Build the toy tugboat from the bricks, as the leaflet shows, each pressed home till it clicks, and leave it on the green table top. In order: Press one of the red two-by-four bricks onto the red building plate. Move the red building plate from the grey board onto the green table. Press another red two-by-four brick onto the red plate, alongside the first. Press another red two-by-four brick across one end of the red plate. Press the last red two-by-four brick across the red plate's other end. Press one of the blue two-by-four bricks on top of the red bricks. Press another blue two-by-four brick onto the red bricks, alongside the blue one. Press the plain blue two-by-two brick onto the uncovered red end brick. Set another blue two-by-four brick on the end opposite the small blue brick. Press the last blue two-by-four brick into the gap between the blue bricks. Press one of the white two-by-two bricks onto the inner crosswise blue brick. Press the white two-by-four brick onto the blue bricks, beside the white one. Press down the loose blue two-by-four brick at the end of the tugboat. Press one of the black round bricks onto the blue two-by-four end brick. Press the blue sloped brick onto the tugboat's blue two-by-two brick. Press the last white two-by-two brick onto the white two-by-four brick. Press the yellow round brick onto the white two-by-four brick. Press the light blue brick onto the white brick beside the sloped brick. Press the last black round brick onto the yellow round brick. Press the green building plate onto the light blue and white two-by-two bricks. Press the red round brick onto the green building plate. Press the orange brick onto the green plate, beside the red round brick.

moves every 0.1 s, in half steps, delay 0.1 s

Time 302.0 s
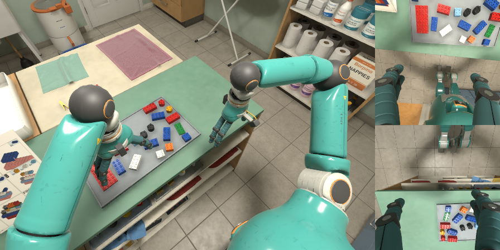C556 R534649346500600500424500435126t500425646i512574647m488574647e603608366 L457630309501600500576499565126t500575645i512426647m488426647e444598240

hold
B504498497
B513492488
B525483476
B536476465
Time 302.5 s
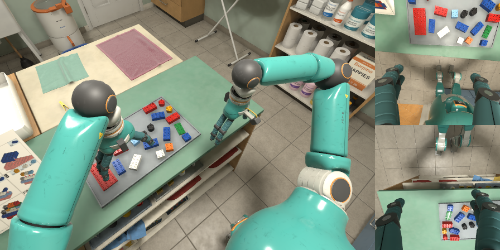C556 R538648356500600500421500439126t500425646i512574647m488574647e607608371 L459629322501600501579499561126t500575645i512426647m488426647e443598251

B543471458
B547467453
B547467453
B544470456
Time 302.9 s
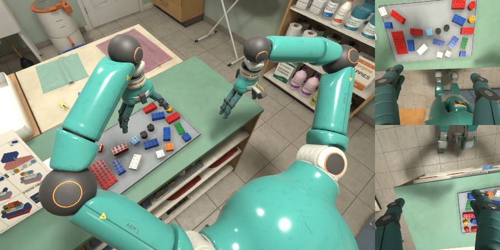C556 R551649380500600500414500449126t500425646i512574647m488574647e622608388 L469630357501600500586499551126t500575645i512426647m488426647e444598291

B537474463
B527481473
B516490484
hold
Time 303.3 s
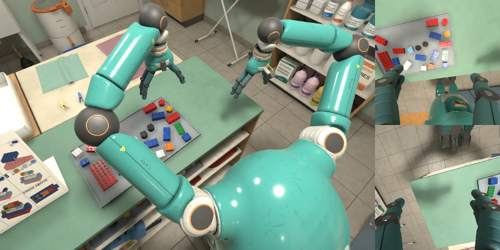C556 R563649398500600499410500457126t500425646i512574647m488574647e634608398 L479630382501600500590500543126t500575645i512426647m488426647e448598318

hold
hold
hold
hold
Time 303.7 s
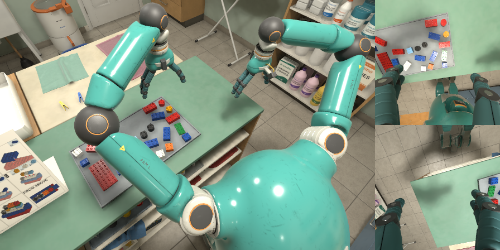C556 R562649396500600500410500457126t500425646i512574647m488574647e634608397 L478630380501600500590499543126t500575645i512426647m488426647e448598317

hold
hold
R511500498 L500520504500498500500t500497500i500503500m500503500
R522500498 L503542512500496500500t500489500i500511500m500511500
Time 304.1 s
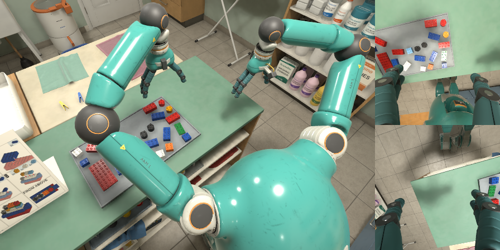C556 R564649396500600500410500457126t500425646i512574647m488574647e634609397 L478633381501600500590499544126t500573646i512428647m488428647e447599317

R540500496 L503564520500494500500t500488500i500512500m500512500
R560500494 L502578522500494500500t500489500i500511500m500511500
R576500490 L505590523500492500500t500492500i500511500m500511500e488526515
R590500489 L506598525500492500500t500494500i500511500m500511500e492526517
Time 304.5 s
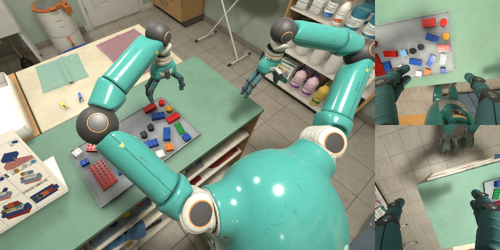C556 R578649394500600500410500457126t500425646i512574647m488574647e646612393 L479651386501600500587499549099t500560646i512443647m488443647e445604321

R597498489 L504600526500492500500t500495500i500511500m500511500
R599498488 L504600526500492500500t500494500i500510500m500510500
R596500488 L506596525500492500500t500493500i500504500m500504500
R591502488 L503592524501492502500t500492500i500504500m500504500
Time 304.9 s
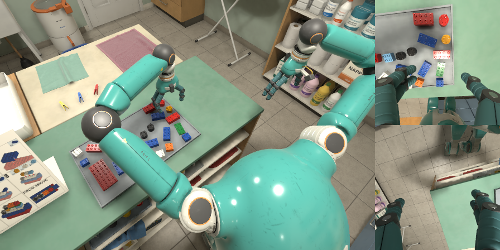C556 R597649392500600500410500457126t500425646i512574647m488574647e664621382 L480670391500600499584500554084t500554646i512453647m488453647e444612326

R569500493 L502570518501494502500t500499500i500501500m500501500e500522519
R542500495 L502544511502496499500t500496500i500507500m500507500e502510511
R531500497 L500532507502496499500t500500499i500501500m500501500
R529500498500500500500e520506468 L501532506t500498500
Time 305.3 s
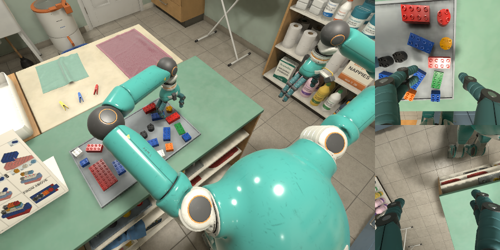C556 R609649390500600500410500457126t500425646i512574647m488574647e671626375 L480683394500600500582500557076t500549646i512456647m488456647e444615330

R527500498e520498464 L503534508500498500500t500489499i500507499m500507499
R528502496e519496462 L501534506500496500500t500497500i500499500m500499500
R520498497e513498475 L500520504
R506498499e503498493
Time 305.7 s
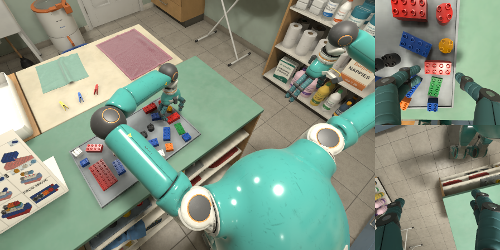C556 R613649389500600500410500457126t500425646i512574647m488574647e675626369 L481688396500600500581500559070t500545646i512457647m488457647e444618332

hold
hold
L498514501
L498528501
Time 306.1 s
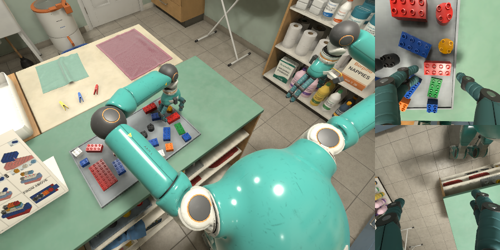C556 R613649389500600500410500457126t500425646i512574647m488574647e675626369 L480689396500600500581500559073t500546646i512455647m488455647e444619332

L500534500
L500532500
L500522500
L499512498
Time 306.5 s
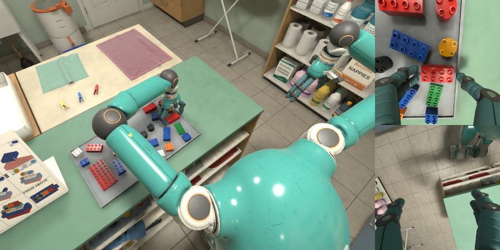C556 R613649389500600500410500457126t500425646i512574647m488574647e675626369 L480696396500600500581500559073t500546646i512455647m488455647e443621333

hold
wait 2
Lt500495500i500505500m500505500
L500502500
hold
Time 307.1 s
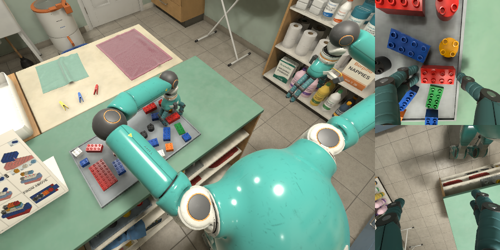C556 R613649389500600500410500457126t500425646i512574647m488574647e675626369 L480696396500600500581500559070t500545646i512457647m488457647e443622333

L500502500t500501500i500505500m500505500
Lt500501500i500505500m500505500
Li500505500m500505500
Li500505500m500505500
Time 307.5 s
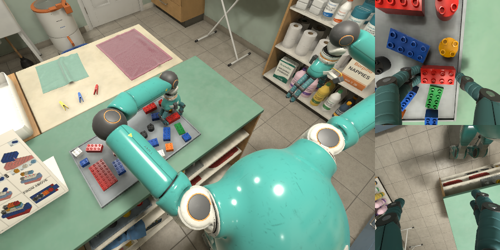C556 R613649389500600500410500457126t500425646i512574647m488574647e675626369 L480696396500600500581500559064t500544646i512462647m488463647e443622333

Li500505500m500505500
Li500505500m500505500
L500498500i500505500m500505500
L500482500t500495500i500502499m500502499
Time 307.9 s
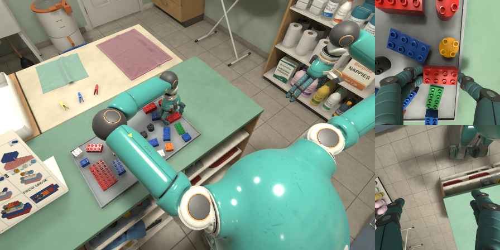C556 R613649389500600500410500457126t500425646i512574647m488574647e675626369 L480696396500600500581500559061t500546646i512467647m488467647e443622333

L499462498500498500500t500490500i500504499m500504499
L486456485500486500500t500485498i500507498m500507498
L470460471501474502500
L458474458500466500500i500510498m500510498
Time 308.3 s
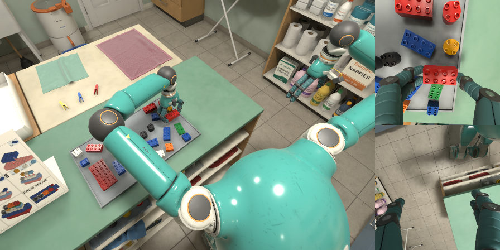C556 R613649389500600500410500457126t500425646i512574647m488574647e675626369 L477688392500600500575500567059t500542645i512466647m488466647e441618328

L453488454500464500500t500489499
L450496449498464501500e471490442
L448498447498464501500
L451498448500464500500
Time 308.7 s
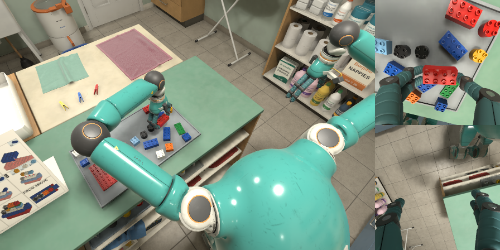C556 R613649389500600500410500457126t500425646i512574647m488574647e675626369 L466686382500600500554500584059t500543645i512467647m488467647e434616315

L450500449500464500500
L450500449500466500500
L450502449500466500500
L450502449500464500500
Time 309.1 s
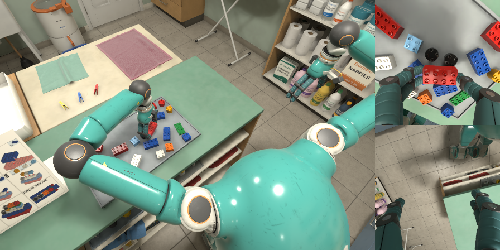C556 R613649389500600500410500457126t500425646i512574647m488574647e675626369 L455687370500600501529499596059t500543645i512467647m488467647e428618301

L450500449498464501500
L450500449498464501500e489508441
L451500451500464500500e492508437
L451500451500464500500
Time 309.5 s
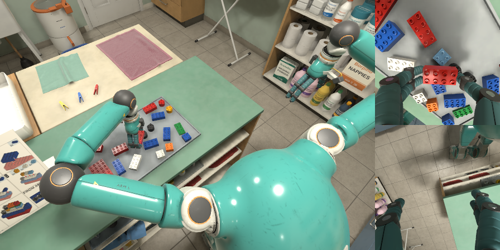C556 R613649389500600500410500457126t500425646i512574647m488574647e675626369 L444687359500600501501499600058t500543645i512467647m488467647e425621287

L450500449500466500500
L448500447498466501500
L450500449498464501500
L450500449500464500500
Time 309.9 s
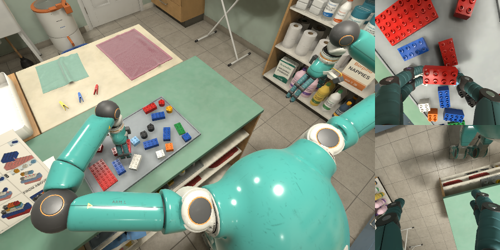C556 R613649389500600500410500457126t500425646i512574647m488574647e675626369 L432687348500600500474500597058t500543645i512467647m488467647e424625274

L450500449500464500500
L450502449498464501500
L451504451498466501500
L452506452500466500500
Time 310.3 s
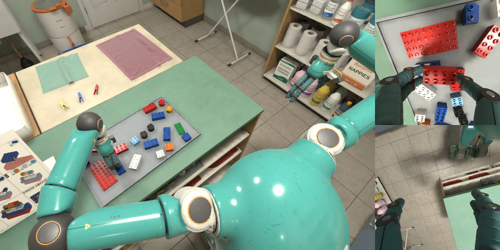C556 R613649389500600500410500457126t500425646i512574647m488574647e675626369 L421687337500600500450500586058t500543645i512467647m488467647e425630263

L455512455500468500500
L471522469498478501500
L487526487498488501500
L495518496501494502500
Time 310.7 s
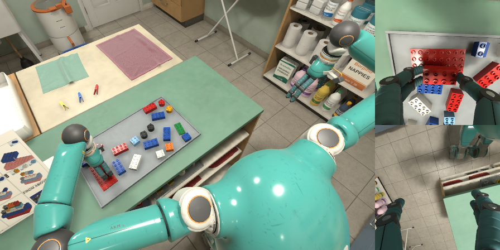C556 R613649389500600500410500457126t500425646i512574647m488574647e675626369 L414692330500600500435500576058t500543645i512467647m488467647e426633257

hold
L500500500500500500500
hold
L503500501t500485498i500512498m500512498
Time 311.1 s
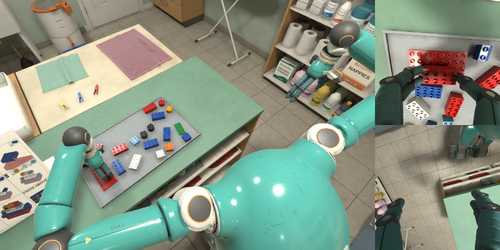C556 R613649389500600500410500457126t500425646i512574647m488574647e675626369 L414692330500600500434500575058t500543645i512467647m488467647e426633256

L507504500t500476496i500519496m500519496
L511508498499498498500t500471494i500522495m500522495
L509510499t500470493i500522494m500522494
L503508501i500522494m500522494
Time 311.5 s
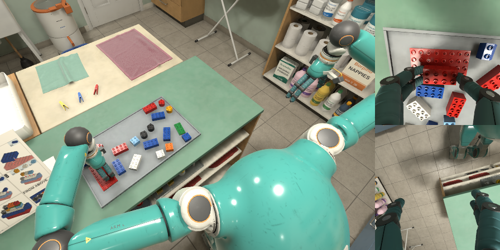C556 R613649389500600500410500457126t500425646i512574647m488574647e675626369 L416694330500600500434501575057t500542645i512468646m488468646e426633256

L499506498
L498504497
L496504498
hold
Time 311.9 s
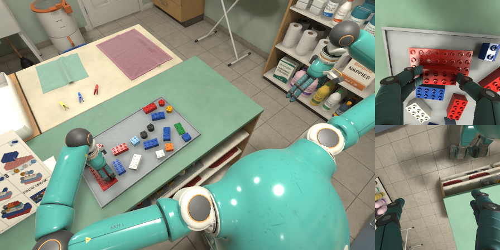C556 R613649389500600500410500457126t500425646i512574647m488574647e675626369 L415695330500600500434501575057t500542645i512468646m488468646e426633256

L498504501
L500504504
L501512502
L500522500
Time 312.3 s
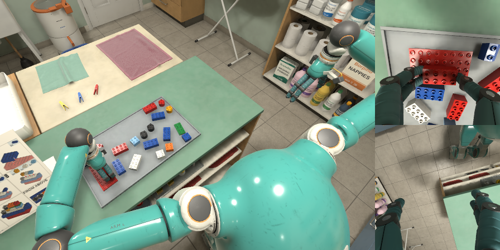C556 R613649389500600500410500457126t500425646i512574647m488574647e675626369 L415695330500600500434500575057t500542645i512467646m488468646e426633256

L500528500
L499532498
L499518498
L499504498
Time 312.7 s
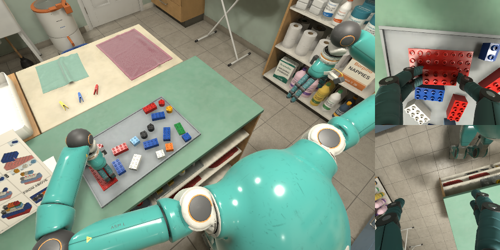C556 R614649389500600500410500457126t500425646i512574647m488574647e675626369 L415695330500600500434500575057t500542645i512468646m488468646e426633257

L502502499
L502502499
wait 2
Lt500478497i500517497m500517497
Lt500492499i500506499m500506499
Lt500501500i500499500m500499500
Lt500502500i500498500m500498500
Lt500503500i500497500m500497500
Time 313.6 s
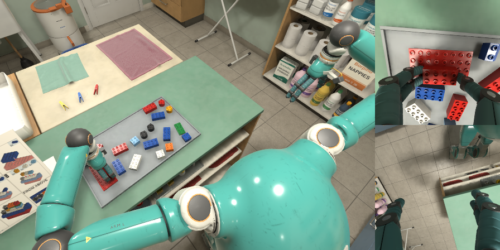C556 R613649389500600500410500457126t500425646i512574647m488574647e675626369 L416695330500600500434501575062t500545645i512465646m488466646e426633256

Lt500503500i500497500m500497500
Lm500497500
Lt500501500m500496500
Lt500498500
Lt500497500
Li500499500m500498500
hold
L498500501i500499500
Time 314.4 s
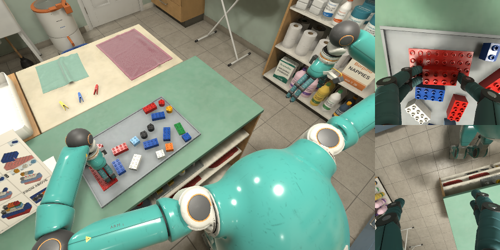C556 R613649389500600500410500457126t500425646i512574647m488574647e675626369 L416695330501600499434501575065t500545645i512463646m488462646e426633256

L498496504t500498500i500499500
L496490505501500502500t500499500m500501500
L496492505i500496500m500497500
hold
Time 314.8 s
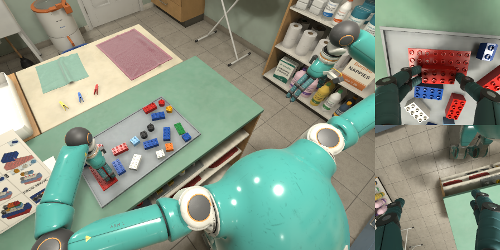C556 R613649389500600500410500457126t500425646i512574647m488574647e675626369 L415694331500600500434500575065t500544645i512462646m488461646e426632257

hold
Lm500499501
Lt500495501i500505501m500505501
hold
Lt500495500
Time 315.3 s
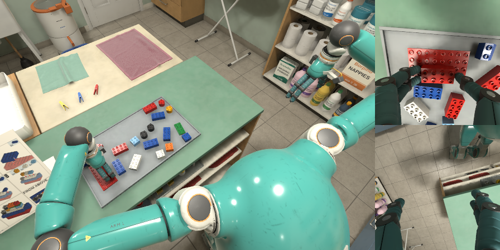C556 R613649389500600500410500457126t500425646i512574647m488574647e675626369 L415694331500600500434500575062t500541645i512462647m488462647e426632257

Lt500500501i500501500m500501500
Lt500490499i500507499m500507499
Lt500479496i500516497m500515497
Lt500470492i500522495m500522495
Lt500472492
Lt500471492i500523495m500523495
L499510498
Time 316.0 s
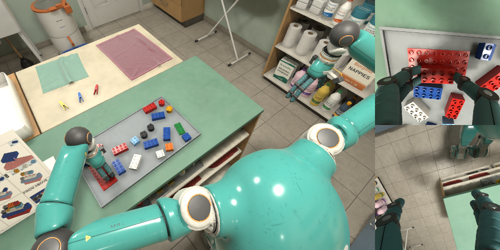C556 R613649389500600500410500457126t500425646i512574647m488574647e675626369 L415694331500600500434500575057t500538645i512463646m488463646e426632257

L499520498
L498528497
L497536495
L497534495
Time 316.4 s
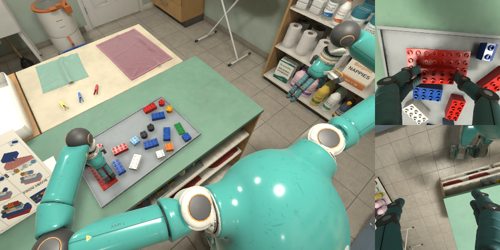C556 R614649389500600500410500457126t500425646i512574647m488574647e675626369 L415695331500600501434499575057t500538645i512464646m488464645e426632257

L497532495
L498516497
L500502500
L500496500
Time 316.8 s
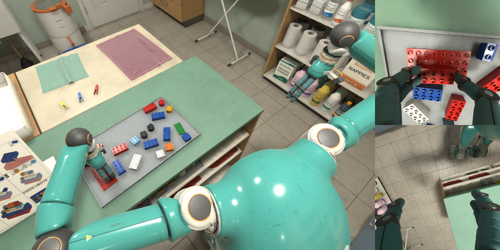C556 R613649389500600500410500457126t500425646i512574647m488574647e675626369 L415695331500600500434500575057t500538645i512463646m488463646e426632257

L500494500e497508499
hold
L501496502
hold
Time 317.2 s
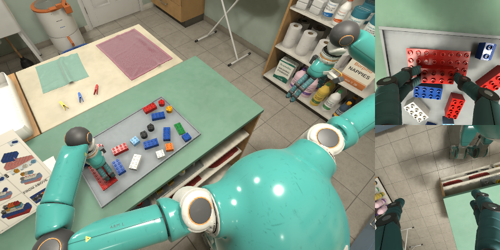C556 R613649389500600500410500457126t500425646i512574647m488574647e675626369 L415694331500600500434500575057t500538645i512463646m488463646e426633257

hold
L500480500t500473493i500522496m500521496
L504460502500502500500t500476495i500519497m500519497
L525458517500512500500t500478495i500518497m500518497
L552468534500524500500t500480496i500517498m500517498
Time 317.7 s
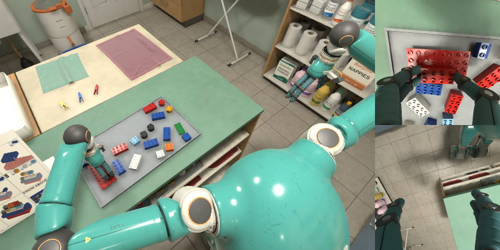C556 R613649389500600500410500457126t500425646i512574647m488574647e675626369 L417687332500600500437500577057t500538645i512463646m488463646e426632258

L572482547500530500500t500481497i500516498m500516498
L583494554499534498500t500482497m500515498
L587500557499536498500i500515498
L587500557500536500500i500514498m500514498
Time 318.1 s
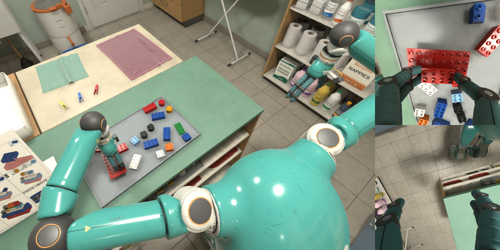C556 R613649389500600500410500457126t500425646i512574647m488574647e675626369 L432685342500600500455500589058t500539645i512464647m488463646e424627270

L588500558502536499500t500482497e501466574
L588502558501536497500e507462580
L585500558500534500500
L589500556500534500500
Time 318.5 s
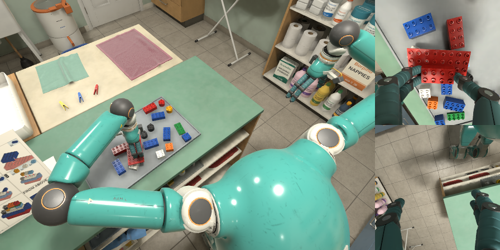C556 R613649389500600500410500457126t500425646i512574647m488574647e675626369 L452685354500600500481500598058t500539645i512463647m488463646e426619288

L587500557501536497500
L587500557501536497500e529476588
L587500557502534499500e536476588
L588498558502536499500e541482590
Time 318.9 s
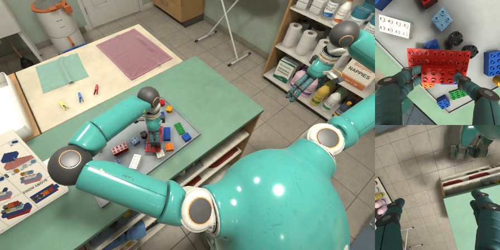C556 R613649389500600500410500457126t500425646i512574647m488574647e675626369 L471685366500600499508501600058t500539645i512463647m488463646e432614308

L588500558500536500500e546488589
L587502557500536500500e551492586
L587500557502536499500e555496581
L587500557502534499500e556500576
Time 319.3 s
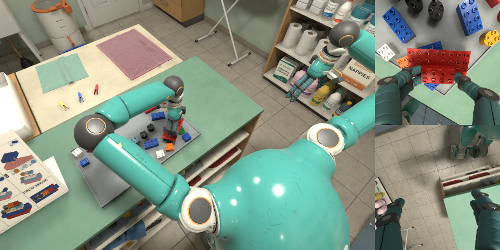C556 R613649389500600500410500457126t500425646i512574647m488574647e675626369 L491685379499600499535501594058t500539645i512463647m488463646e444612327

L584500556500534500500e561504572
L585500558500536500500e567508569
L588500558502536499500t500483497i500513498m500513498e572512566
L587502557502534499500e576514561
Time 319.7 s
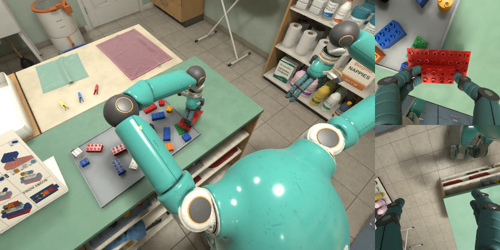C556 R613649389500600500410500457126t500425646i512574647m488574647e675626369 L510685392499600499559501581058t500539645i512463647m488463646e459613343

L585504553502534499500
L578510550502532499500
L555528536502524499500
L529544520500514500500
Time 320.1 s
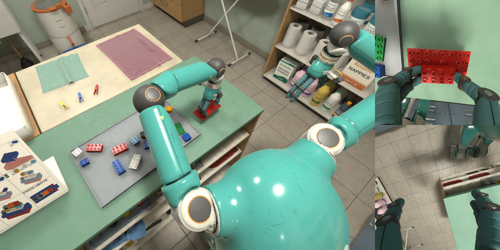C556 R613649389500600500410500457126t500425646i512574647m488574647e675626369 L528687403500600500577500564058t500539645i512463647m488463646e474619354

L510544508500506500500
L501534502502502499500
L499524498
L500516500
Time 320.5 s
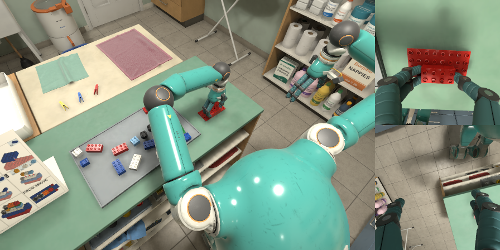C556 R613649389500600500410500457126t500425646i512574647m488574647e675626369 L530696404500600500580500561058t500539645i512463647m488463646e475623356

L500508500
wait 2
L500504500t500492499i500507499m500507499
L500502500t500501500i500501500m500501500
Lt500502500i500499500m500499500
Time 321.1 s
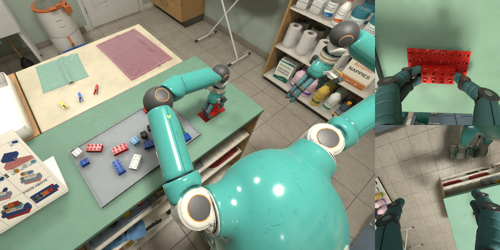C556 R613649389500600500410500457126t500425646i512574647m488574647e675626369 L530696404500600500579500561061t500540645i512462647m488462646e475623356

Lt500503500i500497500m500497500
Lt500503500i500496500m500496500
L500496500t500506500i500493500m500493500
L500478500t500504500i500493500
L493460497
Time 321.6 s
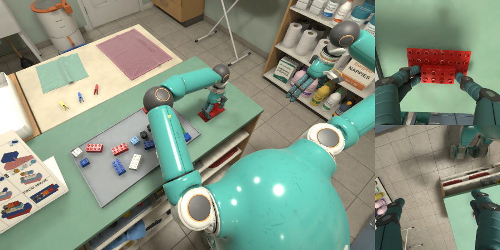C556 R613649389500600500410500457126t500425646i512574647m488574647e675626369 L530693404500600500579500561072t500546645i512456647m488456646e475623356

L464462484500502500500i500499500
L441474473e446476465
L457488480
hold
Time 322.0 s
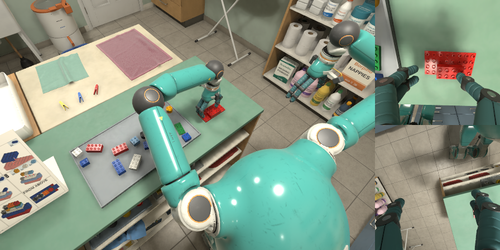C556 R613649389500600500410500457126t500425646i512574647m488574647e675626369 L521689400500600500580500560073t500546645i512455647m488455646e467618350

hold
hold
L480498491500502500500t500499500m500501500
L460494480t500495500i500504500m500504500
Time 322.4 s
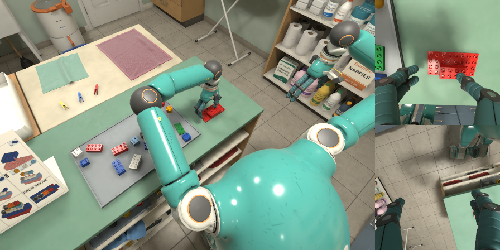C556 R614649389500600500410500457126t500425646i512574647m488574647e675626369 L520688400500600500580500559073t500546645i512455647m488455646e466618349

L442494470500502500500t500498500i500502500m500503500
L427498465t500494500i500505500m500505500
L414500459498502501500t500501500i500501500m500501500
L409500455498504501500e432494436
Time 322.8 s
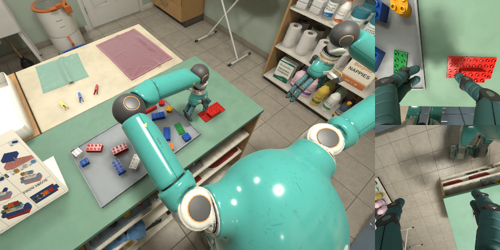C556 R613649389500600500410500457126t500425646i512574647m488574647e675626369 L501688391500600500581500558065t500542645i512459647m488459646e452618340

L406500455500504500500i500499500m500499500
L406500455500504500500
L405502453498504501500m500499500
L404500456498504501500
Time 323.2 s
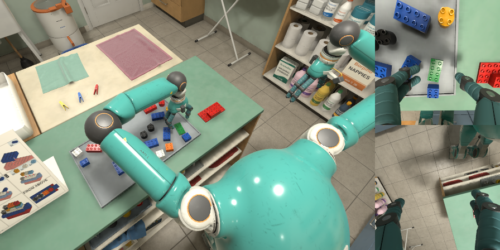C556 R613649389500600500410500457126t500425646i512574647m488574647e675626369 L483688382500600500583500556068t500543645i512458647m488458646e438618324

L404500456e456504421
L406500455498504501500
L406500455
L406502455500504500500
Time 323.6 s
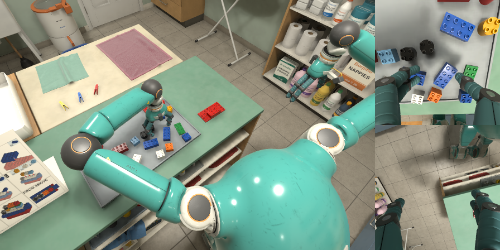C556 R613649389500600500410500457126t500425646i512574647m488574647e675626369 L462688373500600500584500554068t500544645i512458647m488458646e429621307

L406502455
L404500456498502501500
L407500456498504501500
L411500459
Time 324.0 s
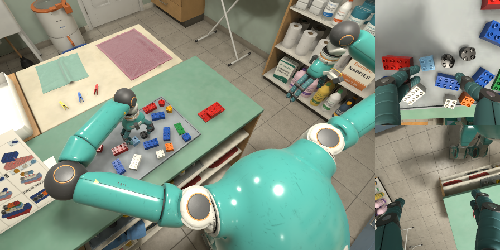C556 R613649389500600500410500457126t500425646i512574647m488574647e675626369 L441688363500600500586500551068t500544645i512458647m488458646e424625291

L422502461500502500500e495508451
L433504468498502501500e499502461
L451508478
L466512483498502501500
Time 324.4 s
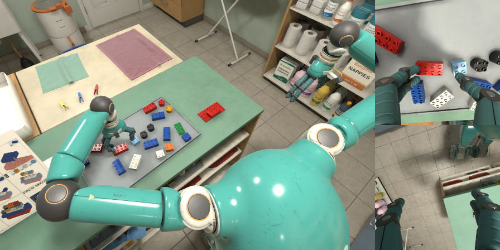C556 R613649389500600500410500457126t500425646i512574647m488574647e675626369 L426689356500600500587500550068t500544645i512458647m488458646e423626282

L483508492
L493502497501500502500
L500500500
hold
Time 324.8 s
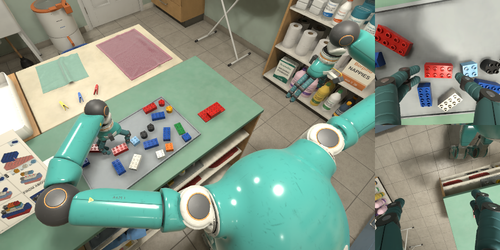C556 R613649389500600500410500457126t500425646i512574647m488574647e675626369 L424690355500600500587500550068t500544645i512458647m488458646e423627281

hold
hold
L500506500
L500514500
L500524500
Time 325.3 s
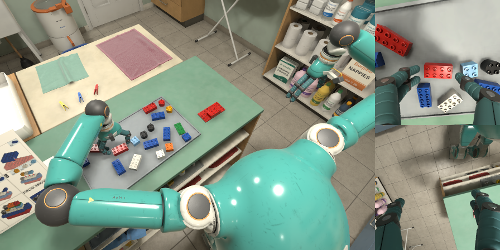C556 R613649389500600500410500457126t500425646i512574647m488574647e675626369 L424692355500600500587500550068t500544645i512458647m488458646e423627281

L501528502
L500520500
L498510501
hold
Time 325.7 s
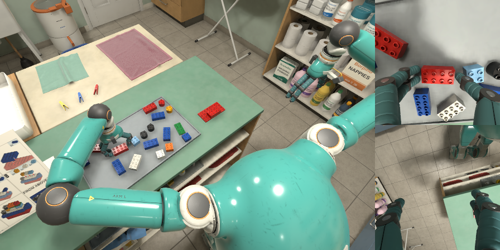C556 R613649389500600500410500457126t500425646i512574647m488574647e675626369 L424696355500600500587500550068t500544645i512458647m488458646e423628281

L500500500500498500500
hold
hold
L500500500t500496500i500504500m500504500
L500502500t500495500i500505500m500505500
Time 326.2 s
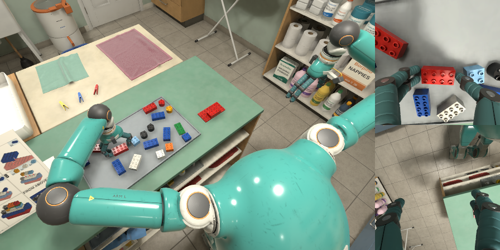C556 R613649389500600500410500457126t500425646i512574647m488574647e675626369 L424696355500600500586500550067t500543645i512458647m488458646e423628281

Lt500495500i500505500m500505500
Lt500495500i500505500m500505500
Lt500498500i500501500m500501500
Lt500494500i500504500m500504500
Lt500490499i500507499m500507499
L500498500t500488498i500509499m500509499
L500480500t500488498i500510499m500510499
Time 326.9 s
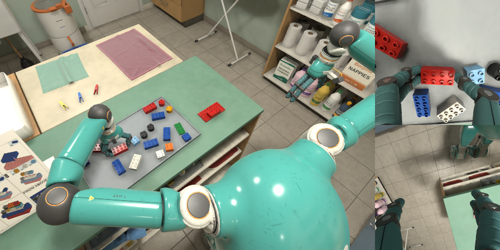C556 R613649389500600500410500457126t500425646i512574647m488574647e675626369 L424696355500600500586500550059t500539645i512462647m488462646e423628281

L504460502
L527454516
L555460532500498500500
L577474544e507478550
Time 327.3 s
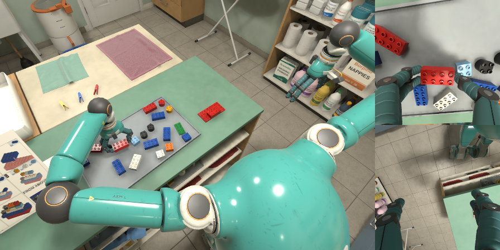C556 R613649389500600500410500457126t500425646i512574647m488574647e675626369 L432687360499600500586500551058t500538645i512462647m488463646e423626284

L588490551500496500500
L595498554
L596502556499496498500
L594500552e522486578
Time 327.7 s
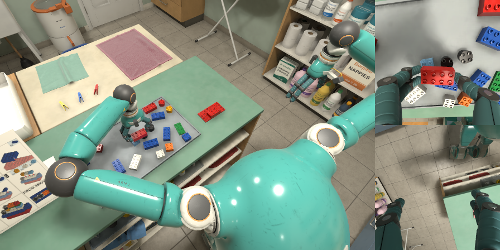C556 R613649389500600500410500457126t500425646i512574647m488574647e675626369 L453686371500600499585501553058t500538645i512462647m488463646e426622300

L594500552502498499500e529482576
L595500554502496499500e535484579
L595500554e541488581
L595500554502496499500e545492580
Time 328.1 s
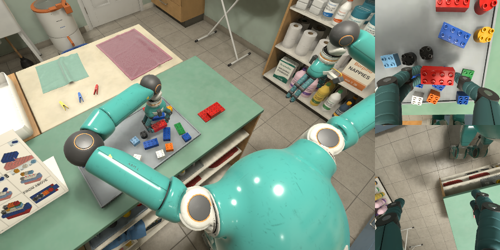C556 R613649389500600500410500457126t500425646i512574647m488574647e675626369 L471686382500600499584500555058t500538645i512462647m488463646e434619318

L595500554e551492579
L592500554500498500500e557496577
L595500554500496500500e565496575
L594500552502496499500e568496568
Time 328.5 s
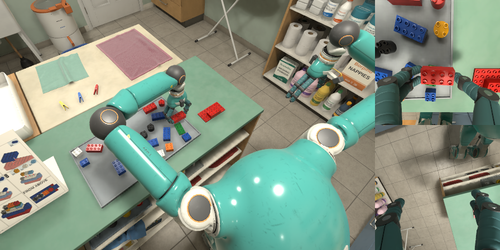C556 R613649389500600500410500457126t500425646i512574647m488574647e675626369 L492686393500600499582501557058t500538645i512462647m488463646e447618335

L595500554
L592500554502498499500
L590502550500496500500
L580504545
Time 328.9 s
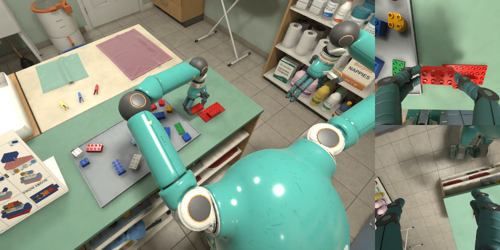C556 R613649389500600500410500457126t500425646i512574647m488574647e675626369 L513686405500600499581500559058t500538645i512462647m488463646e465619349

L566508539502498499500
L547512527502498499500
L531516516
L515510509
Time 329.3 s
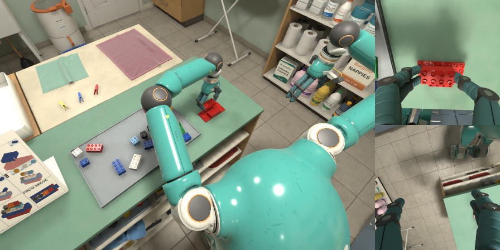C556 R613649389500600500410500457126t500425646i512574647m488574647e675626369 L524689411500600499580500560058t500538645i512462647m488463646e476622355

hold
hold
hold
L500500500
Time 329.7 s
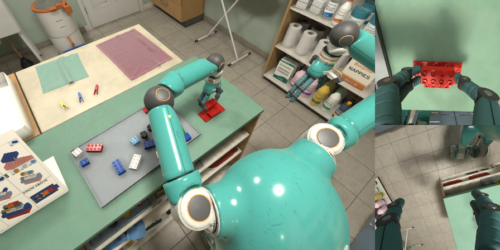C556 R613649389500600500410500457126t500425646i512574647m488574647e675626369 L525689411500600500580500560058t500538645i512462647m488463646e476623356

L500502500t500485497i500512498m500512498
L498508501t500476494i500519496m500519496
L498514501t500472492i500523495m500522495
L500520500498498501500t500471492i500523495m500523495
L500524500e508504505
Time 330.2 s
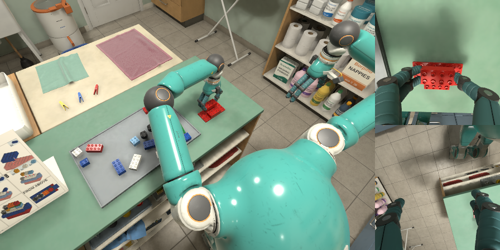C556 R613649389500600500410500457126t500425646i512574647m488574647e675626369 L525691412500600500580500560057t500538645i512463646m488463646e476624356

L502522499500500500500
L503514498
L502510499
L502508499
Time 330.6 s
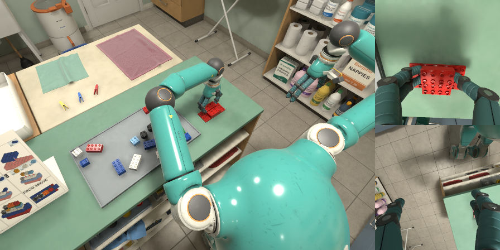C556 R613649389500600500410500457126t500425646i512574647m488574647e675626369 L525695411500600499580501561057t500537645i512463646m488463646e477625357

L499506498
L498506497
L498514497
L497524499
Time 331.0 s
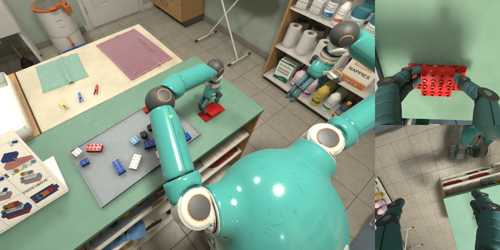C556 R613649389500600500410500457126t500425646i512574647m488574647e675626369 L525696411500600500580500560057t500538645i512463646m488463646e476625357

L497530499
L499532498
L499514498
L499502498
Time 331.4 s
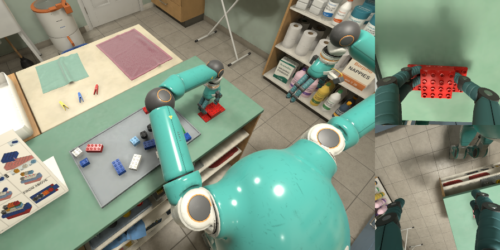C556 R613649389500600500410500457126t500425646i512574647m488574647e675626369 L525697411500600500580500561057t500537645i512463646m488463646e476625357

L499498498
hold
hold
hold
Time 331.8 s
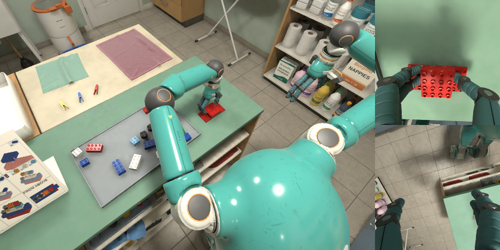C556 R613649389500600500410500457126t500425646i512574647m488574647e675626369 L525696411500600499580500561057t500537645i512463646m488463646e476625357

Lt500478495i500517497m500517497
Lt500493499i500506500m500506500
Lt500501500i500499500m500499500
Lt500502500i500498500m500498500
Lt500503500i500497500m500497500
Lt500503500i500497500m500497500
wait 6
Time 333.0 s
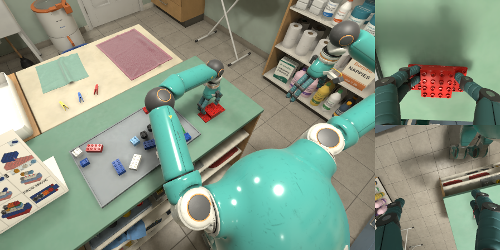C556 R613649389500600500410500457126t500425646i512574647m488574647e675626369 L525696411500600499580501561067t500542645i512458646m488458646e476625357

hold
L500496500
L502492499502500499500
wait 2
L500500500
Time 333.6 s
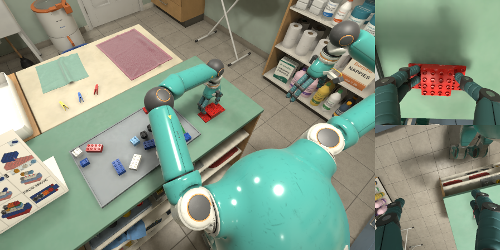C556 R613649389500600500410500457126t500425646i512574647m488574647e675626369 L525695411500600500580500561067t500542645i512458646m488458646e476625356

hold
Lt500496500i500504500m500504500
Lt500495500i500505500m500505500
Lt500495500i500505500
Lt500500501i500505500m500505500
Lt500490499i500507499m500507499
Lt500479496i500514498m500515498
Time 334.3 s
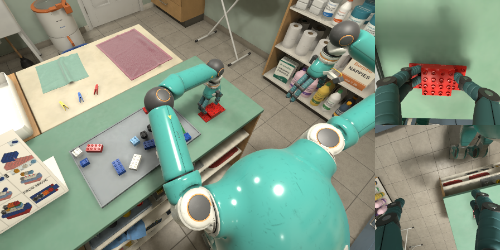C556 R613649389500600500410500457126t500425646i512574647m488574647e675626369 L525695411500600500580500561060t500540646i512463647m488463646e476625356

Lt500470492i500520496m500520496
hold
Lt500471491i500523495m500523495
L500510500t500471492
L501520497
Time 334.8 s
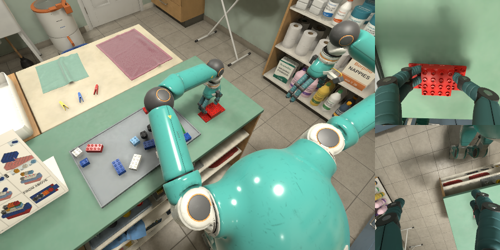C556 R613649389500600500410500457126t500425646i512574647m488574647e675626369 L525695411500600500580500561057t500537645i512463646m488463646e476625356

L501528497
L501536497
L502536496498500501500
L501534497
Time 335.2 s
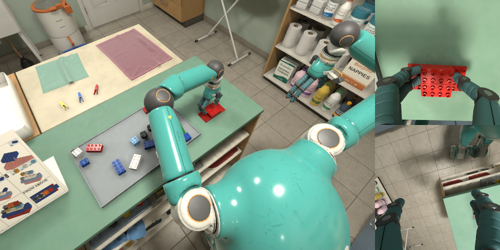C556 R613649389500600500410500457126t500425646i512574647m488574647e675626369 L525696411500600501579499561057t500537645i512463646m488463646e476625357

L499518498
L499504498
L499498498
L499496498
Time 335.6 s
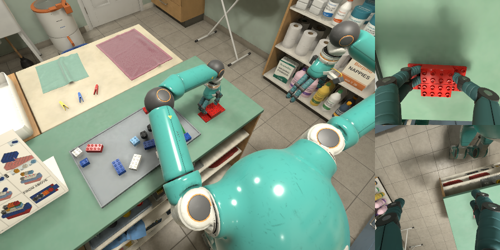C556 R613649389500600500410500457126t500425646i512574647m488574647e675626369 L525696411500600500579500561057t500537645i512462646m488462646e476625357

hold
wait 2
Lt500479495i500518497m500518497
L498502501t500493499i500506500m500506500
Lt500501500i500499500m500499500
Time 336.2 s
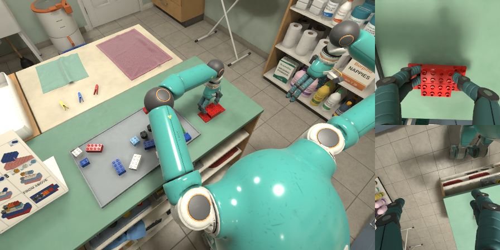C556 R613649389500600500410500457126t500425646i512574647m488574647e675626369 L525696411500600500579500561058t500537645i512462646m488462646e476625356

L500502500t500502500i500498500m500498500
Lt500503500i500497500m500497500
L500498500t500503500i500496500m500496500
L500482500t500507500i500494500m500494500
L496466500i500496500m500496500
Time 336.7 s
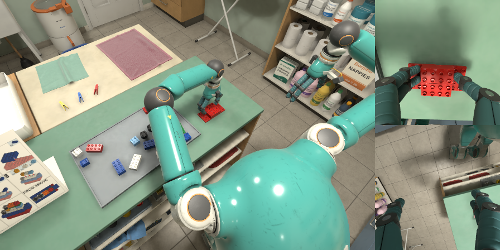C556 R613649389500600500410500457126t500425646i512574647m488574647e675626369 L525695411500600500579500561066t500541645i512458646m488458646e476624356

L468464501t500504500i500498500
L443474500
L457486499500502500500
L485498498
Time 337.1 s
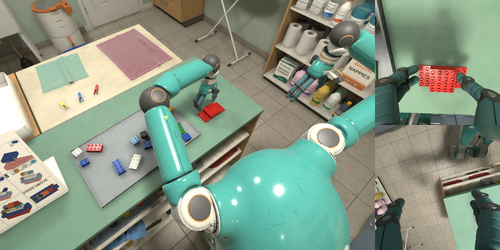C556 R613649389500600500410500457126t500425646i512574647m488574647e675626369 L517688411500600500579500561073t500546645i512455646m488455646e470622353

hold
hold
L482498502t500496500i500504500m500504500
L462494500t500493500i500505500m500506500
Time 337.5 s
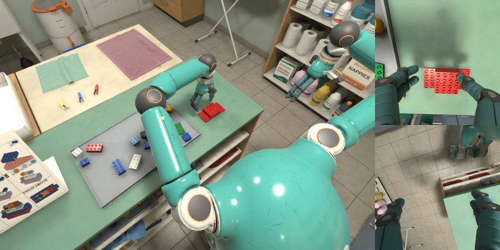C556 R613649389500600500410500457126t500425646i512574647m488574647e675626369 L516688411500600500580500560073t500546645i512455646m488455646e469622353

L442496498t500497500i500503500m500503500
L426498499500502500500t500491500i500507500m500507500e459496476
L413500500t500501500i500500501m500500501
L407500499500502500500i500499500m500499500
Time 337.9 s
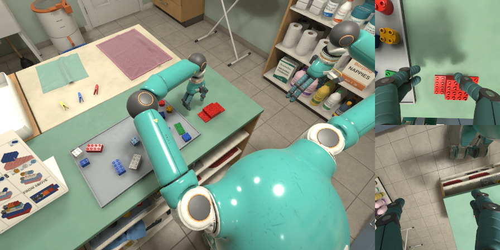C556 R613649389500600500410500457126t500425646i512574647m488574647e675626369 L502688411500600501581500559060t500539645i512461646m488461646e460621348

L402502497498502501500
L403500499498502501500
L403500499500502500500
L405502498500502500500
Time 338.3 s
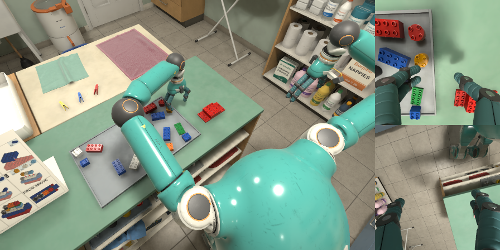C556 R613649389500600500410500457126t500425646i512574647m488574647e675626369 L481688411500600500581500558065t500542645i512459646m488459646e451624342

L406502497
L412502498
L422502499501502502500e483506487
L436506500e489502490
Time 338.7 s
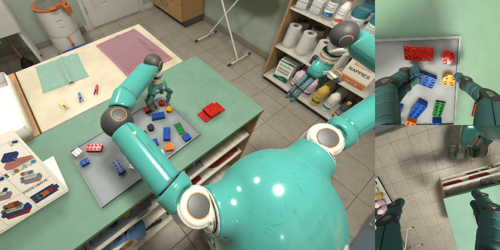C556 R613649389500600500410500457126t500425646i512574647m488574647e675626369 L461688410500600500582499557066t500542645i512459646m488459646e445626337

L451508500
L467510499
L483508499498502501500
hold
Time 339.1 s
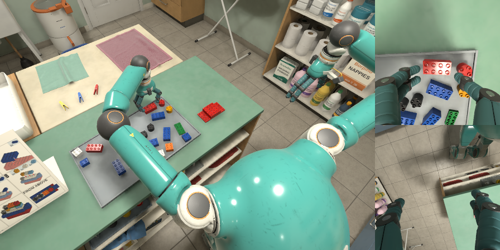C556 R613649389500600500410500457126t500425646i512574647m488574647e675626369 L451690410500600500582500557066t500542645i512459646m488459646e444628336

L503500501500500500500
hold
L500500500
L496506505
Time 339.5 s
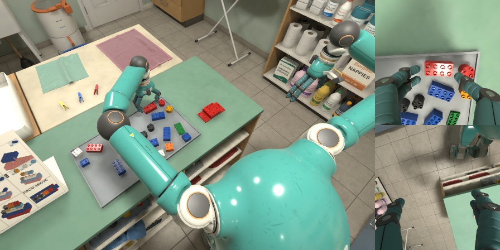C556 R613649389500600500410500457126t500425646i512574647m488574647e675626369 L451690410500600500583500556066t500542645i512459646m488459646e444628336

L495512508
L497522507
L499526503
L500522500
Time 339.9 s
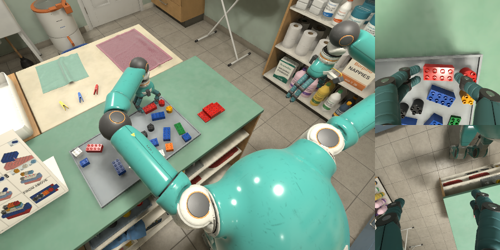C556 R613649389500600500410500457126t500425646i512574647m488574647e675626369 L451695412500600500583500556066t500542645i512459646m488459646e444630338

L500510500
L500504500
hold
hold
hold
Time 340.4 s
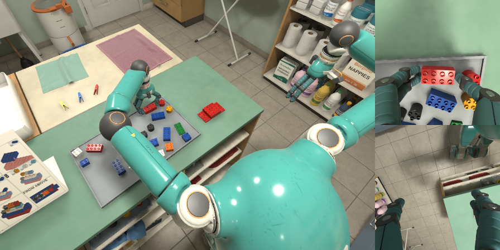C556 R613649389500600500410500457126t500425646i512574647m488574647e675626369 L451696412500600500583500556066t500542645i512459646m488459646e444631338

L500502500t500495500i500505500m500505500
hold
Lt500495500i500505500m500505500
Lt500499500i500501500m500501500
Lt500494500i500504500m500504500
L500496500t500490499i500507499m500507499
L500478500t500488498i500509499m500509499
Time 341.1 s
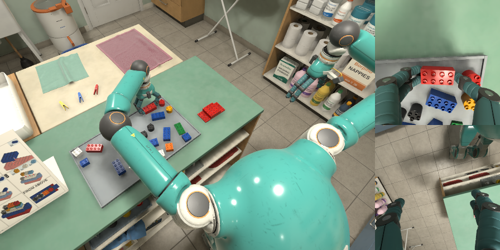C556 R613649389500600500410500457126t500425646i512574647m488574647e675626369 L451696412500600500583500556060t500539645i512461647m488462646e444631338

L503460501500502500500t500488498i500510499m500510499
L524456501500514500500
L550460502500528500500
L568476503500536500500
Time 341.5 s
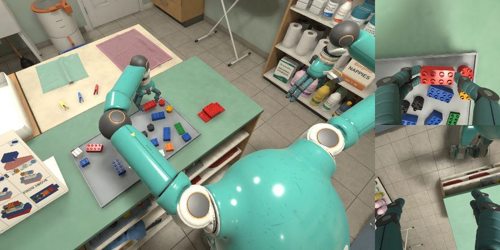C556 R613649389500600500410500457126t500425646i512574647m488574647e675626369 L454688412500600500586500550059t500538645i512462646m488462646e445627338

L576488505500540500500
L576498505498538501500
L578500504499538498500
L579500503499538498500e526492519
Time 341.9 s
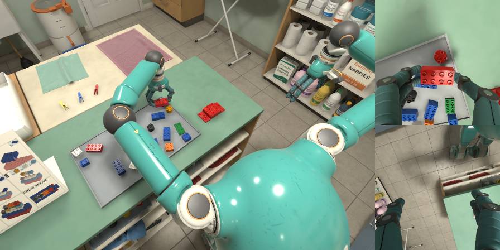C556 R613649389500600500410500457126t500425646i512574647m488574647e675626369 L471686412499600500597501523058t500538645i512462646m488462646e450626342

L579500503500538500500
L579500505500538500500
L579500505499538498500
L578500504499538498500
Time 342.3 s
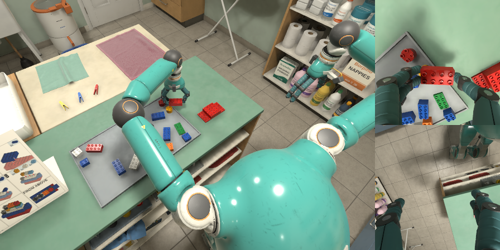C556 R613649389500600500410500457126t500425646i512574647m488574647e675626369 L488686413500600500600500494058t500538645i512462646m488462646e457625347

L578500504502538499500
L578500504502538499500
L579500503500538500500
L578500504500538500500
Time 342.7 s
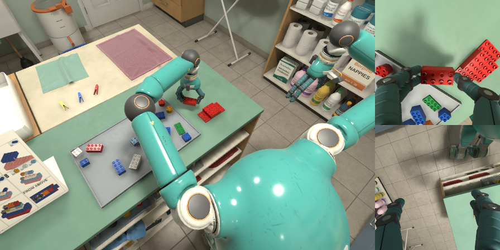C556 R613649389500600500410500457126t500425646i512574647m488574647e675626369 L505686414500600500594500465058t500538645i512462646m488462646e465625352

L579500505500538500500e551496522
L578500504500538500500
L578500504500538500500
L575504503500536500500
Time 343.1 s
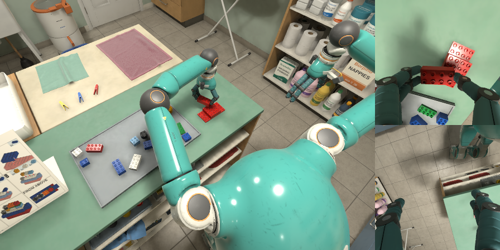C556 R613649389500600500410500457126t500425646i512574647m488574647e675626369 L523686414500600500580500440058t500538645i512462646m488462646e477626357

L570506503500534500500
L556512503500528500500
L536516501502520499500
L517512501502512499500
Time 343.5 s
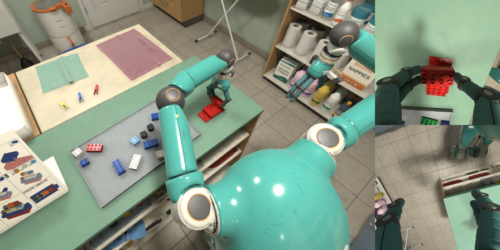C556 R613649389500600500410500457126t500425646i512574647m488574647e675626369 L536688415500600500563500423058t500538645i512462646m488462646e486628360

hold
L500500500
hold
L500502500t500485498i500512499m500512499
L500508500t500476495i500519497m500518497
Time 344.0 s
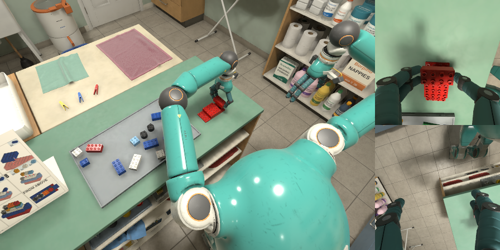C556 R613649389500600500410500457126t500425646i512574647m488574647e675626369 L538689415500600501561501420058t500538645i512462647m488462646e486629360

L500516500498502501500t500472492i500522495m500522495
L500522500t500471492i500523495m500523495
L500524500
L501520497
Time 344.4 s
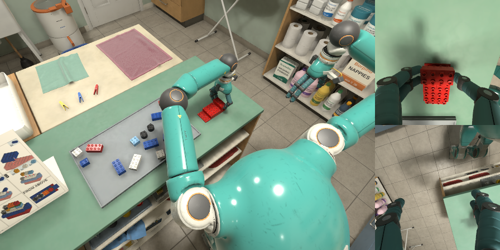C556 R613649389500600500410500457126t500425646i512574647m488574647e675626369 L538693415500600500560500420057t500537645i512463646m488463646e487631361

L499516494
L496510498
L497506502
L498504504
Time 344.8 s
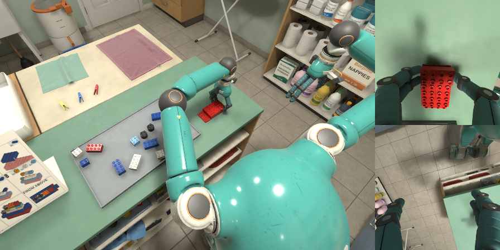C556 R613649389500600500410500457126t500425646i512574647m488574647e675626369 L537695414499600500560500420057t500537645i512463646m488463646e486632361

L497508502
L498516501
L500524500
L500532500
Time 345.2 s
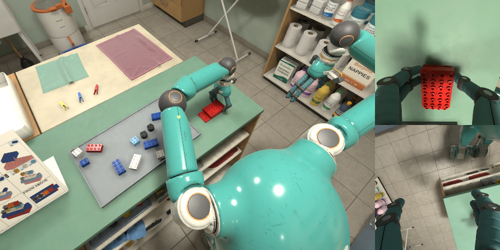C556 R613649389500600500410500457126t500425646i512574647m488574647e675626369 L537696415500600501560501420057t500537645i512463646m488463646e486632361

L500540500
L500536500
hold
L500518500
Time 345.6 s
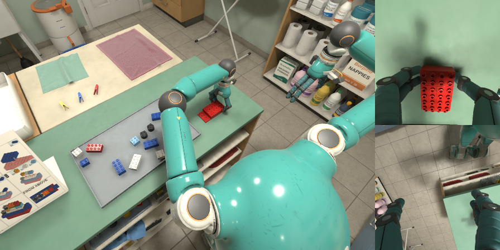C556 R613649389500600500410500457126t500425646i512574647m488574647e675626369 L537697415500600501560501420057t500537645i512463646m488463646e485633361

L500502500
L500498500
L500494500
hold
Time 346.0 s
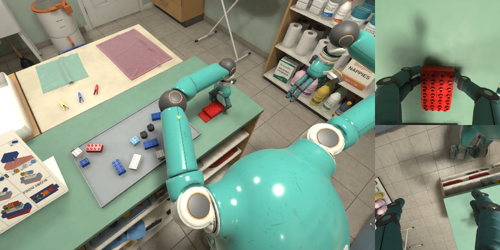C556 R613649389500600500410500457126t500425646i512574647m488574647e675626369 L537696415499600500560500420057t500537645i512463646m488463646e486633361

hold
hold
L500502500t500478495i500517497m500517497
L500506500t500492499i500506500m500506500
Lt500501500i500499500m500499500
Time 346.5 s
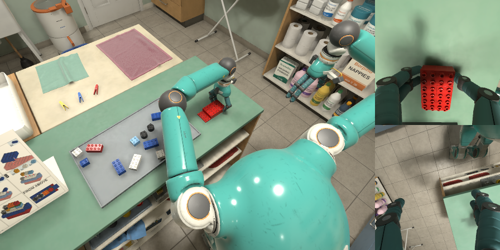C556 R613649389500600500410500457126t500425646i512574647m488574647e675626369 L537697415500600500560500420058t500538645i512462646m488463646e486633361

Lt500502500i500498500m500498500
Lt500503500i500497500m500497500
L502498499t500504500i500496500m500496500
L500480500t500507500i500494500m500494500
L494462499t500505500i500496500m500496500
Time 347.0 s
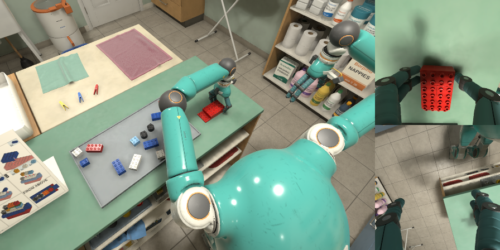C556 R613649389500600500410500457126t500425646i512574647m488574647e675626369 L537695415499600500560500420068t500543645i512458646m488458646e486632361

L468460487500494500500
L446470477500488500500
L456482482500490500500e458478481
hold
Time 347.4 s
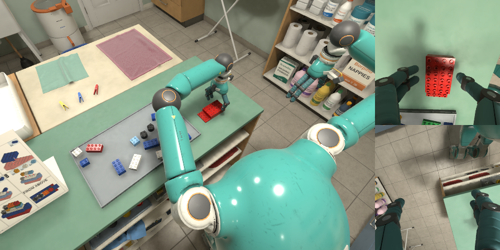C556 R613649389500600500410500457126t500425646i512574647m488574647e675626369 L530689412499600500564501423073t500546645i512456646m488456646e477627358

hold
hold
L481498493500496500500t500499500i500501500m500501500
L459494483500492500500t500494500i500505500m500505500
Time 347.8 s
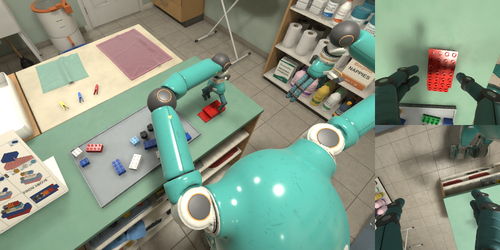C556 R613649389500600500410500457126t500425646i512574647m488574647e675626369 L529688411499600500565501424073t500546645i512456646m488456646e476626357

L438494475500490500500t500497500i500503500m500503500
L423498468500486500500t500492500i500506500m500506500
L413500462499484498500t500501500i500500501m500500501
L405500460499482498500t500501500i500499500m500499500
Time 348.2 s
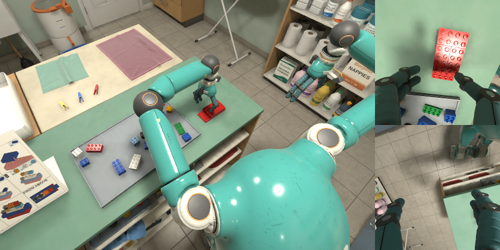C556 R613649389500600500410500457126t500425646i512574647m488574647e675626369 L514688405499600501572501430063t500540645i512460646m488460646e461625349

L401500458498482501500e426490442
L403500457498482501500e432492439
L406498459500482500500e435498437
L404500459498482501500e441500435
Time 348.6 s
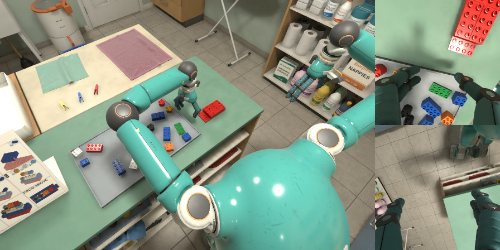C556 R613649389500600500410500457126t500425646i512574647m488574647e675626369 L493687396500600501581501441066t500542645i512458646m488459646e445624336

L402502460498482501500e446500432
L402500460500482500500e451504432
L405500460500482500500e456502429
L404500459498482501500
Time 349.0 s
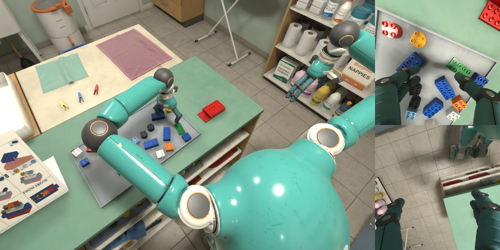C556 R613649389500600500410500457126t500425646i512574647m488574647e675626369 L468688386500600501589500454067t500542645i512458646m488458646e433624320

L402500460498482501500
L403500461500482500500
L404500459500482500500
L404500459498480501500
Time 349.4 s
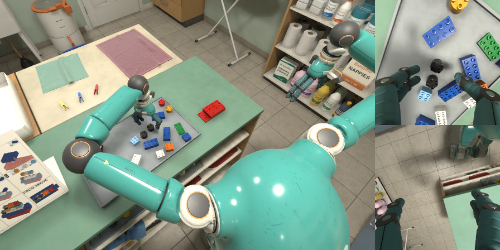C556 R613649389500600500410500457126t500425646i512574647m488574647e675626369 L447688377500600501594500467067t500542645i512458646m488458646e426626305

L405500460498482501500e487502449
L401500458500482500500e489502448
L404500459500482500500e491504451
L404500459498482501500
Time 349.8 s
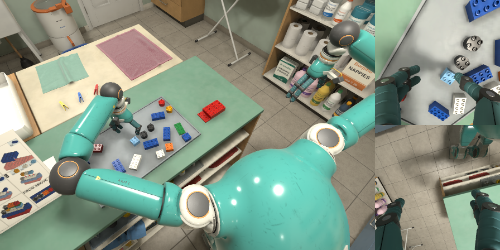C556 R613649389500600500410500457126t500425646i512574647m488574647e675626369 L428688370500600500598500479067t500542645i512458646m488458646e424627294

L405500460498482501500
L409500463501482502500
L418502466501484502500
L430504471498488501500
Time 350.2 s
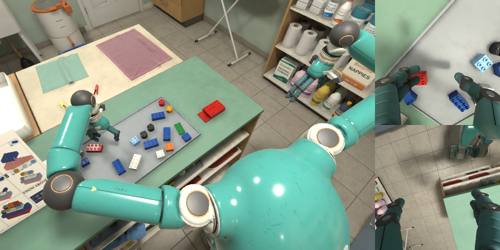C556 R613649389500600500410500457126t500425646i512574647m488574647e675626369 L407688361500600500600500493067t500542645i512458646m488458646e423629288

L450510479498490501500
L467512485501492502500
L483506492
hold
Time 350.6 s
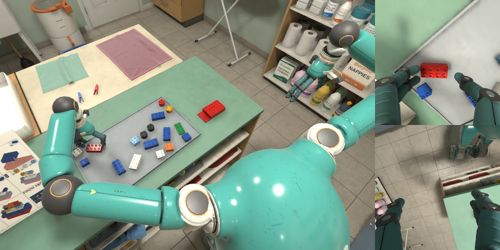C556 R613649389500600500410500457126t500425646i512574647m488574647e675626369 L397690357500600500600500500067t500542645i512458646m488458646e422630286

hold
hold
L499508503
L500518504499500498500
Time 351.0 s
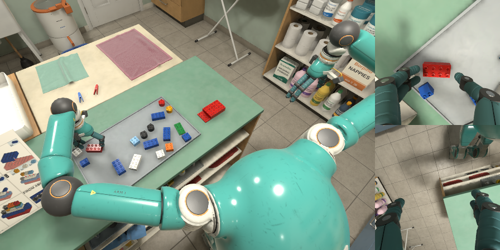C556 R613649389500600500410500457126t500425646i512574647m488574647e675626369 L397690357500600500600500500067t500542645i512458646m488458646e422630287

L501526502
L500528500
L500522500
L500512500
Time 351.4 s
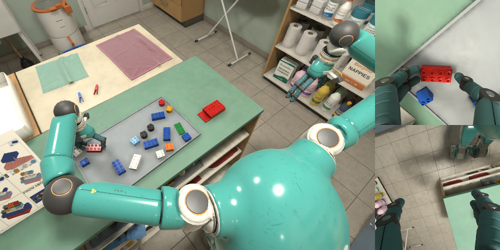C556 R613649389500600500410500457126t500425646i512574647m488574647e675626369 L397695357501600500600499500067t500542645i512458646m488458646e422632287

hold
hold
hold
Lt500495500i500505500m500505500
L500502500
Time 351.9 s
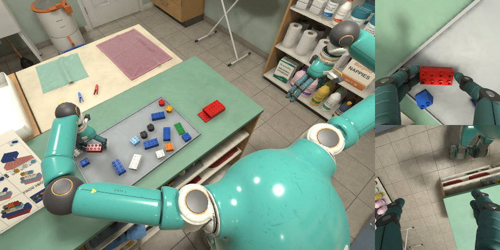C556 R613649389500600500410500457126t500425646i512574647m488574647e675626369 L397696357501600500600499500066t500542645i512459646m488459646e422632287

Lt500495500i500505500m500505500
Lt500499500i500501500m500501500
Lt500495500i500503500m500503500
L500498500t500491499i500507499m500507499
L500480500t500488498i500509499m500509499e503488501
L504460502500498500500
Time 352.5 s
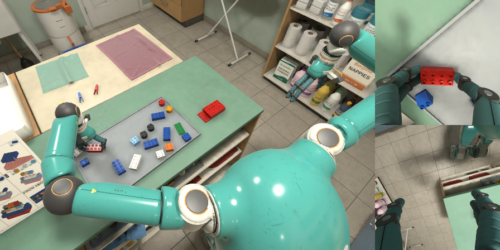C556 R613649389500600500410500457126t500425646i512574647m488574647e675626369 L397693357501600500600499500059t500538645i512462646m488462646e422631287

L524454509500484500500t500488498i500510499m500510499
L546462516500470500500
L560474524501464502500
L568488526500464500500
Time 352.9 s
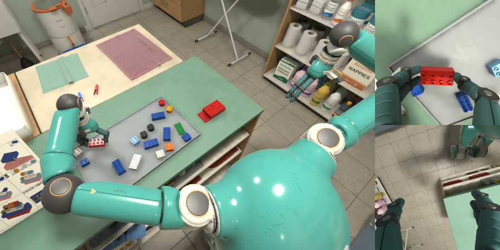C556 R613649389500600500410500457126t500425646i512574647m488574647e675626369 L406686360500600500598500518058t500538645i512462646m488462646e423628288

L572496526500464500500
L573500527500462500500
L571500527500462500500e505488520
L572500526502462499500
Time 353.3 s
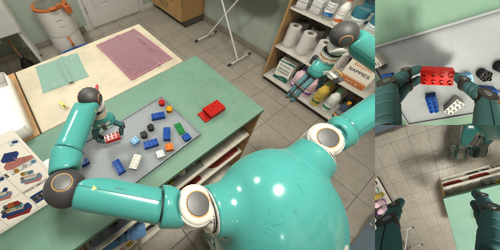C556 R613649389500600500410500457126t500425646i512574647m488574647e675626369 L422686366500600500589500545058t500538645i512462646m488462646e423627292

L572498526502462499500
L573500527499462498500
L572500526499462498500
L572500526500462500500
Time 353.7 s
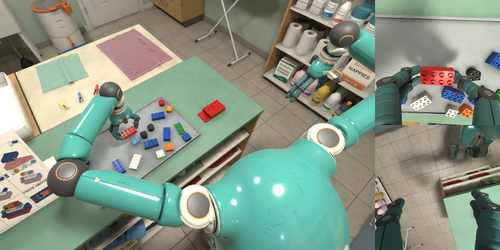C556 R613649389500600500410500457126t500425646i512574647m488574647e675626369 L440686372500600500570500571058t500538645i512462646m488462646e425625298

L572500526502462499500e514484538
L571500527502462499500e515486540
L571500527500462500500e516492544
L572500526499462498500e520488547
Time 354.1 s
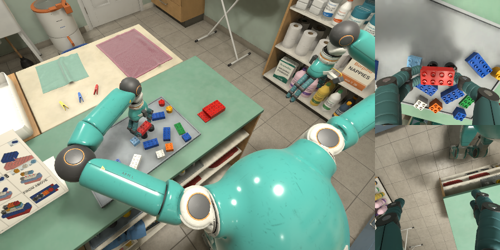C556 R613649389500600500410500457126t500425646i512574647m488574647e675626369 L453686377500600500550500586058t500538645i512462646m488462646e428623307

L573500527502462499500
L572500526502462499500
L572500526500462500500
L572500526500462500500
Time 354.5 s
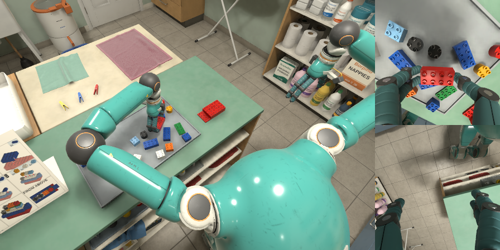C556 R613649389500600500410500457126t500425646i512574647m488574647e675626369 L470686383500600500524500597058t500538645i512462646m488462646e434620318

L571500527500462500500
L571500527500462500500e538486550
L571500527502464499500e542484549
L572500526502462499500e543486546
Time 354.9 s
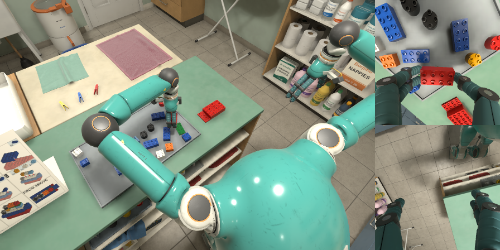C556 R613649389500600500410500457126t500425646i512574647m488574647e675626369 L488686389500600500492500600058t500538645i512462646m488462646e442618329

L572498526500462500500e546490547
L572500526500462500500e550490547
L572500526502464499500e550490542
L571500527502464499500e553490540
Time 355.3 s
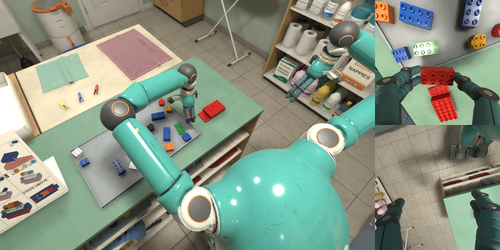C556 R613649389500600500410500457126t500425646i512574647m488574647e675626369 L502686394500600500467500594058t500538645i512462646m488462646e453615339

L568504526500464500500
L564508524500464500500
L548512517502472499500
L533516512502480499500
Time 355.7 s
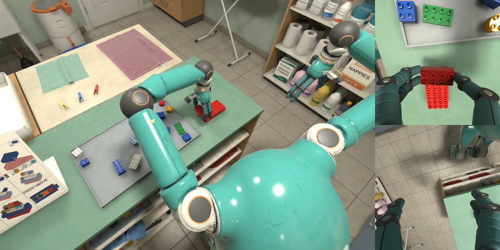C556 R613649389500600500410500457126t500425646i512574647m488574647e675626369 L515687399500600500444500583058t500538645i512462646m488462646e464615347

L516510507
L506504501500496500500
hold
hold
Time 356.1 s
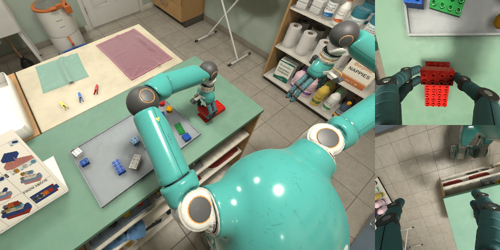C556 R613649389500600500410500457126t500425646i512574647m488574647e675626369 L518689400500600500440500580058t500538645i512462646m488462646e466615348

L497506499t500485498i500512499m500512499
L496516500t500477495i500519497m500519497
L497522499499500498500t500472493i500522496m500522496
L500522500t500471492i500523495m500523495
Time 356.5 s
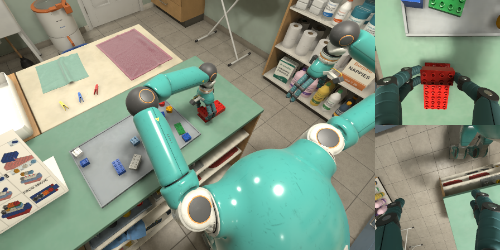C556 R613649389500600500410500457126t500425646i512574647m488574647e675626369 L517692400501600500440501580057t500537645i512463646m488463646e465617348

L501520502
L502516503
L501510502
L500506500
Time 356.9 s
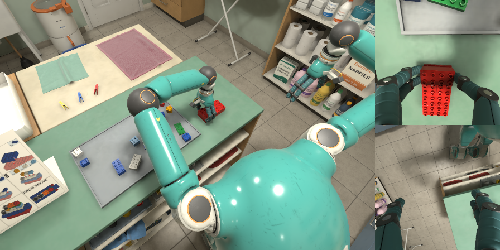C556 R613649389500600500410500457126t500425646i512574647m488574647e675626369 L517695400501600500440501580057t500537645i512463646m488463646e465619349

L502504499
L503506498
L502512496
L499522498
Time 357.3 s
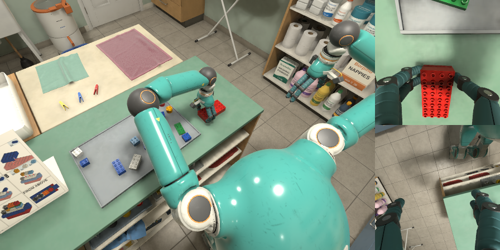C556 R613649389500600500410500457126t500425646i512574647m488574647e675626369 L518696400501600500440500580057t500537645i512463646m488463646e465619349

L499532498
L499538498
L499536498
L499532498
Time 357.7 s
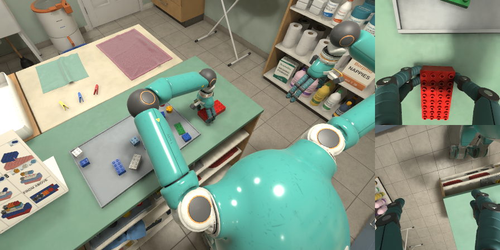C556 R613649389500600500410500457126t500425646i512574647m488574647e675626369 L518697400501600501440500580057t500537645i512463646m488463646e465620350

L499518498
L499502498
L499496498
L499494498
hold
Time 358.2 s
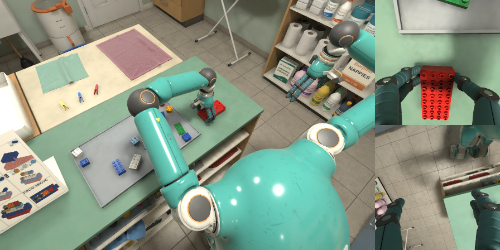C556 R613649389500600500410500457126t500425646i512574647m488574647e675626369 L517697400501600500440501580057t500537645i512463646m488463646e465619350

hold
hold
L501502502t500478495i500517497m500517497
L500504500t500492499i500506500m500506500
L500504500t500501500i500499500m500499500
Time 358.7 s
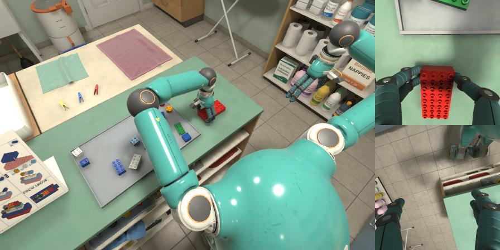C556 R613649389500600500410500457126t500425646i512574647m488574647e675626369 L517697400501600500440501580057t500537645i512463646m488463646e465619350

Lt500502500i500498500m500498500
Lt500503500i500497500m500497500
L500498500t500504500i500496500m500496500
L500480500t500507500i500494500m500494500
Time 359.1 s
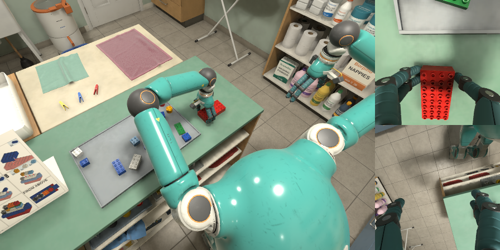C556 R613649389500600500410500457126t500425646i512574647m488574647e675626369 L517697400501600500440501580064t500541645i512459646m488459646e465619350

L494462499t500505500i500496500m500496500
L467460499500508500500
L443470500500514500500
L455484500500510500500
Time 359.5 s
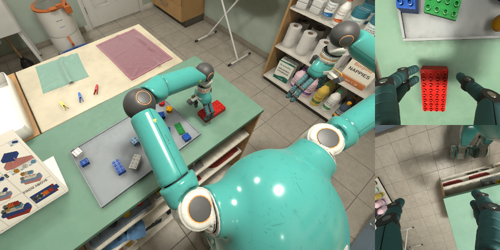C556 R613649389500600500410500457126t500425646i512574647m488574647e675626369 L511689400501600500444501583073t500546645i512456646m488456646e461617346

hold
hold
hold
L481498500500504500500t500495500i500505500m500505500e493494493
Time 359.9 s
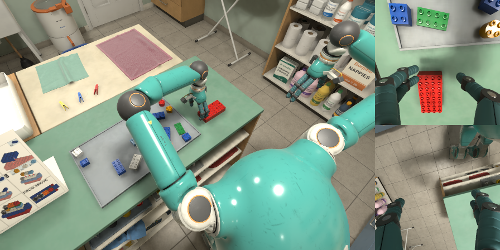C556 R613649389500600500410500457126t500425646i512574647m488574647e675626369 L509688400501600500446501584073t500546645i512456646m488456646e460617345

L460494499500508500500t500487500i500512500m500512500
L439494500500512500500i500512500m500512500
L423500498500516500500t500498500i500502500m500502500
L409502498500520500500t500490498i500509499m500508499
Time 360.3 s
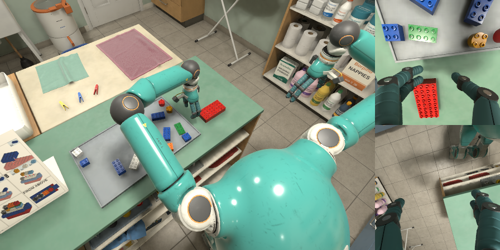C556 R613649389500600500410500457126t500425646i512574647m488574647e675626369 L494688400501600500455501589053t500536645i512465646m488465646e453617340

L402500497500522500500t500498500i500501500m500501500
L403500499498520501500t500488498i500510499m500510499
L406502500499518503500t500500501i500501500m500502500
L416504498501518502500t500494499i500506499m500506499
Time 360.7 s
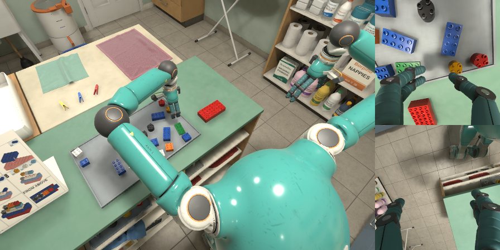C556 R613649389500600500410500457126t500425646i512574647m488574647e675626369 L475688399501600500467501595039t500527644i512471646m488471646e443621333

L431506498500516500500t500504502i500498501m500498501
L451510500500510500500t500503501e488506489
L465510501501508502500
R500500500 L483506499m500499500
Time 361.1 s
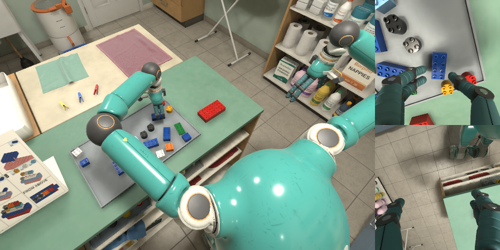C556 R613649389500600500410500457126t500425646i512574647m488574647e675626369 L463690399501600500476500597043t500531645i512470647m488470647e440623329

hold
hold
hold
L501522502t500495500i500505500m500505500
L501540502
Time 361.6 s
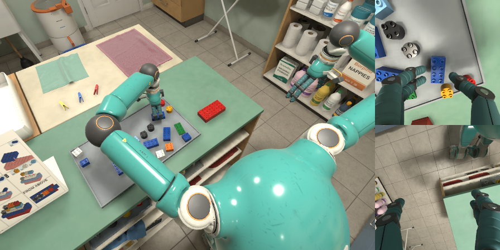C556 R613649389500600500410500457126t500425646i512574647m488574647e675626369 L463690399500600500477500597044t500531645i512470647m488470647e439624329

L500534500499500498500t500495500i500505500m500505500
L500516500t500495500i500505500m500505500
Lt500495500i500505500m500505500
Lt500495500i500505500m500505500
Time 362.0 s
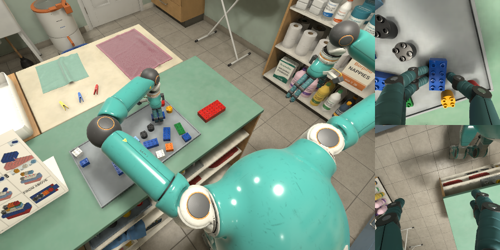C556 R613649389500600500410500457126t500425646i512574647m488574647e675626369 L463696400501600500477500597031t500525645i512476647m488476646e439626330

Lt500499500i500505500m500505500
L500498500t500496499i500503499m500502499
L500482500t500492497i500506498m500505498
L504464500t500487495i500507497m500507497
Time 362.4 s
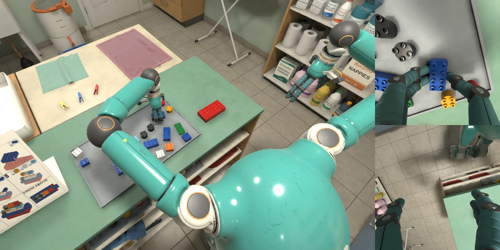C556 R613649389500600500410500457126t500425646i512574647m488574647e675626369 L463695400501600500477500597028t500523646i512478647m488478646e439625330

L524456504500494500500t500488496
L547458508500488500500i500508498m500508498
L574472513500484500500i500509498
L591488514500482500500e541480536
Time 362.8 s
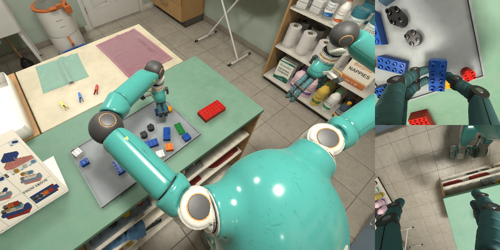C556 R613649389500600500410500457126t500425646i512574647m488574647e675626369 L472687401501600500469500595027t500522645i512478647m488478646e443621332

L601496515500482500500e549480540
L601498515500480500500
L598500514500480500500
L598500514500482500500
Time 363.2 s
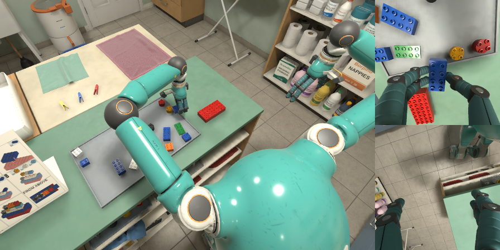C556 R613649389500600500410500457126t500425646i512574647m488574647e675626369 L495686404501600500456500590027t500522645i512478647m488478646e454618342

L596500514500482500500
L594502515502482499500
L581504513502484499500
L565508509500488500500
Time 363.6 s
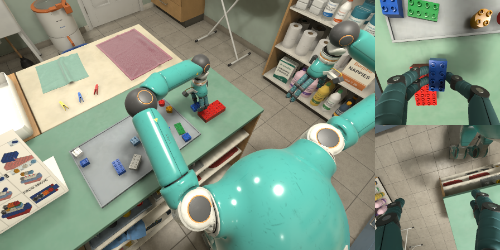C556 R613649389500600500410500457126t500425646i512574647m488574647e675626369 L515687407501600500444500583027t500522645i512478647m488478646e467617350

L546512507500490500500
L531514504502492499500
L514510503e513498506
hold
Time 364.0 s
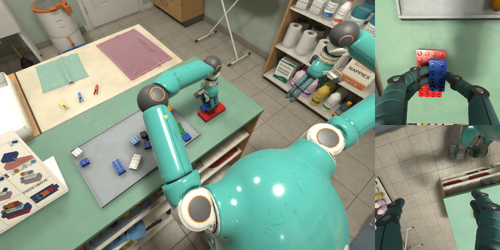C556 R613649389500600500410500457126t500425646i512574647m488574647e675626369 L522689408500600500440500580027t500522645i512478647m488478646e473618353

L500500500
hold
L500502500t500487496i500511496m500511497
L501506502497500499500t500479491i500518493m500517494
L504512502494500499500t500475489i500521492m500520493
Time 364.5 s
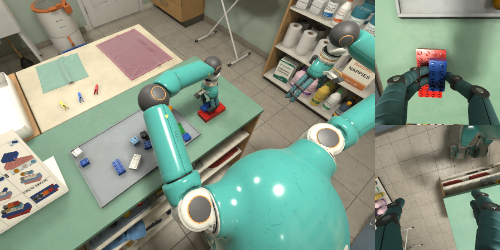C556 R613649389500600500410500457126t500425646i512574647m488574647e675626369 L522690408501600500440501580026t500522645i512479646m488479646e473618353

L504512502
L500506500t500475489
L494502499m500520493
hold
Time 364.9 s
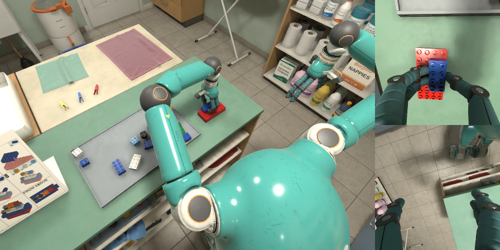C556 R613649389500600500410500457126t500425646i512574647m488574647e675626369 L522691408501600498440502580025t500521645i512479646m488479646e473620354

L498504501
L502506503
L502514503
L500522500
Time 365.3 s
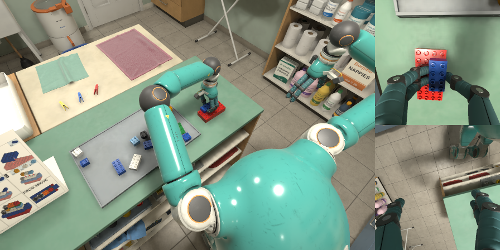C556 R613649389500600500410500457126t500425646i512574647m488574647e675626369 L522692408501600498440502580025t500521644i512479646m488479646e474620354

L500528500
L500532500
L500518500
L500504500
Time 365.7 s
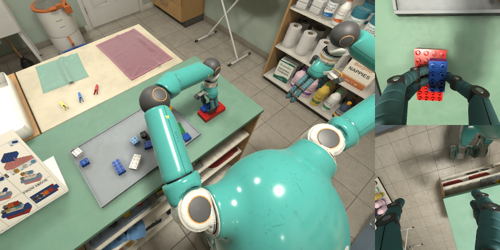C556 R613649389500600500410500457126t500425646i512574647m488574647e675626369 L522692408502600499440502580025t500521644i512479645m488479646e473620354

L500500500
hold
hold
Lt500487496i500511497m500510497
Lt500499500i500501500m500501500
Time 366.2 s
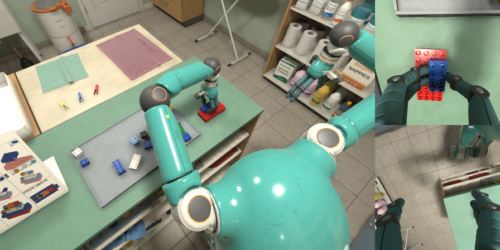C556 R613649389500600500410500457126t500425646i512574647m488574647e675626369 L522692408501600498440502580028t500523645i512478646m488478646e474620354

Lt500501500i500499500m500499500
Lt500502500i500497500m500497500
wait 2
Lt500501499
hold
Li500499500
Lm500498500
Lt500499500
Li500499500
L500498500501500502500
L501492497503500501500i500498500m500499501
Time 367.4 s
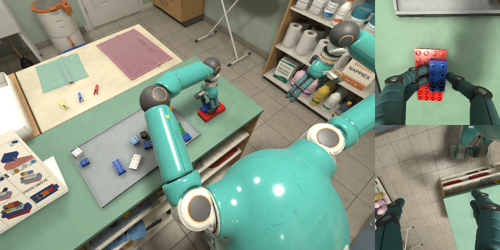C556 R613649389500600500410500457126t500425646i512574647m488574647e675626369 L522692408501600498440502580031t500525644i512476646m488476646e474620354

L501490497504500500500i500499500
L500494500m500501500
Li500501500
hold
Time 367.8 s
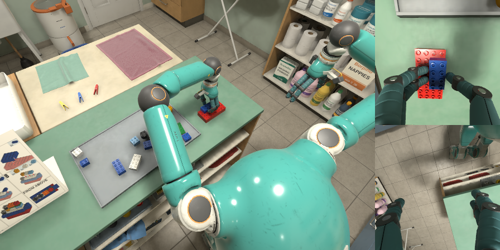C556 R613649389500600500410500457126t500425646i512574647m488574647e675626369 L522690408501600500440500580032t500525645i512475646m488475646e473619353

Lt500501501i500500501m500499500
Lt500498501i500504500m500504500
Li500504500
Lt500496500i500505500
Lt500499500i500500501m500499500
Lt500490497i500507498m500507498
Lt500481492i500514495m500514495
Lt500474488i500520492m500520493
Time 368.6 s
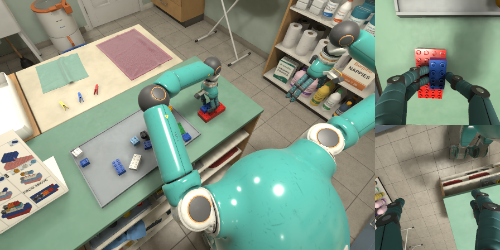C556 R613649389500600500410500457126t500425646i512574647m488574647e675626369 L522691408501600500440500580027t500522645i512478646m488478646e473619353

Lt500476489
Lt500476489i500521492m500520493
hold
L500506500
L499514498
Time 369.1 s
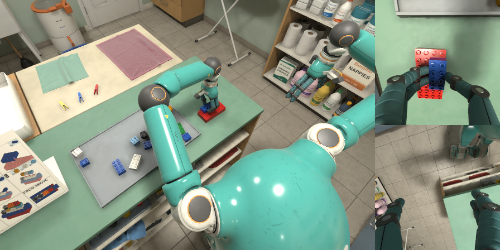C556 R613649389500600500410500457126t500425646i512574647m488574647e675626369 L522691408501600500440501580025t500521644i512478646m488479646e473619353

L499524498
L498534497
L498536497
L498534497i500519494
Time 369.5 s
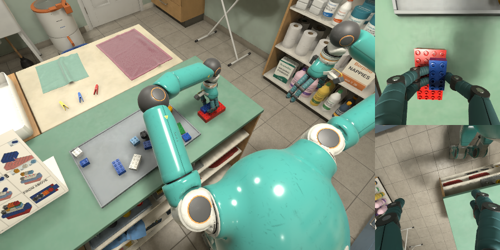C556 R613649389500600500410500457126t500425646i512574647m488574647e675626369 L522692408502600501440500580025t500521644i512479645m488479645e472619353

L499524498
L498508501
L498498501
L500494500
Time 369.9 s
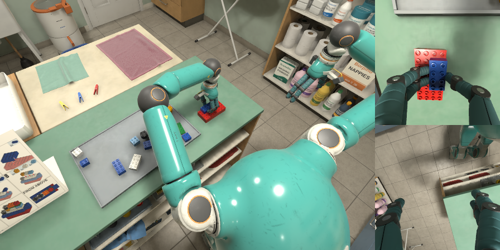C556 R613649389500600500410500457126t500425646i512574647m488574647e675626369 L522692408501600500440501580025t500521644i512479646m488479645e473619353

L500494500
hold
hold
hold
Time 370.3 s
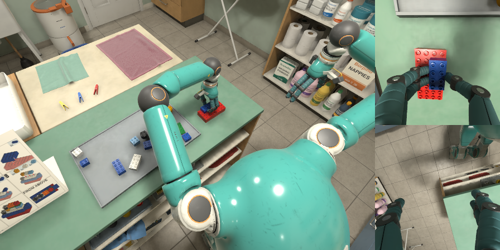C556 R613649389500600500410500457126t500425646i512574647m488574647e675626369 L522691408501600500440501580025t500521644i512478646m488479646e473619353

L500502500t500487496i500511497m500510497
L500504500t500501500i500501500m500501500
Lt500501500i500499500m500499500
Lt500502500i500497500m500497500
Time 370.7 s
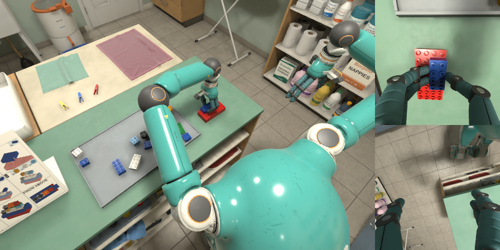C556 R613649389500600500410500457126t500425646i512574647m488574647e675626369 L522691408501600500440500580029t500524644i512477646m488477646e473619353

Lt500502500i500496500m500496500
L500498500t500508500i500490500m500491500
L500480500500502500500t500518500i500483500m500484500
L493462497500504500500t500516501m500485500
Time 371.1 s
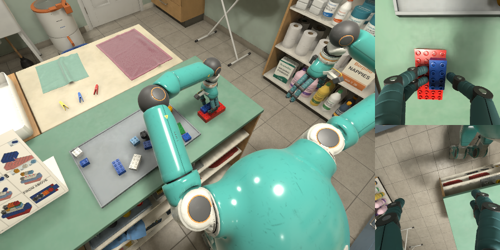C556 R613649389500600500410500457126t500425646i512574647m488574647e675626369 L522690408501600500440501580045t500531645i512469647m488469646e473619353

L467466478500512500500
L438480454500522500500
L421494441500528500500t500502500i500498500e421484445
L413504436498532501500
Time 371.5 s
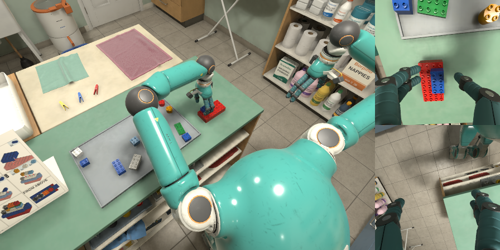C556 R613649389500600500410500457126t500425646i512574647m488574647e675626369 L510685400501600501452500588065t500542645i512459646m488459646e461615344

L413508436498532501500
L413508436498532501500
L413508436500532500500
L416508437499530498500
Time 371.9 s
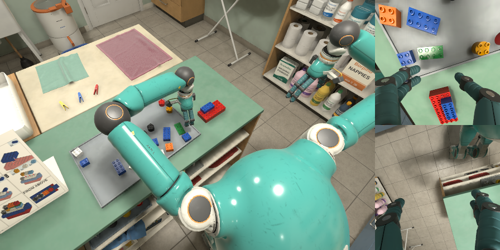C556 R613649389500600500410500457126t500425646i512574647m488574647e675626369 L491686386501600501476499597066t500543645i512459647m488459646e443616329

L426508445498526501500e450508430
L438510454498522501500e465506444
L453512466498518501500
L467514478498512501500
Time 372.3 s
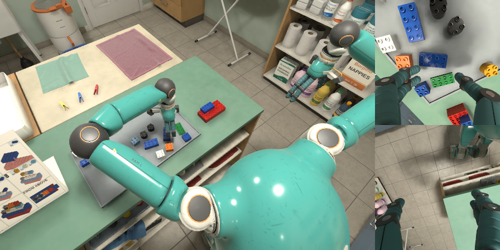C556 R613649389500600500410500457126t500425646i512574647m488574647e675626369 L476689375501600500494500600066t500543645i512459647m488459646e433618315

L484510489498506501500
L496502498500502500500
hold
hold
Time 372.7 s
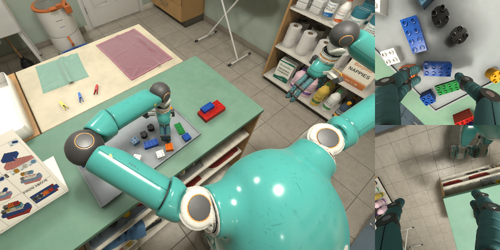C556 R613649389500600500410500457126t500425646i512574647m488574647e675626369 L475690374501600500496500600066t500543645i512459647m488459646e432619314

L498508501500498500500i500499500m500499500
L499516503
L501524502
L500528500
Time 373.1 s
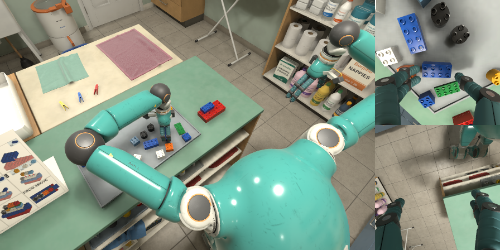C556 R613649389500600500410500457126t500425646i512574647m488574647e675626369 L475693374501600500495500600067t500543645i512458647m488459646e432620315

L499522498
L500510500
L500504500
hold
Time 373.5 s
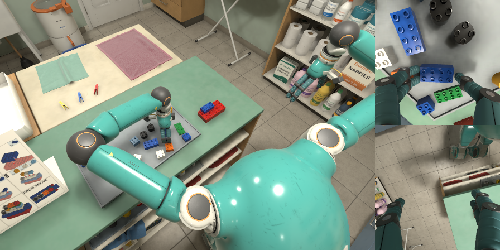C556 R613649389500600500410500457126t500425646i512574647m488574647e675626369 L475696374501600500495500600067t500543645i512458647m488459646e432622315

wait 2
Lt500495500i500505500m500505500
L500502500
Lt500495500i500505500
Lt500499500i500501500m500500501
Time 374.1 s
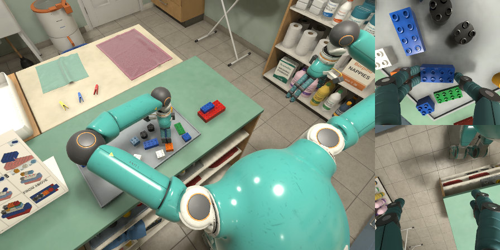C556 R613649389500600500410500457126t500425646i512574647m488574647e675626369 L475696374501600500495500600061t500540645i512461647m488461646e432622315

Lt500496500i500503500m500503500
L500498500t500491499i500506500m500507500
L500482500t500488498i500509499m500509499
L503462501500502500500
L518454510500512500500t500488498i500510499m500510499
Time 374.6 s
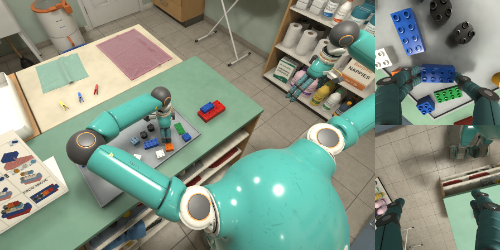C556 R613649389500600500410500457126t500425646i512574647m488574647e675626369 L475693374501600500495500600059t500538645i512462647m488462647e432621314

L537456522500524500500e524476527
L554470530500532500500
L566482534500534500500
L569490535500536500500
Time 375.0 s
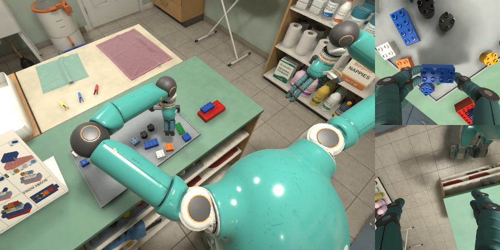C556 R613649389500600500410500457126t500425646i512574647m488574647e675626369 L484685379501600500514500599058t500538645i512462647m488462647e438617323

L569492535500536500500
L570494537500534500500
L570496537502534499500e549496552
L567494536502536499500
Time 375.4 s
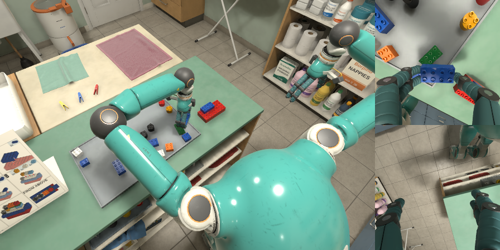C556 R613649389500600500410500457126t500425646i512574647m488574647e675626369 L500684387501600500540500592058t500538645i512462647m488462647e448617336

L567494536500536500500
L569494535500534500500
L569494535502534499500
L566498534502534499500
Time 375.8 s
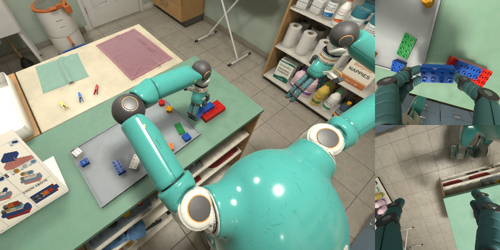C556 R613649389500600500410500457126t500425646i512574647m488574647e675626369 L516682395501600500566500575058t500538645i512462647m488462647e461618346

L559502531502530499500
L545510524500524500500
L528514515500518500500
L514508508
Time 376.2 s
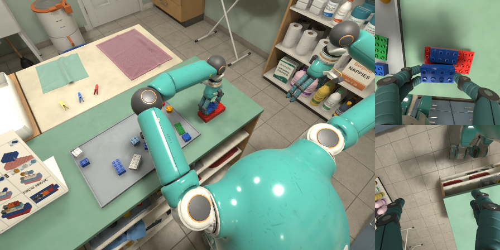C556 R613649389500600500410500457126t500425646i512574647m488574647e675626369 L526684400501600499578500562058t500538645i512462647m488462647e470621353

L504502502502502499500
hold
hold
L501508497t500481496i500515497m500515497
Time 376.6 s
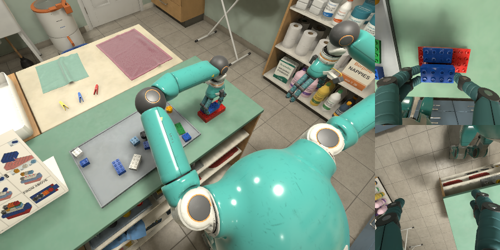C556 R613649389500600500410500457126t500425646i512574647m488574647e675626369 L527684401501600500580499561058t500538645i512462647m488462647e470621353

L500514496500502500500t500472492i500522495m500522495
L501520497
L499522498t500471492i500523495m500523495e498504501
L497520499
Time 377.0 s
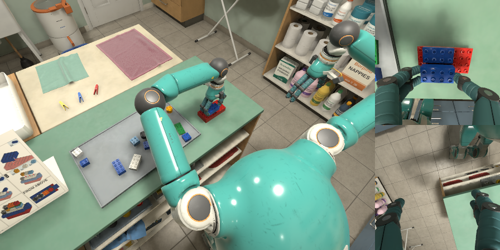C556 R613649389500600500410500457126t500425646i512574647m488574647e675626369 L527688400501600500580499560057t500537645i512463646m488463646e470622353

L497516502
L497512502
L501506502
L504504502
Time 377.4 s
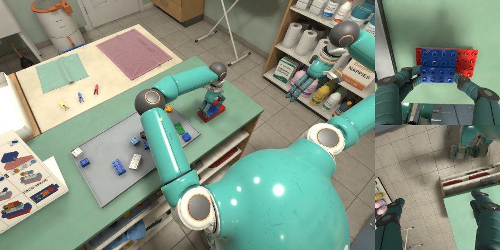C556 R613649389500600500410500457126t500425646i512574647m488574647e675626369 L527691401501600500580499560057t500537645i512463646m488463646e469624353

L504506502
L503514501
L500522500
L499528498
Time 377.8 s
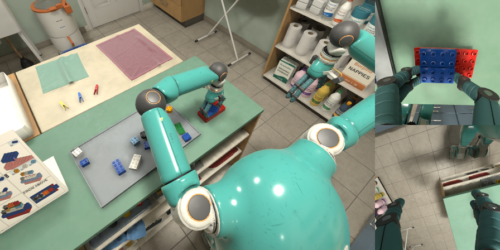C556 R613649389500600500410500457126t500425646i512574647m488574647e675626369 L527691401501600500580499560057t500537645i512462646m488463646e470624354

L499532498
L500516500
L500502500
L500498500
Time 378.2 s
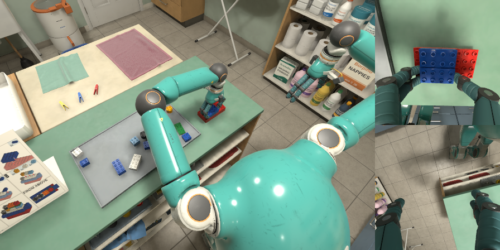C556 R613649389500600500410500457126t500425646i512574647m488574647e675626369 L527692401501600500580499560057t500537645i512462646m488463646e470624354

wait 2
Lt500473493i500522496m500522496
Lt500487498i500511499m500511499
Lt500501500i500500501m500499500
Lt500502500i500499500m500499500
Lt500502500i500497500m500497500
Lt500503500i500497500m500497500
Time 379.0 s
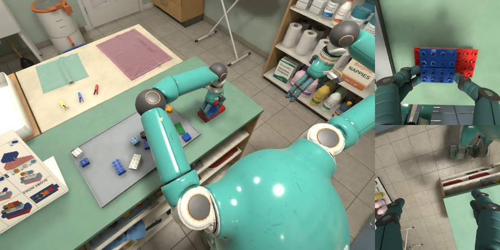C556 R613649389500600500410500457126t500425646i512574647m488574647e675626369 L527691401501600500580499560063t500540645i512459646m488460647e470624354

Lt500502500i500497500
Li500499500m500499500
Lt500502500
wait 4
L498498501
L497494502500498500500
L497494502501496502500
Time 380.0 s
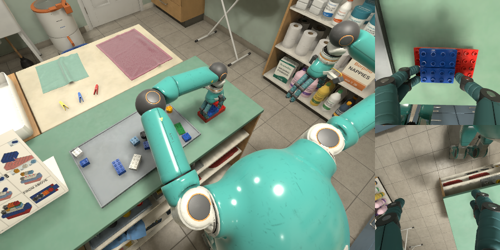C556 R613649389500600500410500457126t500425646i512574647m488574647e675626369 L527691401501600500580499560067t500543645i512458646m488459647e469624354

hold
L500500500500500500500
hold
Lt500499500i500501500m500501500
Lt500495500i500505500m500505500
hold
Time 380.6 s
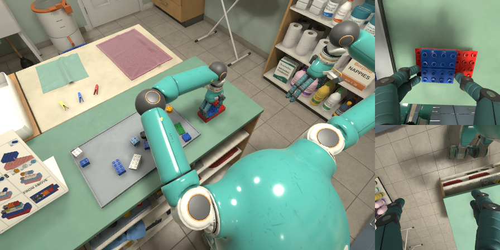C556 R613649389500600500410500457126t500425646i512574647m488574647e675626369 L527691401501600500579499561066t500543645i512458646m488459647e470624354

Lt500495500i500505500m500505500
Lt500500501i500501500m500500501
Lt500489499i500508499m500508499
Lt500478496i500516498m500516497
Lt500471492i500522496m500522495
hold
Lt500471492i500523495m500523495
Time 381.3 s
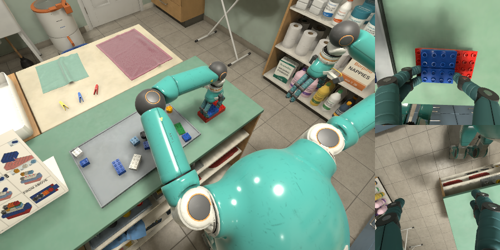C556 R613649389500600500410500457126t500425646i512574647m488574647e675626369 L527691401501600500579499561057t500537645i512463646m488463646e470624354

hold
L500506500
L501516502
L499526503
L499534503
L499538503
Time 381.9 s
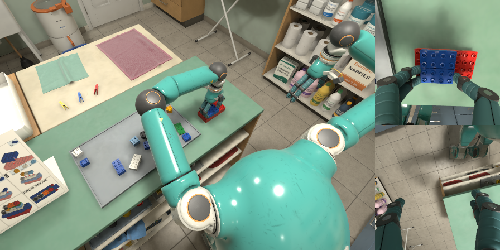C556 R613649389500600500410500457126t500425646i512574647m488574647e675626369 L527691402501600501579499561057t500537645i512462646m488462646e470624354

L499536503
L498524501
L499508498
L499500498
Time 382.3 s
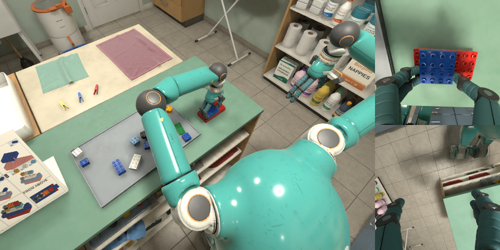C556 R613649389500600500410500457126t500425646i512574647m488574647e675626369 L527691402501600500579499561057t500536645i512462646m488462646e470624354

L499496498
L499494498
hold
hold
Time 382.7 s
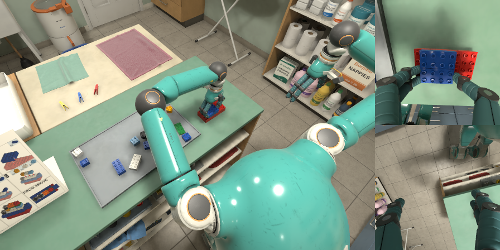C556 R613649389500600500410500457126t500425646i512574647m488574647e675626369 L527691401501600500579499561057t500537645i512462646m488462646e470624354

L500500500t500474493i500522496m500522496
L500502500t500487498i500511499m500511499
L500504500t500501500i500500501m500500501
L500504500t500502500i500499500m500499500
Lt500503500i500497500m500497500
Lt500503500i500497500m500496500
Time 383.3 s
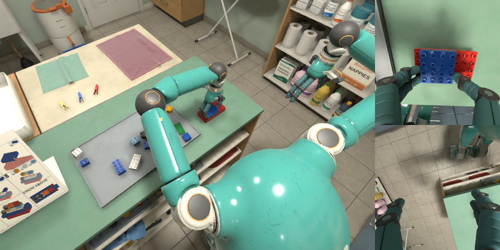C556 R613649389500600500410500457126t500425646i512574647m488574647e675626369 L527691401501600500579499561062t500539645i512460647m488460647e469624354

L500498500t500507500i500494500m500494500
L500482500i500496500m500496500
L496464493
L475466471500502500500e470472474
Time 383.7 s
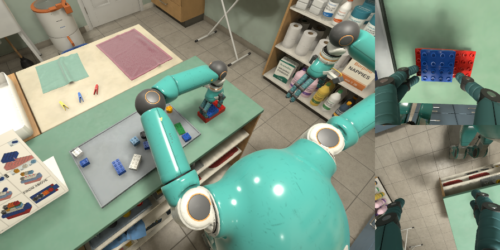C556 R613649389500600500410500457126t500425646i512574647m488574647e675626369 L526687401501600500579499561073t500546645i512455647m488455647e469622353

L457480454e448476462
L466492464e462488472
hold
L500500500
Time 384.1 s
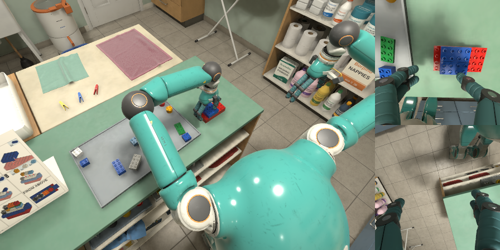C556 R613649389500600500410500457126t500425646i512574647m488574647e675626369 L520685394501600501580499560073t500546645i512455647m488455647e462619347

hold
L496500498t500495501i500504500m500504500
L487500487500502500500t500487501i500512500m500512500
L476500473i500512500m500512500
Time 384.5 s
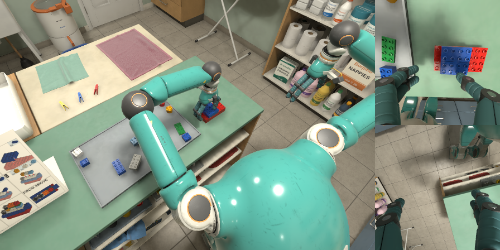C556 R613649389500600500410500457126t500425646i512574647m488574647e675626369 L519685393501600500580499560066t500542646i512459647m488459647e460619347

L461502456500502500500t500493500i500507500m500507500
L449506444500504500500t500493498i500506499m500506499
L439510436t500497500i500503500m500503500
L438510435499504498500t500492498i500506499m500506499
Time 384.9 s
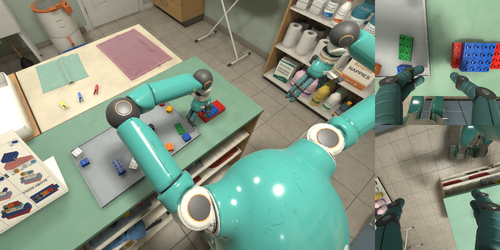C556 R613649389500600500410500457126t500425646i512574647m488574647e675626369 L508686382501600501581499558046t500532645i512468646m488468646e448619337

L447512441t500483496i500513498m500513498e450498442
L455512450498502501500t500497500i500503500m500503500e462498450
L466514464498502501500t500506502i500498501m500498501
L478516476
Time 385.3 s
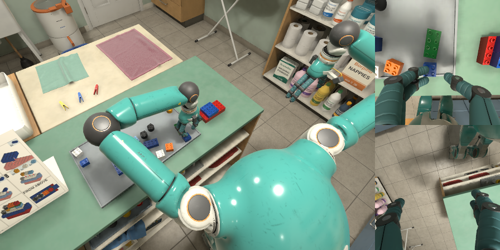C556 R613649389500600500410500457126t500425646i512574647m488574647e675626369 L498689371501600501582499557034t500525644i512474646m488474646e439620326

L488508489
Lt500502500i500498500m500498500
hold
hold
L499520498t500495500i500504500m500504500
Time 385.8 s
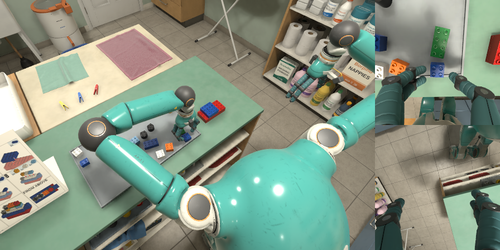C556 R613649389500600500410500457126t500425646i512574647m488574647e675626369 L496690369501600500583499556044t500531646i512470647m488470647e437620324

L501536497i500505500m500505500
L502530499t500495500
L500516500t500495500i500505500m500505500
Lt500495500i500505500m500505500
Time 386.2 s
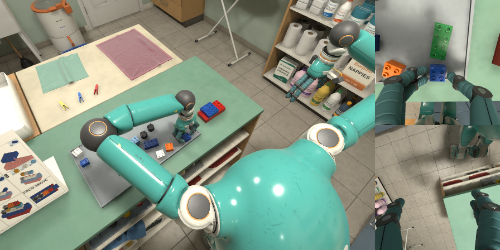C556 R613649389500600500410500457126t500425646i512574647m488574647e675626369 L496695369501600500582499557035t500526646i512474646m488474646e437623325

Lt500495500i500505500m500505500
Lt500498500i500505500m500505500
L500496500t500497499i500502500m500502500
L500480500t500493497i500504498m500504498
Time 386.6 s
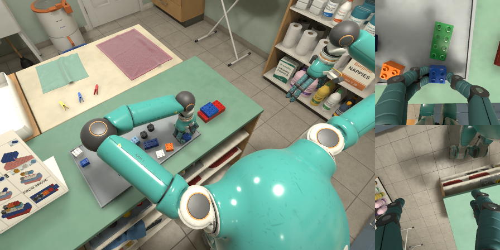C556 R613649389500600500410500457126t500425646i512574647m488574647e675626369 L496696369501600500582499557029t500524646i512478647m488478647e437623325

L503462505t500488496i500507498m500507498
L518452522i500508497m500508497
L538454542500498500500t500489497e538476538
L554470561e555480558
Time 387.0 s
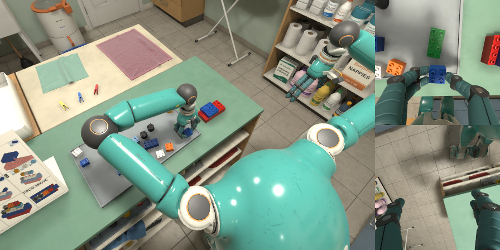C556 R613649389500600500410500457126t500425646i512574647m488574647e675626369 L500686373501600500582499557027t500522645i512478646m488478646e441619329

L567484574500498500500e568490571
L569492577501498502500m500508498e573500572
L569492577501498502500e576502566
L569492577500496500500e580506561
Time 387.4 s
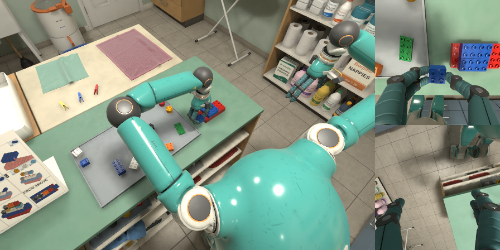C556 R613649389500600500410500457126t500425646i512574647m488574647e675626369 L518683392500600499581500559027t500522645i512478646m488478646e457618344

L572492578e584510556
L569494577503498501500e587512549
L567494574503498501500e590512543
L559498565
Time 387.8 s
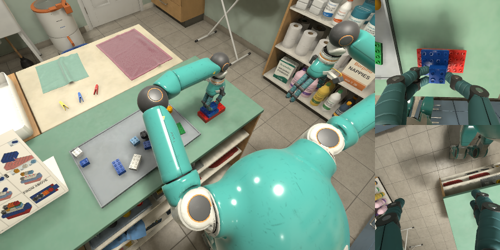C556 R613649389500600500410500457126t500425646i512574647m488574647e675626369 L531682407500600499580500560027t500522645i512478646m488478646e477621355

L548502555502498499500
L534508540
L523514526
L511510514
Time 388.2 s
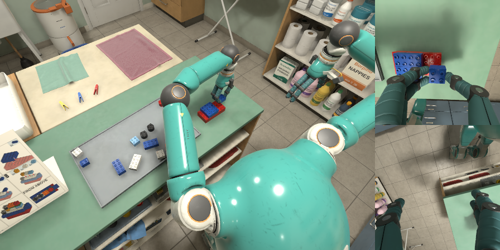C556 R613649389500600500410500457126t500425646i512574647m488574647e675626369 L540683416501600499579500561027t500522645i512478646m488478646e490625360

L503504505
hold
hold
L502508499t500487495i500510497m500510497
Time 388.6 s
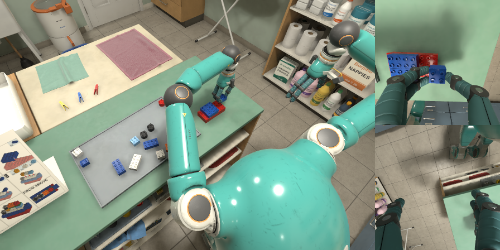C556 R613649389500600500410500457126t500425646i512574647m488574647e675626369 L540684416501600500579499561027t500522645i512478646m488478646e491625360

L503516498500498500500t500479491i500517494m500517494
L502520496t500474489i500520493m500520493
L501522497i500521492m500521492
L500520500t500475489
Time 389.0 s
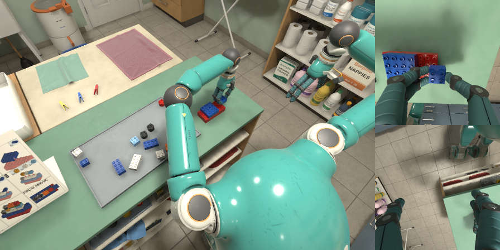C556 R613649389500600500410500457126t500425646i512574647m488574647e675626369 L540688416501600500579499561025t500521645i512478646m488478646e490627361

L498518501
L498512501498500501500
L498506501
L499502503
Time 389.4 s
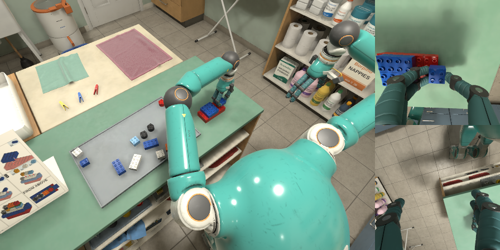C556 R613649389500600500410500457126t500425646i512574647m488574647e675626369 L540691416500600499579500561025t500521645i512478646m488478646e490629361

L499504503
L501504502
L502504499
L502508499
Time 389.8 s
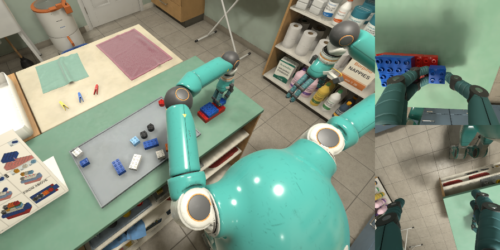C556 R613649389500600500410500457126t500425646i512574647m488574647e675626369 L540691416500600499579500561025t500521645i512478646m488478646e491629361

L499512498
L498518497
L495518496
L495518496
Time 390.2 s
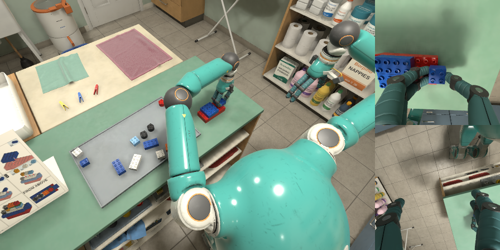C556 R613649389500600500410500457126t500425646i512574647m488574647e675626369 L540692416501600500579500561025t500521645i512479646m488479646e490629361

hold
L499512498
L502504499
L503502501
L503498501
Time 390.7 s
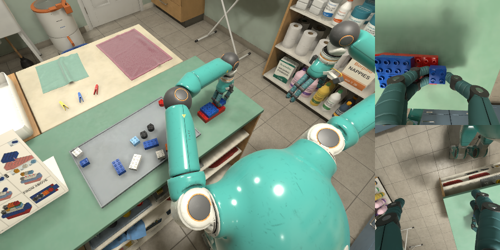C556 R613649389500600500410500457126t500425646i512574647m488574647e675626369 L540692416501600499579500562025t500521645i512479646m488479646e490629361

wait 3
L500500500t500480492i500515495m500515495
Lt500493498i500505499m500505499
L500502500t500501500i500499500m500499500
Lt500502500i500498500m500498500
Lt500503500i500497500m500497500
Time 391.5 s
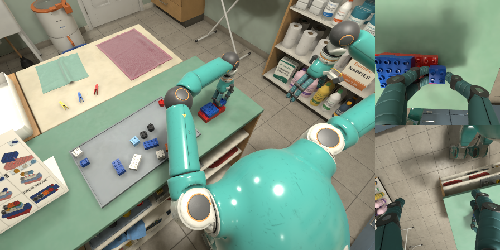C556 R613649389500600500410500457126t500425646i512574647m488574647e675626369 L540692416500600499579500561030t500524645i512477646m488476646e491629361

L500498500t500504500i500496500m500496500
L500480500t500506500i500495500m500495500
L495464496
L472464482500504500500
L451474467500506500500
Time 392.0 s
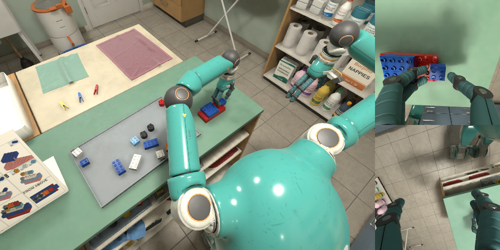C556 R613649389500600500410500457126t500425646i512574647m488574647e675626369 L539687415500600499579500561040t500529645i512472646m488472646e488626360

L461486475
hold
hold
hold
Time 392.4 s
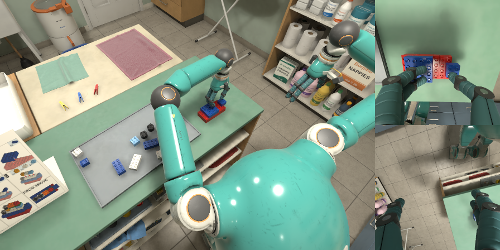C556 R613649389500600500410500457126t500425646i512574647m488574647e675626369 L533684411500600500581500559041t500530645i512471646m488471646e481624358

L484498489500502500500t500505500i500495500m500495500
L466496476500504500500t500513500i500487500m500487500
L448498466500506500500t500516500i500484500m500484500e440484471
L435502456499508498500
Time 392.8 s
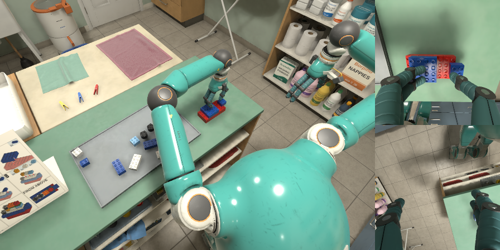C556 R613649389500600500410500457126t500425646i512574647m488574647e675626369 L528684408500600500582500558056t500537645i512464646m488464646e474622355

L425502448499508498500i500493500m500493500
L421504445500508500500
L418506443500510500500
L416506441498510501500
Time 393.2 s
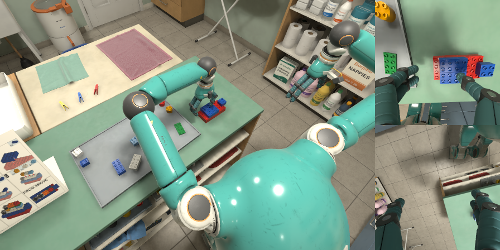C556 R613649389500600500410500457126t500425646i512574647m488574647e675626369 L511685397501600501585499552074t500546645i512455646m488455646e455621344

L416504441498508501500e430494433
L418504443498508501500
L419504445500510500500
L415506442499510498500
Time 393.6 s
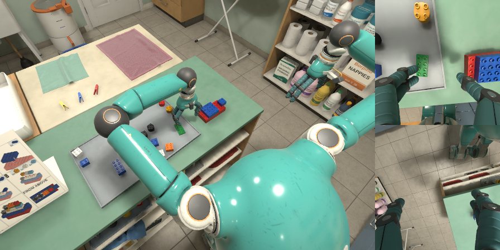C556 R613649389500600500410500457126t500425646i512574647m488574647e675626369 L493686384500600501589499546074t500546645i512455646m488455646e439621328

L415506442498510501500
L418506443498508501500
L421504445498508501500e462506415
L423504449500508500500e470504417
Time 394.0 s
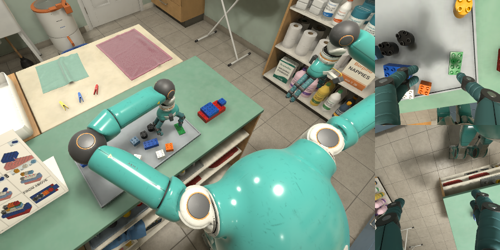C556 R613649389500600500410500457126t500425646i512574647m488574647e675626369 L474687372501600501592499540074t500546645i512455646m488455646e429624309

L431506453500508500500
L442508460498506501500
L459510471498506501500
L471512480
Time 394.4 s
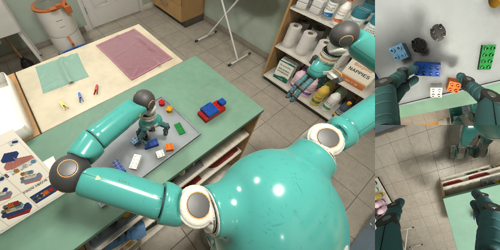C556 R613649389500600500410500457126t500425646i512574647m488574647e675626369 L460688362501600501594499535074t500546645i512455646m488455646e424626296

L485508491
L496504498
hold
hold
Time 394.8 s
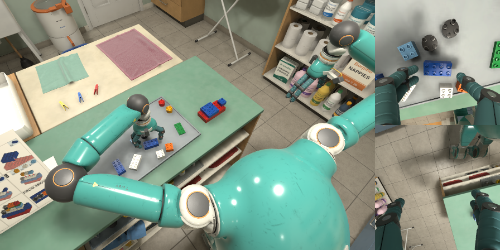C556 R613649389500600500410500457126t500425646i512574647m488574647e675626369 L458690360501600500594499534074t500546645i512455646m488455646e424626294

L500522500t500495500i500504500m500504500
L499542503500498500500i500505500m500505500
L499536503t500495500i500505500m500505500
L500518500t500495500i500505500m500505500
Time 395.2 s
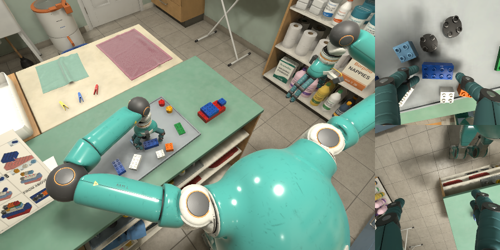C556 R613649389500600500410500457126t500425646i512574647m488574647e675626369 L457696361501600500594499535067t500543645i512458646m488458646e423628295

Lt500495500i500505500m500505500
Lt500495500i500505500m500505500
Lt500499500i500501500m500501500
Lt500496500i500503500m500503500
Lt500491499i500506500m500506500
L500498500t500488498i500509499m500509499
L500482500
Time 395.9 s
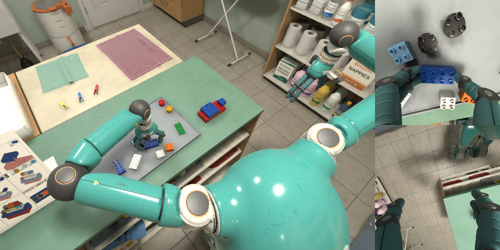C556 R613649389500600500410500457126t500425646i512574647m488574647e675626369 L457697361501600500594499534059t500539645i512462647m488462647e423629295

L502464503500502500500t500488498i500510499m500510499
L516456511500514500500
L532456520500526500500e511480529
L544468529500532500500e517478546
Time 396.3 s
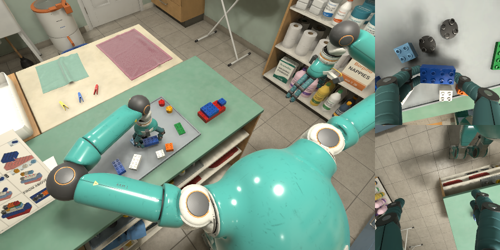C556 R613649389500600500410500457126t500425646i512574647m488574647e675626369 L460689362501600500596499527058t500538645i512462647m488462647e425626297

L552482534500534500500
L555492536500536500500
L558494537500536500500
L558496537500534500500
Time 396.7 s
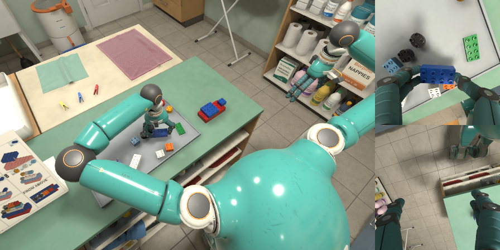C556 R613649389500600500410500457126t500425646i512574647m488574647e675626369 L473685370500600500600500498058t500538645i512462647m488462647e429623310

L556496538502534499500
L555496536502534499500
L558494537500536500500e532494555
L558496537500536500500e538492557
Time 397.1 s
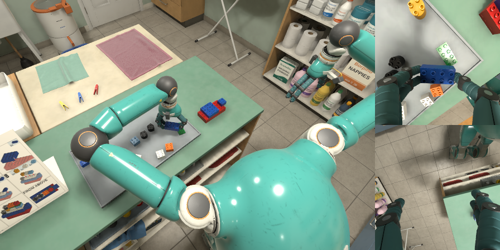C556 R613649389500600500410500457126t500425646i512574647m488574647e675626369 L484684377501600500597500475058t500538645i512462647m488462647e435623323

L558496537500534500500
L555494536502534499500
L555494536502536499500
L556496538502536499500
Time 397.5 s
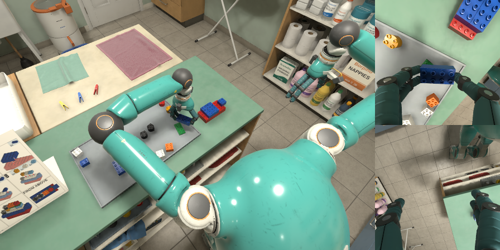C556 R613649389500600500410500457126t500425646i512574647m488574647e675626369 L497683385501600500586499450058t500538645i512462647m488462647e444623335

L557498535500534500500
L557500535500534500500
L552502534503532501500e544500536
L540508527503526501500
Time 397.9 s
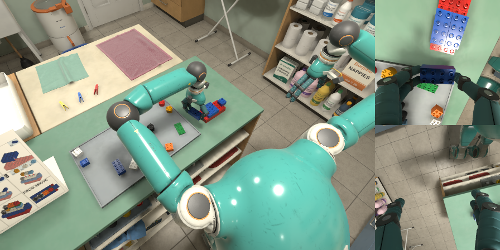C556 R613649389500600500410500457126t500425646i512574647m488574647e675626369 L509683393501600500570499429058t500538645i512462647m488462647e454624345

L528512518500520500500
L514510508
L504504502502504499500
hold
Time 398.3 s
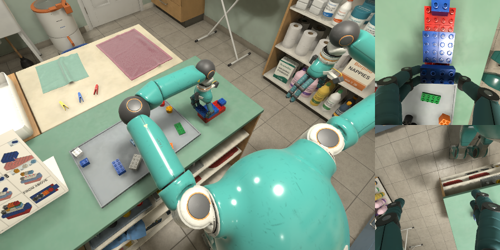C556 R613649389500600500410500457126t500425646i512574647m488574647e675626369 L515685397501600500561500421058t500538645i512462647m488462647e458625348

L499500498500500500500
Lt500485497i500512498m500512498
L496510500494496494500t500476494i500519496m500519496
L493520500491494489500t500472492i500522495m500522495
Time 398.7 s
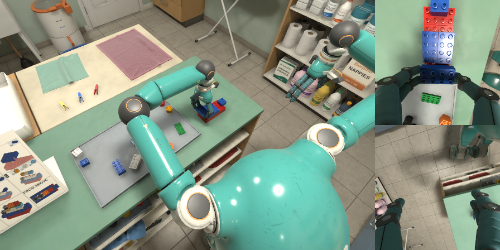C556 R613649389500600500410500457126t500425646i512574647m488574647e675626369 L515685396501600500561499421058t500538645i512462647m488462647e457626347

L494524499493496493500t500471492i500523495m500523495
L499524498
L501520502
L502516503
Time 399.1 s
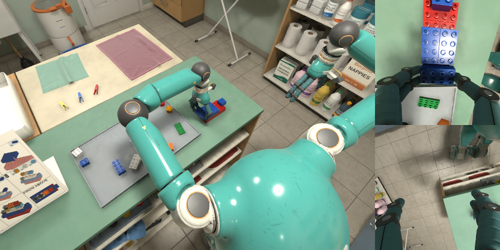C556 R613649389500600500410500457126t500425646i512574647m488574647e675626369 L514690396506600496563493422057t500537645i512463646m488463646e456630348

L501510502
L502508499
L503510498
L505510497
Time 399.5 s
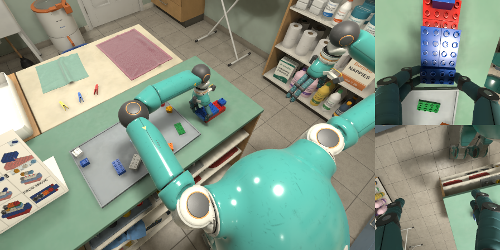C556 R613649389500600500410500457126t500425646i512574647m488574647e675626369 L514691397506600497563494422057t500537645i512463646m488463646e456630348

L503516498
L504524500497502499500
L504528502
L507532503
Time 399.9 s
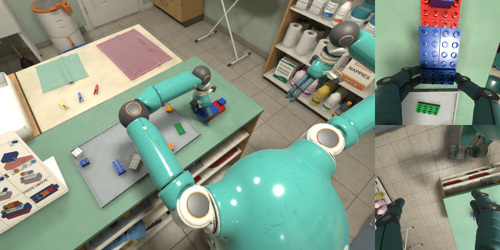C556 R613649389500600500410500457126t500425646i512574647m488574647e675626369 L514693397505600497563494422057t500538645i512463646m488463646e456631348

L507532503
L504526502
L499514498
L495504496
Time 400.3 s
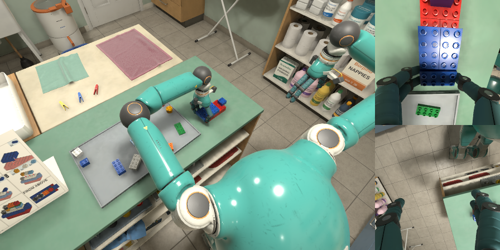C556 R613649389500600500410500457126t500425646i512574647m488574647e675626369 L515694397505600497562494422057t500538645i512463646m488464646e456632349

L495500496
L495498496
L498498497
hold
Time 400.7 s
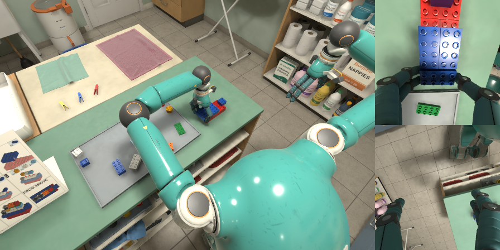C556 R613649389500600500410500457126t500425646i512574647m488574647e675626369 L514693396506600496562493422057t500538645i512463646m488463646e456632348

hold
L500492500
L500488500
L501492497498498504500
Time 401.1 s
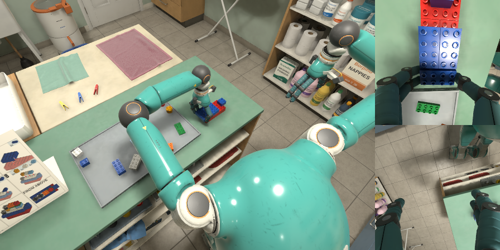C556 R613649389500600500410500457126t500425646i512574647m488574647e675626369 L514692396506600496562493422057t500538645i512463646m488463646e456631348

L502498496497498507500
L503502498
L502506499
L500506500
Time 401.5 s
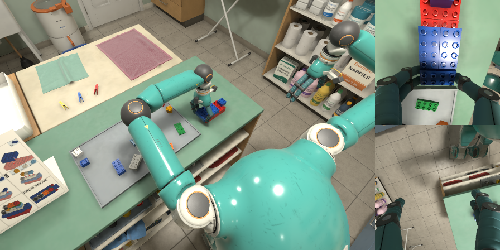C556 R613649389500600500410500457126t500425646i512574647m488574647e675626369 L514692396503600494563494423057t500538645i512463646m488463646e457631349

L498506501
L498504504
L496504505
L499510503
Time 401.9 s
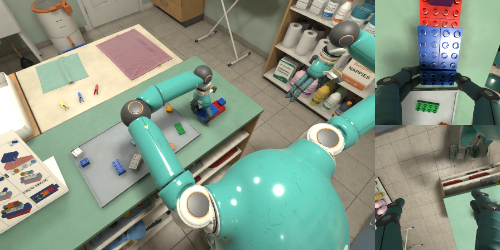C556 R613649389500600500410500457126t500425646i512574647m488574647e675626369 L514693396503600495563494423057t500538645i512463646m488463646e457631349

L504516502e505502504
L506522501e506506506
L507528503e508512509
L507530503e507510507
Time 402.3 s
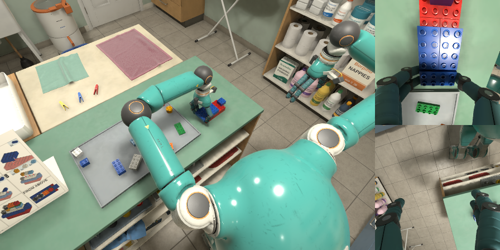C556 R613649389500600500410500457126t500425646i512574647m488574647e675626369 L515694397503600495563495423057t500538645i512463646m488464646e458631350

L504528502e503510505
L502516499e498508501
L495504496
L494500494
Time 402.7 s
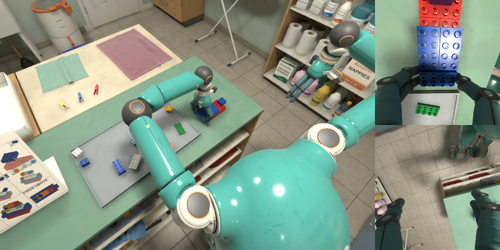C556 R613649389500600500410500457126t500425646i512574647m488574647e675626369 L515694397503600495563494423057t500538645i512463646m488463646e458631349

L497498495498500501500
L498498497
hold
L500498500
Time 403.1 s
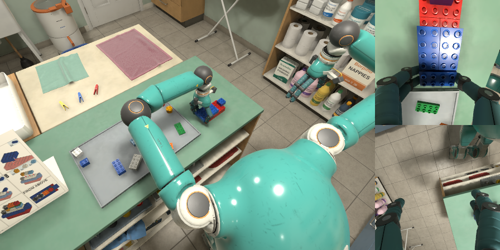C556 R613649389500600500410500457126t500425646i512574647m488574647e675626369 L514694396502600494563494423057t500538645i512463646m488463646e457630349

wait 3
L500502500t500485498i500512499m500512499
L500504500t500501500i500501500m500501500
Lt500502500i500499500m500499500
Lt500502500i500497500m500497500
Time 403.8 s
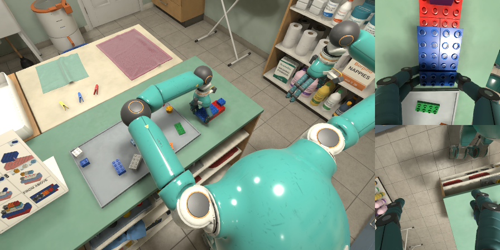C556 R613649389500600500410500457126t500425646i512574647m488574647e675626369 L514694396502600495563494423060t500540645i512462646m488463646e457630349

Lt500502500i500496500m500496500
L500498500t500506500i500493500m500493500
L500482500t500506500
L497464499i500496500
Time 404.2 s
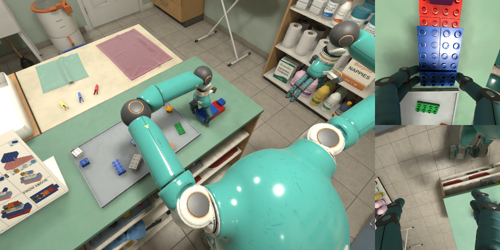C556 R613649389500600500410500457126t500425646i512574647m488574647e675626369 L514692396502600494563494423071t500545645i512456646m488456646e458630349

L481456488t500502500
L462460472
L439476455
L423492444501502502500
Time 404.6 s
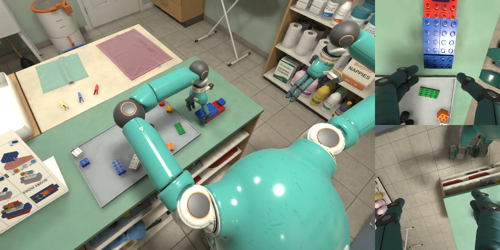C556 R613649389500600500410500457126t500425646i512574647m488574647e675626369 L506684390502600495563494423074t500547645i512455646m488455646e450626342

L416502441e430494426
L418504440502502499500
L418504440
L416504441501502502500
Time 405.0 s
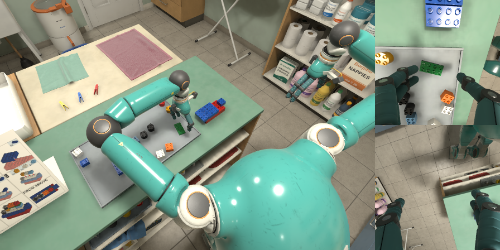C556 R613649389500600500410500457126t500425646i512574647m488574647e675626369 L488685377503600497562496422074t500547645i512455646m488455646e435626325

L416504441
L418504440
L418504440500502500500e468502407
L419504442e474498401
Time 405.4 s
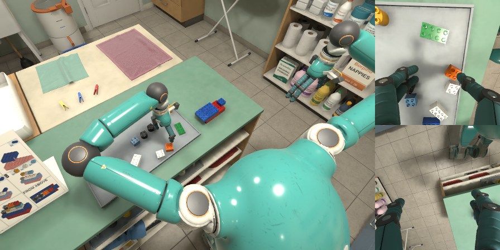C556 R613649389500600500410500457126t500425646i512574647m488574647e675626369 L469686364502600498561497421074t500547645i512455646m488455646e426628304

L418504440501502502500
L418504440
L416504441
L416504441500502500500
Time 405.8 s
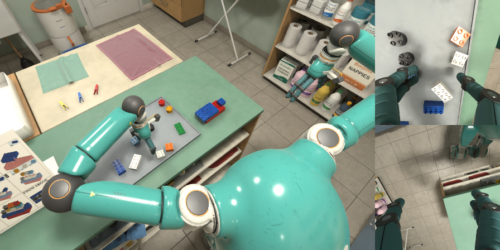C556 R613649389500600500410500457126t500425646i512574647m488574647e675626369 L451687351501600499560498420074t500547645i512455646m488455646e423629283

L419504442501502502500
L423504444501502502500
L432506451
L444508459
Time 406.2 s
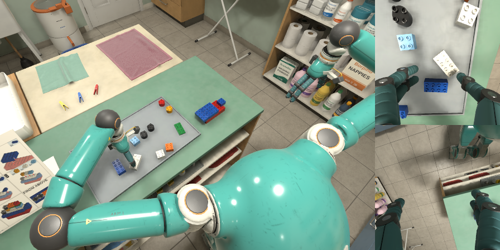C556 R613649389500600500410500457126t500425646i512574647m488574647e675626369 L434688339501600500559499419074t500547645i512455646m488455646e424629266

L459510471501500502500
L471512480
L486508490
L495502496
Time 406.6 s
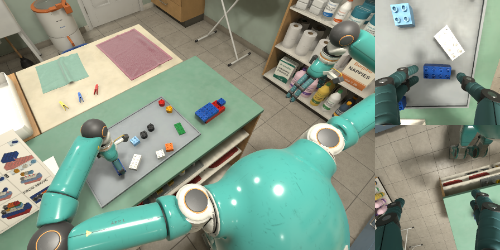C556 R613649389500600500410500457126t500425646i512574647m488574647e675626369 L427690335501600500559500419074t500547645i512455646m488455646e426629260

hold
hold
L501524502t500495500i500504500m500505500
L501546502t500494500i500505500
L500538500i500505500m500505500
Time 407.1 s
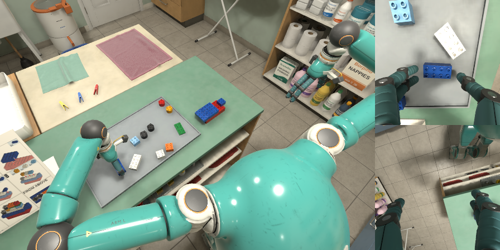C556 R613649389500600500410500457126t500425646i512574647m488574647e675626369 L427694335500600500559500419071t500545645i512456646m488457646e426630261

L498516501t500495500i500505500m500505500
Lt500495500i500505500m500505500
L500502500t500495500i500505500m500505500
Lt500500501i500501500m500501500
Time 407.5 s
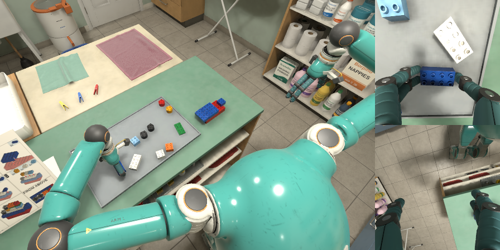C556 R613649389500600500410500457126t500425646i512574647m488574647e675626369 L427697335500600500559500419060t500539645i512461646m488462646e426630261

Lt500496500i500503500m500503500
Lt500491499i500506500m500506500
L500498500t500487498i500508499m500509499
L500480500i500508499
L504462502t500488498i500510499m500510499
L521454515
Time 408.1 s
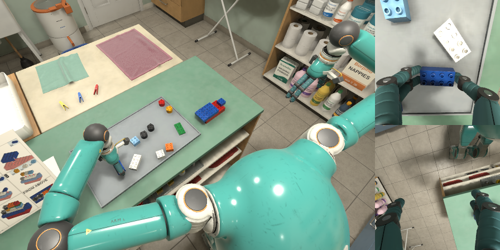C556 R613649389500600500410500457126t500425646i512574647m488574647e675626369 L427693335500600500559500419059t500538645i512462647m488462647e426630260

L542456533
L564470550500498500500
L577484560
L583494562e490492582
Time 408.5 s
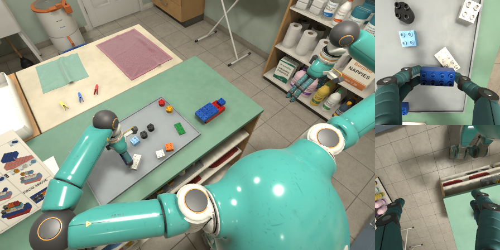C556 R613649389500600500410500457126t500425646i512574647m488574647e675626369 L440686345500600500560500420058t500538645i512462647m488462647e423630272

L585496560
L585494560502498499500
L583498562
L581498563
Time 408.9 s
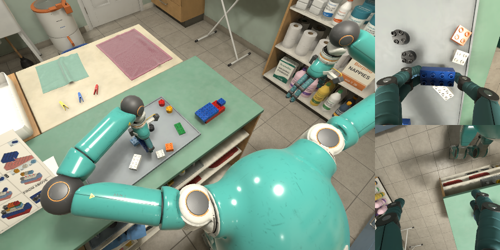C556 R613649389500600500410500457126t500425646i512574647m488574647e675626369 L459685358500600500561500421058t500538645i512462647m488462647e423628292

L583496562e521492598
L585496560500498500500e530486597
L585496560e536490596
L582496560e540496591
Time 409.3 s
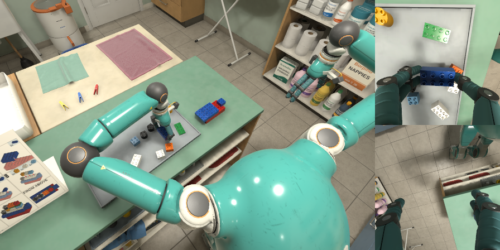C556 R613649389500600500410500457126t500425646i512574647m488574647e675626369 L477684371500600500562500421058t500538645i512462647m488462647e430626314

L583496562e549494590
L583496562502498499500e554494584
L583496562e557496577
L583496562e564500576
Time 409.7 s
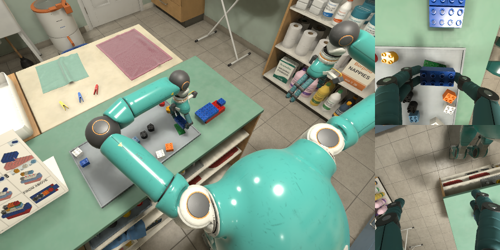C556 R613649389500600500410500457126t500425646i512574647m488574647e675626369 L496683385500600500562500422058t500538645i512462647m488462647e442625333

L583496562e570498572
L582498560502498499500e576496566
L582498560
L582496560
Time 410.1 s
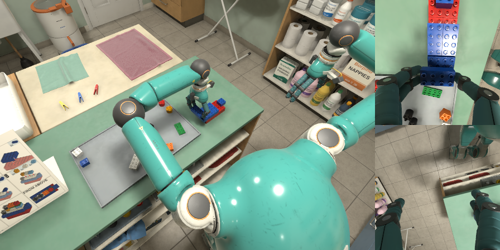C556 R613649389500600500410500457126t500425646i512574647m488574647e675626369 L517683400501600500563499422058t500538645i512462647m488462647e459625348

L577496556
L568500549
L557504542503498501500
L543510532
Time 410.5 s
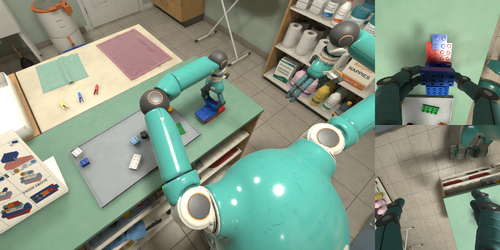C556 R613649389500600500410500457126t500425646i512574647m488574647e675626369 L530683409501600500564499423058t500538645i512462647m488462647e476627357

L527514521
L511512510500500500500
L502504503
hold
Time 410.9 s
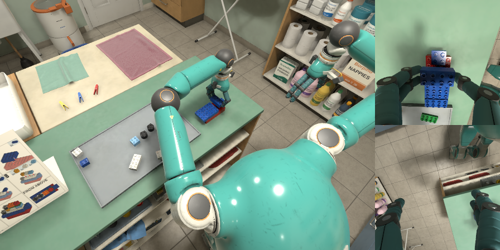C556 R613649389500600500410500457126t500425646i512574647m488574647e675626369 L533685412500600500564500423058t500538645i512462647m488462647e481628359

L500500500502500499500
hold
hold
L501506497504500495500t500485497i500512498m500512498
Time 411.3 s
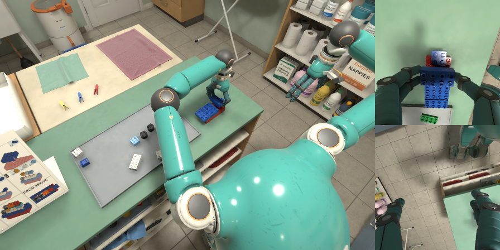C556 R613649389500600500410500457126t500425646i512574647m488574647e675626369 L533685412501600501564500423058t500538645i512462647m488462647e480628359

L501514494508500490500t500476494i500518497m500519497
L500514496507500493500t500472492i500522495m500522495
L499510498t500471492i500523495m500523495
L497506499
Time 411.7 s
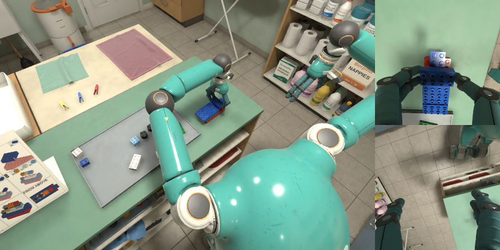C556 R613649389500600500410500457126t500425646i512574647m488574647e675626369 L534687411505600505564501423057t500537645i512463646m488463646e476630358

L496504498m500523495
L500504500494500506500
L503508501490500511500
L504514500
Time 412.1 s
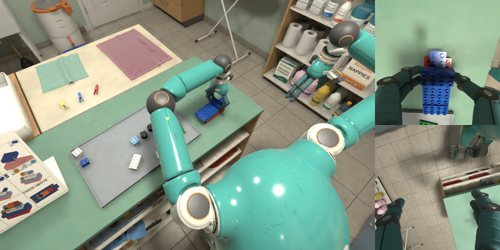C556 R613649389500600500410500457126t500425646i512574647m488574647e675626369 L533689411501600501564500423057t500537645i512463646m488463646e479630359

L502516499
L500514500
L498508501
L499504503
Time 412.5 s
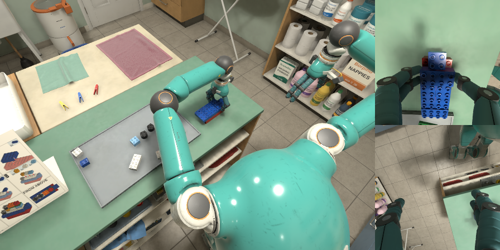C556 R613649389500600500410500457126t500425646i512574647m488574647e675626369 L533691411501600501564500423057t500537645i512463646m488463646e479631359

L498506504
L498514501
L500522500
L500530500498500501500
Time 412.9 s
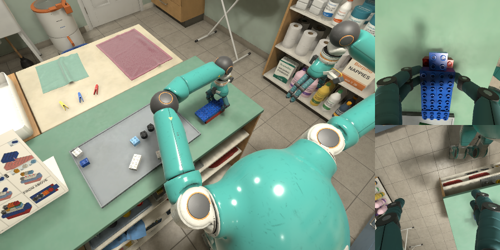C556 R613649389500600500410500457126t500425646i512574647m488574647e675626369 L533692411501600501564501423057t500537645i512463646m488463646e479632359

L500538500
L500534500
hold
L500518500
L500502500
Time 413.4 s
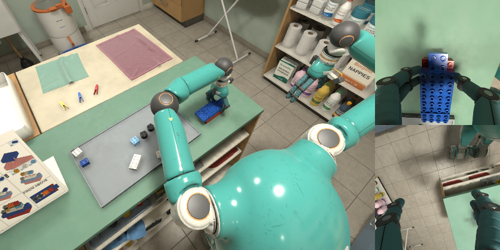C556 R613649389500600500410500457126t500425646i512574647m488574647e675626369 L534693411500600501564501423057t500537645i512463646m488463646e479633360

L500496500e504490500
L500494500
hold
hold
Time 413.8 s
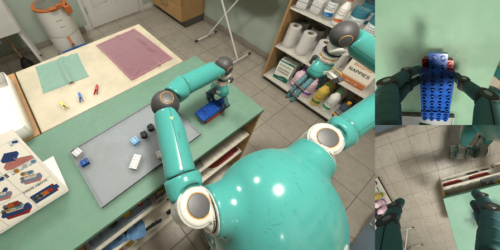C556 R613649389500600500410500457126t500425646i512574647m488574647e675626369 L534692411500600500564500423057t500537645i512463646m488463646e480631359

L500498500
hold
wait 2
L500502500t500485498i500512499m500512499
L500504500t500501500i500501500m500501500
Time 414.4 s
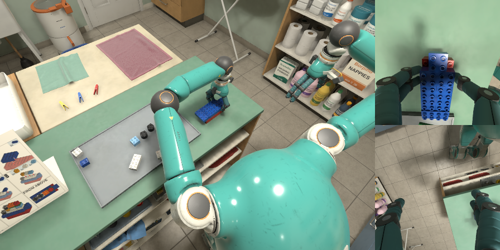C556 R613649389500600500410500457126t500425646i512574647m488574647e675626369 L533692411500600501564500423057t500537645i512462646m488462646e480631359

Lt500501500i500499500m500499500
Lt500502500i500497500m500497500
Lt500502500i500496500m500496500
L500496500t500507500i500493500m500493500
L500480500i500495500m500495500
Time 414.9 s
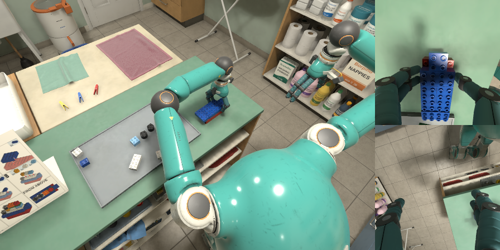C556 R613649389500600500410500457126t500425646i512574647m488574647e675626369 L533693411500600500564500423064t500541645i512459646m488459646e480631359

L495462496t500504500i500497500m500497500
L476460477500504500500
L461468460500506500500
L470484471500504500500
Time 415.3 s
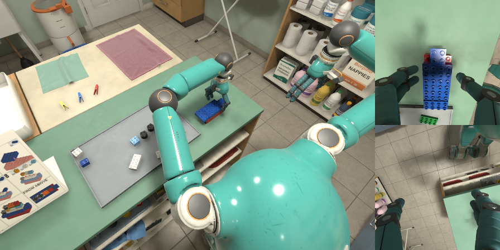C556 R613649389500600500410500457126t500425646i512574647m488574647e675626369 L529685407500600501562501421073t500546645i512455646m488455646e474627356

L489494490
hold
hold
L484500486500502500500t500495500i500505500m500504500
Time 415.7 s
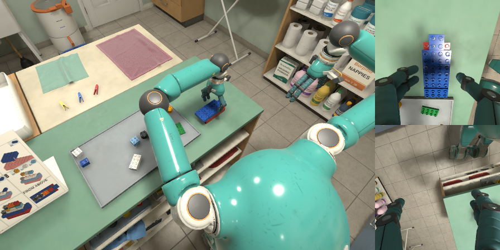C556 R613649389500600500410500457126t500425646i512574647m488574647e675626369 L528684406500600501561501421073t500546645i512455646m488455646e472626355

L469498470500504500500t500487500i500512500m500512500
L455498455499506498500i500512500m500512500
L444502443499508498500t500497500i500502500m500502500
L434506435498510501500t500493499i500506499m500506499e426494449
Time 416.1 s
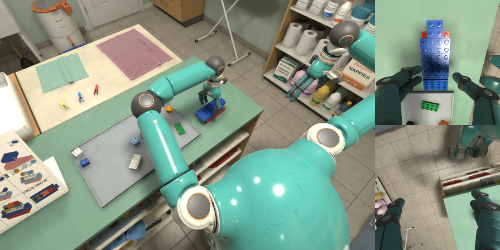C556 R613649389500600500410500457126t500425646i512574647m488574647e675626369 L520684398501600501558500419052t500535645i512465646m488465646e459626349

L429506431498510501500t500497500i500503500m500503500e425492440
L426506426497510499500t500493499i500505500m500506500
L426506426499510498500t500484496i500513498m500513498
L427506428498510501500t500497500i500502500m500502500
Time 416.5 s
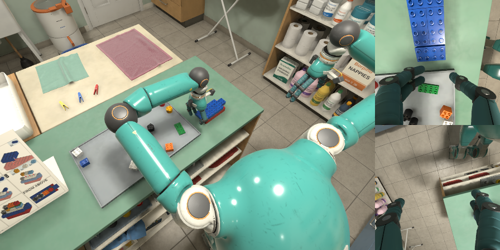C556 R613649389500600500410500457126t500425646i512574647m488574647e675626369 L502685381501600501551500414040t500528644i512470646m488471646e442626334

L428504429498510501500t500504502
L427506428497510499500t500509502e444500410
L426508426497510499500i500497501
L430506428498510501500t500502500
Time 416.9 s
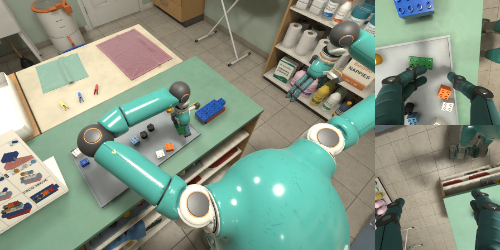C556 R613649389500600500410500457126t500425646i512574647m488574647e675626369 L488687367501600501545500411042t500530645i512471646m488471646e430626315

L432506432500510500500
L440506441500508500500
L451508451498508501500
L463512464
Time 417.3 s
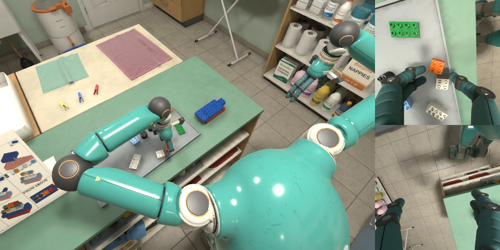C556 R613649389500600500410500457126t500425646i512574647m488574647e675626369 L474688353501600501539501408044t500532645i512470647m488470646e423628294

L474514476498504501500
L487508487
L497502495
L500500500
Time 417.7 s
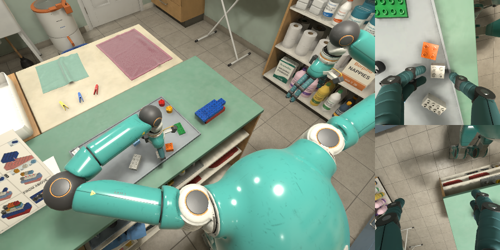C556 R613649389500600500410500457126t500425646i512574647m488574647e675626369 L469690348501600500536500407044t500532645i512470647m488470646e423629289

hold
L500504500t500496500i500504500m500503500
L498520501t500495500i500505500m500504500
L498534501i500505500
L497528499t500495500i500505500m500504500
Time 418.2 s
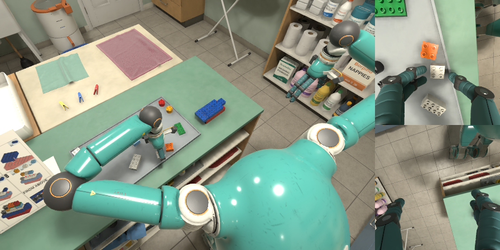C556 R613649389500600500410500457126t500425646i512574647m488574647e675626369 L469693348500600500537500407038t500528645i512473647m488473646e422630290

L500516500t500495500i500505500m500504500
Li500505500m500504500
L500500500500502500500t500495500i500505500m500504500
Lt500501500i500500499m500504500
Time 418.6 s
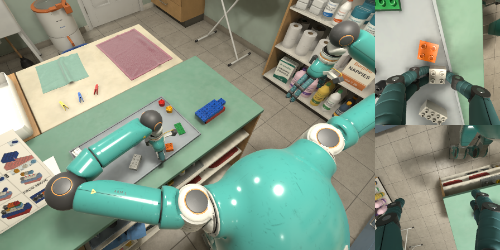C556 R613649389500600500410500457126t500425646i512574647m488574647e675626369 L469696348500600500537500407029t500524645i512477647m488477646e422631290

Lt500498499i500502499m500501500
Lt500494498i500505498m500503499
L500498500t500489496i500508498m500505498
L500480500t500488497i500509498m500507498
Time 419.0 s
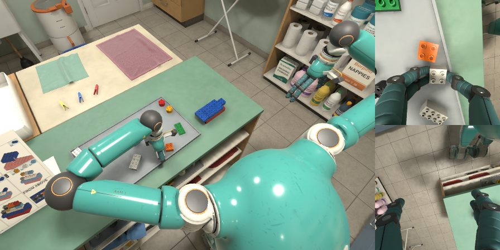C556 R613649389500600500410500457126t500425646i512574647m488574647e675626369 L468696348500600500536500407027t500523645i512478646m488478646e422631290

L503460505e504480500
L521452522500496500500t500490497
L542456542500492500500
L561472561500490500500
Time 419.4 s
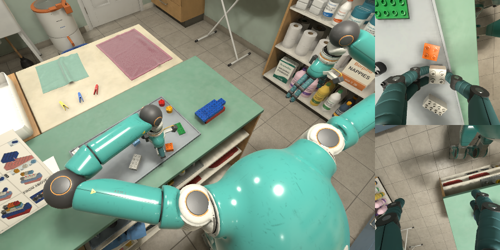C556 R613649389500600500410500457126t500425646i512574647m488574647e675626369 L472688351501600500538500407027t500522645i512478647m488478646e424627296

L572486571500490500500
L577492575500490500500e539490608
L575494576500488500500e549486601
L575494576500488500500e555490596
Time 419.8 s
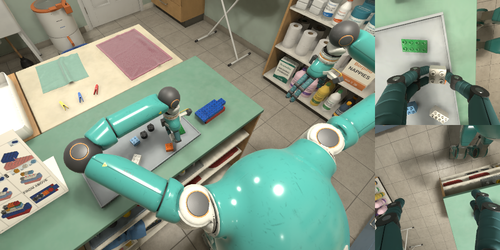C556 R613649389500600500410500457126t500425646i512574647m488574647e675626369 L488684367500600500545500411027t500522645i512478647m488478646e433625320

L577494575502490499500e560496590
L576494573502490499500e564496580
L575496576502490499500e572498578
L575494576502490499500e574498570
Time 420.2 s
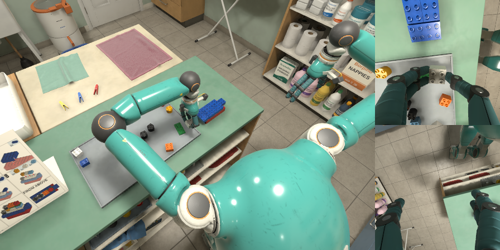C556 R613649389500600500410500457126t500425646i512574647m488574647e675626369 L505683383501600499552499415027t500522645i512478647m488478646e448624339

L575494576503490501500
L574494574503490501500
L572496571502490499500
L565498563502490499500
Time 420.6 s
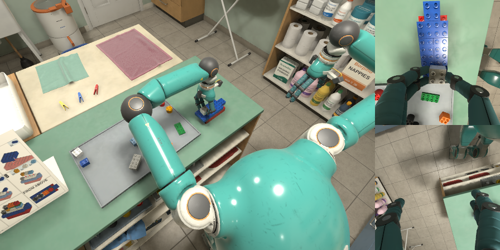C556 R613649389500600500410500457126t500425646i512574647m488574647e675626369 L521682400501600500559499419027t500522645i512478647m488478646e467625353

L554502553503492501500
L539508540
L525514525500496500500
L510510513
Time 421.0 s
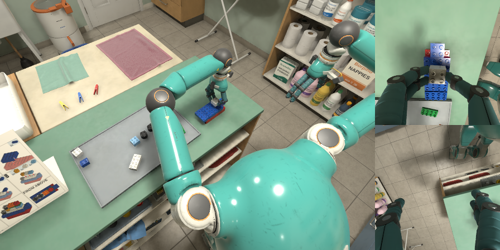C556 R613649389500600500410500457126t500425646i512574647m488574647e675626369 L532683410501600500563499422027t500522645i512478647m488478646e479627358

L503504505
hold
hold
L498506497502498499500t500488496i500511497m500510497
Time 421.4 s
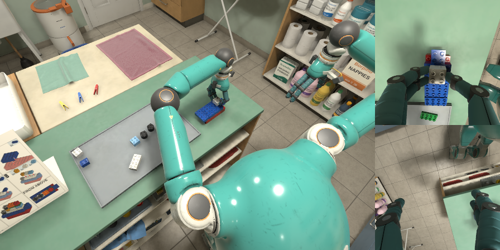C556 R613649389500600500410500457126t500425646i512574647m488574647e675626369 L533684411501600499564499423027t500522645i512478647m488478646e480628359

L497512495t500480491i500517494m500516494
L499512498t500475489i500521493m500520493
L501506502i500521492
L503504501m500520493
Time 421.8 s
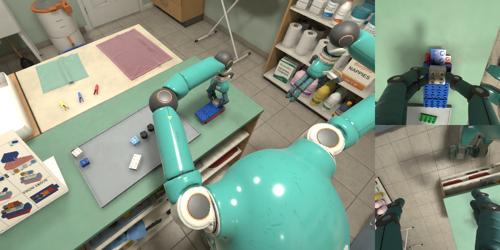C556 R613649389500600500410500457126t500425646i512574647m488574647e675626369 L533686411501600500565499424025t500521645i512479646m488478646e479629359

L503502501i500521492
L502502499
L498504497
L498512497
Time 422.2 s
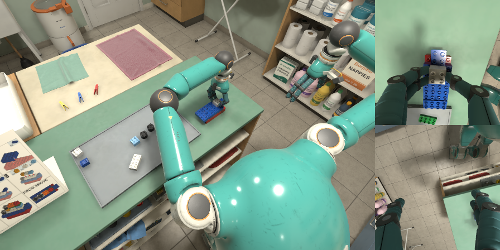C556 R613649389500600500410500457126t500425646i512574647m488574647e675626369 L533686411501600500565499424025t500521645i512479646m488478646e479629359

L499520498
L500528500
L500532500e501506502
L500534500e501506502
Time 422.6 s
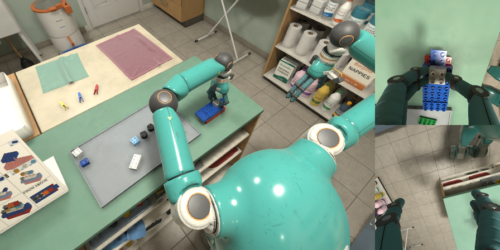C556 R613649389500600500410500457126t500425646i512574647m488574647e675626369 L533687411502600501565500424025t500521644i512479646m488478646e479629359

L498532501e499512503
L498520501e499512503
L498506501
L500498500
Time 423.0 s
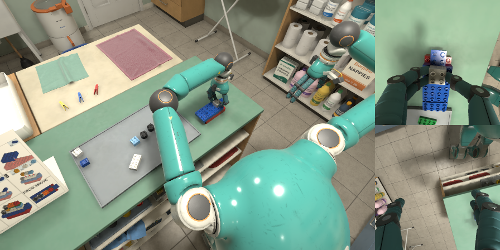C556 R613649389500600500410500457126t500425646i512574647m488574647e675626369 L533687411501600500564499424025t500521644i512479646m488479646e479629359

L500496500
L500496500
hold
hold
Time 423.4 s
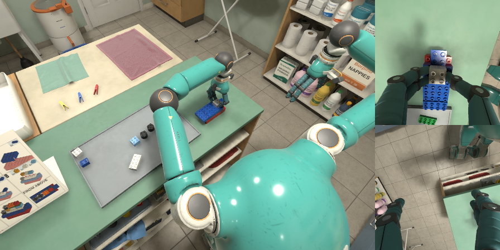C556 R613649389500600500410500457126t500425646i512574647m488574647e675626369 L533687411501600500565499424025t500521645i512479646m488479646e479628359

hold
L500500500t500487495i500511497m500510497
L500502500t500499500i500501500m500501500
Lt500502500i500499500m500499500
Lt500502500i500497500m500497500
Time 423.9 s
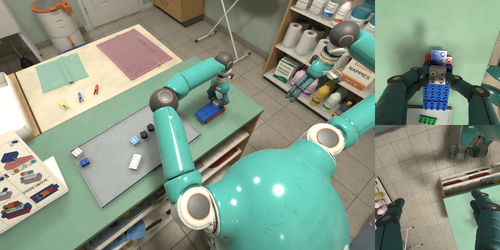C556 R613649389500600500410500457126t500425646i512574647m488574647e675626369 L533687411501600500565499424028t500523645i512478646m488478646e479629359

Lt500503500i500496500m500496500
L500498500t500506500i500493500m500493500
L500480500500498500500t500506500
L495462496
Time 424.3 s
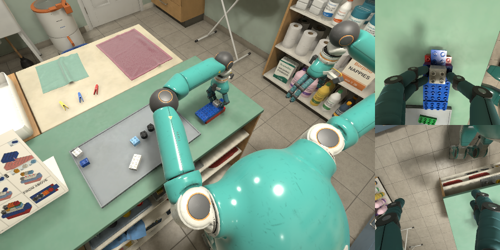C556 R613649389500600500410500457126t500425646i512574647m488574647e675626369 L533685411501600500565499424040t500529645i512472647m488472646e479628358

L469464477501494502500
L444478455500488500500t500501500i500499500
L426494442499484498500
L418504436499482498500e409488448
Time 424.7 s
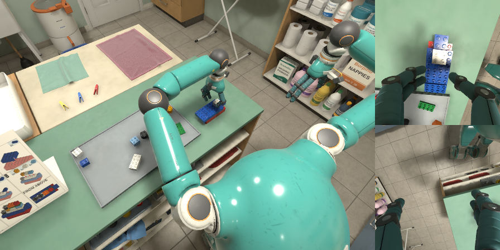C556 R613649389500600500410500457126t500425646i512574647m488574647e675626369 L523680402501600501571500429043t500531645i512470647m488470646e466624352

L417510434498484501500
L418510433498484501500
L417510431497482499500
L416508432497482499500
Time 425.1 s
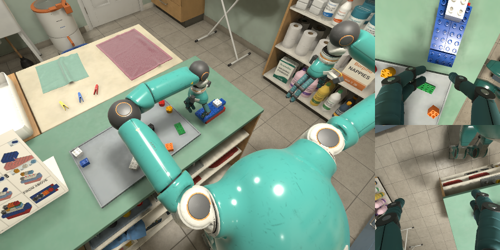C556 R613649389500600500410500457126t500425646i512574647m488574647e675626369 L504682388501600501580500439043t500531645i512470647m488470646e447623338

L417508434498484501500e434498421
L417508434498484501500e441498416
L419508435498482501500e446502413
L417510434498482501500e448506405
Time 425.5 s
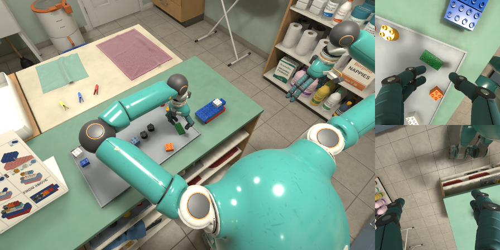C556 R613649389500600500410500457126t500425646i512574647m488574647e675626369 L483684371501600501588500452043t500531645i512470647m488470646e433623319

L417510434499484498500e458508401
L417508434499484498500
L418508433498482501500
L417508434498482501500
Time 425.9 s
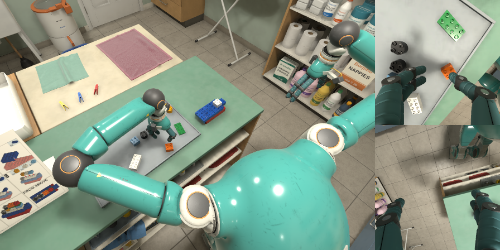C556 R613649389500600500410500457126t500425646i512574647m488574647e675626369 L465686357501600501593499464043t500531645i512470647m488470646e425626296

L418508436498484501500
L419508435498484501500
L431508442498486501500
L443510453498488501500
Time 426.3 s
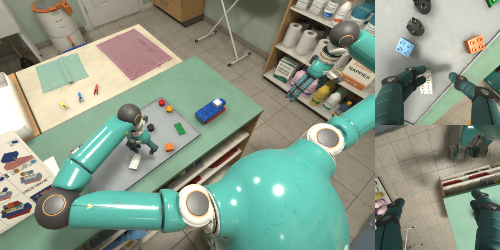C556 R613649389500600500410500457126t500425646i512574647m488574647e675626369 L450688345501600501596499473043t500531645i512470647m488470646e423628275

L456514466498490501500
L470514478500494500500
L485510488500496500500
hold
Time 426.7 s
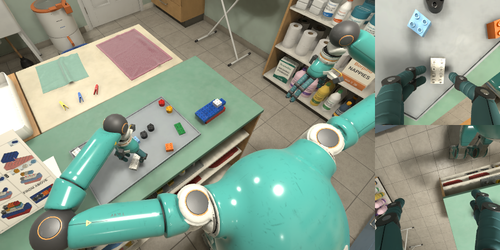C556 R613649389500600500410500457126t500425646i512574647m488574647e675626369 L443690339501600500598499479043t500531645i512470647m488470646e424629267

L500500500
hold
L501502502t500497500i500504500m500503500
L501520502t500496500i500505500m500504500
L503538501500502500500
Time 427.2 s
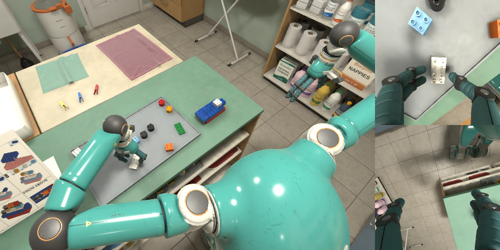C556 R613649389500600500410500457126t500425646i512574647m488574647e675626369 L443692340501600500598499479039t500529645i512472647m488472646e424630267

L503532501t500496500i500505500m500504500
L501516502t500496500i500505500m500504500
Lt500496500i500505500m500504500
Lt500496500i500505500m500504500
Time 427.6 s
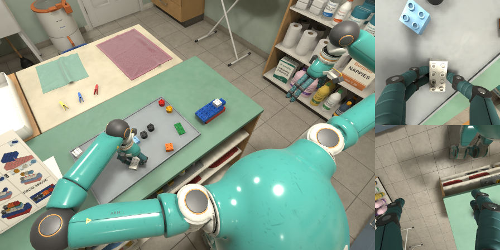C556 R613649389500600500410500457126t500425646i512574647m488574647e675626369 L443697340501600500598499478030t500525645i512477647m488476646e424630268

Lt500501500i500499500m500504500
Li500499500m500504501
Lt500498499i500503499m500501500
L500496500t500492498i500507498m500502499
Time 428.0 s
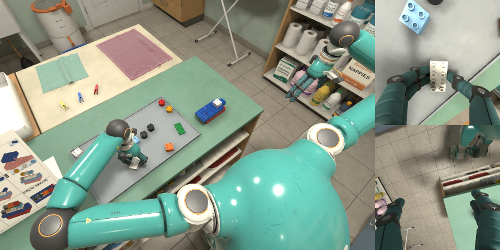C556 R613649389500600500410500457126t500425646i512574647m488574647e675626369 L443697340501600500598499478030t500525645i512478647m488479647e424630268

L500480500t500488497i500509498m500505498
L504460502t500488497i500509498m500506498
L523452519500506500500m500507498
L548454539500514500500t500490497i500510497
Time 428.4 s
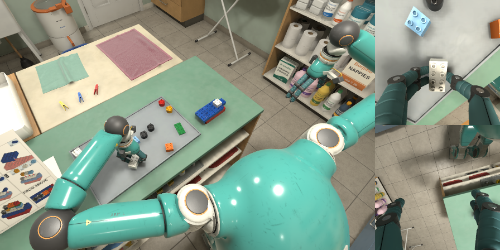C556 R613649389500600500410500457126t500425646i512574647m488574647e675626369 L445689341501600501597499476027t500522645i512479647m488478646e424629270

L567468555498518501500e494482581
L578480565498518501500e499480602
L584486568500520500500e507480606
L586490567502520499500
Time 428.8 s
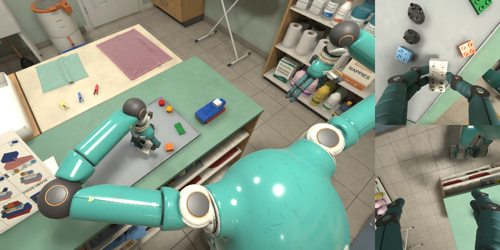C556 R613649389500600500410500457126t500425646i512574647m488574647e675626369 L462684354500600500593499463027t500523645i512479647m488478646e424625290

L584490568502520499500
L584492568500520500500
L584490568500520500500
L584490568502520499500e546488596
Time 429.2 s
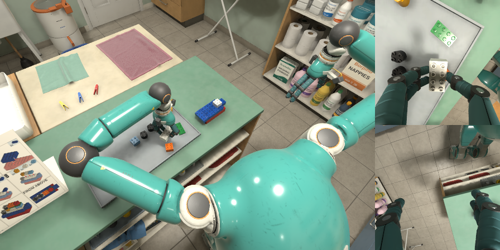C556 R613649389500600500410500457126t500425646i512574647m488574647e675626369 L481682369500600499586500449027t500522645i512479647m488478646e431624314

L583490566502520499500e553486589
L583490566502520499500e558492586
L583490566502518499500e565494582
L584490568502518499500
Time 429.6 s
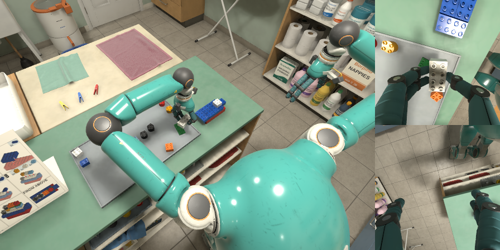C556 R613649389500600500410500457126t500425646i512574647m488574647e675626369 L502679386501600500576499435027t500523645i512479647m488478646e444621334

L583490566502520499500
L580490564502520499500
L570494556501516502500
L560500547501514502500
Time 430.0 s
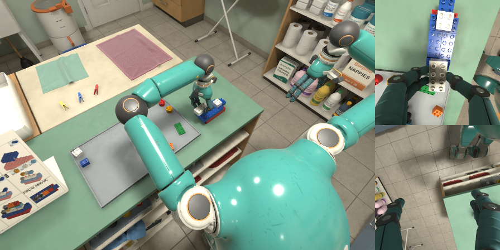C556 R613649389500600500410500457126t500425646i512574647m488574647e675626369 L517678397500600499568499426027t500523645i512479647m488478646e461622348

L544508536502512499500
L529512524502508499500
L514508510
L504504502
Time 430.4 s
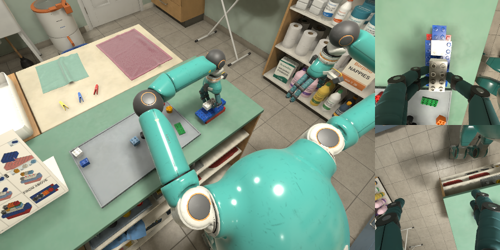C556 R613649389500600500410500457126t500425646i512574647m488574647e675626369 L524679403500600500563500422027t500523645i512479647m488478646e469624353

hold
hold
L497508499502498499500t500488496i500512496m500510496
L496518498503496498500t500480492i500518494m500516494
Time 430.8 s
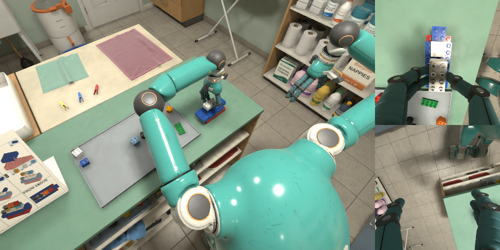C556 R613649389500600500410500457126t500425646i512574647m488574647e675626369 L524680403501600500564500423026t500523645i512479647m488479646e468625353

L498524497t500475490i500521492m500519493e494502499
L500522500t500475489i500521492m500519493
L501518502t500475489i500521492
L502516503
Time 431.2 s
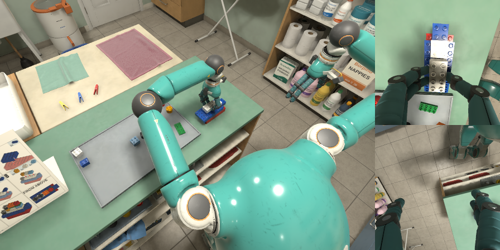C556 R613649389500600500410500457126t500425646i512574647m488574647e675626369 L524685403501600501565500424025t500522645i512479646m488479646e467626353

L501512502
L502508499
hold
L503506498
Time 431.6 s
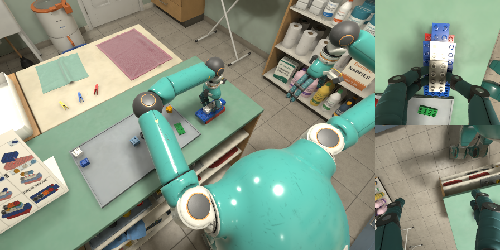C556 R613649389500600500410500457126t500425646i512574647m488574647e675626369 L524687403501600502564500424025t500522645i512479646m488479646e467627353

L501514497
L499522498
L499530498
L499532498
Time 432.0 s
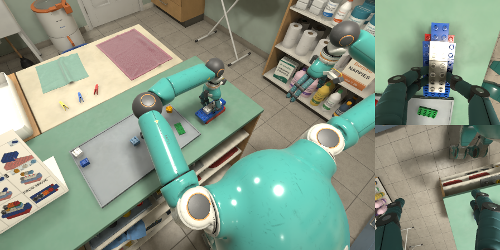C556 R613649389500600500410500457126t500425646i512574647m488574647e675626369 L524687403502600503565501424025t500521644i512479646m488479646e467627353

L498518501
L498504501
L498502501
hold
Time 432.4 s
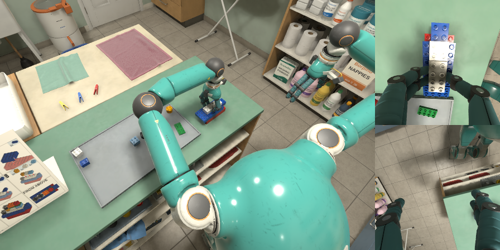C556 R613649389500600500410500457126t500425646i512574647m488574647e675626369 L524687403501600502564500424025t500521644i512479646m488479646e467627353

hold
Lt500487496i500511497m500510498
Lt500501500i500501500m500501500
Lt500501500i500499500m500499500
Lt500502500i500498500m500498500
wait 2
Li500499500m500499500
Li500498500
Lm500499500
hold
L500498500498500501500
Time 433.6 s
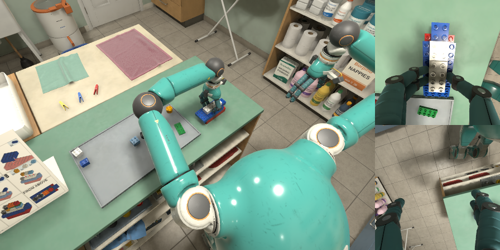C556 R613649389500600500410500457126t500425646i512574647m488574647e675626369 L524687403501600501564500424031t500524645i512476646m488476646e467627353

L500492500
L500490500498502501500t500500499
Li500501500
hold
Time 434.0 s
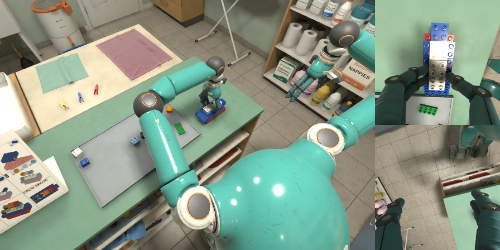C556 R613649389500600500410500457126t500425646i512574647m488574647e675626369 L524686403501600500564500423031t500524644i512476646m488476646e468626354

hold
Lt500499502i500504501m500503501
hold
Lt500498501i500505500m500504500
Lt500501500i500502499m500501500
Lt500490497i500508497m500507498
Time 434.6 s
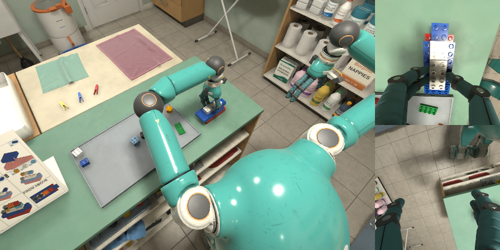C556 R613649389500600500410500457126t500425646i512574647m488574647e675626369 L524686403501600500564500423027t500523645i512479647m488479646e468626354

Lt500480492i500515494m500514495
Lt500473488i500521492m500520492
hold
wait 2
L500504500
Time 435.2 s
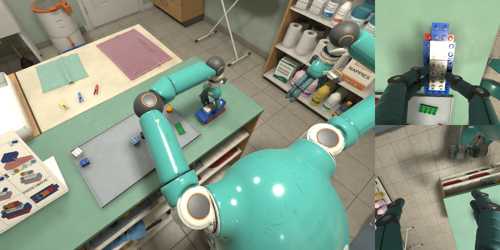C556 R613649389500600500410500457126t500425646i512574647m488574647e675626369 L524686403501600500564500423025t500522644i512479646m488479646e468627354

L500514500
L500524500
L500534500
L500538500
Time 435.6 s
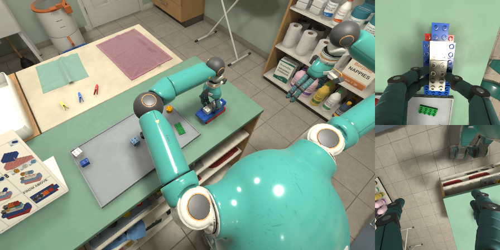C556 R613649389500600500410500457126t500425646i512574647m488574647e675626369 L524687403501600501564500423025t500522644i512479646m488479645e467627354

L500532500
L500524500
L498506501
L498498501
L498494501
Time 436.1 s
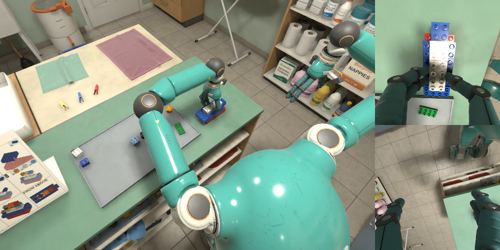C556 R613649389500600500410500457126t500425646i512574647m488574647e675626369 L524687403501600501564500423025t500522644i512479646m488479645e467627354

L500492500
L500494500
hold
hold
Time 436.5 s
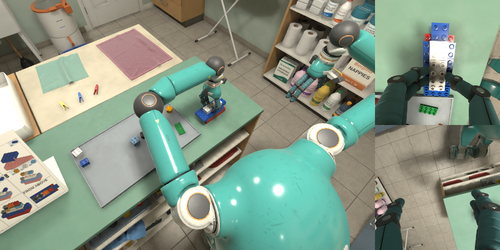C556 R613649389500600500410500457126t500425646i512574647m488574647e675626369 L524686403501600500564500423025t500522644i512479646m488479645e468627354

L500504500t500487496i500511497m500510497
L500508500t500501500i500501500m500501500
Lt500501500i500499500m500499500
Lt500502500i500497500m500497500
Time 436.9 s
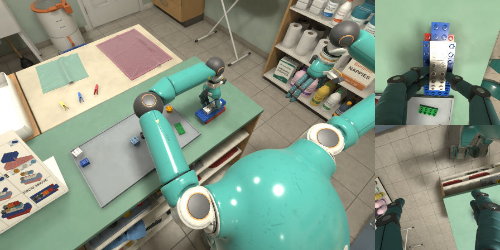C556 R613649389500600500410500457126t500425646i512574647m488574647e675626369 L524687403501600500564500423029t500524644i512478646m488478646e467627354

Lt500503500i500496500m500496500
L499500498t500508500i500490500m500491500
L491492494501500497500t500518501i500483500m500483501
L482486486504500495500t500518501i500482500m500482501
L470490474508500490500
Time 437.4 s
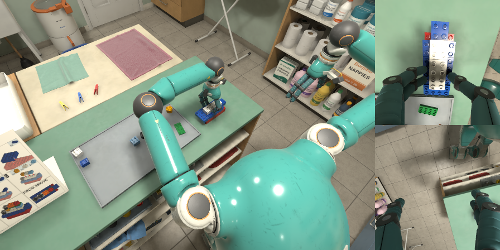C556 R613649389500600500410500457126t500425646i512574647m488574647e675626369 L523686402502600501564500423052t500536645i512466647m488466646e464627352

L463498467510500489500e433498457
L465502470508500490500e441500459
L475504478505502492500e457504468
L486504490e477500481
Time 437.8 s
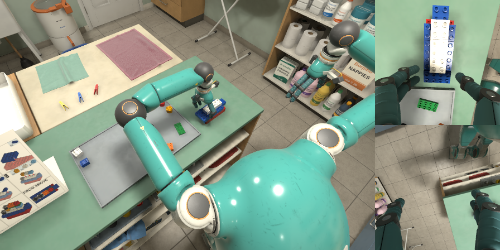C556 R613649389500600500410500457126t500425646i512574647m488574647e675626369 L515685396509599508564500423070t500545645i512457646m488457647e452627344

L495502496501500497500e490500492
L500500500
hold
L500502500
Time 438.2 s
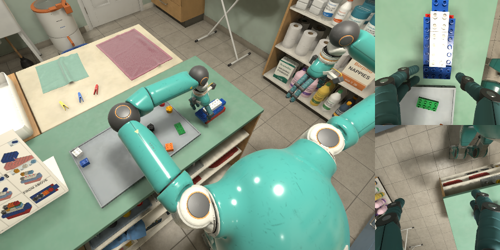C556 R613649389500600500410500457126t500425646i512574647m488574647e675626369 L514685395511599508563500423071t500545645i512457646m488457647e450627343

L500516500
L501530502499500503500
L501526502
L500516500
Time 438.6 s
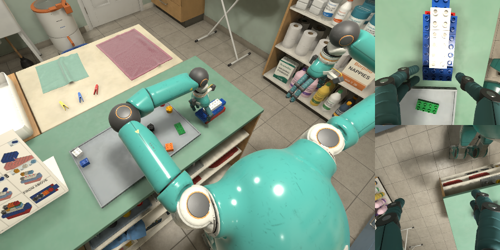C556 R613649389500600500410500457126t500425646i512574647m488574647e675626369 L515690395510599508563500423071t500545645i512457646m488457647e451629344

hold
hold
hold
L500502500t500495500i500505500m500505500
hold
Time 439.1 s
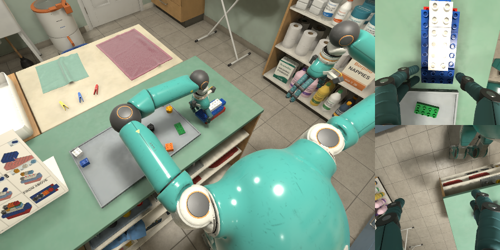C556 R613649389500600500410500457126t500425646i512574647m488574647e675626369 L514691395510599508563500423071t500545645i512457646m488457647e451629344

Lt500495500i500505500
Lt500495500i500505500m500505500
Lt500495500i500505500m500505500
L501502502498500501500t500499500i500501500m500501500
L505506504494500506500t500490498i500507499m500507499
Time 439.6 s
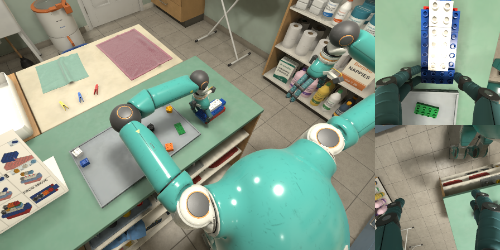C556 R613649389500600500410500457126t500425646i512574647m488574647e675626369 L514691395510599508563500423060t500539646i512462647m488462647e451630344

L510512508490500511500t500479495i500515497m500515497
L512518511490500514500t500471492i500522496m500522495
L512522511490500514500
L510522508492500510500t500472493i500523496m500522496
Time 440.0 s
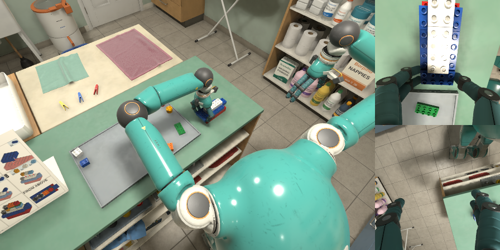C556 R613649389500600500410500457126t500425646i512574647m488574647e675626369 L516692397502600502563500423057t500537645i512463646m488463646e458629349

Li500522496
L499512498499500498500t500472493
L495504496501500497500
L494498494501500497500
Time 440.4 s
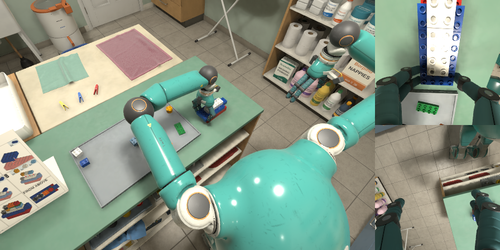C556 R613649389500600500410500457126t500425646i512574647m488574647e675626369 L517692397500600500563500423057t500537645i512463646m488463646e459629350

L491494494
L495494496
L499496498
hold
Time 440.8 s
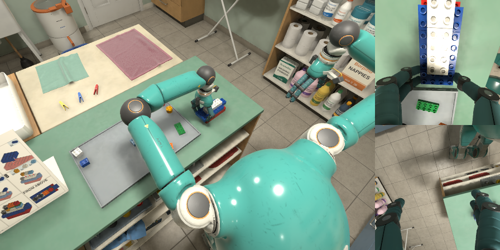C556 R613649389500600500410500457126t500425646i512574647m488574647e675626369 L515691396501600500563499423057t500537645i512462646m488463646e458629349

hold
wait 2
L500502500t500486498i500512499m500512499
L500504500t500499500i500501500m500501500
L500504500t500501500i500499500m500499500
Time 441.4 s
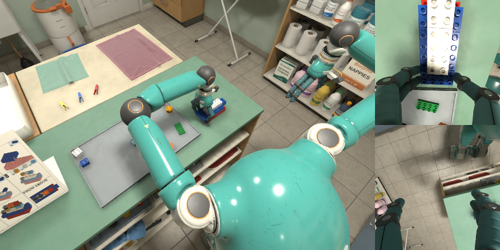C556 R613649389500600500410500457126t500425646i512574647m488574647e675626369 L515691396501600500563500423059t500538645i512462647m488462647e458629349

Lt500502500i500497500m500497500
Lt500503500i500496500m500496500
L500498500t500507500i500493500m500493500
L500480500i500495500m500495500
L496460500t500504500i500497500m500497500
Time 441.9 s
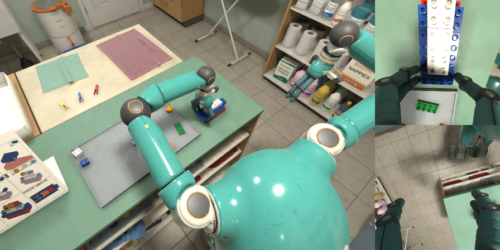C556 R613649389500600500410500457126t500425646i512574647m488574647e675626369 L515691396501600500563499423069t500543645i512456647m488457647e458628349

L482448497500496500500
L470448493500492500500
L478468495500494500500
L492488498
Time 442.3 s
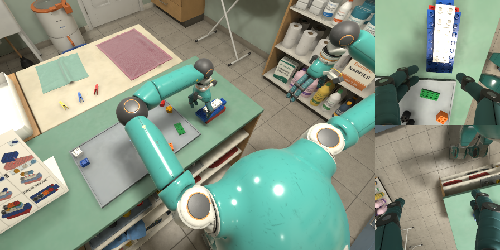C556 R613649389500600500410500457126t500425646i512574647m488574647e675626369 L511680395501600500566500425073t500546645i512455647m488455647e455624345

hold
hold
L481500495500494500500t500495500i500504500m500504500e492492491
L461502491500490500500t500487500i500512500m500512500
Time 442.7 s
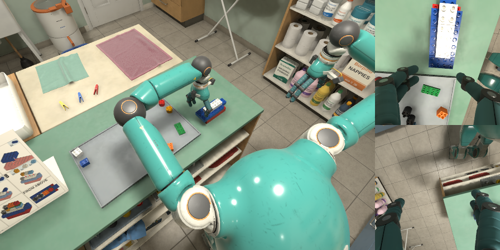C556 R613649389500600500410500457126t500425646i512574647m488574647e675626369 L510680395501600500567499425073t500546645i512455647m488455647e454623344

L439506486500486500500i500512500m500512500
L423510482500482500500t500488500i500512500m500512500
L410512480500480500500t500497500i500503500m500503500
L406514478500480500500t500488498i500509499m500509499
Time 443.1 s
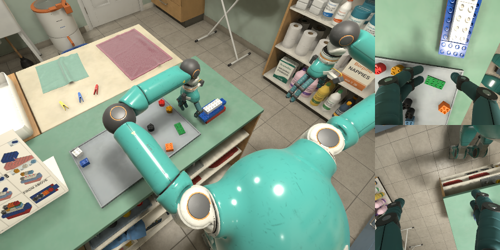C556 R613649389500600500410500457126t500425646i512574647m488574647e675626369 L496681392501600501575500434047t500532645i512467647m488468647e444625335

L403518476498478501500t500498500i500502500m500502500e451506441
L404516477498478501500t500489497i500509498m500509498
L405516479500478500500t500503501i500500501m500500501
L407516480500478500500m500499500
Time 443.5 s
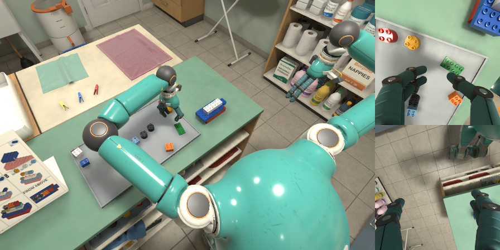C556 R613649389500600500410500457126t500425646i512574647m488574647e675626369 L475685387501600500585499447034t500525644i512473646m488474646e433627322

L420516481498482501500i500497501m500497501
L433514483499486503500i500499500
L450516488501488502500
L467516492500490500500
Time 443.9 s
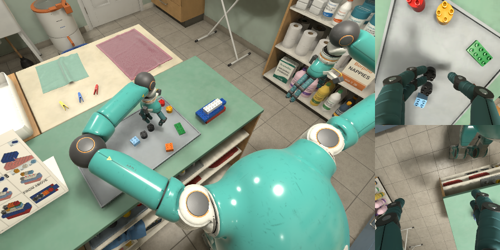C556 R613649389500600500410500457126t500425646i512574647m488574647e675626369 L458688383501600500591500459040t500529645i512471647m488471647e429629314

L483510496
hold
hold
L503520498t500496500i500504500m500504500e501498502
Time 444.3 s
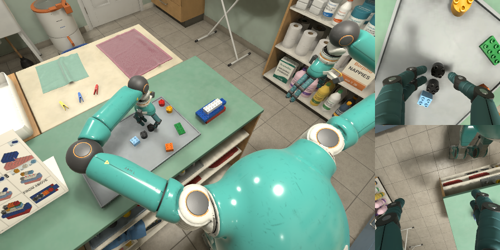C556 R613649389500600500410500457126t500425646i512574647m488574647e675626369 L455690383501600500593499462040t500529645i512472647m488471647e428630313

L505540497500498500500t500495500i500505500m500505500
L504534500i500505500m500505500
L503516501t500495500i500505500m500505500
L500504500t500495500i500505500m500505500
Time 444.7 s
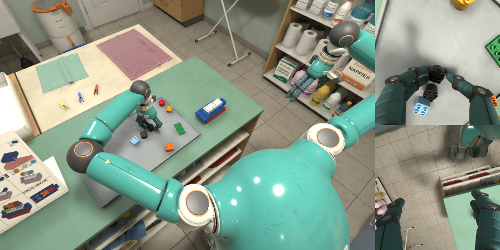C556 R613649389500600500410500457126t500425646i512574647m488574647e675626369 L456696382501600500593499463031t500525645i512476647m488476647e428631313

Li500505500m500505500
Lt500501500i500505500m500505500
L500496500t500498499i500502499m500502499
L500480500t500493497i500504498m500504498
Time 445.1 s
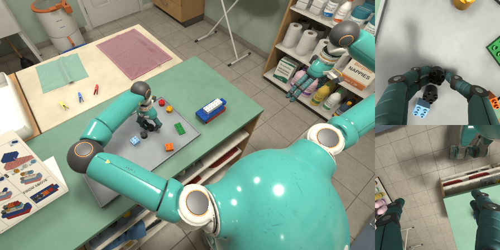C556 R613649389500600500410500457126t500425646i512574647m488574647e675626369 L455696382501600500593499463026t500523646i512480647m488480647e428631313

L504462502t500487496i500506498m500506498
L525452506500502500500i500507498m500507498
L550452512500504500500
L573462518500506500500i500508497m500508497
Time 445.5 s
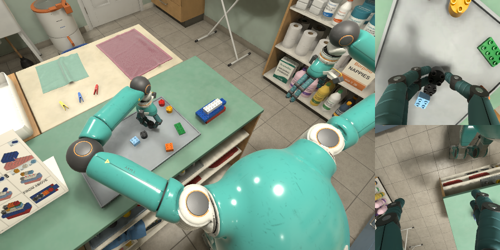C556 R613649389500600500410500457126t500425646i512574647m488574647e675626369 L459688383501600500593499462023t500520645i512480647m488480647e430628316

L591474521500508500500t500491497e532482551
L599482523500508500500e539482558
L599484523500506500500e544482560
L599484523500506500500
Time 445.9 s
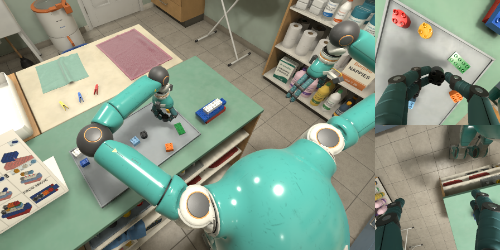C556 R613649389500600500410500457126t500425646i512574647m488574647e675626369 L482682388500600500590500456023t500521645i512480646m488480646e438624328

L599484523500508500500
L598484522500508500500
L594486522502506499500
L583492519501506497500
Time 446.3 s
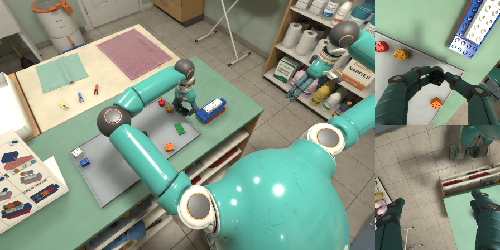C556 R613649389500600500410500457126t500425646i512574647m488574647e675626369 L501679392500600500588500452023t500521645i512480646m488480646e450622340

L569496516e547490534
L550504512500504500500
L533510508
L517510504
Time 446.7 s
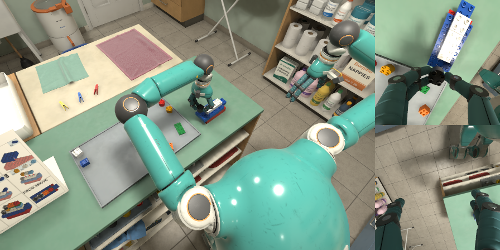C556 R613649389500600500410500457126t500425646i512574647m488574647e675626369 L514679395500600500586500449023t500521645i512480646m488480646e459621347

hold
hold
hold
L499508498503502501500t500484494i500513496m500513496
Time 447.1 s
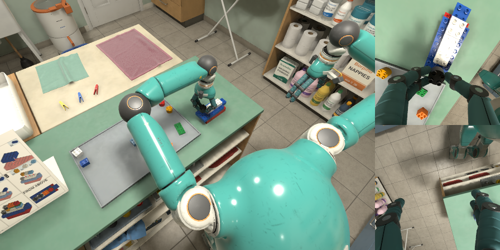C556 R613649389500600500410500457126t500425646i512574647m488574647e675626369 L516680396500600500586500449023t500521645i512480646m488480646e459621347

L498516497501504502500t500476489i500519493m500519493
L496522498t500475489i500520493
L498524501m500520493
L501520502
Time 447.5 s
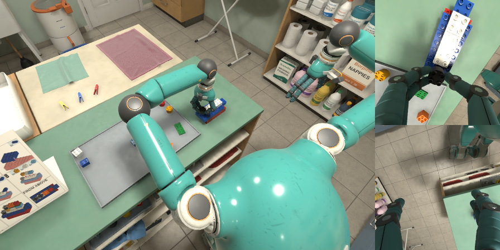C556 R613649389500600500410500457126t500425646i512574647m488574647e675626369 L515684395500600500585500448022t500519645i512480646m488480646e458623347

L502516503
L501512502
L503506501
L503504498
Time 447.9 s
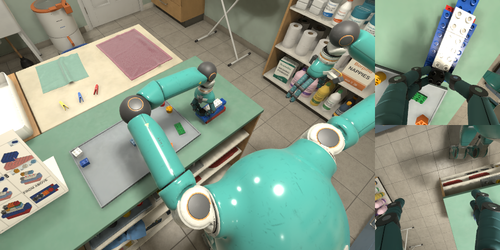C556 R613649389500600500410500457126t500425646i512574647m488574647e675626369 L516687396500600500585500448022t500519645i512480646m488480646e459625348

L502504496
L502510499
L500518500
L500522500500500500500
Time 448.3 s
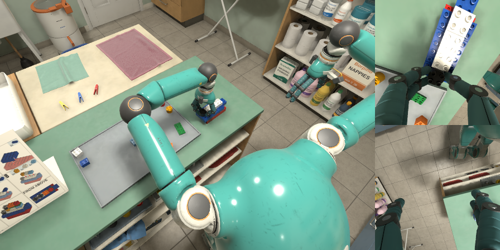C556 R613649389500600500410500457126t500425646i512574647m488574647e675626369 L516687396500600501585501448022t500519644i512480646m488480646e459625348

L500524500
L498514501
L497504499
L497502499
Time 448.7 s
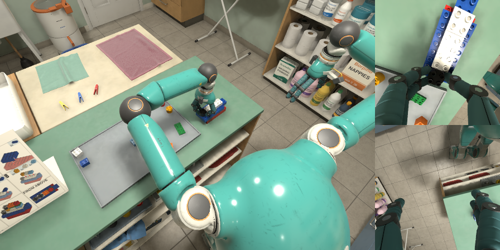C556 R613649389500600500410500457126t500425646i512574647m488574647e675626369 L516687396500600501585501448021t500519644i512480646m488480646e458625348

hold
hold
Lt500487495i500510497m500510497
Lt500501500i500501500m500501500
Lt500501500i500499500m500499500
Lt500502500i500497500m500497500
Lt500502500
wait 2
Li500498500
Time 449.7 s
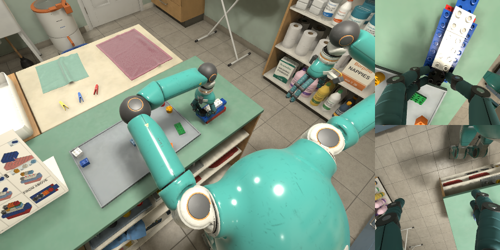C556 R613649389500600500410500457126t500425646i512574647m488574647e675626369 L516687396500600501585501448028t500522644i512477646m488477647e458625348

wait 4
L499500498
L500492500499498498500t500502500
L500490500499496498500
Lm500499500
L500498500t500501501
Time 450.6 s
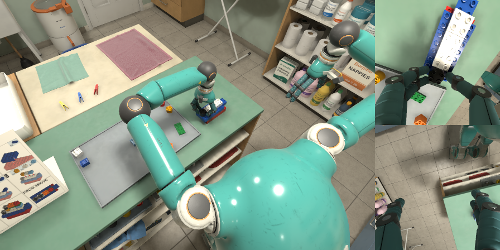C556 R613649389500600500410500457126t500425646i512574647m488574647e675626369 L516686395501600500586500449031t500524645i512476646m488476647e458625348

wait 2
Lt500496500i500504500m500505500
Lt500495500
Lt500495500m500505500
Lt500500501i500499500m500501500
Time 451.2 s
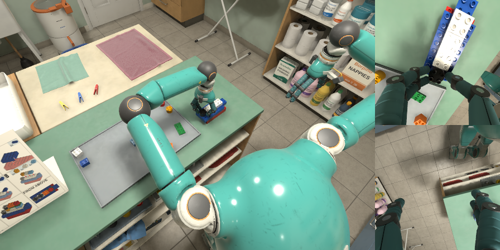C556 R613649389500600500410500457126t500425646i512574647m488574647e675626369 L516686395501600500586500449026t500522646i512478646m488479647e458625348

Lt500491496i500507498m500507497
Lt500481492i500514495m500515494
Lt500474488i500520493m500521492
hold
Li500519493
hold
L500506500
L501514502
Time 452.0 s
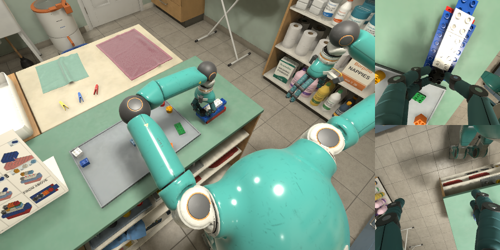C556 R613649389500600500410500457126t500425646i512574647m488574647e675626369 L516686395501600500586500449022t500520645i512480646m488481646e458625348

L501522502
L501532502
L501532502
L501532502
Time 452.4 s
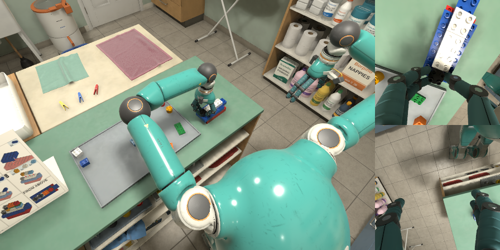C556 R613649389500600500410500457126t500425646i512574647m488574647e675626369 L516687396500600502586500449021t500519644i512480645m488481645e458625348

L501524502
L499510503
L498502501
L498498501
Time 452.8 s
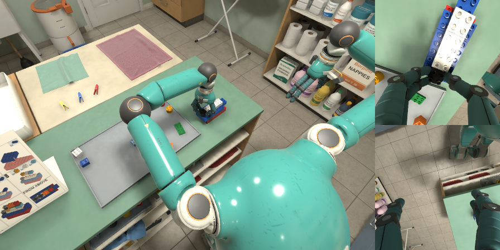C556 R613649389500600500410500457126t500425646i512574647m488574647e675626369 L516687396500600500586500449021t500519644i512480645m488481646e458625348

L498496501e500490496
L500496500
hold
hold
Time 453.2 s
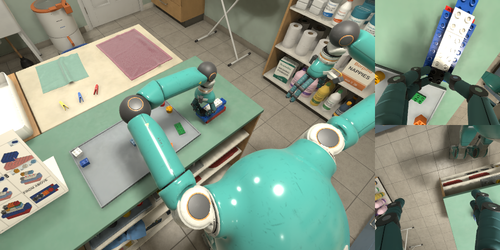C556 R613649389500600500410500457126t500425646i512574647m488574647e675626369 L516686396500600500586500449022t500519644i512480646m488480646e459624348

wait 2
L500502500t500482492i500515495m500515495
L500504500t500494498i500505499m500505499
Lt500501500i500499500m500499500
Lt500502500i500498500m500498500
Lt500503500i500497500m500497500
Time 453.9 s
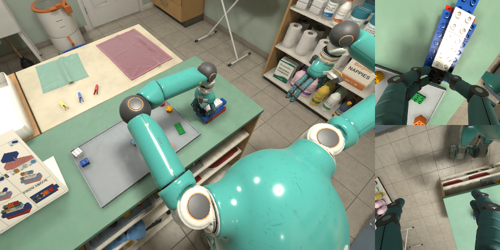C556 R613649389500600500410500457126t500425646i512574647m488574647e675626369 L516687396500600500586500449027t500522645i512478646m488478646e459624348

L500498500t500503500i500496500m500496500
L500482500t500509500i500491500m500491500
L493464497500498500500i500493500
L465464486500490500500m500495500
L435478472500482500500
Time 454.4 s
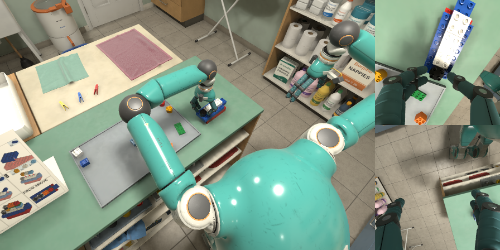C556 R613649389500600500410500457126t500425646i512574647m488574647e675626369 L515681395501600500587500451042t500530645i512471646m488471646e456622345

L415494461500476500500
L405502457499474498500
L403506457497474499500t500500501e437498429
L405508457498474501500
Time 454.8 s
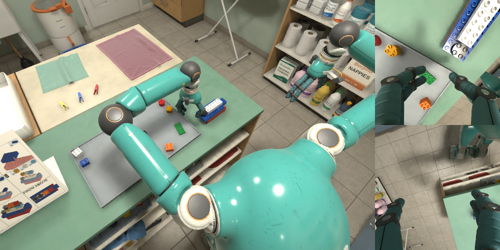C556 R613649389500600500410500457126t500425646i512574647m488574647e675626369 L495680387501600501594499467044t500531645i512470646m488470646e441622331

L404506456500474500500
L403508457498474501500
L403508457498474501500
L403508457498474501500
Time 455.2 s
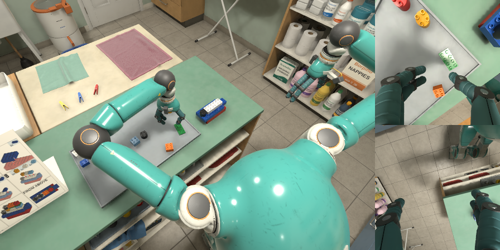C556 R613649389500600500410500457126t500425646i512574647m488574647e675626369 L474682377501600500599499487044t500531646i512470646m488470646e430624313

L405506457500476500500e472504421
L404506456500474500500
L404506456498474501500
L403508457498474501500
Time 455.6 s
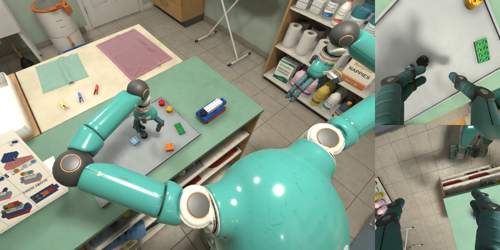C556 R613649389500600500410500457126t500425646i512574647m488574647e675626369 L453683368501600501600499507044t500531646i512470646m488470646e424626296

L404506459499474503500
L403506457499474503500
L403506457500474500500
L403508457500474500500
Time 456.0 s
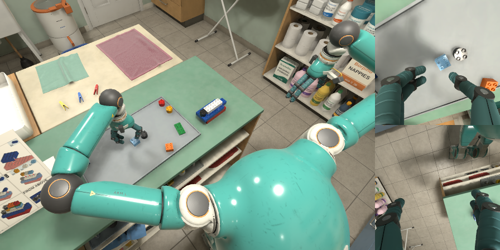C556 R613649389500600500410500457126t500425646i512574647m488574647e675626369 L431685358501600500596499526044t500531646i512470646m488470646e423628283

L405508457498474501500
L404508456498474501500
L405506457499476503500
L409506460501476502500
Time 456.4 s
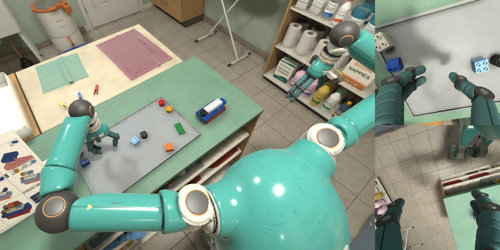C556 R613649389500600500410500457126t500425646i512574647m488574647e675626369 L410687349501600500589499545044t500531646i512470646m488470646e423630275

L420508465500478500500
L432510469498482501500
L450512477499486503500
L467514485499490503500
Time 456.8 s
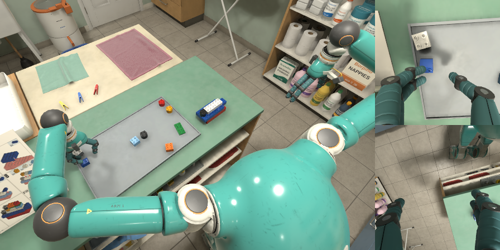C556 R613649389500600500410500457126t500425646i512574647m488574647e675626369 L393689342501600500581499558044t500531646i512470646m488470646e423631273

L483508492
L496502498500498500500
L500500500
hold
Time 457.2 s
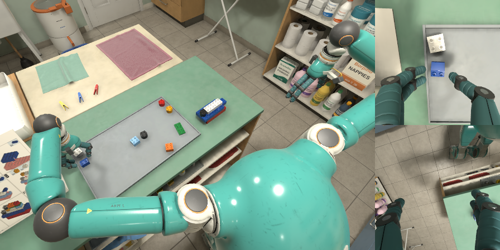C556 R613649389500600500410500457126t500425646i512574647m488574647e675626369 L390690340501600500579499561044t500531646i512470646m488470646e422631273

L500504500t500495499i500503500m500504500
L502522499500502500500t500495499i500504500
L502538499t500495500m500504500
L500532500t500496500i500504500m500504500
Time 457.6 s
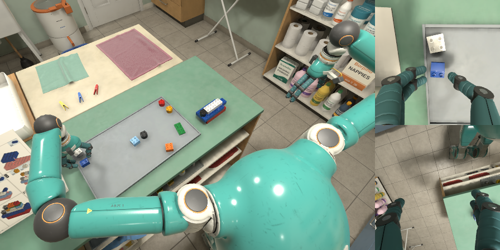C556 R613649389500600500410500457126t500425646i512574647m488574647e675626369 L390693340501600500580499561037t500527645i512472646m488473646e422632273

L500516500t500496500i500504500m500504500
L500506500t500496500i500504500m500504500
Lt500496500i500504500m500504500
Lt500501500i500504500m500499500
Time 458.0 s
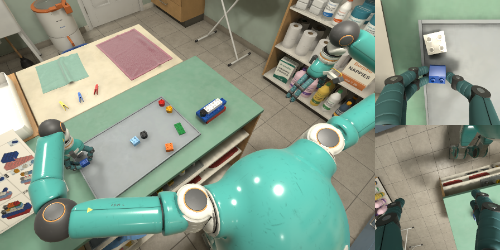C556 R613649389500600500410500457126t500425646i512574647m488574647e675626369 L390697340501600500580499561029t500523645i512477646m488477646e422632273

L500498500t500499500i500499500m500500501
L500482500t500495498i500502499m500503499
L504462502t500490497i500505498m500506498
L525452513500492500500t500489496i500508498m500509497
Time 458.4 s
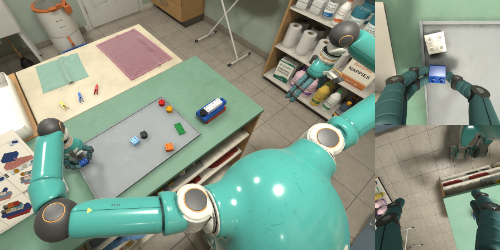C556 R613649389500600500410500457126t500425646i512574647m488574647e675626369 L390692340501600500580499561028t500522645i512477646m488477646e422632273

L549454526500482500500t500490497m500508498
L572468540500474500500
L588484547500472500500
L594492550500472500500
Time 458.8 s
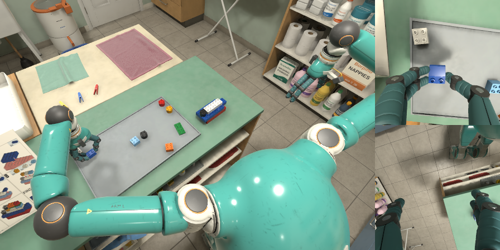C556 R613649389500600500410500457126t500425646i512574647m488574647e675626369 L405685348500600500568500573027t500522645i512477646m488478646e422631275

L594494550500472500500
L593494548500470500500e500492538
L593494548501470497500e501490544
L594494550501470497500e503490550
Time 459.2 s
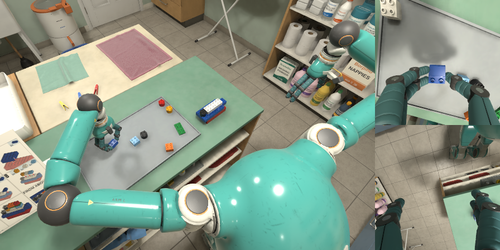C556 R613649389500600500410500457126t500425646i512574647m488574647e675626369 L426684358500600500550500586027t500521645i512477646m488478646e422629284

L593496548500472500500
L592494549500472500500
L594494550502470499500
L593494548502470499500
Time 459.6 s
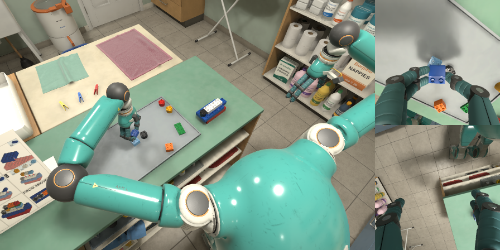C556 R613649389500600500410500457126t500425646i512574647m488574647e675626369 L446683369500600500530500595027t500521645i512477646m488478646e424628298

L593494548502472499500
L592494549499472498500e528484575
L592494549499470498500
L593492548500470500500
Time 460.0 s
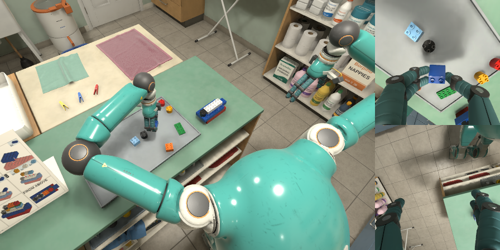C556 R613649389500600500410500457126t500425646i512574647m488574647e675626369 L467681380501600500509500600027t500521645i512477646m488478646e430625315

L593494548502472499500
L593494548502472499500
L593494548500470500500
L592494549500472500500e561486568
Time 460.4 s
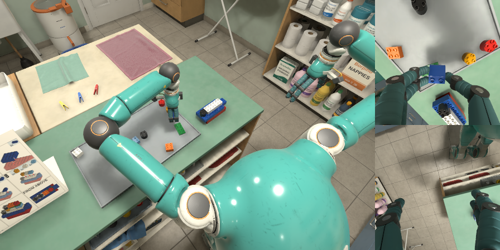C556 R613649389500600500410500457126t500425646i512574647m488574647e675626369 L488680390500600500486500599027t500521645i512477646m488478646e441624332

L592496549502472499500e568482564
L592494549502472499500e573486561
L592494546500472500500e575494557
L593494548500470500500
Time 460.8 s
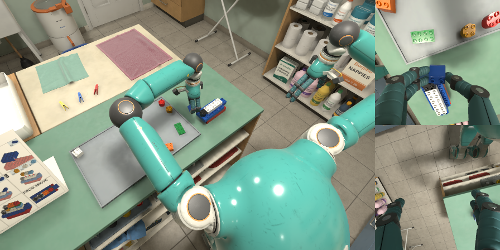C556 R613649389500600500410500457126t500425646i512574647m488574647e675626369 L509679400501600499465501594027t500521645i512477646m488478646e458621346

L592494549503472501500
L591494547503472501500
L587496545502474499500
L576498540502476499500
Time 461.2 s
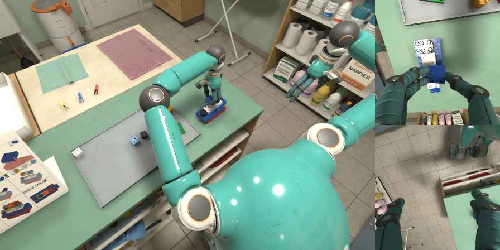C556 R613649389500600500410500457126t500425646i512574647m488574647e675626369 L529677411500600500446501584027t500521645i512477646m488478646e478621356

L563502534502480499500
L546510525502486499500
L531514516500490500500
L514510508500494500500
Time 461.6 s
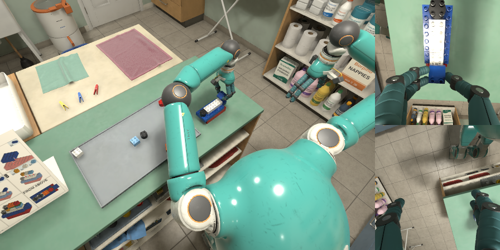C556 R613649389500600500410500457126t500425646i512574647m488574647e675626369 L540679416501600499436501577027t500521645i512477646m488478646e491624360

L504502502503498501500
L500500500
hold
L500502500t500489496i500510497m500510497
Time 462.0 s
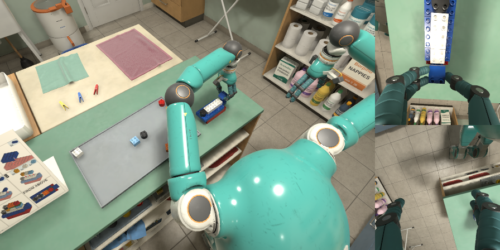C556 R613649389500600500410500457126t500425646i512574647m488574647e675626369 L540679417500600501436500577027t500521645i512477646m488478646e492624360

L502508503499500498500t500480492i500517494m500516494
L505516504498502497500t500476490i500520493m500520493
L504522502498502497500
L500524500
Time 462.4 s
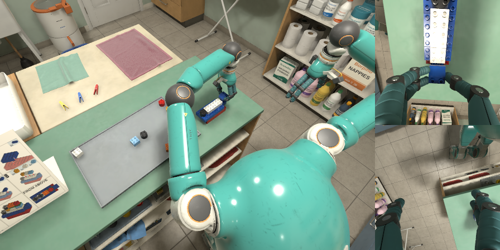C556 R613649389500600500410500457126t500425646i512574647m488574647e675626369 L541683417502600499436502577025t500521645i512478646m488478646e492626360

L498520497
L500516496
L499512498
hold
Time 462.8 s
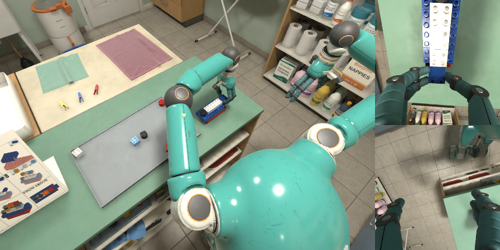C556 R613649389500600500410500457126t500425646i512574647m488574647e675626369 L541686417502600499436502577025t500521645i512478646m488478646e491627361

L497504502
L497506502
L498512501
L499518498
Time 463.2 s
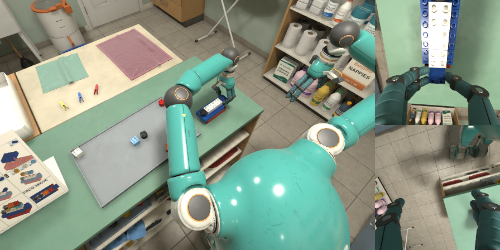C556 R613649389500600500410500457126t500425646i512574647m488574647e675626369 L541687417503600500436502577025t500521645i512478646m488478646e490628361

L498526497
L496528498
L496528498t500475489
L496526498
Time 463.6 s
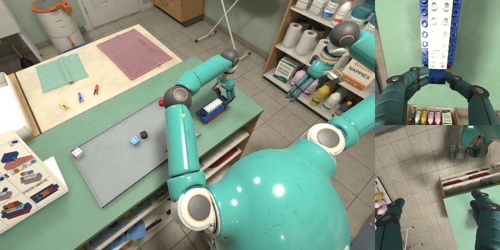C556 R613649389500600500410500457126t500425646i512574647m488574647e675626369 L541688417503600500436502577025t500521644i512478645m488479646e490628361

L498518497
L499508498
L499502498
L500500500
L500498500
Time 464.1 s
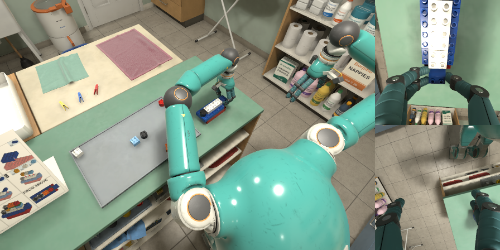C556 R613649389500600500410500457126t500425646i512574647m488574647e675626369 L540687417502600499436502577025t500521644i512478646m488478646e490628361

hold
hold
L500500500t500481492i500515495m500515495
L500502500t500494498i500505499m500505499
Lt500501500i500499500m500499500
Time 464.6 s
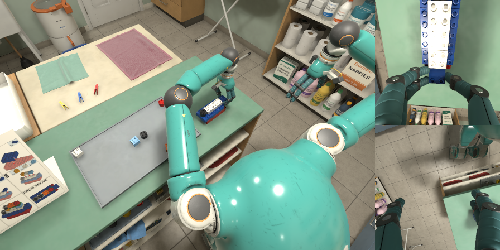C556 R613649389500600500410500457126t500425646i512574647m488574647e675626369 L540687417502600499436502577025t500521644i512478646m488478646e490628361

Lt500502500i500498500m500498500
Lt500503500i500497500m500497500
L500498500t500503500i500496500m500496500
L500480500t500507500i500493500m500494500
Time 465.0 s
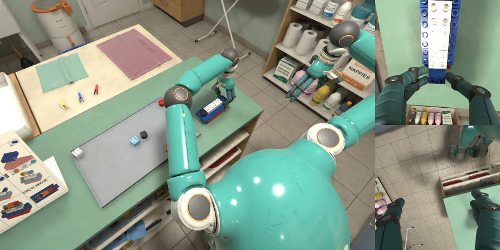C556 R613649389500600500410500457126t500425646i512574647m488574647e675626369 L540687417502600499436502577032t500525645i512475646m488475646e490628361

L494462499500502500500i500495500
L468462487500508500500
L439472474500516500500
L415486466500520500500
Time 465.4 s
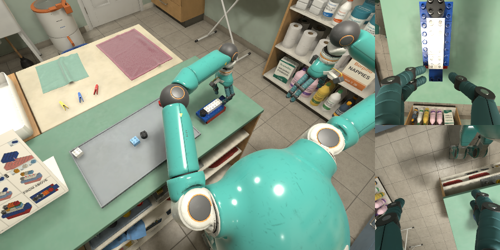C556 R613649389500600500410500457126t500425646i512574647m488574647e675626369 L534680414502600500441501581043t500530645i512470646m488470646e483624358

L405500460498522501500t500501501i500500501
L402506460498524501500e408492458
L402506460498524501500
L401506458498524501500
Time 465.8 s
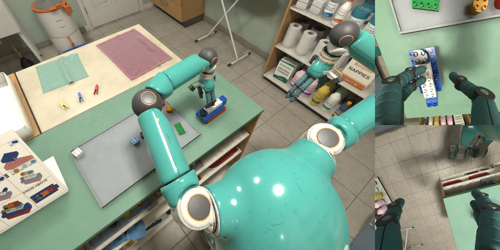C556 R613649389500600500410500457126t500425646i512574647m488574647e675626369 L509681404501600499459501591044t500532646i512470647m488470646e463622349

L402506460500524500500
L402506460500524500500
L402506460498524501500
L402506460498524501500
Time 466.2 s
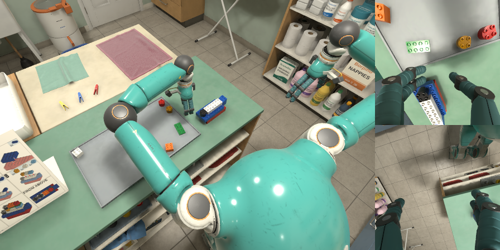C556 R613649389500600500410500457126t500425646i512574647m488574647e675626369 L490682397501600500474501597044t500532646i512470647m488470646e445624337

L401504458498524501500
L401506458498524501500
L402506460500524500500e455504431
L402506460500524500500
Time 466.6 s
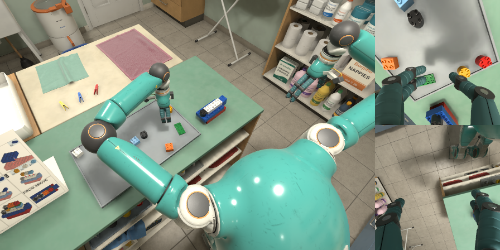C556 R613649389500600500410500457126t500425646i512574647m488574647e675626369 L466683386501600500494500600044t500532646i512470647m488470646e433626322

L402504460500524500500
L404506459498524501500
L402506460498524501500
L402506460500524500500
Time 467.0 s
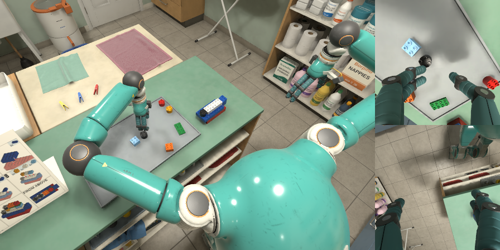C556 R613649389500600500410500457126t500425646i512574647m488574647e675626369 L447684379501600499511501599044t500532646i512470647m488470646e426629307

L402506460500524500500
L401506458500524500500e488502446
L401506458500524500500
L404504459501524502500
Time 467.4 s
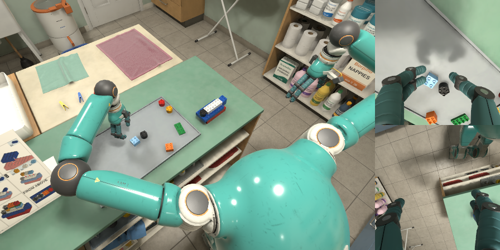C556 R613649389500600500410500457126t500425646i512574647m488574647e675626369 L425686370501600500529500596044t500532646i512470647m488470646e423630295

L401506458499524503500
L401506458498524501500
L402506460500524500500
L405506460500524500500
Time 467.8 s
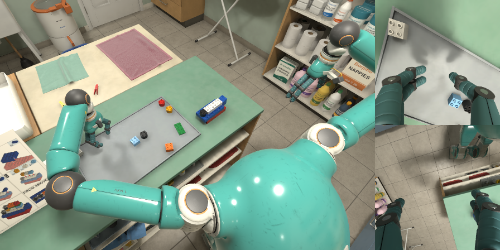C556 R613649389500600500410500457126t500425646i512574647m488574647e675626369 L400687360501600500547500588044t500532646i512470647m488470646e422632289

L405506460501522502500
L417506465501520502500
L430508471498518501500e501502506
L449510478498514501500
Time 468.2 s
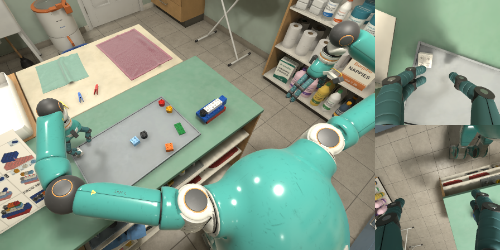C556 R613649389500600500410500457126t500425646i512574647m488574647e675626369 L385689353501600500558499581044t500532646i512470647m488470646e422633289

L465512486501510502500
L481510493
hold
hold
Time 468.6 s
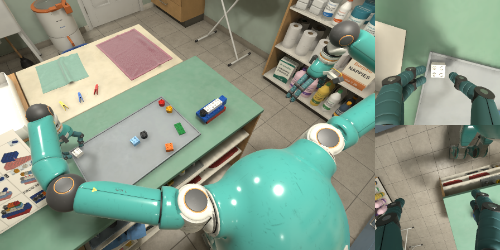C556 R613649389500600500410500457126t500425646i512574647m488574647e675626369 L380690351501600500562499578044t500532646i512470647m488470646e421634290

hold
L503520501500502500500t500494500i500506500m500504501
L504538502
L501532502t500494500i500506500m500504501
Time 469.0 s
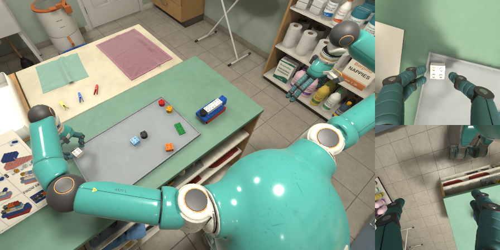C556 R613649389500600500410500457126t500425646i512574647m488574647e675626369 L380694352501600500563499578037t500528646i512473647m488472647e421635289

L500514500t500494500i500506500m500506500
L500506500t500494500i500506500m500506500
Lt500494500i500506500m500506500
Lt500498499i500502499m500501499
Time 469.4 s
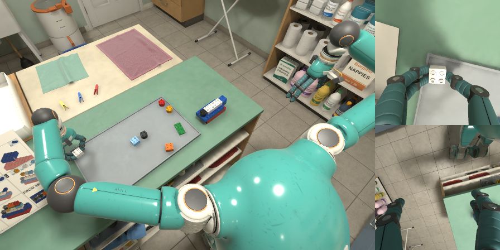C556 R613649389500600500410500457126t500425646i512574647m488574647e675626369 L380696352500600500563500578028t500523646i512477647m488477648e421636289

L501500502t500495498i500505498m500504498
L501484502t500491496i500508497m500507497
L504462502500502500500t500488495i500509497m500510497
L527452509500510500500t500488496m500509498
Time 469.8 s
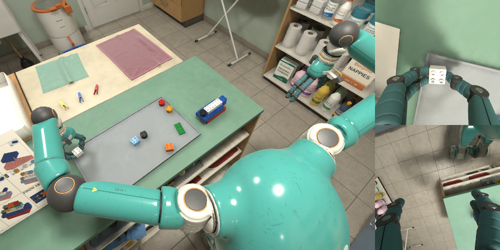C556 R613649389500600500410500457126t500425646i512574647m488574647e675626369 L380692352500600500563500578027t500522645i512478646m488477646e421635289

L553454521500522500500
L576470528500528500500t500489497i500509498
L592484535499532498500
L598492536499534498500e503486505
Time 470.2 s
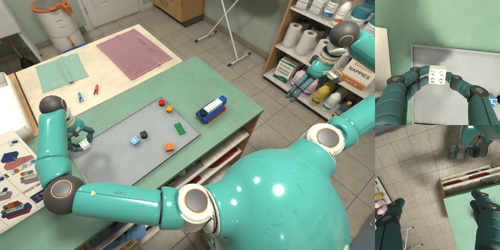C556 R613649389500600500410500457126t500425646i512574647m488574647e675626369 L399685358500600500579500561027t500522645i512478647m488478647e422632288

L598492540502534499500
L599494538502532499500
L599496538499532498500
L598494536499532498500
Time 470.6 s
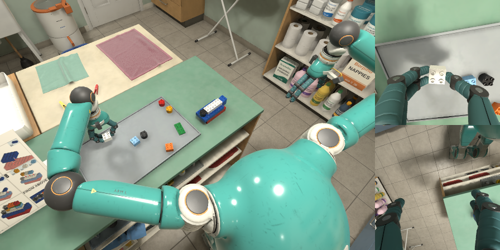C556 R613649389500600500410500457126t500425646i512574647m488574647e675626369 L421684367500600500592500539026t500522645i512478647m488478647e423630291

L599494538499534498500
L599492538501534497500
L601494538501534497500e512490549
L599494538500532500500
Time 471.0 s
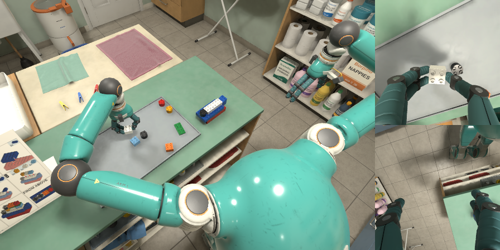C556 R613649389500600500410500457126t500425646i512574647m488574647e675626369 L440682373501600500599500517026t500522645i512478647m488478647e424629301

L597494539500532500500
L599494538502534499500
L599494538502534499500
L598494536499532498500e532492567
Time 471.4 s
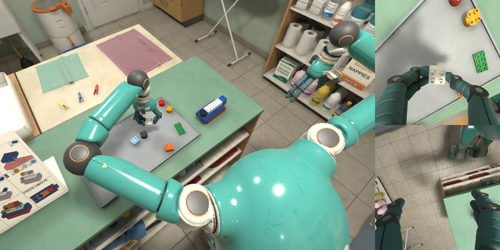C556 R613649389500600500410500457126t500425646i512574647m488574647e675626369 L462681382500600500600500492026t500522645i512478647m488478647e429629315

L599494538499532498500e539490570
L600492539502534499500e544492571
L599494538502534499500e548494569
L598494536500532500500
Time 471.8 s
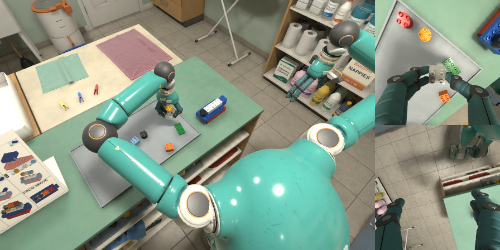C556 R613649389500600500410500457126t500425646i512574647m488574647e675626369 L484679390500600500594500467026t500522645i512478647m488478647e439627330

L598494536500532500500
L598494536502534499500
L599494538502534499500
L596494537500532500500
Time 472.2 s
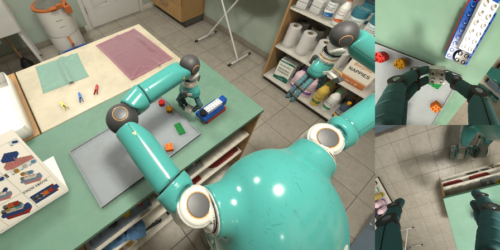C556 R613649389500600500410500457126t500425646i512574647m488574647e675626369 L508678399500600500581500441026t500522645i512478647m488478647e453627345

L592496535500530500500e576496550
L582498529502528499500e569494539
L570502525502524499500
L551510518502518499500
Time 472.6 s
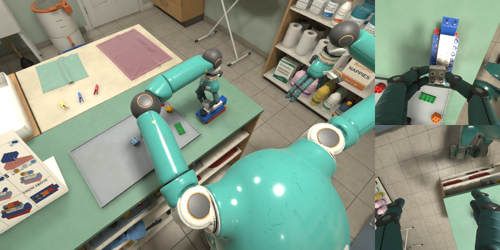C556 R613649389500600500410500457126t500425646i512574647m488574647e675626369 L524678404500600500569500428026t500522645i512478647m488478647e469626354

L533512512502512499500
L516510507500506500500
L504504502500502500500
hold
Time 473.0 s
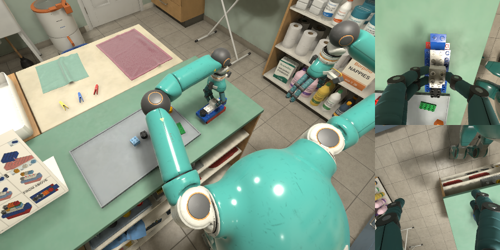C556 R613649389500600500410500457126t500425646i512574647m488574647e675626369 L528680406500600500565500424026t500522645i512478647m488478647e473628356

hold
L497504499502498499500t500486495i500512496m500511496
L494510499502494499500t500478491i500518494m500517494
L494510499t500474488i500521492m500521492
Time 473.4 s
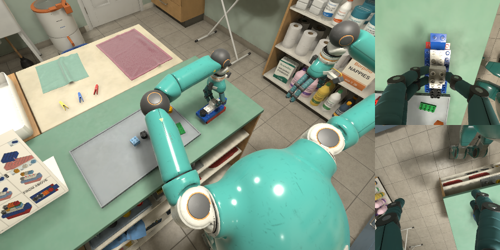C556 R613649389500600500410500457126t500425646i512574647m488574647e675626369 L528681406501600501566500425026t500521645i512478647m488478646e472628356

L498506501i500521492
L503504501
L503504501
L502504499
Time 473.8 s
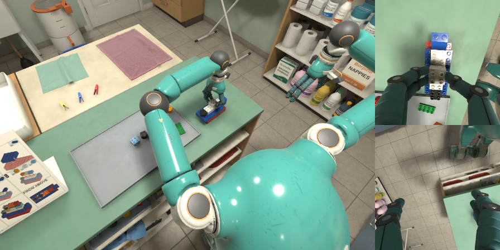C556 R613649389500600500410500457126t500425646i512574647m488574647e675626369 L528681406501600501567500426025t500521645i512479646m488478646e472628356

L501506497
L501514497
L501524497
L499530498
L500534500
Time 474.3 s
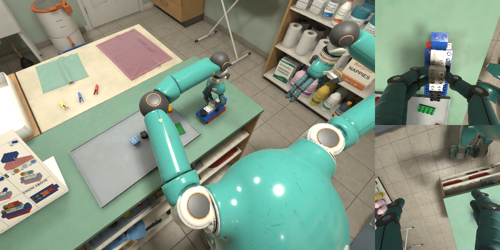C556 R613649389500600500410500457126t500425646i512574647m488574647e675626369 L528682406501600502567501426025t500520645i512478646m488478646e471629356

L500536500
L500534500
L500520500
L500504500
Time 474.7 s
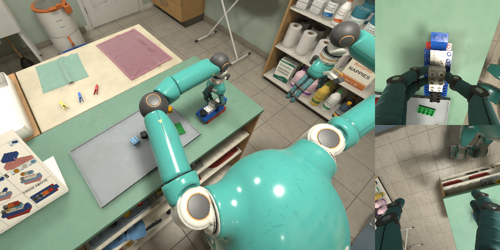C556 R613649389500600500410500457126t500425646i512574647m488574647e675626369 L528683406501600502567501426025t500520644i512478646m488478646e471629356

L500500500
L500498500
L500498500
L500498500
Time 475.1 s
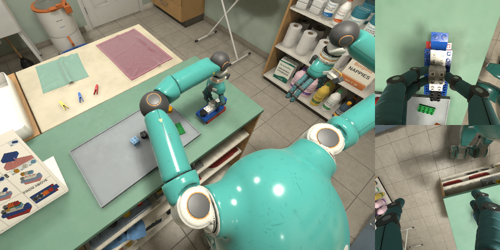C556 R613649389500600500410500457126t500425646i512574647m488574647e675626369 L528682406501600501567500426025t500520644i512478646m488478646e472629356

hold
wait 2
Lt500481492i500516495m500516495
L500500500t500493498i500506499m500506499
Lt500501500i500499500m500499500
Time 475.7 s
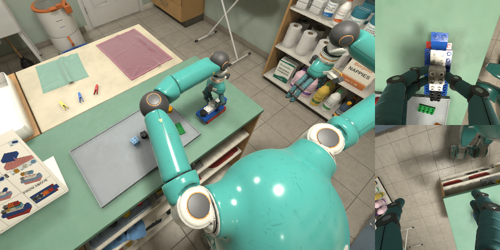C556 R613649389500600500410500457126t500425646i512574647m488574647e675626369 L528682406501600501567500426027t500521645i512478646m488477646e471629356

Lt500502500i500498500m500498500
L500502500t500503500i500497500m500497500
L500498500t500503500i500496500m500496500
L500480500t500506500i500496500m500496500
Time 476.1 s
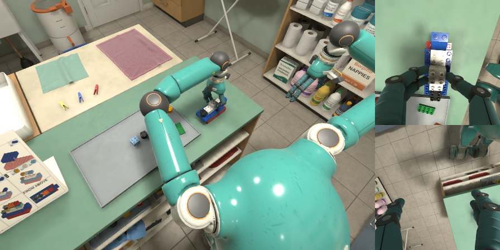C556 R613649389500600500410500457126t500425646i512574647m488574647e675626369 L528682406501600501567500426032t500524645i512475646m488474646e471629356

L493464500
L463472502500498500500i500498500
L432488504500496500500
L409506505500496500500
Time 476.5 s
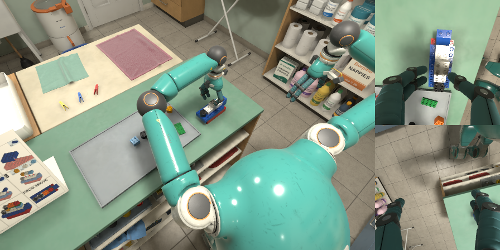C556 R613649389500600500410500457126t500425646i512574647m488574647e675626369 L518677406501600501568500427040t500529645i512472647m488472646e467627353

L400518506500494500500
L398524507498494501500
L398524507498496501500e450512470
L400524506498496501500e454510467
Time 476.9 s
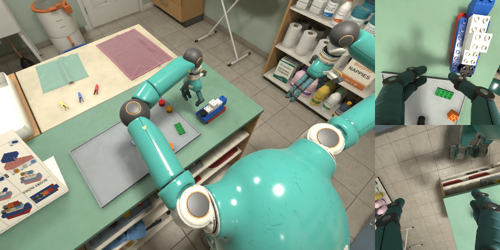C556 R613649389500600500410500457126t500425646i512574647m488574647e675626369 L498681408501600500570500429041t500530645i512472647m488471646e454630347

L403524503500494500500
L413524504500494500500
L428524505
L453526503
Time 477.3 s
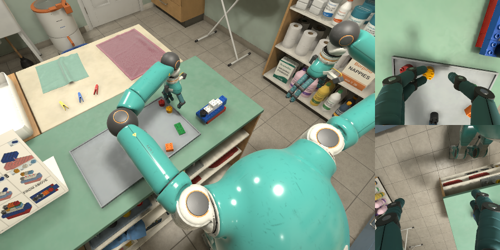C556 R613649389500600500410500457126t500425646i512574647m488574647e675626369 L479686409501600500573499432041t500530645i512472647m488471646e447634341

L475526501499498503500
L489516502
L498504501500500500500
hold
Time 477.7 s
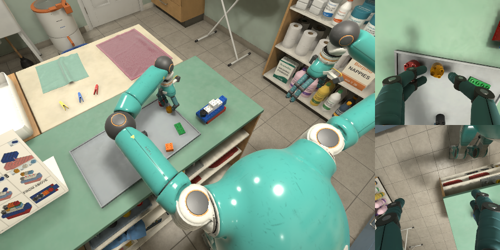C556 R613649389500600500410500457126t500425646i512574647m488574647e675626369 L476690409501600500573500432041t500530645i512472647m488471646e445635341

hold
L501520497500498500500t500497500i500504500m500504500
L501538497t500496500i500505500m500505500
L499534498500498500500
L500516500t500496500i500505500m500505500
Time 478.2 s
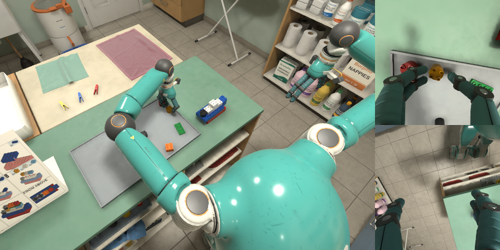C556 R613649389500600500410500457126t500425646i512574647m488574647e675626369 L476695409501600500574499433034t500527645i512475646m488475646e445638341

L500506500t500496500i500505500m500505500
Li500505500
Lt500496500i500505500m500505500
Lt500501500i500501500m500505500
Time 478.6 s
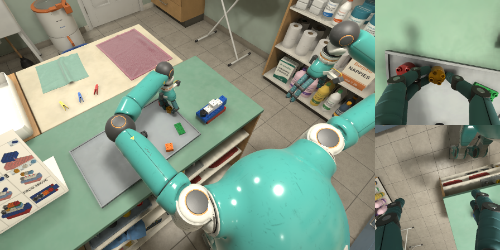C556 R613649389500600500410500457126t500425646i512574647m488574647e675626369 L476696409501600500574500433026t500523645i512480647m488480647e445638341

Lt500499500i500501500m500501500
L502498499t500495499i500504499m500503499
L500482500t500490497i500507498m500505498
L503462501t500492498i500506498m500504498
L521450496500496500500t500492498i500507498m500506498
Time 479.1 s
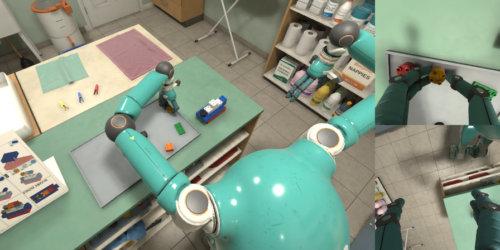C556 R613649389500600500410500457126t500425646i512574647m488574647e675626369 L476692409501600500574499433024t500522645i512481647m488481647e445637341

L544446491500492500500
L568452488500490500500
L586460487500488500500e529470517
L594466484500488500500i500507498e537468522
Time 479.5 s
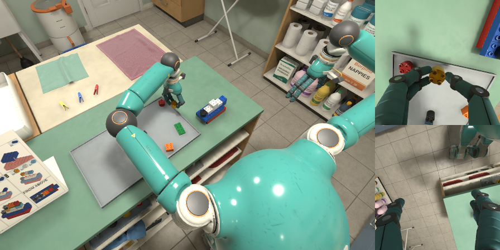C556 R613649389500600500410500457126t500425646i512574647m488574647e675626369 L490682406501600500579500439024t500522645i512481647m488481646e450631343

L594470484500488500500t500492497
L594474484500488500500t500491497m500507498
L589474485499488498500i500508498
L579478486499490498500
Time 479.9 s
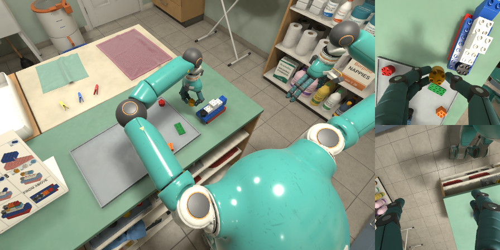C556 R613649389500600500410500457126t500425646i512574647m488574647e675626369 L508676403500600500584500445024t500522645i512481647m488481646e459625348

L566486489500492500500
L550496493500494500500t500491497i500508497
L535506495499494498500
L517506497t500490497m500508498
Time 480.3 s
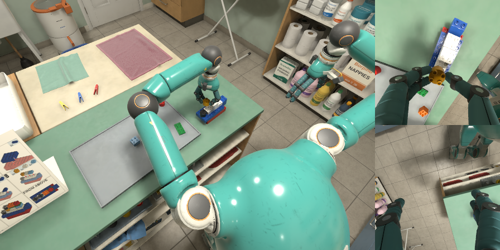C556 R613649389500600500410500457126t500425646i512574647m488574647e675626369 L521674400500600500587500450023t500522645i512481647m488481646e466624352

hold
hold
L498500501i500509498
Lt500487496i500511497m500510497
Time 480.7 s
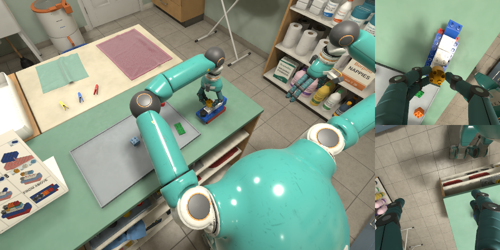C556 R613649389500600500410500457126t500425646i512574647m488574647e675626369 L522674400501600500587499451023t500522645i512481647m488481647e466624352

L497508499501500502500t500479491i500517494m500516494
L497516499t500475488i500521491m500520492
L497520499t500474488m500520492
L498522501i500521491
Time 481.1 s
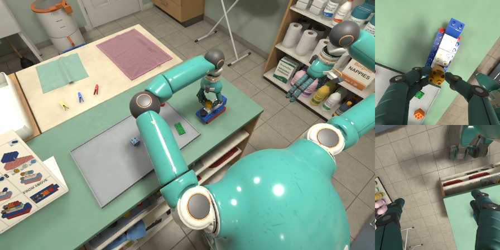C556 R613649389500600500410500457126t500425646i512574647m488574647e675626369 L522677400500600500587500451022t500521644i512481647m488481646e465625352

L499520503
L502516503
L503512501
hold
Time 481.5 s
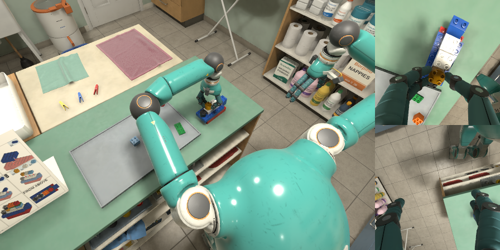C556 R613649389500600500410500457126t500425646i512574647m488574647e675626369 L522681401500600500587500451022t500520644i512481647m488481646e465627353

L502504499
L503506498
L501512497
L499520498
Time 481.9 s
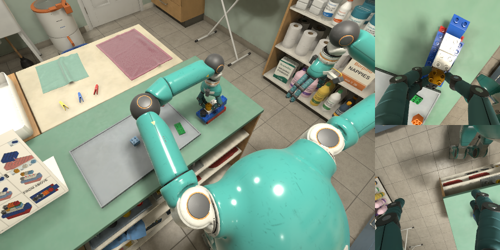C556 R613649389500600500410500457126t500425646i512574647m488574647e675626369 L522682400500600501587500451021t500520644i512481646m488482646e465628353

L500530500
L500534500e499510503
L499534498498500501500
hold
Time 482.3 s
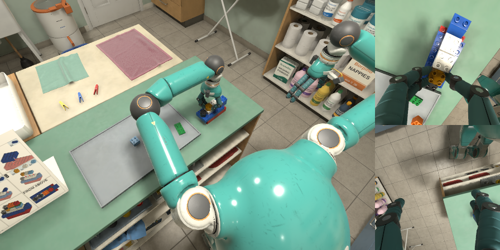C556 R613649389500600500410500457126t500425646i512574647m488574647e675626369 L522683400499600502587501451021t500520644i512482646m488482645e465627353

L499518498
L498504501
L498498501
L500496500
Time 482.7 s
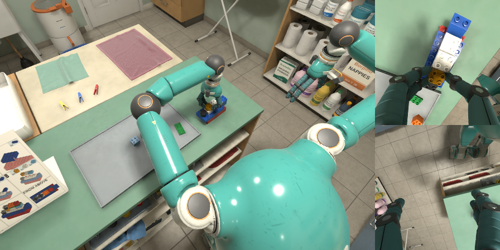C556 R613649389500600500410500457126t500425646i512574647m488574647e675626369 L522682400499600500587501451021t500520644i512481646m488481646e465627353

L500496500
hold
hold
L500498500
hold
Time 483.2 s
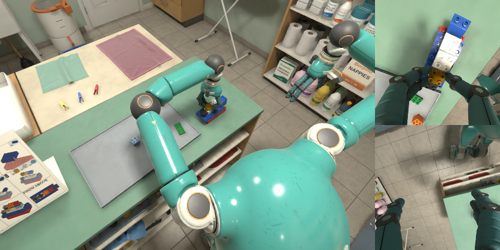C556 R613649389500600500410500457126t500425646i512574647m488574647e675626369 L522682400499600500587501451022t500520644i512481646m488481646e465627353

hold
hold
L499498498
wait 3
L500502500t500487496i500511497m500511497
L500504500t500500499i500501500m500501500
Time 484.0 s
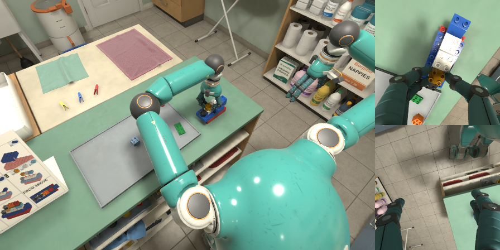C556 R613649389500600500410500457126t500425646i512574647m488574647e675626369 L522682400499600500587501451022t500521644i512481646m488481646e465627352

Lt500501500i500499500m500499500
Lt500502500i500497500m500497500
Lt500503500i500496500m500496500
L500498500t500508500i500490500m500491500
L500480500t500509500m500491500
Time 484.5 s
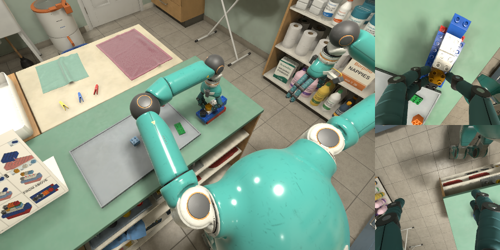C556 R613649389500600500410500457126t500425646i512574647m488574647e675626369 L522682400499600500587501451029t500524645i512478647m488478646e465627352

L494462499t500505501
L468466487500502500500
L438482472500506500500m500499500
L416500463499508498500
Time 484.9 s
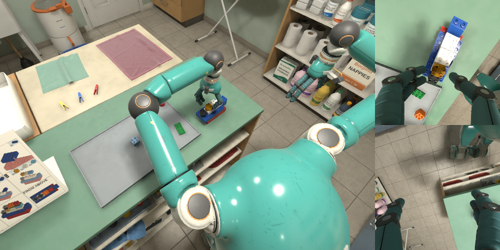C556 R614649389500600500410500457126t500425646i512574647m488574647e675626369 L517676398499600501587501450044t500531646i512470647m488470647e459624348

L406510459499510498500e421506441
L403516457498510501500t500501500
L403516457498510501500
L404516459500510500500
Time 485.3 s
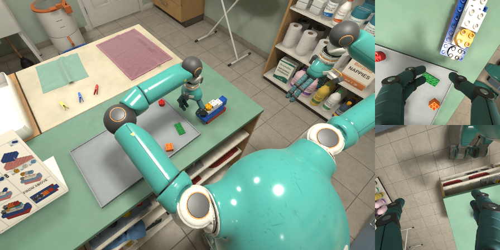C556 R613649389500600500410500457126t500425646i512574647m488574647e675626369 L494679388500600501582500443044t500531646i512469647m488470647e442627334

L405516457500510500500
L405516457497510499500e448510424
L404516459497510499500e457504423
L404516459500508500500
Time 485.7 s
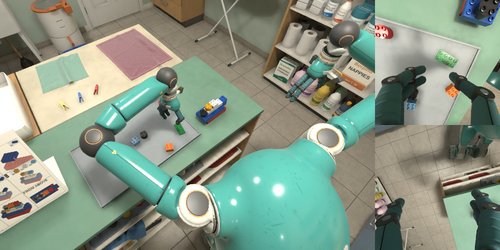C556 R613649389500600500410500457126t500425646i512574647m488574647e675626369 L473682379501600500578500437045t500532646i512469647m488470647e430629318

L405516457500508500500
L405516457498510501500
L409516460498510501500
L420516465500508500500
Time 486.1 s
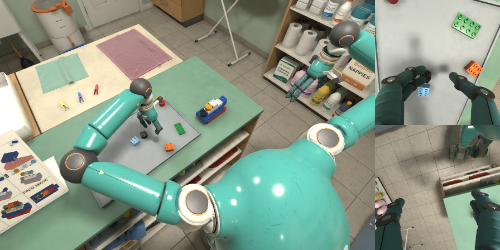C556 R613649389500600500410500457126t500425646i512574647m488574647e675626369 L454685371501600500574500432045t500532646i512469647m488470647e424632301

L432516469500506500500
L450516479498504501500
L467516488498504501500
L484510493
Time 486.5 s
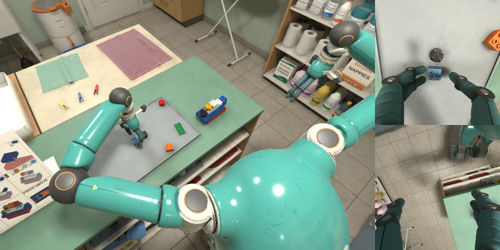C556 R613649389500600500410500457126t500425646i512574647m488574647e675626369 L441689366501600500571499429045t500532646i512469647m488470647e422633293

L495504496
hold
hold
hold
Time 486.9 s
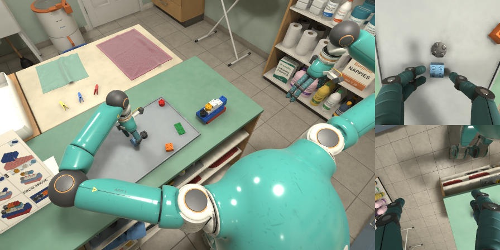C556 R613649389500600500410500457126t500425646i512574647m488574647e675626369 L440690365501600500570499429045t500532646i512469647m488470647e422633292

hold
L501522502t500494500i500506500m500505500
L499542503502502499500e499504503
L499536503m500505500
L498516501501500502500t500494500i500506500m500505500
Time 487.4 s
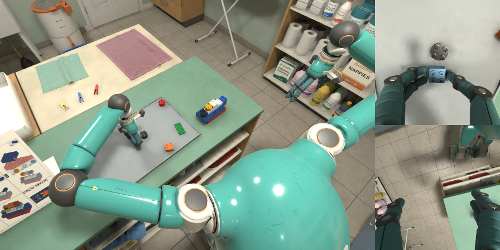C556 R613649389500600500410500457126t500425646i512574647m488574647e675626369 L439696365501600500569499428035t500526646i512475647m488474646e422634293

L502508499t500494500i500506500m500505500
Lt500494500i500506500m500505500
Lt500499500i500501500m500501500
L500496500t500495498i500504498m500503499
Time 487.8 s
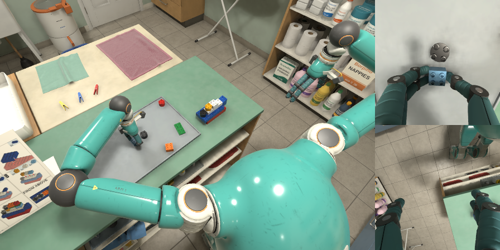C556 R613649389500600500410500457126t500425646i512574647m488574647e675626369 L440697365500600500570500428028t500523646i512477647m488477647e422634293

L500480500t500491496i500507497m500506498
L502462503t500488496i500510497m500508498
L521454511
L544452522m500508498
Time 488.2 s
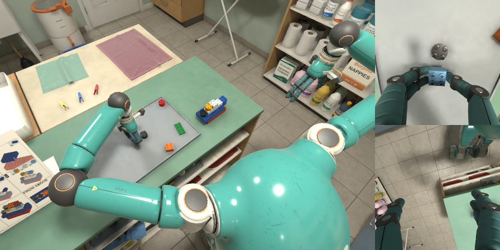C556 R613649389500600500410500457126t500425646i512574647m488574647e675626369 L441690366500600500570500428027t500522645i512478647m488478647e422633294

L568462533500502500500
L583476543
L590484546500502500500e522488573
L592484546
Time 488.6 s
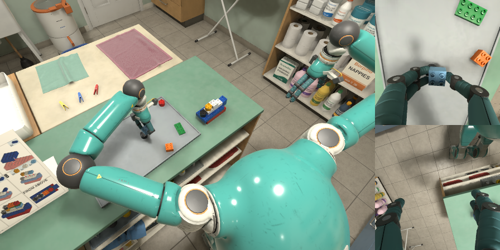C556 R613649389500600500410500457126t500425646i512574647m488574647e675626369 L458684374500600500569500427027t500522645i512478647m488478647e426631307

L591484545
L588486544499502498500
L588488544
L591486545502502499500
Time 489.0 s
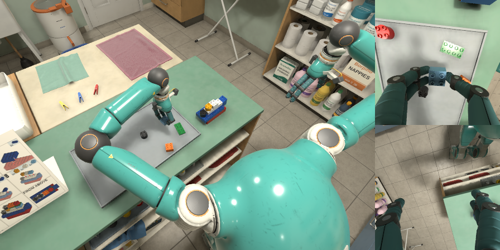C556 R613649389500600500410500457126t500425646i512574647m488574647e675626369 L478680384501600499568499426027t500522645i512478647m488478647e434630325

L591486545e555484570
L591486545502502499500
L590486546
L588488544500502500500
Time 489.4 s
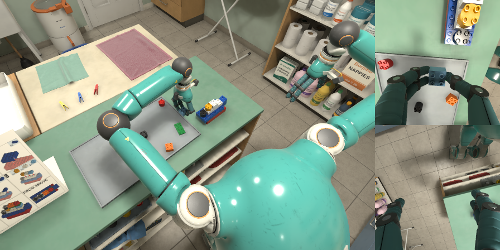C556 R613649389500600500410500457126t500425646i512574647m488574647e675626369 L499677394501600500567499426027t500522645i512478647m488478647e447627340

L591486545
L591486545502502499500
L587486542
L582488541503502501500e584486540
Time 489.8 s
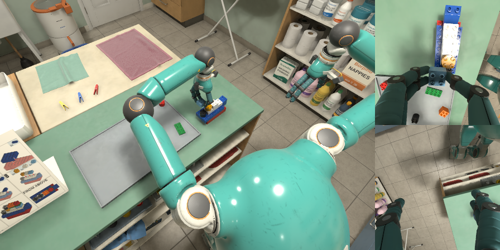C556 R613649389500600500410500457126t500425646i512574647m488574647e675626369 L519674403501600500566499425027t500522645i512478647m488478647e465626352

L573492537
L564498531
L545506524500502500500
L528512515
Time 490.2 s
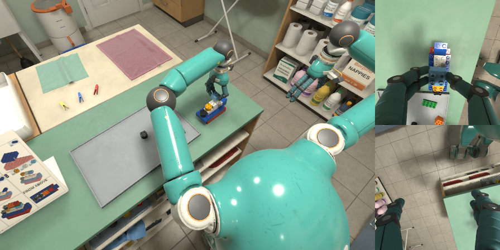C556 R613649389500600500410500457126t500425646i512574647m488574647e675626369 L533674411500600500565500424027t500522645i512478647m488478647e480625358

L514508508
L506502501502500499500
L500500500
hold
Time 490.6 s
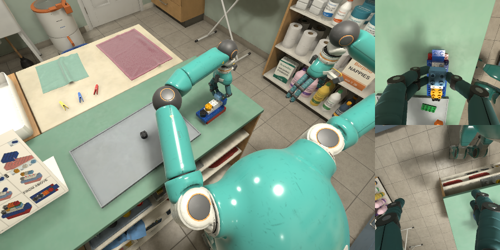C556 R613649389500600500410500457126t500425646i512574647m488574647e675626369 L534675411501600500565500424027t500522645i512478647m488478647e482626358

hold
hold
L502508499500498500500t500483493i500514495m500514495
L503518498501496502500t500475488i500521492m500520492
L503522498t500474488m500520492
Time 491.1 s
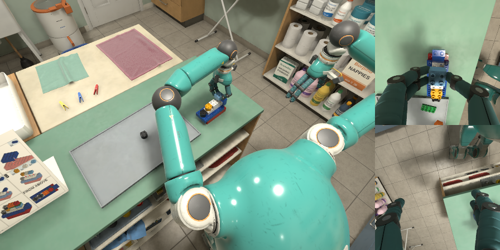C556 R613649389500600500410500457126t500425646i512574647m488574647e675626369 L535677411500600501566500425025t500521645i512478646m488478646e481627359

L502522499
L499520498t500475489i500521492m500520492
L498516497
L498510497
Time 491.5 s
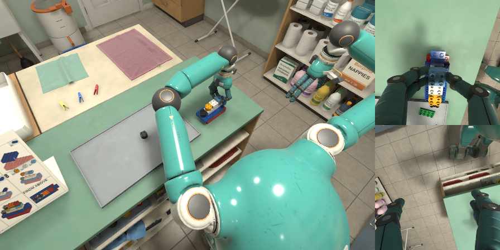C556 R613649389500600500410500457126t500425646i512574647m488574647e675626369 L535681410500600501566501425025t500521645i512478646m488478646e481629359

L497506499
L497506502
L498506504
L499512503
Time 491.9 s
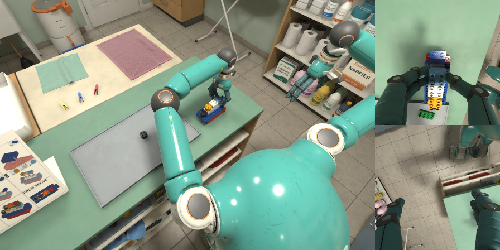C556 R613649389500600500410500457126t500425646i512574647m488574647e675626369 L534682411500600501566501425025t500521645i512479646m488478646e480629359

L500520500
L502528499
L502532499
L502532499
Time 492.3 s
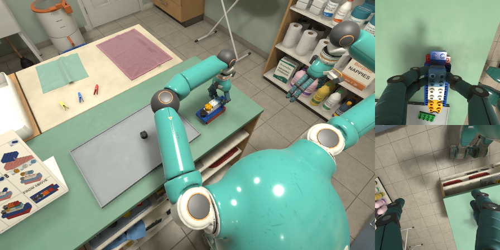C556 R613649389500600500410500457126t500425646i512574647m488574647e675626369 L534684411500600502566501425025t500520644i512478646m488478645e480630359

L500530500
L500516500
L500502500m500520494
L500496500
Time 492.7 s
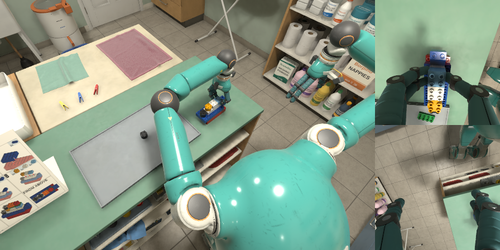C556 R613649389500600500410500457126t500425646i512574647m488574647e675626369 L534683411500600502566501425025t500520644i512478646m488478645e480630359

L500494500
hold
hold
hold
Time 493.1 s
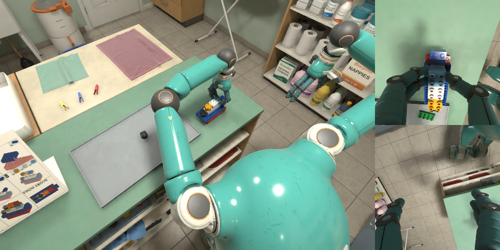C556 R613649389500600500410500457126t500425646i512574647m488574647e675626369 L534683411500600501566501425025t500520645i512478646m488478646e480630359

L500500500t500481492i500516495m500515495
L500502500t500493498i500506499m500505499
Lt500501500i500499500m500499500
Lt500502500i500498500m500498500
Lt500503500i500497500m500497500
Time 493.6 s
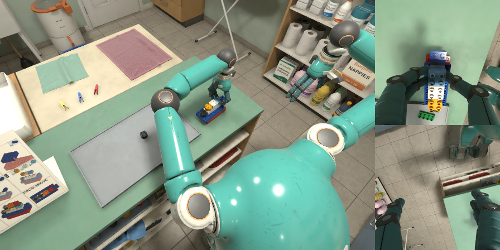C556 R613649389500600500410500457126t500425646i512574647m488574647e675626369 L534683411500600501566501425029t500523645i512476647m488476646e480630359

L500496500t500503500i500496500m500496500
L500480500t500506500i500496500m500495500
L496464498500498500500m500497500
L474464488500494500500
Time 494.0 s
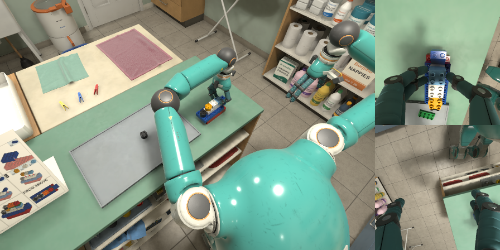C556 R613649389500600500410500457126t500425646i512574647m488574647e675626369 L534680411500600501566501425037t500527645i512473647m488472646e480628359

L448472476500490500500
L422488466499486498500
L409502460497484499500e413494458
L405510457498482501500
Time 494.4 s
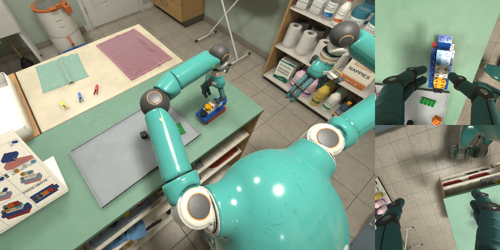C556 R613649389500600500410500457126t500425646i512574647m488574647e675626369 L521675405500600501573500431040t500529645i512472647m488471646e465625352

L407510456500482500500
L405512457499484498500
L405510457497484499500
L405510457498482501500
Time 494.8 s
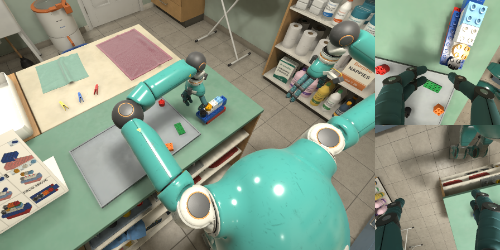C556 R613649389500600500410500457126t500425646i512574647m488574647e675626369 L500678396501600501581500441040t500529645i512472647m488471646e447627340

L405510457498482501500e438502430
L408512458498484501500e445504430
L408510458500484500500e450504427
L405510457499484498500e454508425
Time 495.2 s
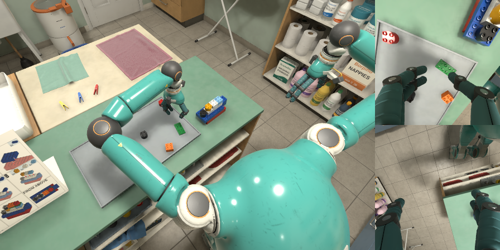C556 R613649389500600500410500457126t500425646i512574647m488574647e675626369 L480680386500600501588500452040t500529645i512472647m488471646e434628324

L405510457497482499500e460504424
L408512458498482501500
L412514460498484501500
L425518466500488500500
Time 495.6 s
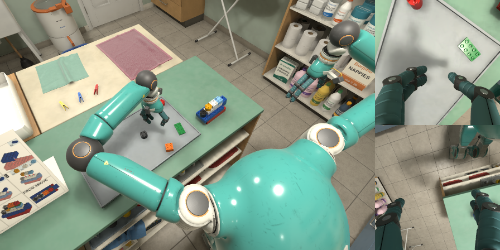C556 R613649389500600500410500457126t500425646i512574647m488574647e675626369 L459683377501600500593499464040t500529645i512472647m488471646e426629308

L442522475500490500500
L467530485
L491532496
L500522500
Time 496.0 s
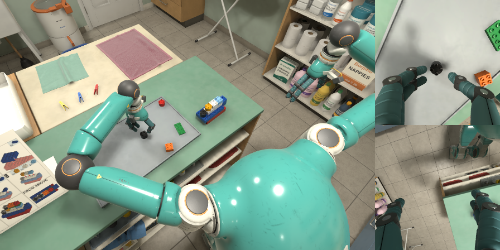C556 R613649389500600500410500457126t500425646i512574647m488574647e675626369 L449689373501600500595499470040t500529645i512472647m488471646e424632302

L500508500501498502500
L500500500
L500498500500500500500
hold
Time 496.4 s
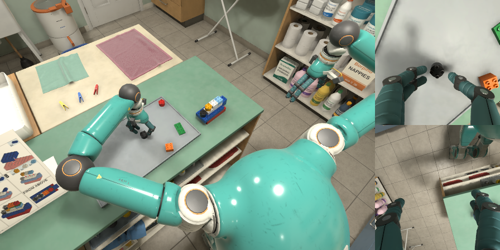C556 R613649389500600500410500457126t500425646i512574647m488574647e675626369 L448690373500600500596500470040t500529645i512472647m488471646e424632302

L501504502t500497500i500504500m500503500
L503522501t500496500i500505500m500504500
L502540499i500505500
L502534499t500496500i500505500m500504500
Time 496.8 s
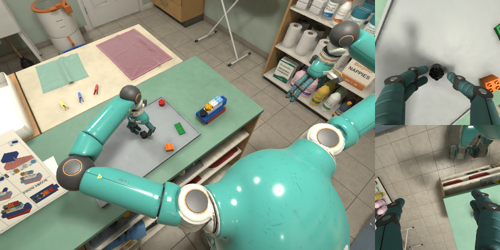C556 R613649389500600500410500457126t500425646i512574647m488574647e675626369 L449694373501600500596500470034t500526645i512476647m488475646e424634302

L500518500t500496500i500505500m500504500
Lt500496500i500505500m500504500
Lt500496500i500505500m500504500
Lt500501500i500502500m500504500
Lt500500501m500499500
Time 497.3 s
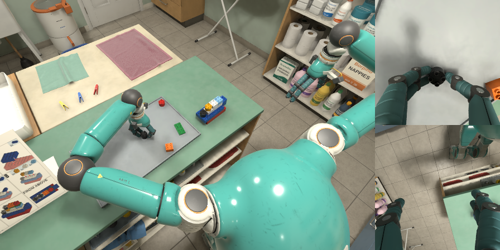C556 R613649389500600500410500457126t500425646i512574647m488574647e675626369 L449697373500600500596500470027t500524645i512480647m488479646e423635303

Lt500496499i500504499m500502500
L500498500t500490497i500506498m500504499
L500480500t500488496i500508497m500508498
L504458502i500508497
L528448511500498500500i500509497m500509497e511474517
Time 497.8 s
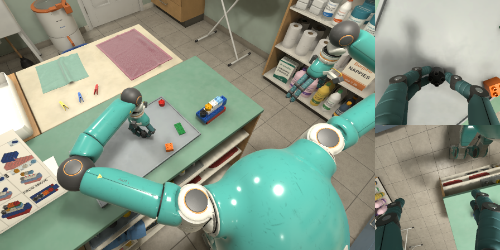C556 R613649389500600500410500457126t500425646i512574647m488574647e675626369 L449692373501600500596500470023t500521645i512481647m488479646e424633302

L556448522500496500500
L580460530498496501500
L593472536500496500500m500508498
L600478539500494500500
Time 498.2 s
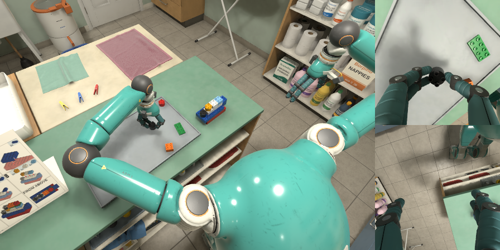C556 R613649389500600500410500457126t500425646i512574647m488574647e675626369 L465683379500600500596500473023t500521645i512481646m488480646e429629314

L601480538500494500500t500493498i500506498m500505499
L600482537499494498500e548482574
L600480539501494497500e554482572
L600480539502496499500e559482569
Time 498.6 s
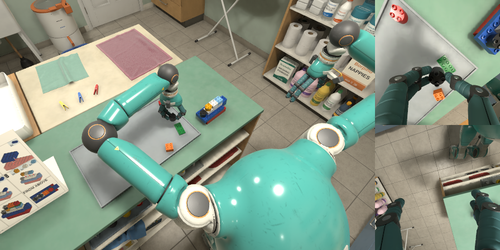C556 R613649389500600500410500457126t500425646i512574647m488574647e675626369 L487679387501600500597499478024t500521645i512481646m488480647e439626330

L599480538500496500500
L600480537500494500500
L596482537
L584488533502496499500
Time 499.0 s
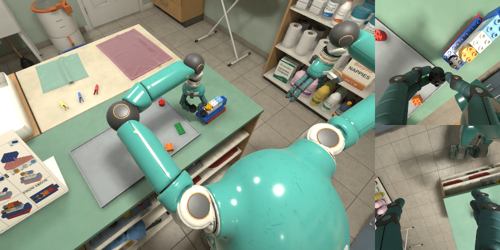C556 R613649389500600500410500457126t500425646i512574647m488574647e675626369 L509675395500600499598500481024t500521645i512481646m488480647e455623345

L573492527502496499500
L553502521
L535508514502498499500
L516508507
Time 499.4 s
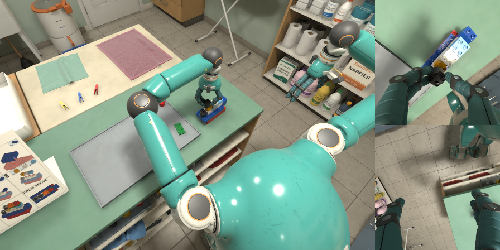C556 R613649389500600500410500457126t500425646i512574647m488574647e675626369 L522674400501600500599499483024t500521645i512481646m488480647e465623351

hold
hold
hold
L500508500501500502500t500487496i500511497m500510497
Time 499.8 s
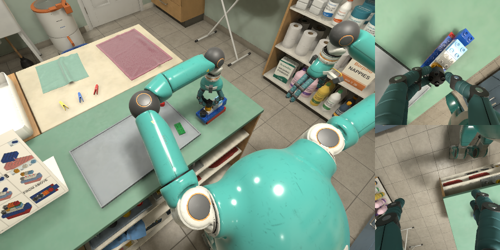C556 R613649389500600500410500457126t500425646i512574647m488574647e675626369 L522675400501600500599499483024t500521645i512481646m488480647e465623351

L499514498501498502500t500481493i500515495m500515495
L500512500t500481492i500516494e500500500
L499506503t500480492i500516494m500516494e503496501
Lt500479491i500517494m500516494
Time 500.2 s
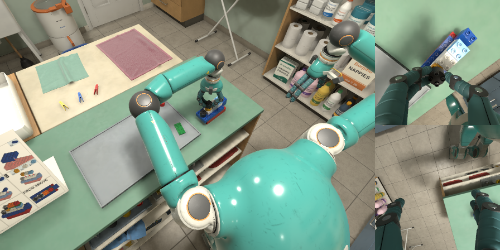C556 R613649389500600500410500457126t500425646i512574647m488574647e675626369 L522677400500600501599500484022t500520645i512482646m488480646e465623351

L502502503
L503504501
L501504497t500481492i500516494
L501512497t500479491i500518494m500517494
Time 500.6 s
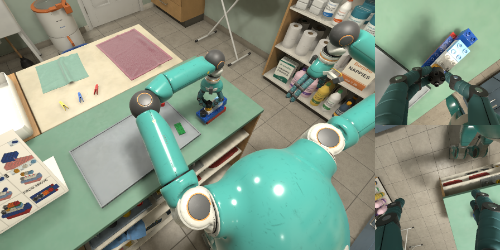C556 R613649389500600500410500457126t500425646i512574647m488574647e675626369 L522677400500600501599500484022t500520645i512482646m488480646e466623351

L502522499t500476489i500520492m500519493
L500530500t500475488i500521491m500520492
L499532498i500521492
L499534498
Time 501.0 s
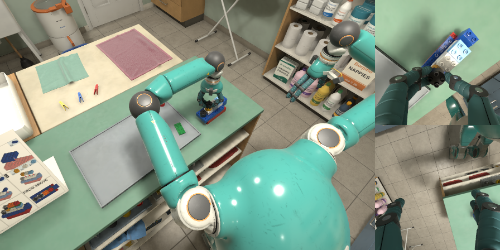C556 R613649389500600500410500457126t500425646i512574647m488574647e675626369 L522679400500600502599500485021t500520644i512482646m488480645e465624352

L499532498
L497518499
L497504499
L499498498
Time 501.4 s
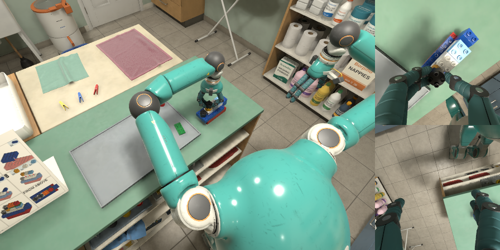C556 R613649389500600500410500457126t500425646i512574647m488574647e675626369 L522678400500600501599500484021t500520644i512482646m488480645e465624352

L499496498
L500496500
L500496500
hold
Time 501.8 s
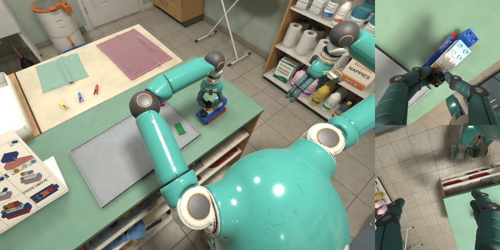C556 R613649389500600500410500457126t500425646i512574647m488574647e675626369 L522678400500600501599500484021t500520644i512482646m488480646e465624352

hold
L500500500t500481492i500516494m500515495
L500504500t500493498i500506499m500505499
Lt500501500i500499500m500499500
Lt500502500i500498500m500498500
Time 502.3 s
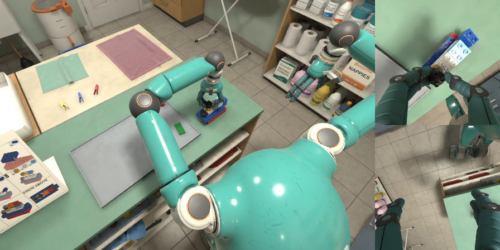C556 R613649389500600500410500457126t500425646i512574647m488574647e675626369 L522678400500600501599500484024t500521645i512481647m488479646e465624352

Lt500503500i500497500m500497500
L498500501t500503500i500496500m500496500
L498490501t500505500i500493500m500495500
L500478500
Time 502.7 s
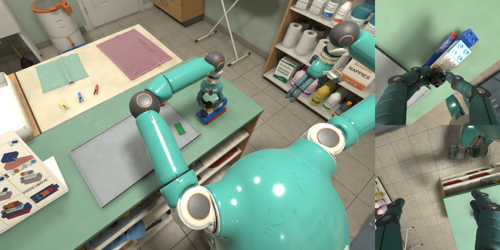C556 R613649389500600500410500457126t500425646i512574647m488574647e675626369 L522677400500600501599500484032t500525645i512477647m488475646e465624352

L502462499t500503501i500496500
L500450500
L500466500m500500501
hold
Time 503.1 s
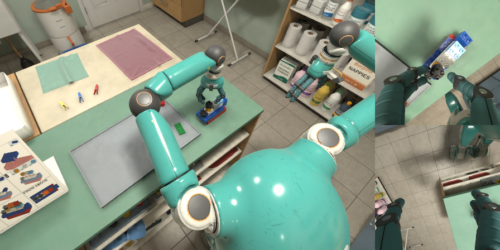C556 R613649389500600500410500457126t500425646i512574647m488574647e675626369 L522669400500600501599500484038t500528646i512473647m488473646e466620351

hold
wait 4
L500502500
hold
hold
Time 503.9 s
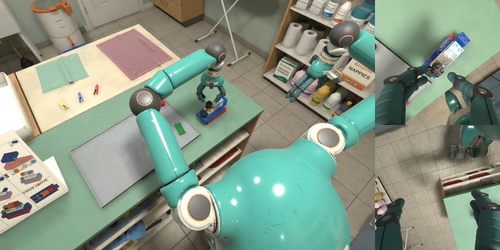C556 R613649389500600500410500457126t500425646i512574647m488574647e675626369 L522669400500600501599500484038t500528646i512473647m488473647e467620351

hold
Lt500502501i500498501m500497501
Lt500514504i500486503m500486503
Lt500530504i500474503m500472503
Lt500538500i500461500m500460499
Lt500532497i500465497
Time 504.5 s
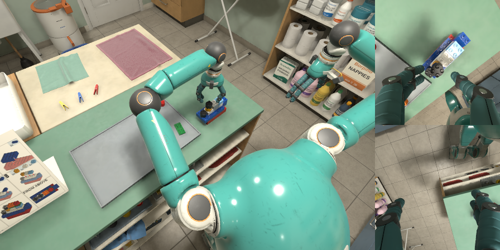C556 R613649389500600500410500457126t500425646i512574647m488574647e675626369 L522669400500600501599500484088t500554650i512449651m488448651e467620351

Lm500478496
Lt500511496
Lt500506498
hold
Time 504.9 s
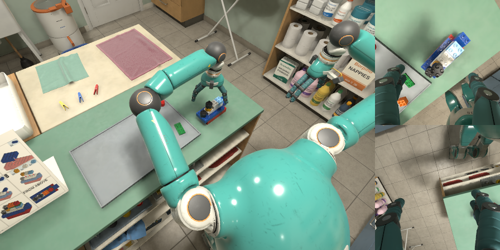C556 R613649389500600500410500457126t500425646i512574647m488574647e675626369 L522669400500600501599500484126t500573646i512427647m488427647e467620351

L491500496500496500500t500492500i500508500m500508500
L475500487500488500500t500487500i500511500m500512500
L456502475500478500500t500488500i500511500m500511500
L439508467500470500500t500491499i500510499m500510499e446494463
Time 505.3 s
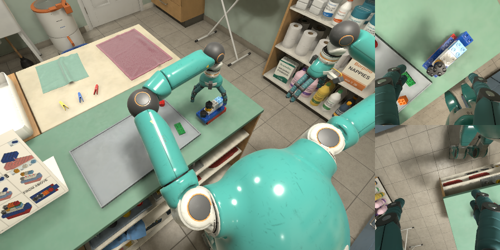C556 R613649389500600500410500457126t500425646i512574647m488574647e675626369 L519669398500600501600500491112t500566646i512436647m488436647e461620348

L432512462497466499500t500493500i500510500m500511500e441494454
L429512462497464499500t500494500i500510500m500511500
L429512462500464500500t500494500i500511500m500512500
L428514460500464500500t500493500i500511499m500511497
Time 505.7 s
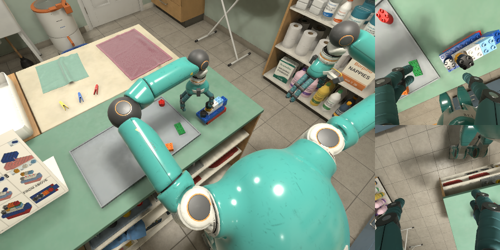C556 R613649389500600500410500457126t500425646i512574647m488574647e675626369 L504672390500600500599499517092t500557646i512447647m488448647e448620337

L433522464500466500500t500493500i500511495m500511493
L441534469498468501500t500492500i500512489m500512487
L457546477497476499500t500492498i500512485m500512486
L481560488t500491494i500511488m500511490
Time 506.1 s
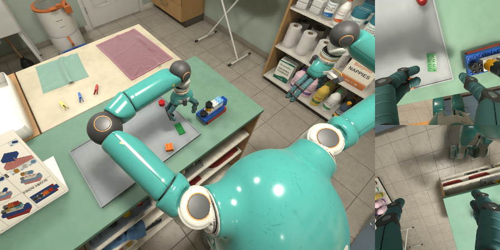C556 R613649389500600500410500457126t500425646i512574647m488574647e675626369 L490678383500600500591500541068t500549646i512463640m488464638e438623327

L496560498500498500500t500491491i500510493m500509495e494518501
L503548501t500490488i500503498m500503499
L503530501t500489489i500504500m500503500
Lt500490492i500502500
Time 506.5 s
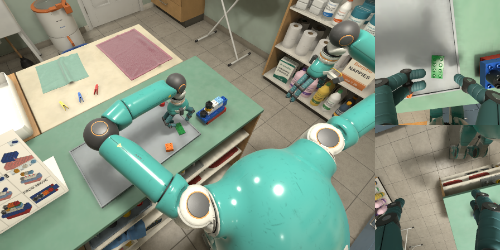C556 R613649389500600500410500457126t500425646i512574647m488574647e675626369 L489689382501600500590499544046t500536635i512472631m488473630e437627328

L500502500t500492496
Lt500503504i500502499m500502499
Lt500499503i500507498m500506498
Lt500498499i500501500m500501500
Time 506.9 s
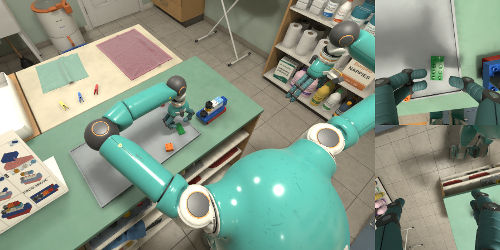C556 R613649389500600500410500457126t500425646i512574647m488574647e675626369 L489690382501600500590499543038t500531633i512476630m488476630e437627328

L499502498t500490495i500502499m500502499
L497508499t500486493i500506498m500506498
L497526499t500500499i500498501m500498501
L499548498
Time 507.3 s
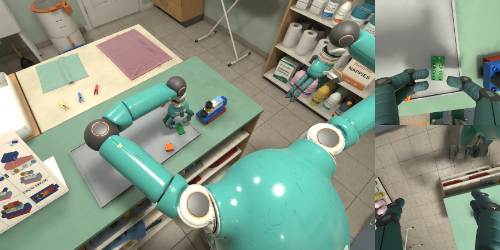C556 R613649389500600500410500457126t500425646i512574647m488574647e675626369 L488693382501600500590499543022t500519627i512480629m488480629e437628328

L502550499t500507503
L500532500
L500514500
Li500499500m500499500
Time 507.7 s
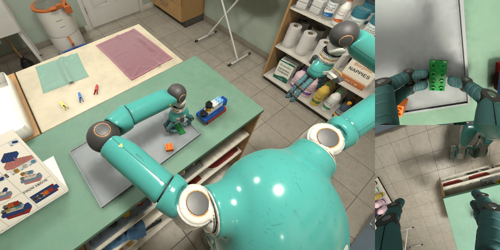C556 R613649389500600500410500457126t500425646i512574647m488574647e675626369 L488700382501600500590500543033t500526630i512476631m488476631e436632329

hold
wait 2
L500500500t500494500i500505500m500505500
hold
L500502500i500505500m500505500
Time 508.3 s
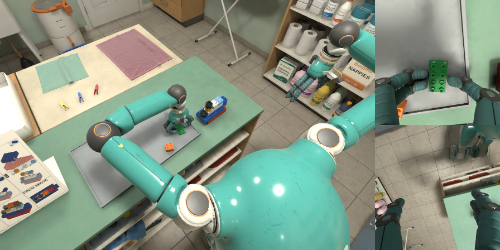C556 R613649389500600500410500457126t500425646i512574647m488574647e675626369 L488701382501600500590499543026t500522630i512479631m488479631e436632329

Lt500497500i500505500m500505500
Lt500502499i500501499m500501499
Lt500500498i500502499m500502499
Lt500499498
Lt500497499i500503500m500502500
hold
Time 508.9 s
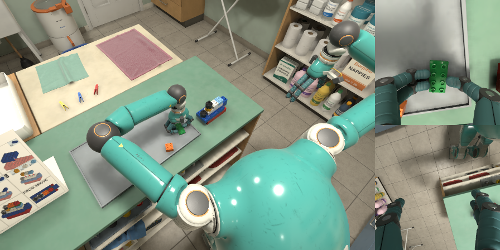C556 R613649389500600500410500457126t500425646i512574647m488574647e675626369 L488701382501600500590499543025t500523629i512480631m488480630e436632329

hold
hold
Li500502499m500502499
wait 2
L500498500
L500490500
L500476500t500496498i500503499m500503499
L498460501
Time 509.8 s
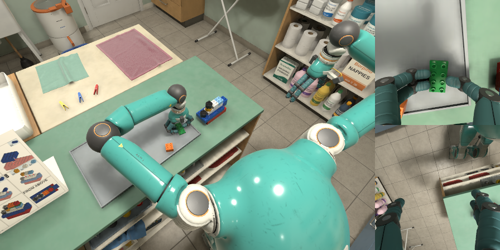C556 R613649389500600500410500457126t500425646i512574647m488574647e675626369 L488699382501600500590499543025t500523630i512480630m488480630e436631329

L498442501t500495498i500504499m500504499
L501424502e506464491
L505418504500506500500e510460494
L509428506500516500500t500494497i500505498m500505498e515466502
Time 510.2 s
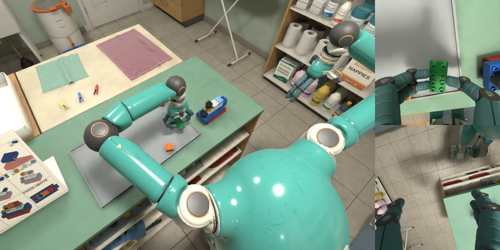C556 R613649389500600500410500457126t500425646i512574647m488574647e675626369 L488685382501600500590499543025t500522630i512480631m488480631e438624327

L519446512498524501500
L533468519498532501500
L539484525500536500500
L543490527500536500500
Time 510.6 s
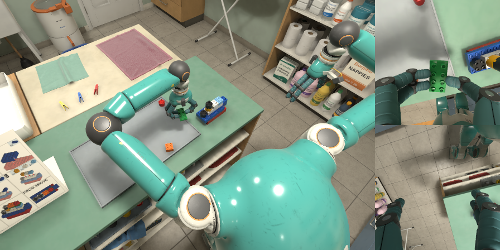C556 R613649389500600500410500457126t500425646i512574647m488574647e675626369 L494675385501600500597500523025t500522630i512480631m488480631e443621332

L543492527500536500500
L543496527502536499500
L542498526502536499500
L544496525500536500500
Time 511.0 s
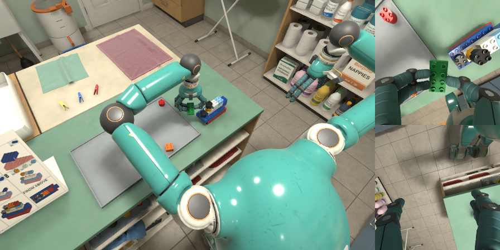C556 R613649389500600500410500457126t500425646i512574647m488574647e675626369 L503673391501600500600499496025t500522630i512480631m488480631e450622340

L545496526501536502500
L543496527503536501500
L543496527502536499500
L542496526500536500500
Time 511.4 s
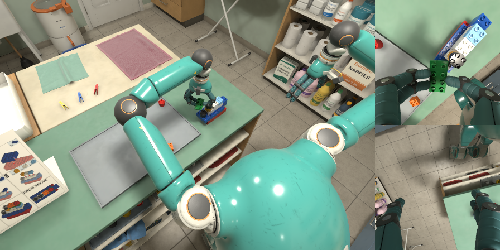C556 R613649389500600500410500457126t500425646i512574647m488574647e675626369 L513672397500600500595500468025t500522630i512480631m488480631e459623347

L545498526500536500500
L545498526500536500500e546498525
L542498526500536500500
L542500526502536499500
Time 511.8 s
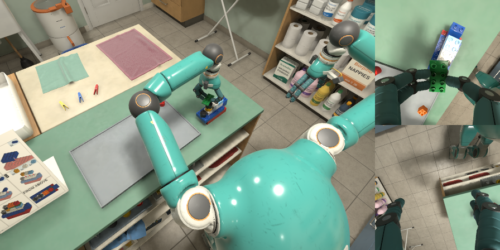C556 R613649389500600500410500457126t500425646i512574647m488574647e675626369 L523672403500600500582499443025t500522630i512480631m488480631e469623353

L538506523502534499500
L532512520501530502500
L520512513501520502500
hold
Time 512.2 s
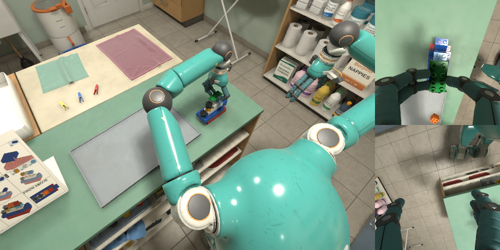C556 R613649389500600500410500457126t500425646i512574647m488574647e675626369 L530673407500600500566500425025t500522630i512480631m488480631e477625357

L501502502
L500500500
hold
L500504500499500498500t500493497i500506497m500506497
L502514499497502499500
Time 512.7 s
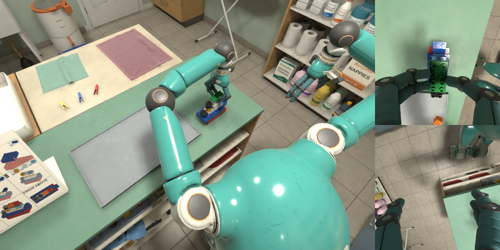C556 R613649389500600500410500457126t500425646i512574647m488574647e675626369 L531674408500600500565500424025t500522630i512480631m488480631e477626357

L502522499
L500524500
L499522498i500505498
L498518497
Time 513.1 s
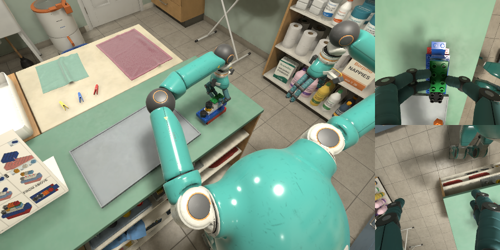C556 R613649389500600500410500457126t500425646i512574647m488574647e675626369 L531678407500600499565499424024t500523630i512481630m488481630e476628358

L498514497
L499508498
L498506501
L497508502
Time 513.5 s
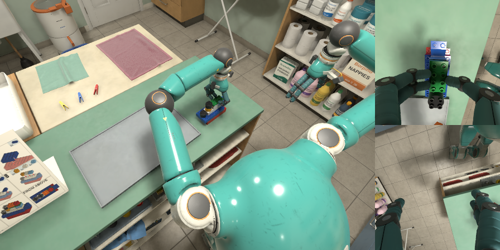C556 R613649389500600500410500457126t500425646i512574647m488574647e675626369 L531681407501600499565499424024t500523630i512481630m488481630e476629358

L497510502
L498512501
hold
L500508500
hold
L500506500
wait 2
L500500500
L498494501
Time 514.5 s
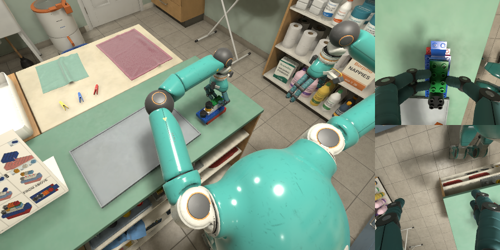C556 R613649389500600500410500457126t500425646i512574647m488574647e675626369 L531681407501600499565499424025t500523630i512481630m488481630e476629358

L499494503498498501500
L499496503
L498502501498500501500
L498506501
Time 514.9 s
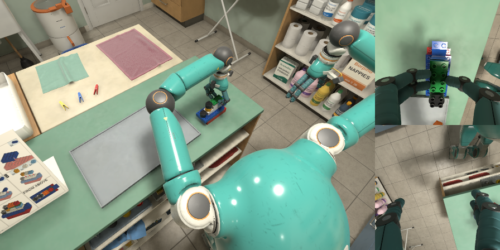C556 R613649389500600500410500457126t500425646i512574647m488574647e675626369 L531680408500600498565499424024t500523630i512481630m488481630e476629358

L500506500
L501504497
L502506496
L504508495
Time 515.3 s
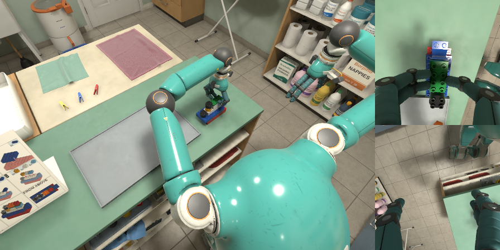C556 R613649389500600500410500457126t500425646i512574647m488574647e675626369 L531681407500600498565499424024t500523630i512481630m488480630e476629358

L502510496
L502510499
L500508500
L499504503
hold
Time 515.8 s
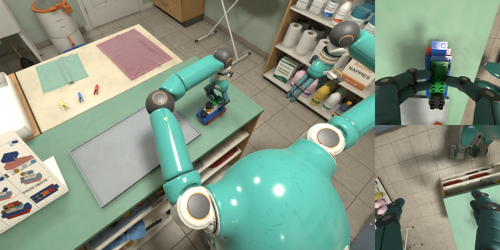C556 R613649389500600500410500457126t500425646i512574647m488574647e675626369 L531681407500600498565499424025t500523630i512481630m488480630e476629358

hold
Li500504500
hold
L500506500
L500514500
L499524498
L500534500
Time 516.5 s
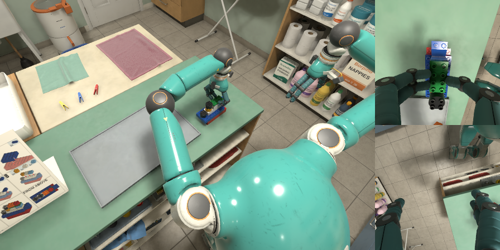C556 R613649389500600500410500457126t500425646i512574647m488574647e675626369 L531681407500600499565499424025t500523629i512481630m488480630e476630358

L500540500
L500536500i500506500m500506499
L500534500t500495499i500504501m500504500
L499520498
L499506498
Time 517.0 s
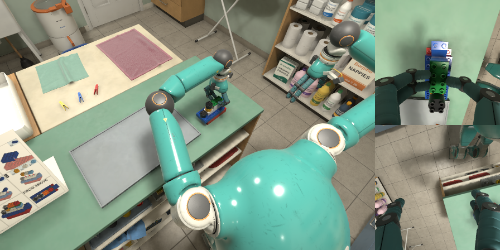C556 R613649389500600500410500457126t500425646i512574647m488574647e675626369 L531682407500600500565499424025t500523628i512481628m488480629e476630358

L501502497
L501500497
L501500497
L500500500
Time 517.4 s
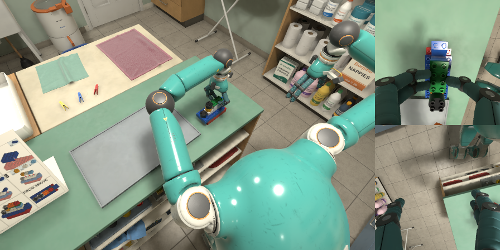C556 R613649389500600500410500457126t500425646i512574647m488574647e675626369 L531682407500600498565499424025t500523629i512482630m488481630e476630358

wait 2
L500502500t500498499i500501500m500502500
Lt500500499i500501500m500500499
Lt500502500i500498500m500498500
Lt500503500i500497500m500497500
L500502500t500505500i500495500m500495500
Lt500507500i500490501m500492500
Lt500505500i500488501
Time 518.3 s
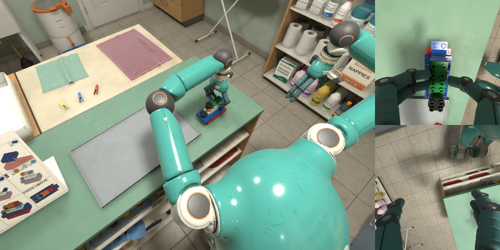C556 R613649389500600500410500457126t500425646i512574647m488574647e675626369 L531682407500600498565499424033t500528629i512479629m488476630e476630358

Lt500502500i500488502
Li500490502
Li500492502m500499500
hold
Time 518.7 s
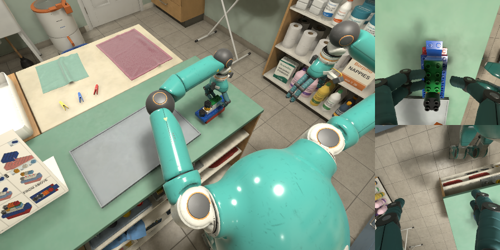C556 R613649389500600500410500457126t500425646i512574647m488574647e675626369 L531682407500600498565499424042t500530629i512471629m488471630e476630358

Li500493502
Li500494503
hold
Lm500502500
Li500495503
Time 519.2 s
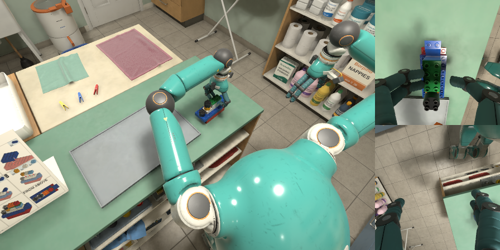C556 R613649389500600500410500457126t500425646i512574647m488574647e675626369 L531682407500600498565499424043t500530629i512470630m488470630e476630358

L498506501505498504500i500495503
L498508501510500508500m500503500
L497510502512500511500i500495504
L496510505509500511500i500495504
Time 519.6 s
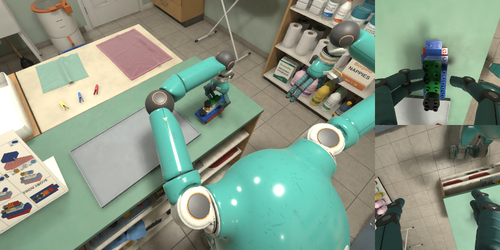C556 R613649389500600500410500457126t500425646i512574647m488574647e675626369 L531682407495600505565507424042t500530629i512471630m488471630e476628358

L496508505508500509500i500495504
L494508506506500506500
L494508506502500503500i500494504
L494506506
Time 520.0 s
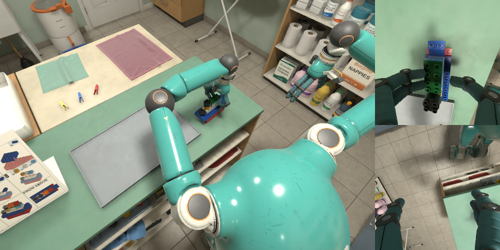C556 R613649389500600500410500457126t500425646i512574647m488574647e675626369 L530682408490599511564515425041t500530629i512472630m488472631e476627357

hold
Li500494504
Li500499500m500500501
Li500504497m500499500
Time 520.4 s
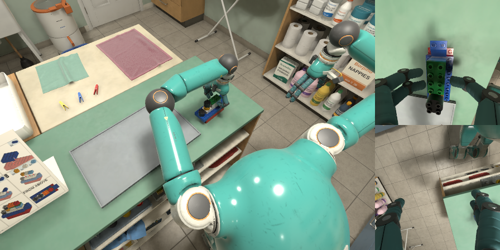C556 R613649389500600500410500457126t500425646i512574647m488574647e675626369 L529683409490599510564514425043t500530629i512466634m488472631e476628357

hold
L500500500
L498496501
L498488504
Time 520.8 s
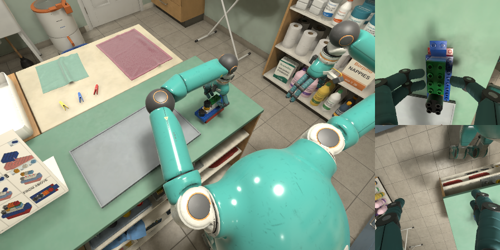C556 R613649389500600500410500457126t500425646i512574647m488574647e675626369 L529683409490599510564514425042t500530629i512470631m488472631e476628357

L496464505493498493500i500501500
L496434505484500482500
L497440502484500482500
L498472501491500489500
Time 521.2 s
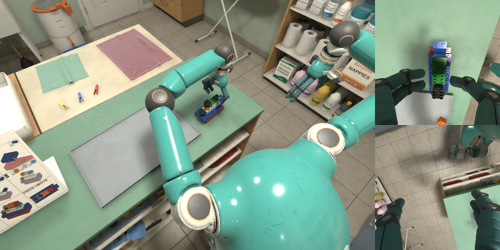C556 R613649389500600500410500457126t500425646i512574647m488574647e675626369 L528672410500600501565501424041t500530629i512471631m488471631e476625357

hold
hold
L502500499
Lt500502503i500498503m500497503
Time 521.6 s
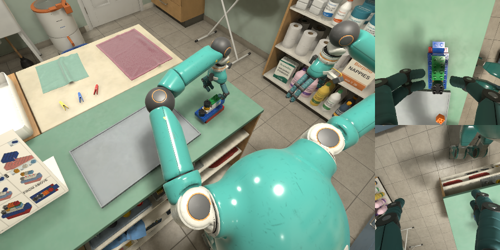C556 R613649389500600500410500457126t500425646i512574647m488574647e675626369 L529671409501600500565499424041t500530629i512471631m488471631e477625357

L500500500t500512511i500487511m500487511
Lt500526516i500471516m500471516
Lt500539513i500463513m500463513
Lt500530507i500469506m500469506
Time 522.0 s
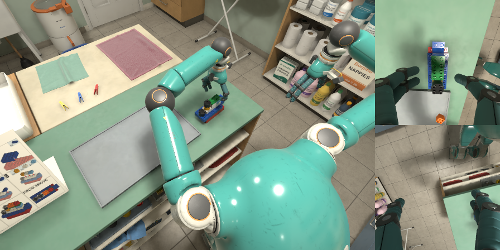C556 R613649389500600500410500457126t500425646i512574647m488574647e675626369 L529671409501600500565499424092t500554646i512445647m488445646e477625357

Lt500519500i500482500m500482500
Lt500509499m500493499
hold
Lt500501500i500500499m500500499
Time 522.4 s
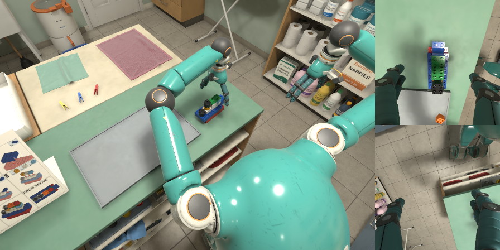C556 R613649389500600500410500457126t500425646i512574647m488574647e675626369 L529671409501600500565499424126t500575646i512427647m488427647e477625357

L487498501t500488500i500509500m500509500e495490496
L470494505500498500500i500512500m500512500e485488491
L449494508500496500500t500490499i500512500m500512500e472498489
L425496511500494500500t500493499i500511500m500511500
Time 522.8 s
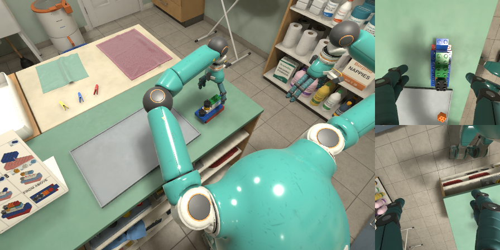C556 R613649389500600500410500457126t500425646i512574647m488574647e675626369 L520670411501600500567499426106t500563646i512440647m488440647e473624355

L410500514500494500500t500494500i500511500m500511500
L403500515500494500500t500494500i500511500m500511500
L399500516498492501500t500494500i500511500m500511500
L396500515499492503500t500493500i500511500m500511500
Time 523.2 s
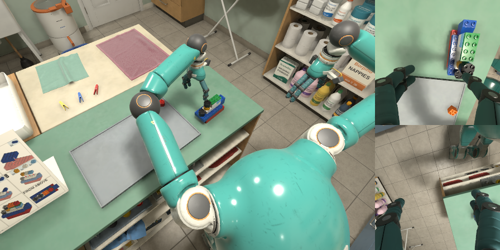C556 R613649389500600500410500457126t500425646i512574647m488574647e675626369 L499670414501600500571499429085t500555646i512453647m488452647e463626351

L396498515501492502500t500492500i500511500m500512500
L396498515500492500500t500492500i500511500m500512500
L399502516500494500500t500491500i500512500m500512500
L399504516501494502500t500491500i500511500m500510500
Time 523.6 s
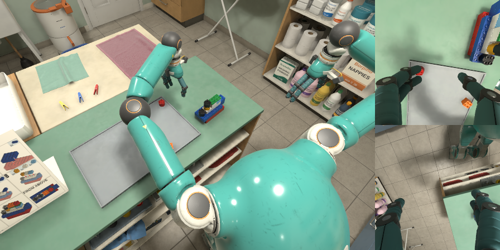C556 R613649389500600500410500457126t500425646i512574647m488574647e675626369 L479670417501600500574499433065t500547646i512464647m488464647e457627348

L416522512501494502500t500491500i500505500m500505500
L444552509t500490500i500504500m500504500
L473568505500498500500t500489500
L491570501t500498499i500504499m500504499
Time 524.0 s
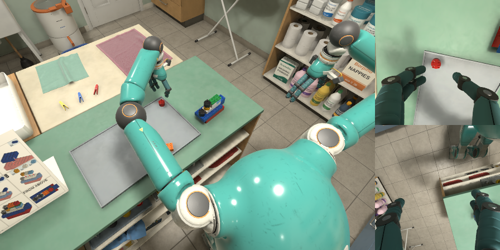C556 R613649389500600500410500457126t500425646i512574647m488574647e675626369 L466680420501600500576499435048t500535646i512470647m488470647e453633347

L500558500t500495499i500506499m500506499
L502546499i500502499m500501499
L502526499t500492499i500503500m500503500
L500510500t500498500i500497500m500497500
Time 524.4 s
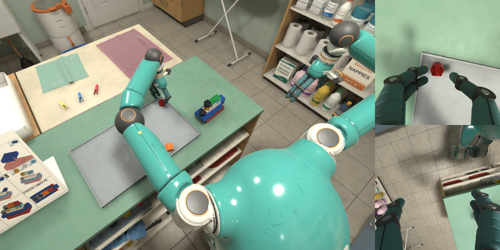C556 R613649389500600500410500457126t500425646i512574647m488574647e675626369 L465690420501600500576499435039t500530645i512474646m488474646e451638346

hold
L500500500
Lt500500501i500500501m500500501
L502514499t500496500i500504500m500504500
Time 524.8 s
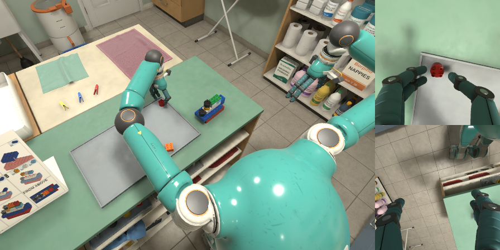C556 R613649389500600500410500457126t500425646i512574647m488574647e675626369 L465690420501600500576499435041t500530645i512471646m488472646e451638346

L502536499500498500500t500495500
L502538499t500495500i500505500m500505500
L500522500t500495500i500505500m500505500
L500510500t500495500
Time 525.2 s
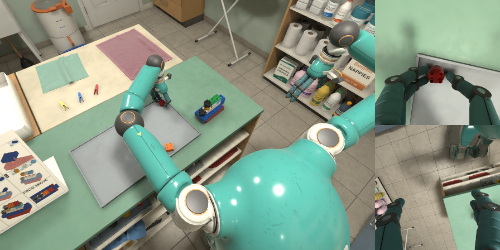C556 R613649389500600500410500457126t500425646i512574647m488574647e675626369 L466696420501600500577499436030t500524646i512477647m488477646e450641346

Lt500495500i500505500m500505500
Lt500495500i500505500m500505500
Lt500498499i500502499m500502499
L500488500t500494497i500504498m500504498
L500470500t500489496i500507497m500507497
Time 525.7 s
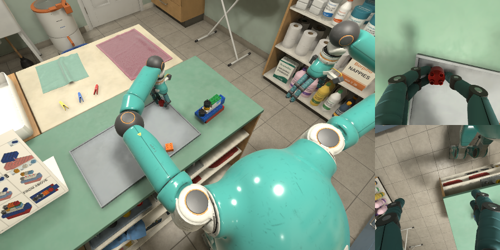C556 R613649389500600500410500457126t500425646i512574647m488574647e675626369 L466697419501600500577499436025t500522646i512479647m488479647e450641346

L513454499t500489496i500508498
L531446497498502501500m500507498e513466506
L556450496498504501500i500508498e520466506
L580460493500506500500m500508498
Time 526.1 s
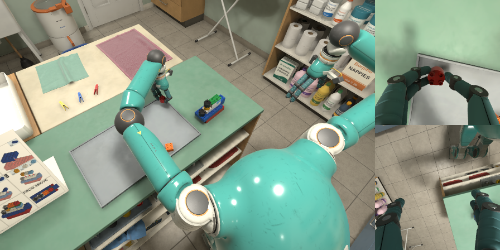C556 R613649389500600500410500457126t500425646i512574647m488574647e675626368 L472685419501600500576499435023t500520645i512479646m488480646e453634347

L591470491500506500500
L594468491500504500500
L597472489500504500500
L595472490500506500500
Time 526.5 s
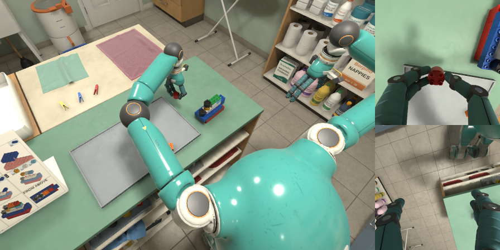C556 R613649389500600500410500457126t500425646i512574647m488574647e675626369 L493679416500600500573500432023t500520645i512479646m488480646e459630350

L594474489499506498500
L592474490499506498500
L594474491500506500500
L591474491502504499500
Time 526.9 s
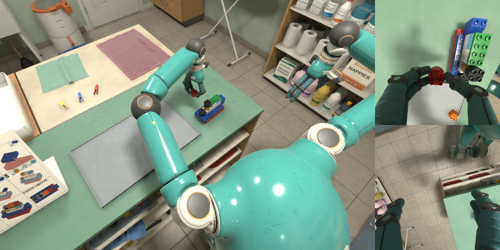C556 R613649389500600500410500457126t500425646i512574647m488574647e675626369 L511674414500600500570500429023t500520645i512479646m488480646e470627355

L584478491501504497500
L570484492499504498500
L553496495500504500500
L538506497e524494504
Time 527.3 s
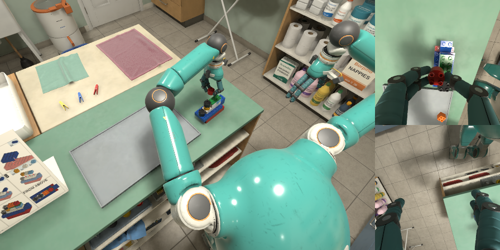C556 R613649389500600500410500457126t500425646i512574647m488574647e675626369 L528669412501600500568499427023t500520645i512479646m488480646e480625358

L522508498
hold
hold
L500500500
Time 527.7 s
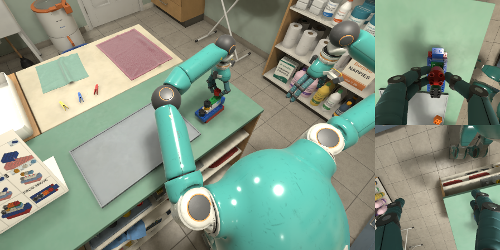C556 R613649389500600500410500457126t500425646i512574647m488574647e675626369 L532670412501600500568500426023t500520645i512479646m488480646e481624358

hold
L500502500t500483493i500514495m500513495
L501504497t500476489i500520492m500519493
L501510497t500476489
L499518498t500476489i500520492m500519493
L500522500
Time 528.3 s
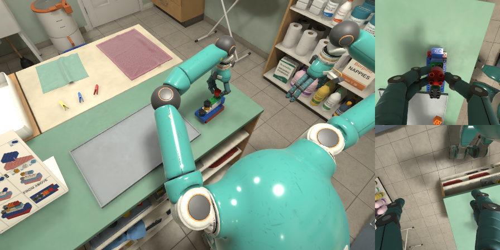C556 R613649389500600500410500457126t500425646i512574647m488574647e675626369 L532672411501600500568500426022t500519645i512480646m488480646e481625358

L498518501
L498514501
L501508502
L504504502
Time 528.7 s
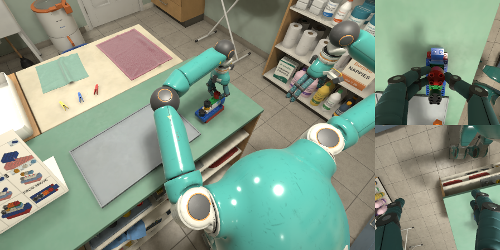C556 R613649389500600500410500457126t500425646i512574647m488574647e675626369 L532676411501600500568499426022t500519645i512480646m488481646e480627358

hold
L502502499501500502500
L501502497
L501508497
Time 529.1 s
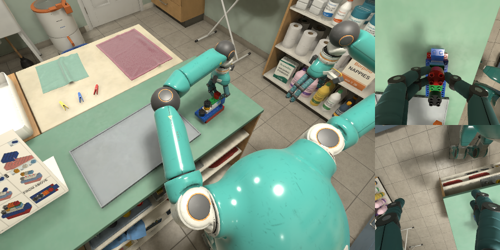C556 R613649389500600500410500457126t500425646i512574647m488574647e675626369 L533676412500600501568500426022t500519645i512480646m488480646e481627358

L499518498
L500526500
L500530500
L500534500
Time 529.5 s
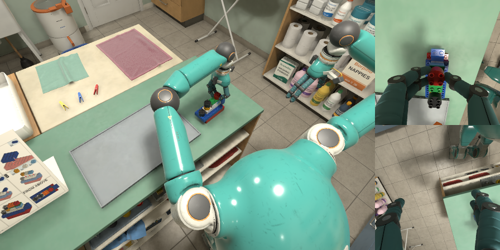C556 R613649389500600500410500457126t500425646i512574647m488574647e675626369 L533677411500600502568501426022t500519644i512480645m488480645e480627359

hold
L498524501
L498508501
L498500501
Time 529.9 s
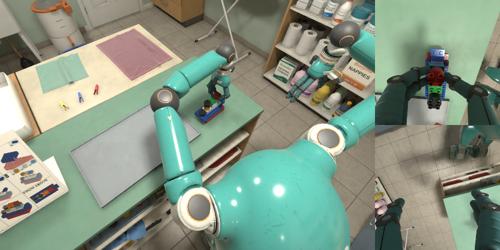C556 R613649389500600500410500457126t500425646i512574647m488574647e675626369 L533677411500600502568501426021t500519644i512480645m488480646e480627359

L498496501
L500496500
L500496500
hold
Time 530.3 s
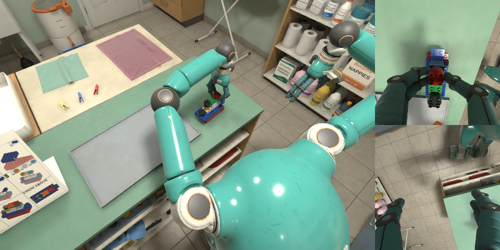C556 R613649389500600500410500457126t500425646i512574647m488574647e675626369 L532677412500600501568500426022t500519644i512480646m488480646e480627359

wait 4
L500498500
hold
hold
Li500519494
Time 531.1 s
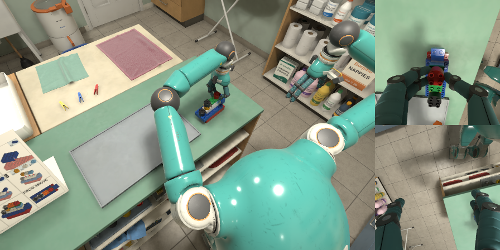C556 R613649389500600500410500457126t500425646i512574647m488574647e675626369 L532676412500600501568500426022t500519644i512480646m488480646e480627358

L500502500t500489496i500509497m500509497
L500504500t500501500i500501500m500500501
Lt500502500i500499500m500498500
Lt500502500i500497500m500497500
Lt500503500i500496500m500496500
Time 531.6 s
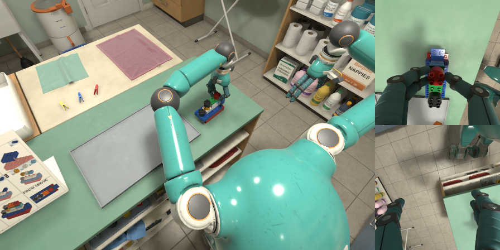C556 R613649389500600500410500457126t500425646i512574647m488574647e675626369 L532677412500600501568500426027t500522645i512478646m488478646e480627359

L500498500t500508500i500492500m500492500
L500482500t500509500
L498464497t500507501
L481464481500504500500
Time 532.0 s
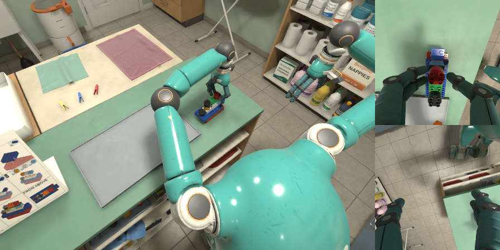C556 R613649389500600500410500457126t500425646i512574647m488574647e675626369 L532673411500600501568500426042t500530645i512470646m488471647e481625358

L462474462500510500500
L445492445499516498500
L436510434499520498500
L431518430498520501500
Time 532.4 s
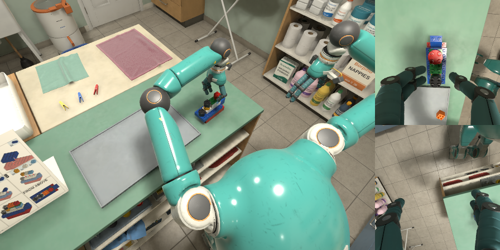C556 R613649389500600500410500457126t500425646i512574647m488574647e675626369 L523670402501600501561500421044t500531646i512470646m488470647e465624352

L430518428498520501500e415504447
L431520430497520499500
L431520430497520499500
L432520432497520499500
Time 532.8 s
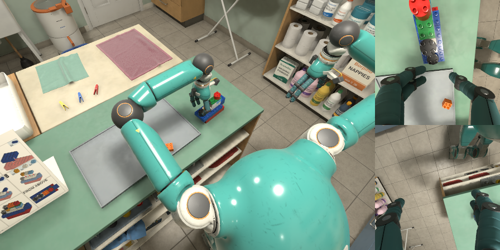C556 R613649389500600500410500457126t500425646i512574647m488574647e675626369 L508675387501600501547500412044t500531646i512470646m488470647e447627339

L432520432498520501500
L432520429498520501500
L432520429499520498500e442508414
L432520432499520498500
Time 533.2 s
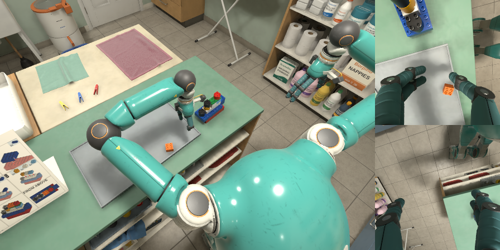C556 R613649389500600500410500457126t500425646i512574647m488574647e675626369 L492679371501600501533501406044t500531646i512470646m488470647e432630322

L437520436498518501500
L448526447498514501500
L461530460498512501500
L477532479498508501500
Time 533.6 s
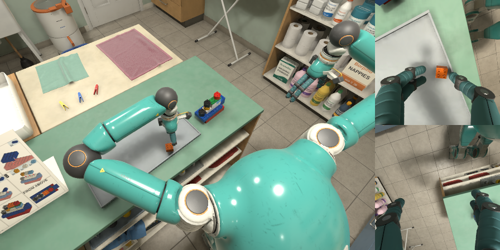C556 R613649389500600500410500457126t500425646i512574647m488574647e675626369 L480684358501600501521501402044t500531646i512470646m488470647e425632306

L493532493
L500520500
hold
hold
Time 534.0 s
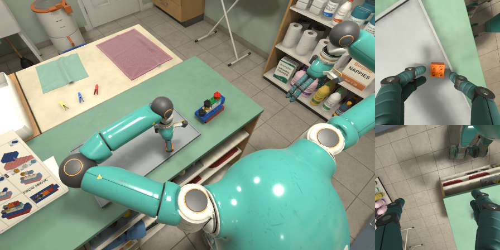C556 R613649389500600500410500457126t500425646i512574647m488574647e675626369 L478690357500600500519500402044t500531646i512470646m488470647e424634304

hold
L500524500t500495500i500504501m500505500
L499544498500502500500e497512499
L499534498t500495500i500504500m500505500
L500516500t500495500i500505500m500505500
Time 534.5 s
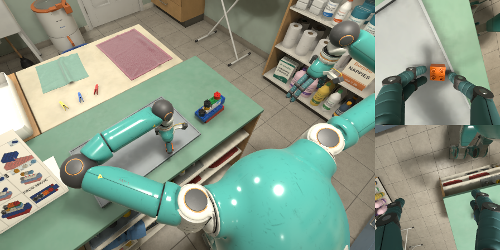C556 R613649389500600500410500457126t500425646i512574647m488574647e675626369 L477696357500600500518500402036t500527646i512473647m488474646e424636305

Lt500495500i500506500m500505500
Lt500495500m500505500
Lt500498500i500505500m500501500
L500496500t500497499i500502499m500501499
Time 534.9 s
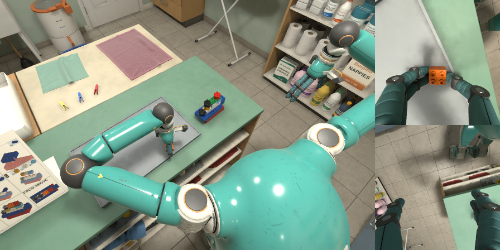C556 R613649389500600500410500457126t500425646i512574647m488574647e675626369 L478697357500600500518500402029t500523646i512477647m488478647e424636305

L500480500t500493498i500505499m500505499
L502462503t500489496i500507497m500508497
L515450517500494500500t500488496i500509497m500509498
L530446533500486500500
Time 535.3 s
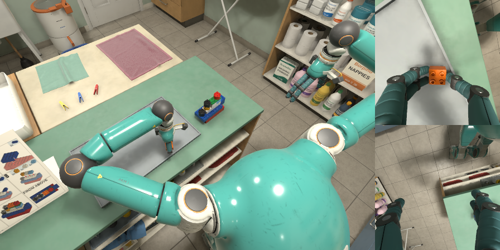C556 R613649389500600500410500457126t500425646i512574647m488574647e675626369 L478691357500600500519500402027t500522645i512478647m488478646e425634306

L549454552500480500500m500509498
L562462565500480500500e542480587
L568468571500480500500e550480589
L567470569500478500500e556480583
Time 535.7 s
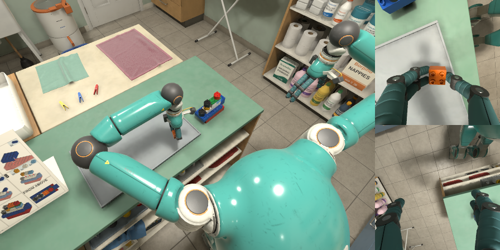C556 R613649389500600500410500457126t500425646i512574647m488574647e675626369 L492680371501600500534500406027t500522645i512478646m488478647e434630324

L567472569500478500500
L568472571502480499500
L568474571502480499500
L568470571501478502500
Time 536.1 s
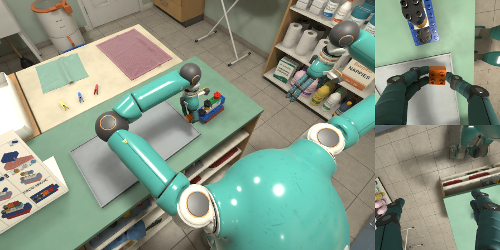C556 R613649389500600500410500457126t500425646i512574647m488574647e675626369 L505675385501600500547499412027t500522645i512478646m488478647e448627341

L567472569501480502500
L562474565502480499500e578480546
L555480558502482499500
L547486549503486501500
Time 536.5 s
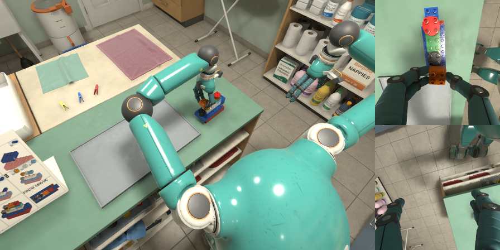C556 R613649389500600500410500457126t500425646i512574647m488574647e675626369 L519669399501600499561499421027t500522645i512478646m488478647e466623351

L535496537503490501500
L523506526502492499500
L511506514
hold
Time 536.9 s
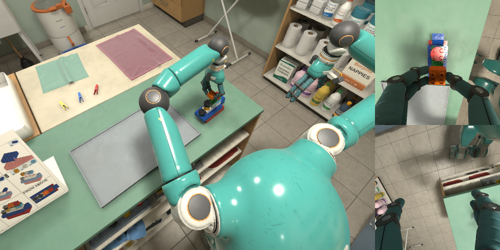C556 R613649389500600500410500457126t500425646i512574647m488574647e675626369 L526668407501600500566499425027t500522645i512478646m488478647e474623355

hold
hold
L499510498507502496500t500482493i500514495m500514495
L500518496511504491500t500474489i500520493m500520493
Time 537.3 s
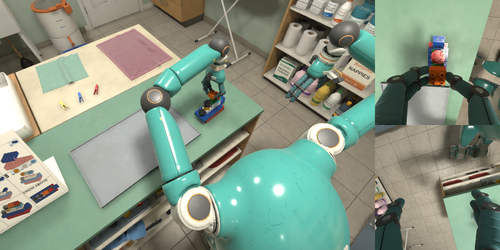C556 R613649389500600500410500457126t500425646i512574647m488574647e675626369 L526669407502600502566500425026t500522645i512478646m488478646e472624355

L500516496t500474488m500521492
L499510498i500520493
Li500521493
L499504498
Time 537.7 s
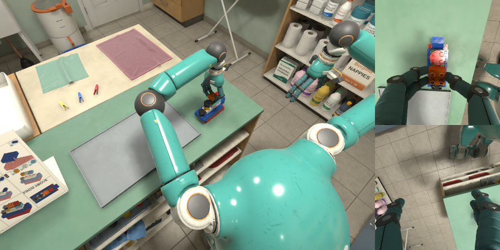C556 R613649389500600500410500457126t500425646i512574647m488574647e675626369 L526672406505600505565501424025t500521645i512478646m488479646e469625354

L499504498496500505500
L501508502492500510500
L504514502493500507500
L502518499
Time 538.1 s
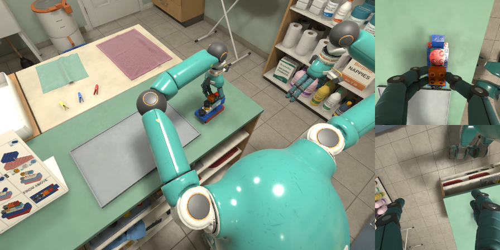C556 R613649389500600500410500457126t500425646i512574647m488574647e675626369 L526673406501600501565500424025t500521645i512478646m488479646e472626355

L499516498
L497516499498500501500
L496516500
L496518500
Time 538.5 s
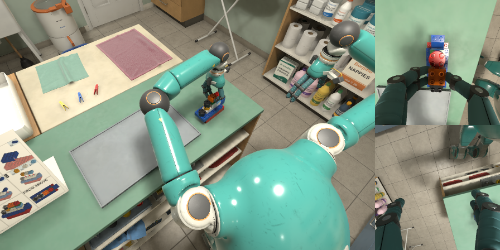C556 R613649389500600500410500457126t500425646i512574647m488574647e675626369 L526674407500600501565500424025t500520644i512478647m488478646e473626356

L496526500
L496534500
L497542499
L497546499
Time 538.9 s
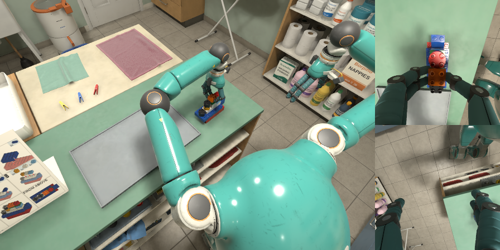C556 R613649389500600500410500457126t500425646i512574647m488574647e675626369 L526675407500600501565501424025t500520644i512478646m488478646e472627356

L497542499
L498526501
L500506500t500481492i500516494m500514496
L500492500
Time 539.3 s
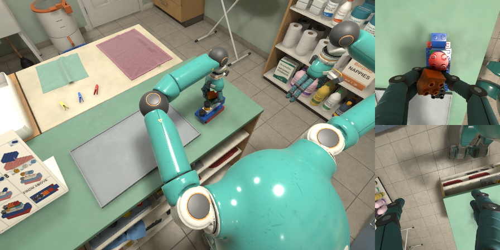C556 R613649389500600500410500457126t500425646i512574647m488574647e675626369 L526678407500600501566501424015t500515643i512483645m488484644e472628356

L502488499
L502486499
L500490500
hold
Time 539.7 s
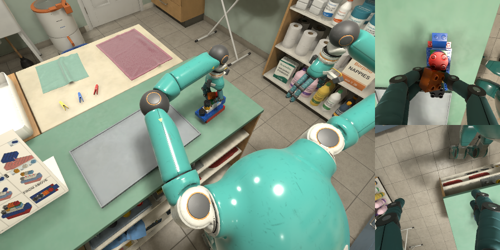C556 R613649389500600500410500457126t500425646i512574647m488574647e675626369 L526676407500600500565500424014t500515643i512483645m488484645e472627356

hold
hold
L500490500
L500482500
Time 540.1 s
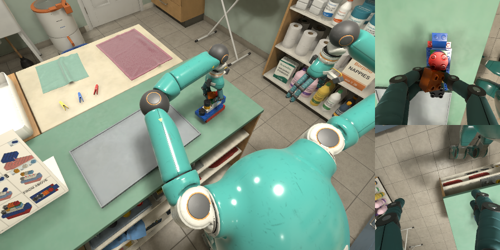C556 R613649389500600500410500457126t500425646i512574647m488574647e675626369 L526675407500600500565500424014t500515643i512483645m488484645e472627356

L502486499
L503496498501498502500
L502502499
L500506500
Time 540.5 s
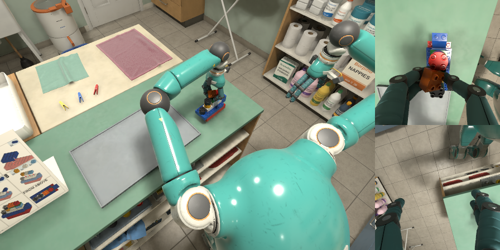C556 R613649389500600500410500457126t500425646i512574647m488574647e675626369 L526674406499600501566501425014t500515643i512483645m488483645e473626356

L499506498
L501504497
L502504496
L504504495
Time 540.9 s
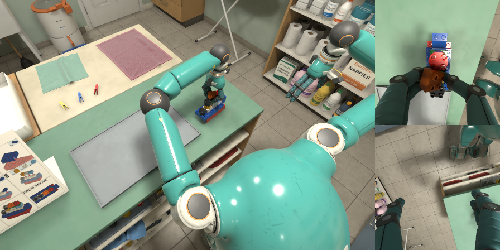C556 R613649389500600500410500457126t500425646i512574647m488574647e675626369 L527675406499600501566501425014t500515643i512483645m488483645e472626356

L502510499
L501518502
L500522500
L500520500
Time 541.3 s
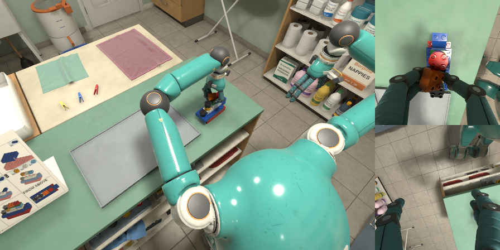C556 R613649389500600500410500457126t500425646i512574647m488574647e675626369 L527678406499600501566501425014t500515644i512483645m488483645e472628356

L498520501e498506501
Le497504499
L498506501
L498492501
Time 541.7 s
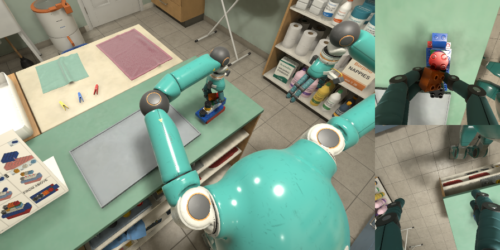C556 R613649389500600500410500457126t500425646i512574647m488574647e675626369 L527678406499600501566501425014t500515644i512483645m488483645e472627356

L498486501
L500484500
hold
L500496500
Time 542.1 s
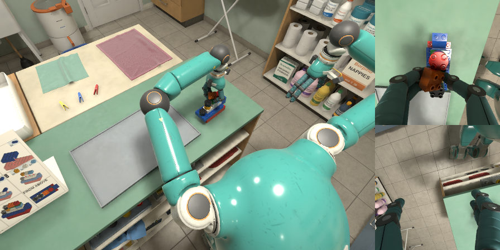C556 R613649389500600500410500457126t500425646i512574647m488574647e675626369 L527676406499600501566501425014t500515644i512483645m488483645e472626356

hold
hold
L500492500
L502486499500498500500
L505488497500492500500
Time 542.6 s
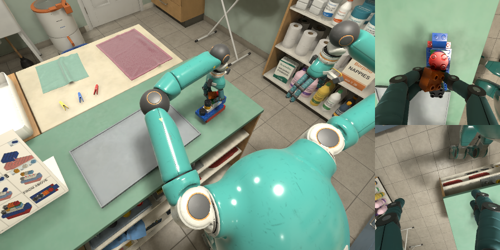C556 R613649389500600500410500457126t500425646i512574647m488574647e675626369 L527675406499600501566501425014t500515644i512483645m488483645e473625355

L509496492501488502500
L507502493501490502500
L502506496
L498506501
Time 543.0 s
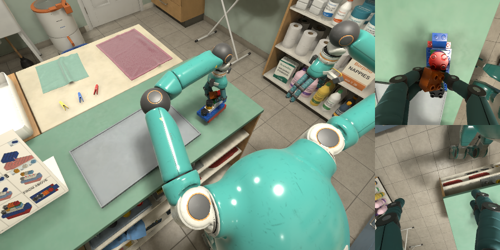C556 R613649389500600500410500457126t500425646i512574647m488574647e675626369 L528674405499600501571502430014t500515644i512483645m488483645e473625355

L497504502
L495504503
L496504505
L499510503
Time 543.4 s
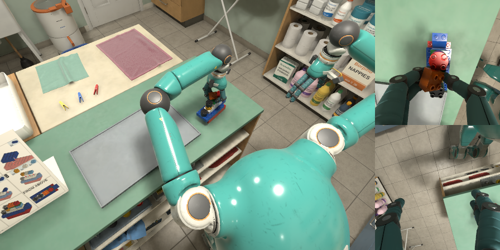C556 R613649389500600500410500457126t500425646i512574647m488574647e675626369 L527675405499600501571502430014t500515644i512483645m488483645e473626356

L502518499
L502522499
L502520499
L502522499
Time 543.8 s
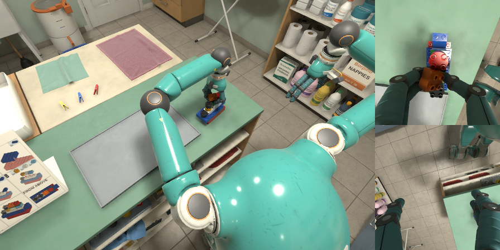C556 R613649389500600500410500457126t500425646i512574647m488574647e675626369 L527678406499600502571502430014t500515643i512483645m488483645e472627356

L502520499
L502506499
L500492500
L500486500
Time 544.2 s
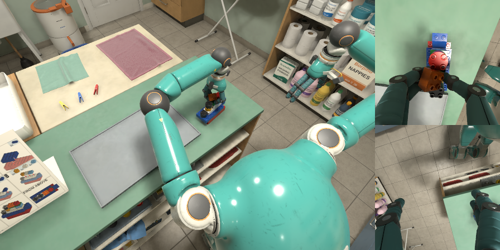C556 R613649389500600500410500457126t500425646i512574647m488574647e675626369 L527678406498600501571502430014t500515643i512483645m488483645e473627356

L502484499
hold
hold
hold
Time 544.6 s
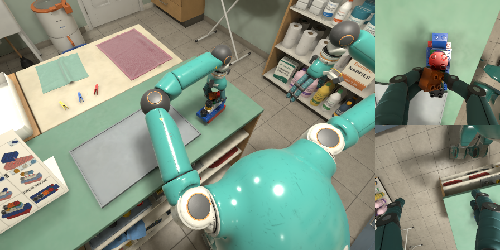C556 R613649389500600500410500457126t500425646i512574647m488574647e675626369 L528676405499600501571502430014t500515643i512483645m488483645e473626356

hold
hold
L500490500
L500482500500498500500
L502488499500488500500
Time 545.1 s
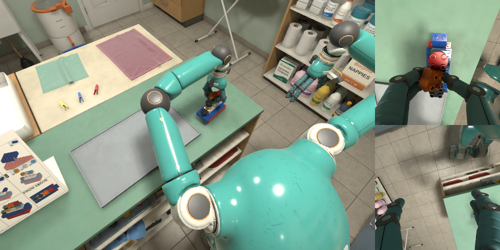C556 R613649389500600500410500457126t500425646i512574647m488574647e675626369 L528674405499600501571502430014t500515643i512483645m488483645e473625356

L503498498500478500500
L502502499500484500500
L500504500
L500504500
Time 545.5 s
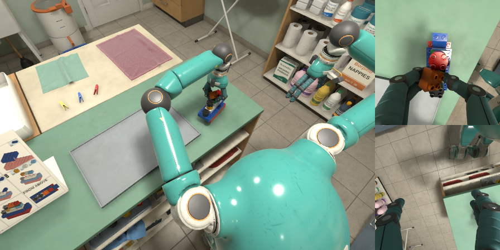C556 R613649389500600500410500457126t500425646i512574647m488574647e675626369 L528674405499600501578502438014t500515643i512483645m488483645e473625356

L501504497
L504504495
L506504494
L503510498
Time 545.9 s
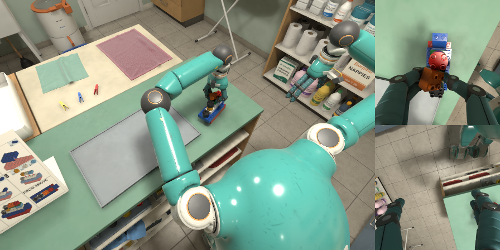C556 R613649389500600500410500457126t500425646i512574647m488574647e675626369 L529675404499600501578502438014t500515643i512483645m488483645e473625356

L500518500
L498522501
L498522501e497502499
L498520501e496500498
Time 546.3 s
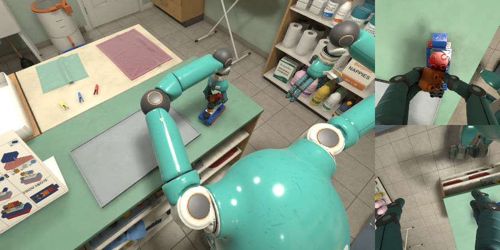C556 R613649389500600500410500457126t500425646i512574647m488574647e675626369 L529678404499600501578502438014t500515643i512483645m488483645e473626356

L498518501e498506501
L498506501
L498492501
L498484501
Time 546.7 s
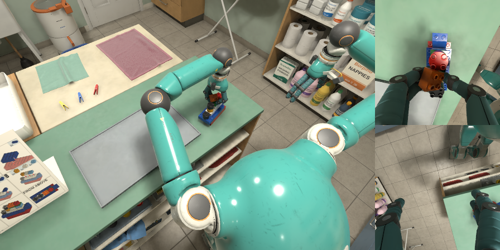C556 R613649389500600500410500457126t500425646i512574647m488574647e675626369 L528677405498600501578502438014t500515643i512483645m488483645e473626356

L500484500
L500490500
hold
hold
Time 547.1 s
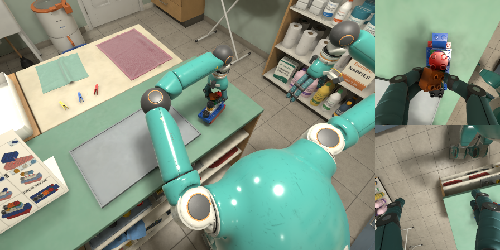C556 R613649389500600500410500457126t500425646i512574647m488574647e675626369 L528675405499600501578502438014t500515643i512483645m488483645e473625355

hold
L500490500
L502484499500498500500
L506488499501488502500
L508498497501478502500
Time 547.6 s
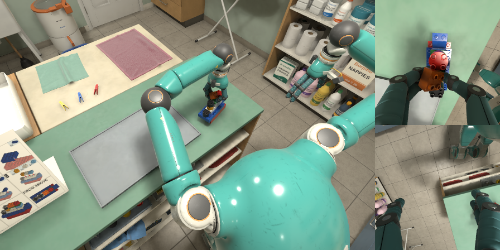C556 R613649389500600500410500457126t500425646i512574647m488574647e675626369 L529673405499600501579502439014t500515643i512483645m488483645e474623355

L505502497501484502500
L502504499500494500500
L500504500
L498504501
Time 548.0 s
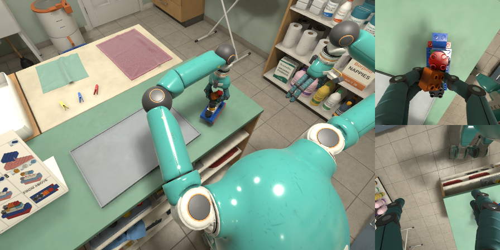C556 R613649389500600500410500457126t500425646i512574647m488574647e675626369 L530674404498600501585502447014t500515643i512483645m488483645e474623355

L495504503
L493504504
L497510502
L502518499
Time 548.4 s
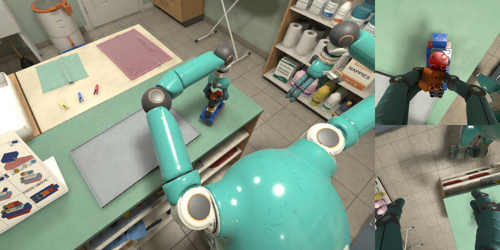C556 R613649389500600500410500457126t500425646i512574647m488574647e675626369 L529675405498600501585502447014t500515643i512483645m488483645e474624356

L503522498
L502522499
L500518500
L500516500
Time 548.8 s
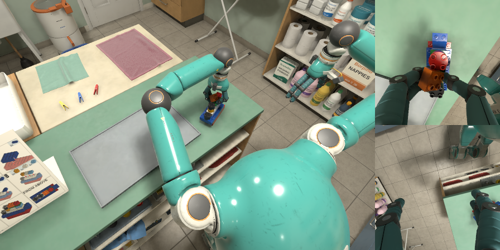C556 R613649389500600500410500457126t500425646i512574647m488574647e675626369 L529678405498600501585503447014t500514643i512483645m488483645e474625356

L500502500
L500488500
L500482500
L500482500
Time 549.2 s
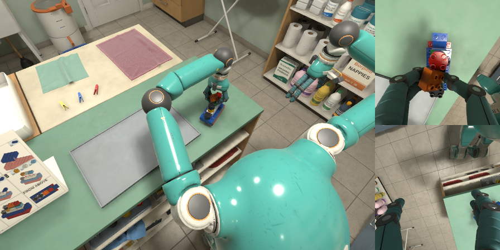C556 R613649389500600500410500457126t500425646i512574647m488574647e675626369 L529677405498600501585502447014t500515643i512483645m488483645e474625356

hold
hold
hold
L501504497
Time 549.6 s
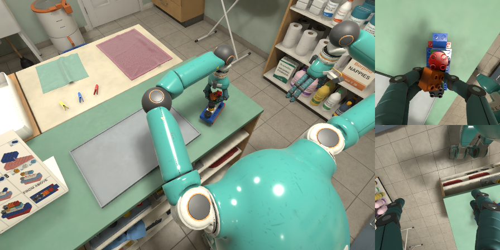C556 R613649389500600500410500457126t500425646i512574647m488574647e675626369 L529675405498600501585502447014t500515643i512483645m488483645e474624356

L501508497502500499500
L499510498
L500508500
L500506500
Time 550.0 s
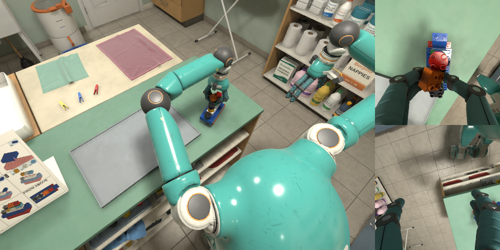C556 R613649389500600500410500457126t500425646i512574647m488574647e675626369 L529677404498600501585502447014t500515643i512483645m488483645e473625356

L500504500
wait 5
L500502500
hold
hold
Lt500487494i500511496m500512496
Lt500491496i500508497m500508497
Lt500495498i500505498m500505498
Lt500497499i500503499m500503499
L502500499t500499499i500502499m500502499
L502498499i500501500m500501500
L502496499t500501500
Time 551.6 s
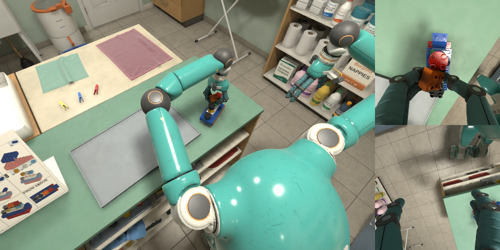C556 R613649389500600500410500457126t500425646i512574647m488574647e675626369 L529678404498600501585502447015t500515643i512483645m488483645e473625356

L500494500i500499500m500499500
L500494500t500499501i500502500m500502500
Lt500499501
Lt500500501i500501500m500501500
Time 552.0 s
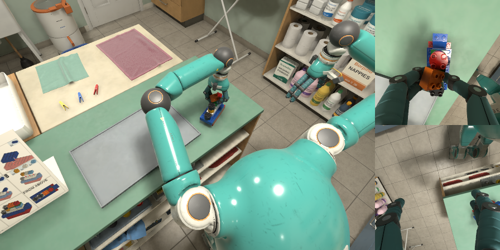C556 R613649389500600500410500457126t500425646i512574647m488574647e675626369 L529677404498600502585502447015t500515644i512483646m488483645e473625356

Li500501500m500501500
Lt500504501i500499501m500498501
L500498500i500498501
L500492500
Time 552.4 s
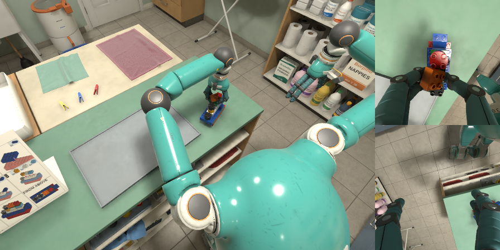C556 R613649389500600500410500457126t500425646i512574647m488574647e675626369 L529677404498600502585502447017t500517645i512483646m488483646e473625356

L500486500
L500480500
L498478501
L497476502
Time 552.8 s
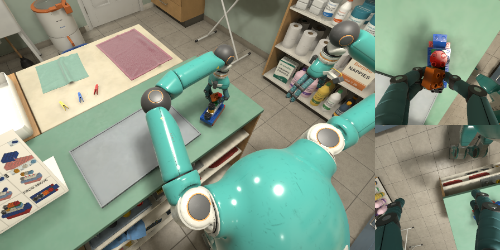C556 R613649389500600500410500457126t500425646i512574647m488574647e675626369 L529673404498600502585502447019t500519645i512482647m488482646e474623355

L488478507
L478484514
L468492520
L459496525
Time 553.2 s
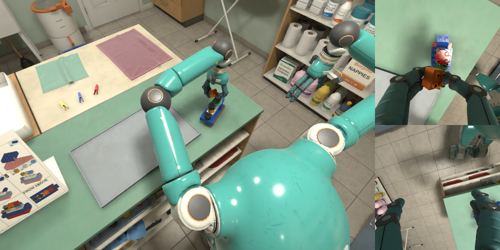C556 R613649389500600500410500457126t500425646i512574647m488574647e675626369 L525669407498600502585502447019t500519645i512482647m488482646e473622354

L451502531
L447508533
L449518532
L452528530498500497500
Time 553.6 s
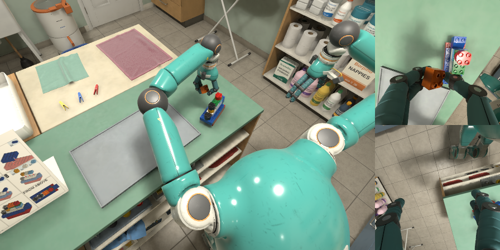C556 R613649389500600500410500457126t500425646i512574647m488574647e675626369 L514671414499600501585502447019t500519645i512482647m488482646e471625354

L459540525
L468552520499500498500
L478558514
L485562509
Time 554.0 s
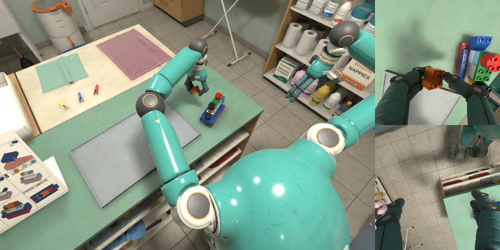C556 R613649389500600500410500457126t500425646i512574647m488574647e675626369 L507680418501600500585499447019t500519645i512482647m488482646e468631355

L492562505e491524501
L497558502
L499548498
L502538499
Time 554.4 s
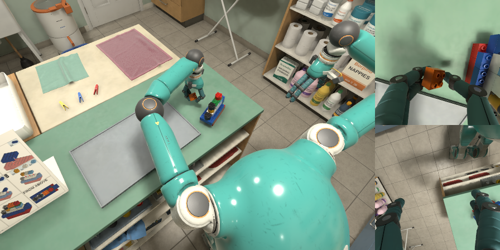C556 R613649389500600500410500457126t500425646i512574647m488574647e675626369 L505693419500600500585500447019t500519645i512482647m488482646e466637356

L500530500
L500522500
L500514500
L502510499
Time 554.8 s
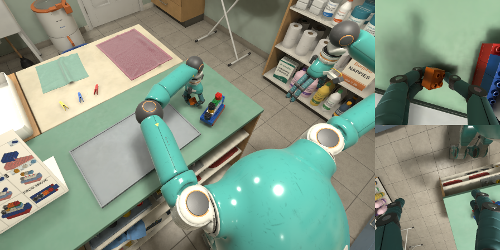C556 R613649389500600500410500457126t500425646i512574647m488574647e675626369 L505699419500600500585500447019t500519645i512482647m488482646e466639356

L502506499
L500506500
Lt500501501m500499500
hold
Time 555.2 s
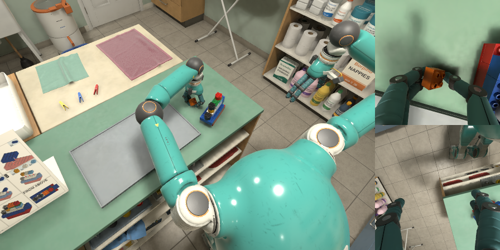C556 R613649389500600500410500457126t500425646i512574647m488574647e675626369 L506699419500600501585500447019t500518645i512482646m488482646e466640356

hold
L497504502t500511501i500490500m500491500
L493502504t500522500i500480500m500484500
L492502505t500524499i500482499
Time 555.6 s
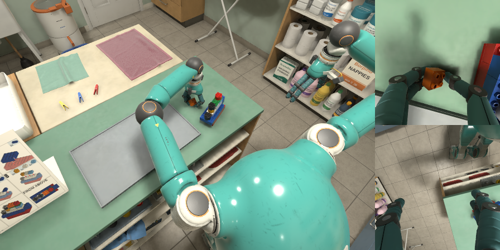C556 R613649389500600500410500457126t500425646i512574647m488574647e675626369 L505699420501600500585500447033t500525646i512475647m488475647e466640356

L492502505t500520499i500490500
L490502506t500508499i500496500
L490502506t500496500
L490502506t500492501
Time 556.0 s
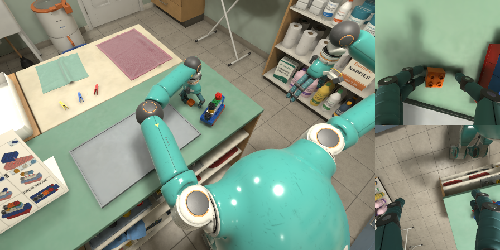C556 R613649389500600500410500457126t500425646i512574647m488574647e675626369 L503699421500600500585500447059t500542645i512465646m488467646e466640356

L492502505
L493502504
L494500501t500499500
L496494500t500496499i500503500m500503500
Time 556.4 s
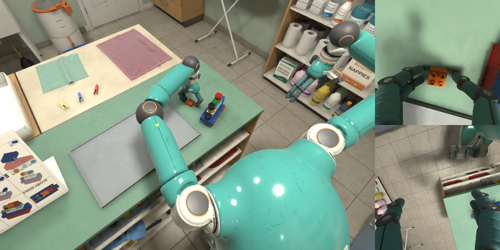C556 R613649389500600500410500457126t500425646i512574647m488574647e675626369 L501699422501600500585500447054t500536646i512465646m488466646e466640356

L498484501t500496499i500504500
L501470502t500499500i500501500m500499500
L502462499m500498500
L500474500
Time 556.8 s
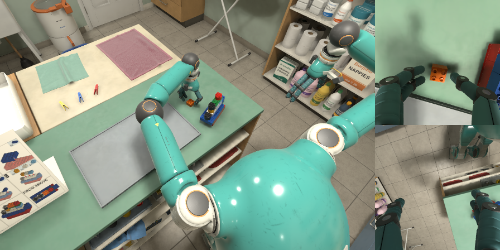C556 R613649389500600500410500457126t500425646i512574647m488574647e675626369 L501694422500600500585500447050t500534645i512467646m488467646e466637356

hold
L500500500
hold
L500500500500504500500t500496500i500504500m500504500
L502496499500516500500t500495500i500505500m500505500
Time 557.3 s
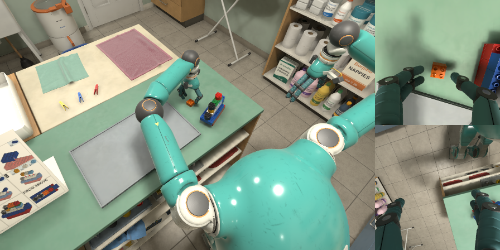C556 R613649389500600500410500457126t500425646i512574647m488574647e675626369 L501692422500600500584500446050t500534645i512466646m488467646e466637356

L503498498500526500500
L502520499500520500500t500495500i500505500m500505500
L499540498t500495500i500505500m500505500
L499534498t500495500i500505500
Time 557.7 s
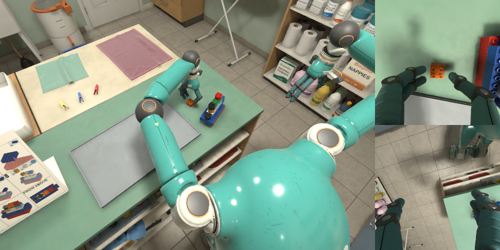C556 R613649389500600500410500457126t500425646i512574647m488574647e675626369 L502695422500600500577500436040t500529645i512472646m488472646e466639356

L500516500t500495500i500505500m500504500
Lt500495500i500505500m500504500
L500502500t500495500i500505500m500504500
Lt500500501i500505500m500504500
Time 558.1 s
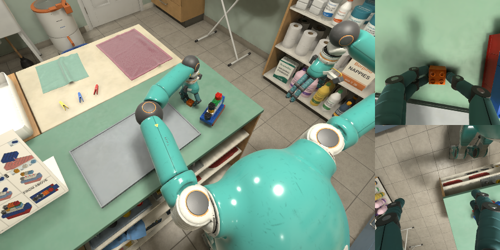C556 R613649389500600500410500457126t500425646i512574647m488574647e675626369 L501698422500600500577500436029t500523646i512477647m488477646e466640356

Lt500498500i500501500m500501500
Lt500493498i500504499m500504499
L502498499t500488496i500506498m500506498
L500478500i500508498m500507498
L500452500t500488496i500509497m500509498
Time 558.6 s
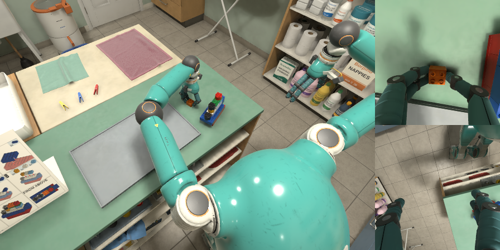C556 R613649389500600500410500457126t500425646i512574647m488574647e675626369 L502697421500600500577500436027t500522645i512478647m488477646e466639356

L501428502i500510497
L501412502
L498400501
L505398497
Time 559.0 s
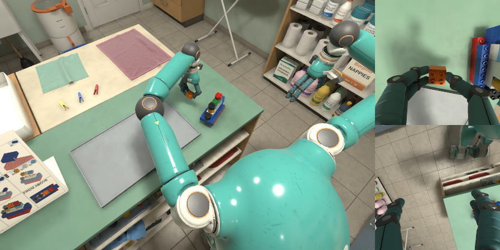C556 R613649389500600500410500457126t500425646i512574647m488574647e675626369 L502678422501600500577500436026t500522645i512478647m488478647e468630355

L532420480500496500500
L562448464500490500500
L578476451498488501500e510472494
L583494448500490500500
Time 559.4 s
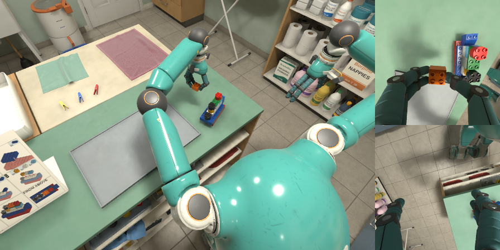C556 R613649389500600500410500457126t500425646i512574647m488574647e675626369 L515665413500600500581500441026t500522645i512478647m488478647e472622354

L576504453499490498500
L565508460499492498500
L550514471499494498500
L532516480500496500500
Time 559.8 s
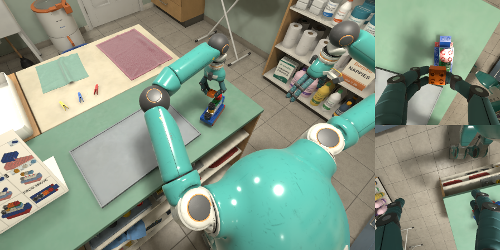C556 R613649389500600500410500457126t500425646i512574647m488574647e675626369 L527667405500600500584500445026t500522645i512478647m488478647e474621354

L515512491
L503504498499498498500
hold
hold
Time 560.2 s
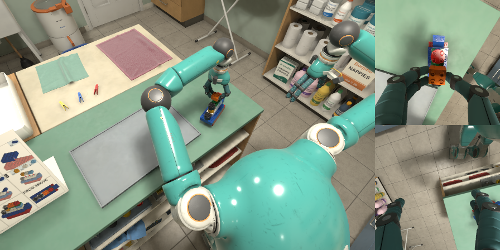C556 R613649389500600500410500457126t500425646i512574647m488574647e675626369 L529669404501600500585499447026t500522645i512478647m488478647e474621355

hold
L500508500499500503500t500486496i500511497m500511497
L499514498t500480492i500516495m500516495
L501518497499498503500t500479491i500517494m500517494
L500514500t500478491i500518494
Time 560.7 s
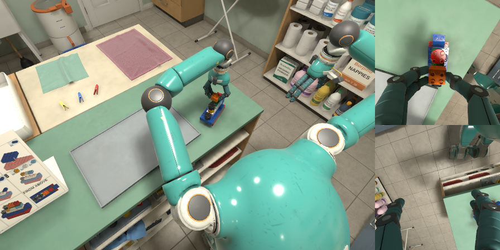C556 R613649389500600500410500457126t500425646i512574647m488574647e675626369 L529671404500600500585500447026t500521645i512478647m488478647e474622355

L501508502500500500500m500517494
L502504503
L502504503
L501508502
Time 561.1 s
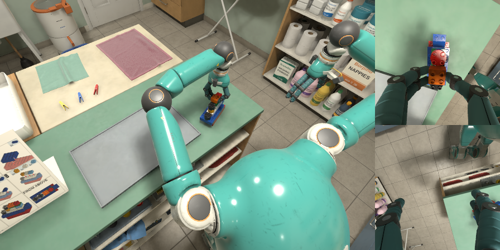C556 R613649389500600500410500457126t500425646i512574647m488574647e675626369 L529672404499600500585500447025t500521645i512478647m488478647e475623355

L500508500
L500508500
hold
hold
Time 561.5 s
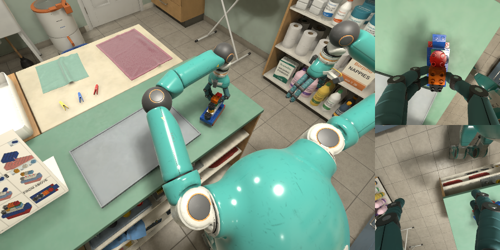C556 R613649389500600500410500457126t500425646i512574647m488574647e675626369 L529674404499600500585500447025t500521645i512478647m488478647e474624356

hold
L498502501t500475488i500521492m500520492
L498506501498500501500t500474488m500521492
L500508500i500522492
L502506499
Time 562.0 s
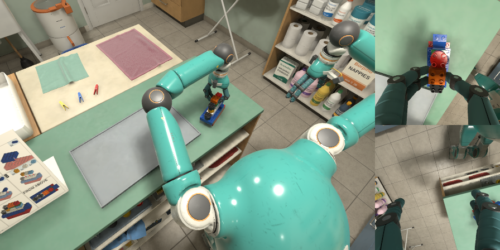C556 R613649389500600500410500457126t500425646i512574647m488574647e675626369 L529675405499600499585500447025t500521645i512478646m488478646e475625356

L502504499
L503506498
L502512499
L502522499
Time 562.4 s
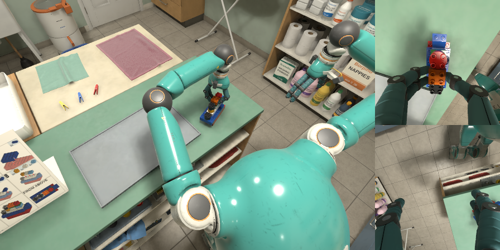C556 R613649389500600500410500457126t500425646i512574647m488574647e675626369 L530676404499600499585501447025t500521645i512478646m488478646e475625356

L500530500
L500532500
L500534500
L500530500
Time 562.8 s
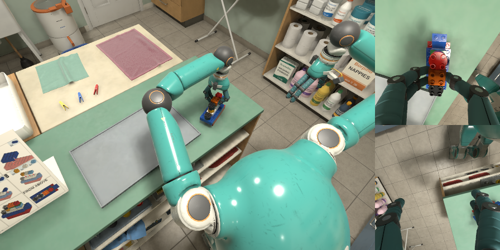C556 R613649389500600500410500457126t500425646i512574647m488574647e675626369 L530677404499600500585501447025t500520645i512478646m488478646e474626356

L498518501
L498504501
L500498500
L500496500
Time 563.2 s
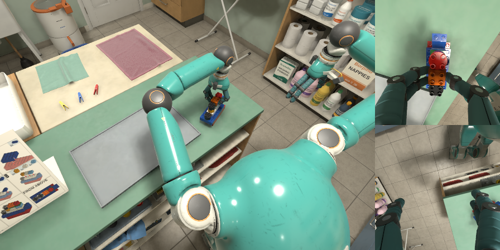C556 R613649389500600500410500457126t500425646i512574647m488574647e675626369 L530676404499600499585501447025t500521645i512478646m488478646e474625356

hold
hold
hold
hold
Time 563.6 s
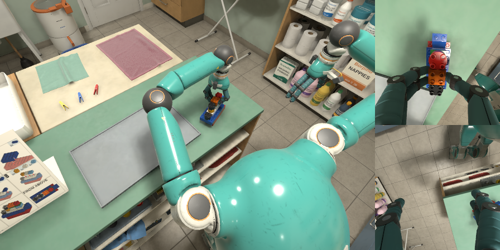C556 R613649389500600500410500457126t500425646i512574647m488574647e675626369 L530676404499600499585500447025t500520645i512478646m488478646e474625356

Lt500480492i500516495m500516495
L500500500t500493498i500506499m500506499
Lt500501500i500499500m500499500
Lt500502500i500498500m500498500
Lt500503500i500497500m500497500
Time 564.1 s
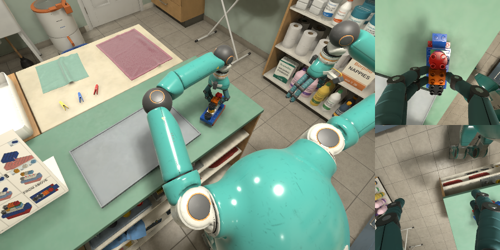C556 R613649389500600500410500457126t500425646i512574647m488574647e675626369 L530676404499600499585500447030t500523645i512476647m488476646e474625356

L500498500t500503500i500496500m500496500
L500480500t500513500i500489500m500488500
L497460499t500520500i500482500m500482500
L489444490t500517500m500485500e495466484
L478440476
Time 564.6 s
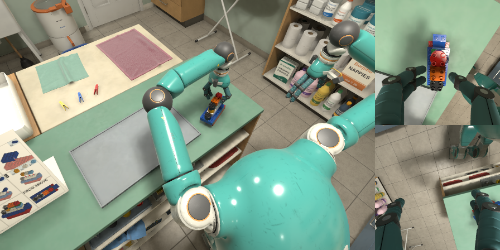C556 R613649389500600500410500457126t500425646i512574647m488574647e675626369 L529670404499600499585500447057t500538646i512464647m488463647e474621355

L457452454
L439472436
L431486427
L429490424
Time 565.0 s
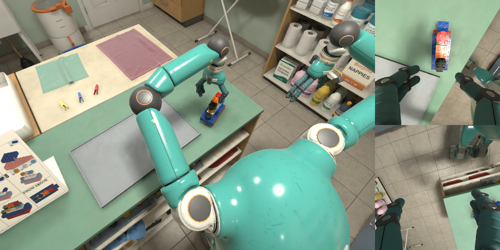C556 R613649389500600500410500457126t500425646i512574647m488574647e675626369 L517661391499600500585501447069t500544645i512457647m488457647e460617345

L432490425e425492436
L429490424
L430490426
L434492428
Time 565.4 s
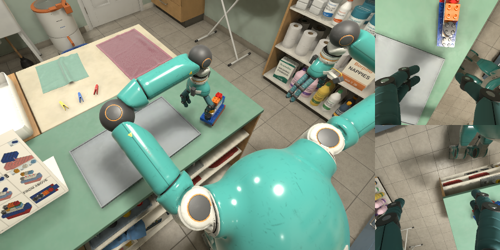C556 R613649389500600500410500457126t500425646i512574647m488574647e675626369 L503659376499600500585501447069t500544645i512457647m488457647e444616330

L442492437
L451492448
L464496461
L473496472e481498462
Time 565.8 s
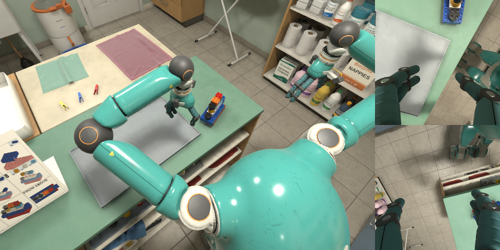C556 R613649389500600500410500457126t500425646i512574647m488574647e675626369 L491657363499600500585501447069t500544645i512457647m488457647e435618318

L486498485
L495500496
L500500500
hold
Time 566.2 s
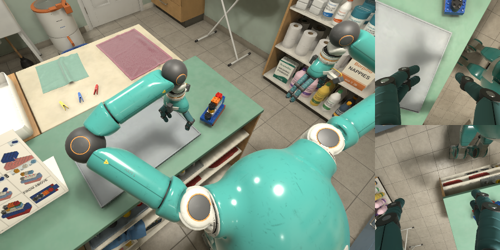C556 R613649389500600500410500457126t500425646i512574647m488574647e675626369 L488657361499600499585501447069t500544645i512457647m488457647e433617315

hold
hold
hold
hold
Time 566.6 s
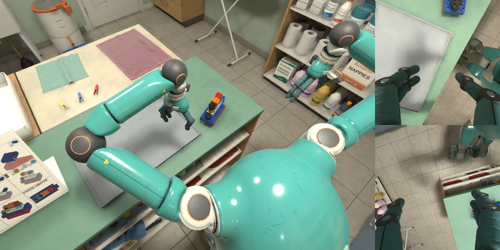C556 R613649389500600500410500457126t500425646i512574647m488574647e675626369 L488657361498600499585501447069t500544645i512457647m488457647e434617315

hold
hold
hold
hold
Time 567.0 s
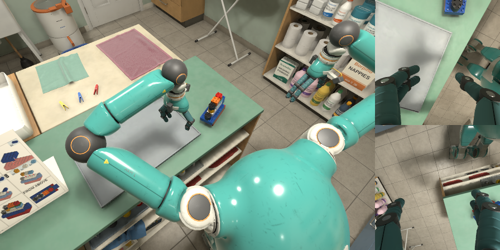C556 R613649389500600500410500457126t500425646i512574647m488574647e675626369 L488657361498600499585501447069t500544645i512457647m488457647e434617315

done
